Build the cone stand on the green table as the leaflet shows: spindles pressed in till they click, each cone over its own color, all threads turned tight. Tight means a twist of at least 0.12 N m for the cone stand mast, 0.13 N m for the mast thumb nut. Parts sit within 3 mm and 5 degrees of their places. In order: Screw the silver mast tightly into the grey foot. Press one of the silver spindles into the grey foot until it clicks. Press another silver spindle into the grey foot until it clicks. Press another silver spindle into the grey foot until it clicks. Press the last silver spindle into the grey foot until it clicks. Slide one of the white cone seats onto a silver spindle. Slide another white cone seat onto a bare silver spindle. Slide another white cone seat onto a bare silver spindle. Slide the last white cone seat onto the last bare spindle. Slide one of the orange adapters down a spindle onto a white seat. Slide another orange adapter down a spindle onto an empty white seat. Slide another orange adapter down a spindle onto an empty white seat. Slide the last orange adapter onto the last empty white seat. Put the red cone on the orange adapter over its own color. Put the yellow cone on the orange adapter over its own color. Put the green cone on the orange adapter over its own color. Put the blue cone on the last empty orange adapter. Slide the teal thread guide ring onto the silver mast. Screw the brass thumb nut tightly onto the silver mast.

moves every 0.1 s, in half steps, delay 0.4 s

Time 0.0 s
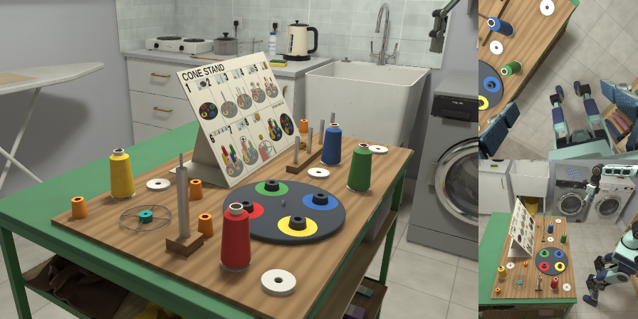C522 R619530480500600500593500537138e652444401

hold
B501501504
B505503513
B510505525
B514508538
B517511549
B521513559
B524514566
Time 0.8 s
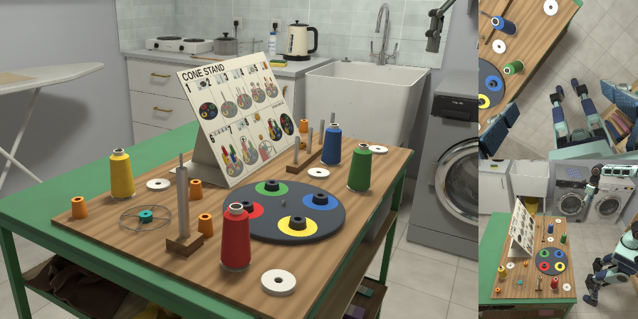C522 R616530480499600500592501540138e651444401

B525515570
B526517575
B527518576
B526517574
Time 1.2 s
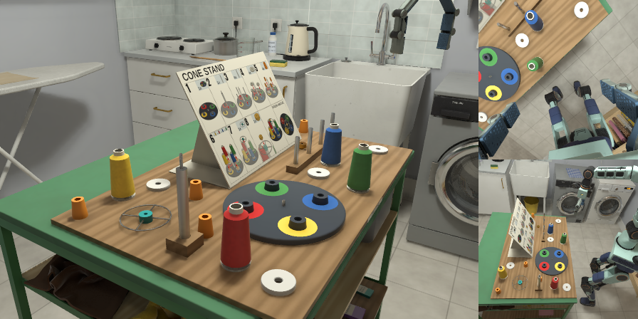C522 R592530476500600500584500554138e640444404

B525515570
B522514564
B520512556
B517510546
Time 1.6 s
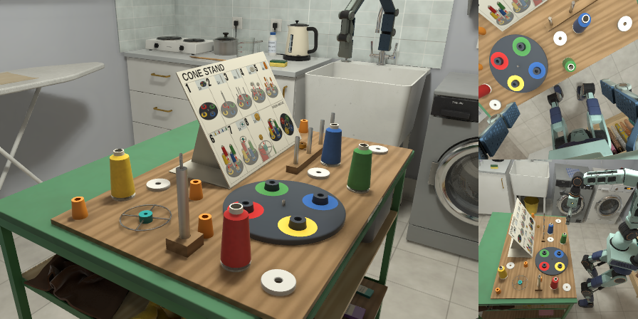C522 R559530464500600500570500571138e623444405

B513507535
B508505523
B503502511
hold
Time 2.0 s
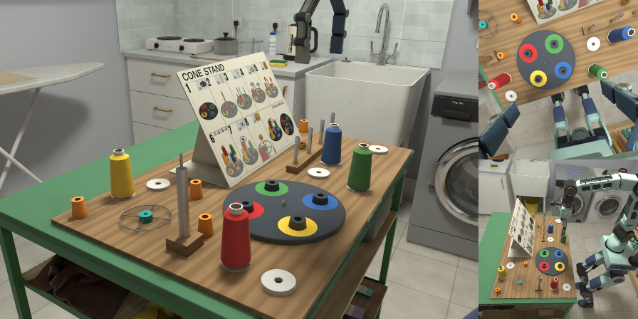C522 R536530449500600500555500583138e609444402

hold
hold
hold
R484506490
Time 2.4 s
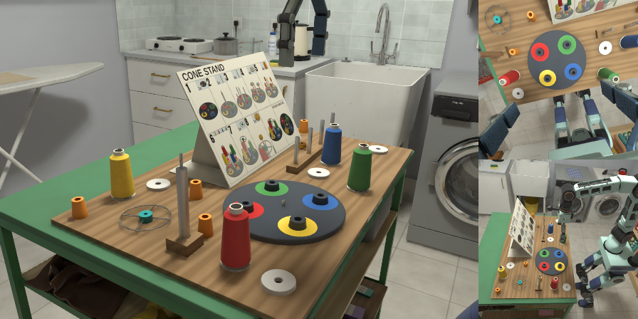C522 R529530443500600500550500586138e603444401

R466514481
R446524468
R435528462
R426530458
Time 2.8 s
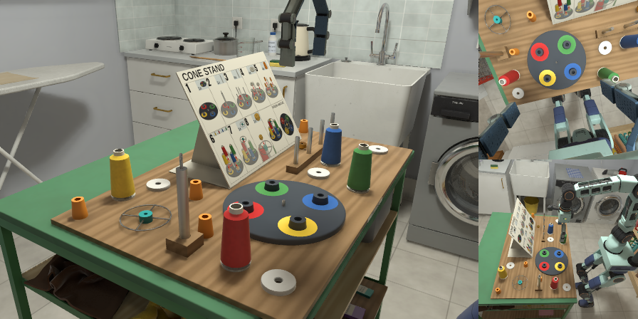C522 R529530443500600500551500586138e604444401

R424532456
R424534458
R424534456500500502460
R424532456500500502460
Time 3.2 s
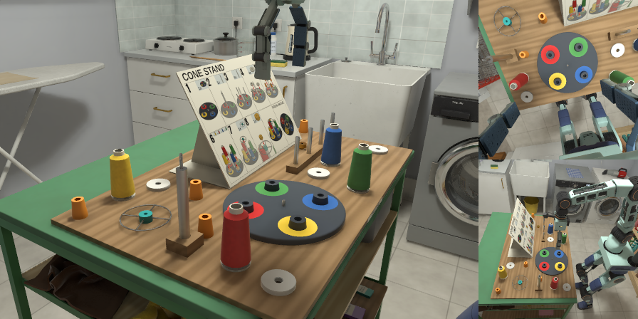C522 R517535436500600500550500586138e596446401

R426532456500500500460
R424532456500500500460
R424532456500500502460
R428530459500500502460
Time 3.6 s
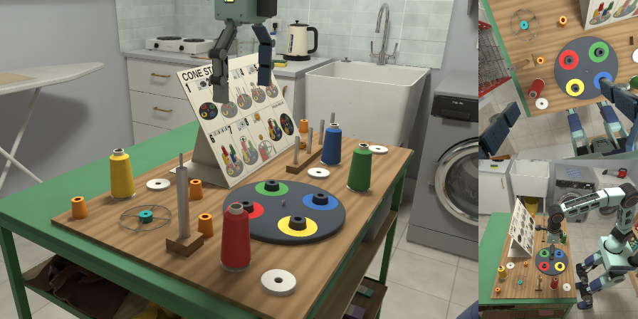C522 R500543426500600500551500586132e582452400

R437526464498500502460
R455528475498500502472
R478528488
R493518497
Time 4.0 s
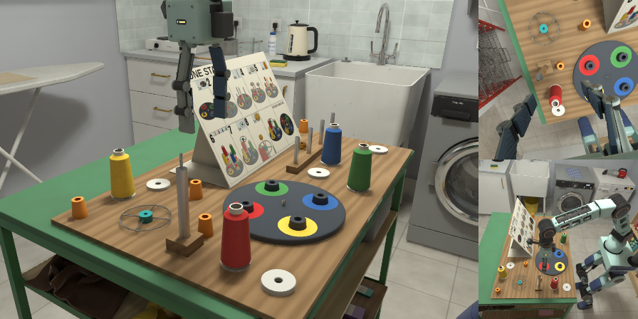C522 R483550416501600500551499586077e567461398

R498506500
hold
hold
hold
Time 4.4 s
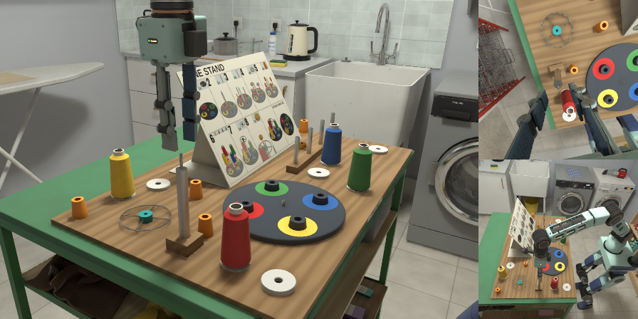C522 R475555412501600500551500586042e559469397

hold
R500518500
R502538502
R500558502
R500566500
R500570500
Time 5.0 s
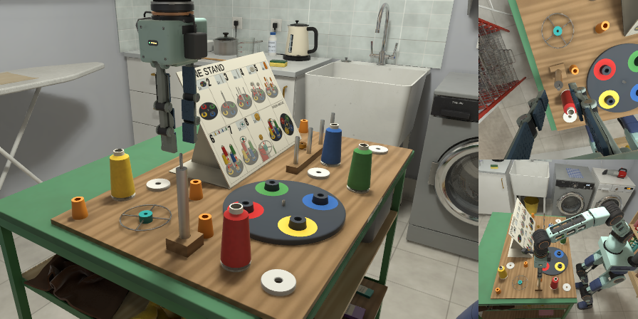C522 R475556412500600499551500586042e559469397

R500570500
R500566500
R502562500
R500544500
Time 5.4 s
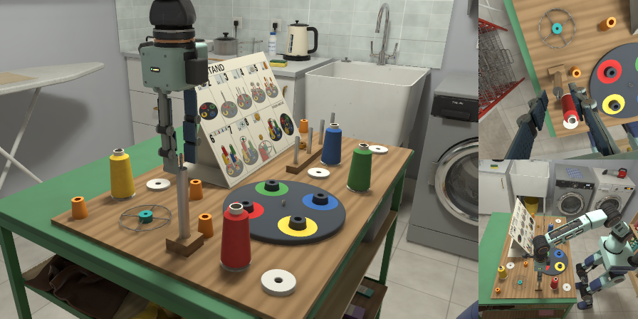C522 R475567412501600499551500586042e557472397

R500526500
R500512500
hold
hold
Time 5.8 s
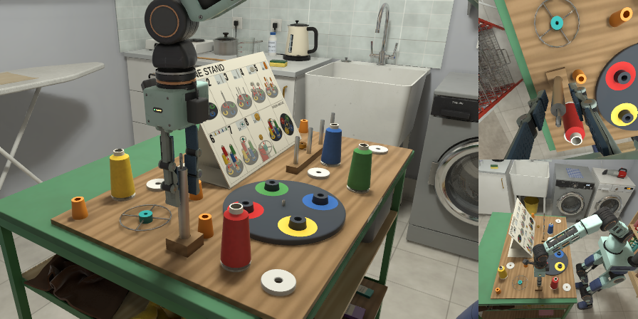C522 R475582412501600500551500586042e553476397

R500500500500500502460
R500500500500500502460
R500500500500500500460
R500500500500500500466
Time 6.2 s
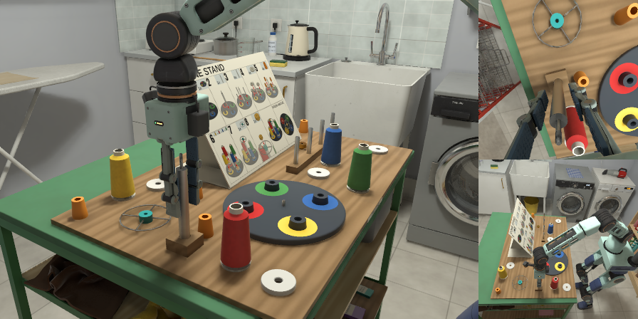C522 R475586412500600500551500586042e552478397

hold
hold
hold
hold
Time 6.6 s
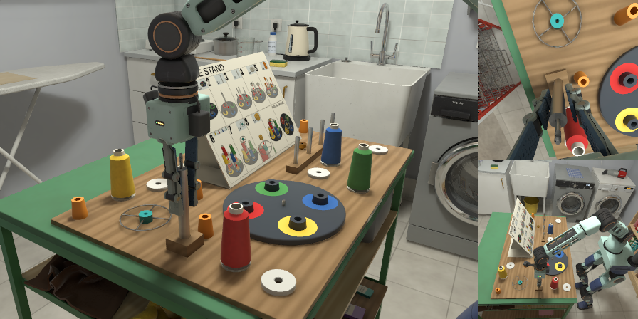C522 R475586412500600500551500586022e552477397

R500496500
R500478500
R500458500
R500440502
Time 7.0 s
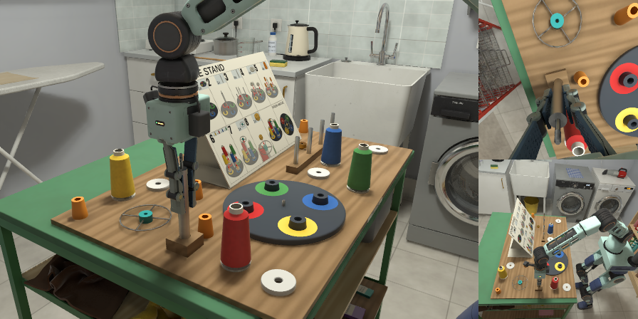C522 R475586412500600500551501586019e552477397

R509436507
R537448528e533464501
R565466550e544454509
R579482560
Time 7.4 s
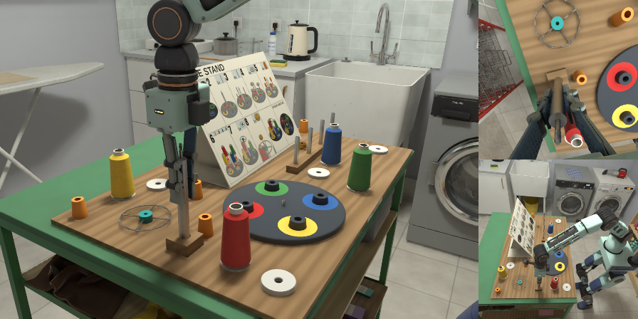C522 R475580412499600500551501586019e554475397

R584492565
R585500563
R583500561
R585502559
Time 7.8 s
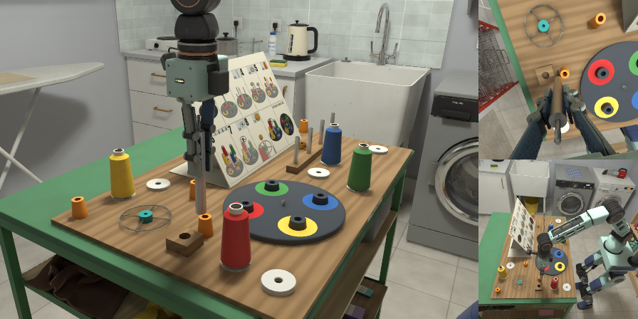C522 R485570420499600500551501586019e561467398

R585504557
R584508555
R581510549
R558518533
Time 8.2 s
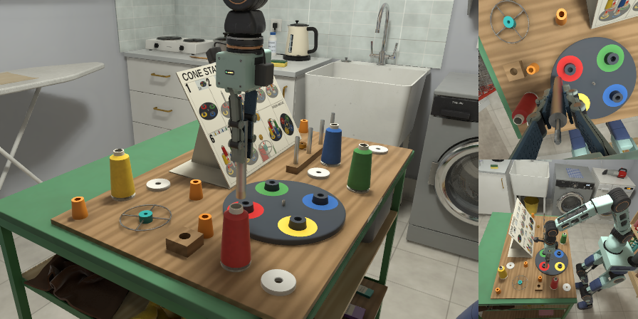C522 R501570432499600500551501586019e573458403

R534524519
R512516508
hold
R500498500
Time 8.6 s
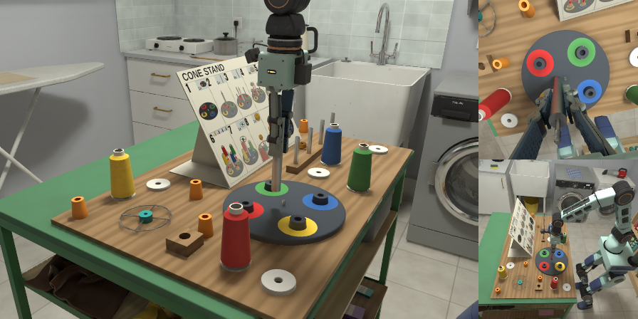C522 R519572444499600499551501586019e582453407

hold
R500500500
R500508500
R500516500
R500518500
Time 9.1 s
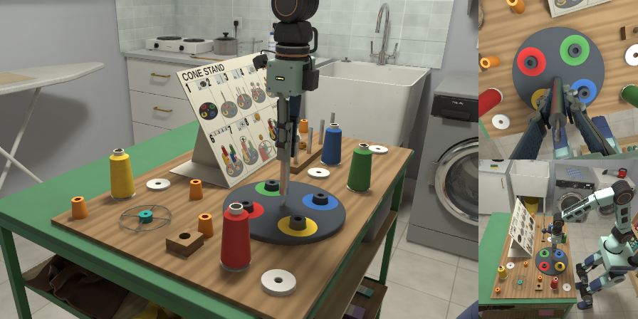C522 R524575447500600500551500586019e582453408

R502518500
R502518498
R500516498
R500510500
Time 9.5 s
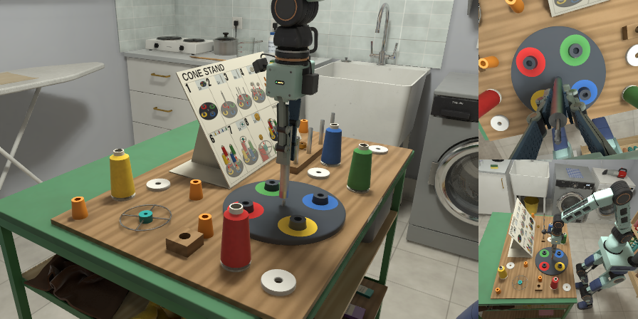C522 R524578447500600500551500586019e581453409

R500504500500504500500
R500502500500526500500
R500502500500552500500
R500502500500574500500
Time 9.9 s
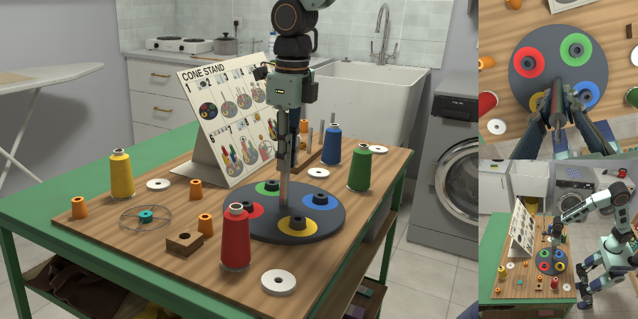C522 R524581447500600500551500586019e579455409

R500502500500592500500
R500502500500600500500
R500502500500600500500
R500502500500600500500
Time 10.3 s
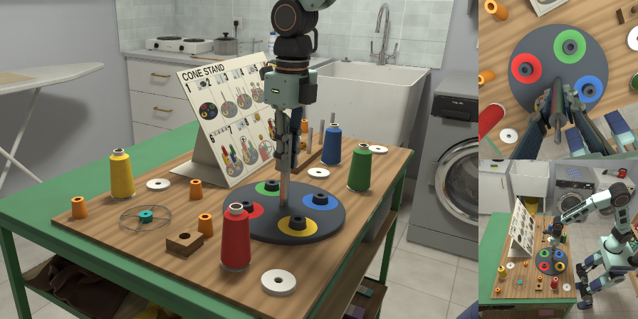C522 R524581446500600500572501569019e579455408

R500502500500600500500e481510469
R500502500502600500500
R500500500502598500500
R500500500500598500500
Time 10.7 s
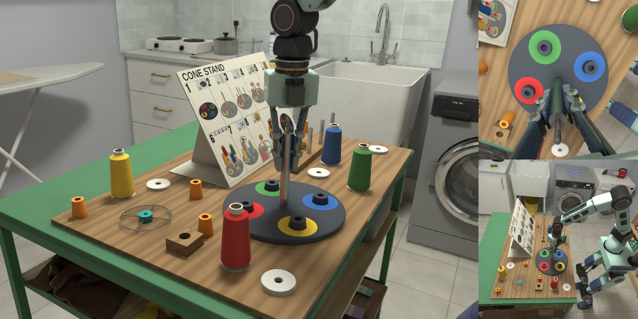C522 R524581446499600500600501503019e576456404

R500500500500598500500
R500500500502598500500
R500500500502598500500
R500500500500598500500
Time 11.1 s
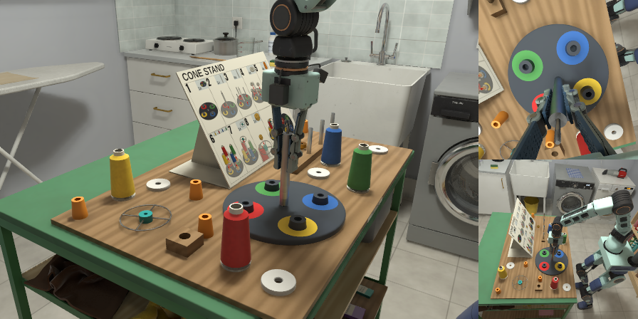C522 R524581446500600500574500433019e572458397

R500500500500598500500
R502500500502600500500
R502500500500596500500
R500500500500576498500
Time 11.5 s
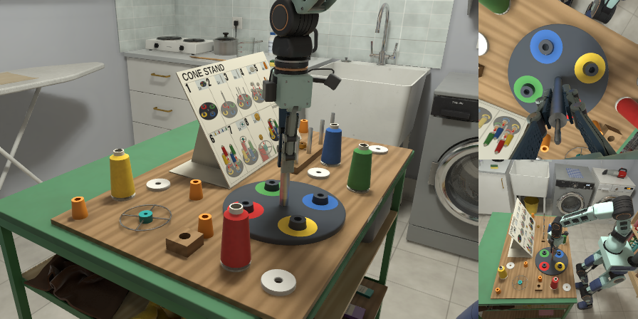C522 R524581447500600500508500400019e569461392

R500500500500554498500
R500500500500528500500
hold
hold
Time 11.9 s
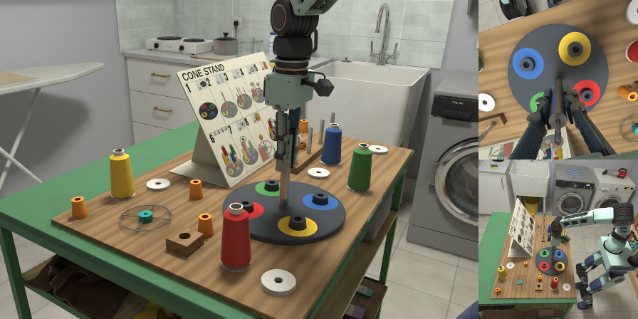C522 R524581447500600500439499420019e565464385

R500500498500500500515
hold
hold
hold
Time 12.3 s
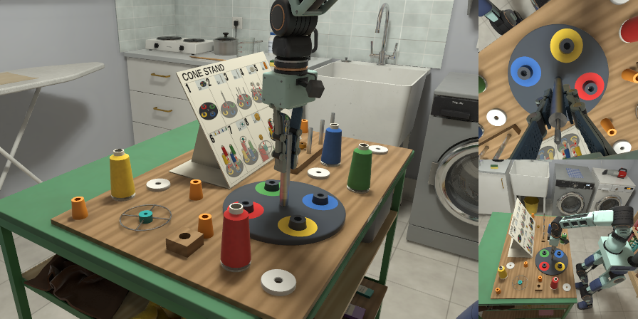C522 R524582447500600499426500433019e563466383

R502500502500494500500
R502500502500474500500
R500500500500450500500
R500500500500426500500
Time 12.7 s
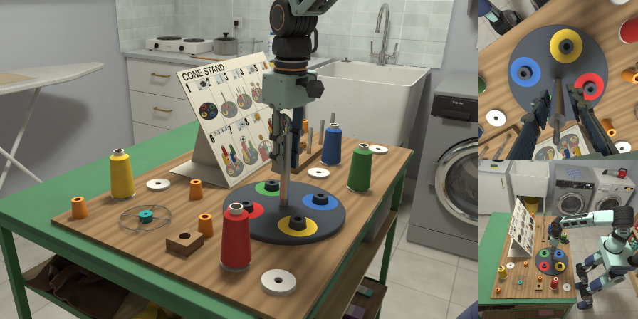C522 R523581446500600499426500433034e563466383

R500500500500406500500
R500500500500400500500
R500500500500398500500
R500500500500400500500
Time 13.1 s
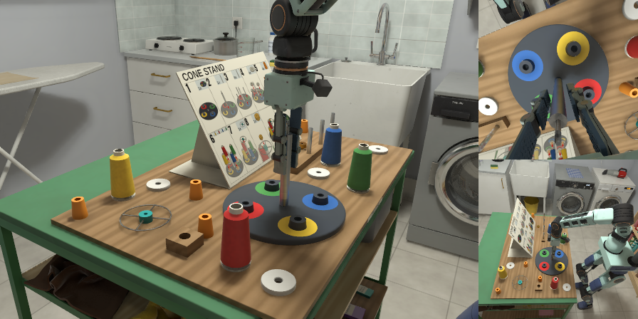C522 R524582446500600500447500415034e564465385

R500500500500400500500
R500500500500400500500e514490524
R500498500498398500500
R500500500498398500500
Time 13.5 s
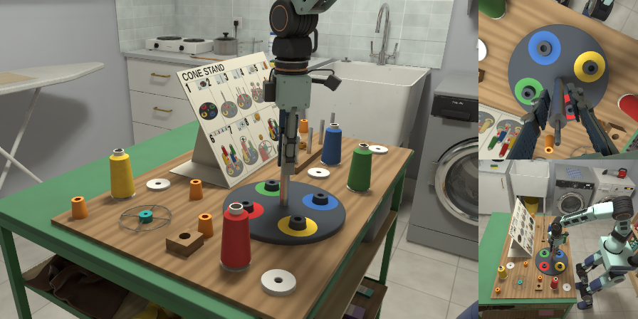C522 R524582447500600500520500402034e568461392

R500500500500400500500
R500500500500400500500
R500500500500400500500
R500500500500400500500
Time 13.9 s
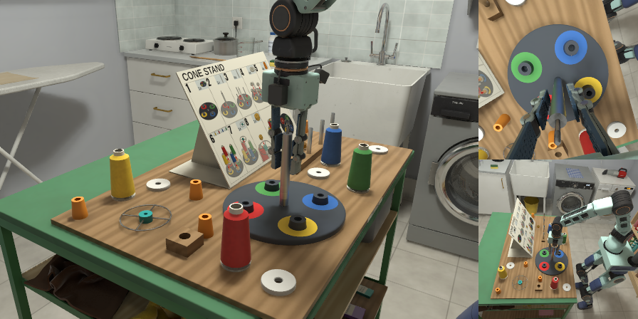C522 R524582447500600500583500444034e572458397

R500500500500398498500
R500500500500402498500
R500500500498402500500
R502500500498400500500
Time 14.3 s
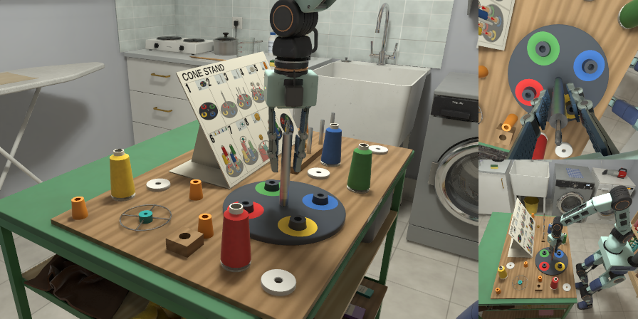C522 R524582447500600500598500518034e576456403

R500500500500398500500
R500500500500400500500
R500500500500400500500e509498515
R500500500498400500500
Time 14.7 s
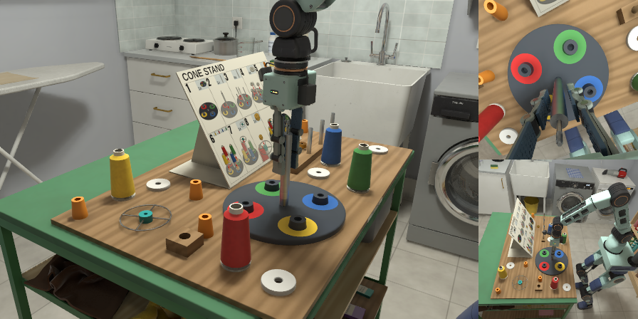C522 R524582447500600500559500581034e578455409

R500500498498400500500
R500500502500400500500
R500500500500400500500
R500500500500400500500
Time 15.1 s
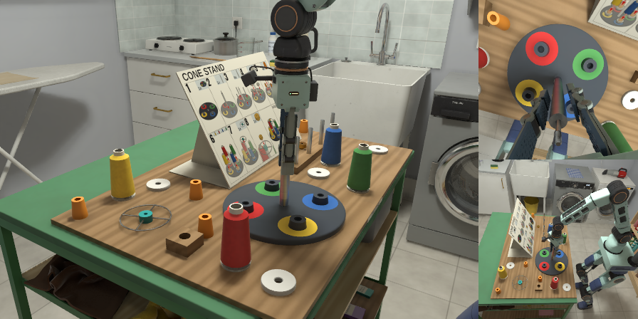C522 R524581447500600500496500600034e581455413

R500500500500400500500
R500500500500402500500
R500500500500402500500
R500500500500400500500
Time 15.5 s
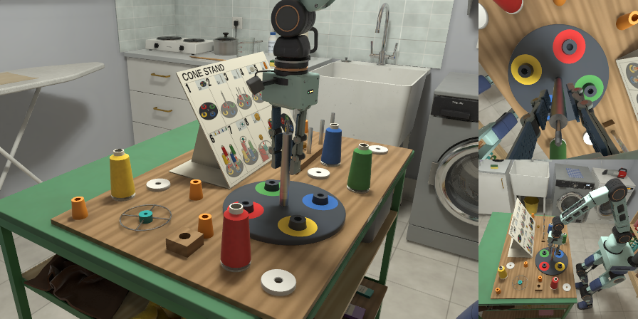C522 R524581447500600500421500561034e583455418

R500500500498402500500
R500500500498422500500
R500500500500446500500
R500500498500472500500
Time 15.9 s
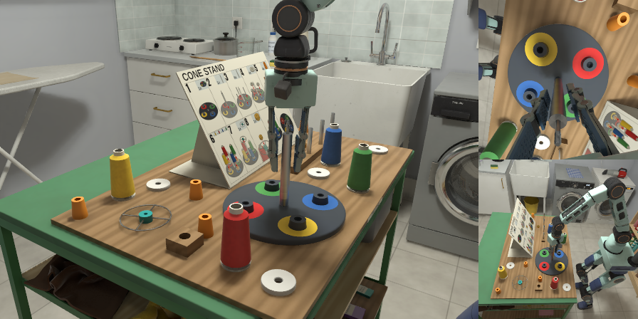C522 R524581447500600500401500490034e586455422

hold
hold
R500500500500502500466
hold
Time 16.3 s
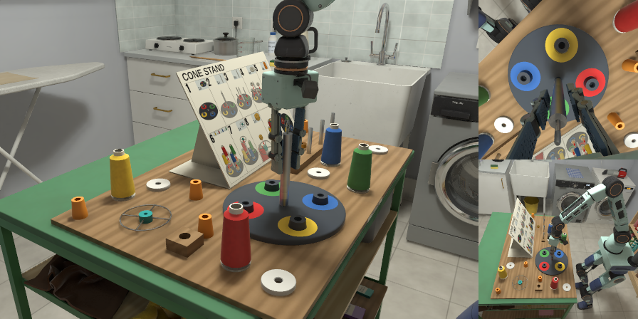C522 R524581447500600500419500441034e588456427

hold
hold
R500500500
hold
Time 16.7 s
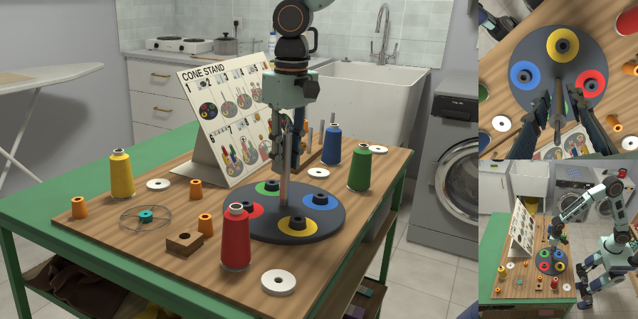C522 R524581446500600500420500440030e588456427

R500500500500504500500
R500500500500526500500
R500500500500552500500e491496481
R500500500500574500500
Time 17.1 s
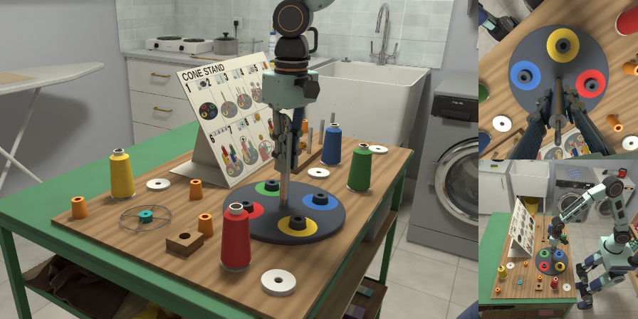C522 R524581447500600500420500440019e588456427

R500500500502590500500
R500500500502600500500
R500500500500602500500
R500500500500600500500
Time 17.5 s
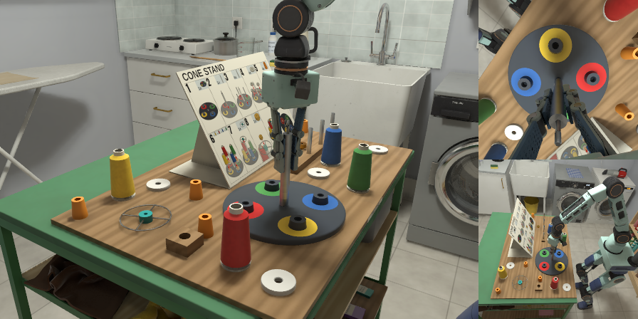C522 R524581447500600500406500465019e587455425

R500500500500602500500
R500500500500602500500
R500500500502600500500
R500500500502602500500
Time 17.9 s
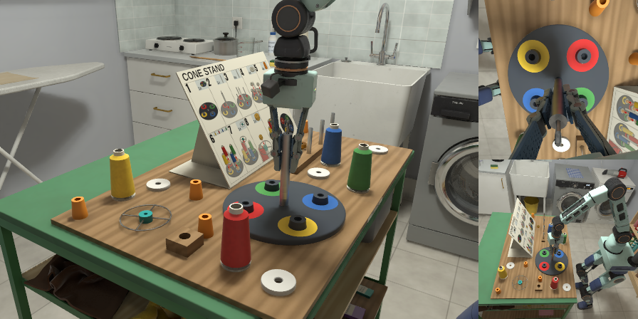C522 R524581447500600500407500538019e585455420

R500500500500600500500
R502500500500600500500
R502500500500600500500
R502500500500600500500
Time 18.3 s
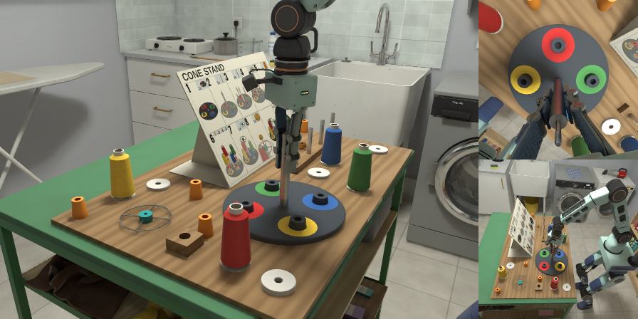C522 R524582447500600500460500592019e582455416

R500500500500600500500
R500500500500600498500
R500500498500602498500
R502500498502600500500e485506470
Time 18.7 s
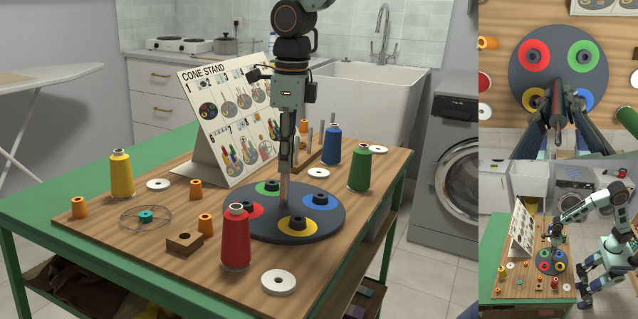C522 R524582447500600500535500594019e580455412

R502500498502600500500
R500500498500598500500
R500500500500600500500
R500500498500602500500
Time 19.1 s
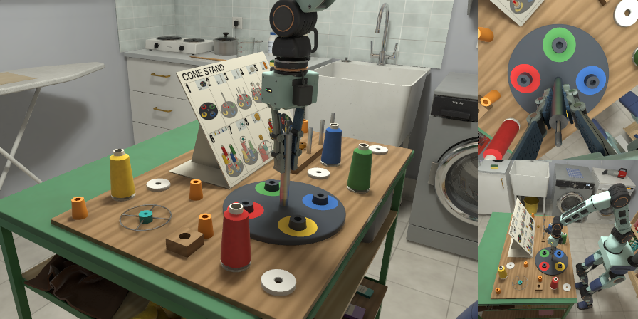C522 R524582447500600499591500542019e577456407

R500500498500600500500
R500500498500600500500
R500500498500598500500
R500500498500602498500
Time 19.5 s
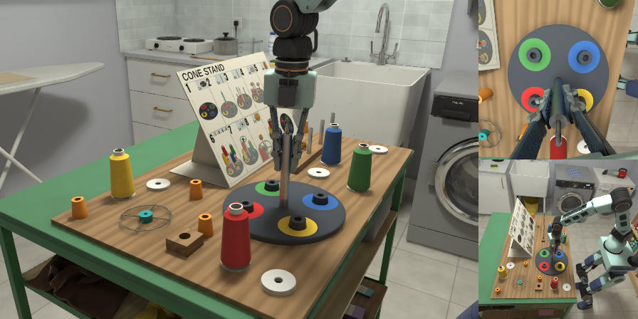C522 R524582447500600500595500468019e574457401

R500500500500600498500e476518465
R500500500500602500500
R500500500502602500500
R500500500502600500500
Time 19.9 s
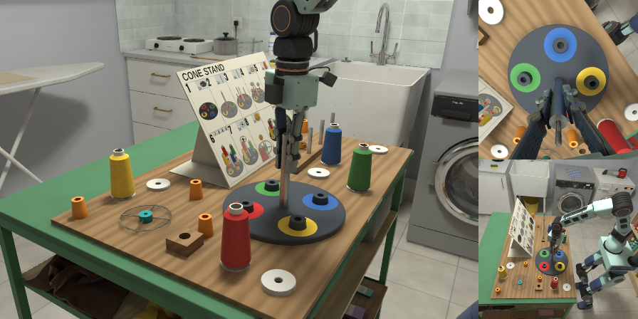C522 R524582447499600500546500411019e571459396

R500500500502598500500
R500500500502578500500
R498500500500554498500
R500500500500528498500
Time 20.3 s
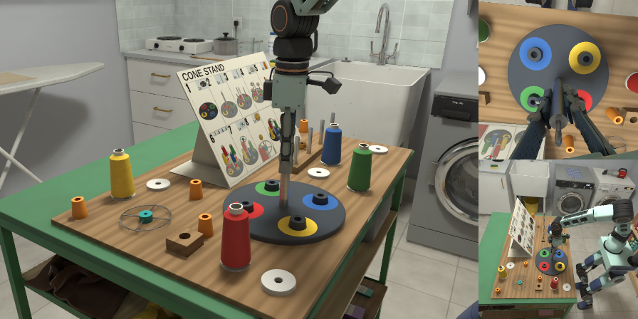C522 R524582447500600499471499404019e566462389

R500500500502508500500
hold
hold
R500500500500500500515
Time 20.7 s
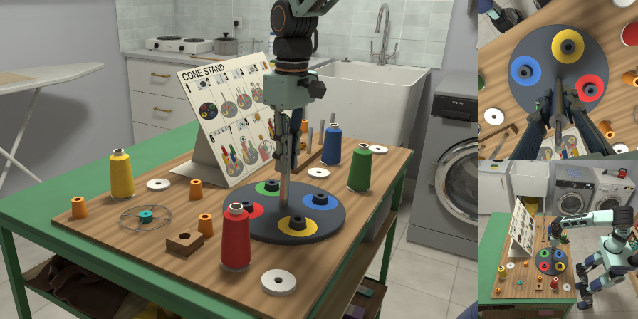C522 R524582447500600499427499432019e563466384

hold
hold
hold
hold
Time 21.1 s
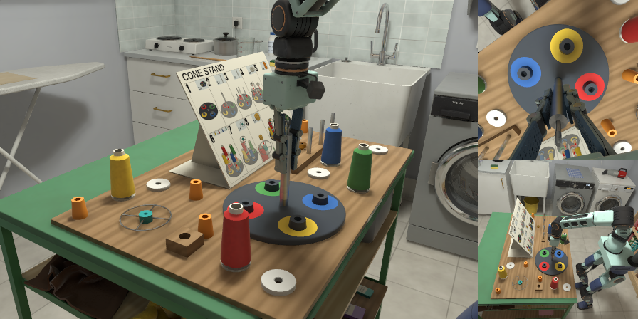C522 R524582447500600500426499433019e563466383

hold
R500500500500486500500
R500500500500462500500
R500500500500436500500
R500498500500414500500
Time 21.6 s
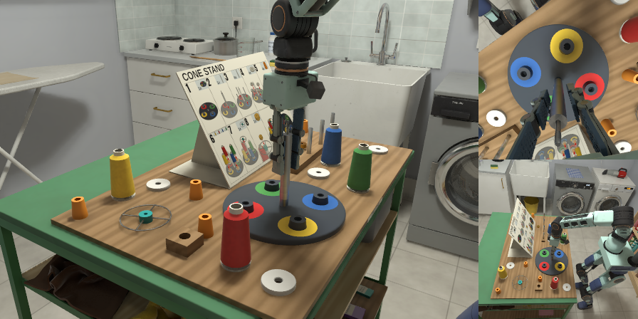C522 R524582447500600500426499433034e563466383

R500498502500404498500
R500500500500400498500
R500500500500400500500
R500500500498400500500
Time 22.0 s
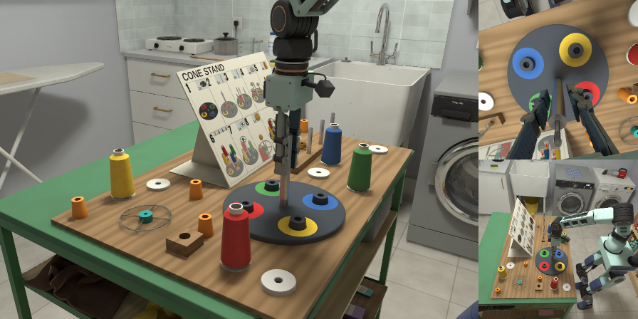C522 R524582446500600500455500411034e564464386

R500500500498400500500
R500500500500400500500
R500500500500398500500
R500500500498402500500e512492520
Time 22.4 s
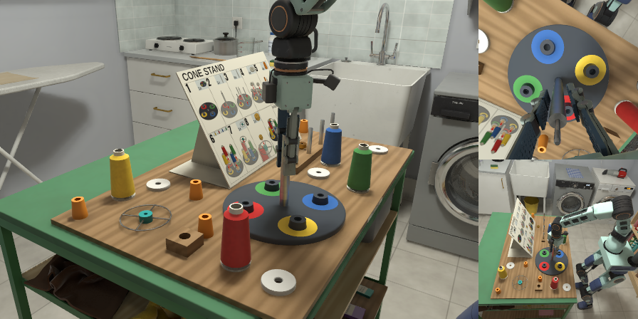C522 R524582446500600500530500405034e569461392

R500500500498400500500
R500500498500398500500
R502500500500400500500
R500500500500400500500
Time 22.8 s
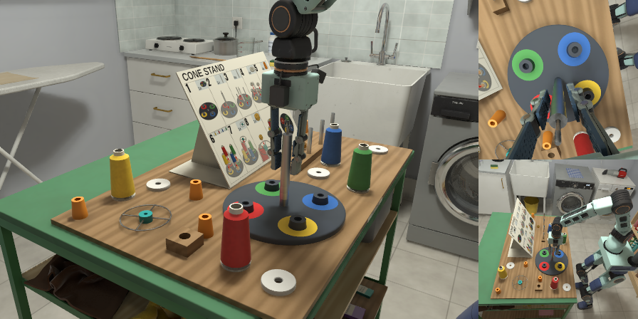C522 R524582447500600500588500452034e572458399

R500500500498402500500
R500500500498402500500
R500500502500400500500
R500500500500400500500
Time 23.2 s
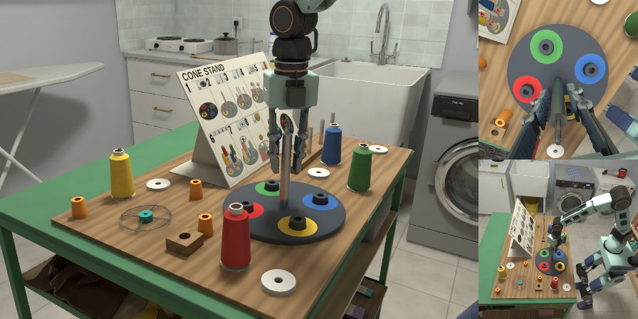C522 R524582447500600500596500527034e575456404

R500500500500398500500
R500498500500400500500
R500500500500402500500
R500500500500402500500
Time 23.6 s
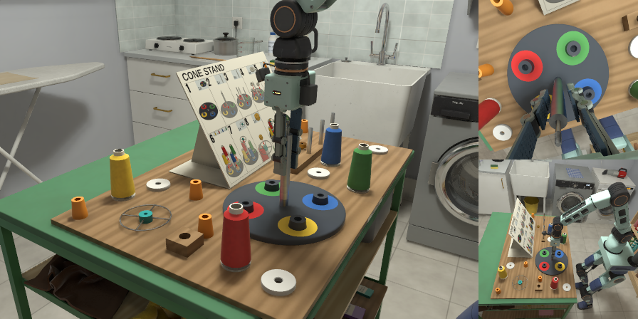C522 R524582447500600500551500586034e578455409

R500500500500400500500
R500500500500400500500
R500500500500400498500
R500500500500400498500e507502515
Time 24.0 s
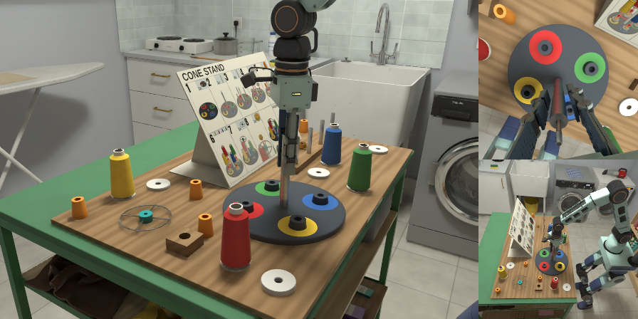C522 R524582447500600500476500597034e581455414

R500500500498400500500
R500502500498398500500
R500502500500400500500
R500500500500400500500
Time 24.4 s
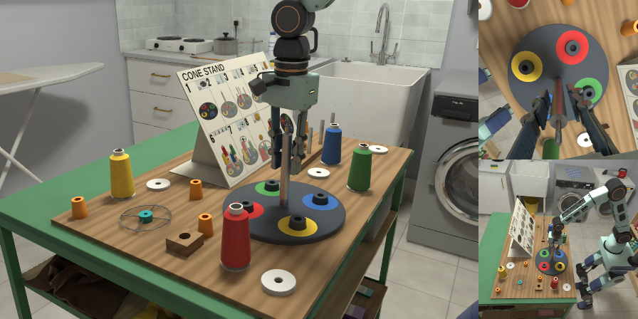C522 R524582447500600500421500561034e584455419

R502498500500414500500
R500500500500434500500
R500500498498458500500
R500500500
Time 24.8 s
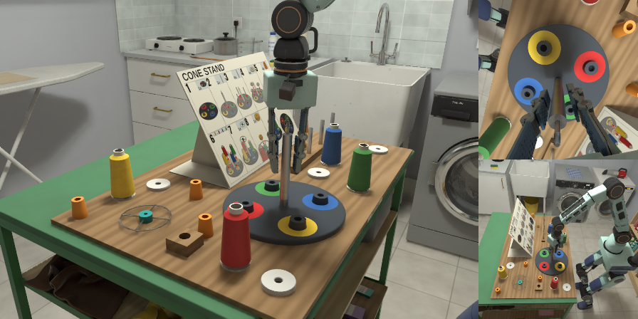C522 R524582447500600500402500480034e586455423

R500500502500498500500
hold
R500500498500500500466
hold
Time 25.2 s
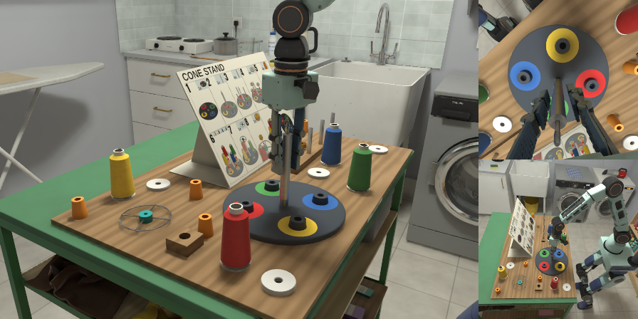C522 R524582447500600500420500440034e588456427

R500500500
hold
hold
hold
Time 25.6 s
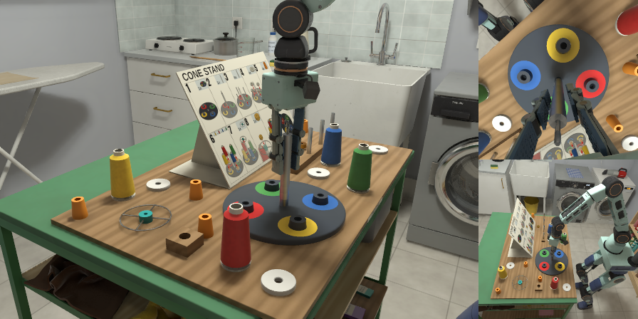C522 R524582446500600500420500440027e588456427

R500500500500514500500
R500500500500538500500
R500500500500564500500
R500500500500586500500
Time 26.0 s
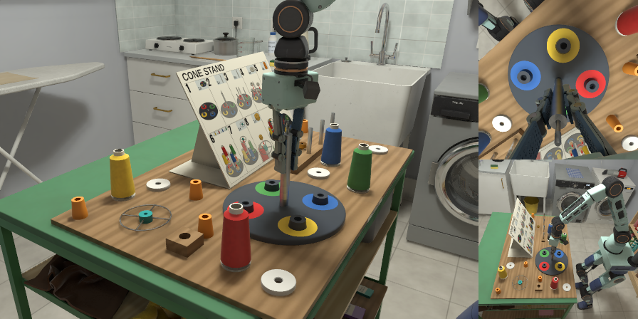C522 R524582447500600500420500440019e588456427

R500500500502596500500
R500500500502600500500
R500500500500602500500
R500500500500602500500
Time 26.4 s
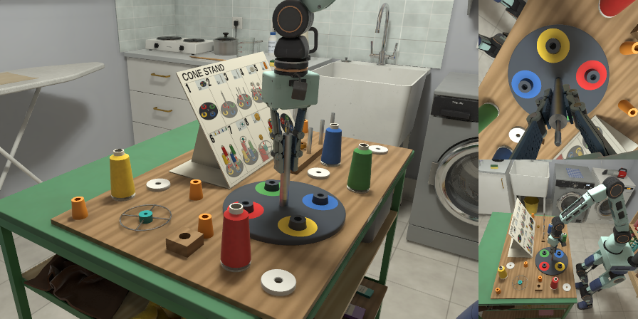C522 R524582446500600500404500472019e587455425

R500500500500600500500
R500500500502602500500e485500472
R500500500502602500500
R502500500500602500500
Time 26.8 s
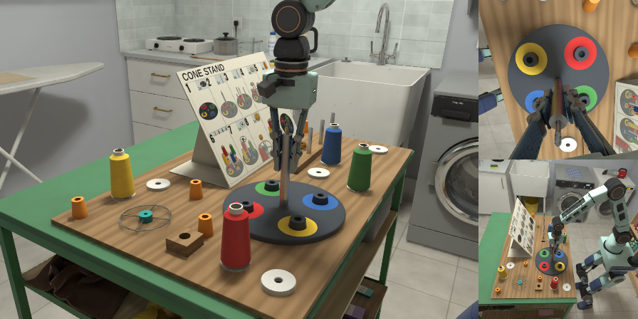C522 R524582446500600500411500547019e585455420

R502500500500598500500
R502500500502600500500
R502500500500600498500
R502500500500600498500
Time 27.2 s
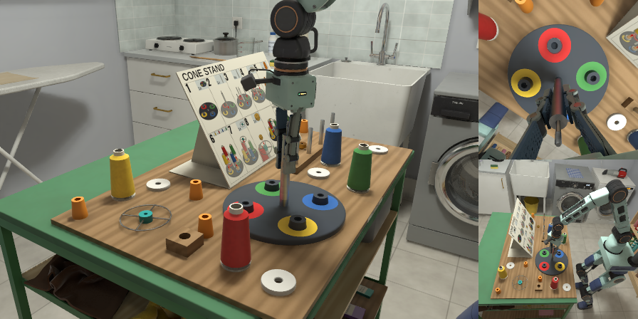C522 R524582447500600500470500595019e582455415

R502500500502602500500
R502500500502598500500
R502500498500600498500
R500500498500602498500e481506471
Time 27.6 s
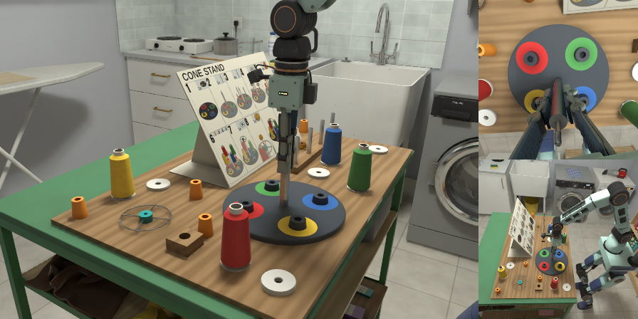C522 R524582447500600499545501589019e580455411

R500500498500600498500
R500500498500600500500
R500500498502600500500
R500500498502600498500
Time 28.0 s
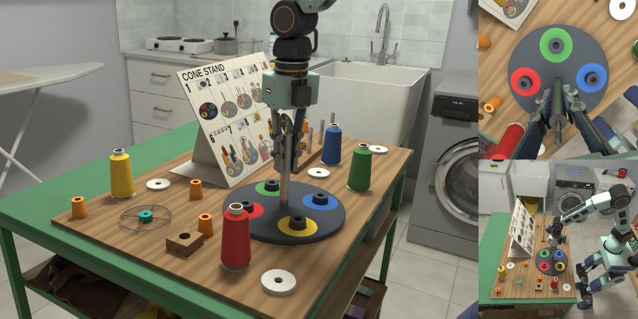C522 R524582447500600500594501534019e577456406

R500500498500600500500
R500500498500600500500
R500500498500600500500
R500500498500600500500
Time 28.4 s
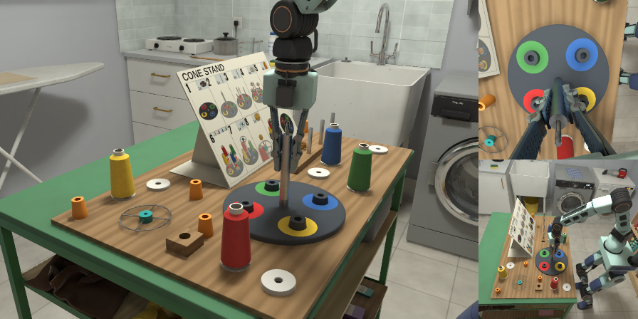C522 R524582447500600500591500459019e574457400

R500500500500602500500
R500500500500600500500e476520464
R498500500500600500500
R498500500502600500500
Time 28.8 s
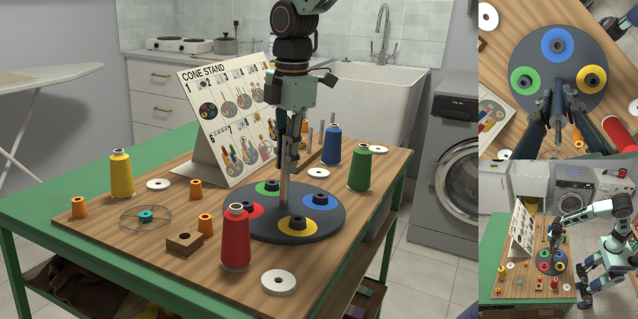C522 R524582447500600500537500407019e570459395

R498500500502590500500
R498500500500564500500
R498500500500540500500
R498500500502516500500
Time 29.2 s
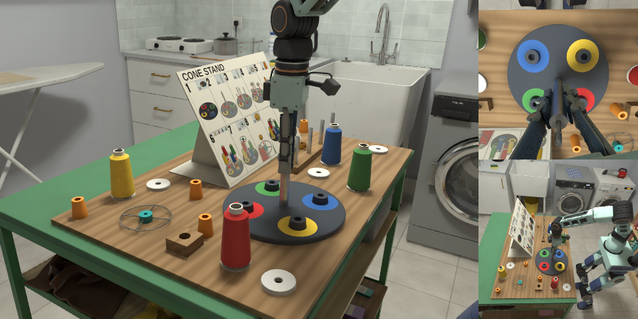C522 R524582447500600499462499408019e565463388

hold
hold
R500500500500498498515
hold
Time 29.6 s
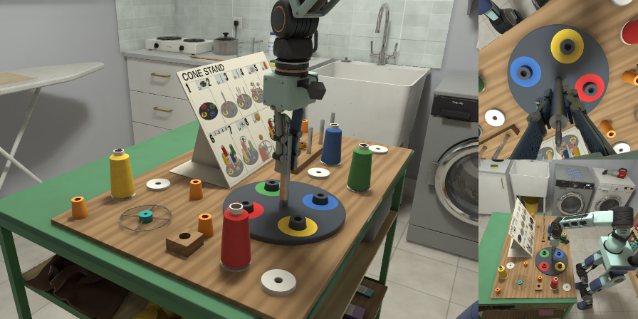C522 R524582446500600500426499432019e562467383

hold
hold
R500500502500496500500
R500500500500474500500
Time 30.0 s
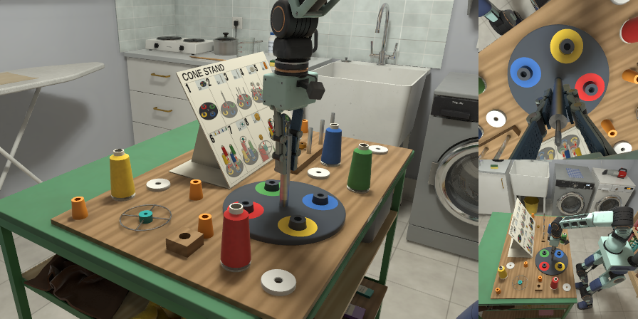C522 R524582446500600499426500432022e562467383

R500500500500448500500
R500500500500424500500
R500500500500408500500
R500500502500402500500
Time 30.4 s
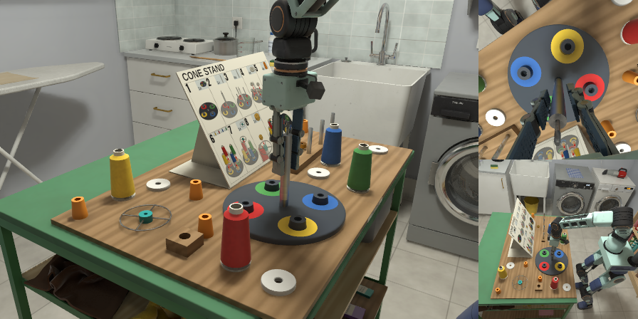C522 R524582447500600500429500430034e562467383

R500500500498398500500
R500500500498398500500
R500498500500400500500
R500498500500400500500
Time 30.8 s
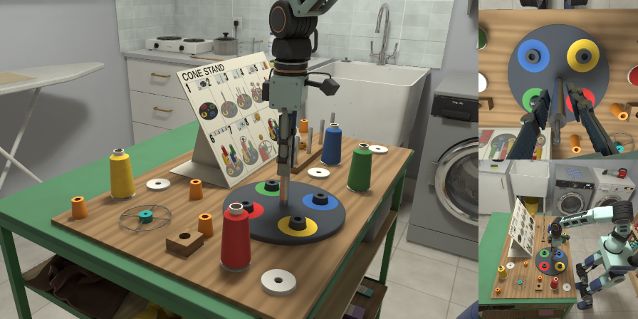C522 R524582446500600500481500402034e565463388

R502500500500400500500
R500500500498400500500
R500500500498400500500
R500500500500400500500
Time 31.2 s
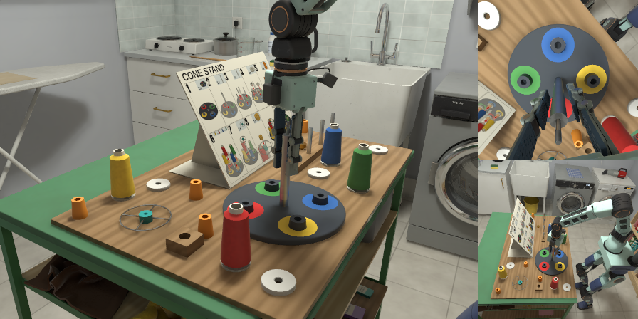C522 R524582447500600500555500417034e570459395

R500500500500398500500
R500500500500400500500
R500500500500400500500
R500500500498400500500e509498519
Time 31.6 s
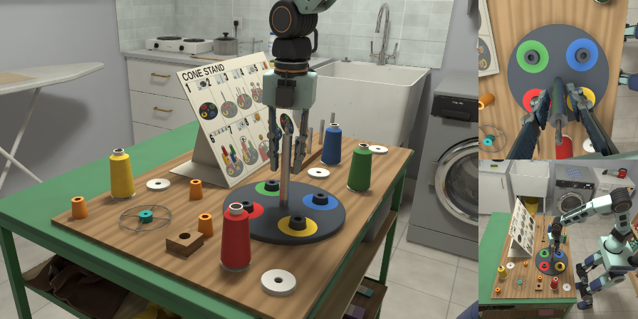C522 R524582447500600500598500479034e574457401

R500500500498402500500
R500500500500400500500
R500500500500398500500
R500500500500400500500
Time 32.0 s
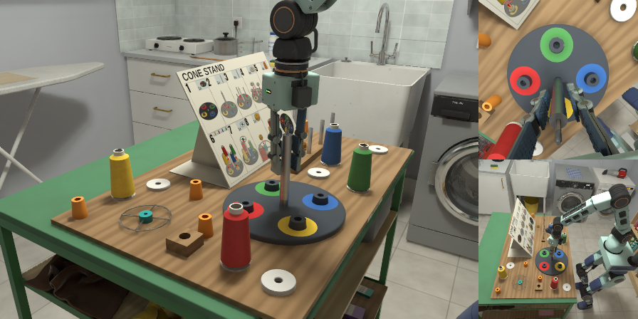C522 R524582446500600500585500553034e577456406

R500500500500400500500
R500500500500402500500
R500500500500398500500
R500500500500400500500
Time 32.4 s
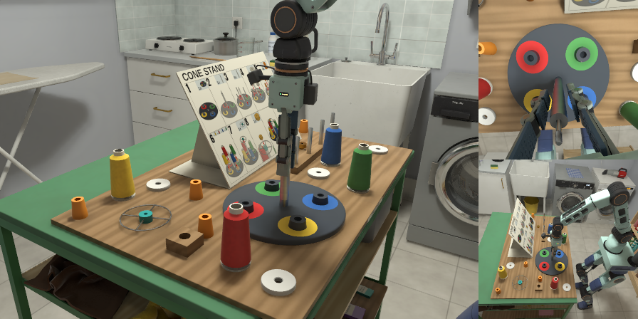C522 R524582446500600500524500597034e579455411

R500500500500402500500
R500500500500400498500
R500500500500400498500
R500500500498400500500
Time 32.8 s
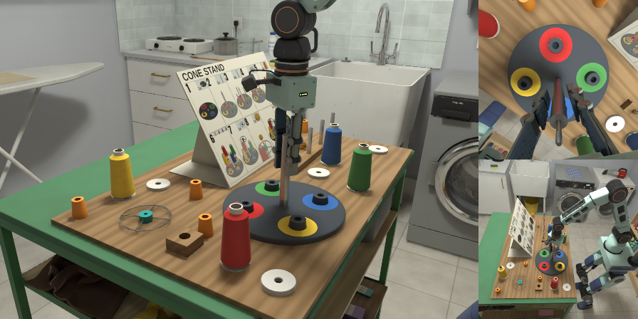C522 R524582447500600500450500586034e582455416

R500500500498400500500
R500500500500400500500
R500500500500404500500e509502515
R502500500500422500500
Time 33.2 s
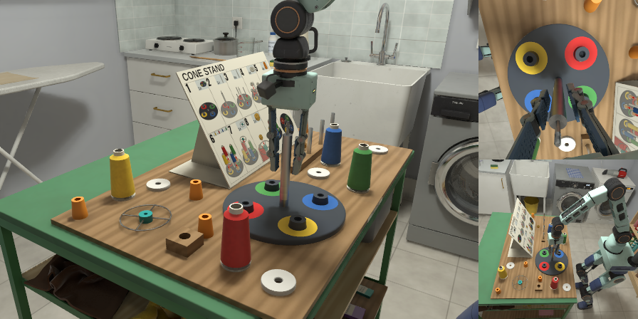C522 R524582446501600500404501528034e584455420

R500500500500446500500
R500500500498472500500
hold
hold
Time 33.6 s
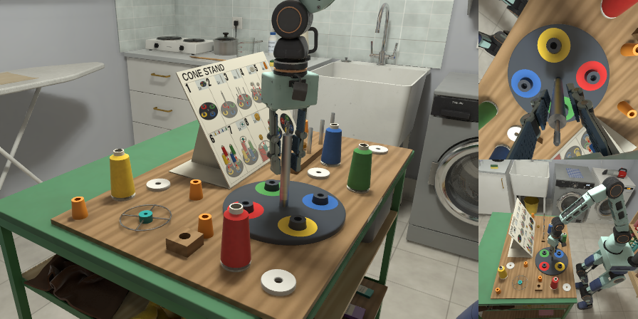C522 R524582447501600500410501456034e587456425

hold
R500502500500500500466
hold
hold
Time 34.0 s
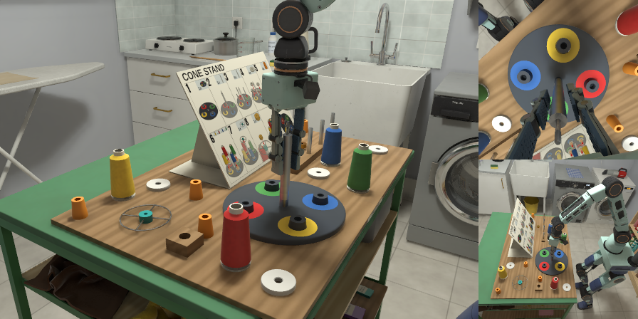C522 R524582447500600500420500440034e587456427

hold
hold
hold
R500500500500514500500
R500500500500538500500
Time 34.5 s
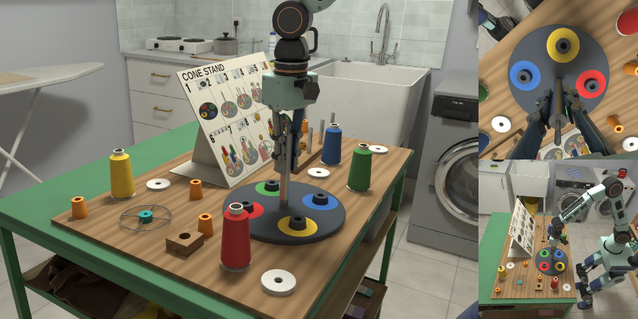C522 R524582447500600500420500440019e587456427

R500500500502564500500
R500500500502586500500
R500500500502598500500
R500500500502600500500
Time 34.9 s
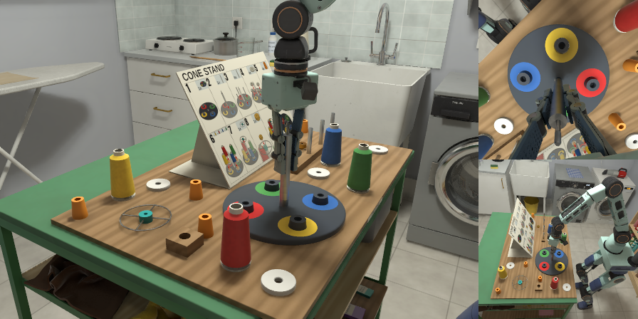C522 R524582447500600500415500447019e587456427

R500500500500600500500
R500500500500600500500
R500500500500602500500
R500500500500602500500
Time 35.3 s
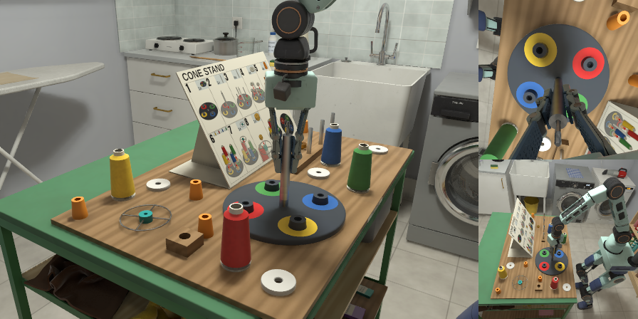C522 R524582447500600500401500510019e585455423

R500500500502600500500
R500500500502602500500
R500500500500602500500
R500500500500600500500
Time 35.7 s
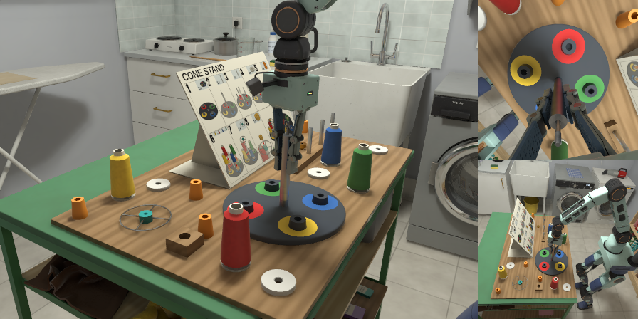C522 R524582447500600500435500576019e583455418

R500500500500600500500
R500500500500600500500e483502472
R500500500500598500500
R500500500502600498500
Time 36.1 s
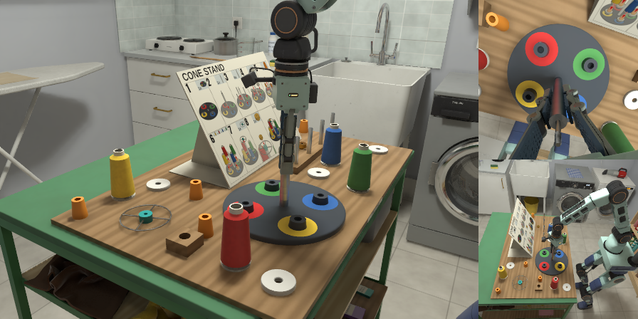C522 R524582447500600500508500600019e581455414

R500500500500600500500
R500500500500602500500
R500500500502600500500
R500498500502602500500
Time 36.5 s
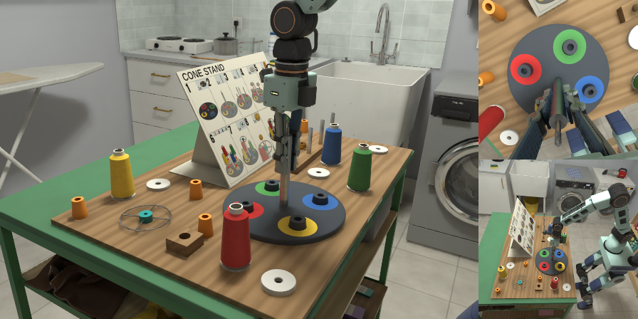C522 R524582447500600500574500567019e578455408

R500498500500600500500
R500498500500598500500
R500498500500600500500
R500498500500600500500
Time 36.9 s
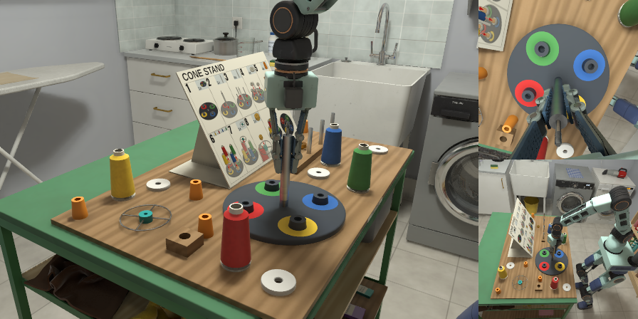C522 R524582447500600500600500495019e575456403

R500498500502600500500
R500498500502598498500
R500498500500600500500
R500498500500602500500e480520463
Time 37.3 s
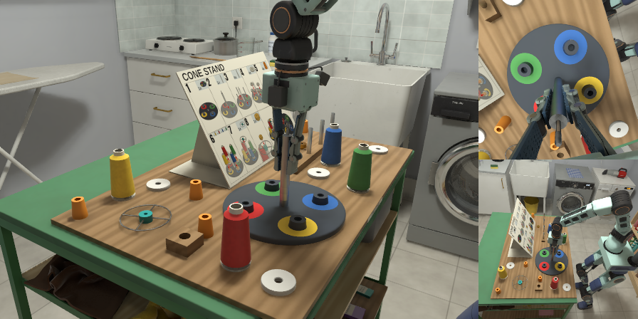C522 R524582447499600499569500427019e572458398

R500498500502598500500
R500498500502600500500
R500498500500588500500
R500498500502568500500
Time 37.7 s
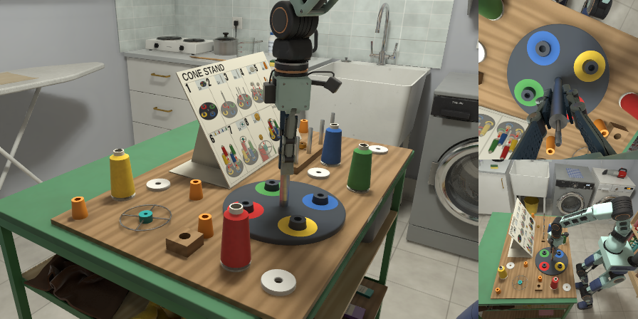C522 R524583447500600499499499400019e568461392

R500498500502540500500
R500498500500516500500
hold
hold
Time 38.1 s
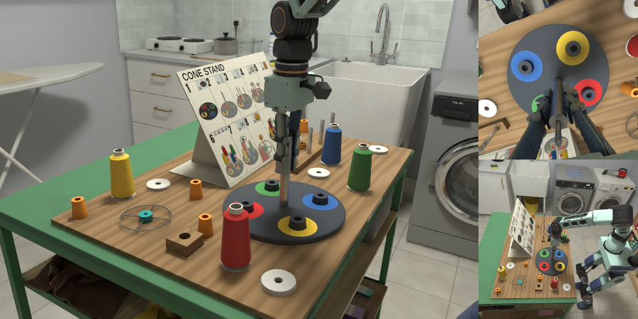C522 R524583447500600499435499424019e563466385

hold
hold
R500496500
hold
hold
R500496500500500500515
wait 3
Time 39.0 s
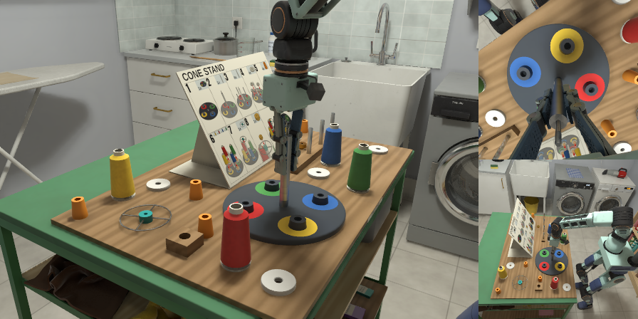C522 R524583447500600500427499432019e562467383

R502502500500488498500
R502502500500462498500
R500500500500436500500
R500500500500414500500
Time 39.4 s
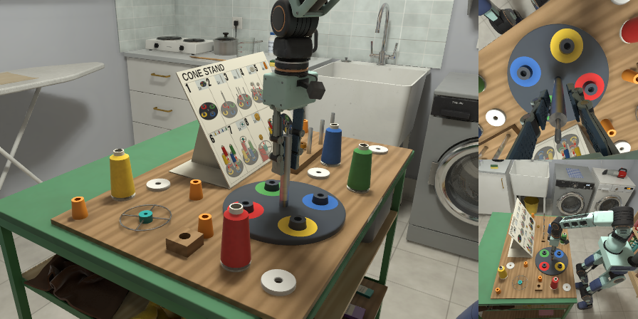C522 R524582447499600500427499432034e562467383

R500500500500402500500
R500500500500400500500
R502498500500400500500
R500498500498398500500
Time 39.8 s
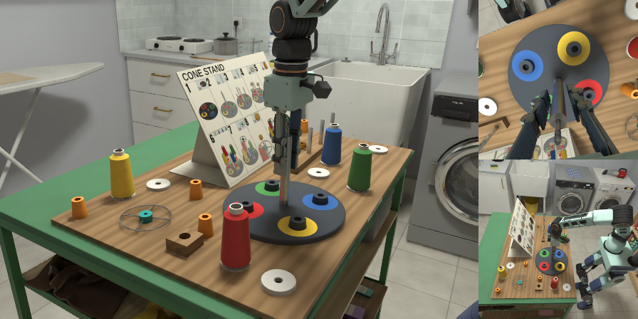C522 R524582447500600500447500415034e564465385

R500500500498400500500
R500500500500400500500
R500500500500400500500
R500500500500402500500
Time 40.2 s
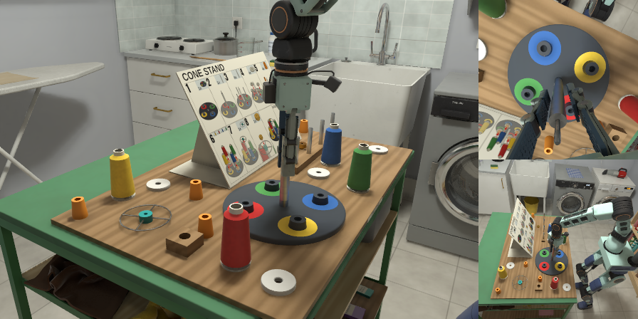C522 R524582446500600500521500402034e568461392

R500500500500400500500
R500500500498398500500
R500500500498400500500
R500500500500400500500e509496517
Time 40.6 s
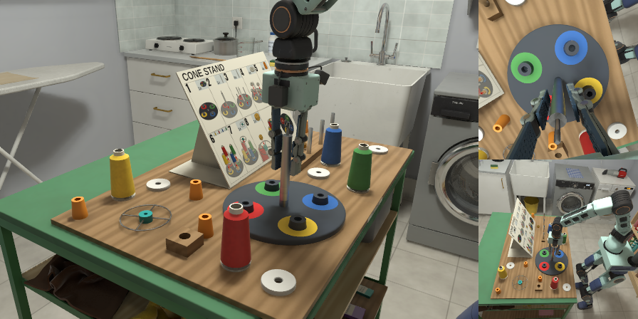C522 R524582447500600500583500444034e572458399

R500500500500400500500
R500500500500400498500
R500500500500402500500
R500500498500400500500
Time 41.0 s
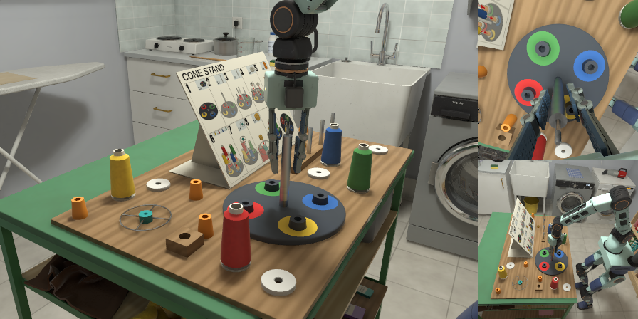C522 R524582447500600500598500517034e576456405

R500500500500400500500
R500500502498398500500
R500500500498400500500
R500500500500402500500
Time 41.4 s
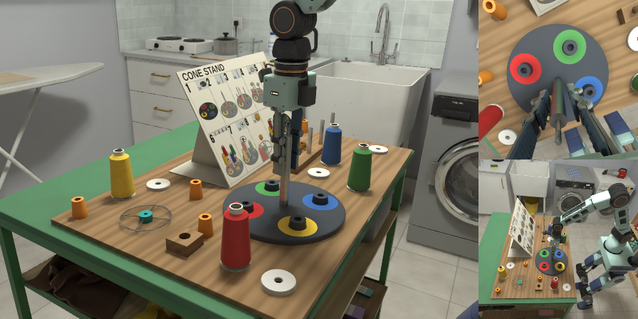C522 R524582447500600500559500581034e578455409

R500500500500398500500
R500500500500398500500
R500500500500402500500
R500500500500400500500
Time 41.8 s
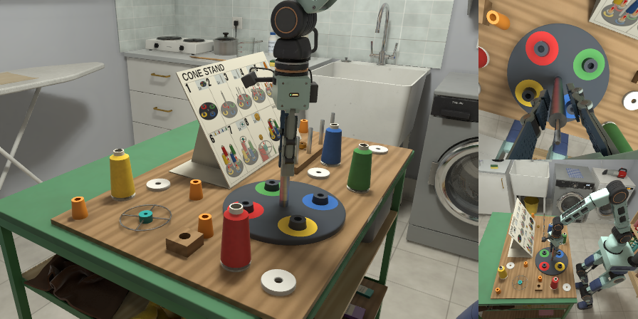C522 R524582447500600500487500599034e581455414

R500500500500398500500
R500500500500400500500
R500500500500400500500e509502517
R500500500498402500500
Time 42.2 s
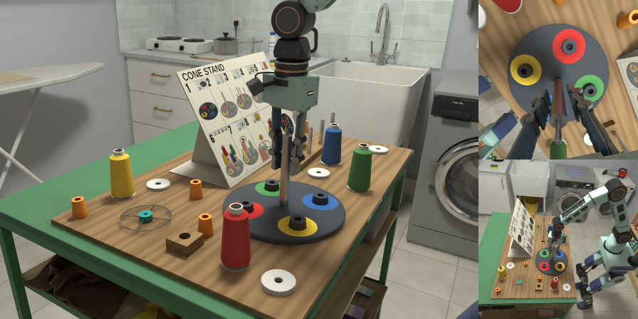C522 R524582447500600500422500562034e584455419

R500500500500412500500
R500500500500434500500
R500500498500460500500
R500500500500482500500
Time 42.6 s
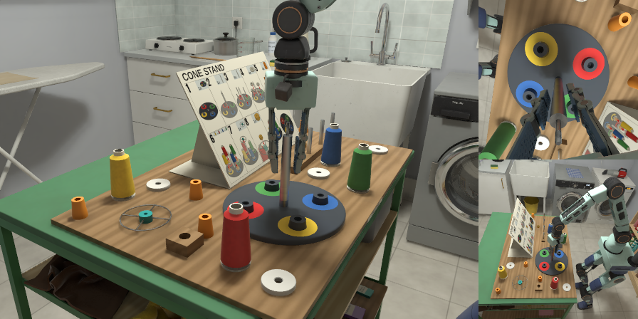C522 R524582447500600500401500489034e586455423

hold
hold
R500500500500502500466
hold
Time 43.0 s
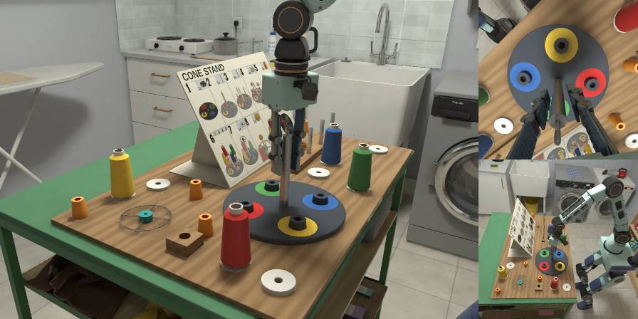C522 R524582447500600500419500442034e588456426

hold
hold
hold
hold
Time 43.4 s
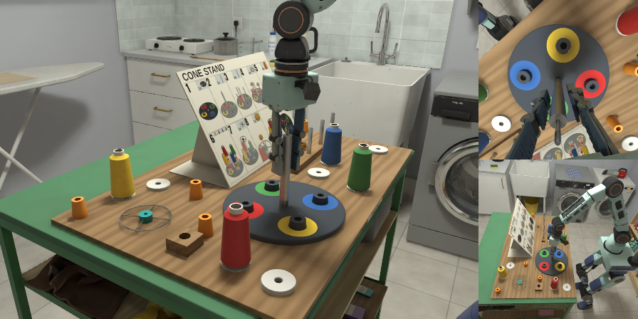C522 R524582447500600500420500440034e588456427

R500500500500504500500
R500500500500526500500
R500500500500552500500
R500500500500576500500
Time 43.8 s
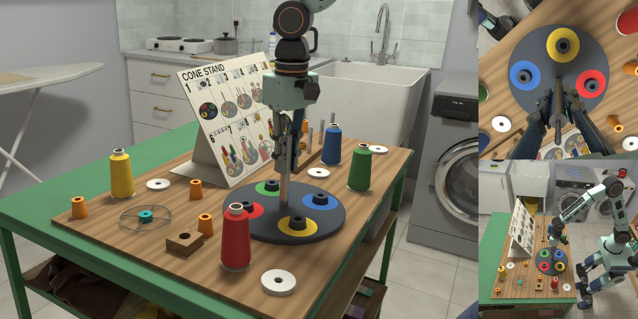C522 R524582447500600500420500440019e588456427

R500500500500596500500
R500500500500600500500
R500500500500602500500
R500500500500602500500
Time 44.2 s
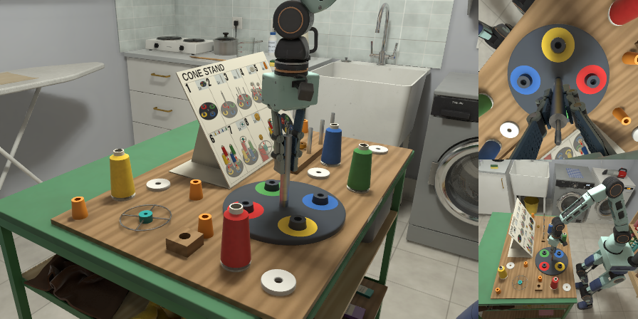C522 R524582447500600500410500457019e587456425

R502500500500604500500
R502500500500604500500
R502500500502602498500
R502500500502604498500
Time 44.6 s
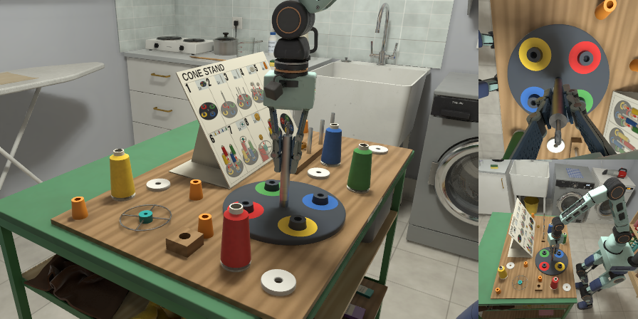C522 R524582447500600500405500531019e585455421

R502500500500602500500e485500472
R502500500500602500500
R502500500502600500500
R502500500500604498500
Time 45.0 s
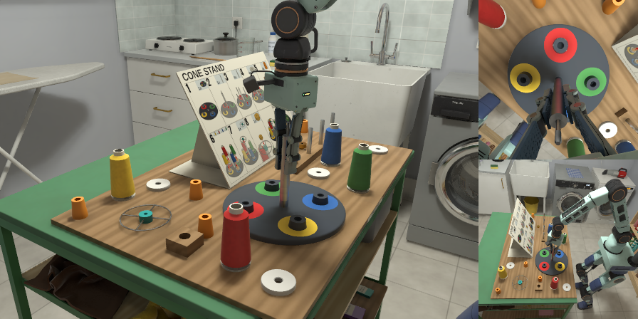C522 R524582447500600500455500589019e582455416

R502500500500604498500
R502500500502604500500
R502500500502598500500
R502500500500578498500
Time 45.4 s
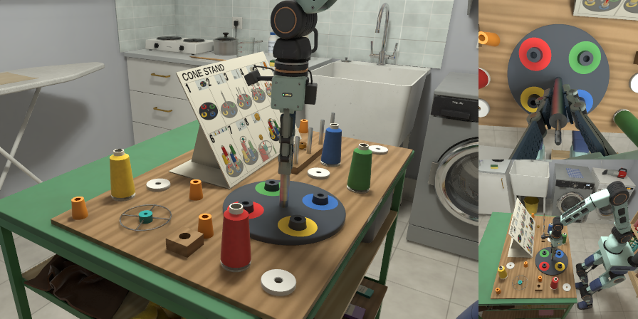C522 R524582447500600500530500595019e579455411

R500500500500556500500
R500500502500532500500
R500500500500512500500
hold
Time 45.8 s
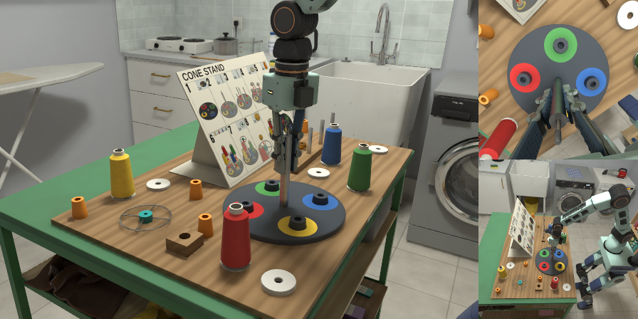C522 R524582446500600500588500547019e577456406

hold
hold
hold
R500502500
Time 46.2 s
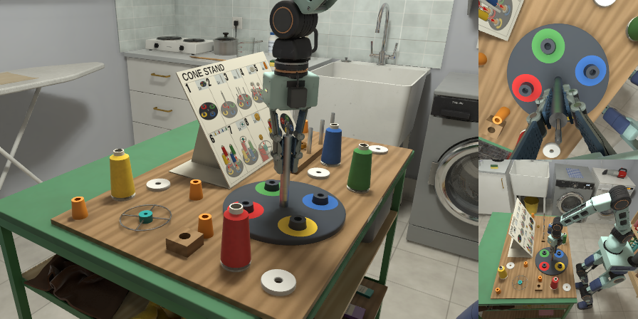C522 R524582446500600500597500523019e575456404

hold
hold
R500502500500502500515
hold
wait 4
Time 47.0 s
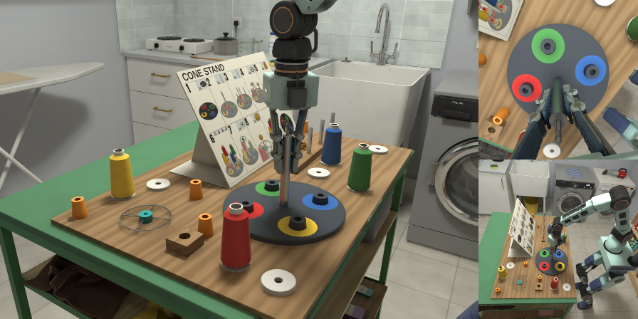C522 R524582446500600500597500522021e575456404

R499488504
R497470509
R495466531
R490480564500498500500
R497494592500496500500
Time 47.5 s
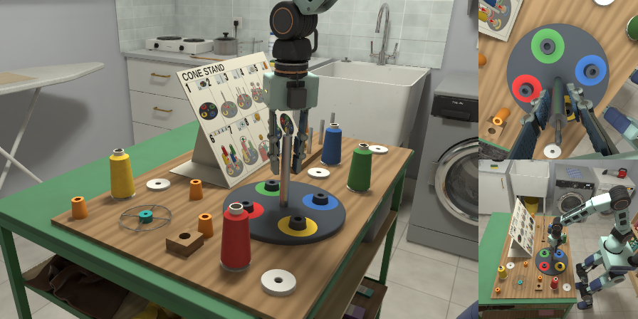C522 R524583446500600500598500522034e575456404

R510500598500494500500
R524498595500494500500
R532496596500494500500
R536498593502492500500
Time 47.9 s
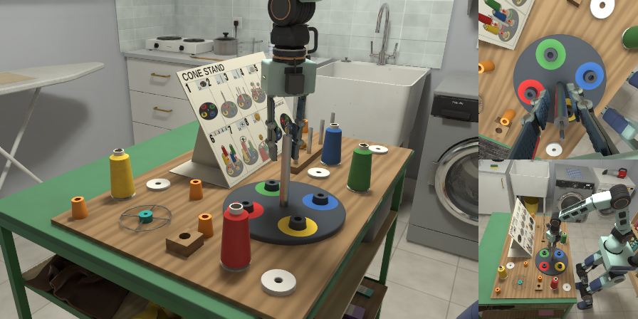C522 R522577454500600500597500522034e576456407

R537498591502492500500
R535498589500494502500
R535498589500494500500
R528504572502496500500
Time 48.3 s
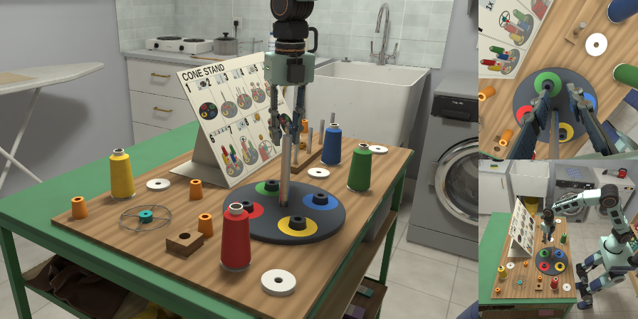C522 R526576475500600499596500527034e573461418

R517516544
R508520521
hold
hold
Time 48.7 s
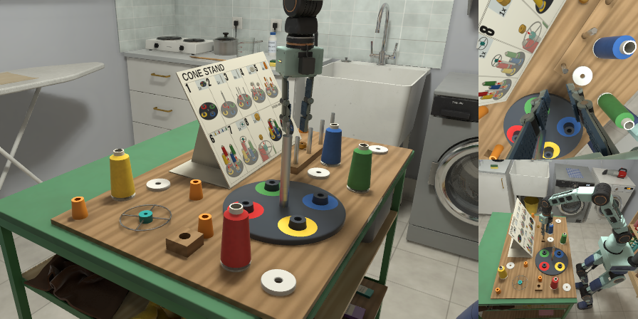C522 R534576495500600499595500532034e574466430

hold
hold
R500514500e492506499
R500528500e488512504
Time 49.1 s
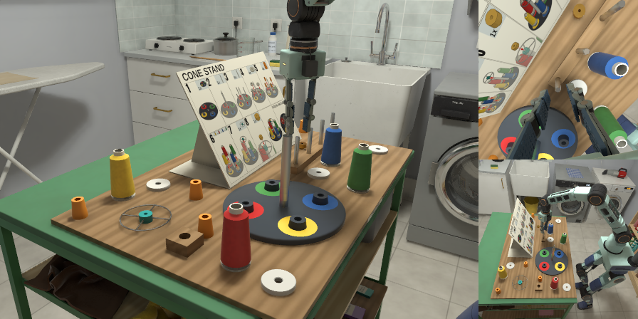C522 R536579502500600500595500533034e574468434

R500542500e488516510
R500548500e488518512
R500548500e488520512
R500540500e491516510
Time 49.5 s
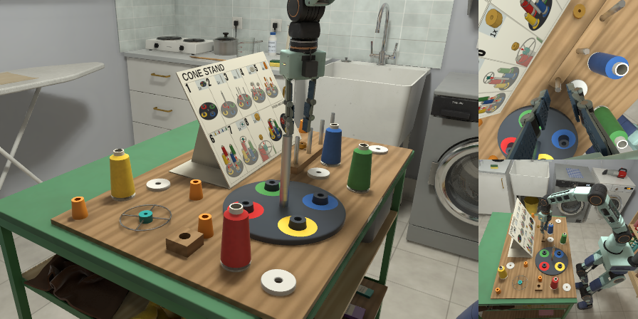C522 R536580502500600500595500533034e573469434

R500526500e493512507
R500516500
R500508500
hold
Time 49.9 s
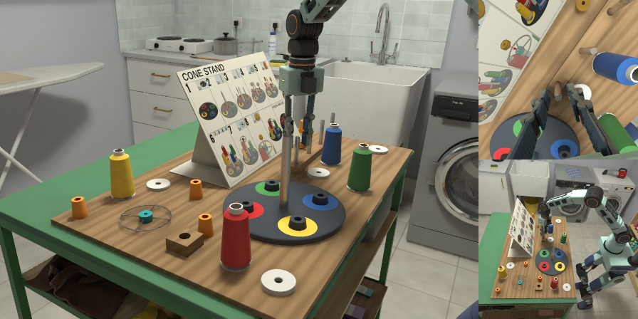C522 R536590502500600500595500533034e570473436

hold
R500500500500498500466
hold
hold
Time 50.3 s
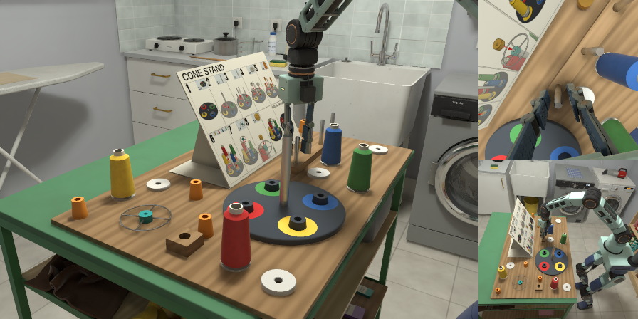C522 R536594502500600500595500532034e569475438

hold
hold
hold
R500498500
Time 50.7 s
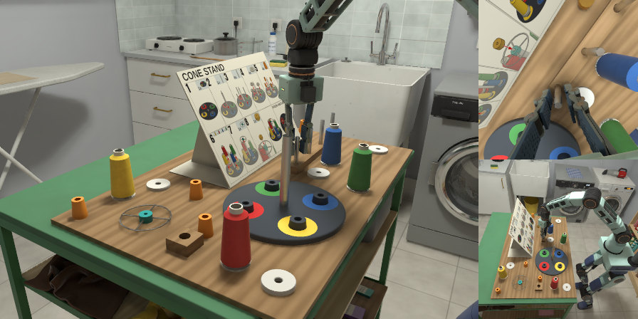C522 R536594502500600500594500533019e569475438

R500482500
R500462500
R501446496
R502438488
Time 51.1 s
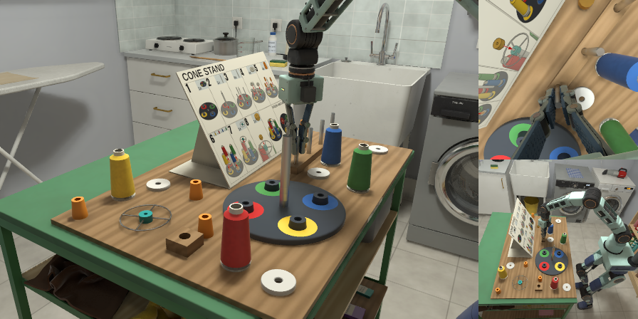C522 R536594502500600500594500533010e569475438

R499434468
R493434446
R478454431
R463480421
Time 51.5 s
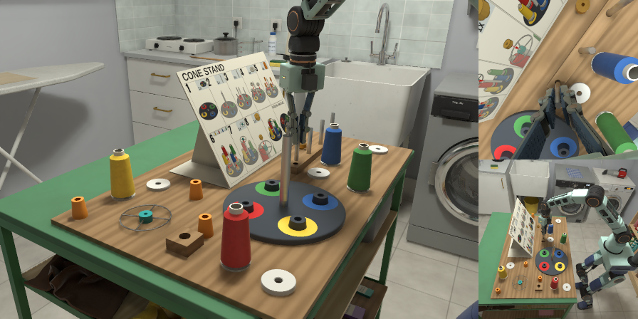C522 R537585501500600500594500533010e571471435

R450508421
R445522426
R445528428
R450528433
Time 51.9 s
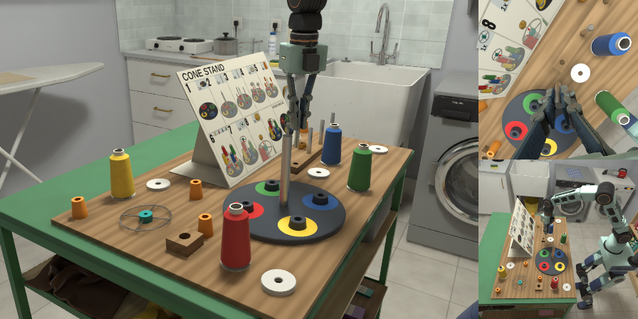C522 R534573488500600500594500533010e576462425

R466530455
R482528479
R492520491
hold
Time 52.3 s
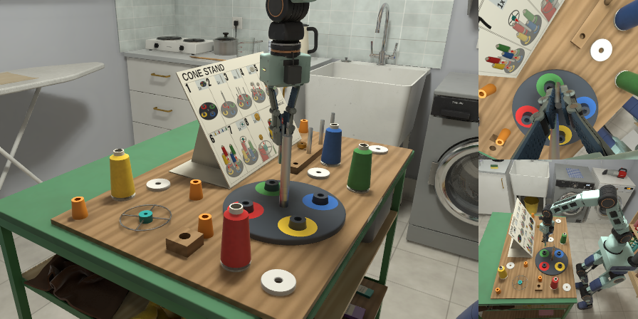C522 R522578472500600500594500533010e572462418

hold
hold
R500506500
R500512500
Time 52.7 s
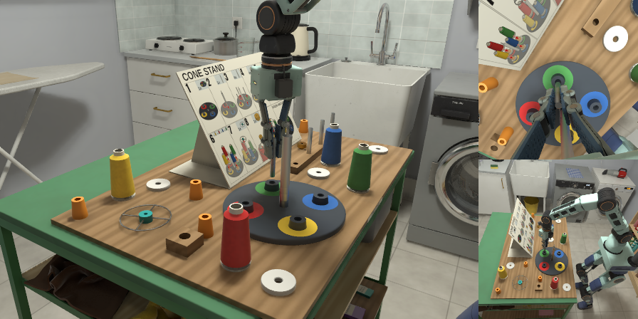C522 R518583467500600500594500533010e569464416

R500518500
R502518502
R502518502
R500518500
R500518500
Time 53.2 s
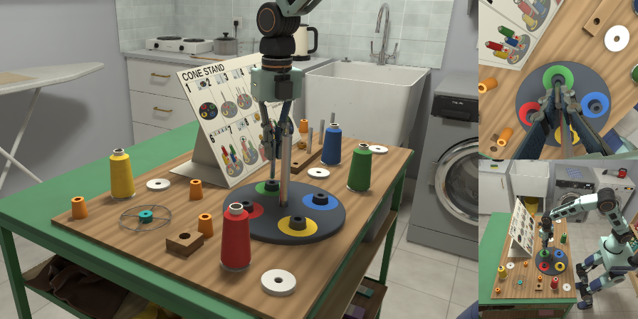C522 R518584467500600500594500533010e568464416

R500516500
hold
R500502500500500500519
hold
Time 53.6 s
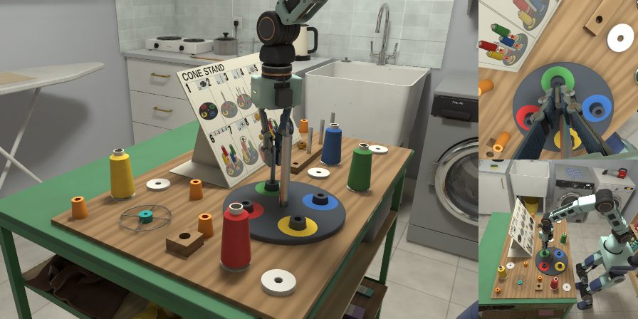C522 R519588467500600500594500533010e567466417

R500502500
hold
R500498500
R500484500
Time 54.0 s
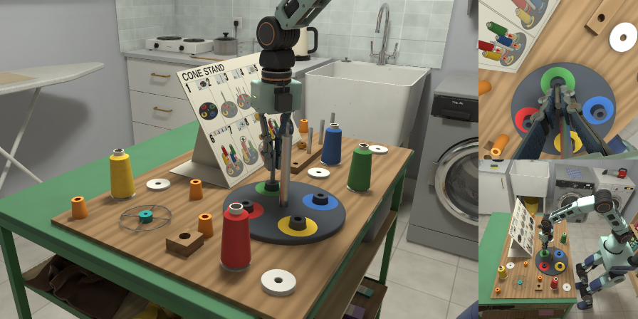C522 R519590467500600500594500533011e566467417

R500466500
R500450500
R500446500
R500452500
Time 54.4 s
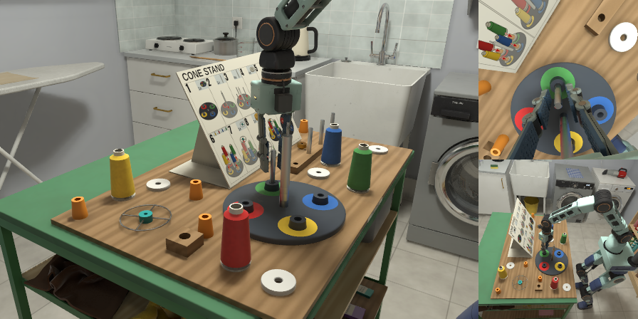C522 R519590467500600500594500533029e566467418

R500468500
R498484500
hold
R500500500
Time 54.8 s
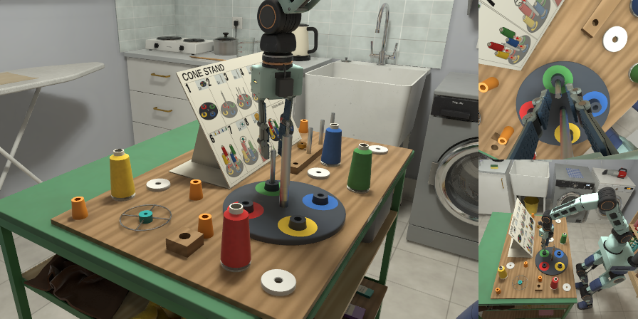C522 R519581467500600500594500533029e570463415

hold
R502500500500500500471
hold
hold
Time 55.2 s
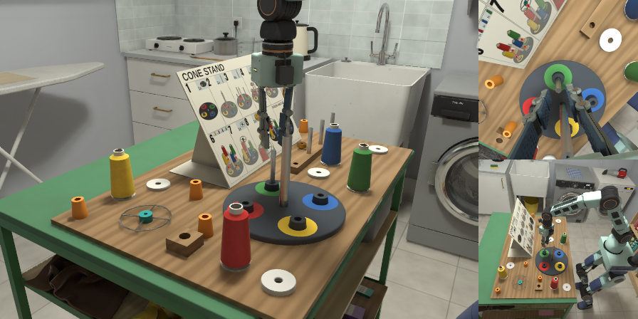C522 R518576467500600500594500533029e572461415

hold
hold
hold
R500504500
R500512500
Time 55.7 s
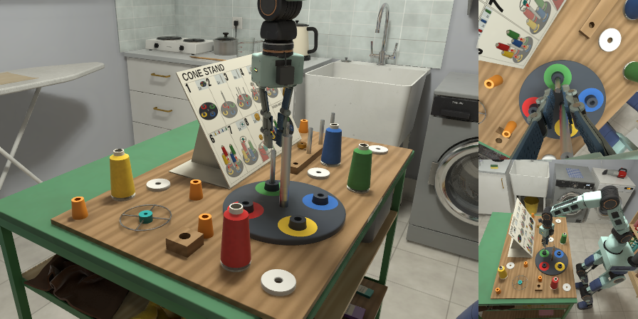C522 R519576467500600500594500533011e572461415

R500520500
R498520500
R498520500
R500522500
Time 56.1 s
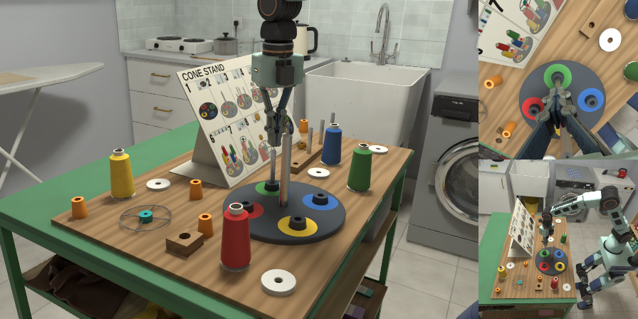C522 R519576467500600500594500533000e572461415

R502526498
hold
hold
R502504500
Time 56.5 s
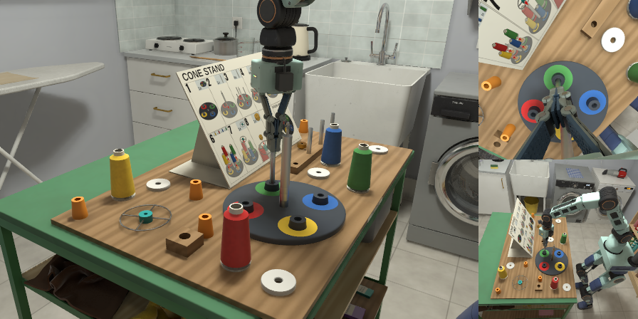C522 R518579467500600500594500533000e570462415

R500482502e503494491
R497454517e507492495
R496434537e511494506
R511450563e508502525
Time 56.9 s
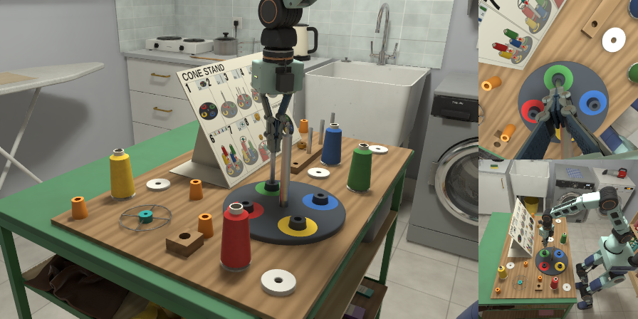C522 R518580467499600500594501533000e570462416

R525472579e504510538
R537488587e503514544
R543492588e506514546
R547498585e506516546
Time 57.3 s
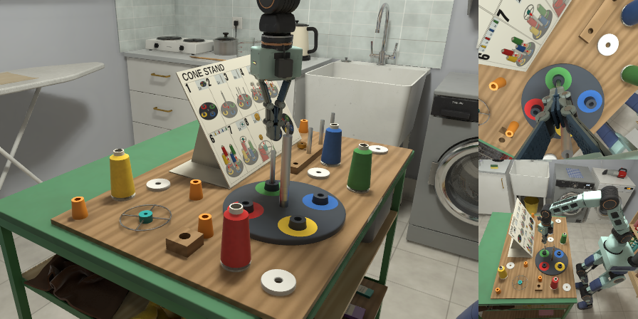C522 R518571471500600500594500533000e572461415

R551500585
R553502585
R552502583500500502534
R552502583
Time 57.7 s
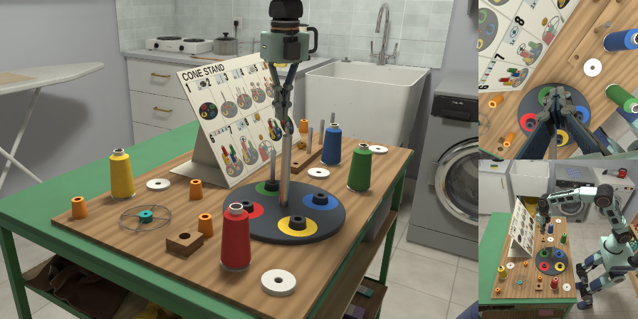C522 R525567489500600500594500533000e573464425

R552502579
R554500578
R558500578
R560498577
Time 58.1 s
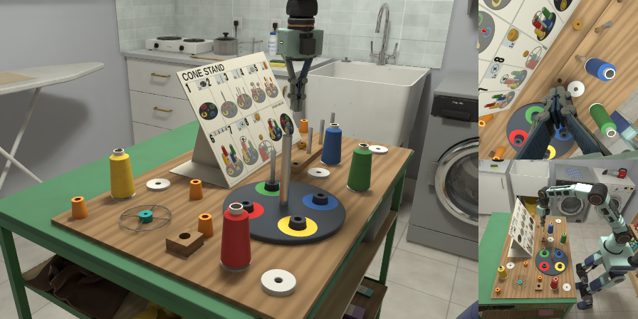C522 R536567508500600499594501533000e575469436

R559502571
R548528555
R533554539
R517558519
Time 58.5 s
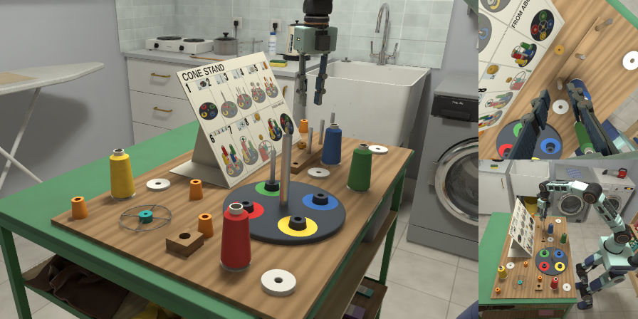C522 R548567526499600499594501533034e579475448

R505544507
R500520500
hold
R500500500
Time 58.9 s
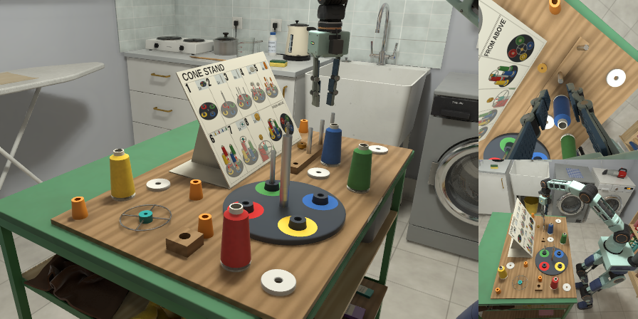C522 R558573539499600499594501533034e583483458

hold
R500502500
R500514500
R500528500
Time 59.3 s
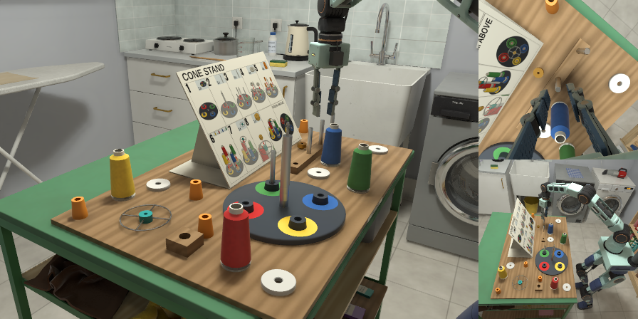C522 R559578539499600500594501533034e582485459

R500542500
R500548500
R500546500
R500538500
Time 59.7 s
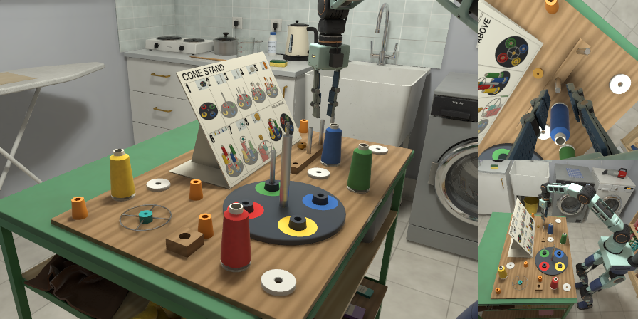C522 R559581539499600500594501533034e582485459

R500528500
R500518500
R500508500
hold
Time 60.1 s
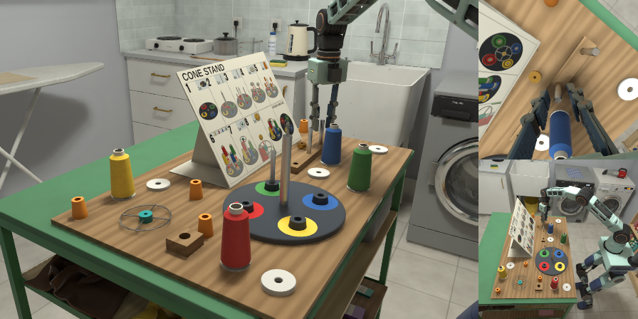C522 R559590540499600500594501533034e581489461

hold
R500498500500500500466
hold
hold
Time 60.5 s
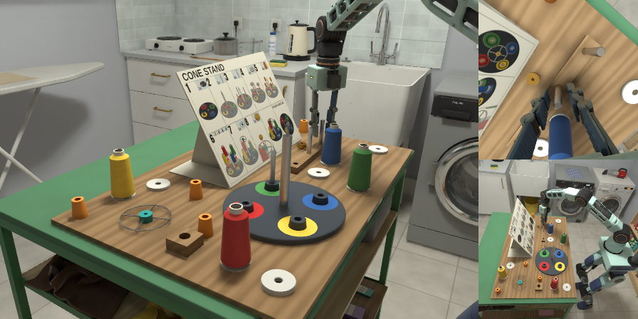C522 R559594539499600500594501533034e581491462

hold
hold
hold
hold
hold
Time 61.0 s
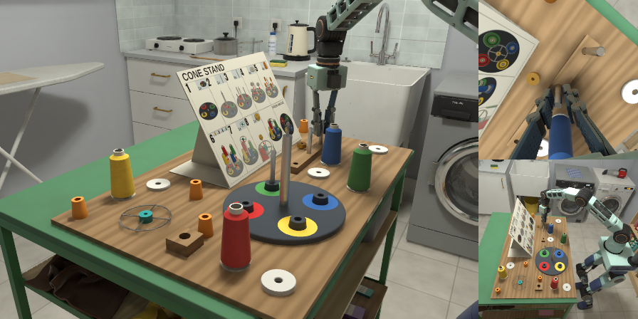C522 R559594539499600500594501533014e581490462

R500498500
R500480500
R500460500
R499442496e497476482
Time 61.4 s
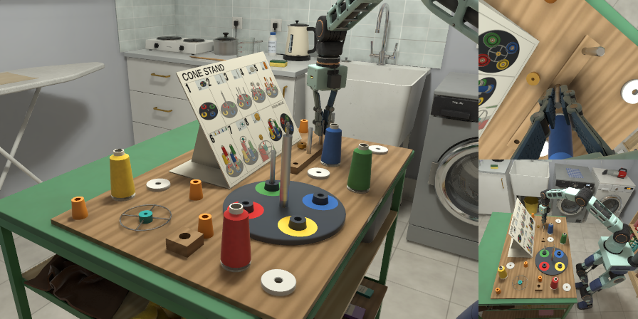C522 R559594539499600500594501533010e581490462

R498436490e496470476
R493426473e500454465
R493418457500500498500e505442455
R490422441
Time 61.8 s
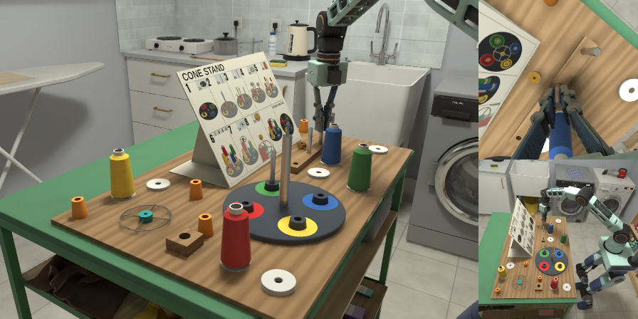C522 R559589539499600500594501533010e581488461

R488432427
R484448417
R483460412
R482476404
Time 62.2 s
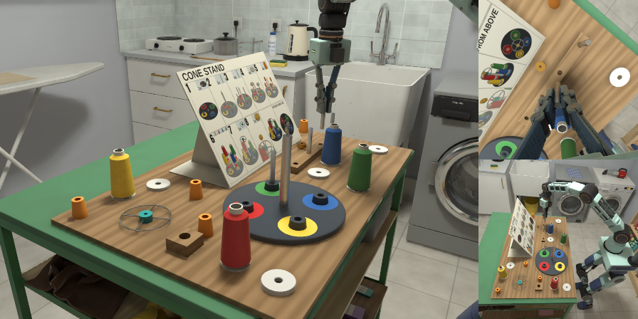C522 R558573534499600500594501533010e581478453

R482488402
R482498402
R482506404
R482514402
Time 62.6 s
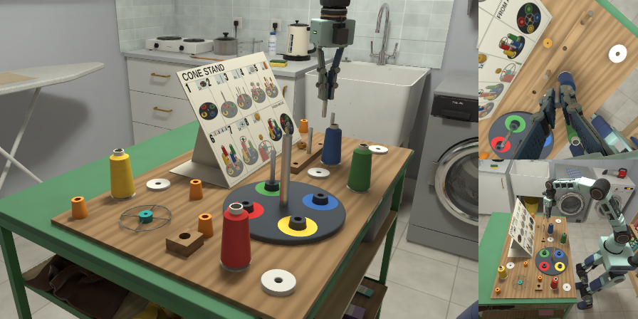C522 R555561516499600501594500533010e584464437

R482520404
R482528406
R483534408
R483540412
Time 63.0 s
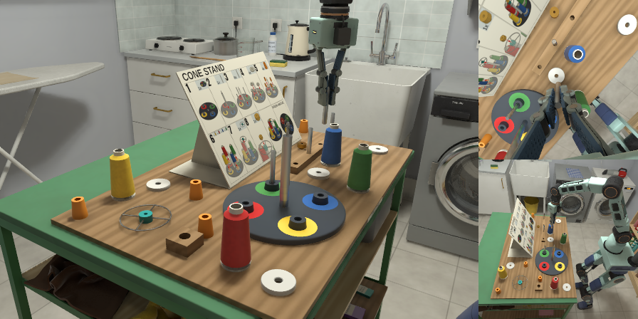C522 R551560494500600501594500533010e587454423

R484546414
R486552417
R488552427
R492546451
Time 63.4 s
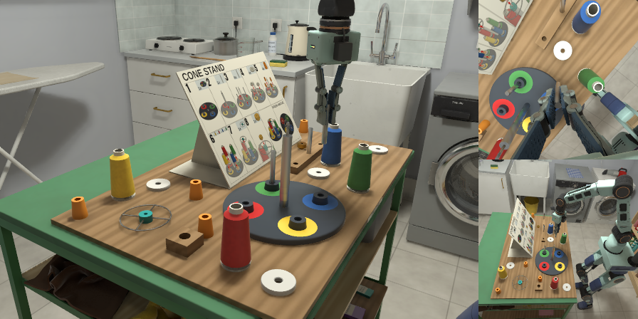C522 R548566473500600500594500533010e591450413

R496538474
R498522490
hold
hold
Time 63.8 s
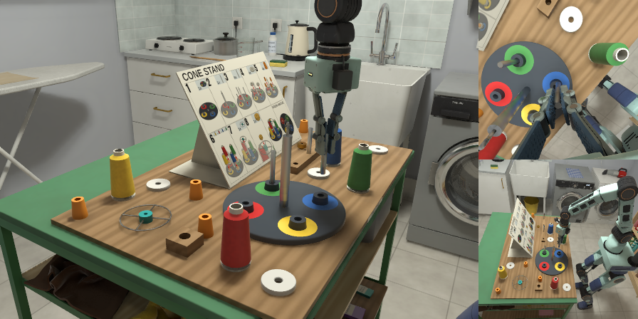C522 R545578455500600500594500533010e590449408

hold
R500506500
R500514500
R500518500
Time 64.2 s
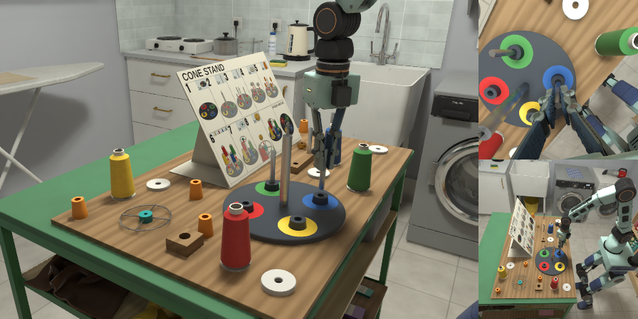C522 R544583452500600500594500533010e587450408

R500518500
R500518500
R500518500
R500518500
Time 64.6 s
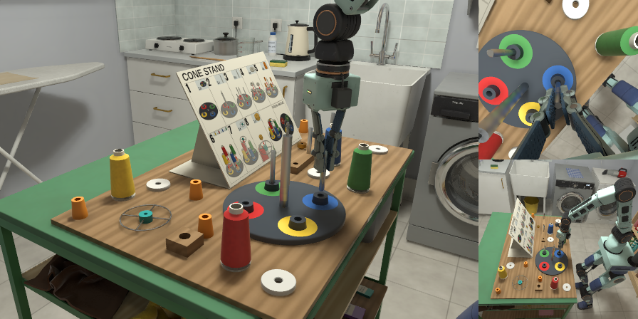C522 R544584452500600500594500533010e586451409

R500516500
R500508500
R500502500500500500519
hold
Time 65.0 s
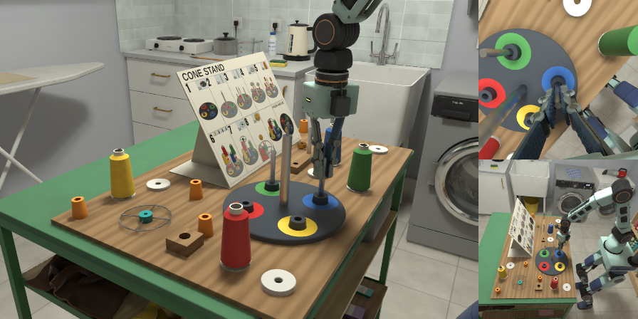C522 R544588452500600500594500533010e584452410

hold
hold
hold
hold
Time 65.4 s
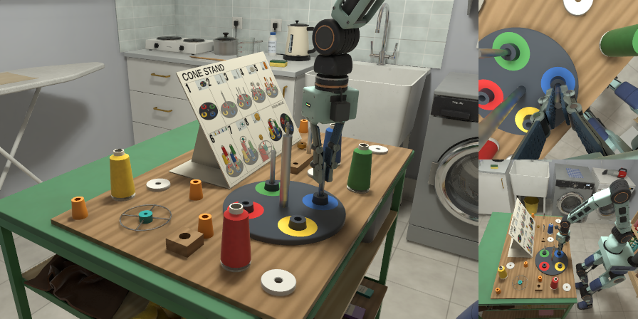C522 R544590452500600500594500533011e583453411

R500498500
R500484500
R500466500
R500450500
R500446500
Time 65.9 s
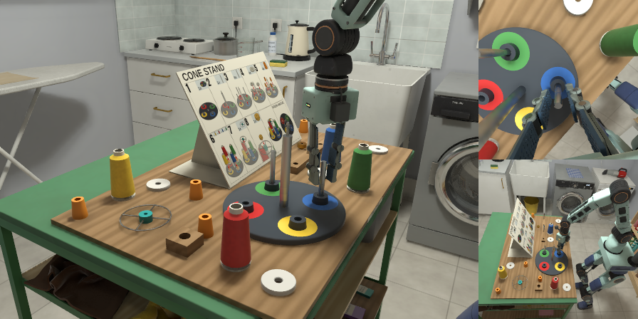C522 R544590452500600500594500533029e583453411

R500454500
R500468500
R498484500
hold
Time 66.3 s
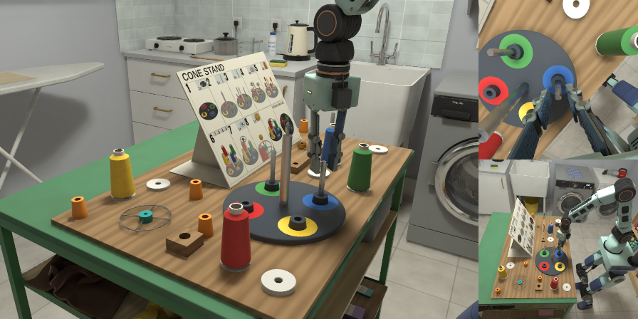C522 R544582452499600500594501533029e587451409

hold
R500500500500500500471
hold
hold
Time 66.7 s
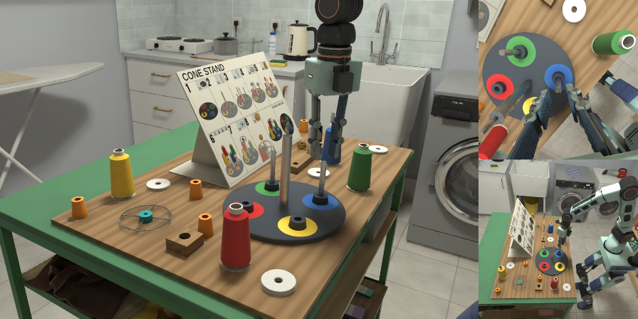C522 R544576452500600500594501533029e592448407

hold
hold
hold
R500502500
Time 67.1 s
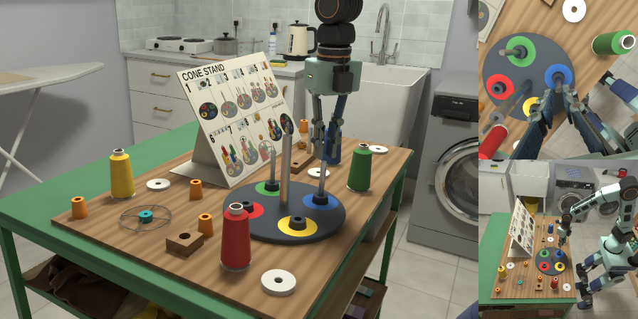C522 R544576452500600500594501533011e592448407

R500508500
R500516500
R500520500
R500520500
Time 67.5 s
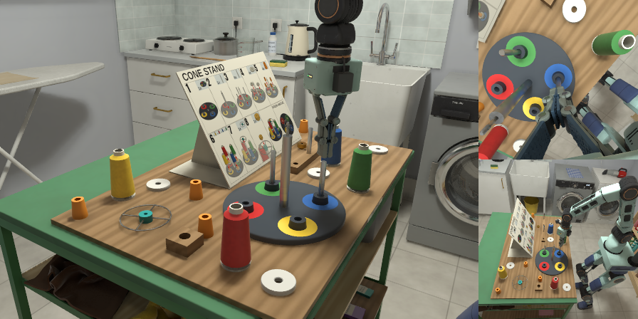C522 R544576452500600500594501533000e592448407

R500520500
R500522500
R502524500
hold
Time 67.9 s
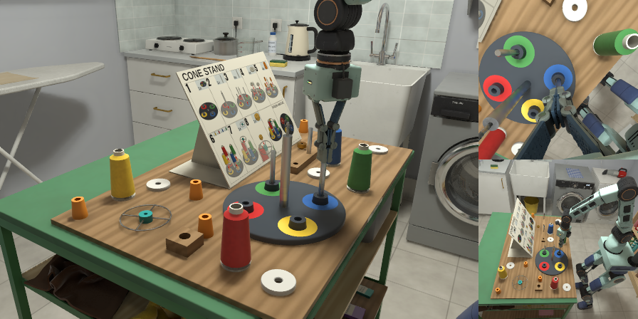C522 R544580452500600500594501533000e590449408

hold
R500504500
R502480500
R512448508502500500500
R520426521
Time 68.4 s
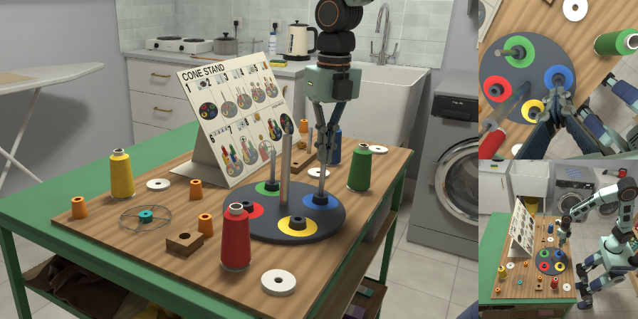C522 R544580452499600500594501533000e589449408

R526436548504500501500
R531458576506500501500
R529476590506500501500
R524488595506502501500
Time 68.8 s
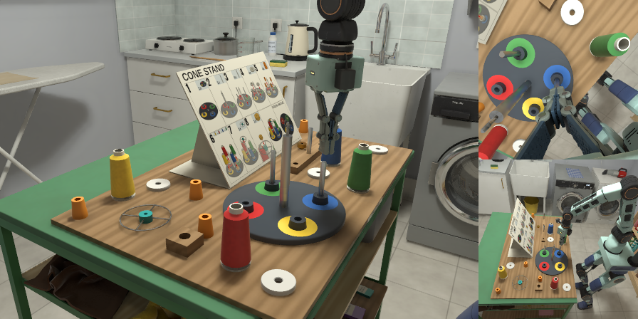C522 R546572453499600501594501533000e594448406

R520498596506500501500e470514529
R518504596506500501500
R516506597507500503500
R516508599509500503500
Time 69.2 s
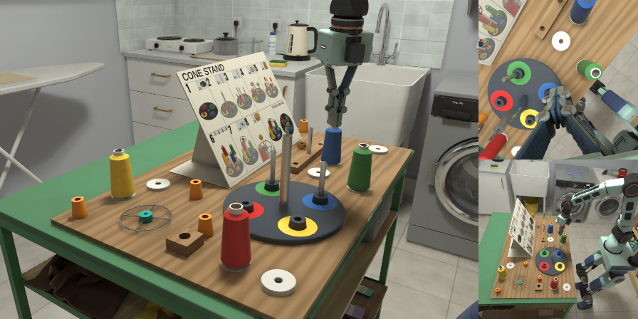C522 R552564469498600505594501533000e599446408

R518508598509500503500
R516508597507500503534
R516506599507500503500
R516508599509500503500
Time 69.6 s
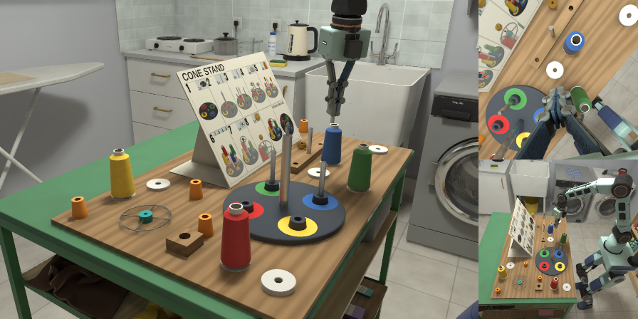C522 R555565491496600509594501533000e592450416

R516508595509500503500
R516508597508500501500
R518508594506500501500
R518510596509500503500
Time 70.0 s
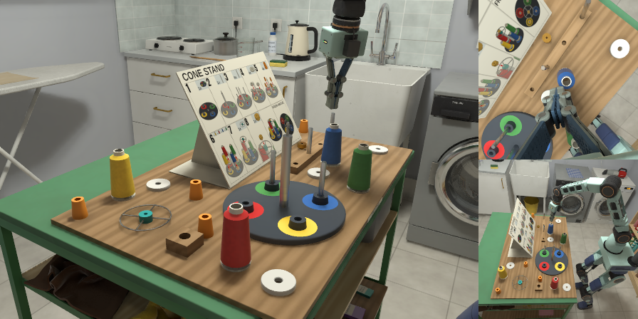C522 R559566513495599513594501533000e588456428

R522514594509500505500
R523518591509500503500
R530524584509500503500
R530532570509500503500
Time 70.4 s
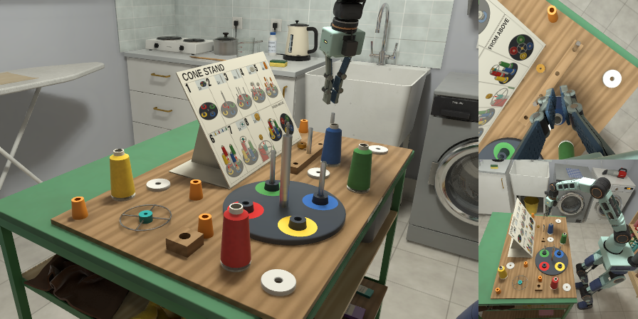C522 R562568534494598517594500533018e586465442

R523536543507500503500
R513534518
R507522503
hold
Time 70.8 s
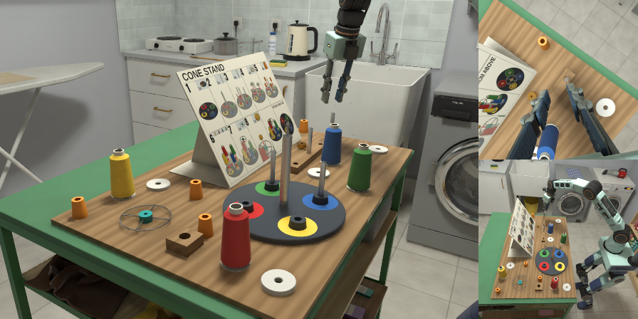C522 R568573553492597522594500533034e588476455

hold
hold
R498512500
R498528500
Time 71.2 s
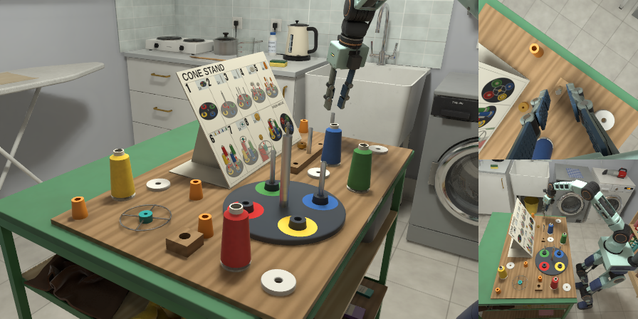C522 R571579557491597524594500533034e590480460

R500542500
R502550498
R502548498
R500538500e489518508
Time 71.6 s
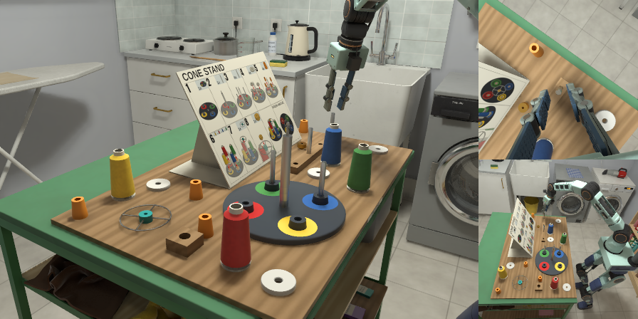C522 R571580557491597524594500533034e590481460

R500528500
R498518500
R500508500
hold
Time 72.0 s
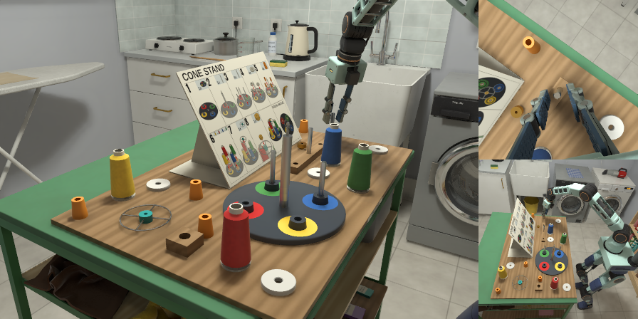C522 R571590557491597524594500533034e589484462

hold
R500500500500500500466
hold
hold
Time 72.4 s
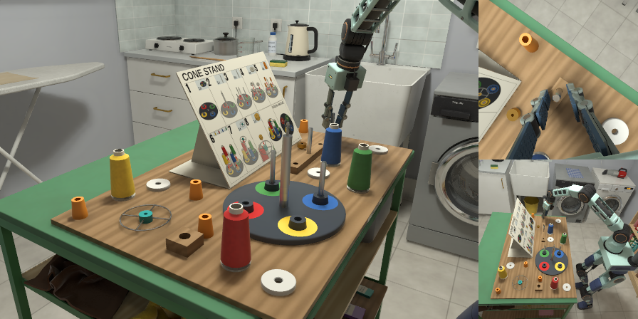C522 R571594557491597524594500533034e587486463

hold
hold
hold
hold
hold
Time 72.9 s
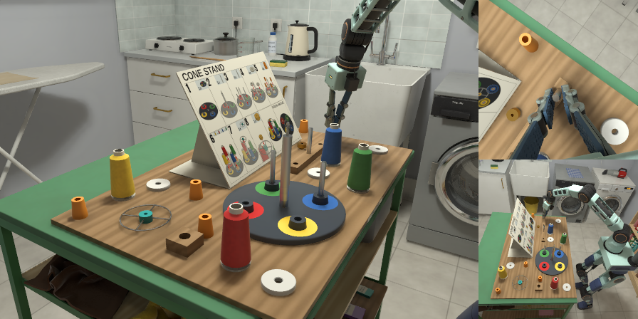C522 R571594557491597524594500533011e588486463

R500496500
R500478500
R498460500
R493446495
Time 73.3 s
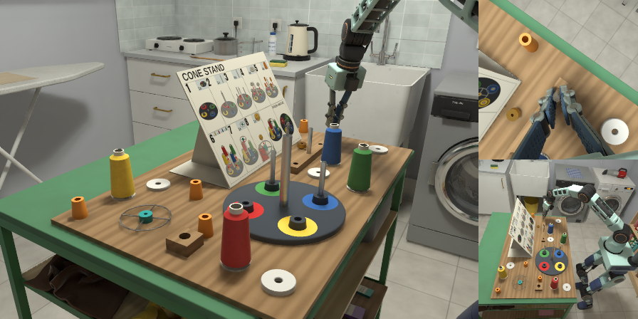C522 R571594557491597524594500533010e588487463

R486438488500498500500
R469428475500496500500
R455424461500494500500
R445428452500492498500
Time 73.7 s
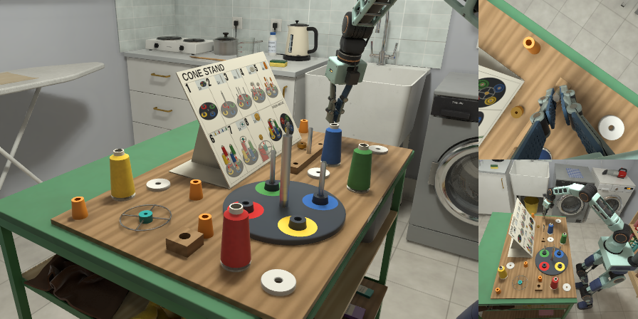C522 R570588557491597524594500533010e588484462

R443434449498492498500
R442442443498492500500
R439448437500492500500
R436458432500492500500
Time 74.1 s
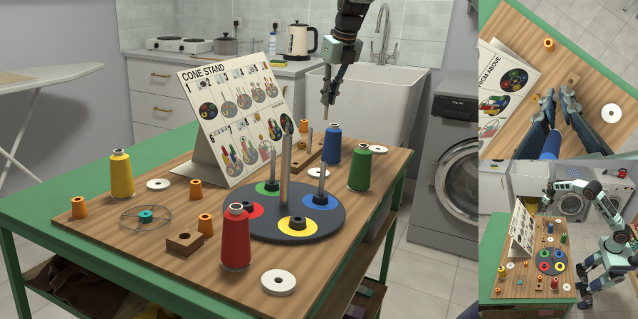C522 R563572550490596525593500537010e587476455

R433468428498492500500
R437480425498492500500
R437488423498494500500
R436496419498494500500
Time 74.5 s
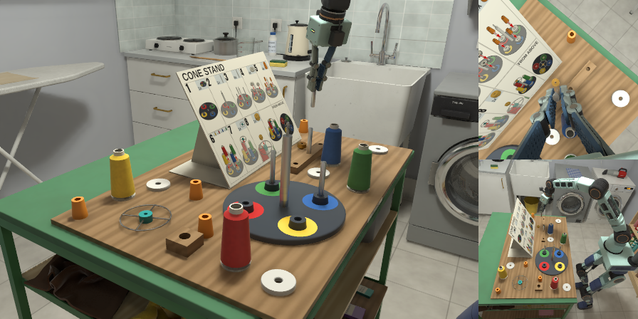C522 R550559537489596524591500542010e584467443

R436502419500494500500
R438506417500494500500
R440506417498494500500
R444510418498494500500
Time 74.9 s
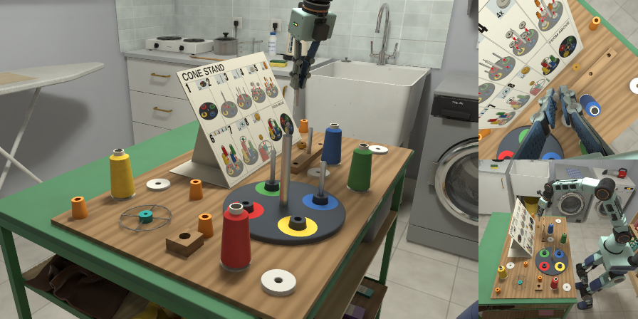C522 R536555520487597523588501547010e582461432

R445514414498494500500
R451518413500494500500
R454522408500492500500e488496453
R461526409500492500500e489498457
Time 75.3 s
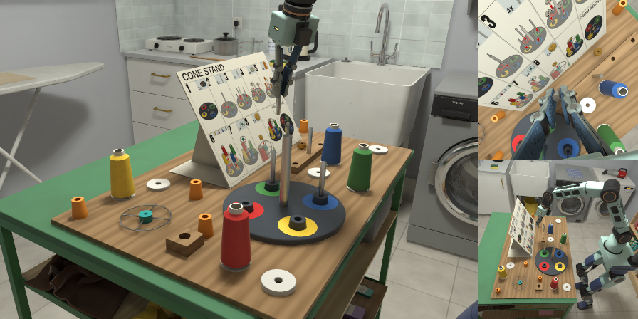C522 R522557502486597522586501551010e580458422

R467530410498494498500
R471534410498494500500
R477538409500494500500
R482540406500494500500
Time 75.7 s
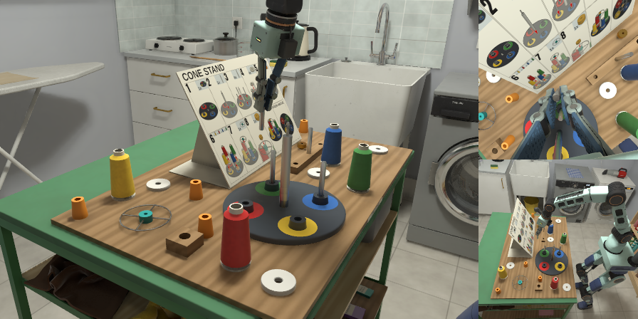C522 R512561482485596522583500556010e578456412

R487544407500494500500
R488544413498494500500
R489542421498494500500
R493540444
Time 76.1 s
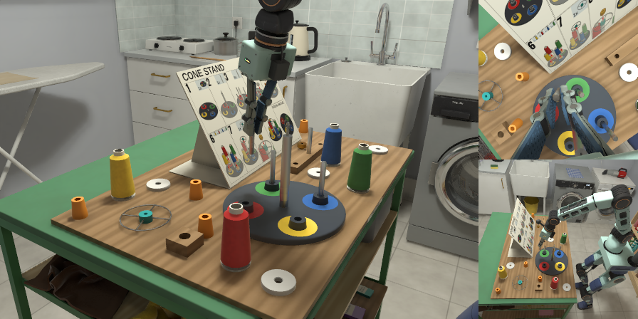C522 R506569462485597521581500559010e577455404

R497534468500498500500
R500520488
R501506496
hold
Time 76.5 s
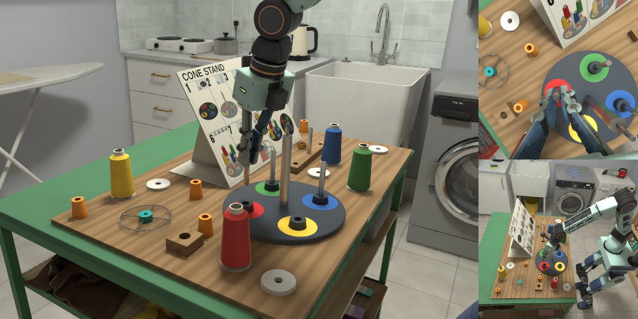C522 R504579443484597520578500563010e575456397

hold
R500506500
R500514500
R500518500
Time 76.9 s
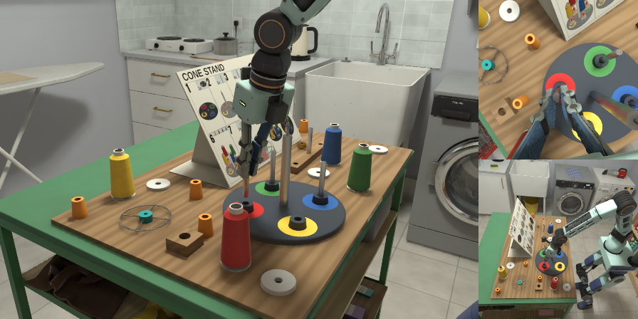C522 R504583441484597520578500563010e573457395

R500518502
R500518502
R500518500
R500518500
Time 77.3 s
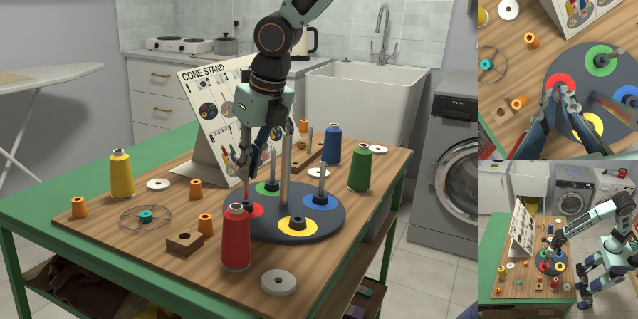C522 R504585440484597520578500563010e572458395

R500516500
hold
R500502498
hold
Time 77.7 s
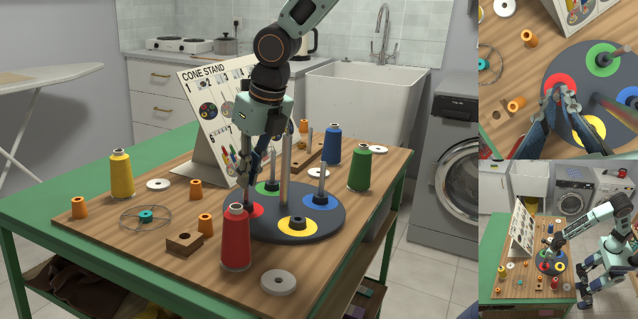C522 R504589441484597520578500563010e570460396

hold
R500502500500500498519
hold
hold
hold
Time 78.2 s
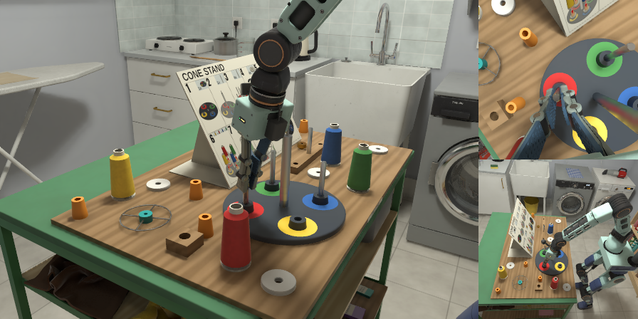C522 R504590441483597520578500563010e569460396

hold
hold
R500486500
R500464500
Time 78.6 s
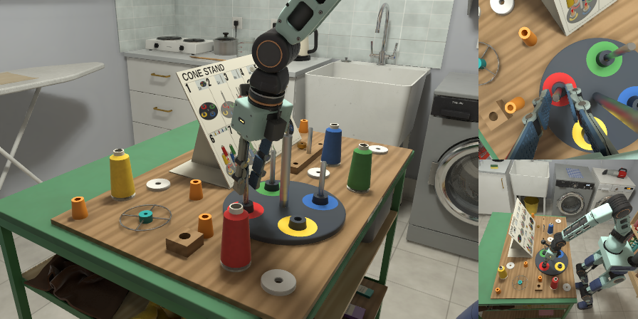C522 R504590441484597520578500563029e568461396

R500438500496500499500
R498416502491500493500
R499432504484500487500
R497474505479500481500
R497506505477500482500
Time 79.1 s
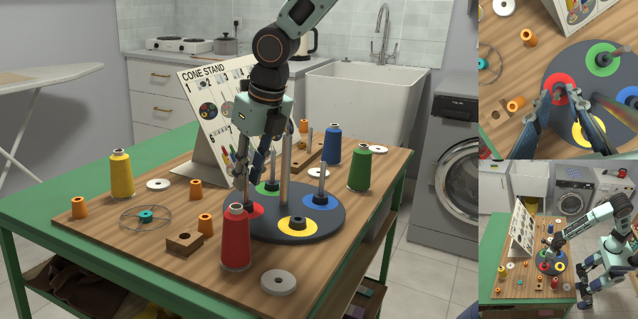C522 R504587440484597520578500563029e570459396

R498518502482500487500
R500512500488500492500
hold
R500502498
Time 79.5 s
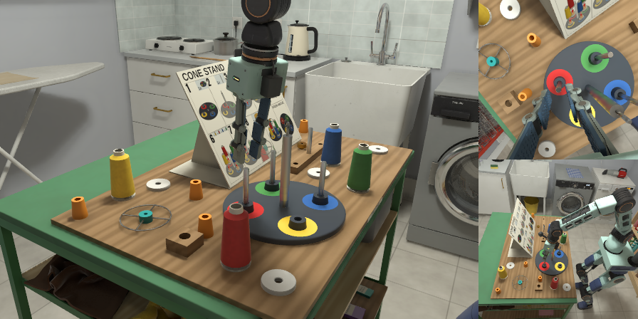C522 R504574441493599509578500563029e573457400

hold
R500500500500500500471
R500500500
hold
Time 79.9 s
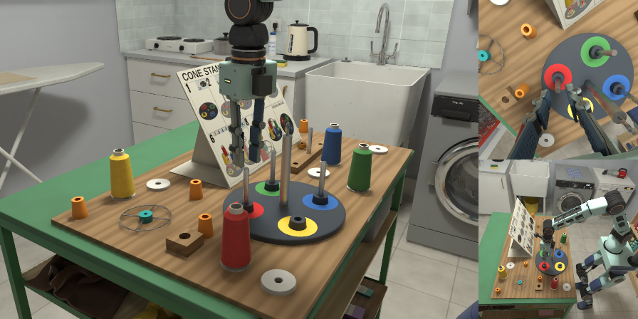C522 R503576441500600500578500563029e569461404

hold
hold
hold
hold
hold
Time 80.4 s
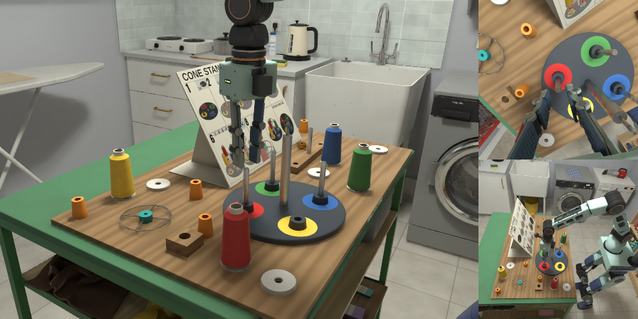C522 R503576441500600500578500563029e569461404

hold
hold
R500504500
R500514500
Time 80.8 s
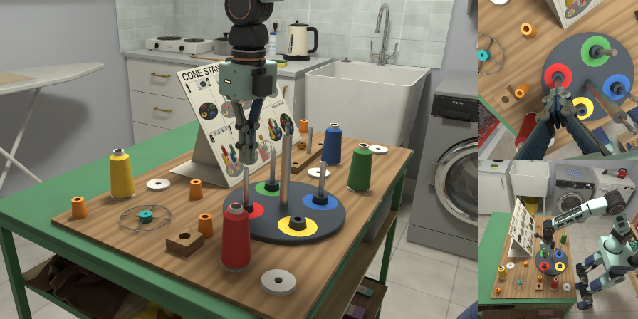C522 R503576441500600500578500563000e569461404

R500520500
R498520500
R500518502
R502522500
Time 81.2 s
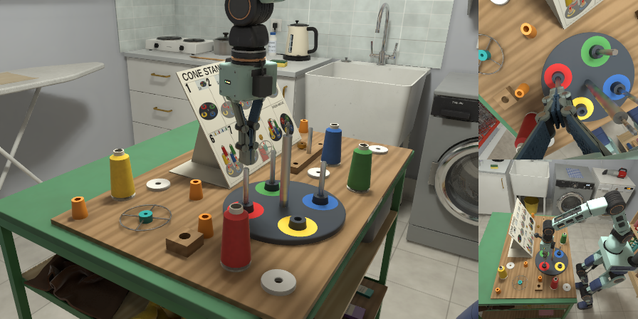C522 R503577441500600500578500563000e568461404

R502526500
hold
hold
R500504500
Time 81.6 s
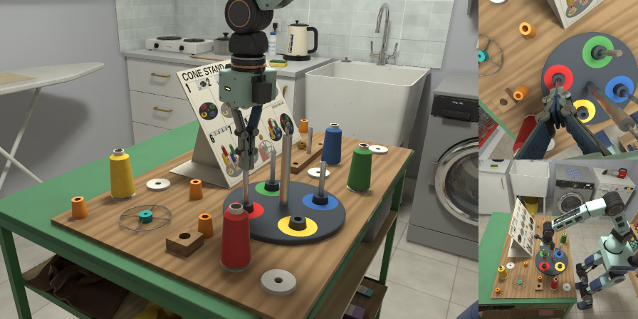C522 R503579442499600500578501563000e567463405

R502482502
R512452514
R524432533
R535432551
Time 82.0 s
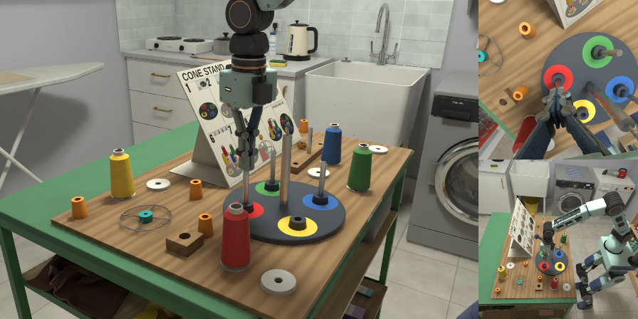C522 R503580441499600500578500563000e567463405

R542442560
R548448569
R549454573
R547466577
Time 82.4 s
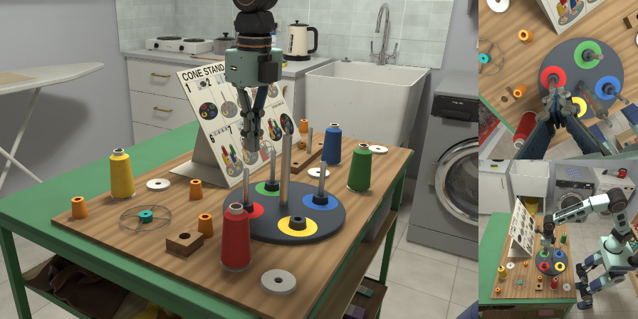C522 R507569446499600500578501563000e572459405

R546476580e506500523
R546488584
R544502582500500498534
R543512586
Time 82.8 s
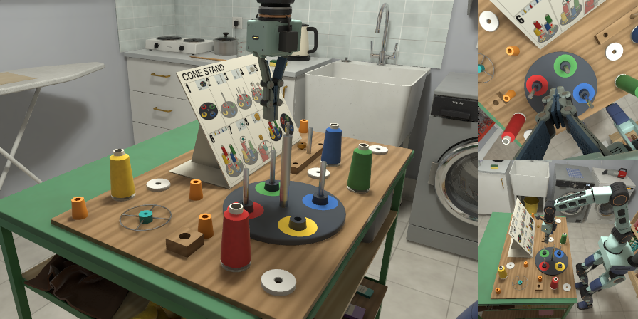C522 R517558461499600500577501563000e579455410

R543518588
R543520586
R545520586
R544520584
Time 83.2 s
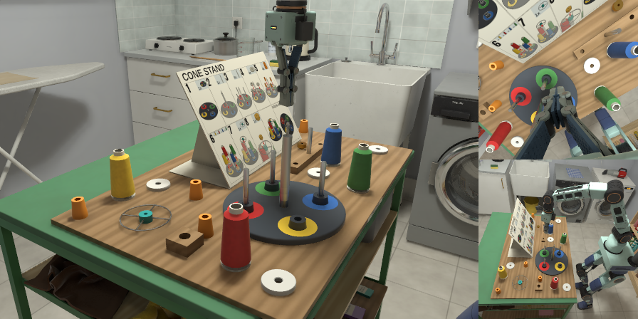C522 R527556480500600499578500563001e580456417

R546522584
R548524583
R545528578
R535548561502500502500
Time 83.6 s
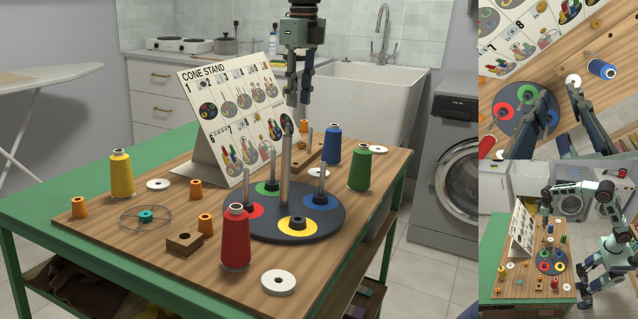C522 R536561499500600499578500563034e578461428

R521566539
R511562518
R503544506
R500522500
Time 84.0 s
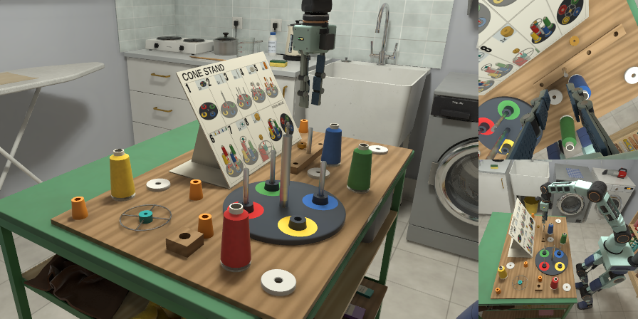C522 R546567517500600499578501563034e579468440

hold
hold
hold
R500512500
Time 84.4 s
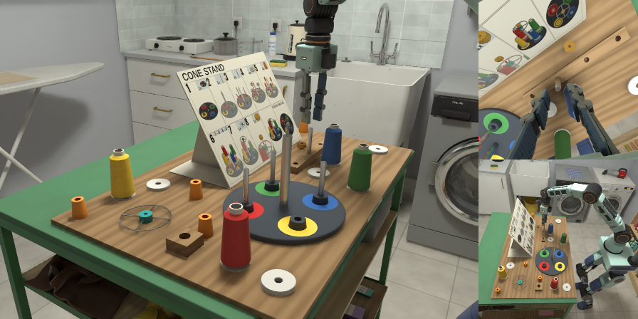C522 R548578520500600499578501563034e578474446

R498528500
R500542500
R500550500
R500548500e485522509
R500540500
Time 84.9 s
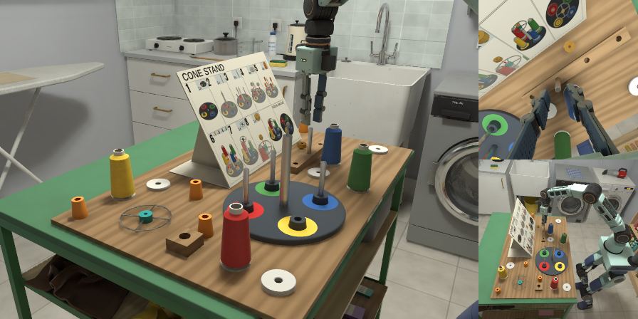C522 R548579521499600500578500563034e578474446

R500528498
R500518500
hold
hold
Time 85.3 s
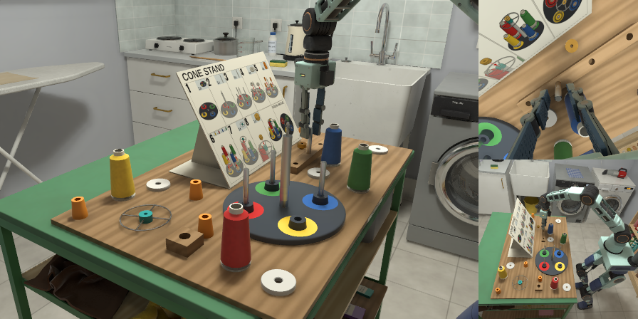C522 R548589521500600500578500563034e575479449

R500498500500500500466
hold
R500500500
hold
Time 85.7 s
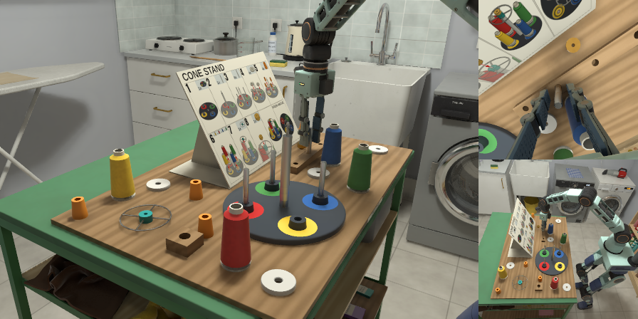C522 R548594521500600500578500563034e574481450

hold
hold
R500498500
R500480500
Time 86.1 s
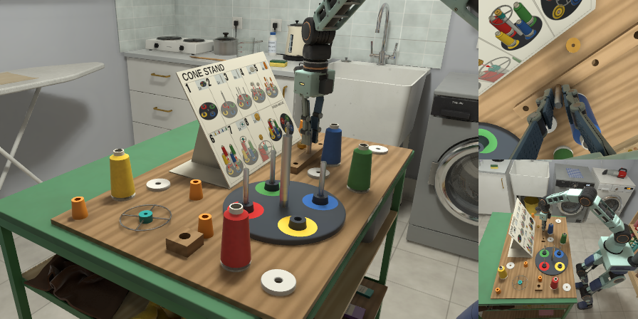C522 R547594521500600500578500563012e574481450

R500460500
R498444498
R493438497
R488422490
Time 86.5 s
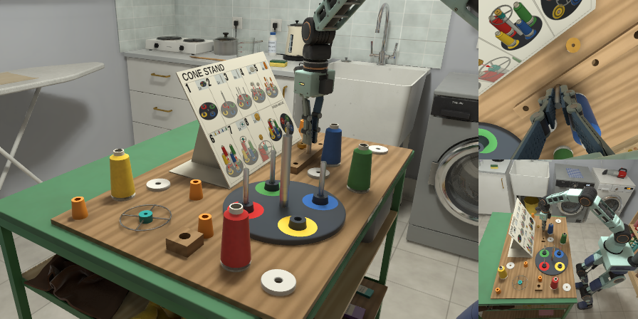C522 R547594521500600500578500563010e574481450

R483412483
R481410469
R480418455
R486430438
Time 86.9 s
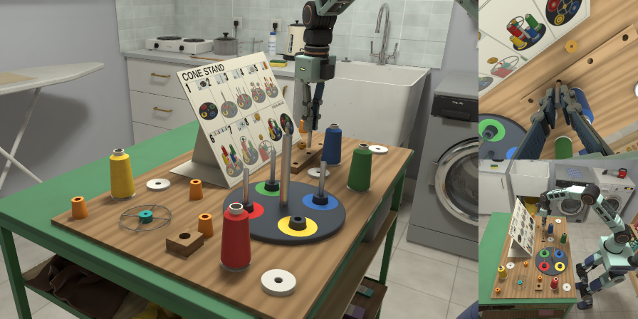C522 R547582520499600500578500563010e576476446

R489444423
R491464412
R494480404
R498496401
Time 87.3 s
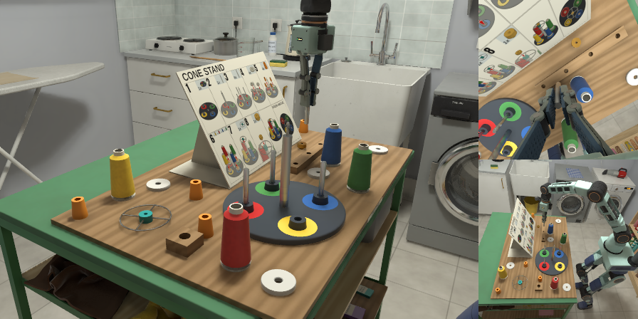C522 R543563514499600500578500563010e579467438

R500504401
R500508403
R500508401
R502510400
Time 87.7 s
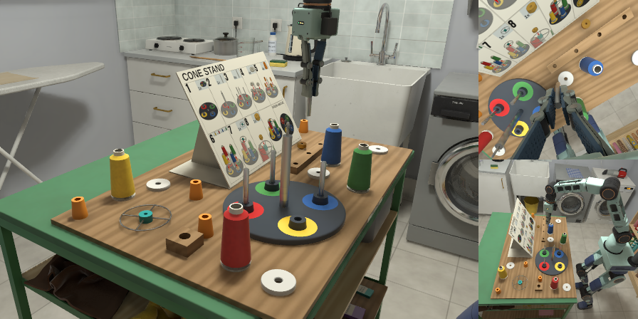C522 R541555495499600501578500563010e585456424

R500512401
R494518406
R490524406
R485530409
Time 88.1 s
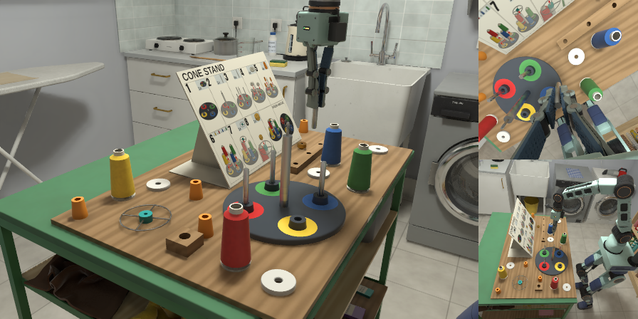C522 R542556473499600500578500563010e593449412

R477538411
R470548420
R466554429
R460558440
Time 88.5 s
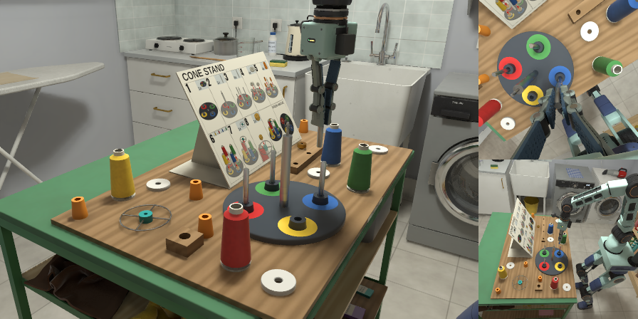C522 R541560452500600500577500563010e599445404

R462560452
R473552470
R485540484e464516494
R495522495
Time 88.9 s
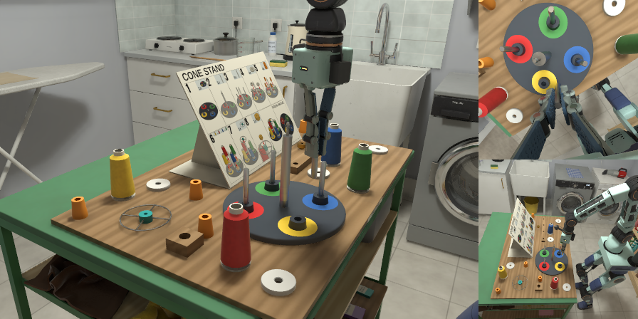C522 R535570433500600500578500563010e595446401

R498506500
hold
hold
R500506500
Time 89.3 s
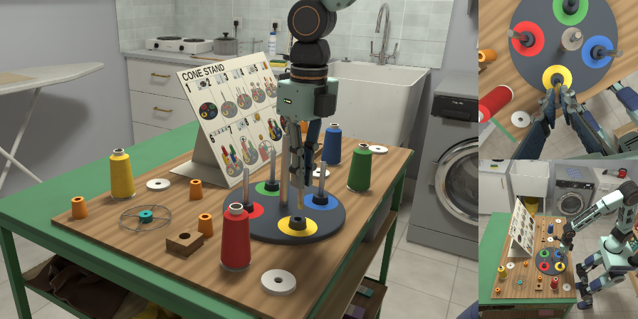C522 R529582426500600500578500563010e585450400

R500514500
R500520500500500502500
R500520500
R502518500
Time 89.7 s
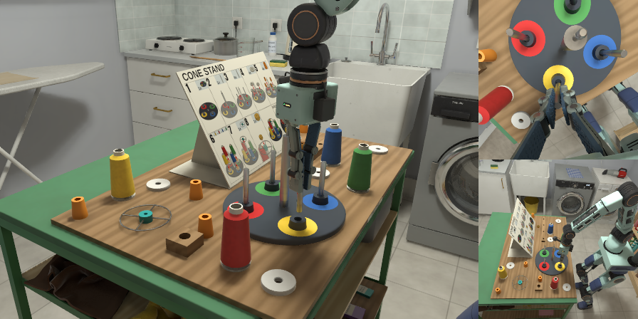C522 R529583426500600500578501563010e584451399

R500518500
R500518500
R500518498
R500510498
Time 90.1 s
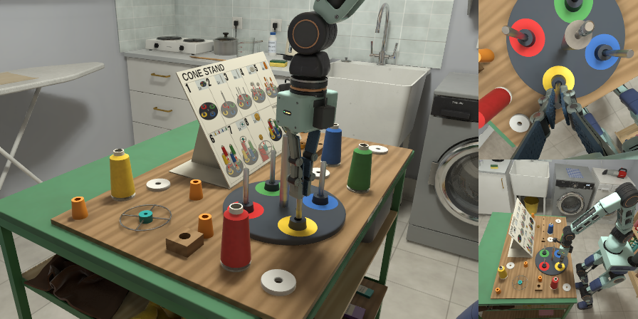C522 R529586426499600500577501563010e582452400

R502504498500500500519
hold
hold
hold
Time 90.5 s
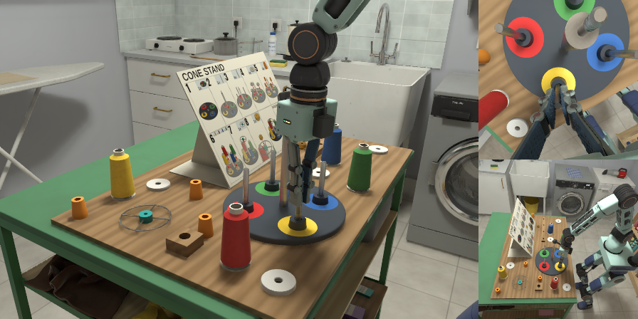C522 R529590426499600500578501563010e580453401

R498496500
R498482500
R500466502
R502450502500500498500
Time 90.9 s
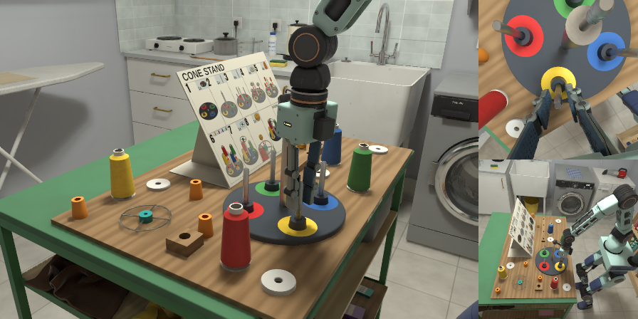C522 R529591426499600500578501563030e579453400

R500444500
R498452500
R500468500
R500484500
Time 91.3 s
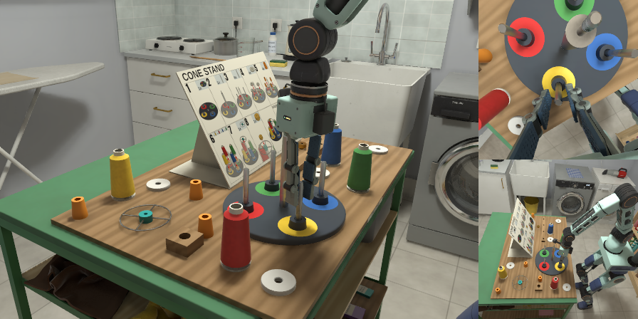C522 R529587426499600500578501563030e582452400

hold
hold
R500500500500500498470
hold
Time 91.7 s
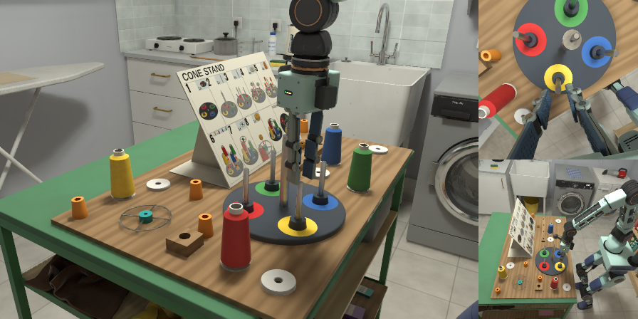C522 R529577426499600500578501563030e589449399

hold
hold
hold
hold
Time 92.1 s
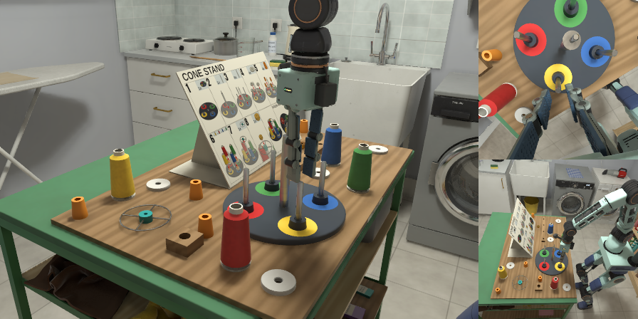C522 R529576426500600500578500563026e589449399

R500502500
R500508500
R500516500
R500520500
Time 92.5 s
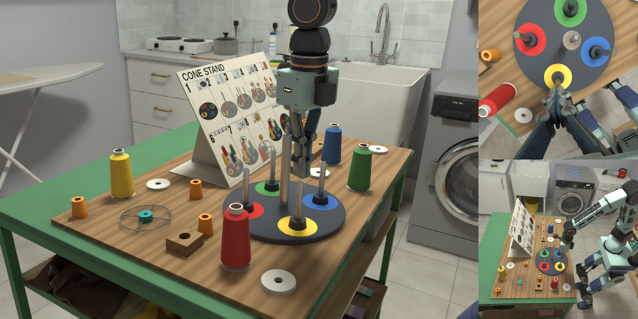C522 R529576426500600500578500563000e589449399

R500520500
R500520500
R500522500
R500524500
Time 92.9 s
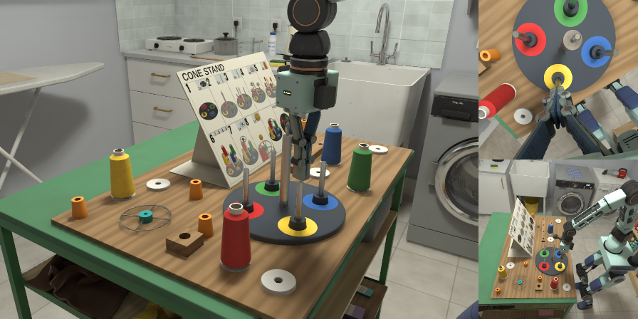C522 R529578426500600500578500563000e587449399

hold
hold
R500504498
R499482496
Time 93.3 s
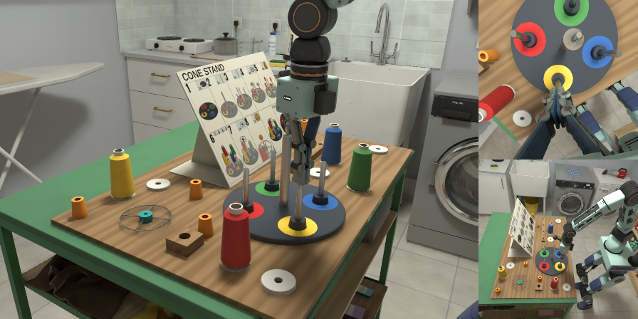C522 R529580426500600500578500563000e586450399

R497454484500502500500
R495436468500504500500
R489442447500508500500
R482460430500512500500
R480504426500512500500
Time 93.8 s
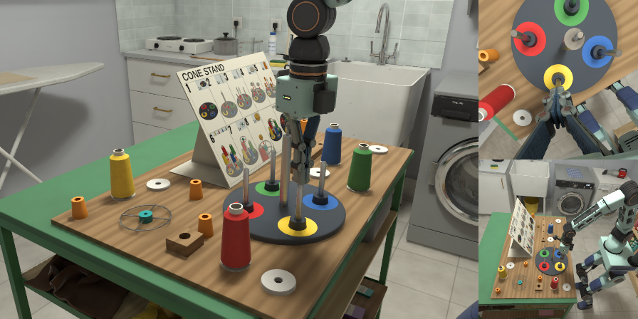C522 R529578426500600500578500563000e587449399

R476544431498512500500
R476566439498510498500
R478568441500506500540
R478568441500504502540
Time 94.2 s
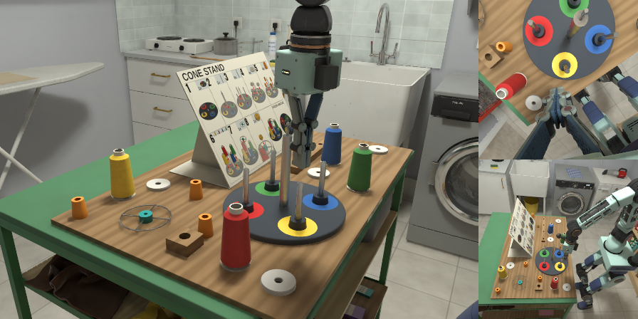C522 R527567415500600500581500558000e595446395

R478568439498506500540
R479564445498506500540
R481562448500504502540
R488550465500502502540
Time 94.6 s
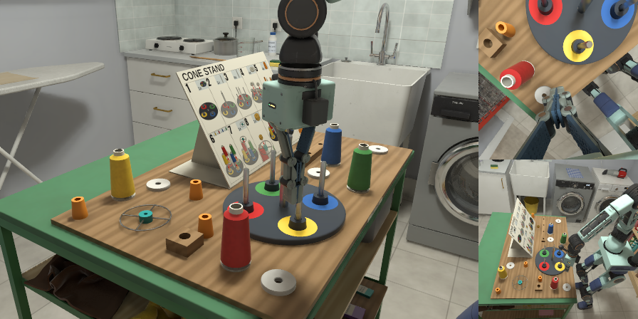C522 R522579401500600500585500552000e585450390

R495536483498500502529
R499520496
hold
R500500500500500500500
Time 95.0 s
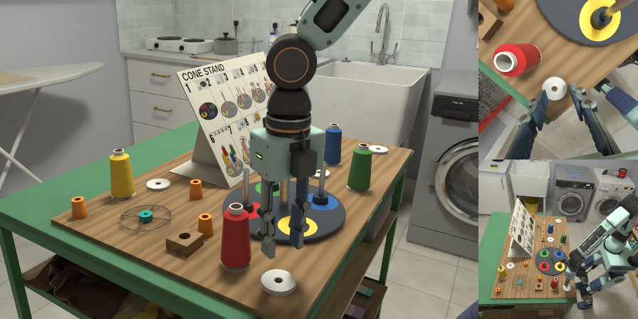C522 R517593388501600500587499549049e574457384

hold
R498502500
R500510502
R500520502
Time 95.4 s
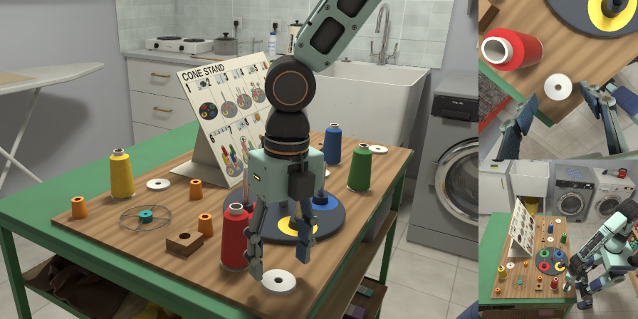C522 R517598386500600500587500549078e571460384

R500528500
R500528500
R500522500
R500514500
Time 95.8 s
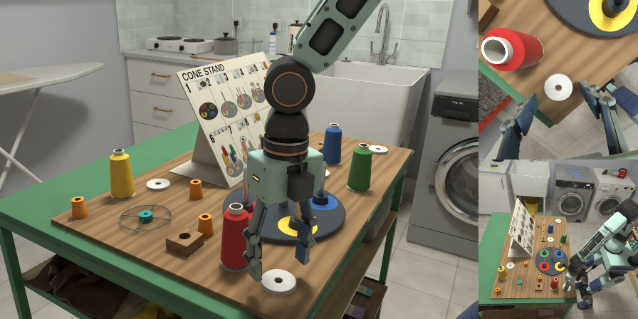C522 R517599386500600500587500549078e570460383

hold
R500502500
R500500500500500500460
R500500500500500500460
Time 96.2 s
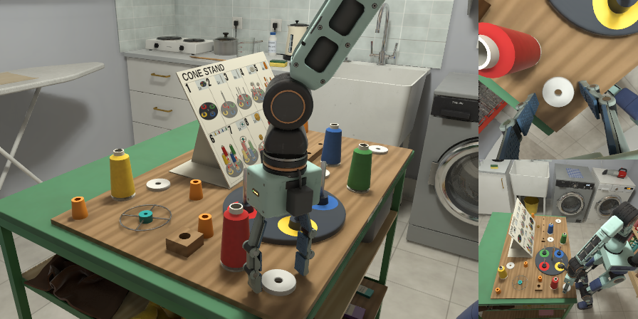C522 R517605386500600500587500549078e566463383

R500500500500500500460
R500500500500500500460
R500500500500500500460
R500500500500500500490
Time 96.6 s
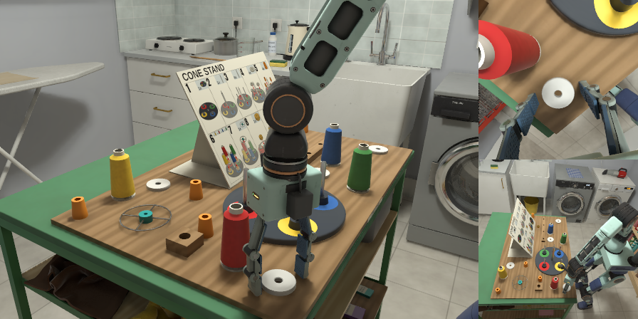C522 R517606386500600500587500549077e566464383

R500496500500500500490
R500480502500500500490
R499460506
R501438516
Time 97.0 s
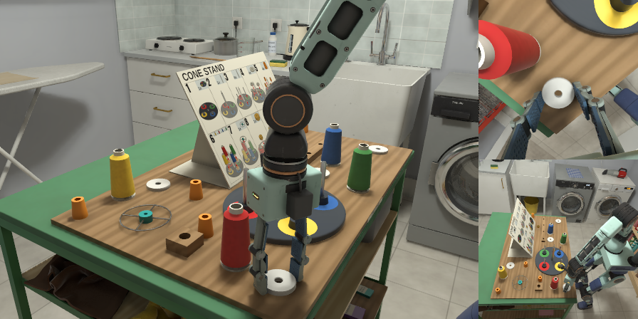C522 R517606386500600500587500549056e566464383

R500424526
R499418533
R500418536
R505418540
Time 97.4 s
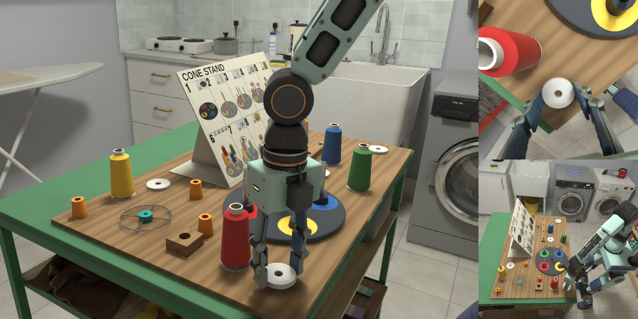C522 R517601387500600500587500549056e569461384

R508422547
R513428557
R519444566
R529472574
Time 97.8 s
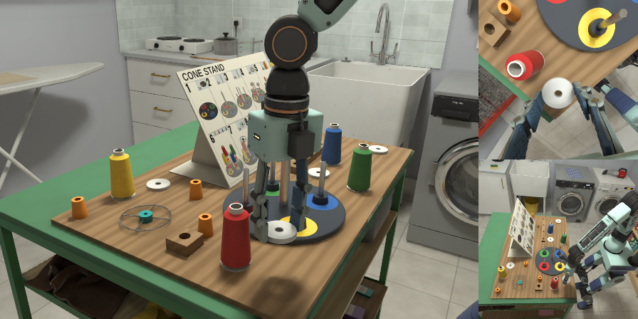C522 R516583394500600500587501549056e580453388

R535502577
R537520575
R533528563
R524530547
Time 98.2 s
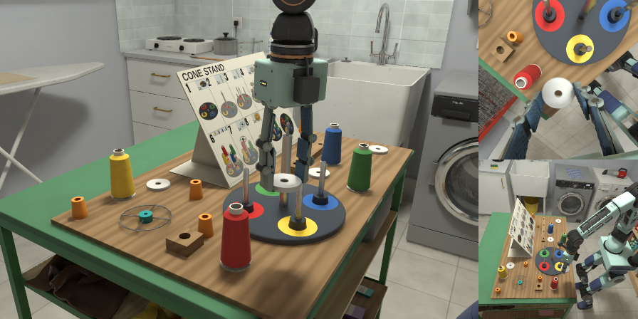C522 R519568406500600499587501549056e590448393

R515528530
R509516515
R503506506
hold
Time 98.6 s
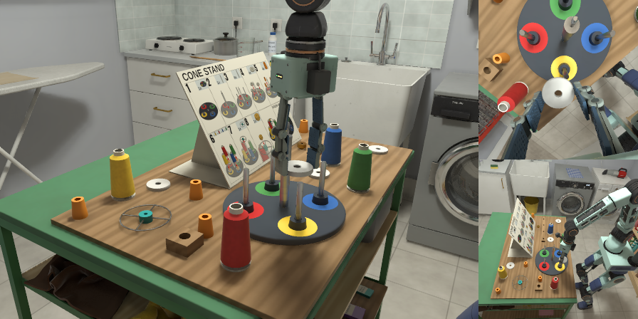C522 R527571422500600499587500549056e591448397

hold
R500508500
R500516500
R498520500
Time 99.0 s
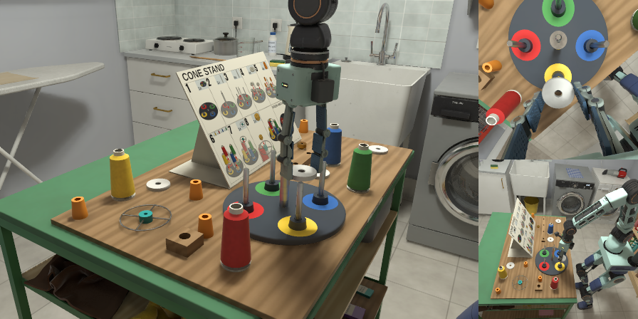C522 R529575426500600500587500549056e590448399

R498520500
R500526500
R500534500
R500546500e467516499
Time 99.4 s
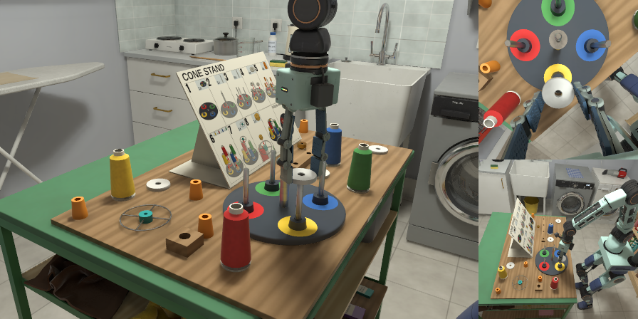C522 R529577426500600500587500549056e588449399

R500556500
R500558500
R500554500
R500542500
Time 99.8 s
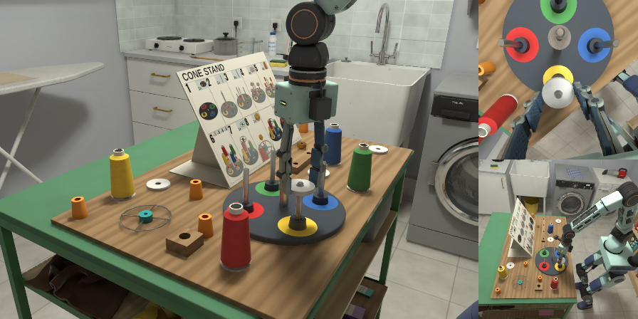C522 R529583426500600500587500549056e584451400

R500526500
R500512500
hold
hold
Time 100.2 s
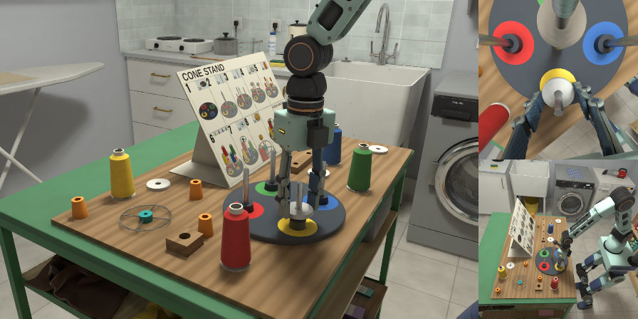C522 R529596426500600500587500549056e575456401

R500500500500500500514
hold
hold
hold
R500496500
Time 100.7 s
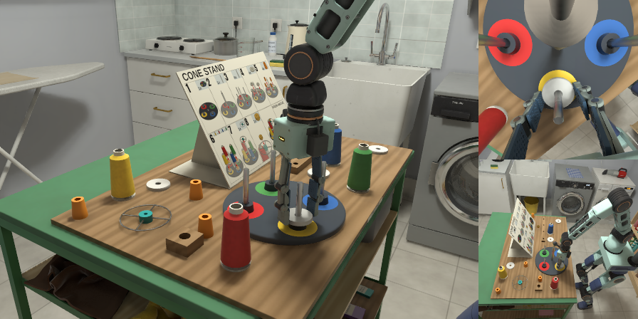C522 R529598426500600500587500549056e573457402

R500478500
R500454500
R500428500
R501412504
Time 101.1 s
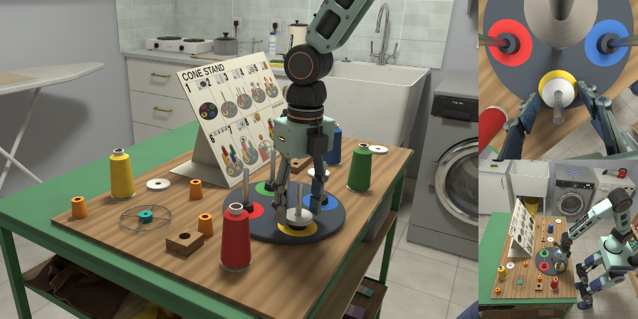C522 R529598426500600500587500549070e573457402

R506402509
R513404518
R524412535
R535424551
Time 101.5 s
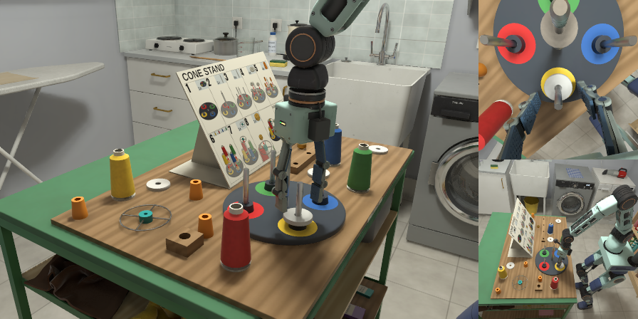C522 R529589426500600500587500549070e580453400

R545444563
R551462575
R556482582
R557496584
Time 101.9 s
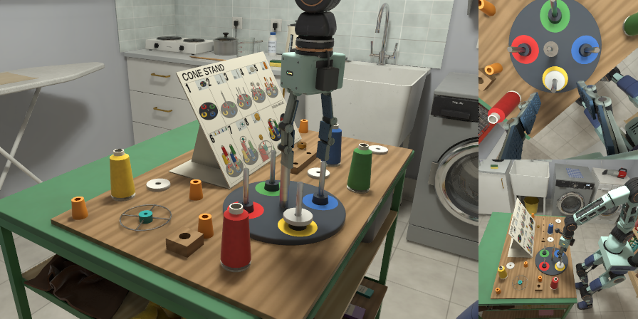C522 R532568430499600500587501549070e595446399

R558504582
R559506584
R558508582
R558508582
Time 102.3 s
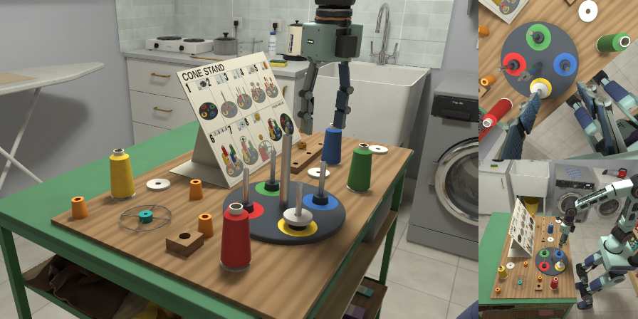C522 R542559446499600499587501549070e603444402

R559508584
R557508584502500500508
R557510584
R556512580
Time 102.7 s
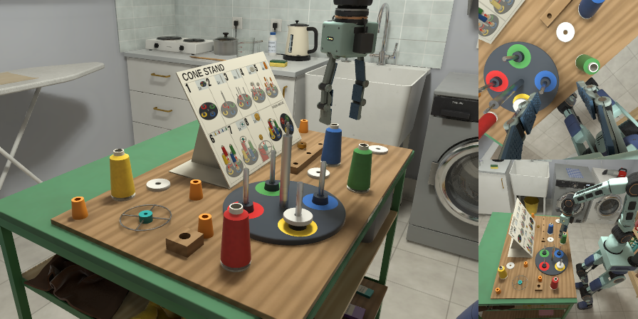C522 R555560464500600499587501549070e602445407

R558516582e475522547
R556520582
R552528581
R552534581
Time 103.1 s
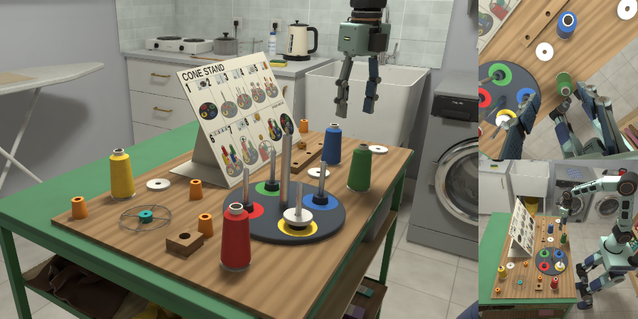C522 R567562483499600499587501549070e598448415

R549540577
R549544573
R547550573
R544554572
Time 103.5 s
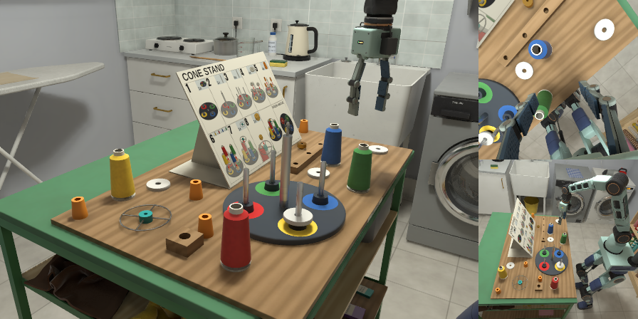C522 R579567501499600499587501549078e593453427

R542558568
R539562566
R537562565
R534560559
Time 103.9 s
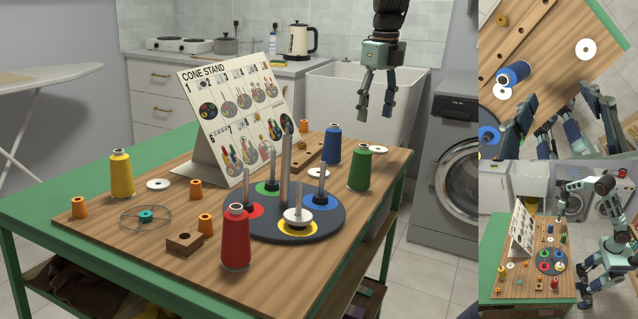C522 R590576518500600499587501549078e592463443

R523550539
R511538518
R503520508
hold
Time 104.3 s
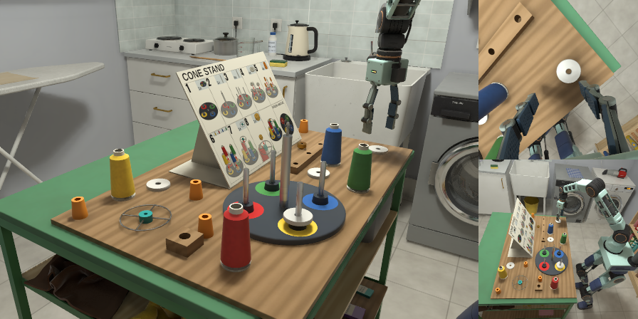C522 R598589533500600499587501549078e594475458

R498500500
R498500498500500500500
hold
hold
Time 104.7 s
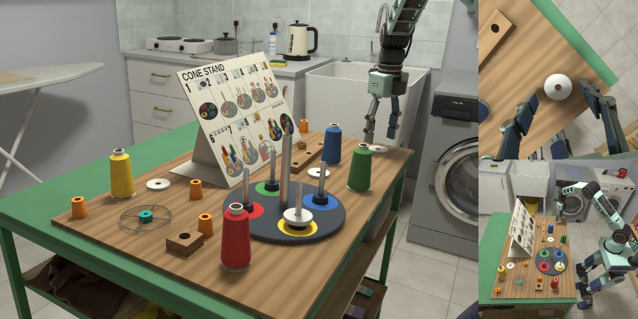C522 R602598539500600500587500549078e596483465

R500510500
R500522500
R500528500
R502528500
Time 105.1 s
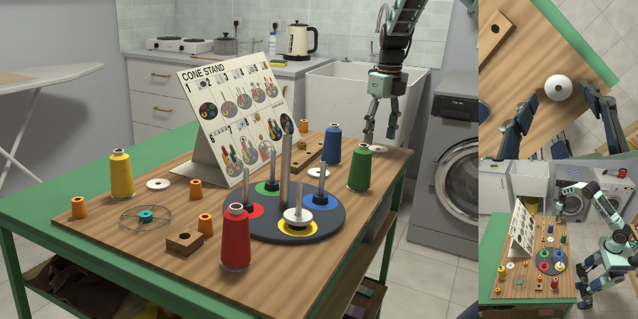C522 R602598539500600500587500549078e596483464

R502522500
R500514500
hold
R500502500
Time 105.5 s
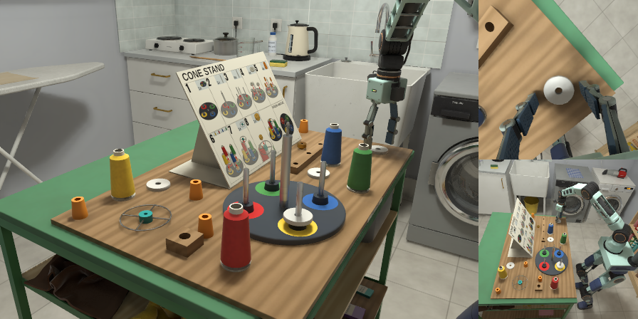C522 R602603539500600500587500549078e596484466

R500500500500500500460
R500500500500500500460
R500500500500500500460
R500500500500500500460
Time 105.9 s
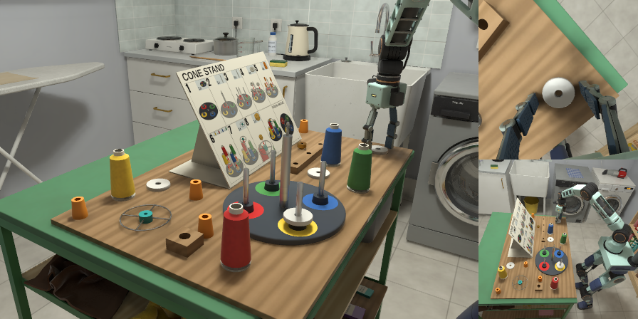C522 R602605538500600500587500549078e596486467

R500500500500500500490
R500500500500500500490
R500496500500500500490
R500478500
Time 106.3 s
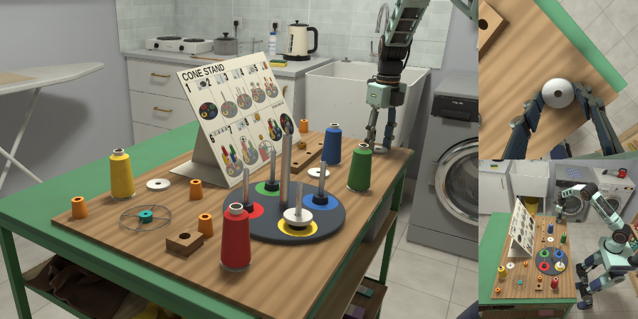C522 R602605538500600500587500549057e596486467

R499456496e493478483
R491434485
R479428469
R463440447
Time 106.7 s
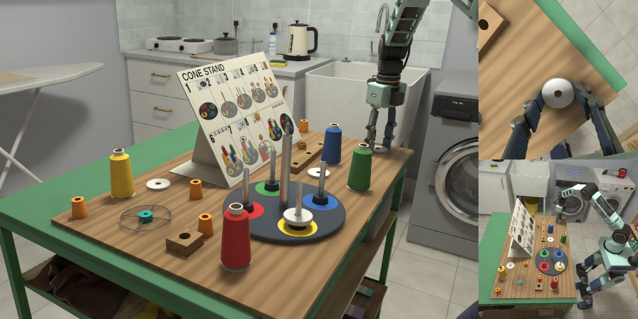C522 R602605538500600500587500549056e596486467

R449458427
R444468422
R446468420
R446468420
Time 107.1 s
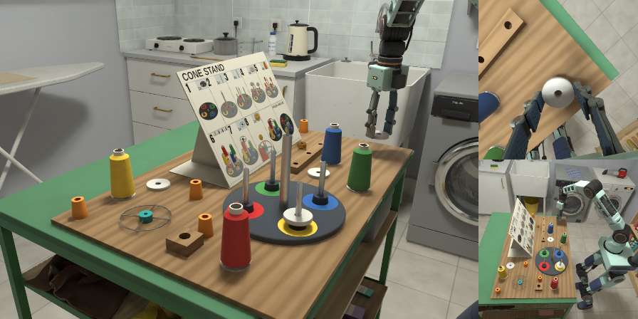C522 R599591534499600501587500549056e594478460

R446468420
R446468422
R444466422
R444466420
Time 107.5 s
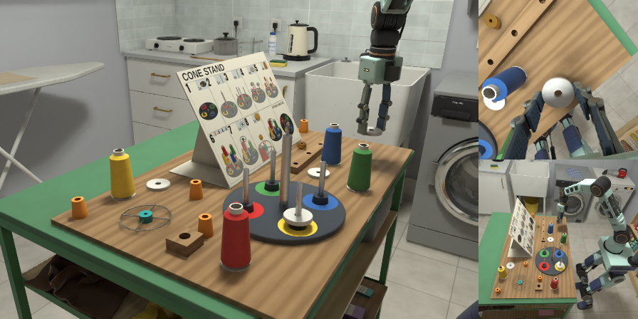C522 R587583516499600501587500549056e590466445

R446470422
R446474422
R444478420
R443484416
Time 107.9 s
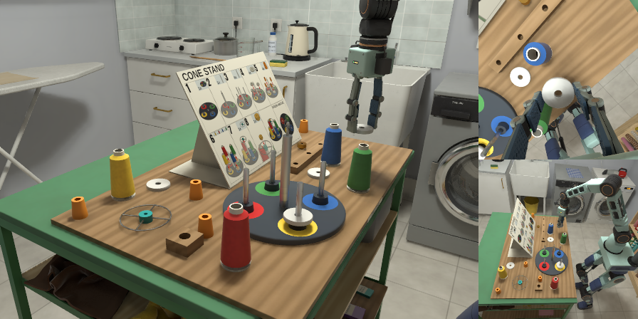C522 R575576498500600501587500549056e590456430

R443492416
R444498418
R442502418
R444506420
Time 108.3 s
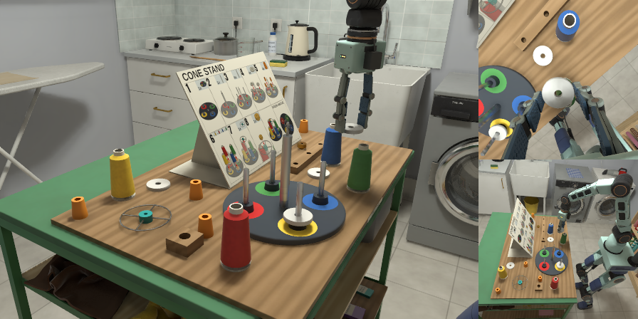C522 R563571480500600500587500549056e593450417

R449510423
R465518447e485504480
R481524471
R492518489
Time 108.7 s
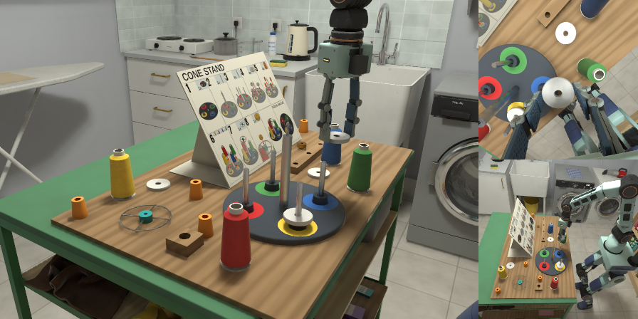C522 R551570462500600500587500549056e595448408

hold
hold
hold
R498506502
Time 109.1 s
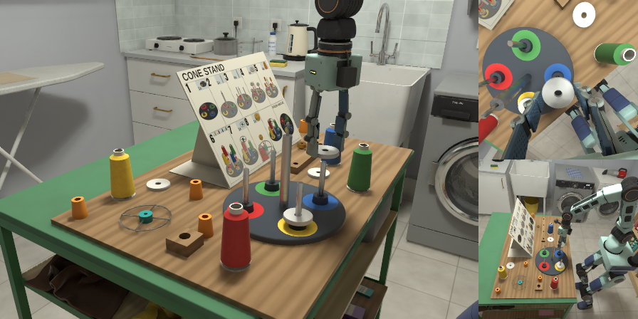C522 R544575451500600500587500549056e592448404

R498514502
R498520502
R500522502
R500526500
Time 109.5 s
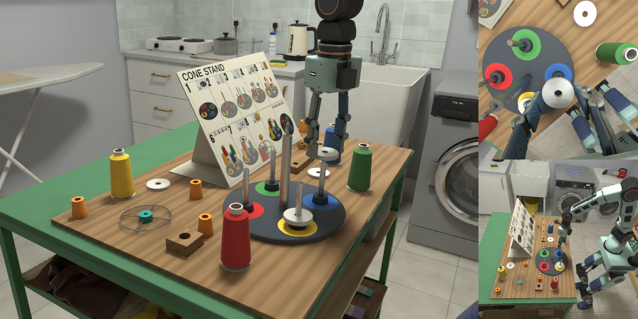C522 R544575451500600500587501549056e591448404

R500532500
R500546500
R500556500
R500558500
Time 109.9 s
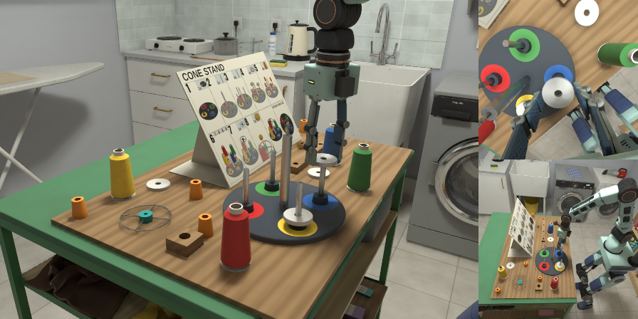C522 R544579452500600499587500549056e588450405

R500554500
R500542500
R500528500
R500512500
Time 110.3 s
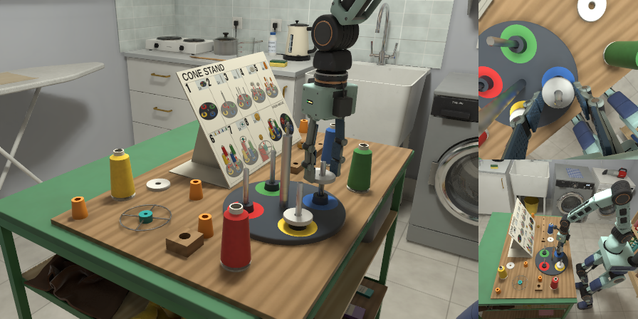C522 R544590452500600499587500549056e582453408

hold
R500502500
hold
R500502500500500500514
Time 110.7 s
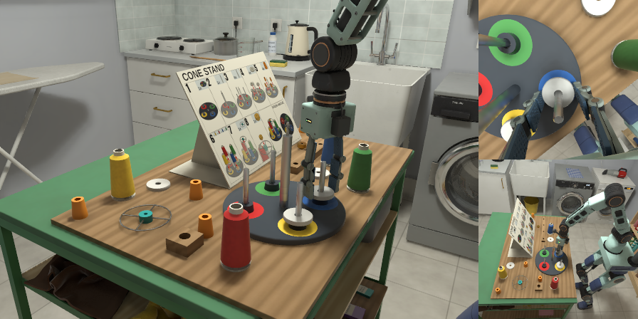C522 R544598452500600500587500549056e576457412

hold
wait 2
R500496500
R500480502
R499460506
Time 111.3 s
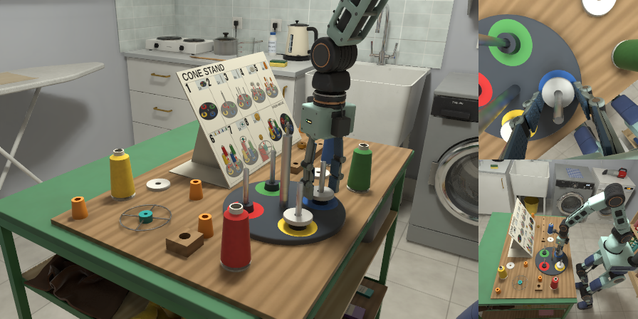C522 R544598452500600500587500549062e576457412

R498444525
R500440547
R507454566
R513472579
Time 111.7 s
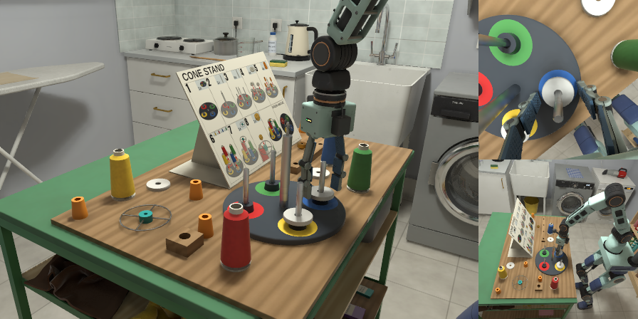C522 R544597452500600500587500549070e577457411

R516494586
R519512588500500500508
R518528584
R518538582
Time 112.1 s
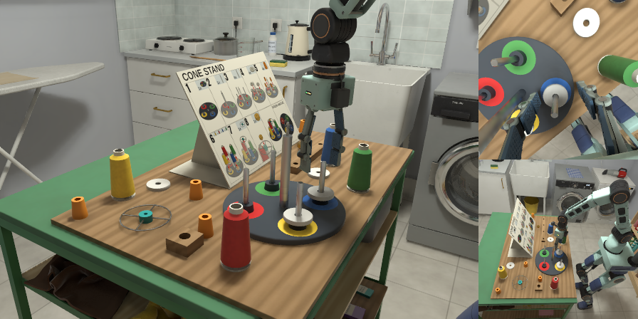C522 R544585461499600500587501549070e582454412

R516544574
R511544563
R507540541
R503534520
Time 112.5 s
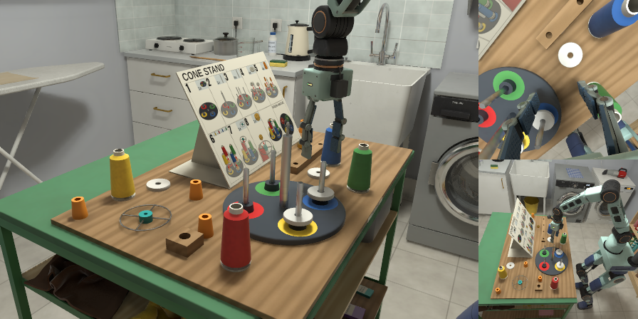C522 R548586480500600499587501549078e579459423

R501518504
hold
R500500500
hold
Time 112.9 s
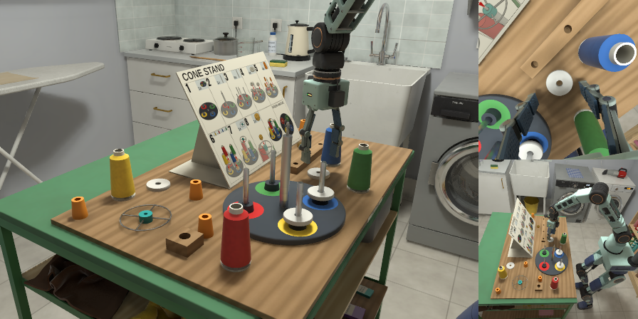C522 R550596494500600499587501549078e575467434

R500502500
R500512500
R500522500
R500526500
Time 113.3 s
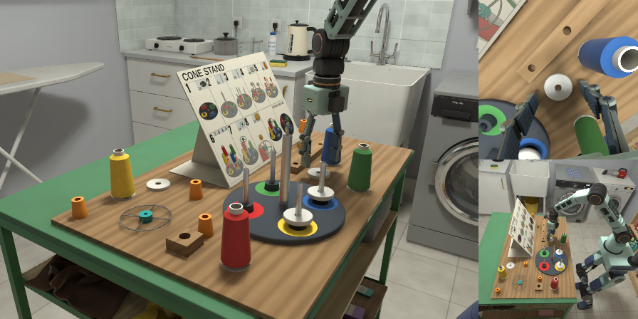C522 R550598494500600500587501549078e575469436

R500526500
R500522500
R500514500
R500506500
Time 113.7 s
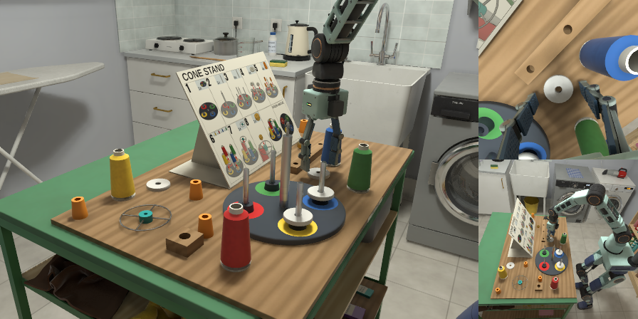C522 R550601494500600500587501549078e574470437

hold
hold
R500500500500500500460
R500500500502500500460
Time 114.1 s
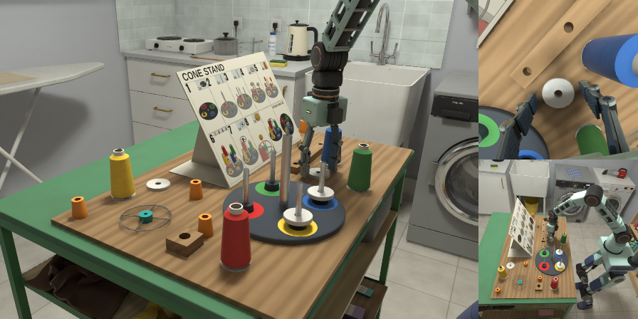C522 R550605494500600500587501549078e573472439

R500500500502500500460
R498500500500500500460
R500500500498500500460
R500500500500500500490
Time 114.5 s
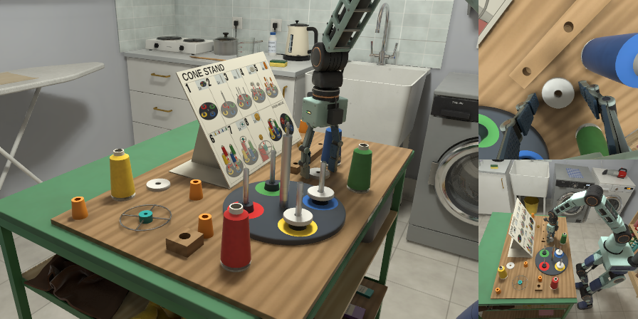C522 R551606494500600500587500549074e573472439

R500496498500500500490
R499480496500500500490e498490486
R497460492
R492440479500498500500
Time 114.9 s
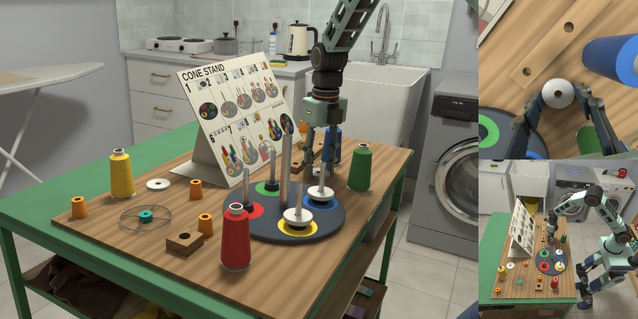C522 R550606494500600500587500549056e573472439

R486430466500496498500
R479424459500492498500
R470424454500488498500
R462432454498482498500
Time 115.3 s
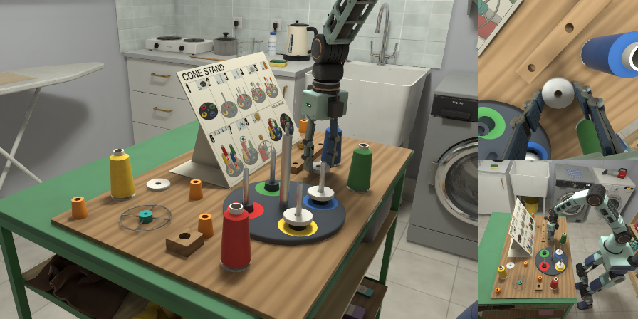C522 R550599493499600500587501549056e573470436

R452440453498476500500
R446456458500472500500
R443470463500468500500
R442482467498466500500
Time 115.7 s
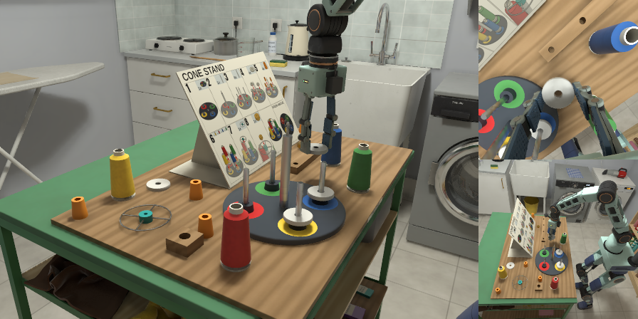C522 R545583483500600501583500555056e578460424

R440488469498468500500
R440490469500470500500
R440492471500474500500
R458506481500484500500
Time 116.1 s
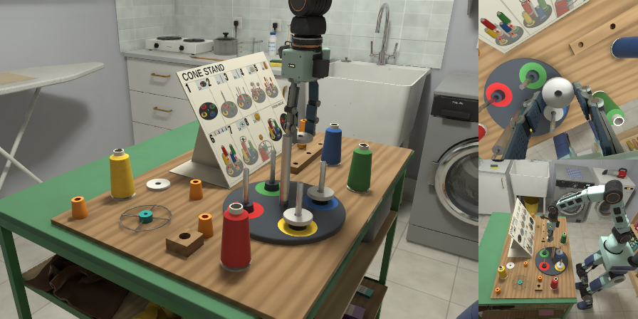C522 R533574474500600500569500573056e580457417

R476518492
R491516497
hold
R502500500
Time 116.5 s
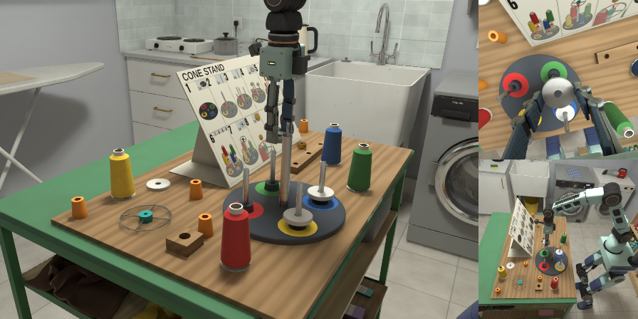C522 R520572468500600500552500586056e576458416

hold
R500502500
R500508500
R500514500
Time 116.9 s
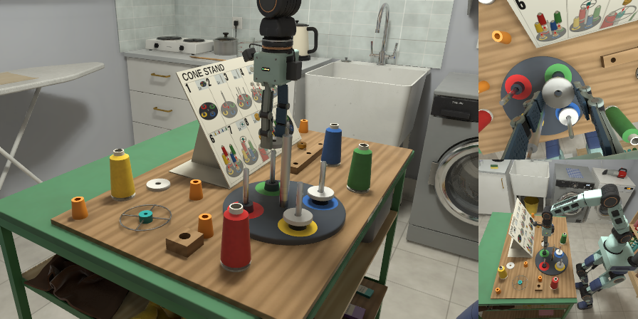C522 R518575467500600500551500586056e574460416

R500518500
R500520500
R500526500
R500534500
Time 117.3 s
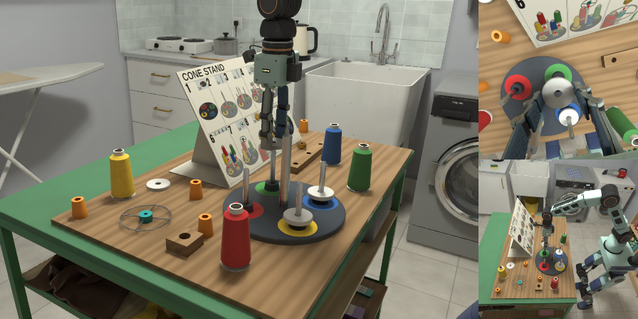C522 R518576467500600500551500586056e573460417

R498544500
R500554500
R500558500
R500556500
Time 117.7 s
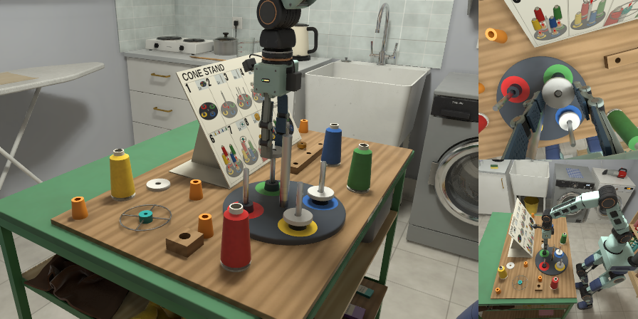C522 R519581467500600500551500586056e572462418

R500542500
R500528500
R500514500
hold
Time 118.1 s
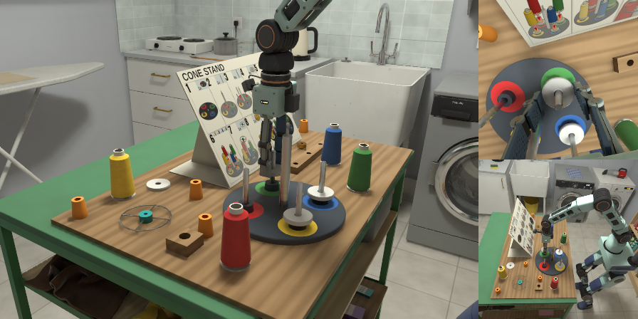C522 R518593467500600500551500586056e567466420

hold
R500500500500500500514
hold
hold
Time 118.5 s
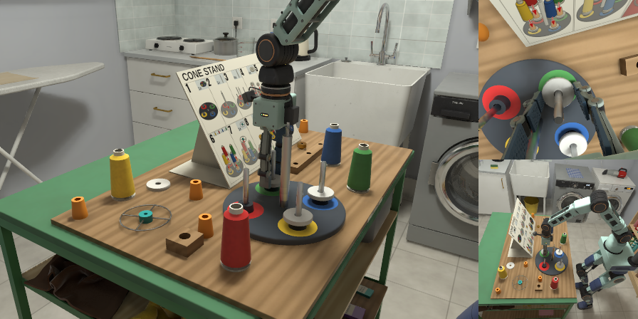C522 R518598467500600500551500586056e565469422

hold
R500488500
R500468500
R498444500e517478481
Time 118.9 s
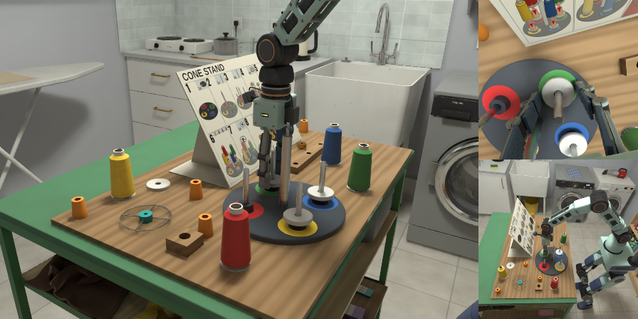C522 R518598467500600500551500586070e565469422

R492422503e523472478
R482414501500498502500e525472480
R467414495503496506500
R447428488506494509500
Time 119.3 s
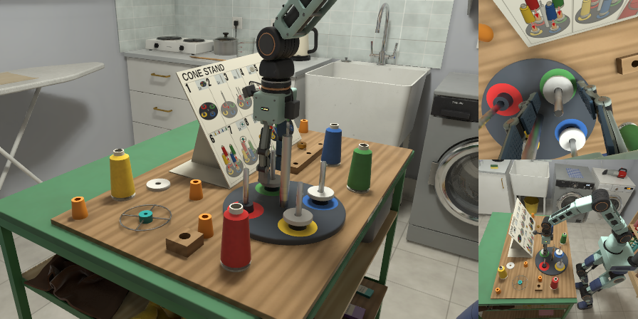C522 R518593467500600500551500586070e566468421

R428444484506492511500
R415464478508492513500
R411482474509490517500
R404494473509488519500
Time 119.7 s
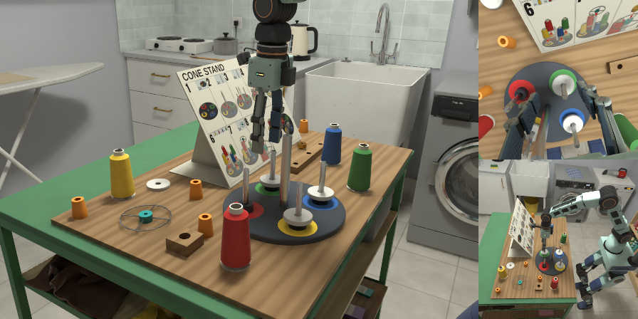C522 R513575467496600502549500587070e572462416

R405504477509490519500
R406512485507490519508
R408522497507490519500
R411534515507490519500
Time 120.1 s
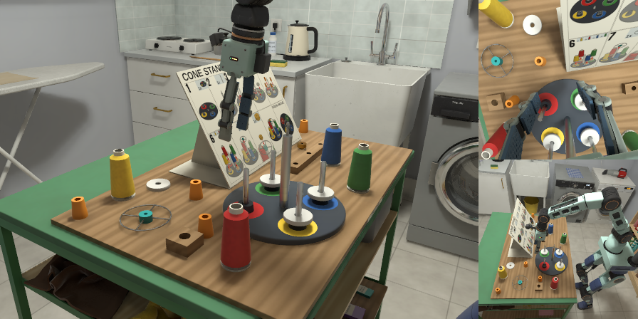C522 R494568461485599507543500590070e571461412

R422546531507490519500
R437556545505492515500
R452562553504494512500
R460570551504496510500
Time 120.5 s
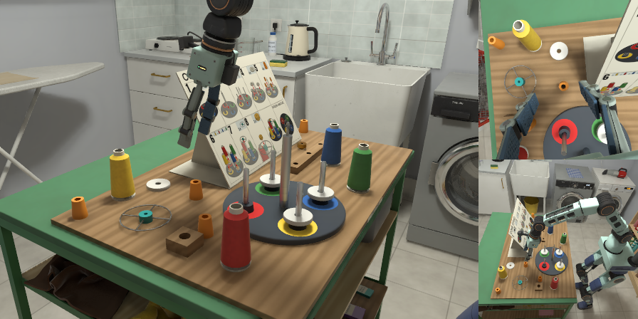C522 R474571459472595511536500593078e564467412

R464574540501498508500
R470568527
R478552516
R489530508
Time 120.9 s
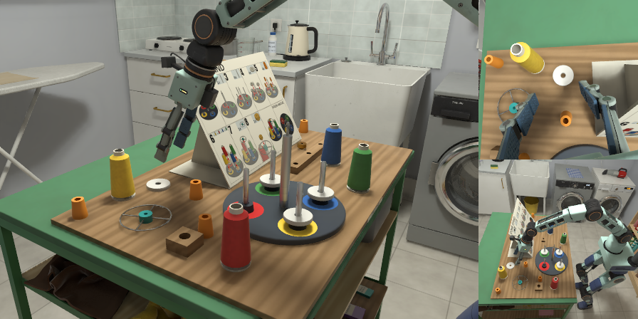C522 R460583468462592512530500595078e556479420

R497514505
hold
hold
hold
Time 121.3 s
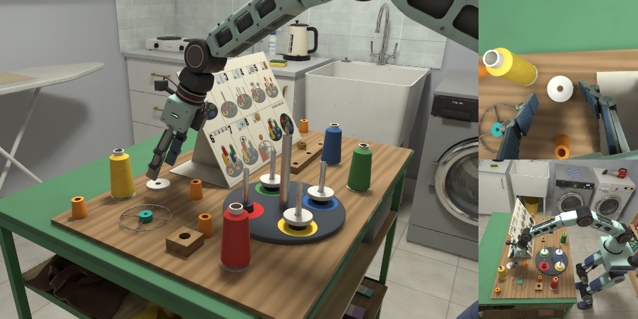C522 R454596473460591512530500595078e550492426

R494510503
R490522504
R488530504
R488528504
R490522504
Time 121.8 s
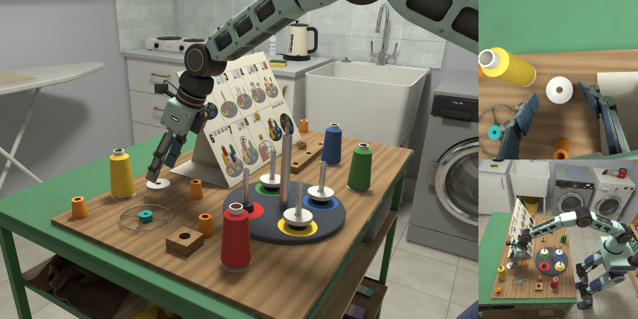C522 R454597473460591512530500595078e549493427

R492514503
R496506501
hold
R500500500500500502460
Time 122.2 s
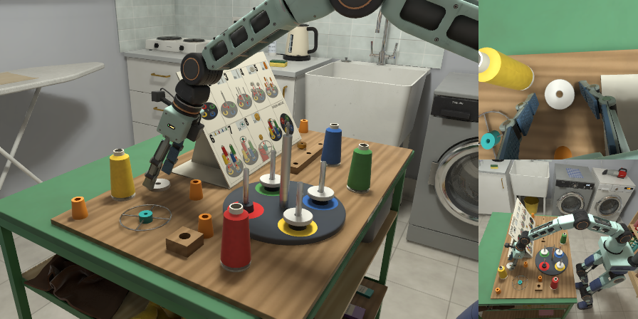C522 R451603474460591512530500595078e547499428

R500500500500500502460
R500500500500500500460
R500500498500500500460
R500500498500500500460
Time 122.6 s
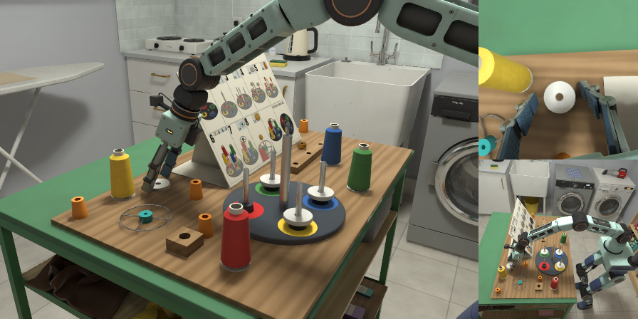C522 R450605475460591512530500595078e546501428

R500500500500498500490
R500500500500500500490
R502500500500500500490
R502498498
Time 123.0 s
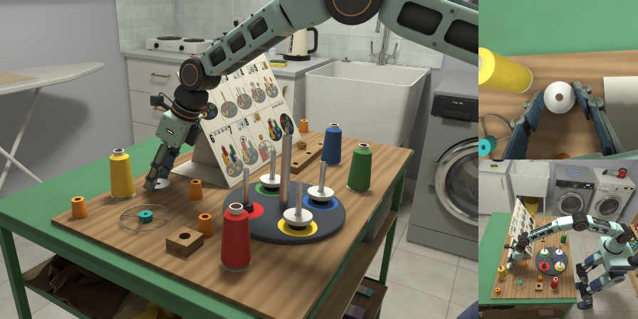C522 R450605475459590513530500595056e546501428

R510482496500502500500
R521462490500508500500
R533442478500518500500
R543432468500528498500
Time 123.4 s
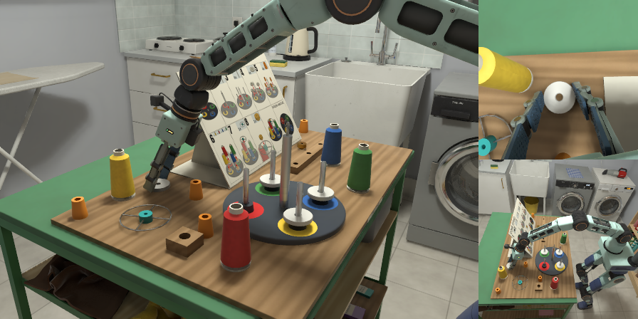C522 R450604474459590512530500595055e547500429

R550432459500534498500
R556434456500534498500e521430407
R563438451500534498500e527436404
R564444449500532498500
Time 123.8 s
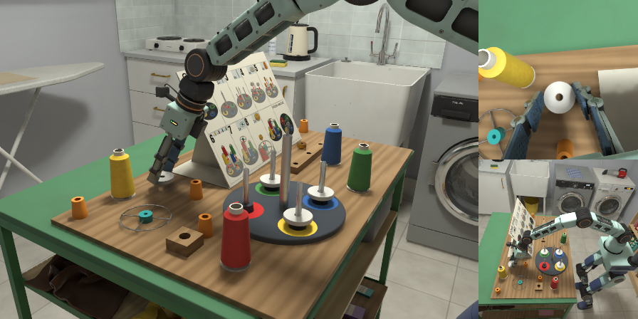C522 R455597472459590515536500593055e549491424

R568454448500532498500
R570458446499530496500
R572464447501532496500
R573472449502534498500
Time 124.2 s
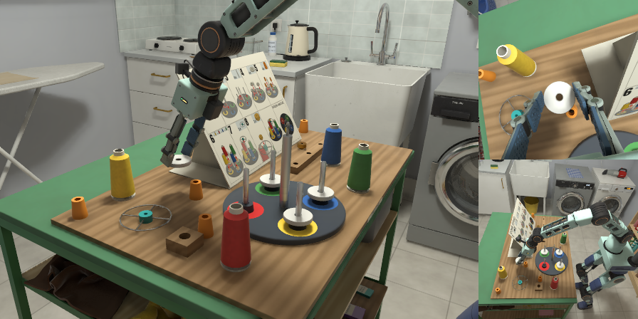C522 R467583462464590524558501581055e555474406

R572480456500536498500
R569486464500536498500
R560494474500534498500
R554502481502532498500
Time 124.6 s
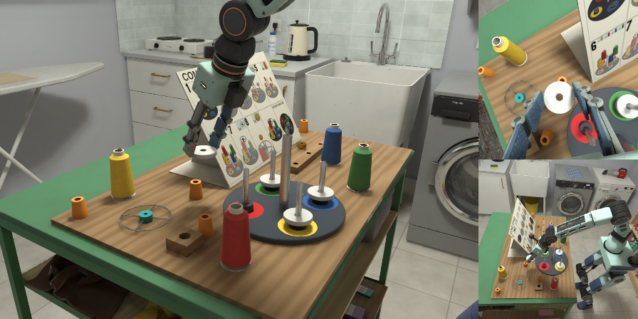C522 R483574451471591531575501566055e565464388

R537514490502524498500
R519522495500514498500
R508518499
hold
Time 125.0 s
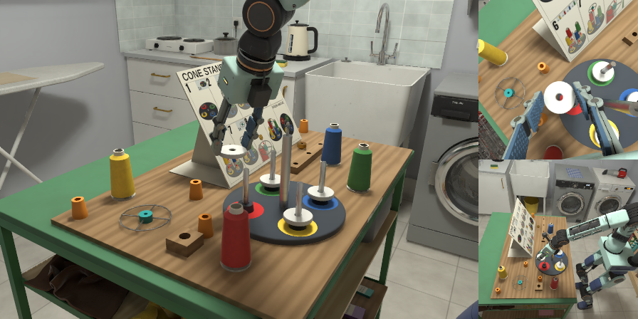C522 R498571443480591537590501544055e572460375

hold
hold
R500508498
R500516498
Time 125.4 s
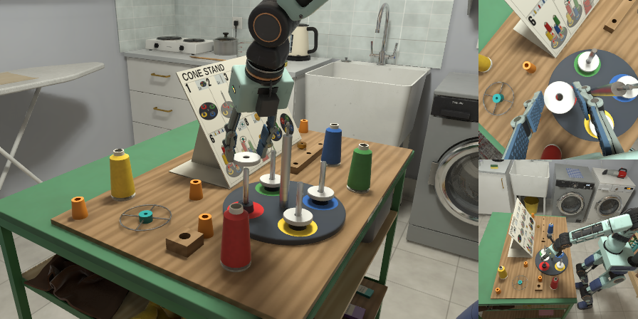C522 R503574442486591539594500533055e572462371

R500518500
R500520500
R500526500
R500534500
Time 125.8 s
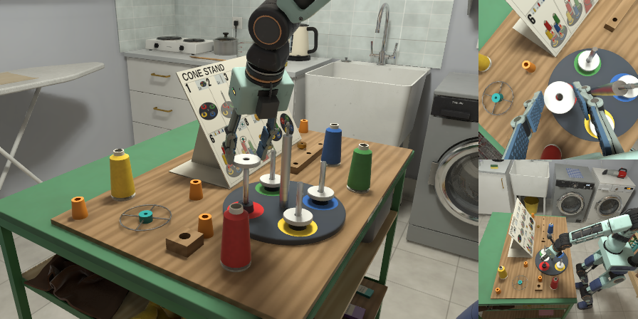C522 R503575441486591539594500533055e571462371

R500546500
R500554500
R500558500
R500556500
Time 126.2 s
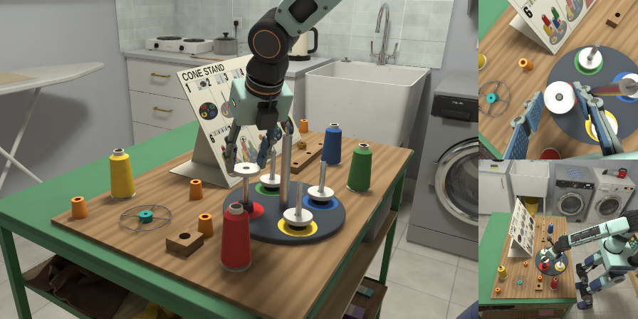C522 R503581441486591539594500533055e569464371

R500540500
R500526500
R502514500
hold
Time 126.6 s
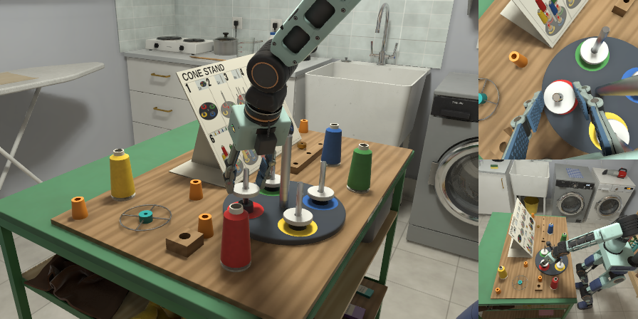C522 R503593441486591540594500533055e563470371

hold
R500500500500500500515
hold
hold
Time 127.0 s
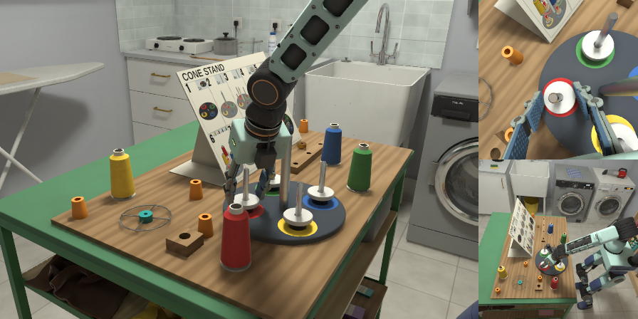C522 R503597441486591539594500533055e559473372

hold
hold
hold
R498486502
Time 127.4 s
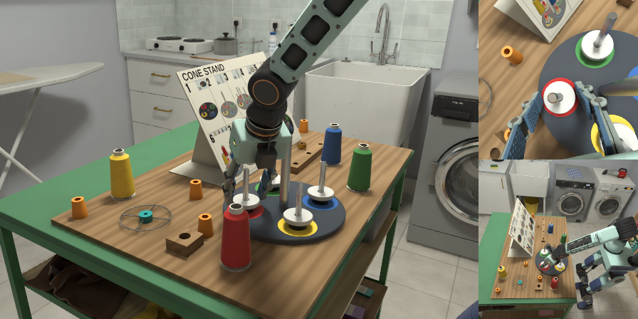C522 R503598441486591539594500533068e559473372

R497464505500498500500
R483446517504492501500
R461438535507480503500
R440446532509472505500
R426458518511468506500
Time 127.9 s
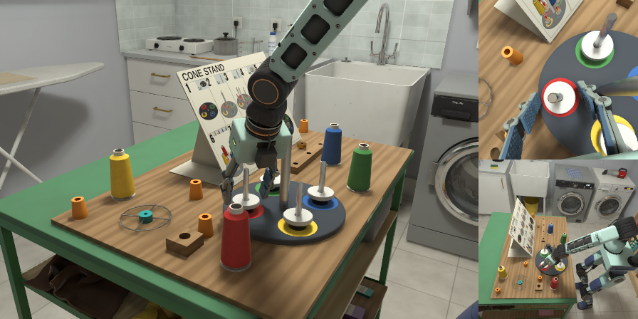C522 R503596442486591539594500533070e560472372

R416472496511464506500
R410482483511464506500
R407490475510464509500
R405496463510464511500
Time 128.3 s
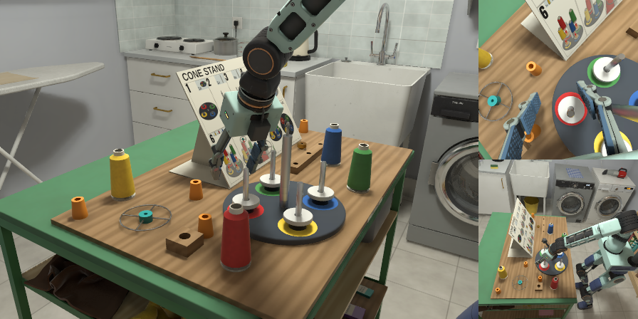C522 R495584447478589541589501546070e563467376

R407498463510466511478
R404498459508464511500
R402500462506464511500
R403502464506464511500
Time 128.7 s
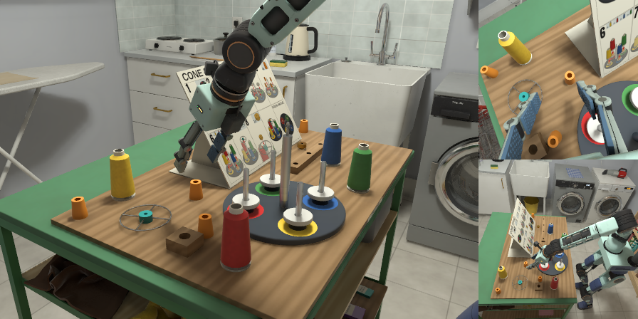C522 R476580444463584540573500568070e561469379

R401506466504464510500
R399512476501464506500
R413526500498474502500
R434550527495488497500
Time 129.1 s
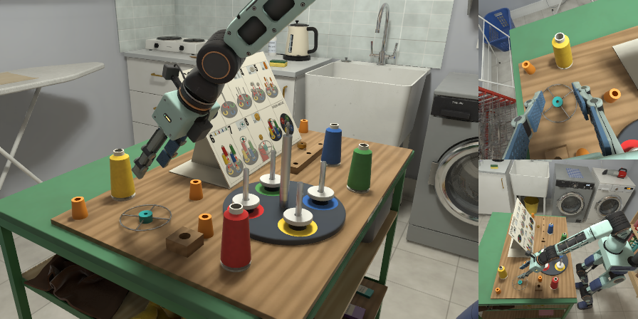C522 R455579436447578533553500585048e556473384

R451560533495496495500
R464552524
R479532510
R492514501
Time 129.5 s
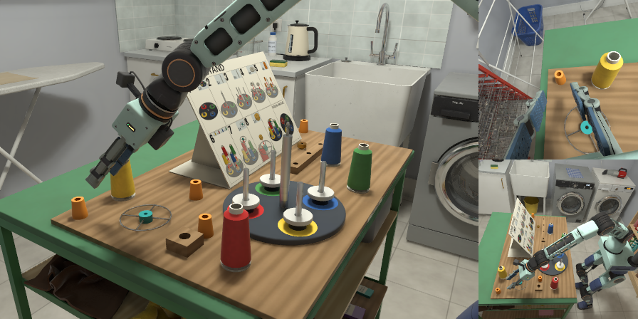C522 R434582431438576521531499595048e548482397

hold
R500500502500500500500
hold
hold
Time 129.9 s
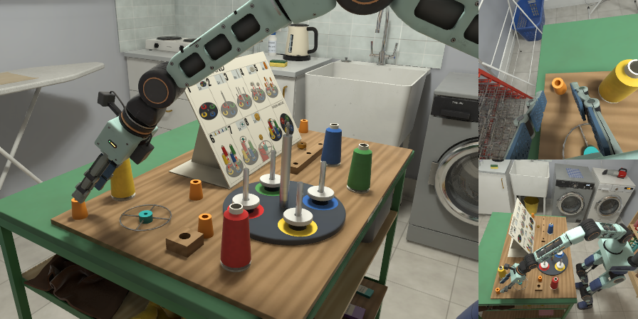C522 R425592436440578519530500595048e542496405

R490514504
R479528508
R473540509
R473538509
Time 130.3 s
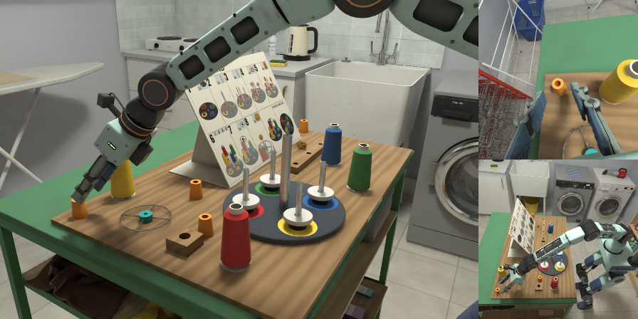C522 R425593436440578518530500595048e542496405

R479526506
R487516504
R494506503
R498502500
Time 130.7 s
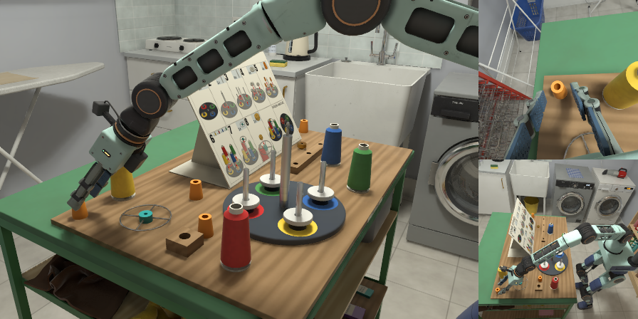C522 R421598437440578518530500595048e539504406

hold
R500500500500500500460
R500500500500500500460
R500500500500500500460
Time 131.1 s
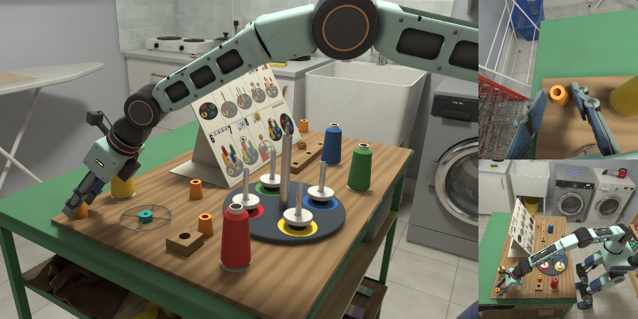C522 R418602438440578518530500595048e537511407

R500500500500500500460
hold
hold
R502498500
R514484498
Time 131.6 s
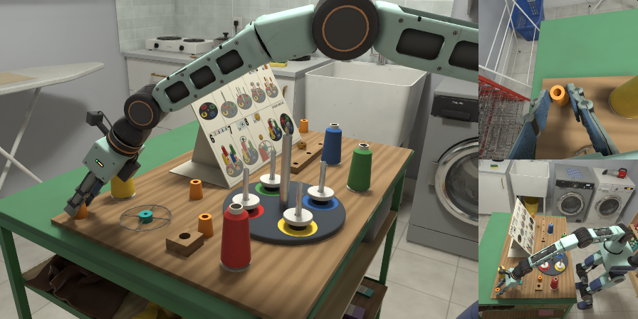C522 R418602438440578518530500595028e537511407

R530464499500504500500
R548444508500510500500
R560434518500518500500
R565430524500520498500
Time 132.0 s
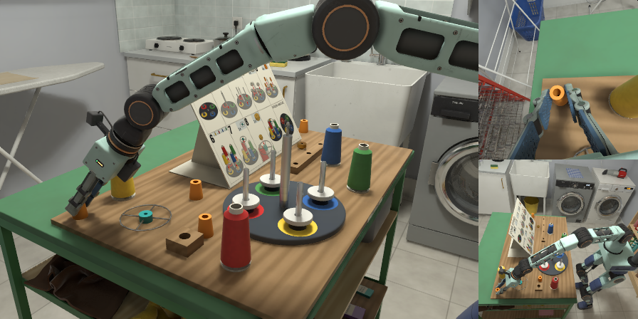C522 R418602438440578518530500595027e537510407

R569426525500522498500
R569428527500522498500
R569430527502522498500
R571432527502524498500
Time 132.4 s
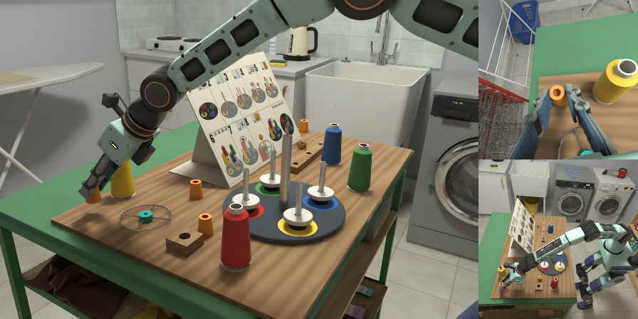C522 R427591440440577523536501593027e542494403

R575436526500526498500
R582440527500528498500
R585446526500528498500
R587456524500530498500
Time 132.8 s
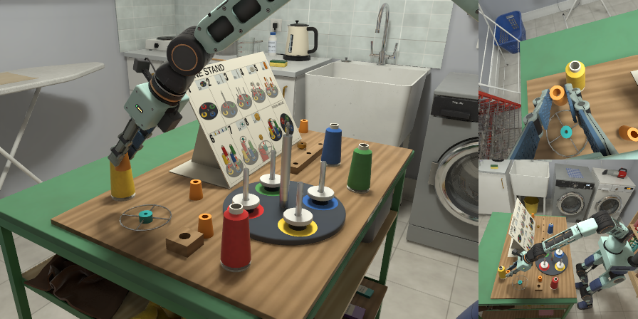C522 R443575446445577532550501586027e552478396

R591464525500532498500
R597472524502534498500
R597478524502536498500
R599486522502536498500
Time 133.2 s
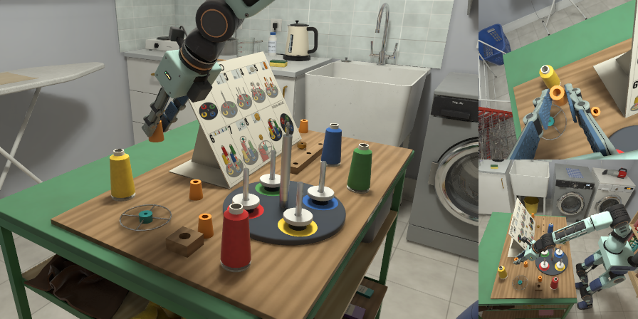C522 R460562451452578541566501575027e562467387

R599494520502536498500e520500448
R601496520500538500500e516504449
R601498520500538500500e513504457
R602502517502538498500e512506460
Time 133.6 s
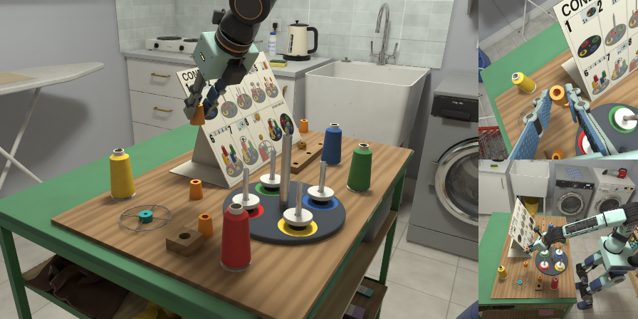C522 R481556457464578551582501557027e570461378

R601506512502538498500e508510460
R600512502502538498500
R600516493500538498500
R596524480500536498500
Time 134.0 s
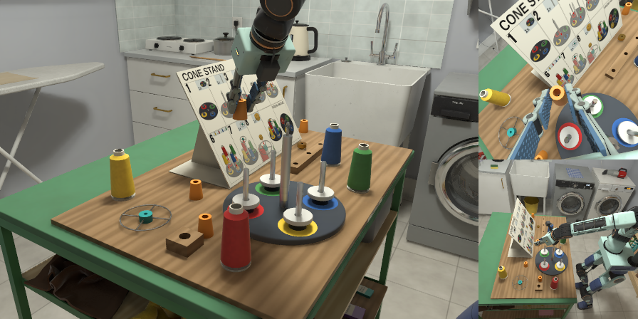C522 R501555461476578558593502536027e576460368

R587534465500534498500
R573542451502528498500
R556546444502522498500
R536544458500514500500
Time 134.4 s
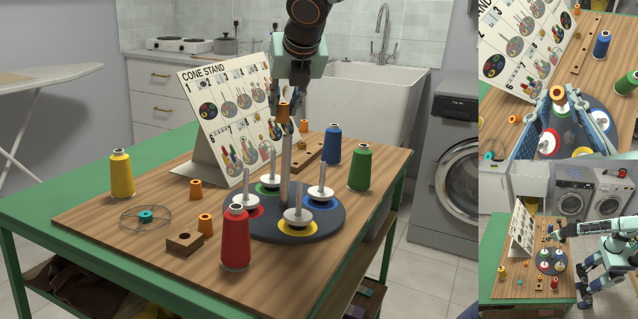C522 R526558462496578562600501506027e578462360

R518538477498508500500
R505522493
hold
R500500498
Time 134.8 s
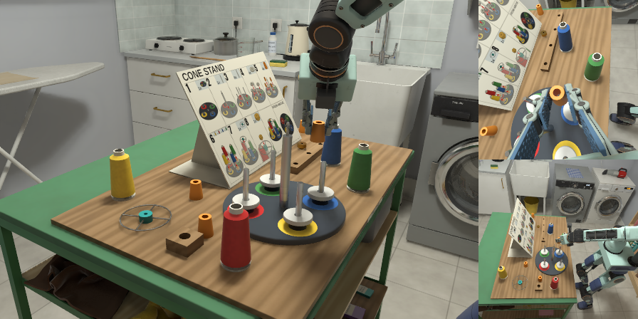C522 R542567453509578562599500485027e579468348

hold
R500502500
R498510502
R500518502
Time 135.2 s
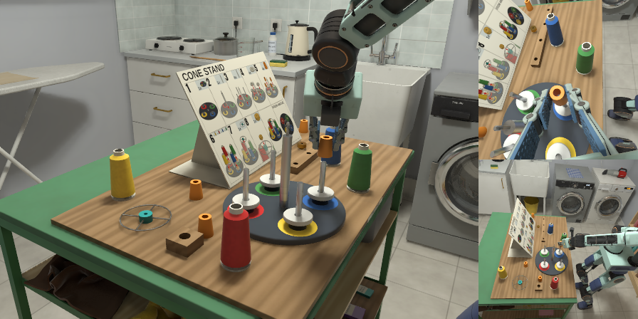C522 R544572450512578561598500481027e578470346

R500520502
R500524500
R500536500
R500548500
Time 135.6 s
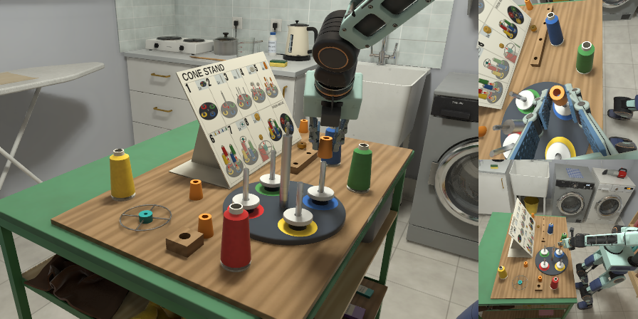C522 R544573450512578561598500481027e578471346

R500558500
R500562502
R500550502
R500536500
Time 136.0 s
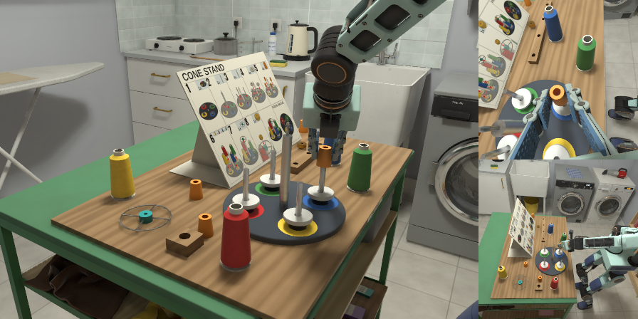C522 R544579450512578561598500481027e574473347

R500518500
hold
hold
R500502502498500500517
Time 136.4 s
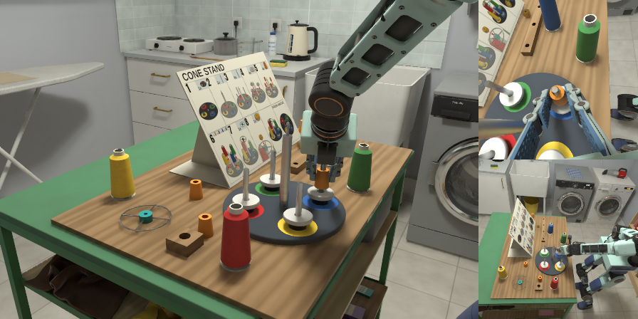C522 R544591450512578562598500481027e566480347

hold
hold
hold
hold
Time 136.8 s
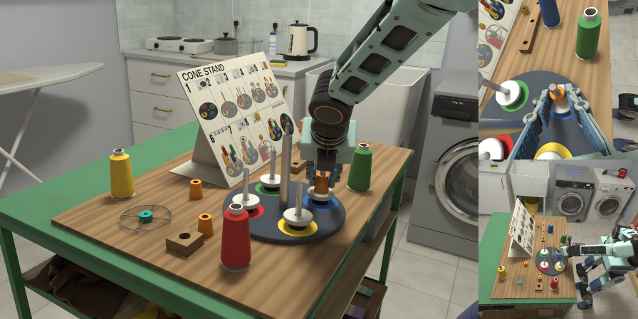C522 R544593450512578562598500481027e565481347

hold
R500488500
R500466502
R505448519500496500500
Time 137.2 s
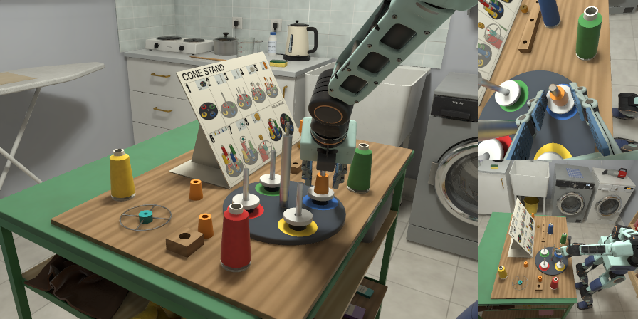C522 R544593450511578561598500481044e565481348

R510438545498494500500
R513442569496492501500
R516454585494490501500
R515468593496488499500
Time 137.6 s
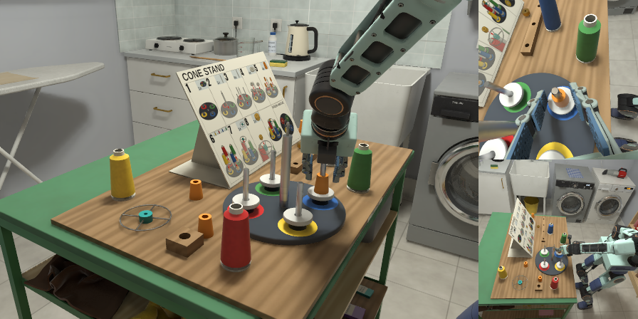C522 R544588451511578561598501482044e567479348

R512476595496488499500
R512484595496488501500
R512488599496488503500
R512492599496488501500
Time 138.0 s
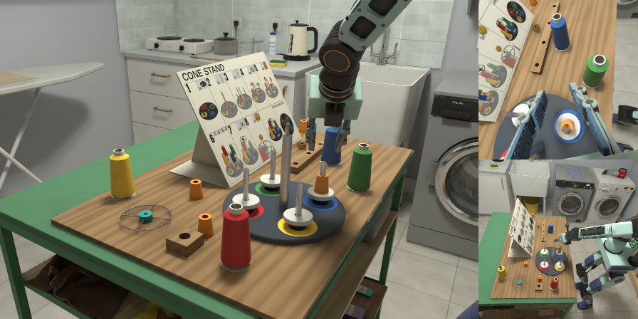C522 R547577467506581558599500489044e571466361

R512494597496488501500
R510496598496488501500
R512496597494488501500
R512496597494488501504
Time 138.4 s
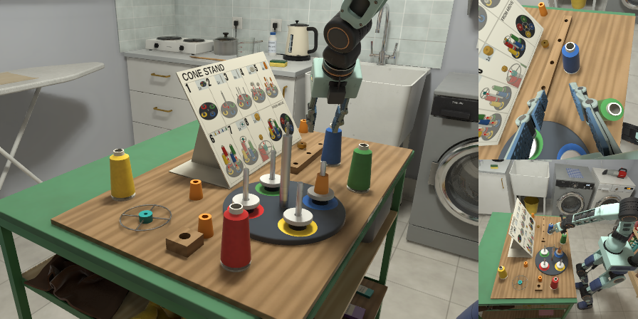C522 R550574488501583556600500498044e571459384

R512498597496490501500
R509504600496488501500
R508510598494488501500
R508514598494488501500
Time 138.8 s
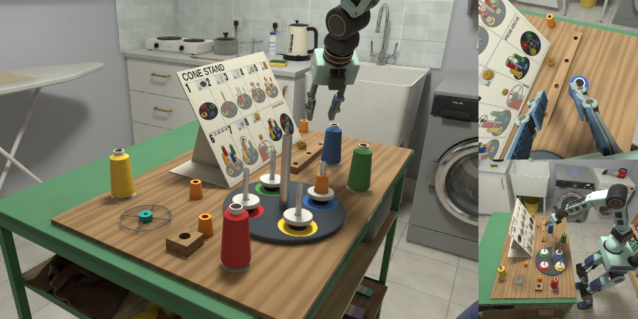C522 R552573510496585553600500506044e576456408

R506520596496488501500
R506526594496488501500
R505530592496488501500
R503536593496488501500
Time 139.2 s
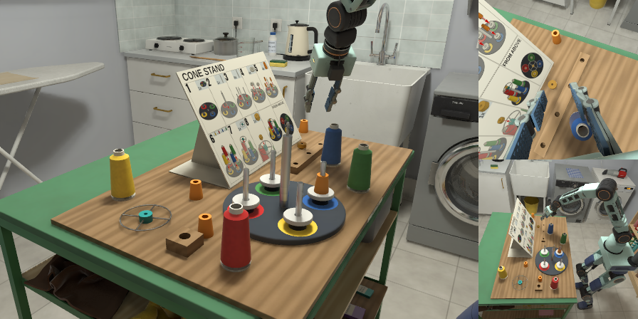C522 R554573532493587549599500515048e582460429

R501540591496488501500
R501544589496488499500
R499546581496490499500
R497544565496492501500
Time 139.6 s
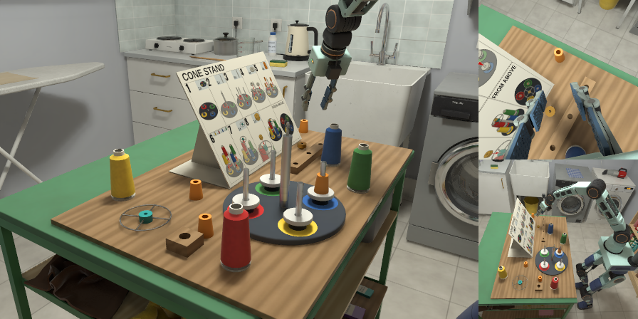C522 R555579553489589545597500524048e586470448

R495540543
R493528521
hold
R498502500
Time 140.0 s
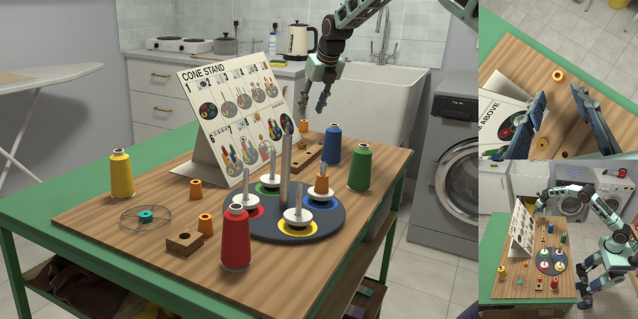C522 R555588572487591540595500532048e590489466

hold
hold
R497514505500498500500
R494528511
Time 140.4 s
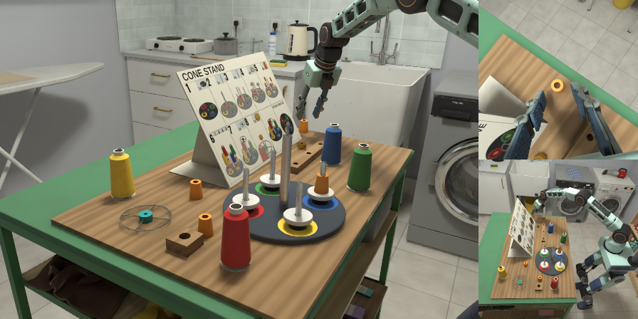C522 R554592577486591540595500533048e590499471

R495538517
R495536517
R496528513
R497518509
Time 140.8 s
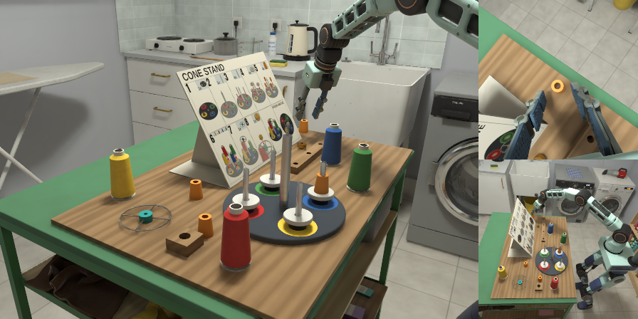C522 R554594577485591540594500533048e590499472

R498508502
R500502500
R500500500
hold
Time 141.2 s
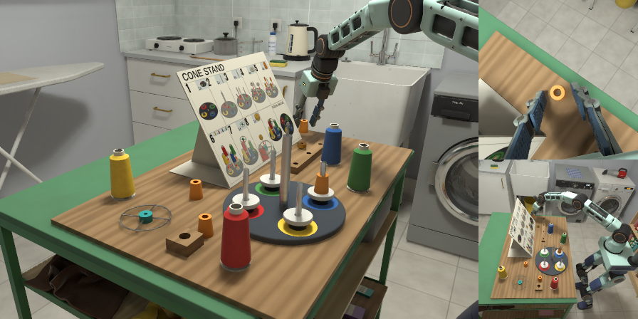C522 R553601581486591539594500533048e590509475

R500500500500500500460
R500500500500500500460
R500500500500500500460
R500500500500500500461
hold
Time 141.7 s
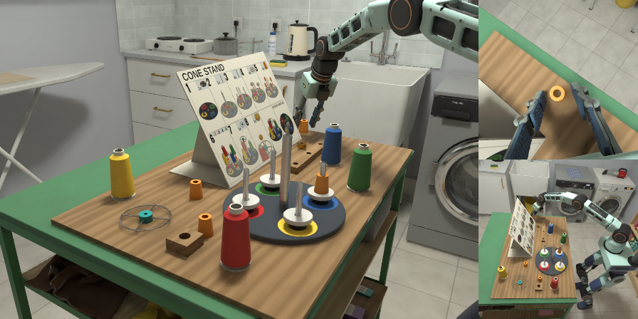C522 R553602581485591540594500533048e590510475

hold
R500496498
R501480492
R503460481500498500500
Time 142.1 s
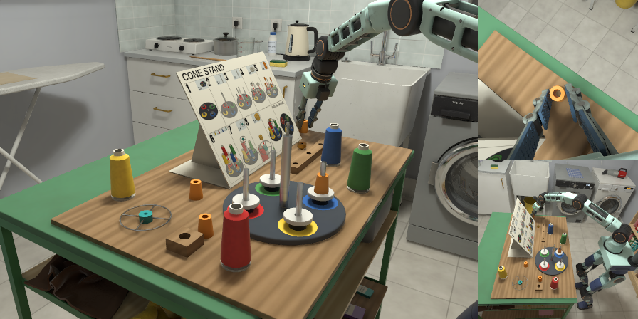C522 R553602581485591540594500533027e590510475

R503438467500492500500
R503422455500488500500
R502416449498486498500
R499416445498484498500
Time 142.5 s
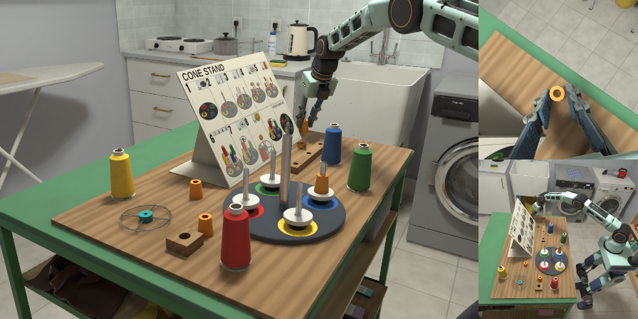C522 R553600580485591540594500533027e590507474

R494422440498480500500
R491428435498478500500
R486436427498476498500
R481446420498474498500
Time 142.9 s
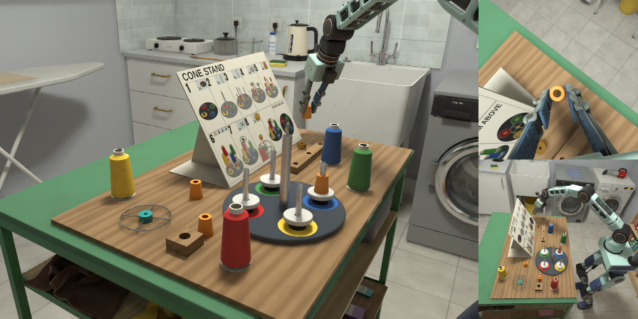C522 R553584571482590539591500541027e593488467

R477460413498472500500
R475470411498470500500
R469484410498468498500
R466496406498468498500
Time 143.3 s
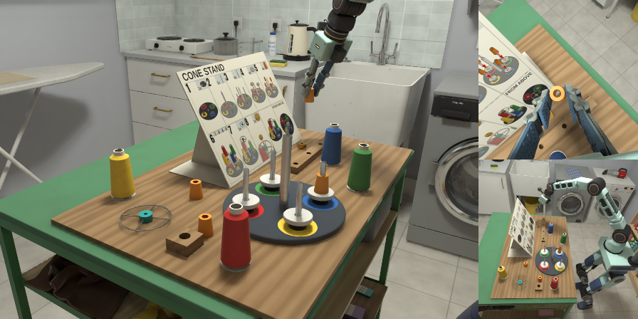C522 R552568557476590536584500555027e599472457

R464504405498468500500
R464508409498468500500
R464512409498468500500
R463512409498470500500
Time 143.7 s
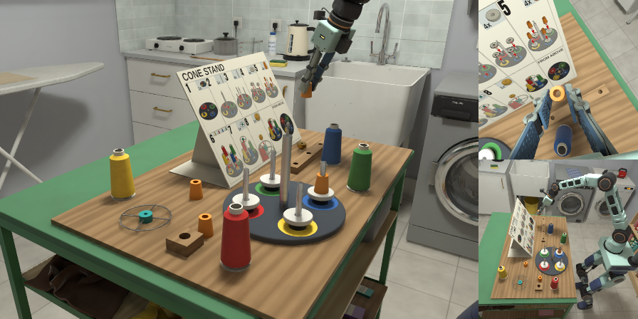C522 R546561537469590530569499572027e604460446

R464510409498470500500
R464510407498468500500
R464510407498468500500
R464510409498468498500
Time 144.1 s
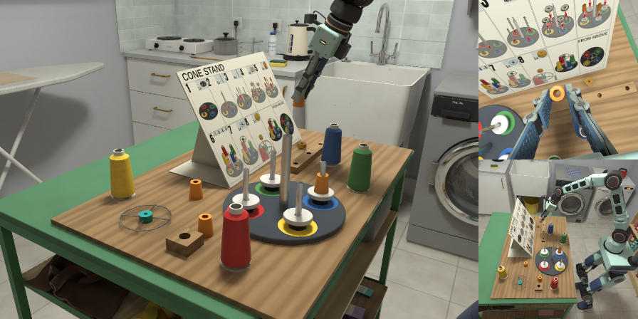C522 R539563516463590522550499587027e607455439

R463510409500470500500
R462510407500470500500
R465508411498474500500
R468508418498478500500
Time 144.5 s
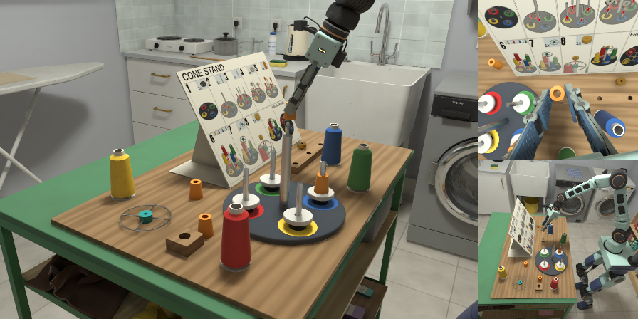C522 R531565495459590513528499596027e609452434

R476516443498486500500
R489522469
R494516491
hold
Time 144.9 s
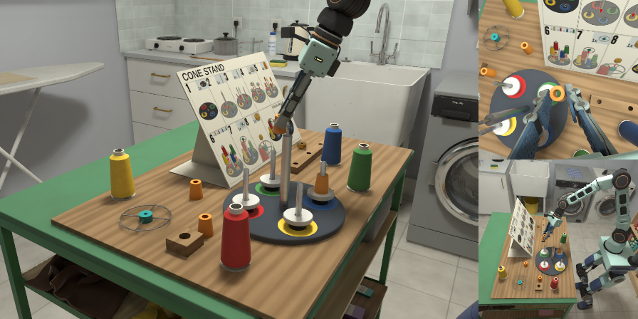C522 R524567475458591504507499600027e608451431

R500500500
hold
hold
R500508500
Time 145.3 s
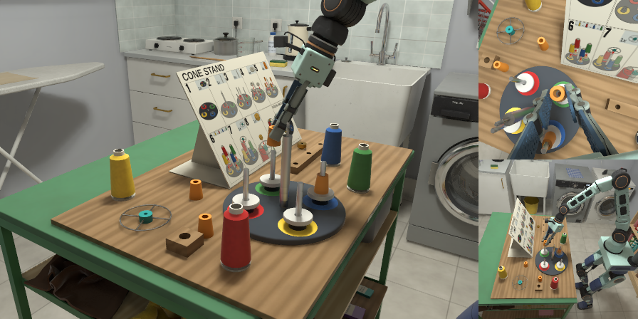C522 R520571467458591500501500600027e606451431

R500518500
R500524500
R500524500
R500534500
R502548500
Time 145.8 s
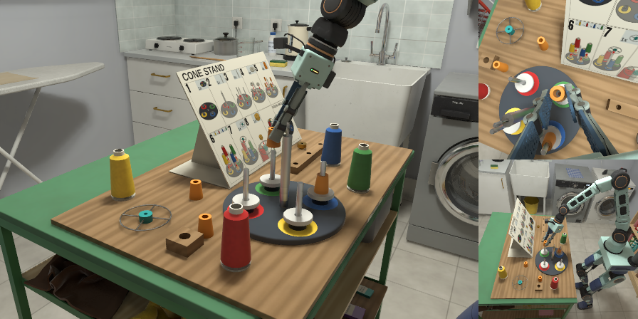C522 R520572467458591500501500600027e606451431

R500560500
R500562500
R500550500
R500534500
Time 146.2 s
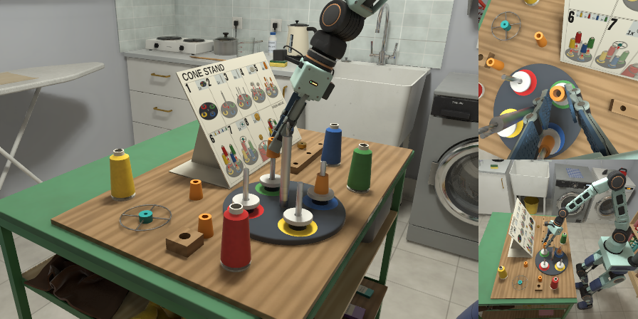C522 R520579467458591500501500600027e604454435

R500518500
hold
hold
R500502500500500500517
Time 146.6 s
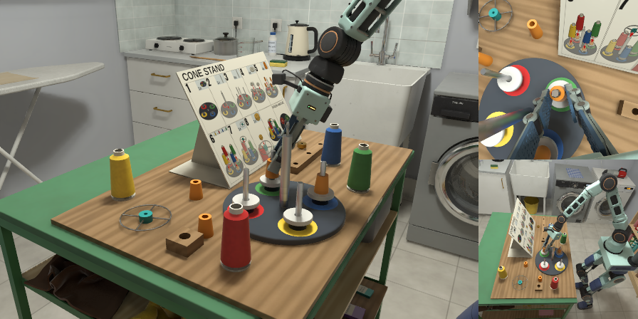C522 R520591467458591500501500600027e601460443

hold
hold
hold
hold
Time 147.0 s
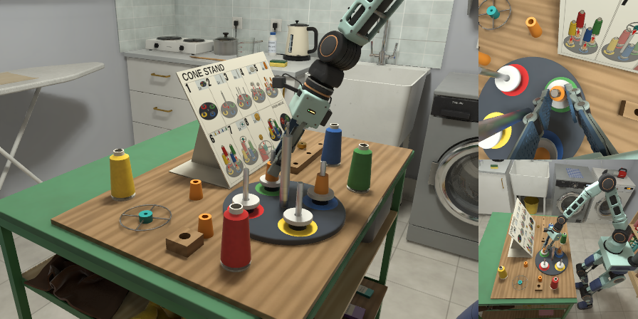C522 R520592467457590500501500600027e600461445

hold
R500488500
R500468500
R488446500501500494500
R469432499500498488500
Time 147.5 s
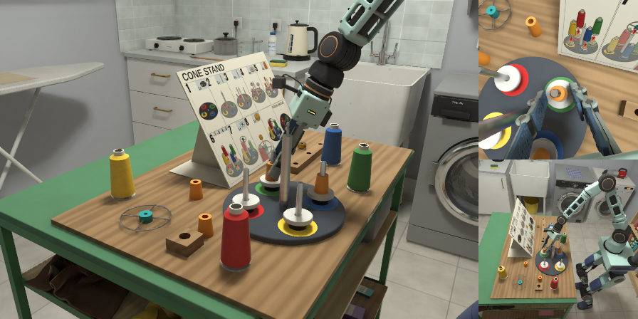C522 R520592467457590500501500600044e600461445

R443442497499496480500
R422466497499496472500
R408492495501496469500
R405510491503494471500
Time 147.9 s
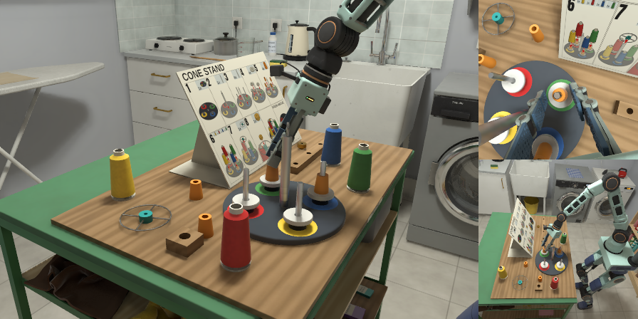C522 R518584467460592500500500600044e600457439

R407524489502492475504
R409536487503488479500
R415540486503486481500
R418542485504486485500
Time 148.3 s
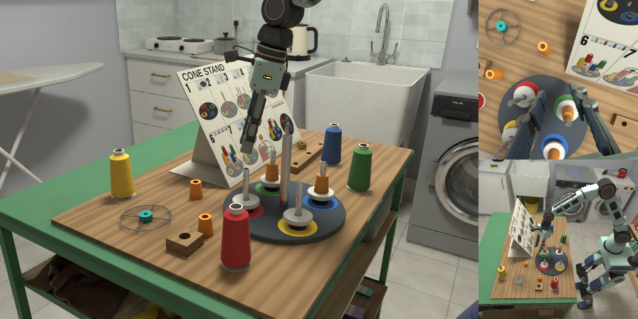C522 R501578466479598499497501600044e584460432

R435540488503490491500
R463538494501494496500
R486526498
hold
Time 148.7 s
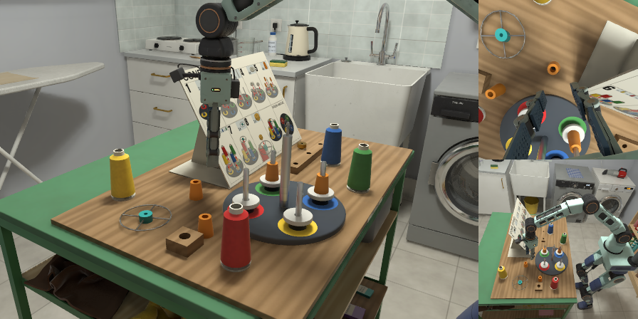C522 R482585463496600499488501599048e562479433

R498502500
hold
hold
R500512500
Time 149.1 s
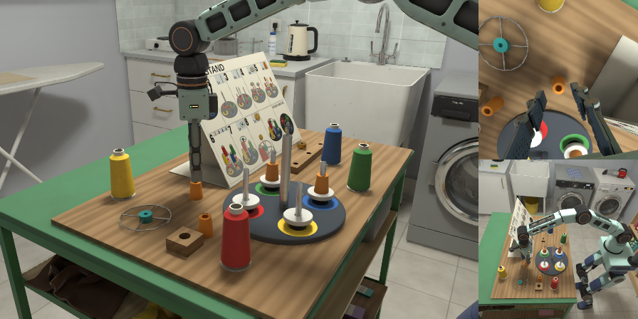C522 R475592461500600499484501599048e552493432

R500526500
R500536500
R498536500
R500528500
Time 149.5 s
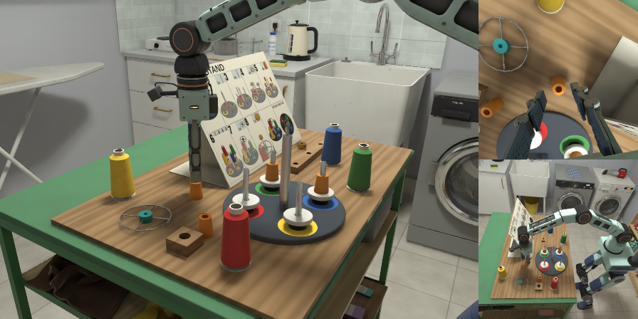C522 R475592461500600500484500599048e552493432

R500518500
hold
R500504500
hold
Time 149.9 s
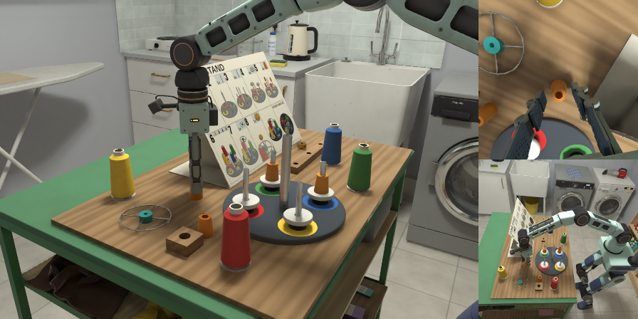C522 R475600461500600499484501599048e550496433

R500500500500498500460
R500500500500498500460
R500500500500500500460
R500500500500500500462
hold
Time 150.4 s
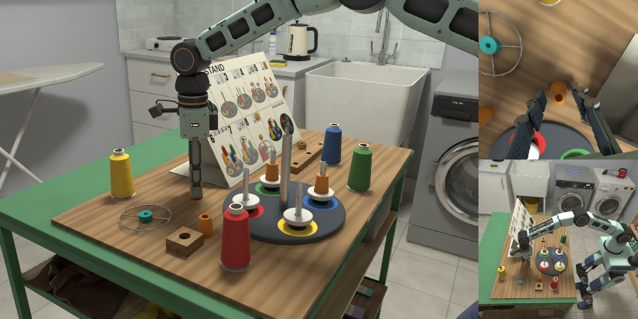C522 R475602461500600500484500599048e550497433

hold
hold
hold
R502488500
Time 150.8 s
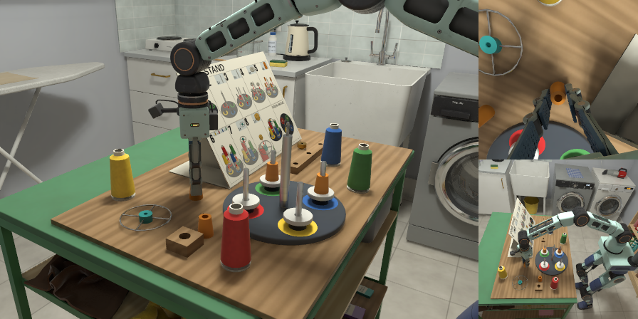C522 R474602461500600500483500599027e550497433

R502470500
R507446493
R512426486500496500500
R519414481500494500500
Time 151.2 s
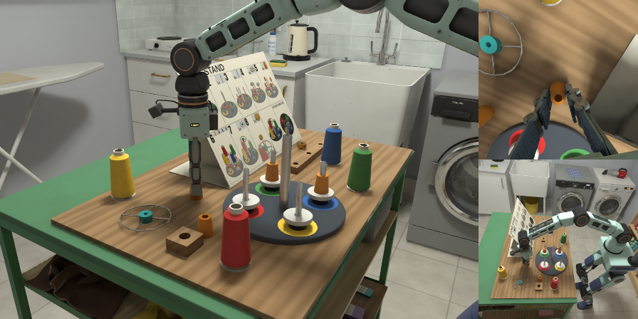C522 R474602461500600500483500599027e550497433

R523410480500494498500
R528412475500492498500
R536416470500488498500
R547432464500484498500
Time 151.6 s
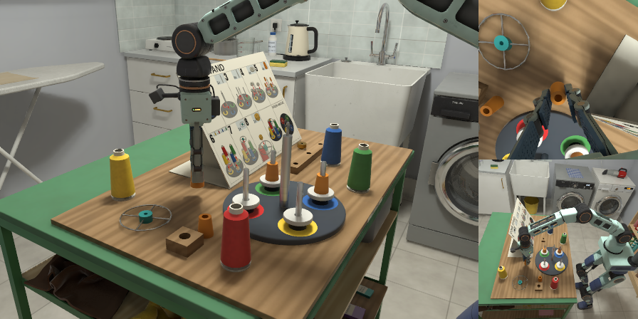C522 R476591460499600500482500598027e553489431

R562452457500478498500
R570480456500474498500
R570506458498474498500
R561522464498476498500
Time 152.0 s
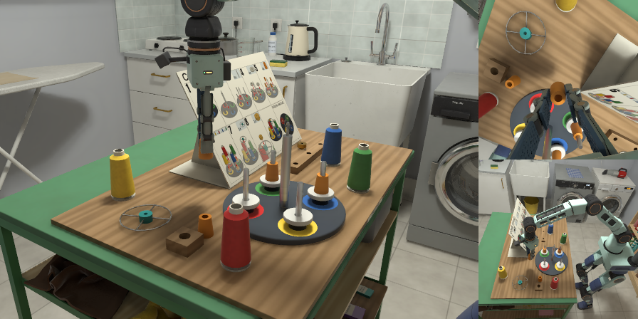C522 R482572454499600500476499597027e562475427

R542528475500484498500
R522522486500492498500
R509512494
hold
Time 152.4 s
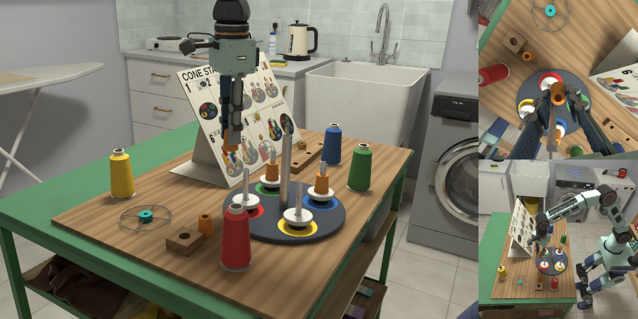C522 R497566445499600501458499591027e574461422

hold
hold
R498510500
R500518500
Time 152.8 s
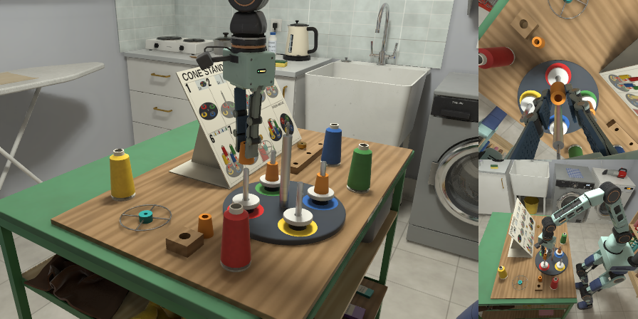C522 R503571441500600500451500587027e577459421

R500522500
R500524500
R500536500
R500548500
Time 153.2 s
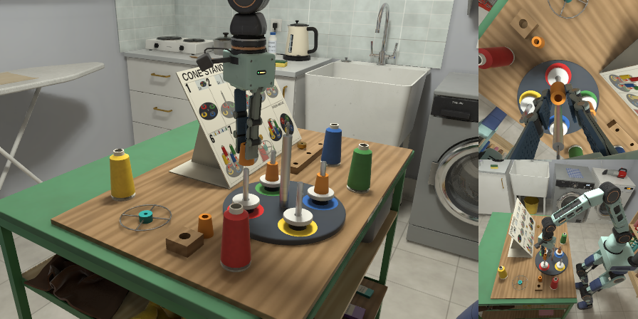C522 R503572442500600500451500587027e577459421

R500558500
R500562500
R500550500
R500534500
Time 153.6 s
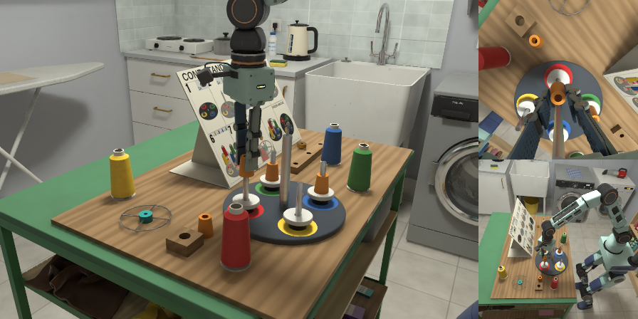C522 R503579441500600500451500587027e575461422

R500516500
hold
hold
hold
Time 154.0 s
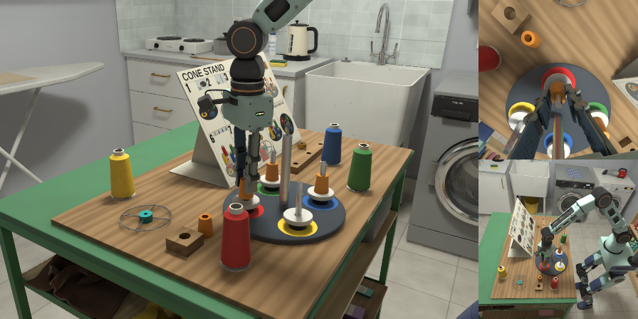C522 R503591442500600500451500587027e570466425

R500502500500500500517
hold
hold
hold
hold
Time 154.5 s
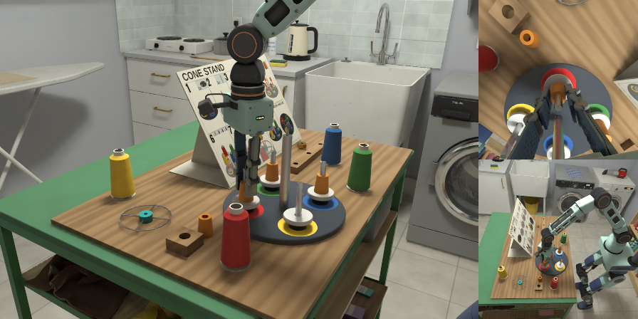C522 R503592442500600500451500587027e569467425

hold
R498486498500498500500
R495464497
R484448488500492500500
R461440472500482500500
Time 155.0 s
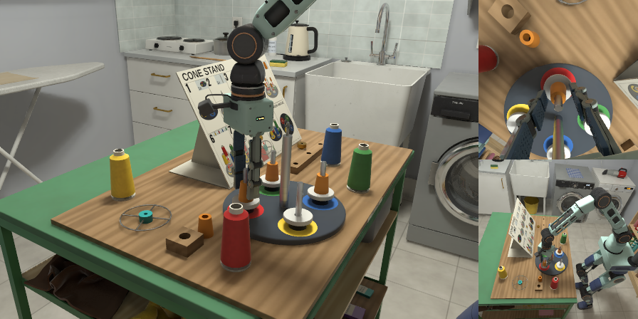C522 R503592442500600500451500587044e569467425

R441460463500474500500
R427500464500468500500
R432534459500468498504
R450546441500472500500
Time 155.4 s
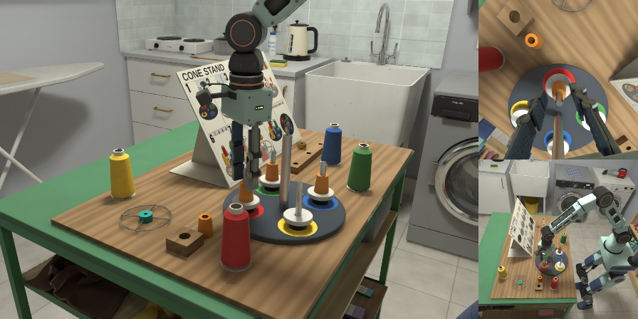C522 R502585440500600500448500586044e571465424

R472544440500480502500
R487540460500490502500
R493530485500496502500
R499514496
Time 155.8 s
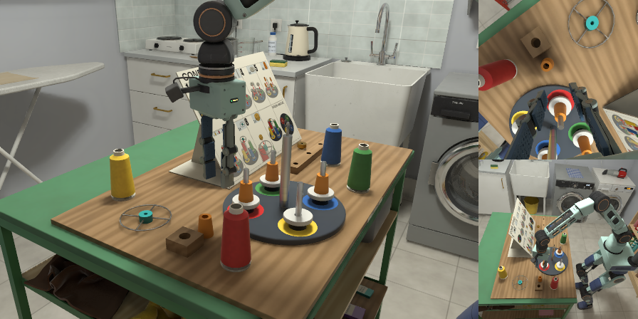C522 R488583432501600500431501572044e563471422

hold
hold
R500500500
R500508500
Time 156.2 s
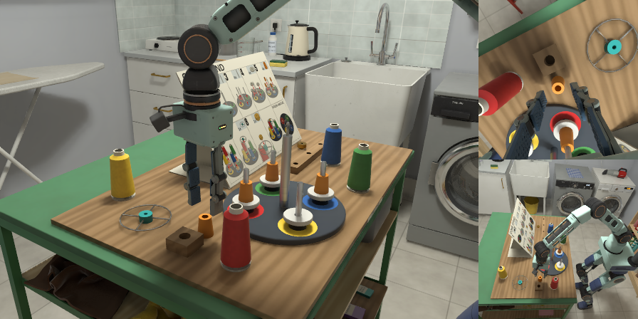C522 R483592423500600500424500565048e558476420

R500520500
R500532500
R500536500
R500534500
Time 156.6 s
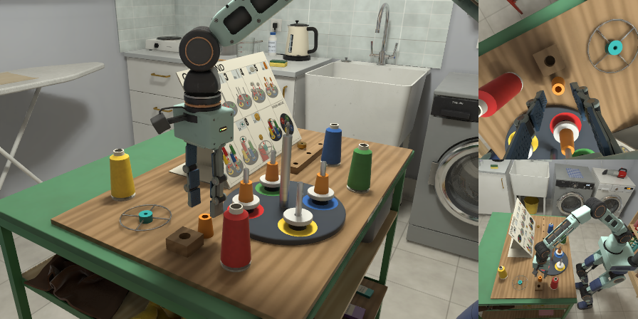C522 R484592423500600500424500565048e558476420

R500524500
R500512500
R500504500
hold
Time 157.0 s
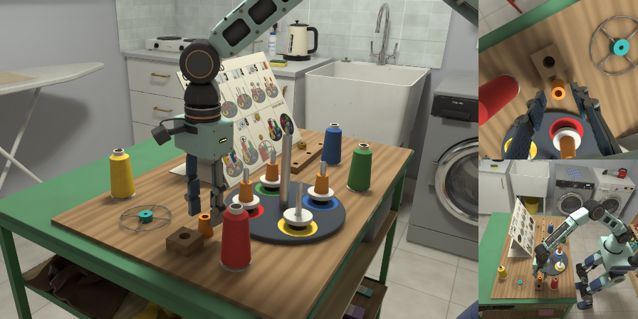C522 R484598423500600500424500565048e556479420

R500500500500500500460
R500500500500500500460
R500500500500500500460
R500500500500500500465
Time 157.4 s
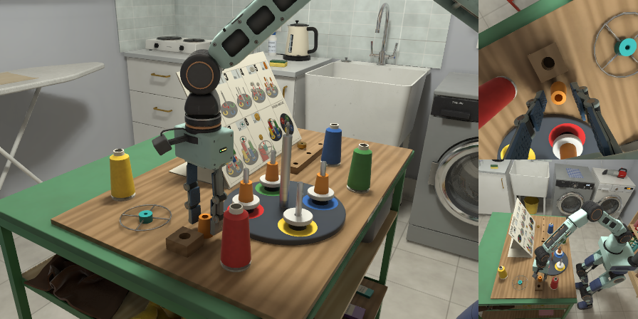C522 R484602423500600500424500565048e555480420

hold
hold
R500496500
R502480502
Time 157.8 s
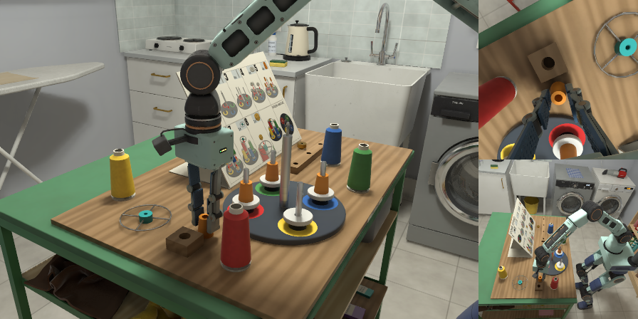C522 R484602423500600500424500565028e555480420

R505460505
R512438510
R521424517
R532418519500500498500
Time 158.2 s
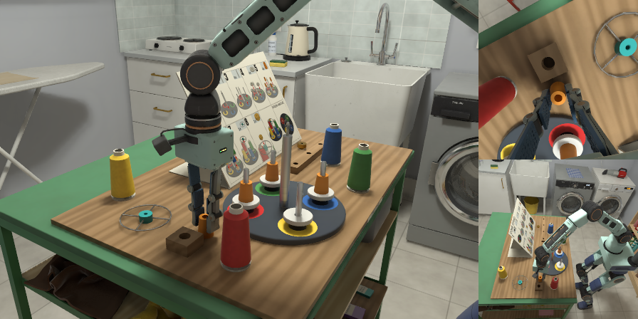C522 R484601423500600500424500565027e555480420

R539418518
R551428512
R564434508
R575452500
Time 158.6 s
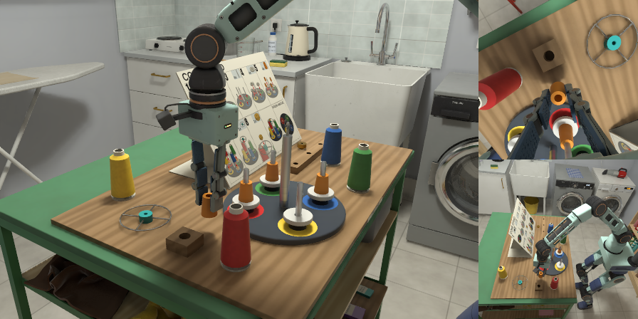C522 R486589425499600500424499565027e561473420

R584468494
R589484489
R591494487
R585496488
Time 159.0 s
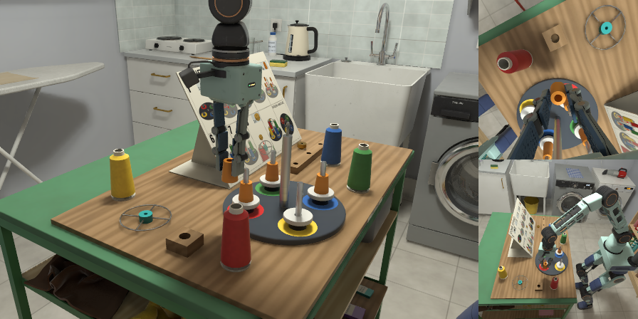C522 R497573428499600500424499565027e574461419

R578498493
R553510499
R527520504
R509518505
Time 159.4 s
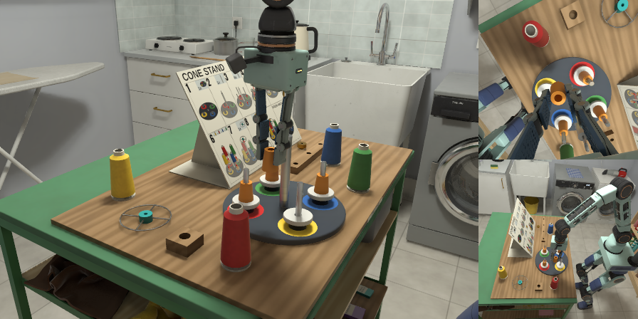C522 R517568426499600501424499565027e590450414

hold
hold
hold
R500508500
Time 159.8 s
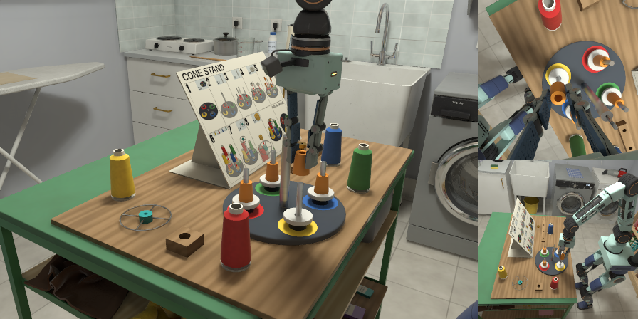C522 R529570426500600500424500565027e597447411

R500518500
R500524500
R498526500
R500536500
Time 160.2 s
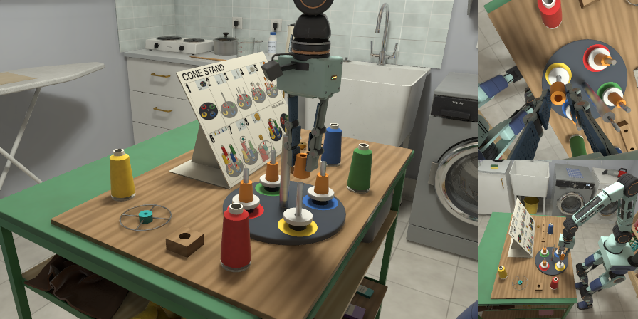C522 R529571426500600500424500565027e597447411

R500546500
R500556500
R500562500
R500550500
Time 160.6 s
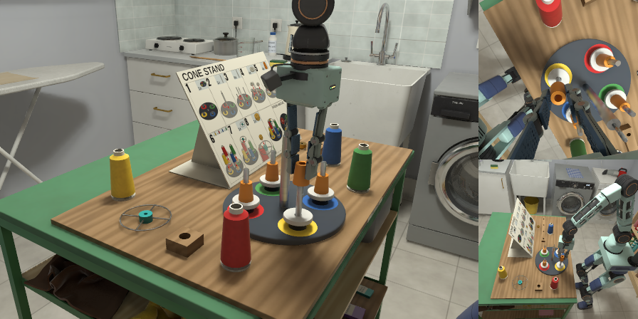C522 R529576426500600500424500565027e594449413

R500534500
R500516500
hold
hold
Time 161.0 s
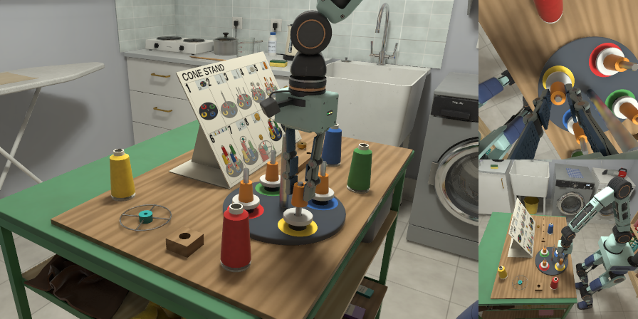C522 R529588426500600500424500565027e587453417

R500500500498500500517
hold
R500500500500500500500
hold
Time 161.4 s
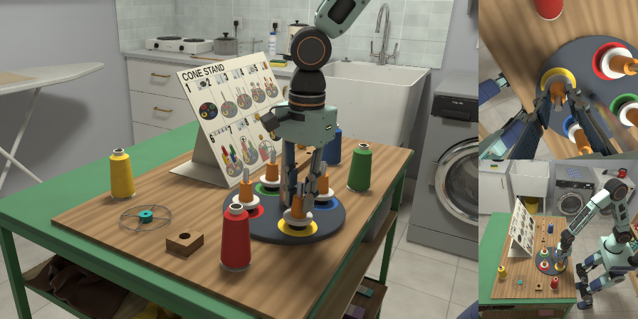C522 R529592426500600500424500565027e584454418

R500500500
hold
R500488500
R502468500
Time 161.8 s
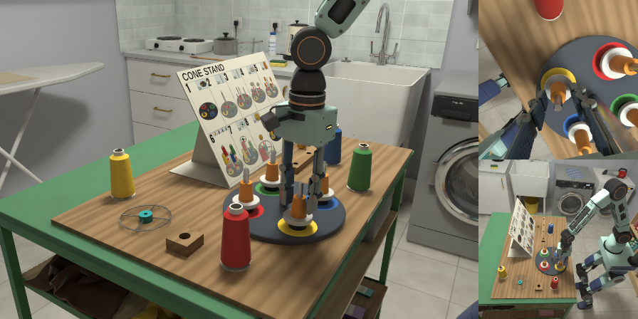C522 R529592426500600500424500565044e584454419

R495446495500502500500
R485432484500506500500
R466436469500512500500
R445452452500520500500
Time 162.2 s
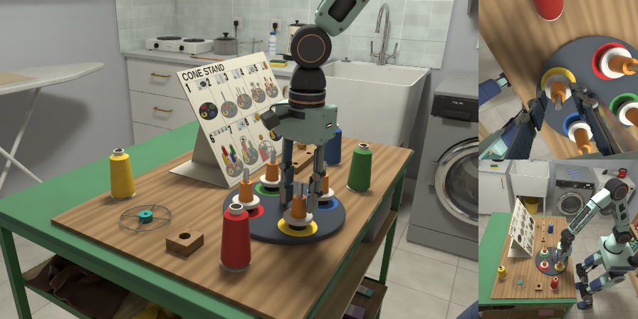C522 R529590426500600500424500565044e584454418

R430472443500524498500
R423482438500524498500
R425490440500522500526
R429494441500522502500
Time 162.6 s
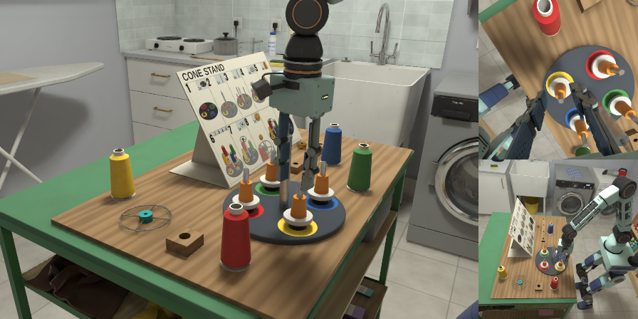C522 R524577421499600500429499570044e590450413

R439500449500520502500
R453506461498514500500
R472508478498508500500
R489506494
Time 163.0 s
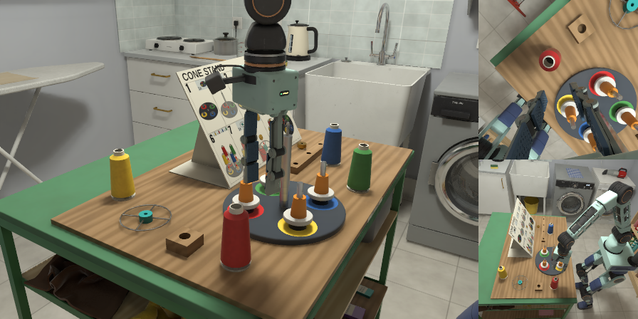C522 R508573408500600500442500582049e581453409

R498502498
R500500500500500502500
hold
hold
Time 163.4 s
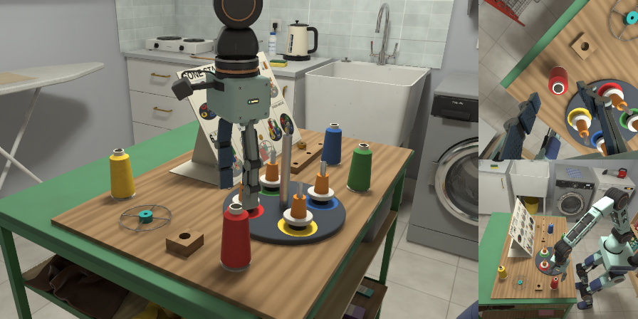C522 R499574400501600500450500587070e573458407

R500514500
R500530500
R500546500
R500552500
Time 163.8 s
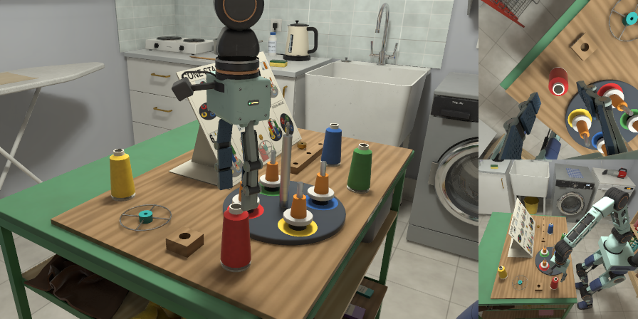C522 R499574400500600500451500587070e573458407

R500550500
R500544500
R500532500
R500520502
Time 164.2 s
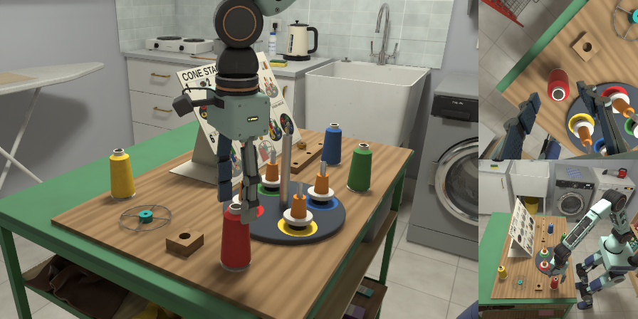C522 R499582400500600500451500587070e570460407

R500508502
hold
hold
R500500500500500500460
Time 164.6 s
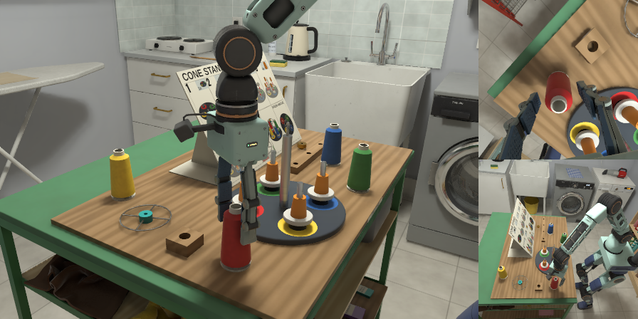C522 R499590400500600500451500587070e566464408

R500500500500500500460
R500500500500500500460
R500500500500500500460
R500500500500500500460
R500500500500500500490
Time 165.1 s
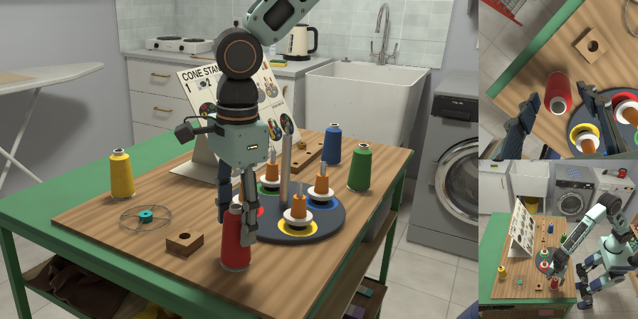C522 R499591401500600500451500587068e565464408

R500496500500500500490
R500480502500500500490
R501460504
R502438514500502500500
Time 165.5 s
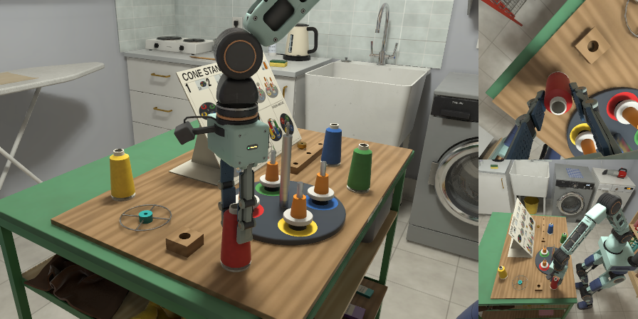C522 R499591401500600500451500587044e565464408

R502422526500504500500
R504416534500506500500
R505418542500510500500
R507426552500512498500
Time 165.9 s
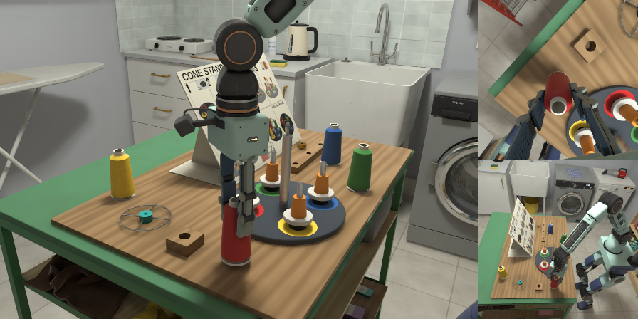C522 R499586401500600500451500587044e568462408

R507438564500514498500
R509454576500520500500
R510468585500522500500
R511484589500522500500
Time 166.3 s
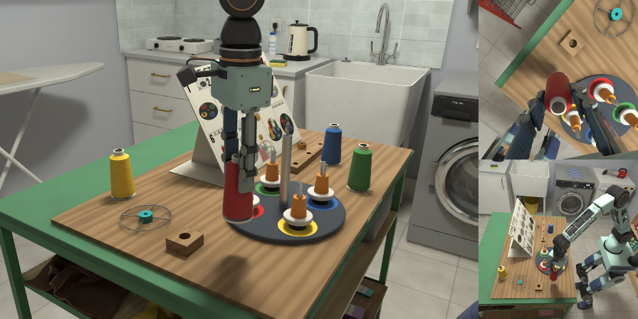C522 R500569408499600500455499589044e577456409

R511494589500518500500
R509496576502502500500
R507498554502488500500
R502510526502488500500
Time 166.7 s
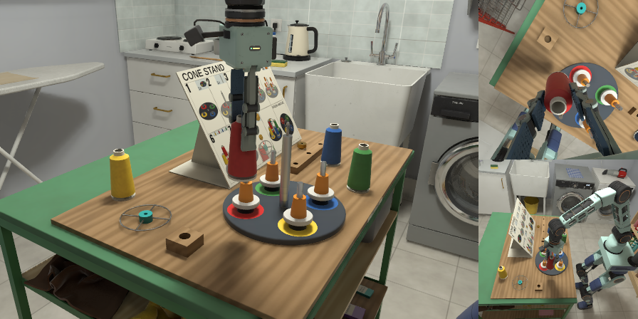C522 R502558424500600500468500595044e581454412

R501520508500490500500
R500516498
hold
hold
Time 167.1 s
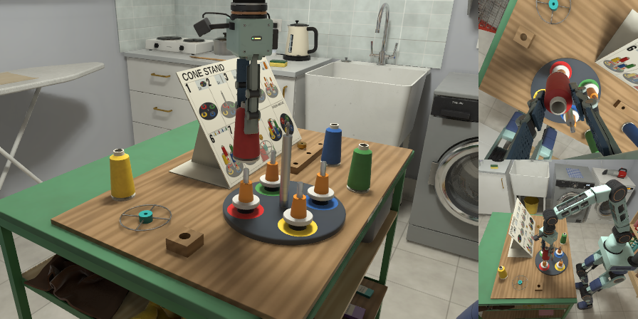C522 R503557441500600500471500596044e582455417

hold
R500508500
R498518500
R498522502
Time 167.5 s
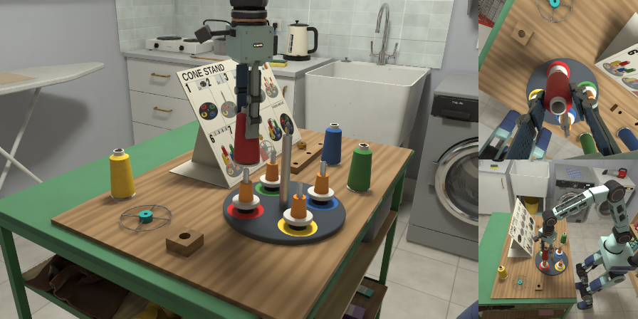C522 R503560441500600500467500594044e581456418

R500524500
R502534500
R500548500
R500558500
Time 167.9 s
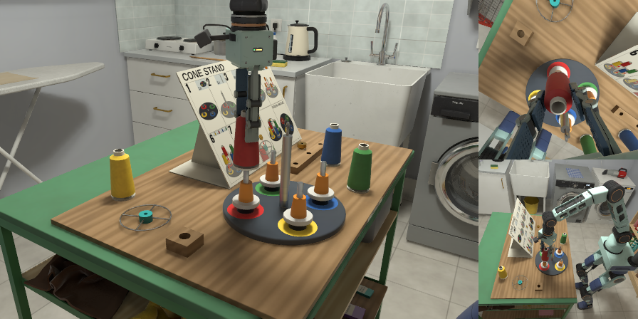C522 R503562441500600500467500594044e580457419

R500560500
R500550500
R500534500
R502516500
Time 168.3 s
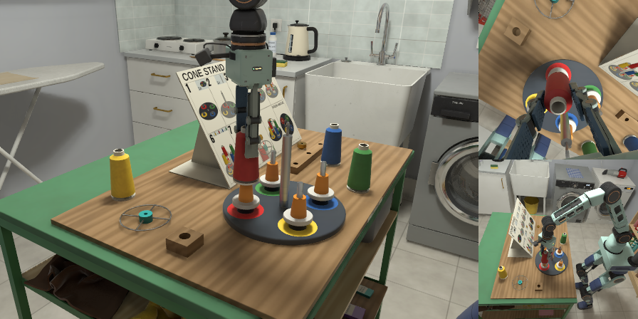C522 R503571442500600500467500594044e577459420

hold
R500500500
hold
hold
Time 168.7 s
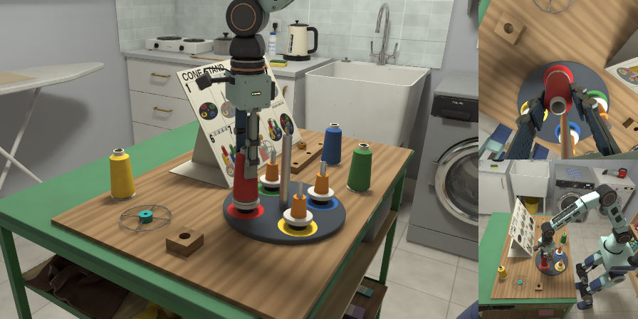C522 R503581442500600500467500594044e573462422

R500502500500500500520
hold
hold
hold
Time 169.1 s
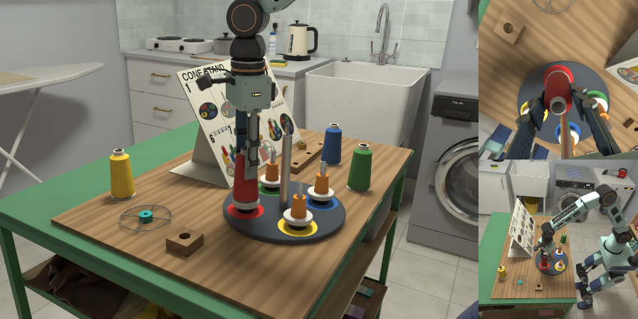C522 R503581442500600500467500594044e573462422

hold
hold
R500496500
R498478500
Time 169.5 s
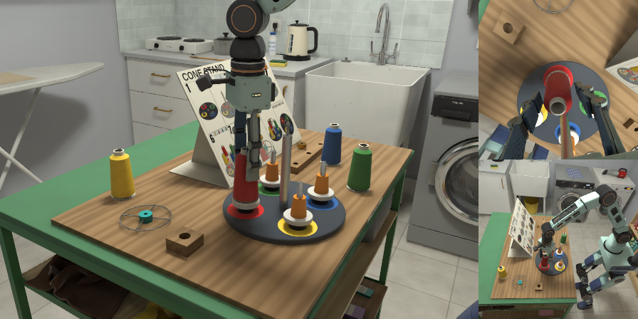C522 R503581442500600500467500594063e573463422

R496456499500502500500
R483438495500512502500
R466428493500520502500
R445432497499526506500
R429448502498528511500
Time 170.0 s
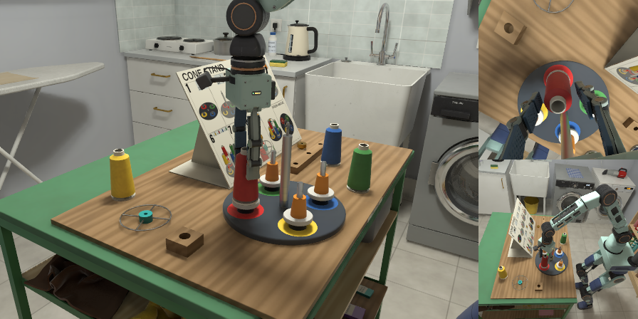C522 R503579442500600500467500594064e574462422

R416468508496528515500
R407486515497526521500
R408502521500522522500
R407512524502522522506
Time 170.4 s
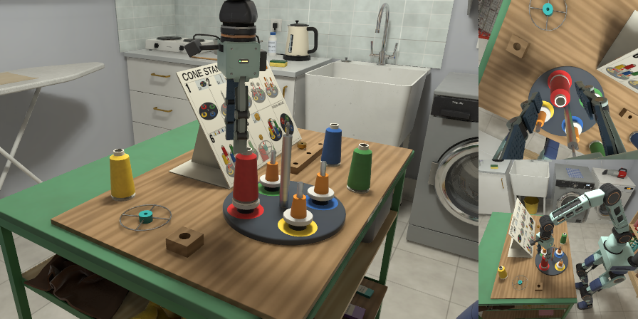C522 R496565441497600500480500598064e575460419

R407520526502522522500
R412524529502522524500
R415526536504522524500
R418528542506520521500
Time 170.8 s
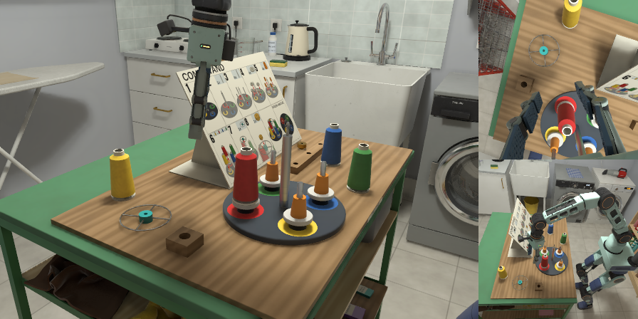C522 R476560443484599500499500600064e568466420

R424532545505520519500
R435536547505518515500
R457534536504512512500
R475530520
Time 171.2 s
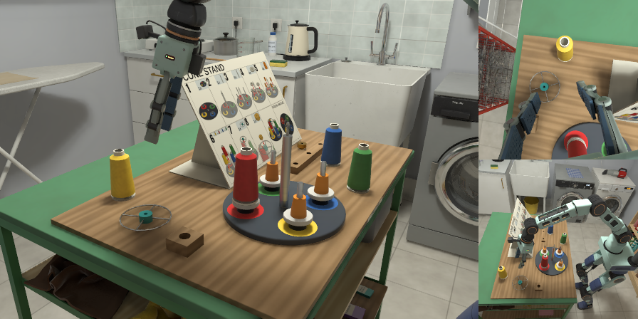C522 R457565450469595505516501599070e559475422

R489516508503502504500
hold
hold
R500500500
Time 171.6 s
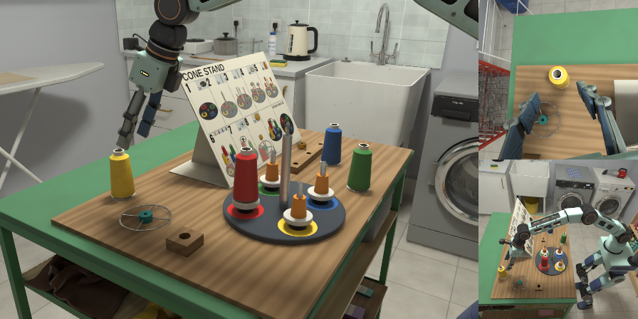C522 R443572458461591511529501596070e551487423

hold
R498504500
R494516503
R488530504
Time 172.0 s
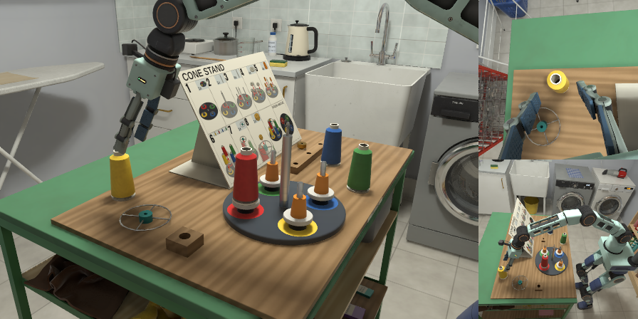C522 R442574459459591513530500596070e550489424

R481544505
R475550508
R477552508
R481546507
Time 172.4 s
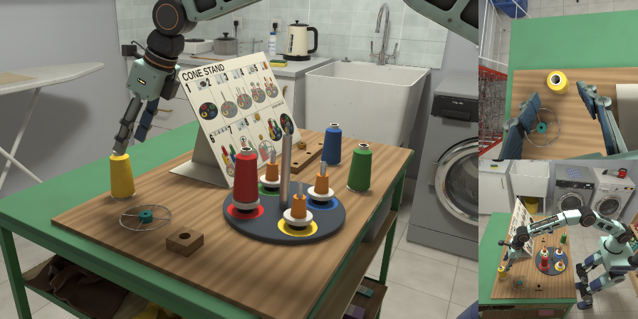C522 R441575459459590513530500596070e549490424

R487532504
R490518502
R494508501
hold
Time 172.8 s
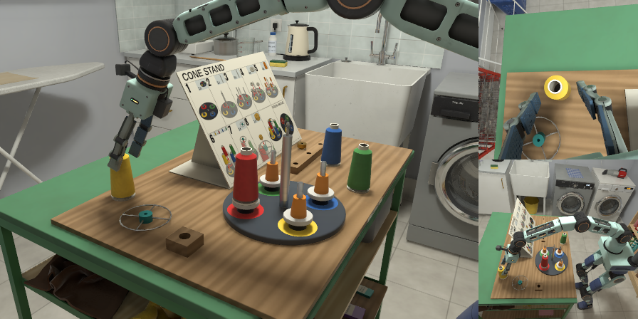C522 R436586461460591512530500596070e545501425

hold
hold
hold
R500500500500500500460
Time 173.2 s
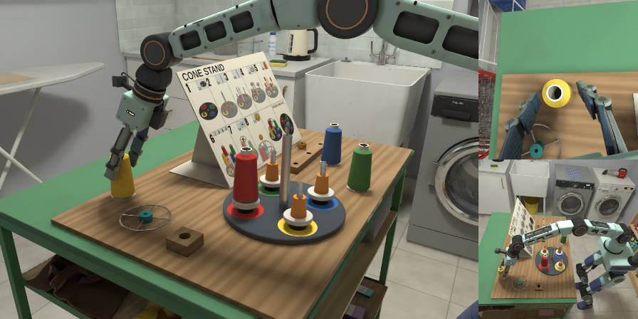C522 R434591461460591513530500596070e543507425

R500500500500500500460
R500500500500500500460
R500500500500500500460
R500500500500500500460
R500500500500500500490
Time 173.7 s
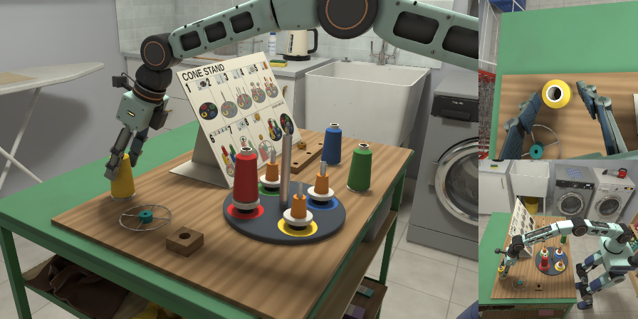C522 R434591462459590513530500596067e543507426

R502496500500500500490
R511482494500502500490
R522464486500504500500
R540450471500510500500
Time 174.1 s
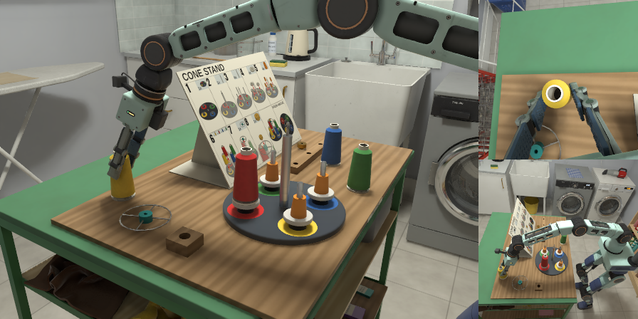C522 R434591462459590513530500596045e543507426

R554446457500516498500
R562442447500520498500
R564446447500520498500
R566448446500522498500
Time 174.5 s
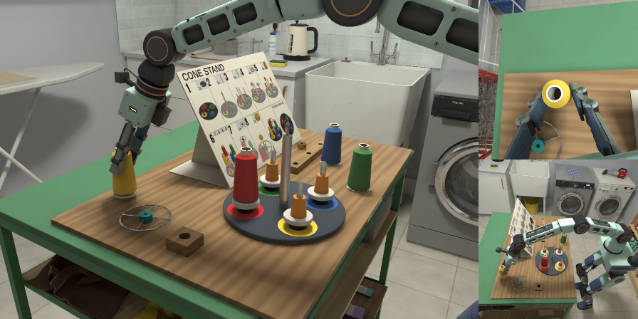C522 R436587460459590513531500595044e545500424

R566452448500524498500
R570454446500528498500
R572458447500528498500
R574462447500530498500
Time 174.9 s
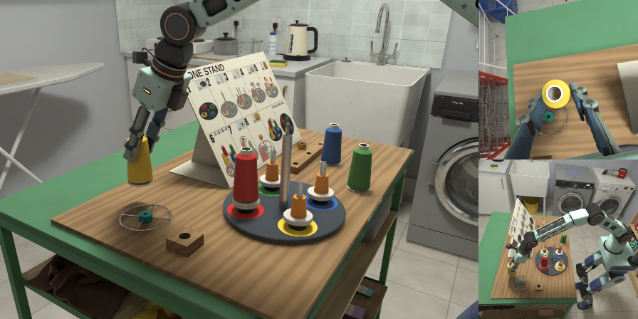C522 R449575450461590519543500590044e554478413

R577468449499532496500
R579472448499534496500
R582476454500534498500
R589480461500534498500
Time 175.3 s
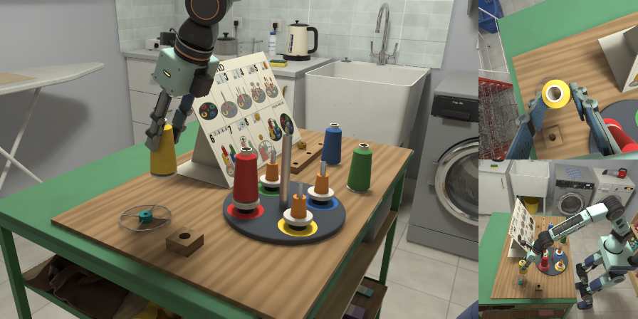C522 R465565438465590525560501580044e565464399

R594484470500534498500
R594490480500534498500
R597494486502534498500
R596496492502532498500
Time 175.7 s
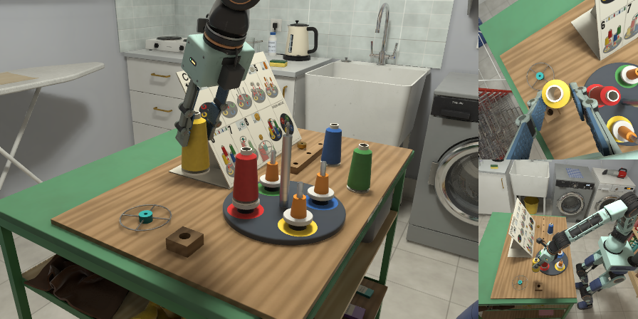C522 R483559428472590532578501563044e577455387

R597498500500530498500
R596500506500530498500
R589504510500526498500
R562514508500518498500
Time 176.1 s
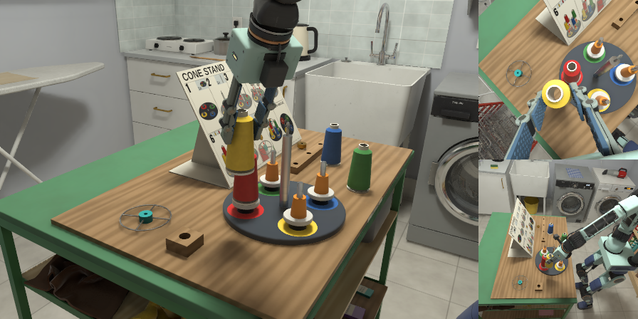C522 R504557423481591538591501541044e591448383

R533520505502512498500
R514514502
hold
hold
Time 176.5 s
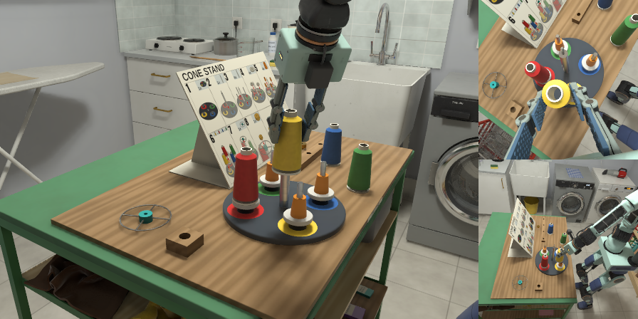C522 R525558424490591540598501521044e603444387

hold
hold
R500500500
R500506500
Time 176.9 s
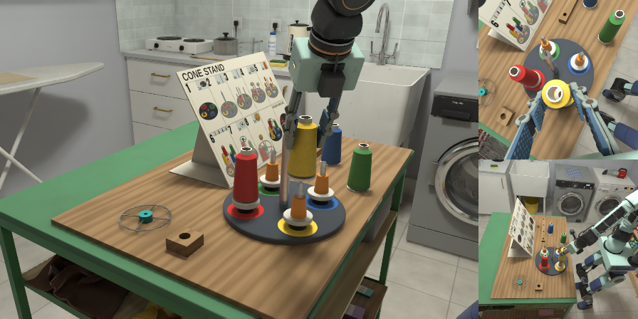C522 R530561425493591542599500516044e603444387

R498514500498500500500
R498520500
R500522500
R500530500
R500540500
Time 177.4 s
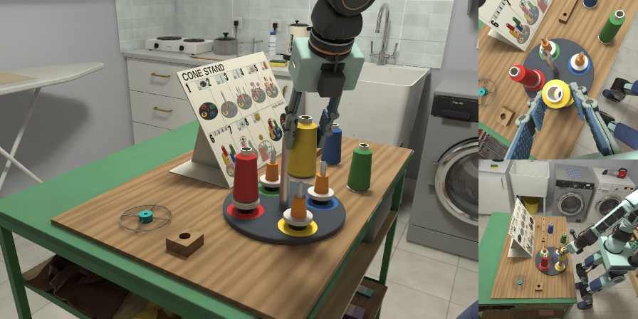C522 R529561425493591542599500516044e603444387

R500554500
R500560500
R500556500
R502544500
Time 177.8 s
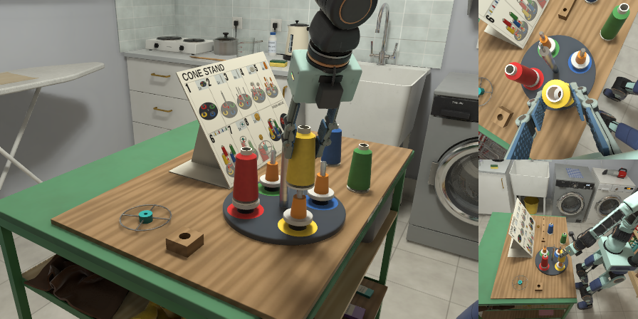C522 R529566425493591541599501516044e599445385

R500524500
R500508500
hold
hold
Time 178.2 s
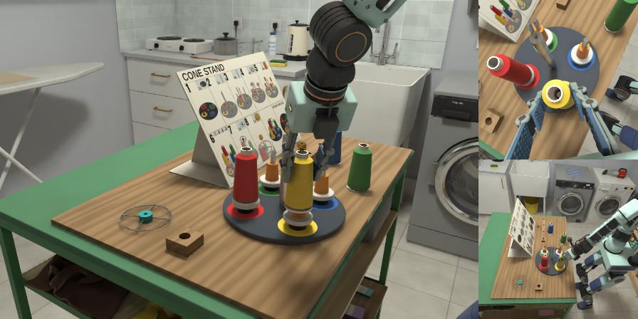C522 R529579425493591541599500516044e589449380

R500500500500500500520
hold
hold
R500500500
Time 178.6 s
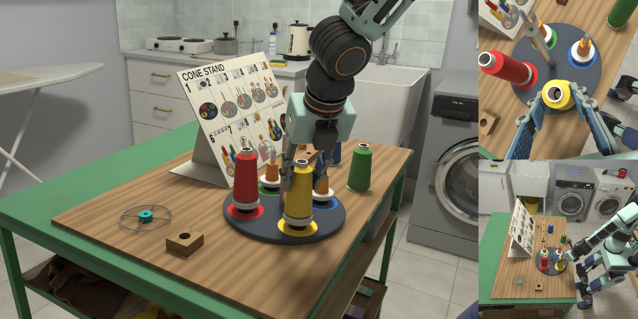C522 R529582425493591541599500516044e587451379

hold
hold
hold
Re503498516
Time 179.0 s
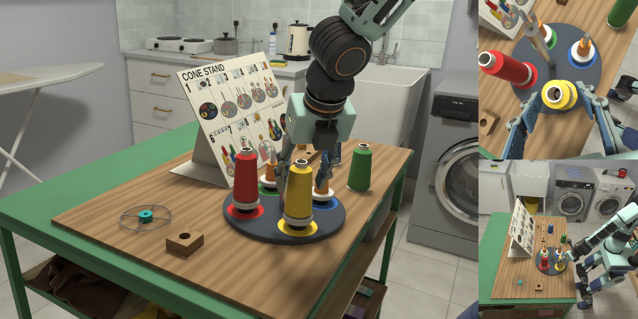C522 R529582425493591541599500516064e587451379

hold
R500494500e508494521
R500476500
R500452502
R502428502
R507414507498500498500
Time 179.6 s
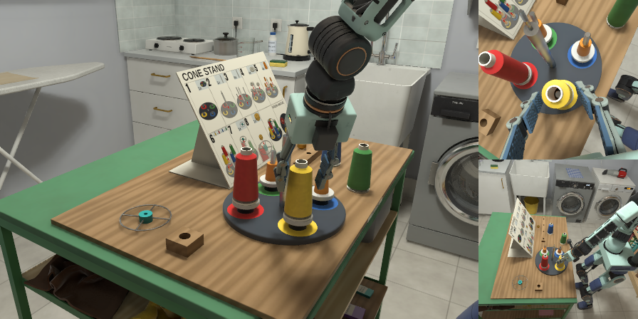C522 R529582425493591541599501516064e587450381

R520418521493500497500
R533428537489500498500
R547450553483500497500
R559474563481500497500
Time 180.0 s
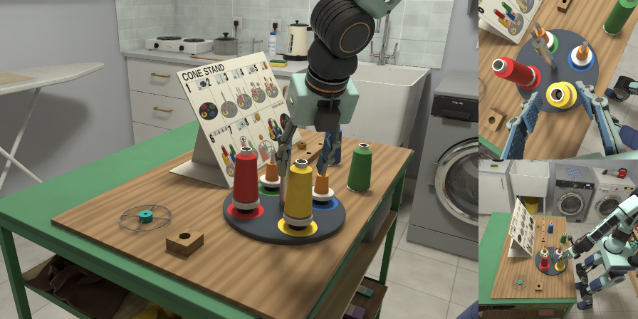C522 R529572425492591541599501516064e596446386

R562496571481500495500
R562510569481500495500
R560518567481502495500
R560522569481502497506
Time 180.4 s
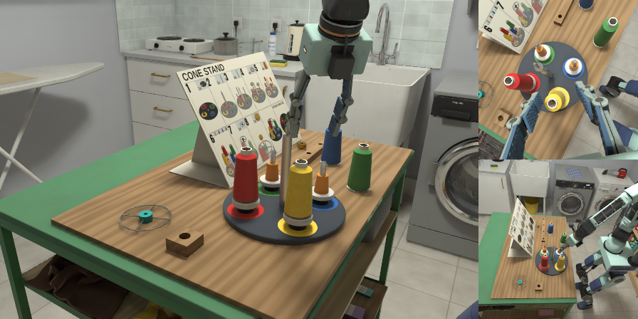C522 R536556432493594533599501517064e612442395

R558526569483500497500
R558530569485498496500
R557534572488500498500
R554538570489500498500
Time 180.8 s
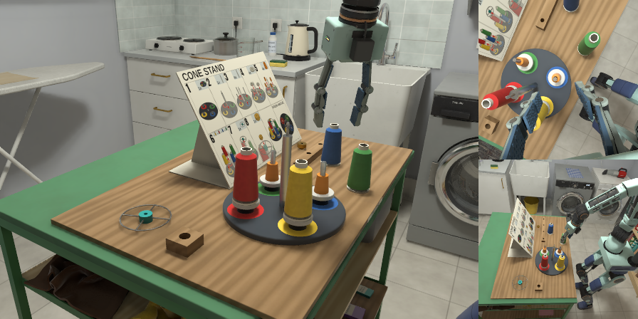C522 R550558448496598518599501516064e616442398

R552538566491498497500
R544538556491498497500
R528536534
R513530516
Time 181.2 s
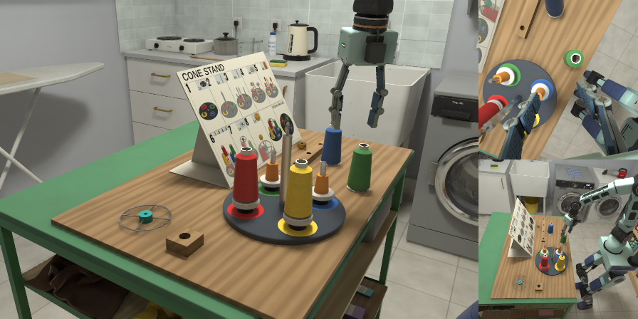C522 R562564463498600506599501516070e606444402

R505516503
R500504500
hold
hold
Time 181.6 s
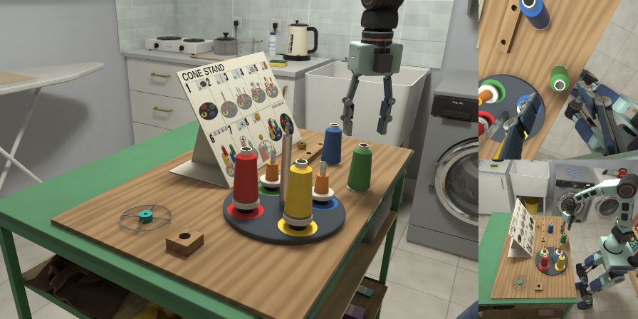C522 R571572475499600499599501517070e595448411

R500514500
R500530500
R500546500
R500552500
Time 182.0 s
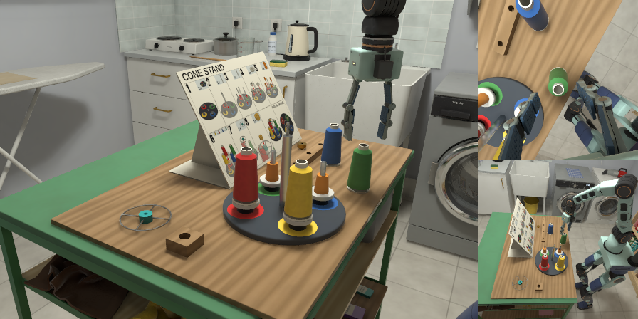C522 R571574475499600500599501517070e593449412

R500552500
R500542500
R500530500500502500500
R500520500
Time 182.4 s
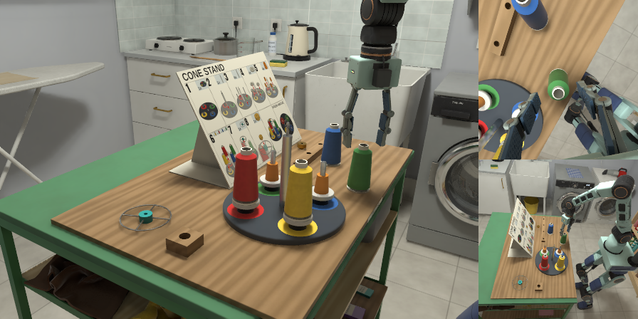C522 R571580475499600500599501517070e590451414

hold
R500502500
hold
R500500500500500500460
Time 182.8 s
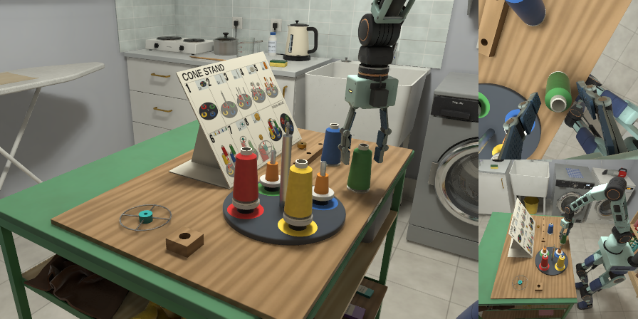C522 R571590475500600500599500516070e585455419

R500500500500500500460
R500500500500500500460
R500500500500500500460
R500500500500500500460
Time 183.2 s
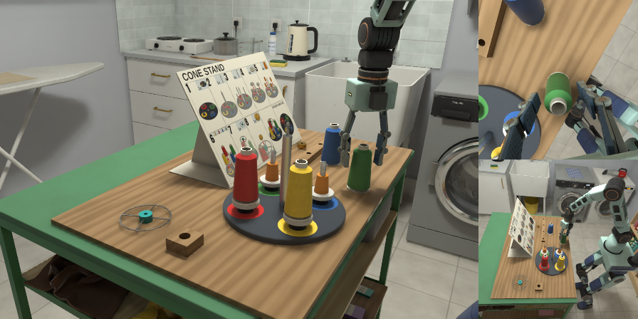C522 R571591476500600500599501516070e584455420

R500500500500500500490
R500500500500500500490
R500500500500500500490
R500488500
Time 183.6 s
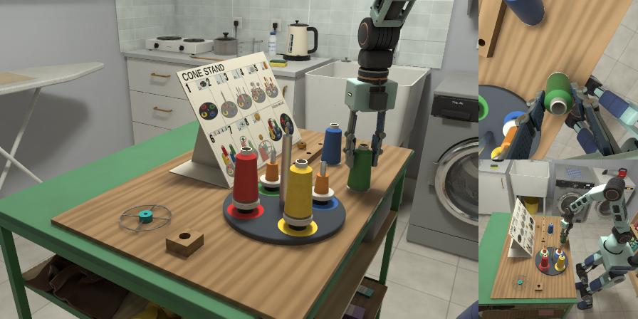C522 R571591476500600500599500516045e584455420

R500468500
R494444499
R483426497
R463426494
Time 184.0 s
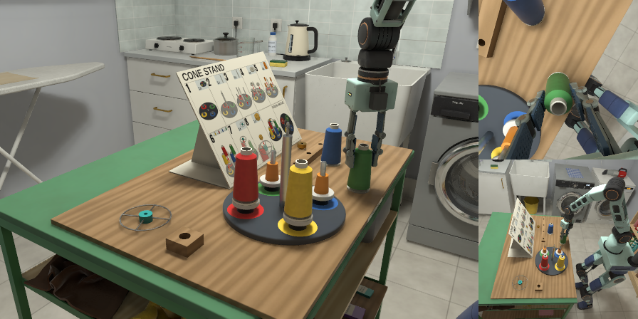C522 R571591476500600500599501516045e584455420

R436440490
R419450491
R413454490
R413454490
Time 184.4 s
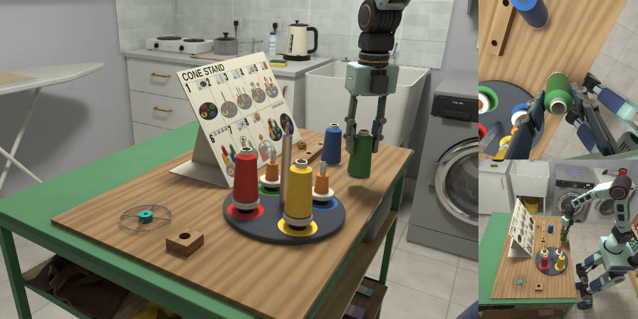C522 R570580475499600500599501516045e590451414

R414454492
R414458492
R411464490
R411474487
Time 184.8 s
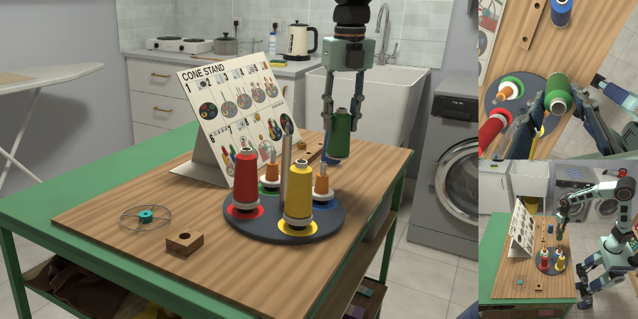C522 R554568473500600500599500516045e589450409

R410488483
R428504484
R458518489
R479520495
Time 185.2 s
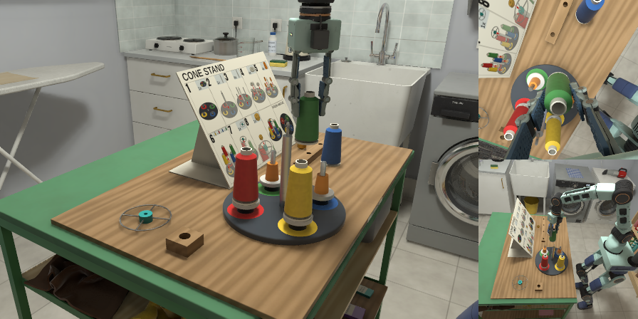C522 R535558471500600499599500516045e582453408

hold
hold
hold
hold
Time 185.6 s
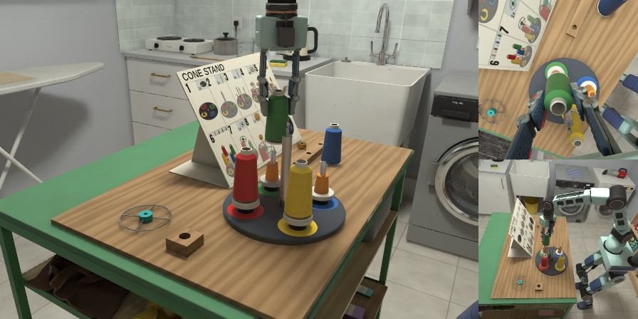C522 R519558468500600500599500516045e574458407

R500508500
R500516500
R500522500
R500524500
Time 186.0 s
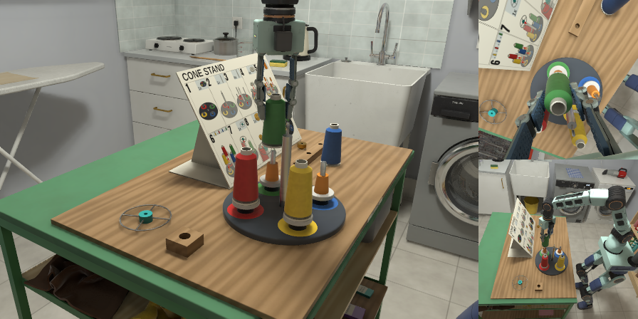C522 R518560467499600500599501516045e574458408

R500536500e484512501
R500548502e478516502
R500558502
R500560500
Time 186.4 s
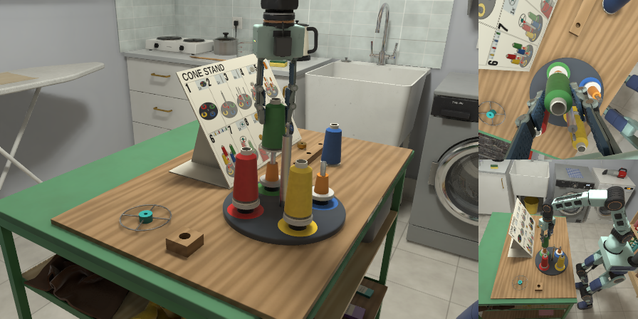C522 R518563467500600499599500516045e573459408

R500550500
R500534500
R500516498
hold
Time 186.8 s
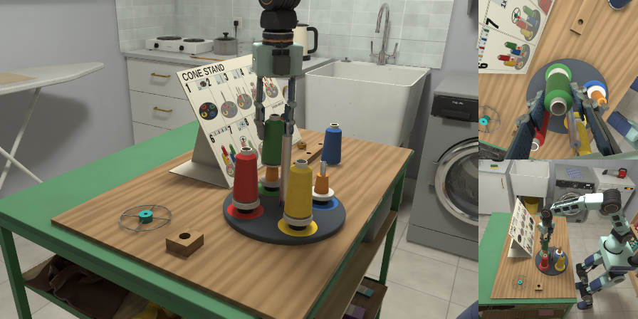C522 R518573468500600499599500516045e568462409

R500500500
hold
hold
hold
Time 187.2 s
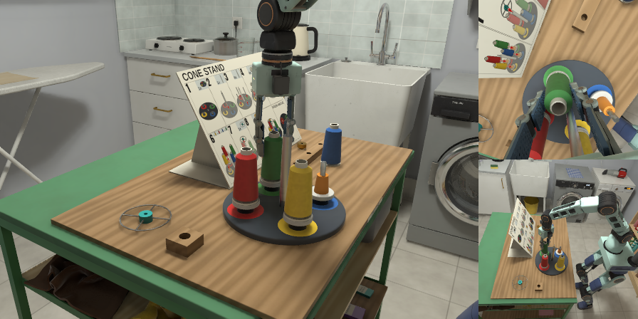C522 R518581468500600500599500516045e565465410

R500500500500500500519
hold
hold
hold
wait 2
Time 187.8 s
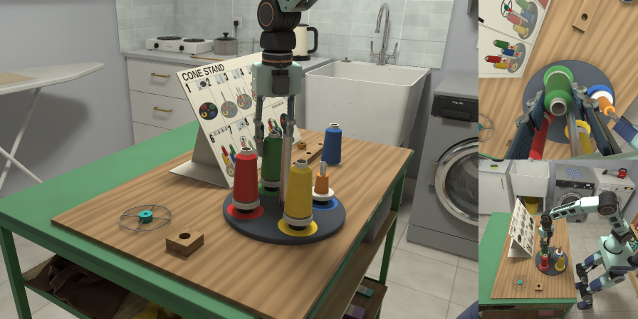C522 R518581468500600500599501516049e565465410

R500488502
R499466508
R497452529
R494450562
R500458585
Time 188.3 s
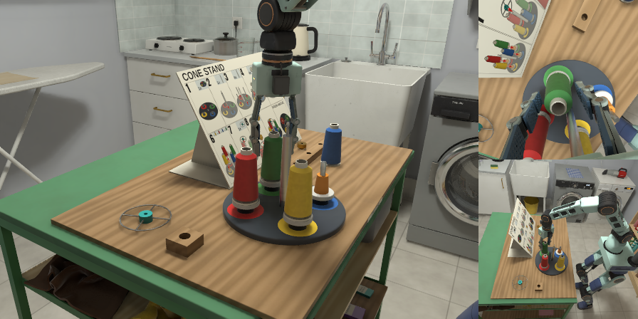C522 R518581468500600500599501516064e565465410

R515466593
R535472589
R554484582
R571494571
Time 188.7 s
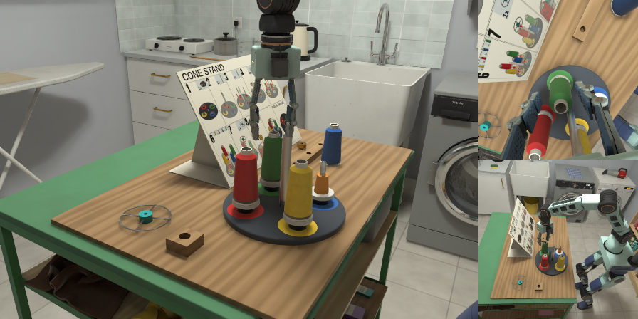C522 R518573472499600500599501516064e567464413

R583504557
R589510550502500500506e524492522
R595516545e524494522
R594518541500500500500e526494524
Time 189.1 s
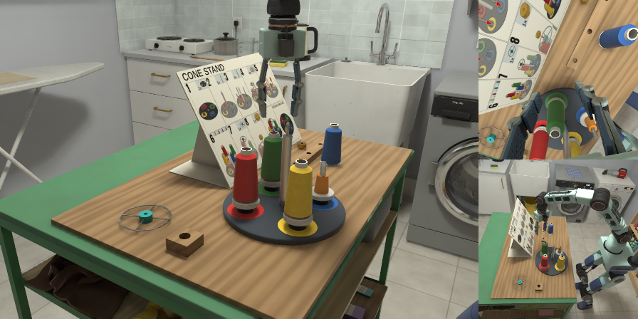C522 R524566494500600499599501516064e568468424

R592520539
R579524534
R557526525
R533518513
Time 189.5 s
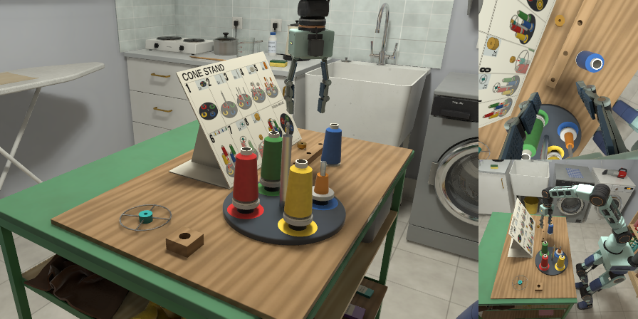C522 R543568506499600500599501516070e574466431

R515510506
R502502502
hold
hold
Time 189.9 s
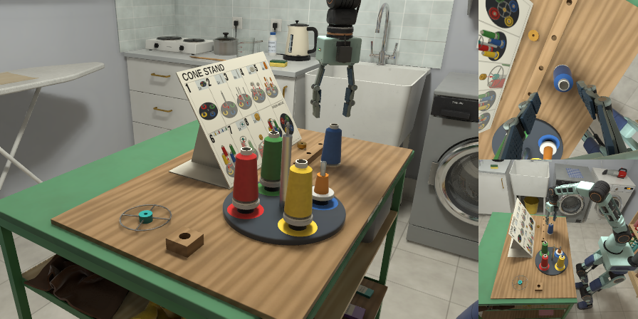C522 R560573514499600499599501516070e579466437

hold
R500514500
R500530500
R500546500
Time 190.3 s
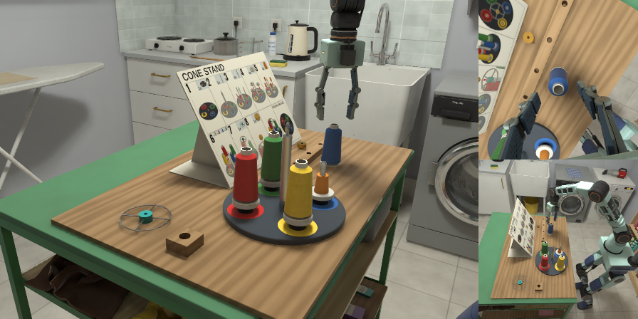C522 R562574514499600500599501516070e579467437

R500552500
R502552500
R500544500
R500530500
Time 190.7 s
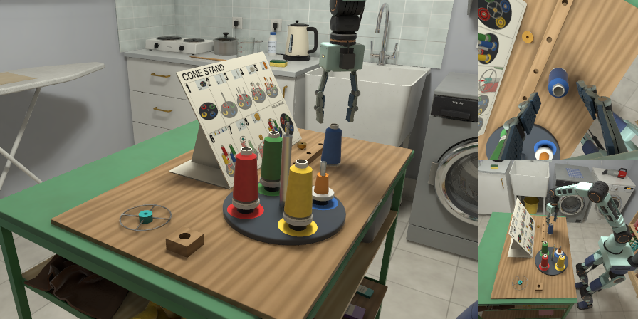C522 R562577514499600500599501516070e578468438

R500518500
R500510500
hold
hold
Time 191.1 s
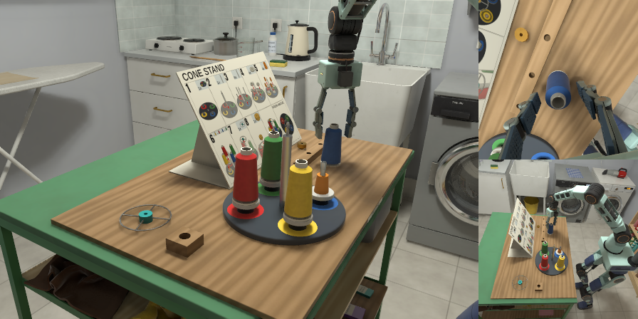C522 R562588514499600500599501516070e576472442

R500498500500500500460
R500500500500500500460
R500500500500500500460
R500500500500500500460
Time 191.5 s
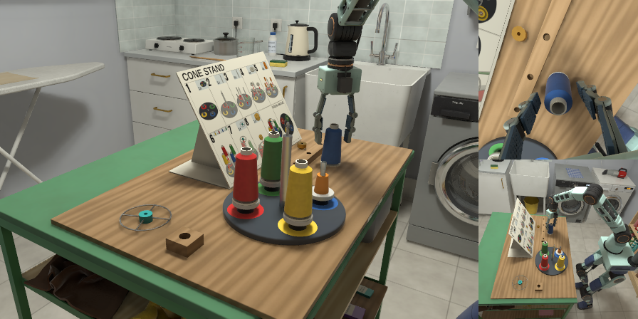C522 R562591514499600500599501516070e575473443

R500500500500500500460
R500500500500500500490
R500500500500500500490
R500500500500500500490
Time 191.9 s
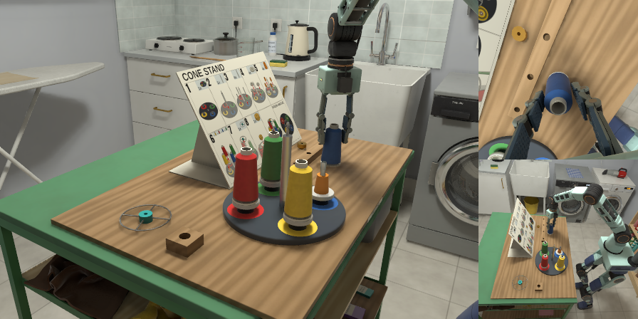C522 R562591514499600500599501516045e575473443

R500496500
R497480496
R494460491
R488442476
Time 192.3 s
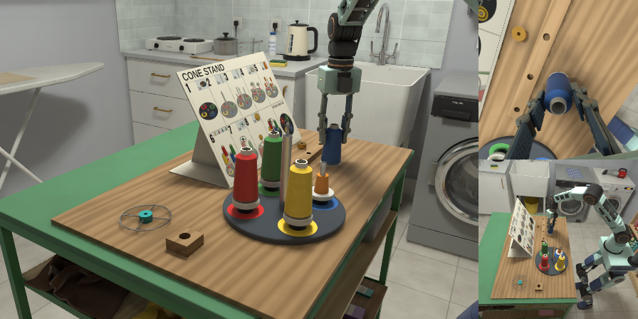C522 R562591514499600500599501516044e575473443

R481432461
R477430445
R473438436
R472444428e513460433
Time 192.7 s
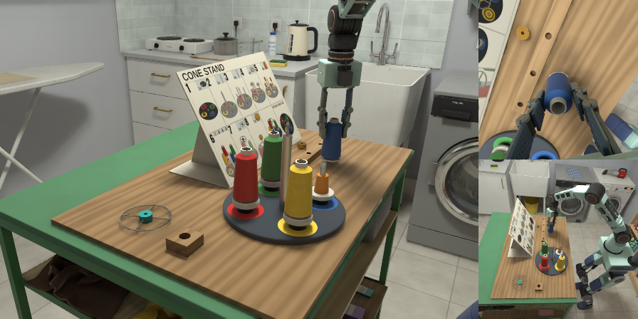C522 R561585513499600500599501516044e576471441

R471452422
R472464419
R472468415
R471474414
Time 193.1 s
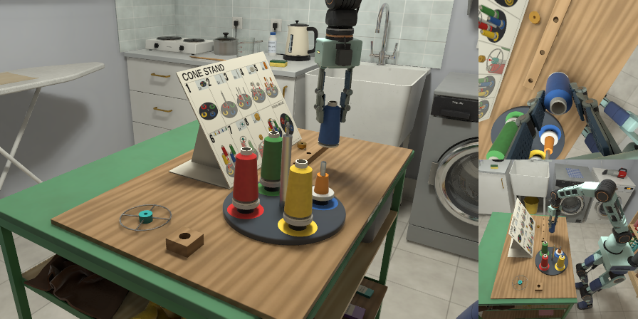C522 R556570500499600500599501516044e580461428

R471476412
R473478411
R477478411
R484484415
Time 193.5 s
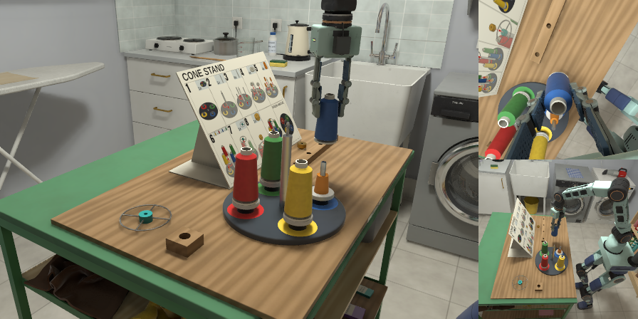C522 R550563482499600500599501516044e585453414

R489490423
R495504444
R501518469
R502516489
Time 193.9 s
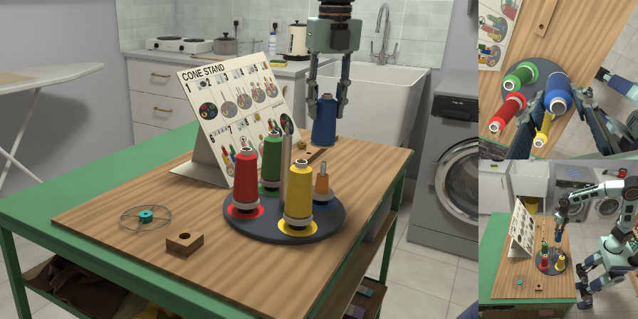C522 R545558462499600500599501516044e594447404

hold
R500500500
hold
hold
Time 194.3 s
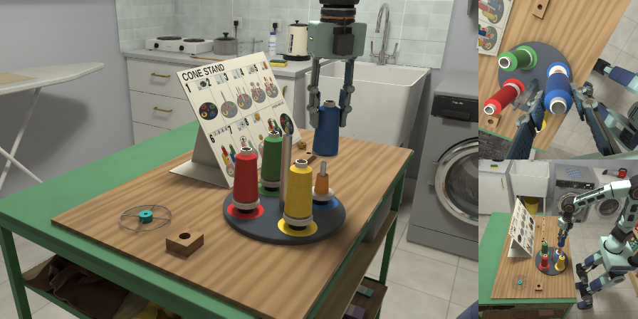C522 R544560452500600500599500516044e599445400

R500508500
R500518500
R500522500
R500524502
R500534500
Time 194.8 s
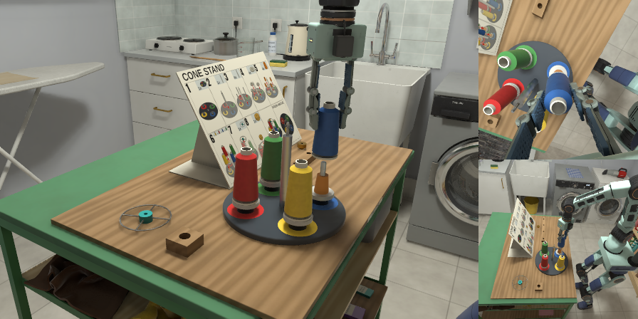C522 R544560452499600499599501516044e599445400

R498546500
R500558500
R500562500
R500550500
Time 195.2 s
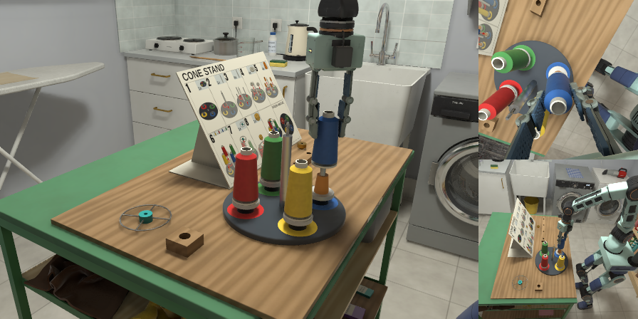C522 R544566452500600499599500516044e596446401

R502534500
R502516500
hold
hold
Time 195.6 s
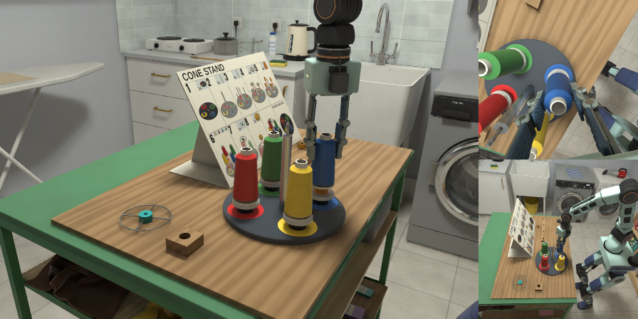C522 R544578452500600499599500516044e588449403

R498502500500500500520
hold
hold
hold
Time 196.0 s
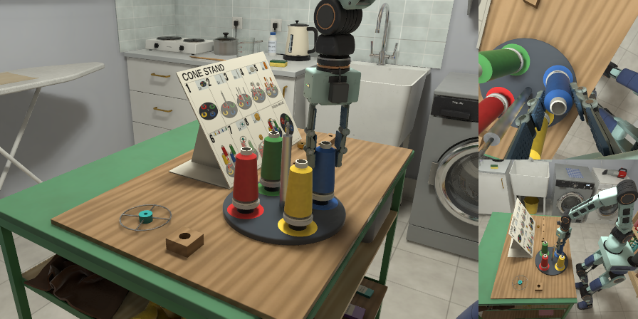C522 R544581452500600500599500516044e585451404

hold
hold
R500486500
R500464500
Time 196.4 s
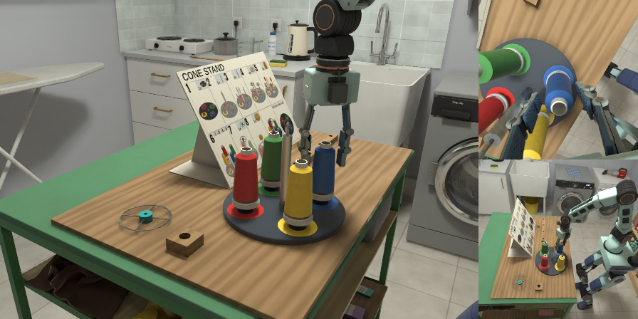C522 R544581452500600500599500516064e585451404

R500440500
R502420500
R498406498500498500500
R491402497
R479408493502496500500
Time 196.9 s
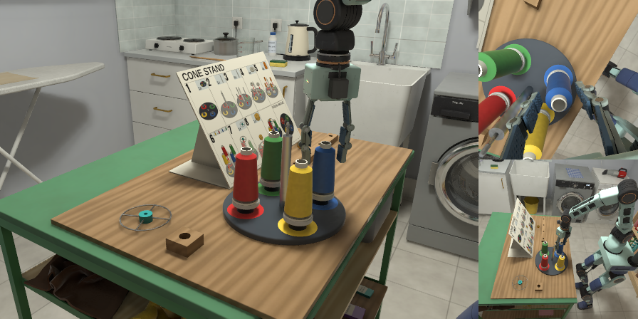C522 R544578452499600500599501516064e588450403

R459418487504492499500
R436436478506486499500
R418470473508482501500
R406500469508480501500e444516483
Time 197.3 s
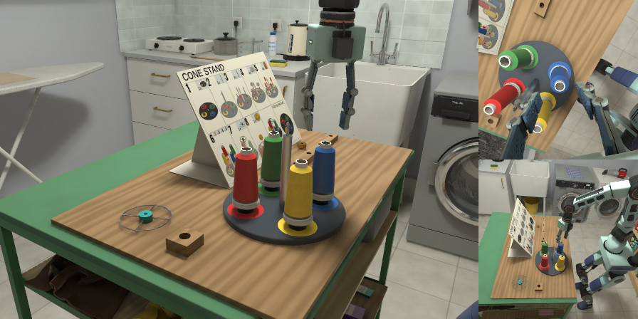C522 R543558451499600500599501517064e600445400

R404522469509480503500e434520481
R410534470509482505500
R414538472509482505500
R413542474509482505478
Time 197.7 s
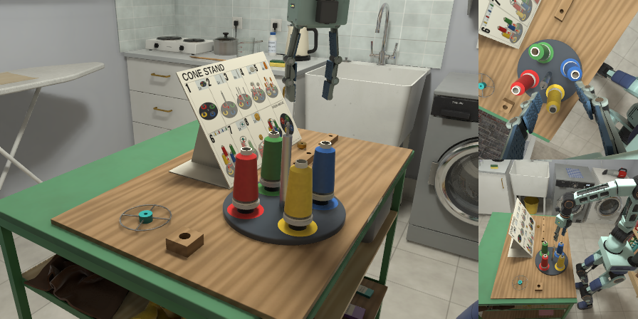C522 R531545447498600504597501526064e600445398

R411546476507482505500
R411550476507482505500
R416550482507484507500
R418552485505486507500
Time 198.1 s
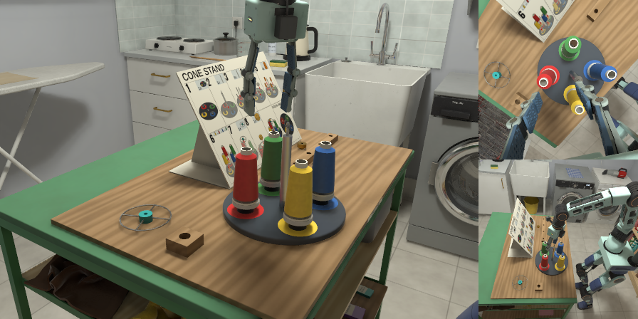C522 R511551441496599511592500540064e586450394

R417556488505488505500
R417562491505488505500
R420564493505490505500
R423564499505490505500
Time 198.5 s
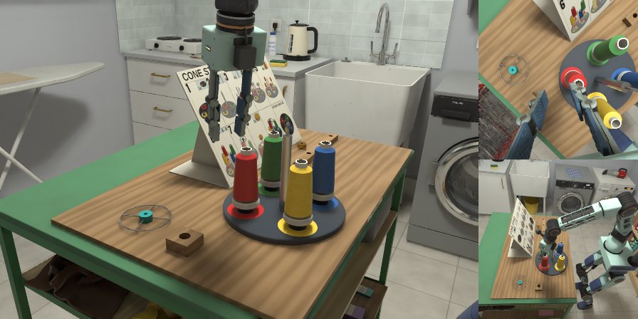C522 R492561435491598515586500551042e571458392

R423566501503492506500
R427566502503492504500
R432566503503492504500
R444558503
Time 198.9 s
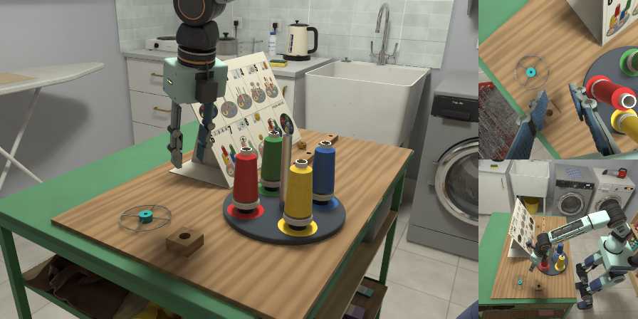C522 R474574433488598518581500558042e557471392

R465548508501498504500
R483530507
hold
hold
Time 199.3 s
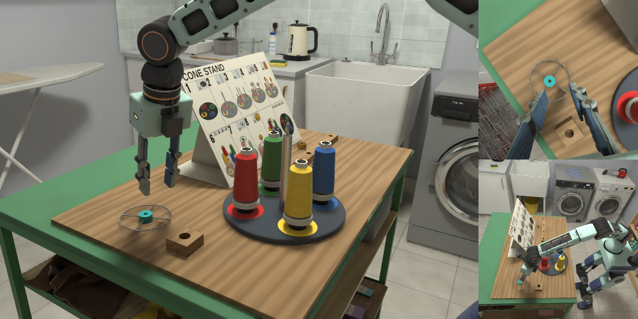C522 R458588433485597519577499563042e545488394

R500500502
hold
R500508502
R499518504500502500500
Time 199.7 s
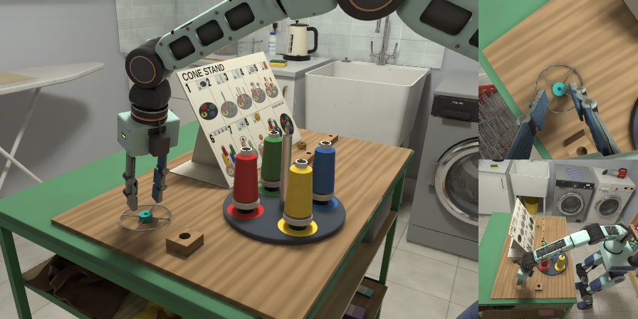C522 R452596434484597519577500564042e541495396

R495528507
R493532507500502500500
R495530507
R497520505
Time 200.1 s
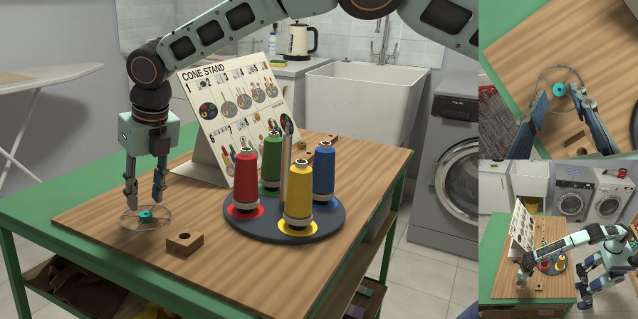C522 R452596434483597519577500564042e541495396

R498512502
hold
hold
R500500500500500500460
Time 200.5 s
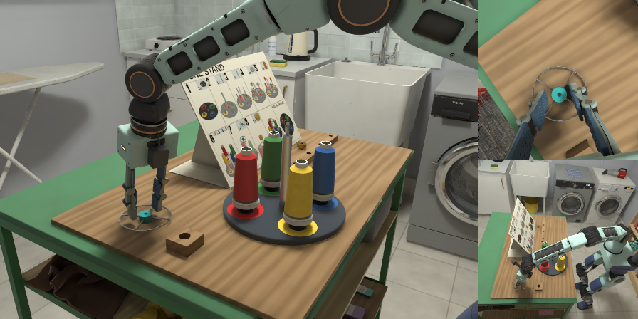C522 R451602435484597520578500563042e539500397

R500500500500500500460
R500500500500500500460
R500498500500500500465
hold
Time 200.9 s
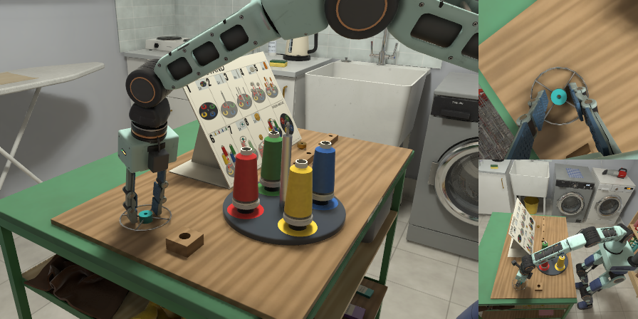C522 R451604436484597520578500563042e539501398

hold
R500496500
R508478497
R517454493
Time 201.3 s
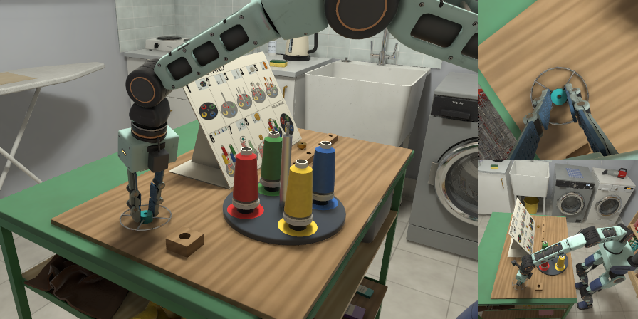C522 R451604436484597519578500563027e539501398

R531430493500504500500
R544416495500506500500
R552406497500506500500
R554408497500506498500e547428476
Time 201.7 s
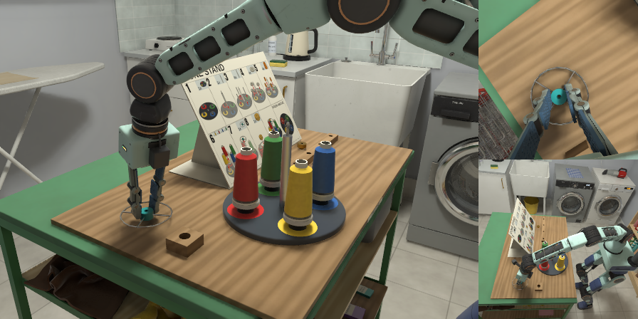C522 R452601435483597520578501563026e540499397

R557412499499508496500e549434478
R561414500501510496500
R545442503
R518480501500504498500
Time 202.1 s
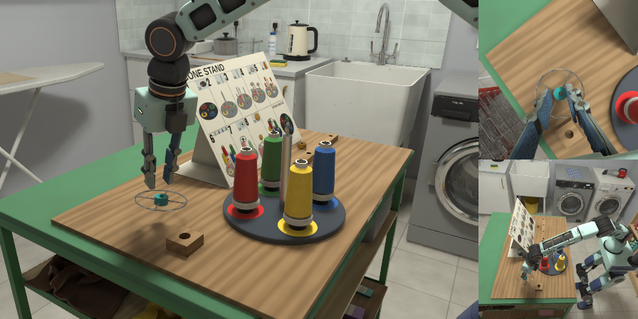C522 R462582434483596520580502560024e548482394

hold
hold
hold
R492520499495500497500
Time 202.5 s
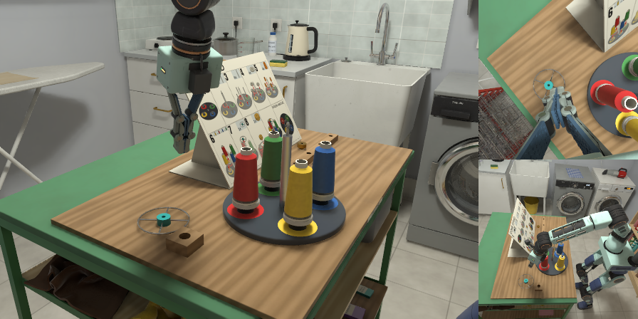C522 R473567434484596521583501556000e559469390

R481544497489498494500
R471568497484496488500
R467578495482496487500
R467584495480498487500
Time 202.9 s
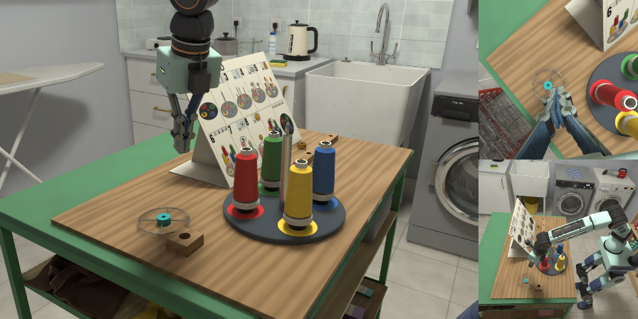C522 R472568434485597521583501555000e559469390

R469580495482498489540
R477564498487498494540
R488546498491498497540
R496524499496498499534
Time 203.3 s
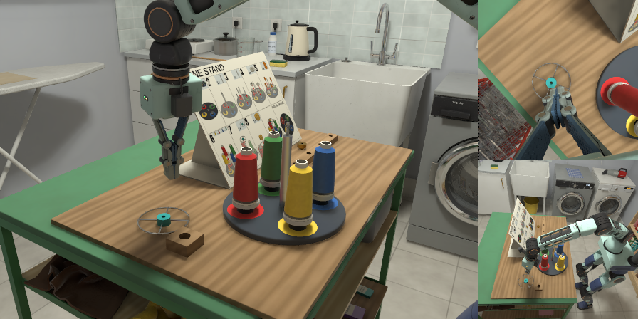C522 R466583433494599509582500557000e549482397

hold
hold
hold
hold
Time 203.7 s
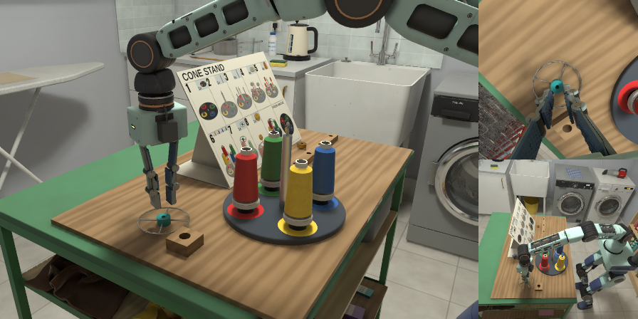C522 R462596433500600500581500558028e541499405

hold
hold
R498504500500496500500
R498508500500490500500
R500512502500484500500
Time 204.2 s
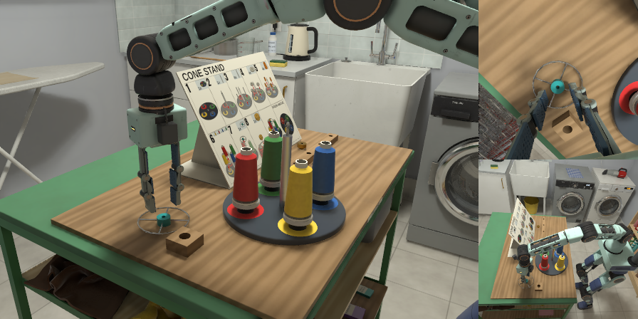C522 R461596432500600499581500559042e540499406

R500516502500480500500
R500526500500484500500
R500532500500492502500
R500528500
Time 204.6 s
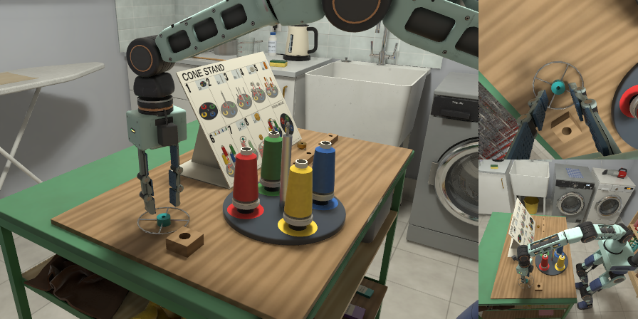C522 R461597432500600500578500563042e540500406

R500518500500498500500
R500508500
R500502500
hold
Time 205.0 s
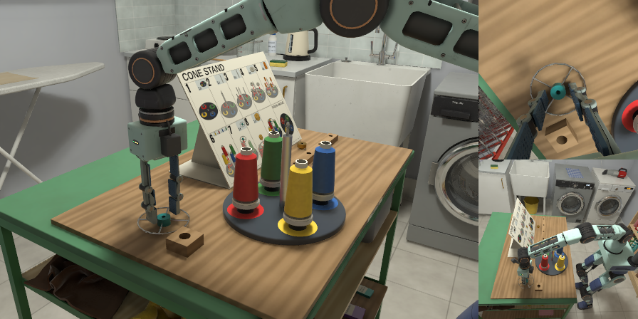C522 R461603433499600500571501570042e539502407

R500500500500500500460
R500500500500500500460
R500500500500500500460
R500500500500500500465
hold
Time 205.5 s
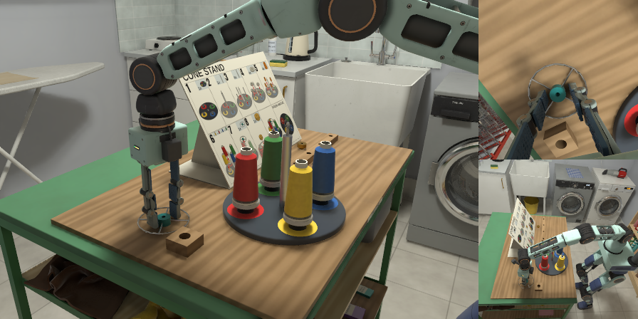C522 R461604433500600500571501571042e539503407

hold
R500496500
R502478502500502500500
R507456505
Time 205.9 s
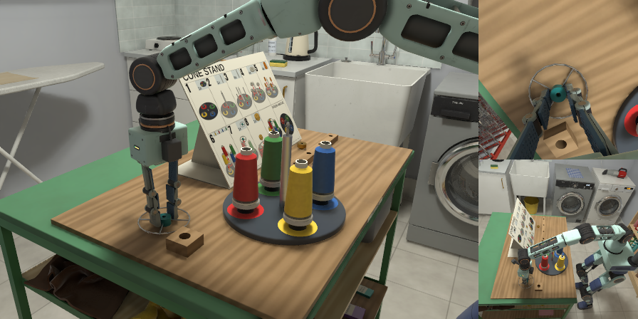C522 R461605433500600500571501571028e539503407

R518432513500504500500
R530418521500506500500
R537408526500506498500
R539408526500506498500
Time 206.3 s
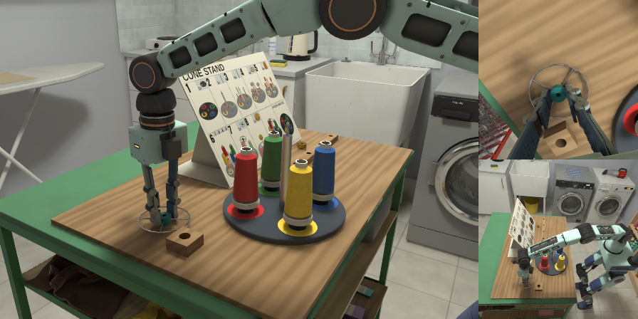C522 R461603433500600500571501570027e539502407

R541410526500508498500
R546412523500512498500
R554416519500514498500
R562420518500516498500
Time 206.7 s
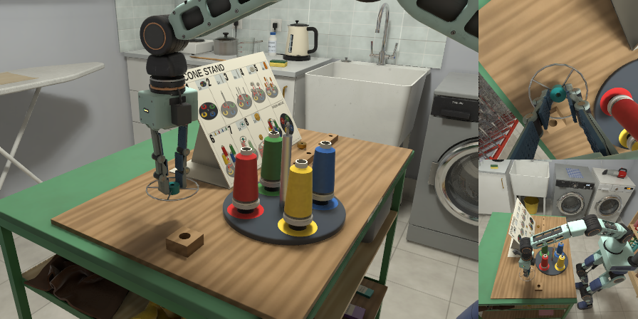C522 R467586437499600500574501568027e545489407

R571428514500518498500e554438481
R579436509500522498500e559440478
R584446502500526498500
R591456501500528498500
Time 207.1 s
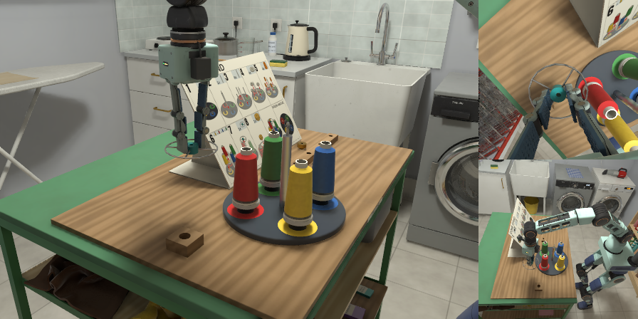C522 R477566442499600500579501561027e555475407

R595466498500530498500
R597472500500528498500
R594486505500524498500
R587500510500518498500
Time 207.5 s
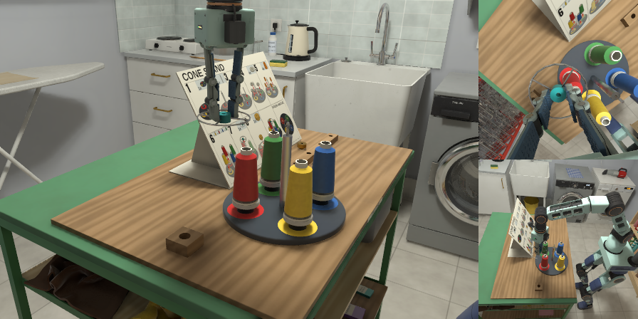C522 R494552444499600500588501547027e569461403

R559516511499510496500
R528526508
R509522505
hold
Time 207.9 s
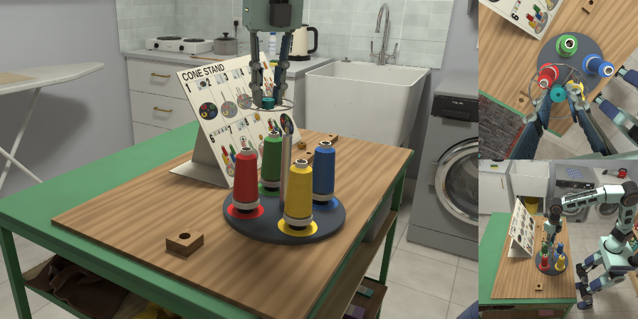C522 R516546445498600500596502528027e586450400

hold
hold
hold
hold
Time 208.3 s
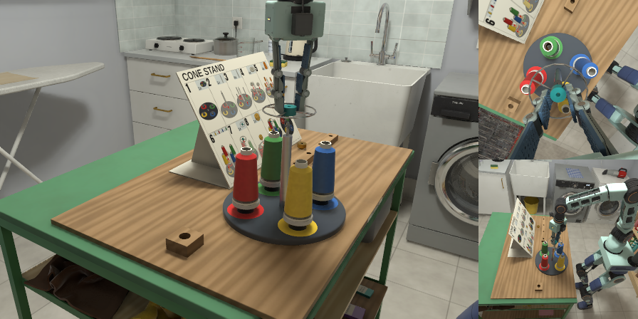C522 R524551447500600500597500524027e590448400

R500508500500496500500
R498516500500494502500
R498520500500496502500
R500520500500498500500
R500520500500498500500
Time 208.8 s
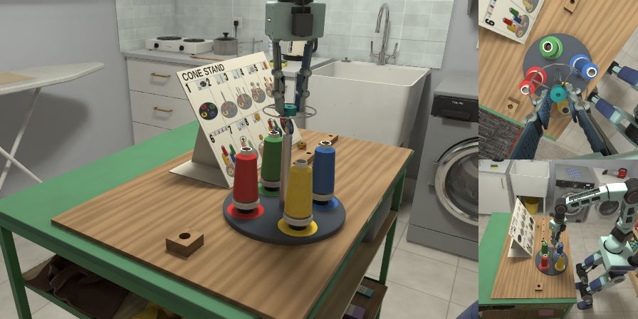C522 R524551447500600500597500524027e590448400

R498520500
R500520500
R500520500
R500520500
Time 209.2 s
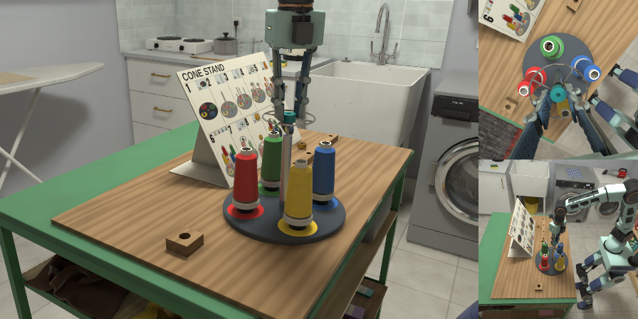C522 R524555447499600500596501527027e589449401

R500518500
R500510500
hold
hold
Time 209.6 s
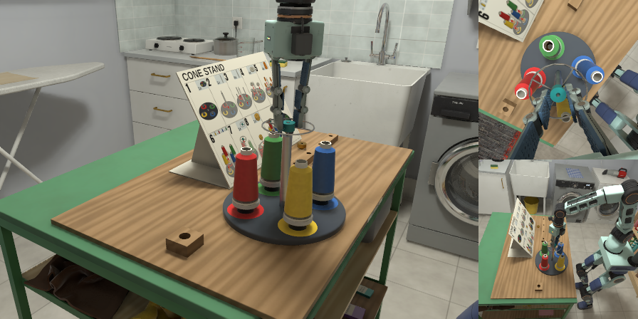C522 R524559447499600500596501527027e587450401

R500502500500500500512
hold
hold
hold
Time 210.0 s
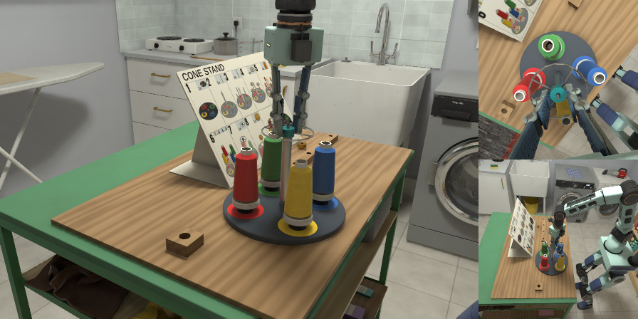C522 R524561447499600500596501527027e586450401

R500486500
R500466500
R495442509500498500500
R491422520500494500500
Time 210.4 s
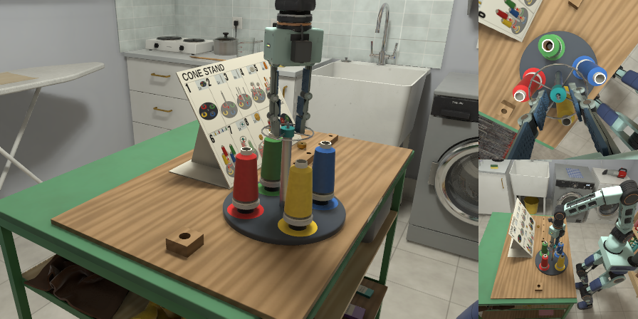C522 R524562447499600500596501527040e586450401

R489416534500490498500
R492422552500486498500
R498440571500482500500
R507462588500480500500
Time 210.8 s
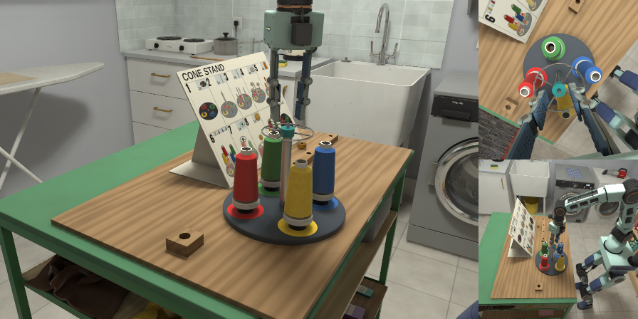C522 R523552448499600500596501529040e589449401

R514488595500478500500
R516510595500478500500
R520524596500478500500
R522532594502478500500e469528548
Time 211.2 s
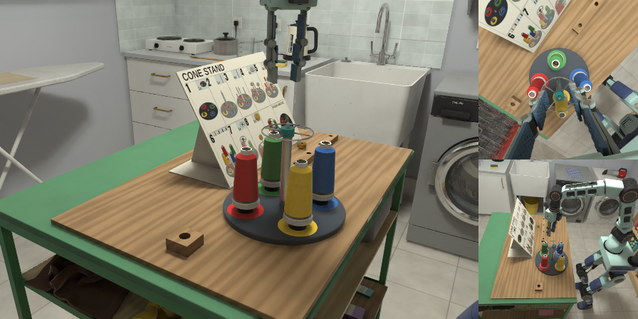C522 R522537461499600500592501540040e588449404

R523538589502480500500
R522540585502480500500
R525546587502480502506
R524550583500482502500
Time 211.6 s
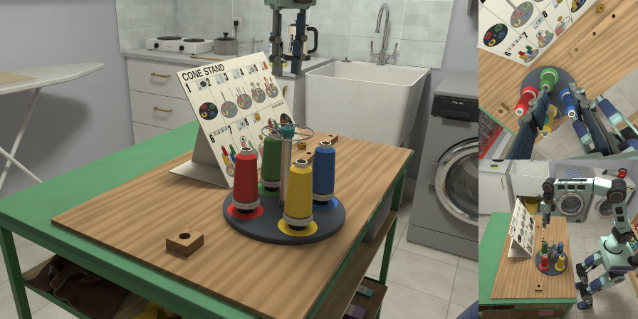C522 R525539482500600499584501555040e582454415

R523552577500484502500
R523558575502484500500
R524562573502484500500
R526568571502484502500
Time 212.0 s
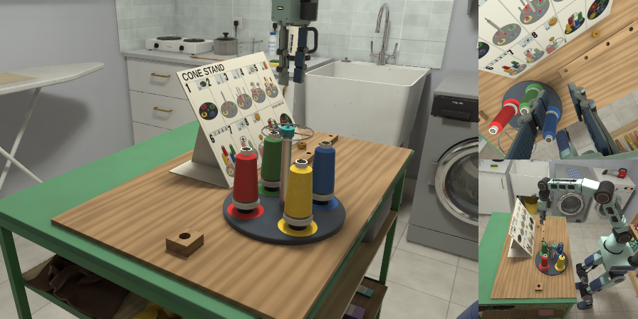C522 R530549501500600499574501567043e577462427

R526572569502486502500
R525570563502488502500
R524574559502488500500
R526576557502488500500
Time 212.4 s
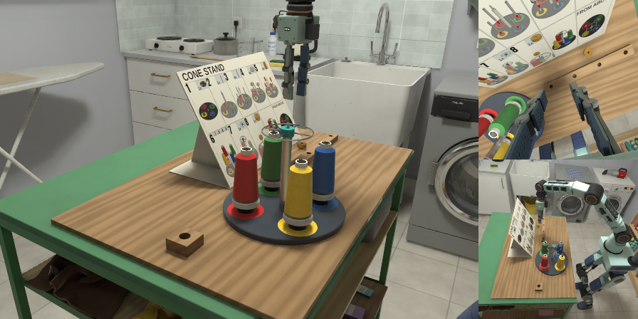C522 R535562518500600499565501576046e575472441

R525576555502488502500
R523572553500490502500
R517562544500492500500
R510550525502494500500
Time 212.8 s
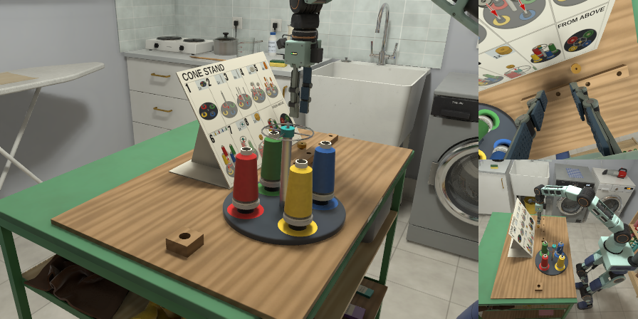C522 R541578532500600500558500582046e575484453

R503530508
R500512502
hold
R500500500
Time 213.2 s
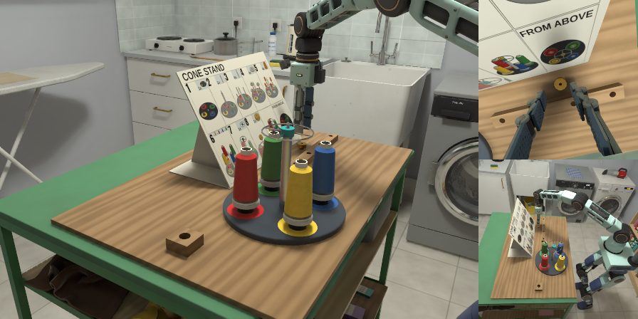C522 R545593542500600499551501586046e577499464

hold
R500506500
R500518500
R500530500
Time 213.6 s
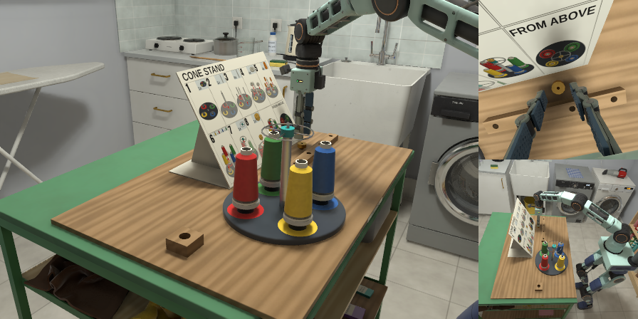C522 R546596543500600500551500586046e577501465

R500534500
R502530500
R500520500
R500510500
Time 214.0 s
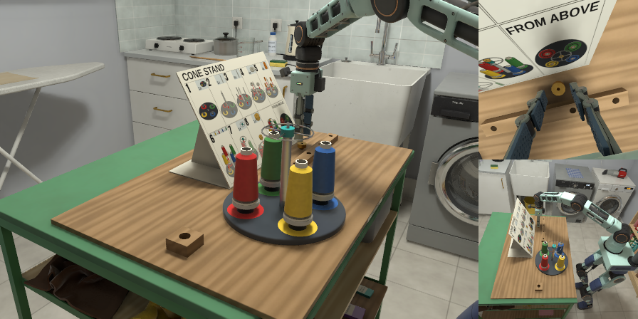C522 R546598543500600500551500586046e577501465

R500506500
hold
R500500500500500500460
R500498500500500500460
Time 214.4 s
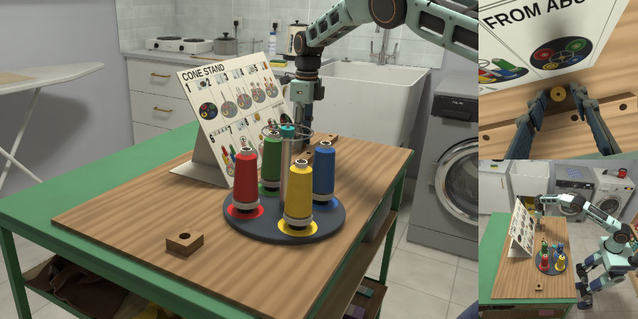C522 R546604543500600500551500586046e577504466

R500500500500500500460
R500500500500500500462
hold
hold
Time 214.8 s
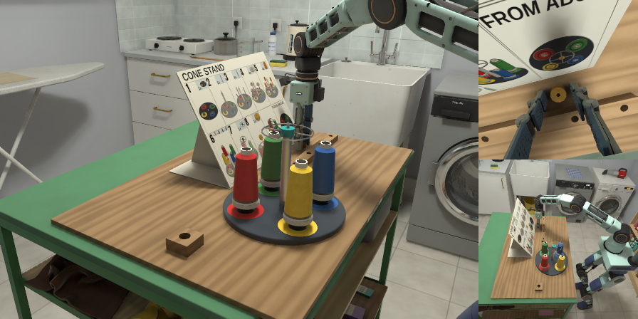C522 R546604543500600500551500586042e577505466

R500496500
R500478500
R500454498e498476488
R497430484e496454476
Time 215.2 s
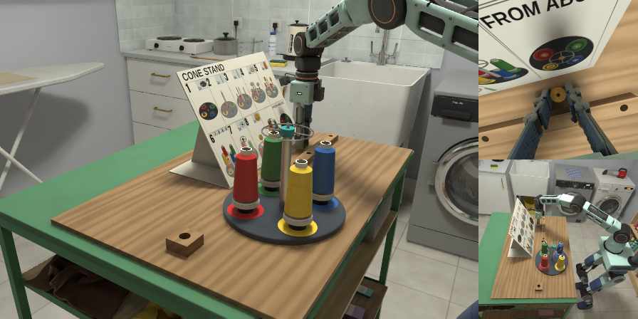C522 R546604543500600500551500586027e577505466

R492416467e496434464
R487424443e492422451
R481436424e490418439
R480444414
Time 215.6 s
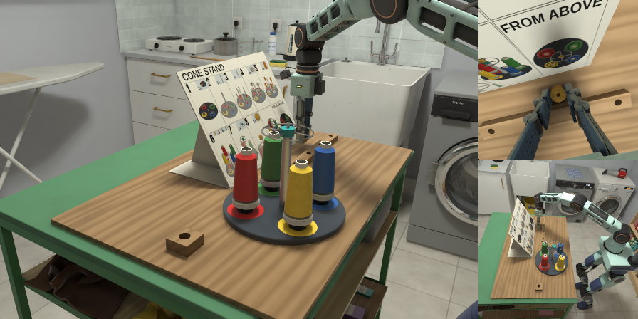C522 R546597542499600500551500586027e577502465

R480446414
R477448413
R477450413
R479452412
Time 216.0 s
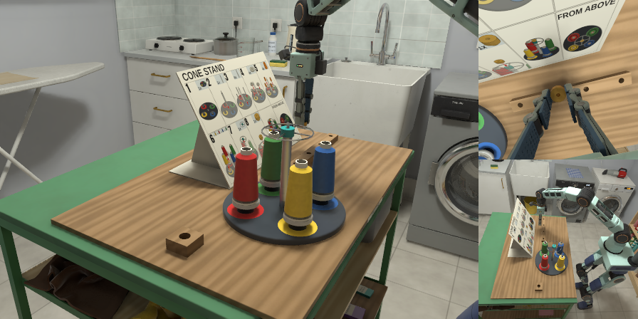C522 R542582528499600501551500586027e575485454

R479450410
R477452411
R477454409
R477454409
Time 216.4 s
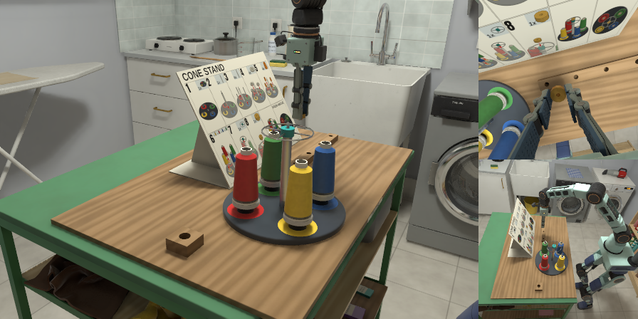C522 R538571509499600501551500586027e576469439

R477454409
R477456409
R477460409
R479462408
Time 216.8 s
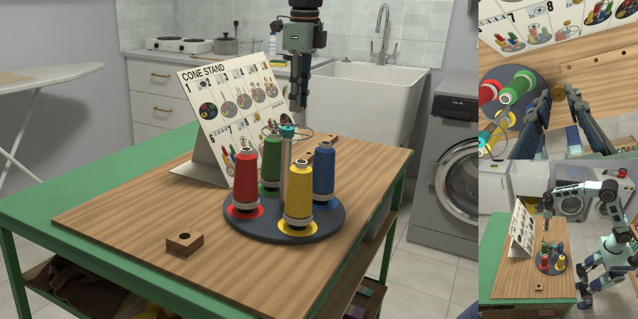C522 R534560489499600501551500586027e580459424

R476466405
R477478409
R480492414
R486510440
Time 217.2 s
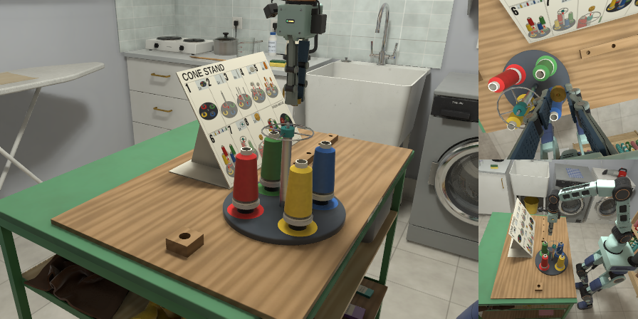C522 R529551468499600500551500586027e587451412

R493522469
R496520488
hold
hold
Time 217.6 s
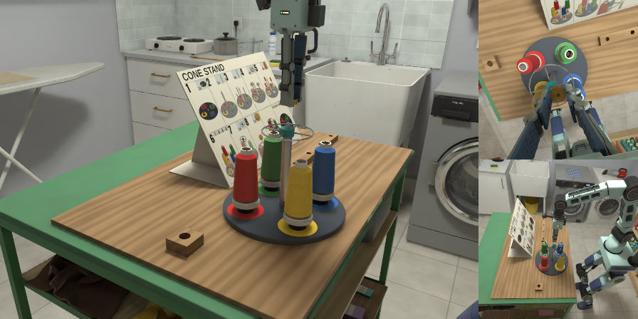C522 R525547449500600500551500586027e593447404

hold
R500506502
R498514500
R498520500
R500520500
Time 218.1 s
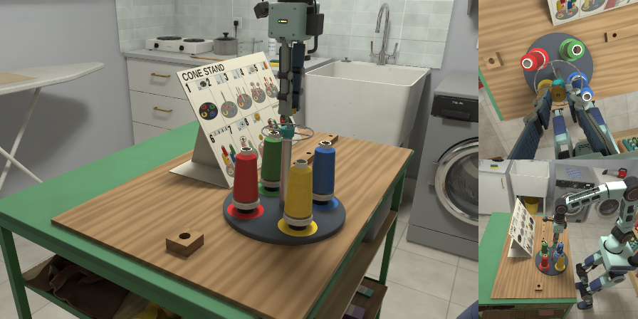C522 R524551446500600500551500586027e592448403

R502518500
R500516500
R498510500
R500504500500504500500
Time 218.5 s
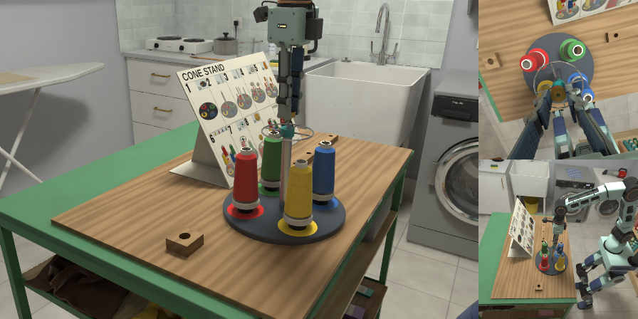C522 R524553447500600500551500586027e591448404

R500504500500526502500
R500504500500554502500e494502489
R500502500500578500500
R500502500498596500500
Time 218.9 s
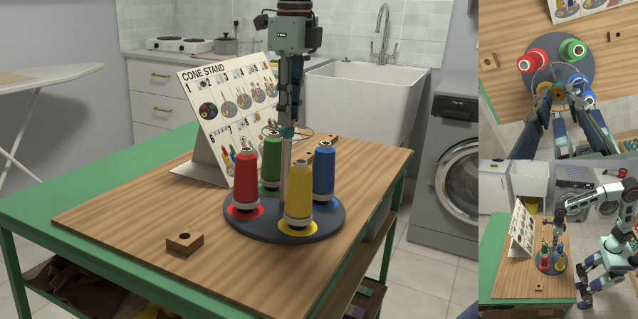C522 R524556447500600500551500586027e590449404

R500502500498602500500
R500502500500602500500
R500502500500602500500
R500502500500602502500
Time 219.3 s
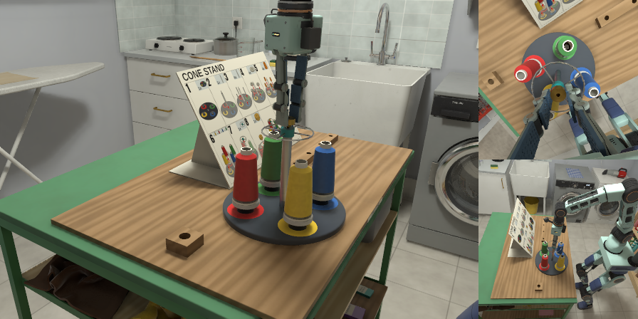C522 R524556447500600500579500562027e589449402

R500502500500604500500
R500502500500602500500
R502502500500602502500
R502502500500602500500e486506476
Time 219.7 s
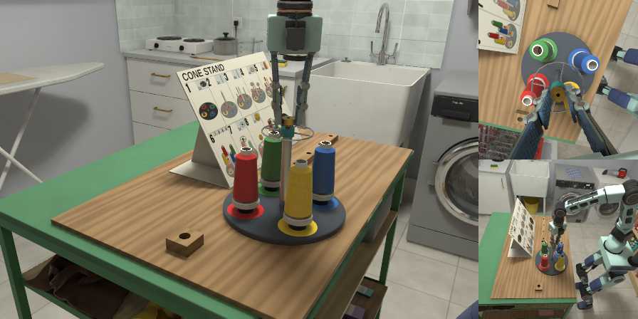C522 R524556447500600500599500489027e587449400

R502502500500604500500
R502502500500604500500
R502502500500602500500
R502502498500600498500
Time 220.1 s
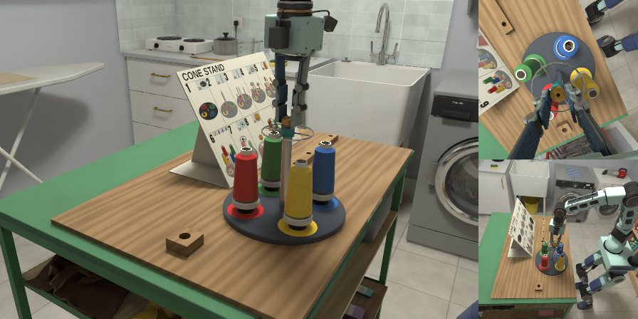C522 R524556447499600500563500422027e586450397

R502502498500580498500
R502502498500554500500
R502502500500528500500
hold
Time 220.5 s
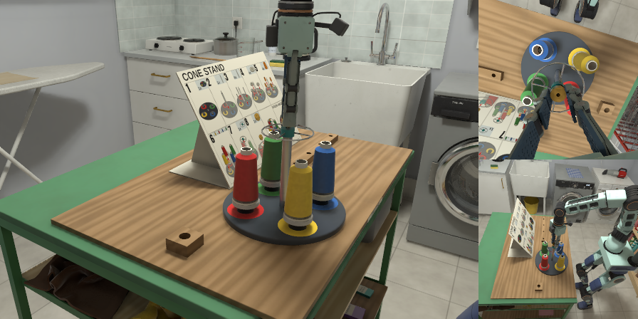C522 R524556447499600499489499401027e582452392

R502502500500502498500
hold
hold
R502502498500498500513
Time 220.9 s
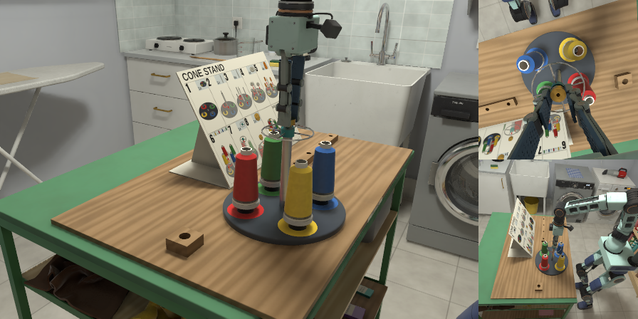C522 R524556447499600500447499415027e580453389

hold
hold
hold
R498498502500496498500
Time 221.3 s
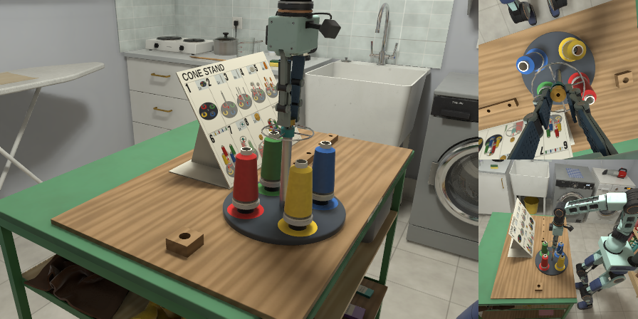C522 R524556447499600500446499416027e580453388

R498498502500474500500
R500500500500448500500
R500500500500424500500
R500500502500406500500
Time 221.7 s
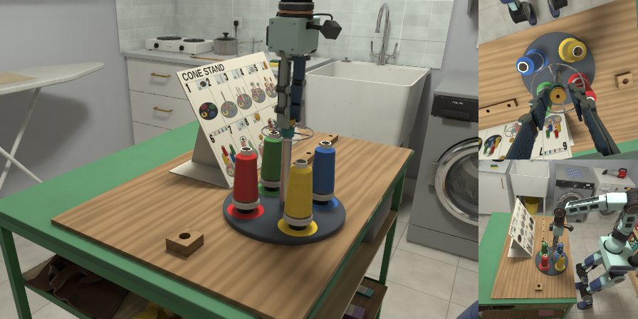C522 R524557446499600500447499415040e580453388

R500500500500402500500
R500500500500398500500
R500500500500398500500
R500500500500398500500
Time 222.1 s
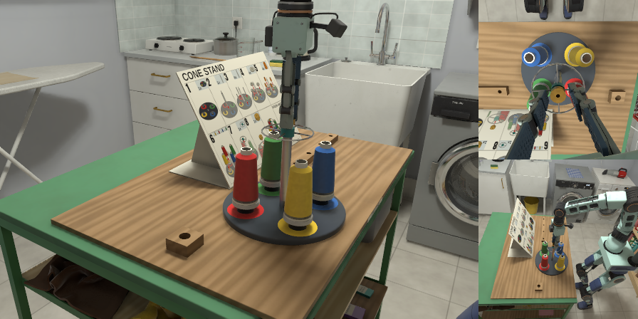C522 R524557446500600500481500402040e582452391

R500500500500400500500
R500500500500400500500
R500500500500398500500
R500498500500398500500
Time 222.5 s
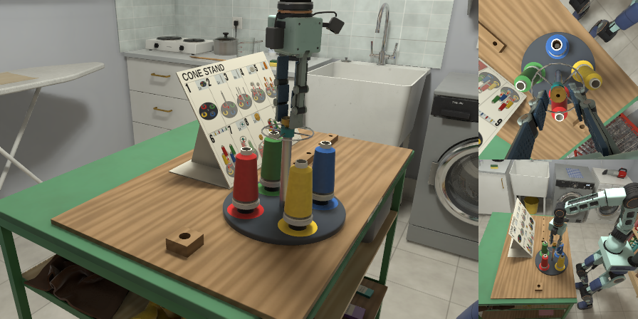C522 R524557447500600500554500416040e585450396

R500500500500400500500
R500500498500400500500
R500500500500400500500e503500506
R500500500500398500500
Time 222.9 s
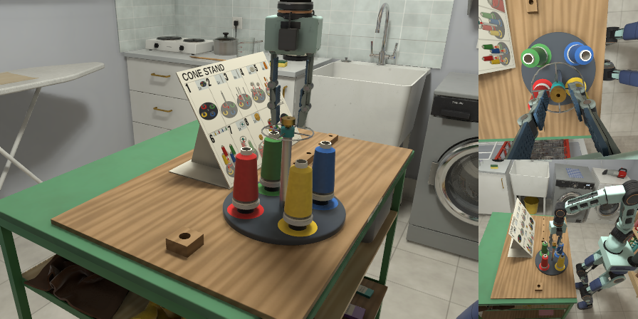C522 R524557447499600500597501477040e588449400

R500500500500398500500
R500500500500400500500
R500500500500398500500
R500500500500400500500
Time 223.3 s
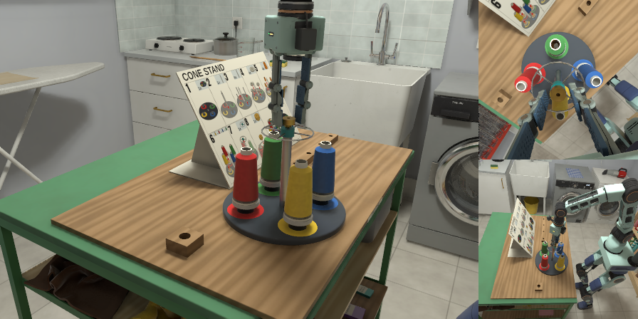C522 R524556447499600500586501551040e589449402

R500500500500400500500
R500500500502400500500
R500500500502402500500
R500500500500400500500
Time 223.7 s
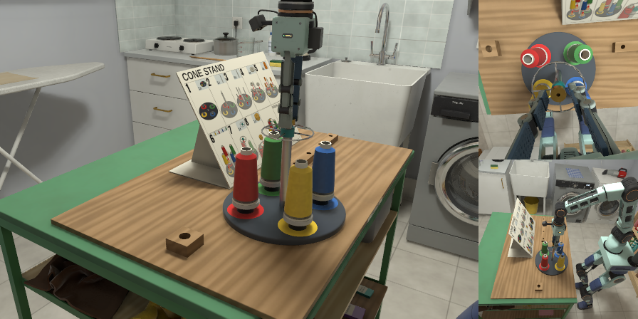C522 R524556446499600500525501597040e591448404

R500500500500400500500
R500500500500398500500
R500500500500400500500
R500500500500398500500
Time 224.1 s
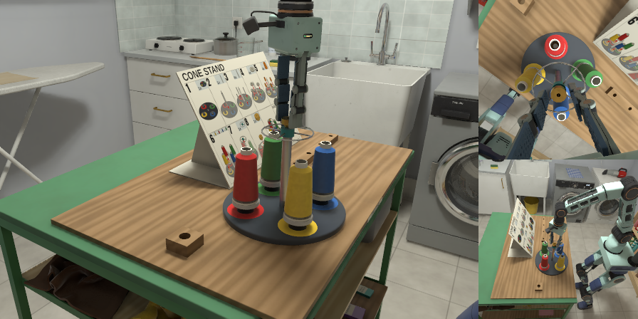C522 R524556446499600500450500587040e592448407

R500500500500402500500
R500500500500404500500
R500500500500422500500
R500500500500448500500
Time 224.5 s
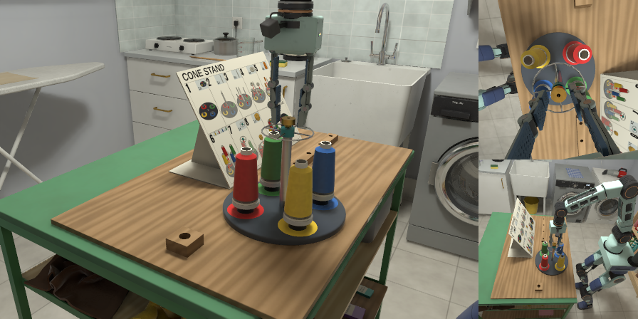C522 R524556446499600500404499527040e593448409

R500500500500472500500
Re497498492
hold
hold
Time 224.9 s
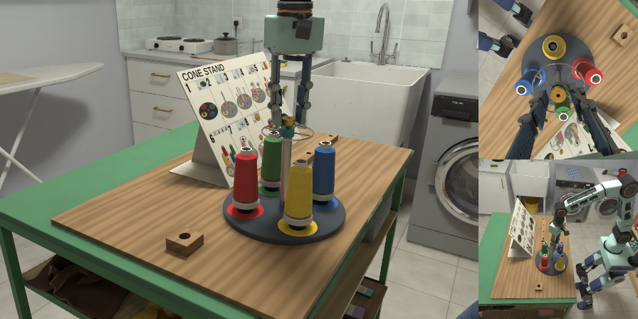C522 R524556446500600500408500460040e594448412

hold
R500500502500500500460
R500500500
hold
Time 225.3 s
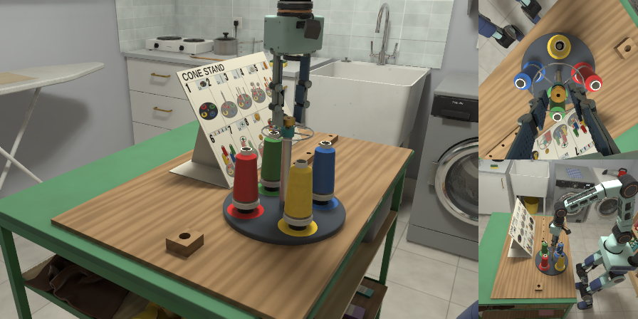C522 R524556446500600500414500448040e594448411

hold
hold
hold
R500500500500514500500
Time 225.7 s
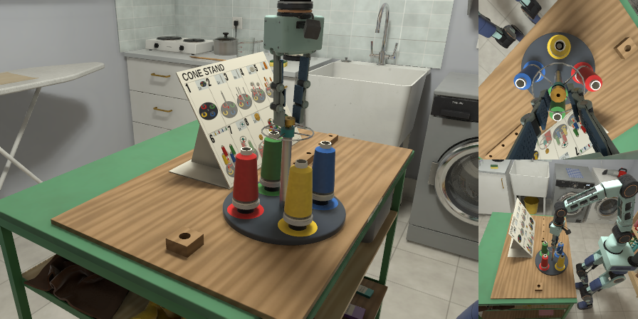C522 R524556447500600500414500449028e594448411

R500500500500538500500
R500500500500564500500
R500500500500586500500
R500500500500598500500
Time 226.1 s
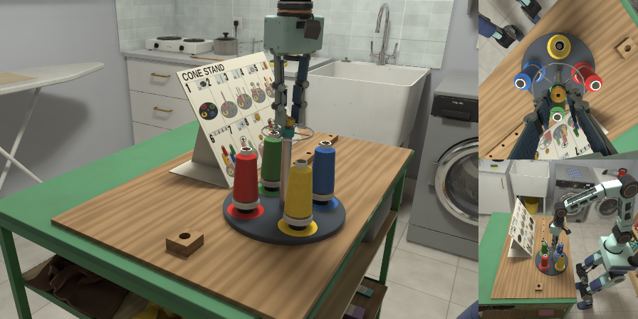C522 R524556447500600500414500450027e594448411

R500500500500600500500
R500500500500602500500
R500500500500600500500
R500500500500602500500
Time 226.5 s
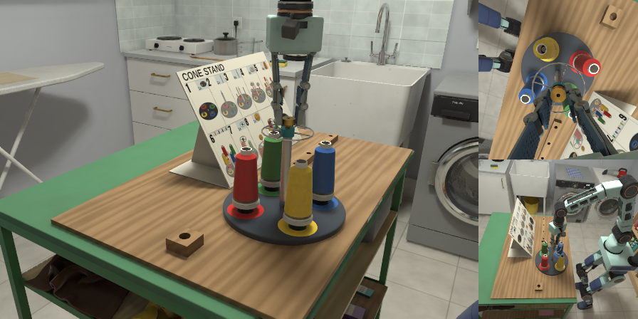C522 R524556446499600500400499501026e593448410

R500500500500602500500
R500500500500600500500
R502500500500598500500
R502500500500600500500
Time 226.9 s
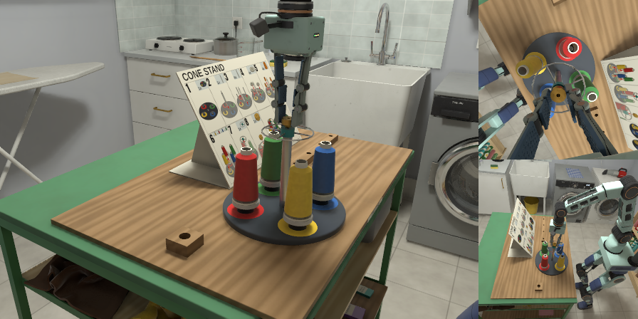C522 R524556447499600500429500571026e592448408

R500500500498602500500
R500500500498602500500
R502500498500602500500
R502500498500600500500
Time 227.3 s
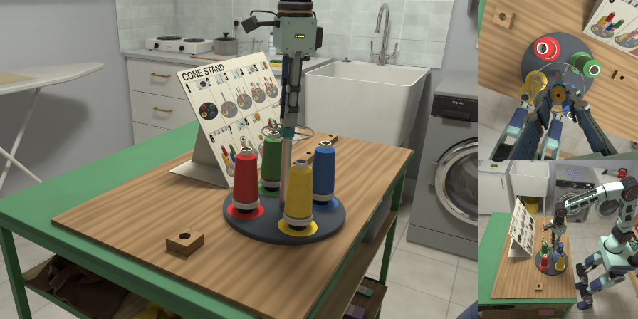C522 R524556447499600500498500600026e591448406

R500500500498600500500
R500500500498600500500e489504484
R500500498500602500500
R500500498500602500500
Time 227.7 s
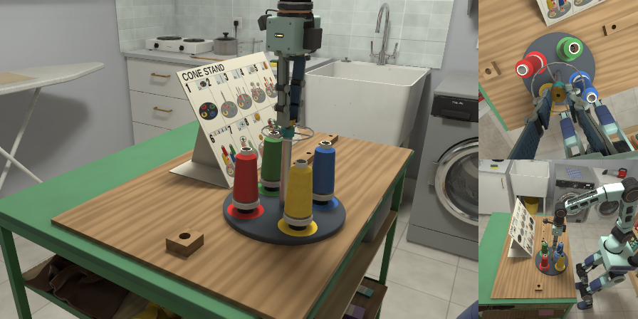C522 R524556447499600500569500573026e590448404

R500500500500600502500
R500500498500602500500
R500500498500600500500
R500500498500600502500
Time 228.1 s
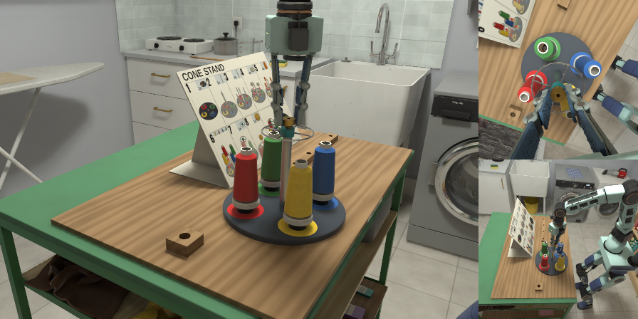C522 R524557447500600500600500505026e588449400

R500500500500600502500
R500500500500602500500
R500500500500600500500
R500500500500602500500
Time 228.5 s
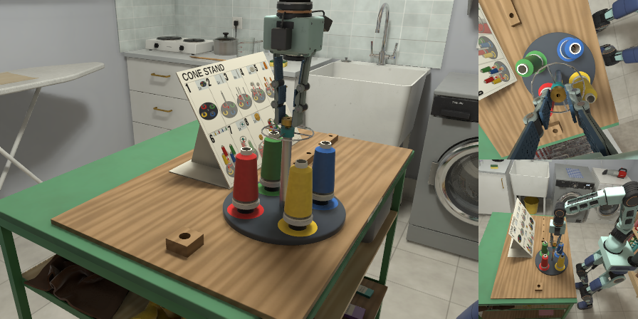C522 R524557447500600500575500433026e586450397

R500500498500600500500e483508472
R500498498500590500500
R500498500500566500500
R500498500500542500500
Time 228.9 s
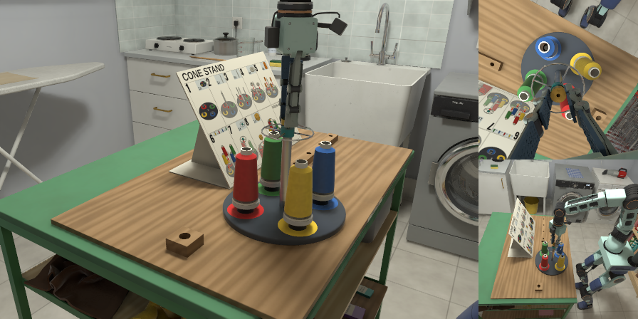C522 R524557447500600499507499400026e583451394

hold
hold
R500498500500500500500
hold
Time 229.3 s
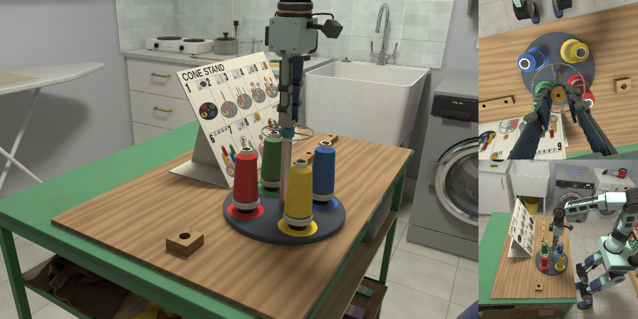C522 R524557447500600499450499413026e580453389

R500498500500500500513
hold
hold
hold
R500502500500486500500
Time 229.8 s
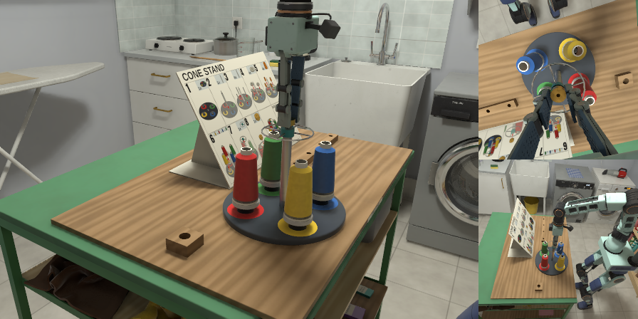C522 R524557447500600499447499415026e580453389

R500502500500462500500
R500500500500436500500
R500500500500414500500
R500500500500404500500
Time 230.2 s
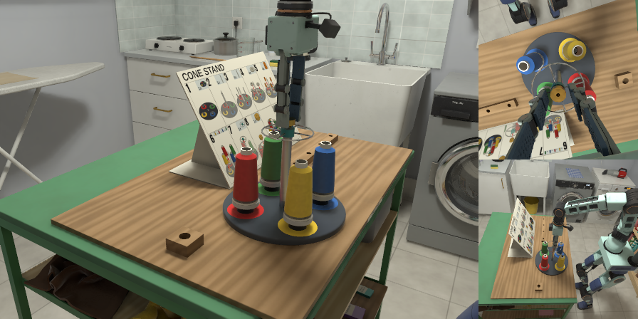C522 R524557447500600499448499415040e580453389

R500500500500400500500
R500498500500398500500
R500500500500400500500
R500500500500400500500
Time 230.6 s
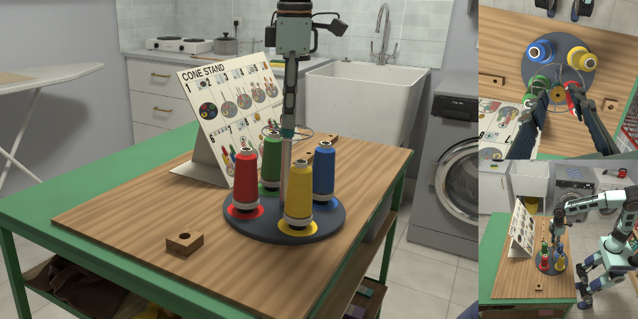C522 R524557446500600500499500400040e582452392

R500500500500398500500
R500500500500400500500
R500500500500400500500
R500500500500398500500
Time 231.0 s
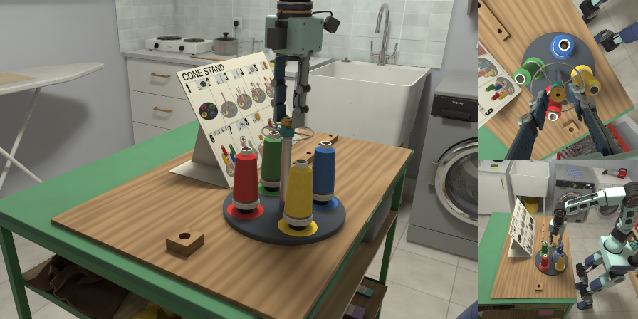C522 R524557446500600500569500428040e585450396

R502500500500398500500
R500500500500400500500
R500500500500400500500
R500500500500398500500e503500506
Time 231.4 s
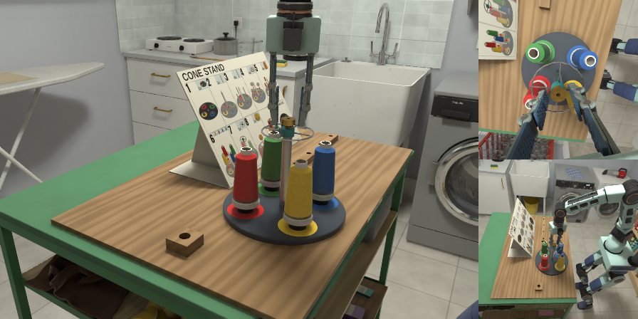C522 R524557446500600500599500486040e588449400

R500500500500398500500
R500500500500398500500
R500498502500400500500
R500500500500400500500
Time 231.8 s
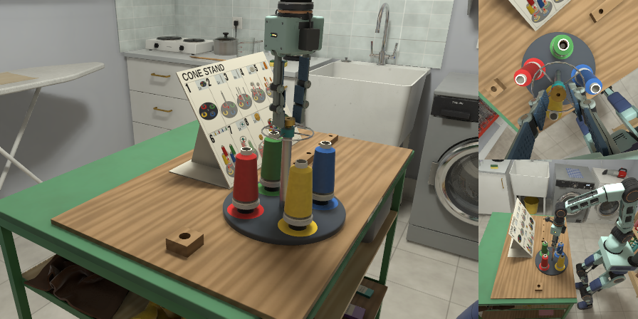C522 R524557446499600500574501567040e590448403

R500500500500400500500
R500500500500400500500
R500500500500398500500
R500500500502398500500
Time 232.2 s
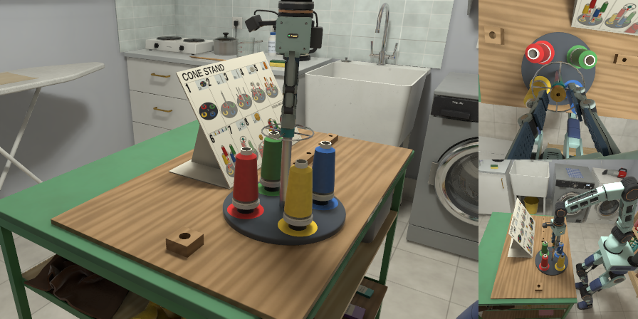C522 R524556447499600500507500600040e591448405

R500500500502398500500
R500500500500400500500
R500500500500400500500
R500500500500400500500
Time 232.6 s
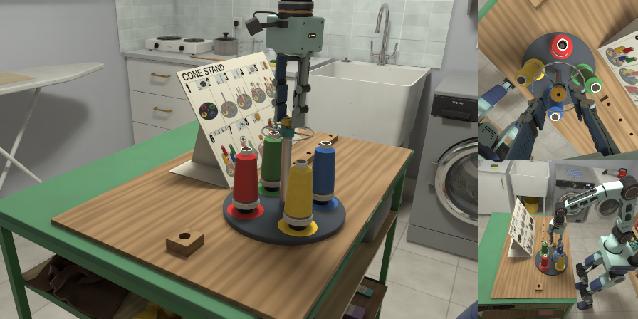C522 R524556447499600500435500576040e592448407

R500500500500400500500
R500500500500412500500
R500500500500434500500
R500500500500458500500
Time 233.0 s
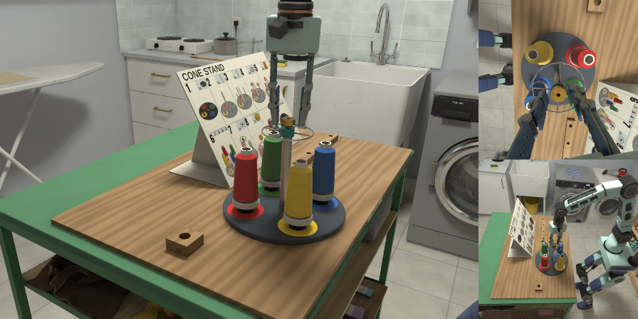C522 R524556447499600500400499509040e593448410

R500502500500484500500
hold
R500500500500500500500
R500500500500500500460
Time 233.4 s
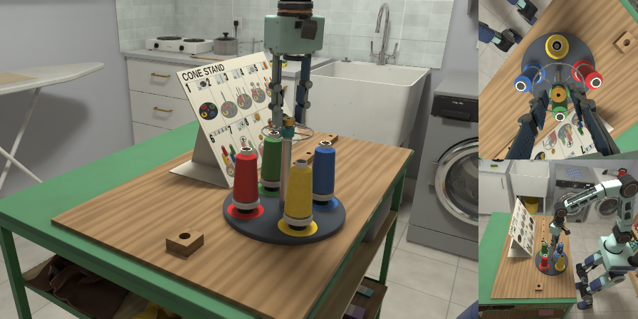C522 R524556447500600500412500452040e594448412

hold
hold
hold
hold
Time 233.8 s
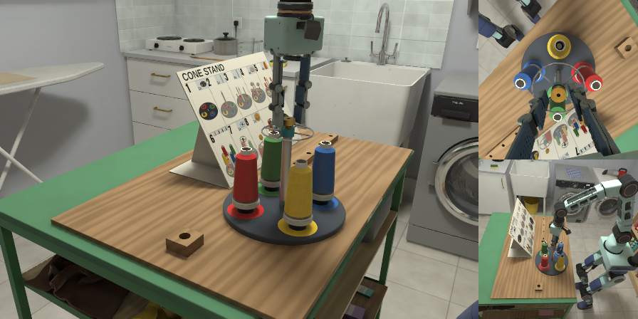C522 R524556447500600500414500449040e594448412

hold
R500500500500504500500
R500500500500526500500
R500500500500552500500
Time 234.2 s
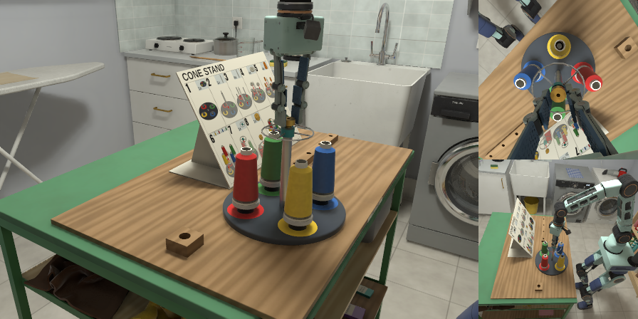C522 R524557447500600500414500449027e594448412

R500500500500576500500e493500485
R500500500500594500500
R500500500500598500500
R500500500500600500500
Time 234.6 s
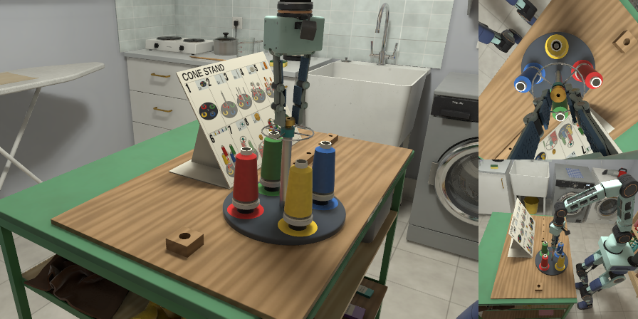C522 R524557447500600500408500461026e594448412

R500500500500600500500
R500500500500602500500
R500500500500600500500
R500500500500600500500
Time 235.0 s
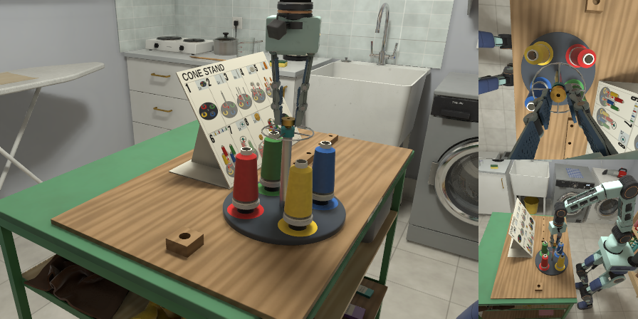C522 R524557447500600500405500530026e593448409

R500500500500600500500
R500500500500600500500
R500500500500600500500
R500500500500602500500
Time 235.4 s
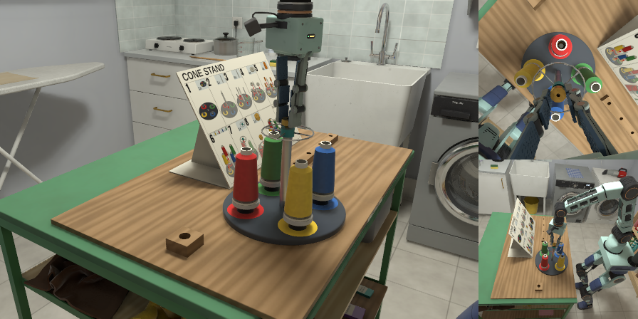C522 R524557447500600500453500588026e592448407

R500500500500600500500
R500500500500600500500
R502500500500602500500
R500500500500602500500
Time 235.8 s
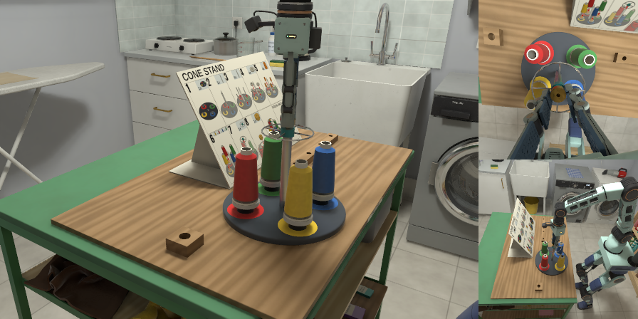C522 R524557447500600500527500596026e591449405

R500500500500600500500e489502482
R500500498500600500500
R500500498500602500500
R500500500500600500500
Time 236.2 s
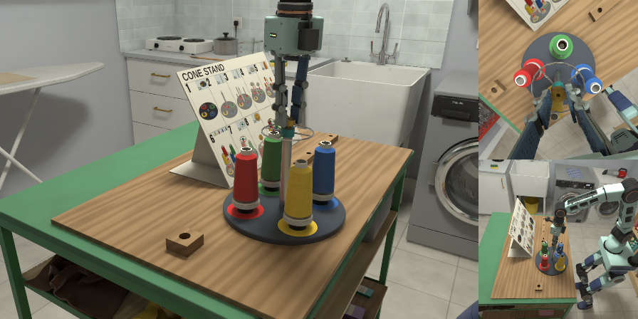C522 R524557447499600500587501550026e589449403

R500500500500600500500
R500500500500600500500
R500500500500600500500
R500498498500602500500
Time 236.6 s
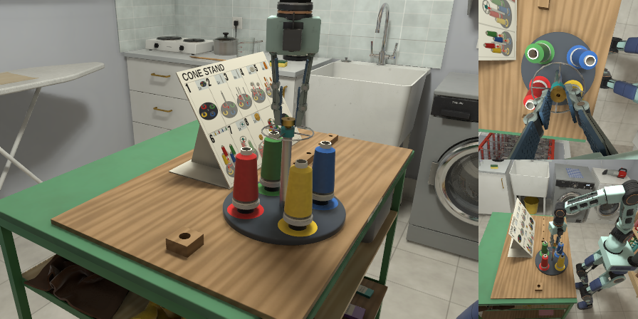C522 R524557447500600500597500475026e587449399

R500500500500602500500
R500500500500600500500
R500498500500602500500
R500498500500596500500
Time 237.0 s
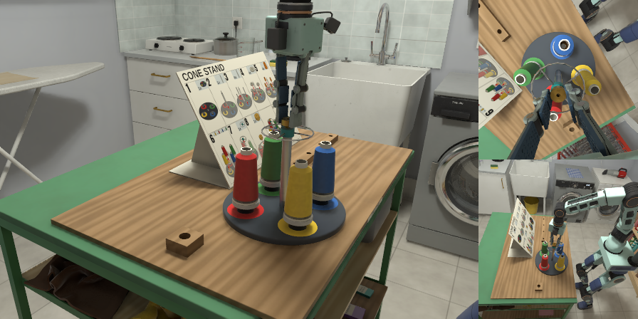C522 R524557447500600500552500415026e585450396

R500498500500578500500e484508476
R500498500500554500500
R500498500500530500500
hold
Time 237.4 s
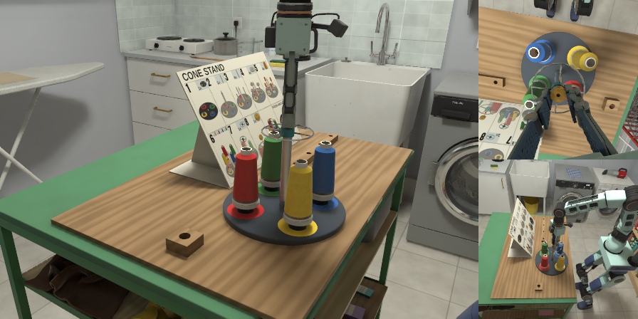C522 R524557447500600500478499402026e582452392

hold
hold
hold
hold
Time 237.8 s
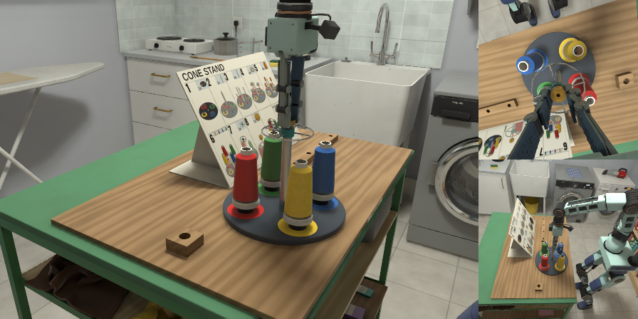C522 R524557447500600500446500416026e579453389

hold
R500496500
hold
hold
R500496500500500500513
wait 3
R500502500500486500500
R500502500500462500500
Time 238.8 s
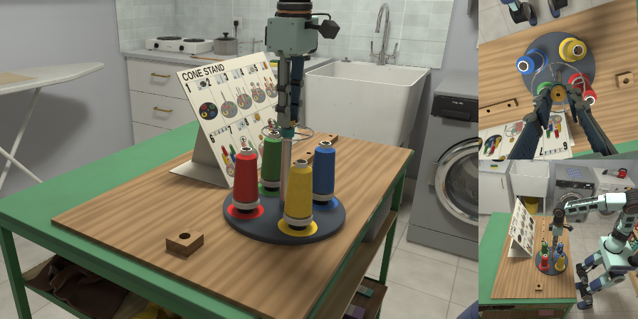C522 R524557447500600500447500415032e580453389

R500500500500434500500
R500500500500414500500
R500500500500404500500
R502500500500400500500
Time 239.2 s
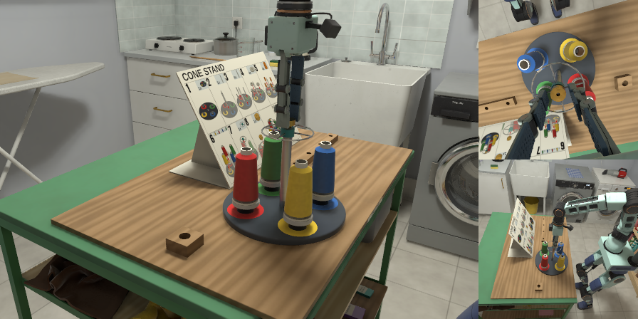C522 R524557447500600500453500411040e580453389

R500500500500398500500
R500500500500400500500
R500500500500398500500
R500500500500398500500
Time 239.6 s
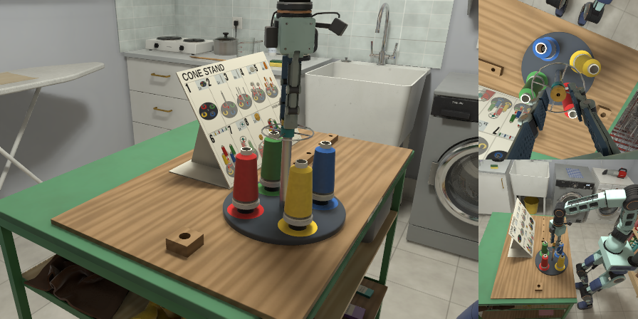C522 R524557447500600500518500402039e583451393

R500500500500400500500
R500498500500400500500
R500498500500398500500
R500500500500400500500
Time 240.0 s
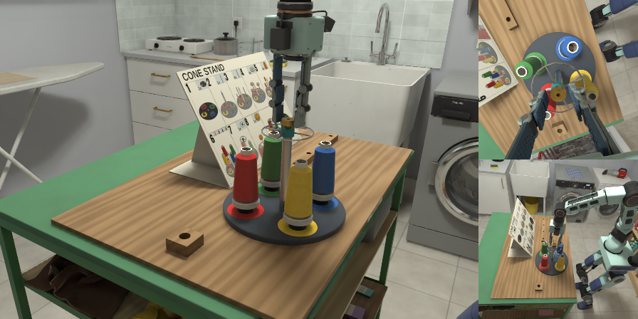C522 R524557447500600500582500443039e586450397

R500502500500402500500
R500500500500400498500
R500500500500398498500
R500500500500398500500e503500506
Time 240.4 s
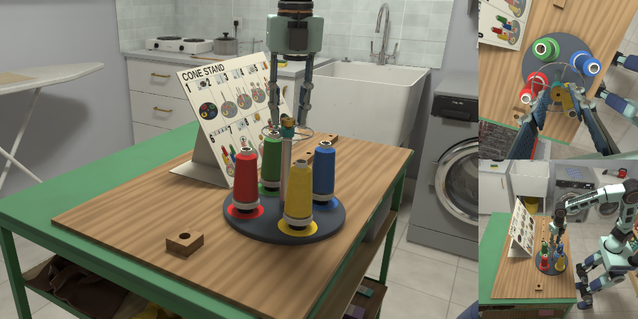C522 R524556447499600500599501516039e588449401

R500500500500398500500
R500500498500400500500
R500500500500398500500
R500500500500398500500
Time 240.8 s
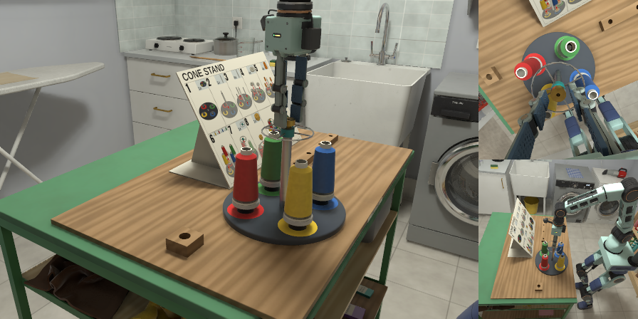C522 R524557447500600500560500580039e590448404

R500500500500400500500
R500500500500400500500
R500500500500398500500
R500500500500398500500
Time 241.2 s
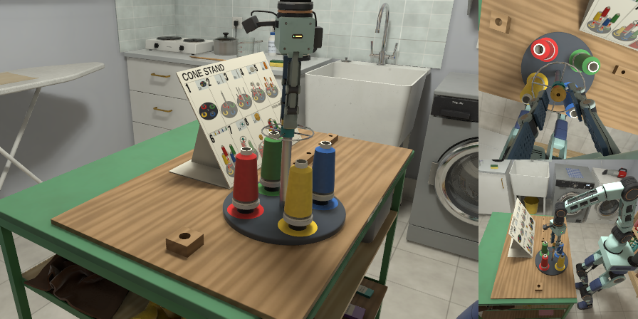C522 R524556446499600500487500599040e591448406

R500500500500400500500
R500500500500400500500
R500500500500398500500
R500500500500400500500
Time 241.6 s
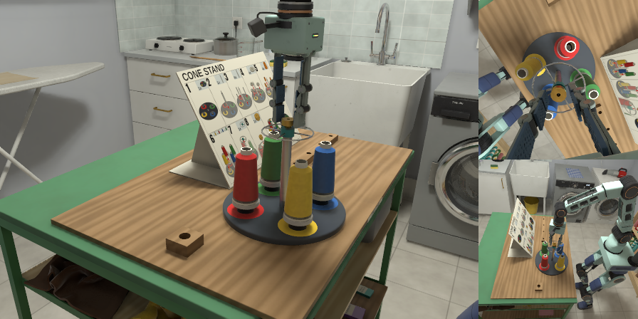C522 R524556447499600500421500562039e592448408

R500500500500414500500
R500500500500434500500
R500500500500460500500
R500500500500484500500
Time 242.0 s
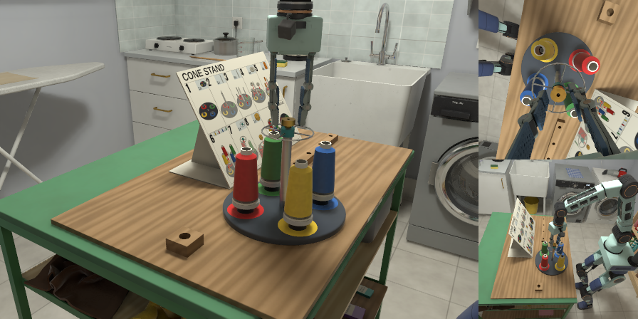C522 R524556446500600500401500490039e594448411

hold
R500500500500500500500
R500500500500500500460
hold
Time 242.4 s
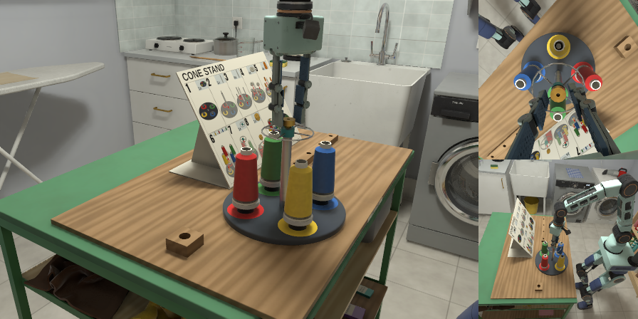C522 R524556447500600500414500449040e594448412

hold
hold
hold
hold
R500500500500514500500
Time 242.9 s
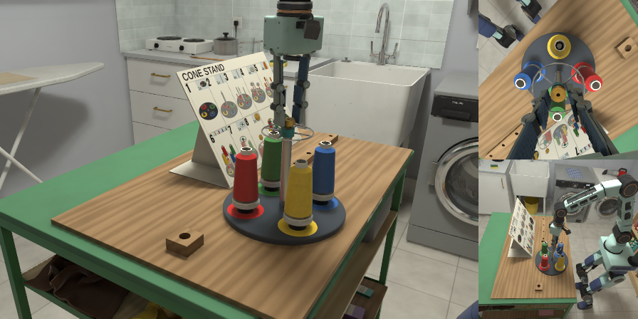C522 R524556447500600500414500449027e594448412

R500500500500538500500e496500488
R500500500500564500500
R500500500500586500500
R500500500500598500500
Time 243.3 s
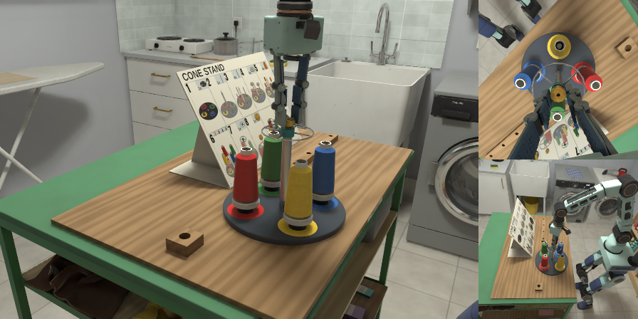C522 R524556447500600500414500450026e594448412

R500500500500600500500
R500500500500600500500
R500500500500600500500
R500500500500602500500
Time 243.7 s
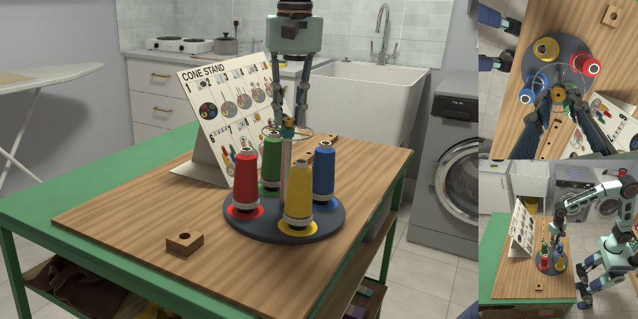C522 R524556447500600500400500502026e593448410

R500500500500600500500
R500500500500602500500
R500500500500602500500
R500500500500600500500
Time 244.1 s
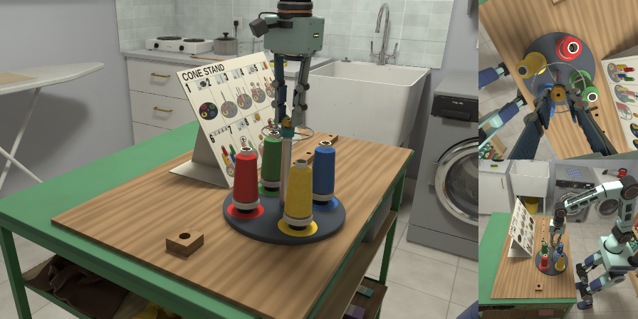C522 R524556447500600500429500570026e592448408

R500500500500602500500
R500500500500602500500
R500500500500600500500
R500500500500600500500
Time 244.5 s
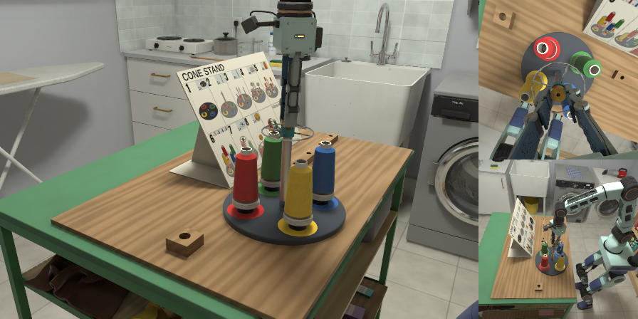C522 R524557447499600500498500600026e591448406

R500500500500602500500e491502483
R500500500500602500500
R500500498500602500500
R500500500500600500500
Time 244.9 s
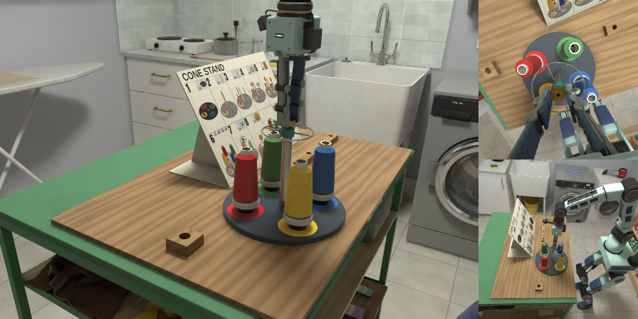C522 R524557447500600500568500573026e590449404

R500500500500602500500
R500500498500602500500
R500500498500600500500
R500500500500602500500
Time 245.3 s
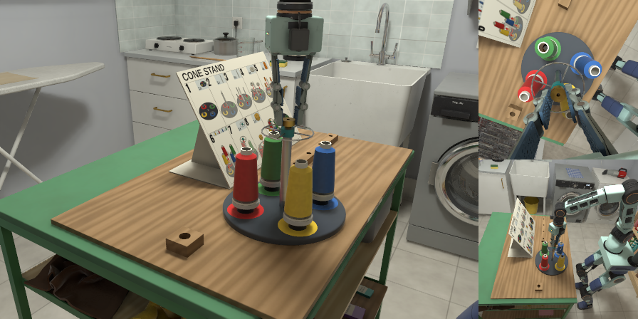C522 R524557447500600500600500505026e588449401

R500500500500600500500
R500500500500600500500e486506478
R500500500500602500500
R500500498500602500500
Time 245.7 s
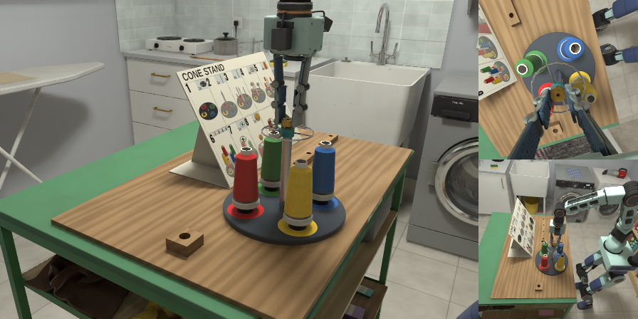C522 R524557447500600500574500433026e586450398

R500500500500602500500
R500500500500586500500
R500500500500566500500
R500500500500540500500
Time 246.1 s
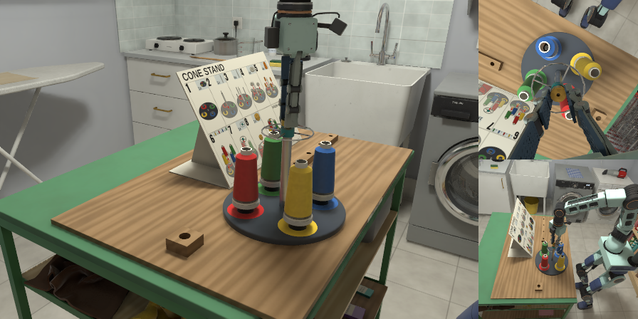C522 R524557447500600500506500400026e583451394

R500500500500518500500
hold
hold
hold
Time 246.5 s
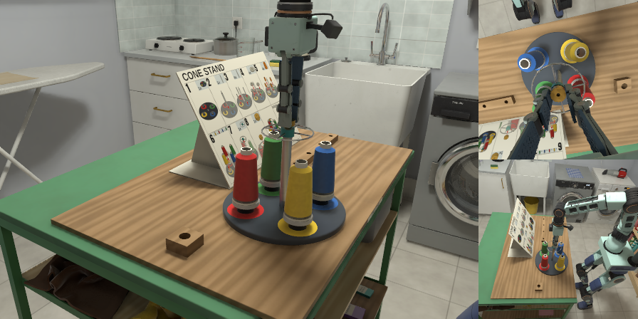C522 R524557447500600499451499413026e580453390

hold
hold
R500502500
hold
hold
R500502500500500500514
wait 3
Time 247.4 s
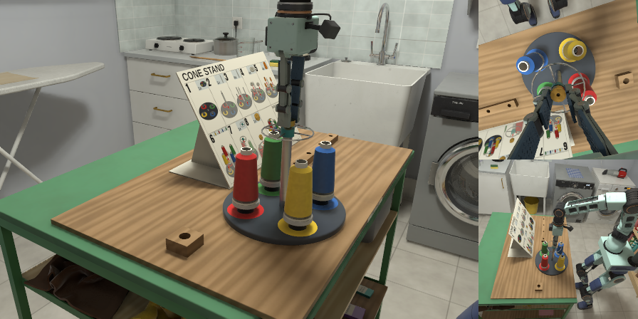C522 R524557447500600499447499416026e580453389

R500500500500486500500
R500500500500460500500
R500500500500436500500
R500500500500414500500
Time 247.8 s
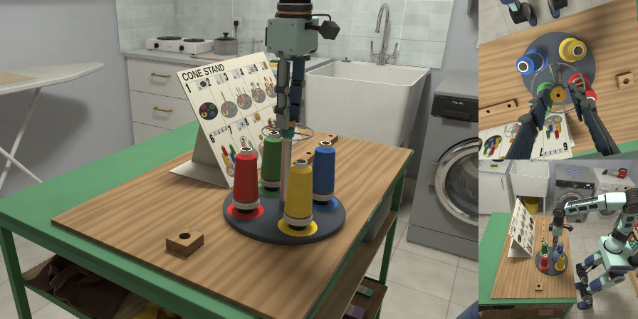C522 R524557447500600499446499416040e580453389

R500498500500404500500
R500498500500398500500
R500500500500400500500
R500500500500400500500
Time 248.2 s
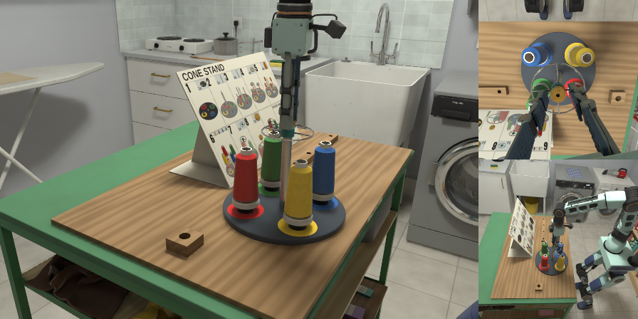C522 R524557446500600500480500402040e581452391

R500500500500400500500
R500500500500400500500
R500500500500398500500
R500500500498400500500
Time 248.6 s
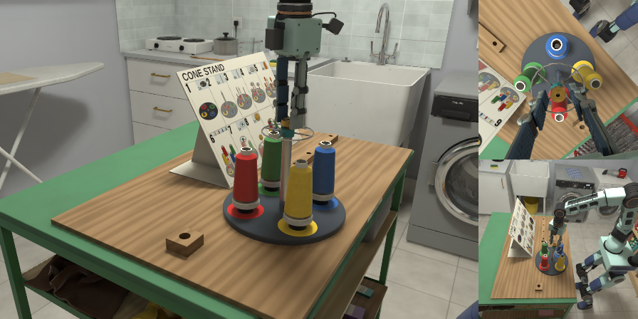C522 R524557446500600500554500416040e585450396

R500500500500400500500e504498510
R500500500500398500500
R500500498500398500500
R500500502500400500500
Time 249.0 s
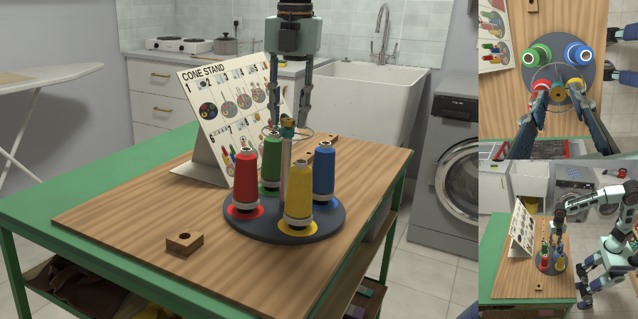C522 R524557447499600500597501477040e587449400

R500500500500398500500
R500500500500402500500
R500500500500400500500
R500500500500398500500
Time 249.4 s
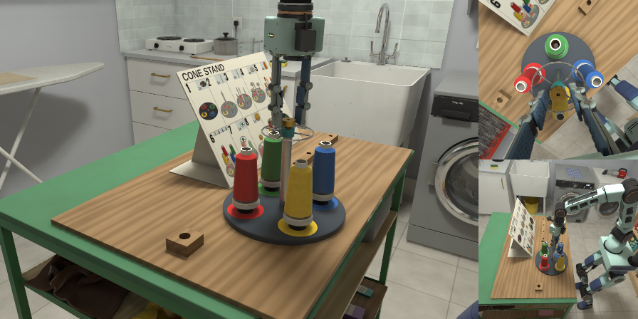C522 R524557446499600500585501552040e589449402

R500500500500398500500
R500500500500398500500
R500500500500400500500
R500500500500400500500
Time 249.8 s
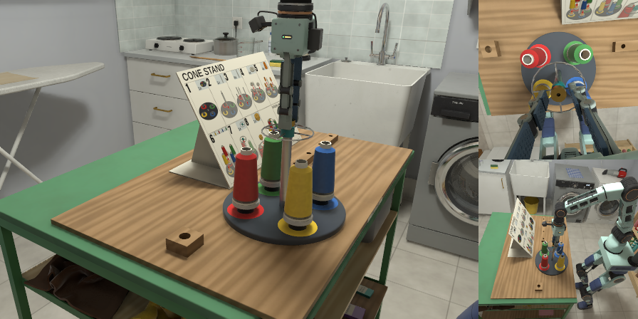C522 R524557446499600500526501597040e590448405

R500500500500400500500
R500500500500400500500
R500500500500400500500e502500502
R500500500500400500500
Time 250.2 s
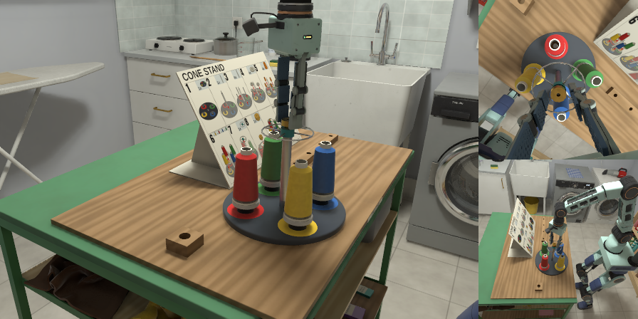C522 R524557446500600500450500587040e592448408

R500500498500398500500
R500500502500400500500
R500500502500412500500
R500500500500436502500
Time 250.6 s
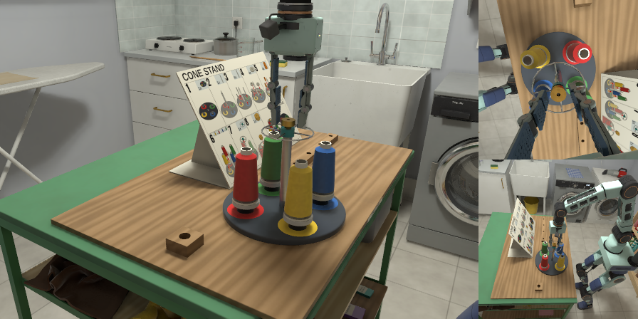C522 R524557447500600499404500528040e593448409

R500500500500460502500
hold
hold
R500502500500500500500
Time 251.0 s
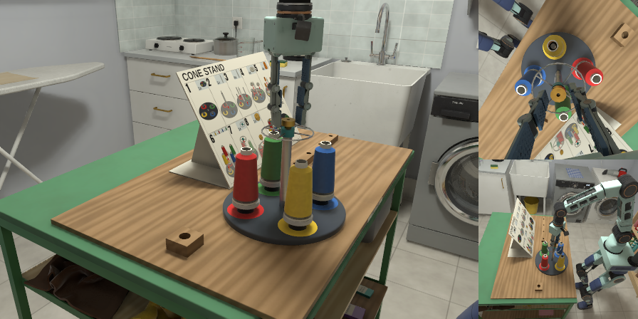C522 R524557447500600500408500460040e593448411

R500500500500500500460
hold
hold
hold
hold
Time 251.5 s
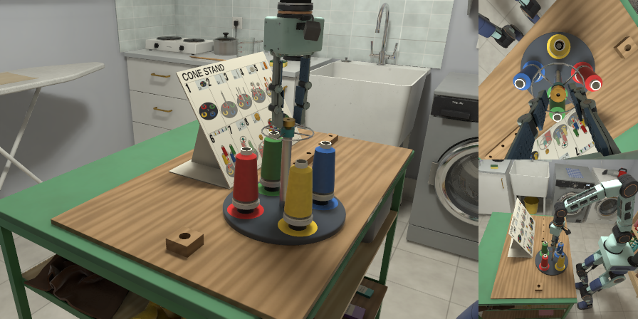C522 R524557447499600500414499449040e594448412

hold
hold
hold
R500500500500514500500
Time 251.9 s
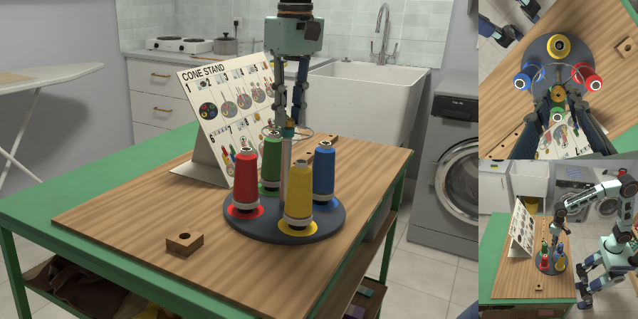C522 R524557447499600500414499449026e594448412

R500500500500540500500
R500500498500568500500
R500500498500590500500
R500500500500600500500
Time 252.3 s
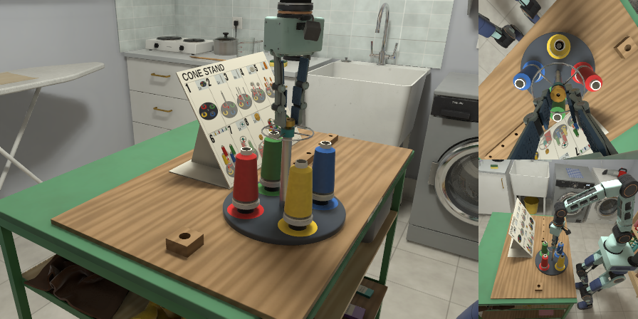C522 R524557447499600500414499449026e594448412

R500500500500604500500
R500500500500606500500
R500500500498606500500
R500500500498606500500
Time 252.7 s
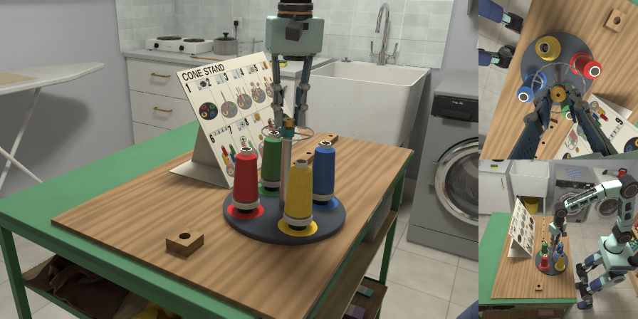C522 R524557447499600500400499494026e594448410

R500500498500608500500
R500500498500606500500
R500500500498606500500
R500500500498606500500
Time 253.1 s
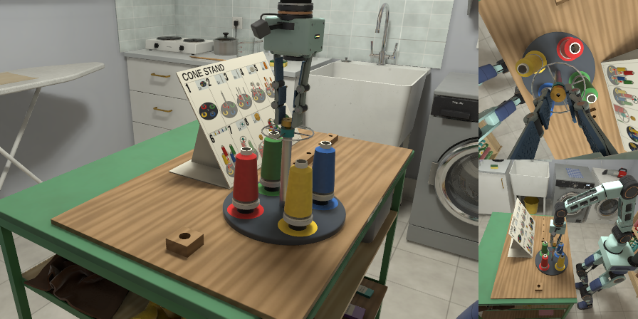C522 R524557447499600500426499567026e592448408

R500500500500606500500e489502484
R500500500498608500500
R500500500498608500500
R500500500500608500500
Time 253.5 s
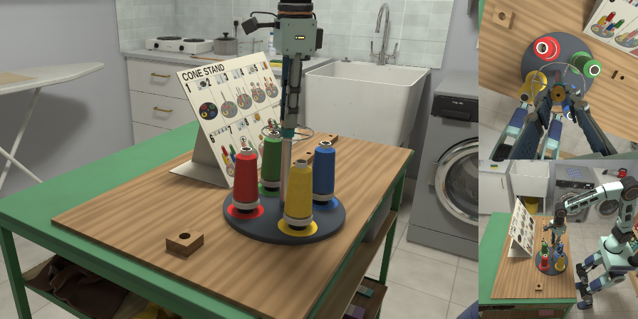C522 R524557447499600500498500600026e591448406

R500500500500604500500
R500500500500606502500
R500500500500606502500
R500500500500606502500
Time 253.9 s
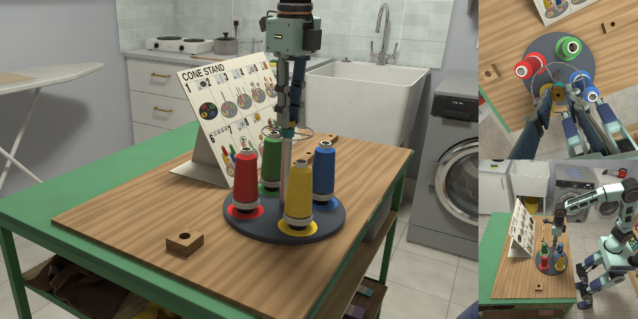C522 R524557447500600500572500570026e589449403

R500500500500604502500
R500500500500604502500
R500500500500606502500
R500500500500608502500e486506476
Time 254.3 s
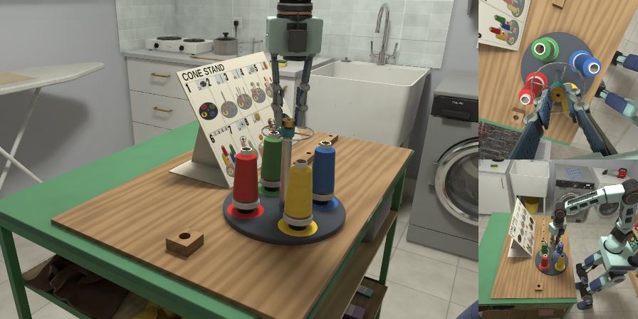C522 R524557447500600500600500496026e587449400

R500500500500606500500
R500500500500592500500
R500500500500572500500
R500500500500546500500
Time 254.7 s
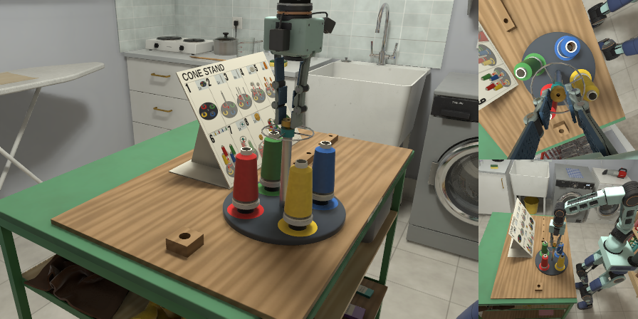C522 R524557447500600500566500425026e585450397

R500500500500520500500
hold
hold
R500500500500504500514
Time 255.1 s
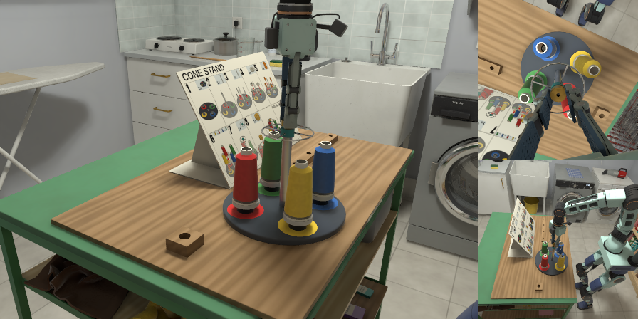C522 R524557447500600499505499400026e582451393

hold
hold
hold
R500496500
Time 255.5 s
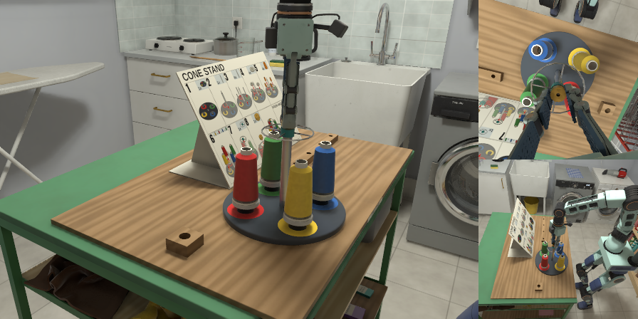C522 R524557447499600499498499400026e582451393

R502480500
R504462497
R511446494
R522436488500500500540
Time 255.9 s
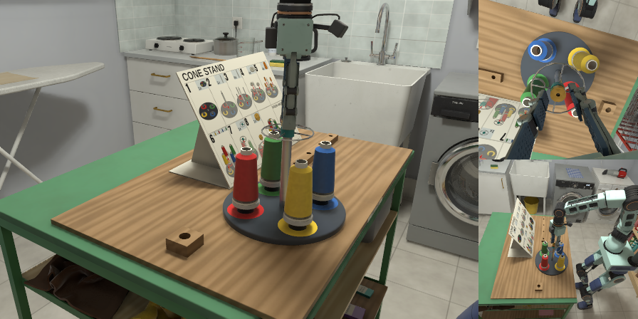C522 R524557447499600499496499400040e582452393

R539434477500500500540
R552438471500500500540
R556444470500500498540
R552452473500500498537
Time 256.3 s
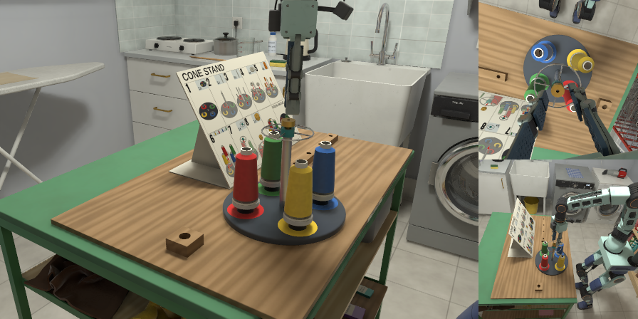C522 R525550446499600499496499400040e587449392

R539462479
R528474485
R513488492
hold
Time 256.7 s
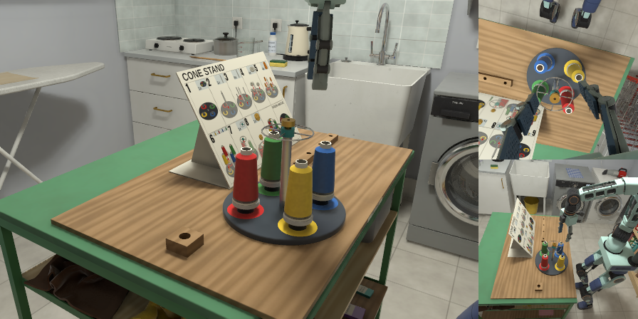C522 R536535440499600500496500400084e606443395

hold
hold
hold
hold
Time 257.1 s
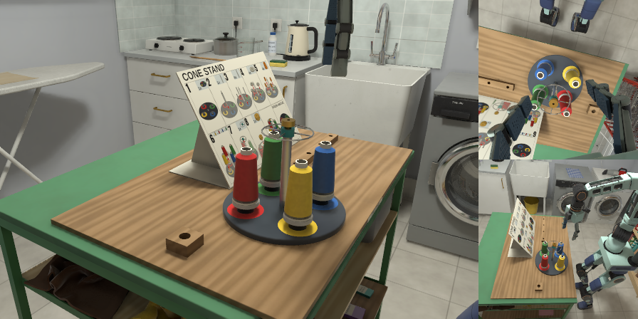C522 R542530437499600500496500400100e619442399

hold
hold
hold
hold
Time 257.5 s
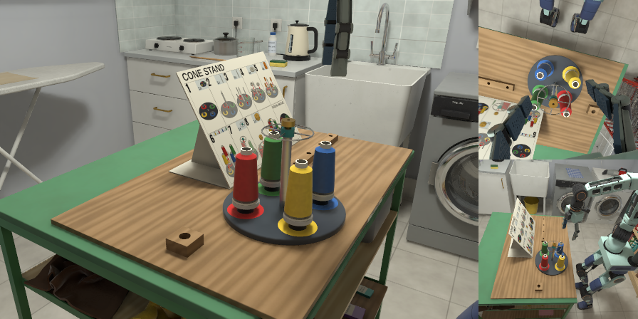C522 R541530437499600500496500400100e618442399

hold
hold
hold
hold
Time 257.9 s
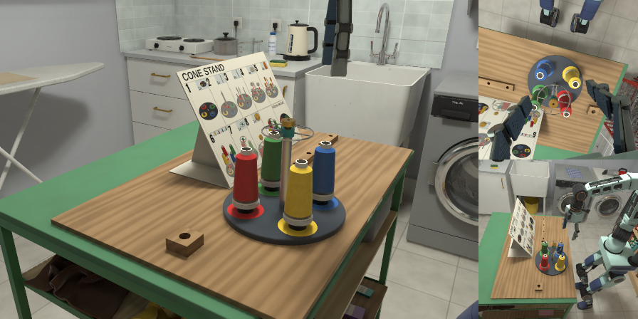C522 R541530437499600500496499400100e618442399

done
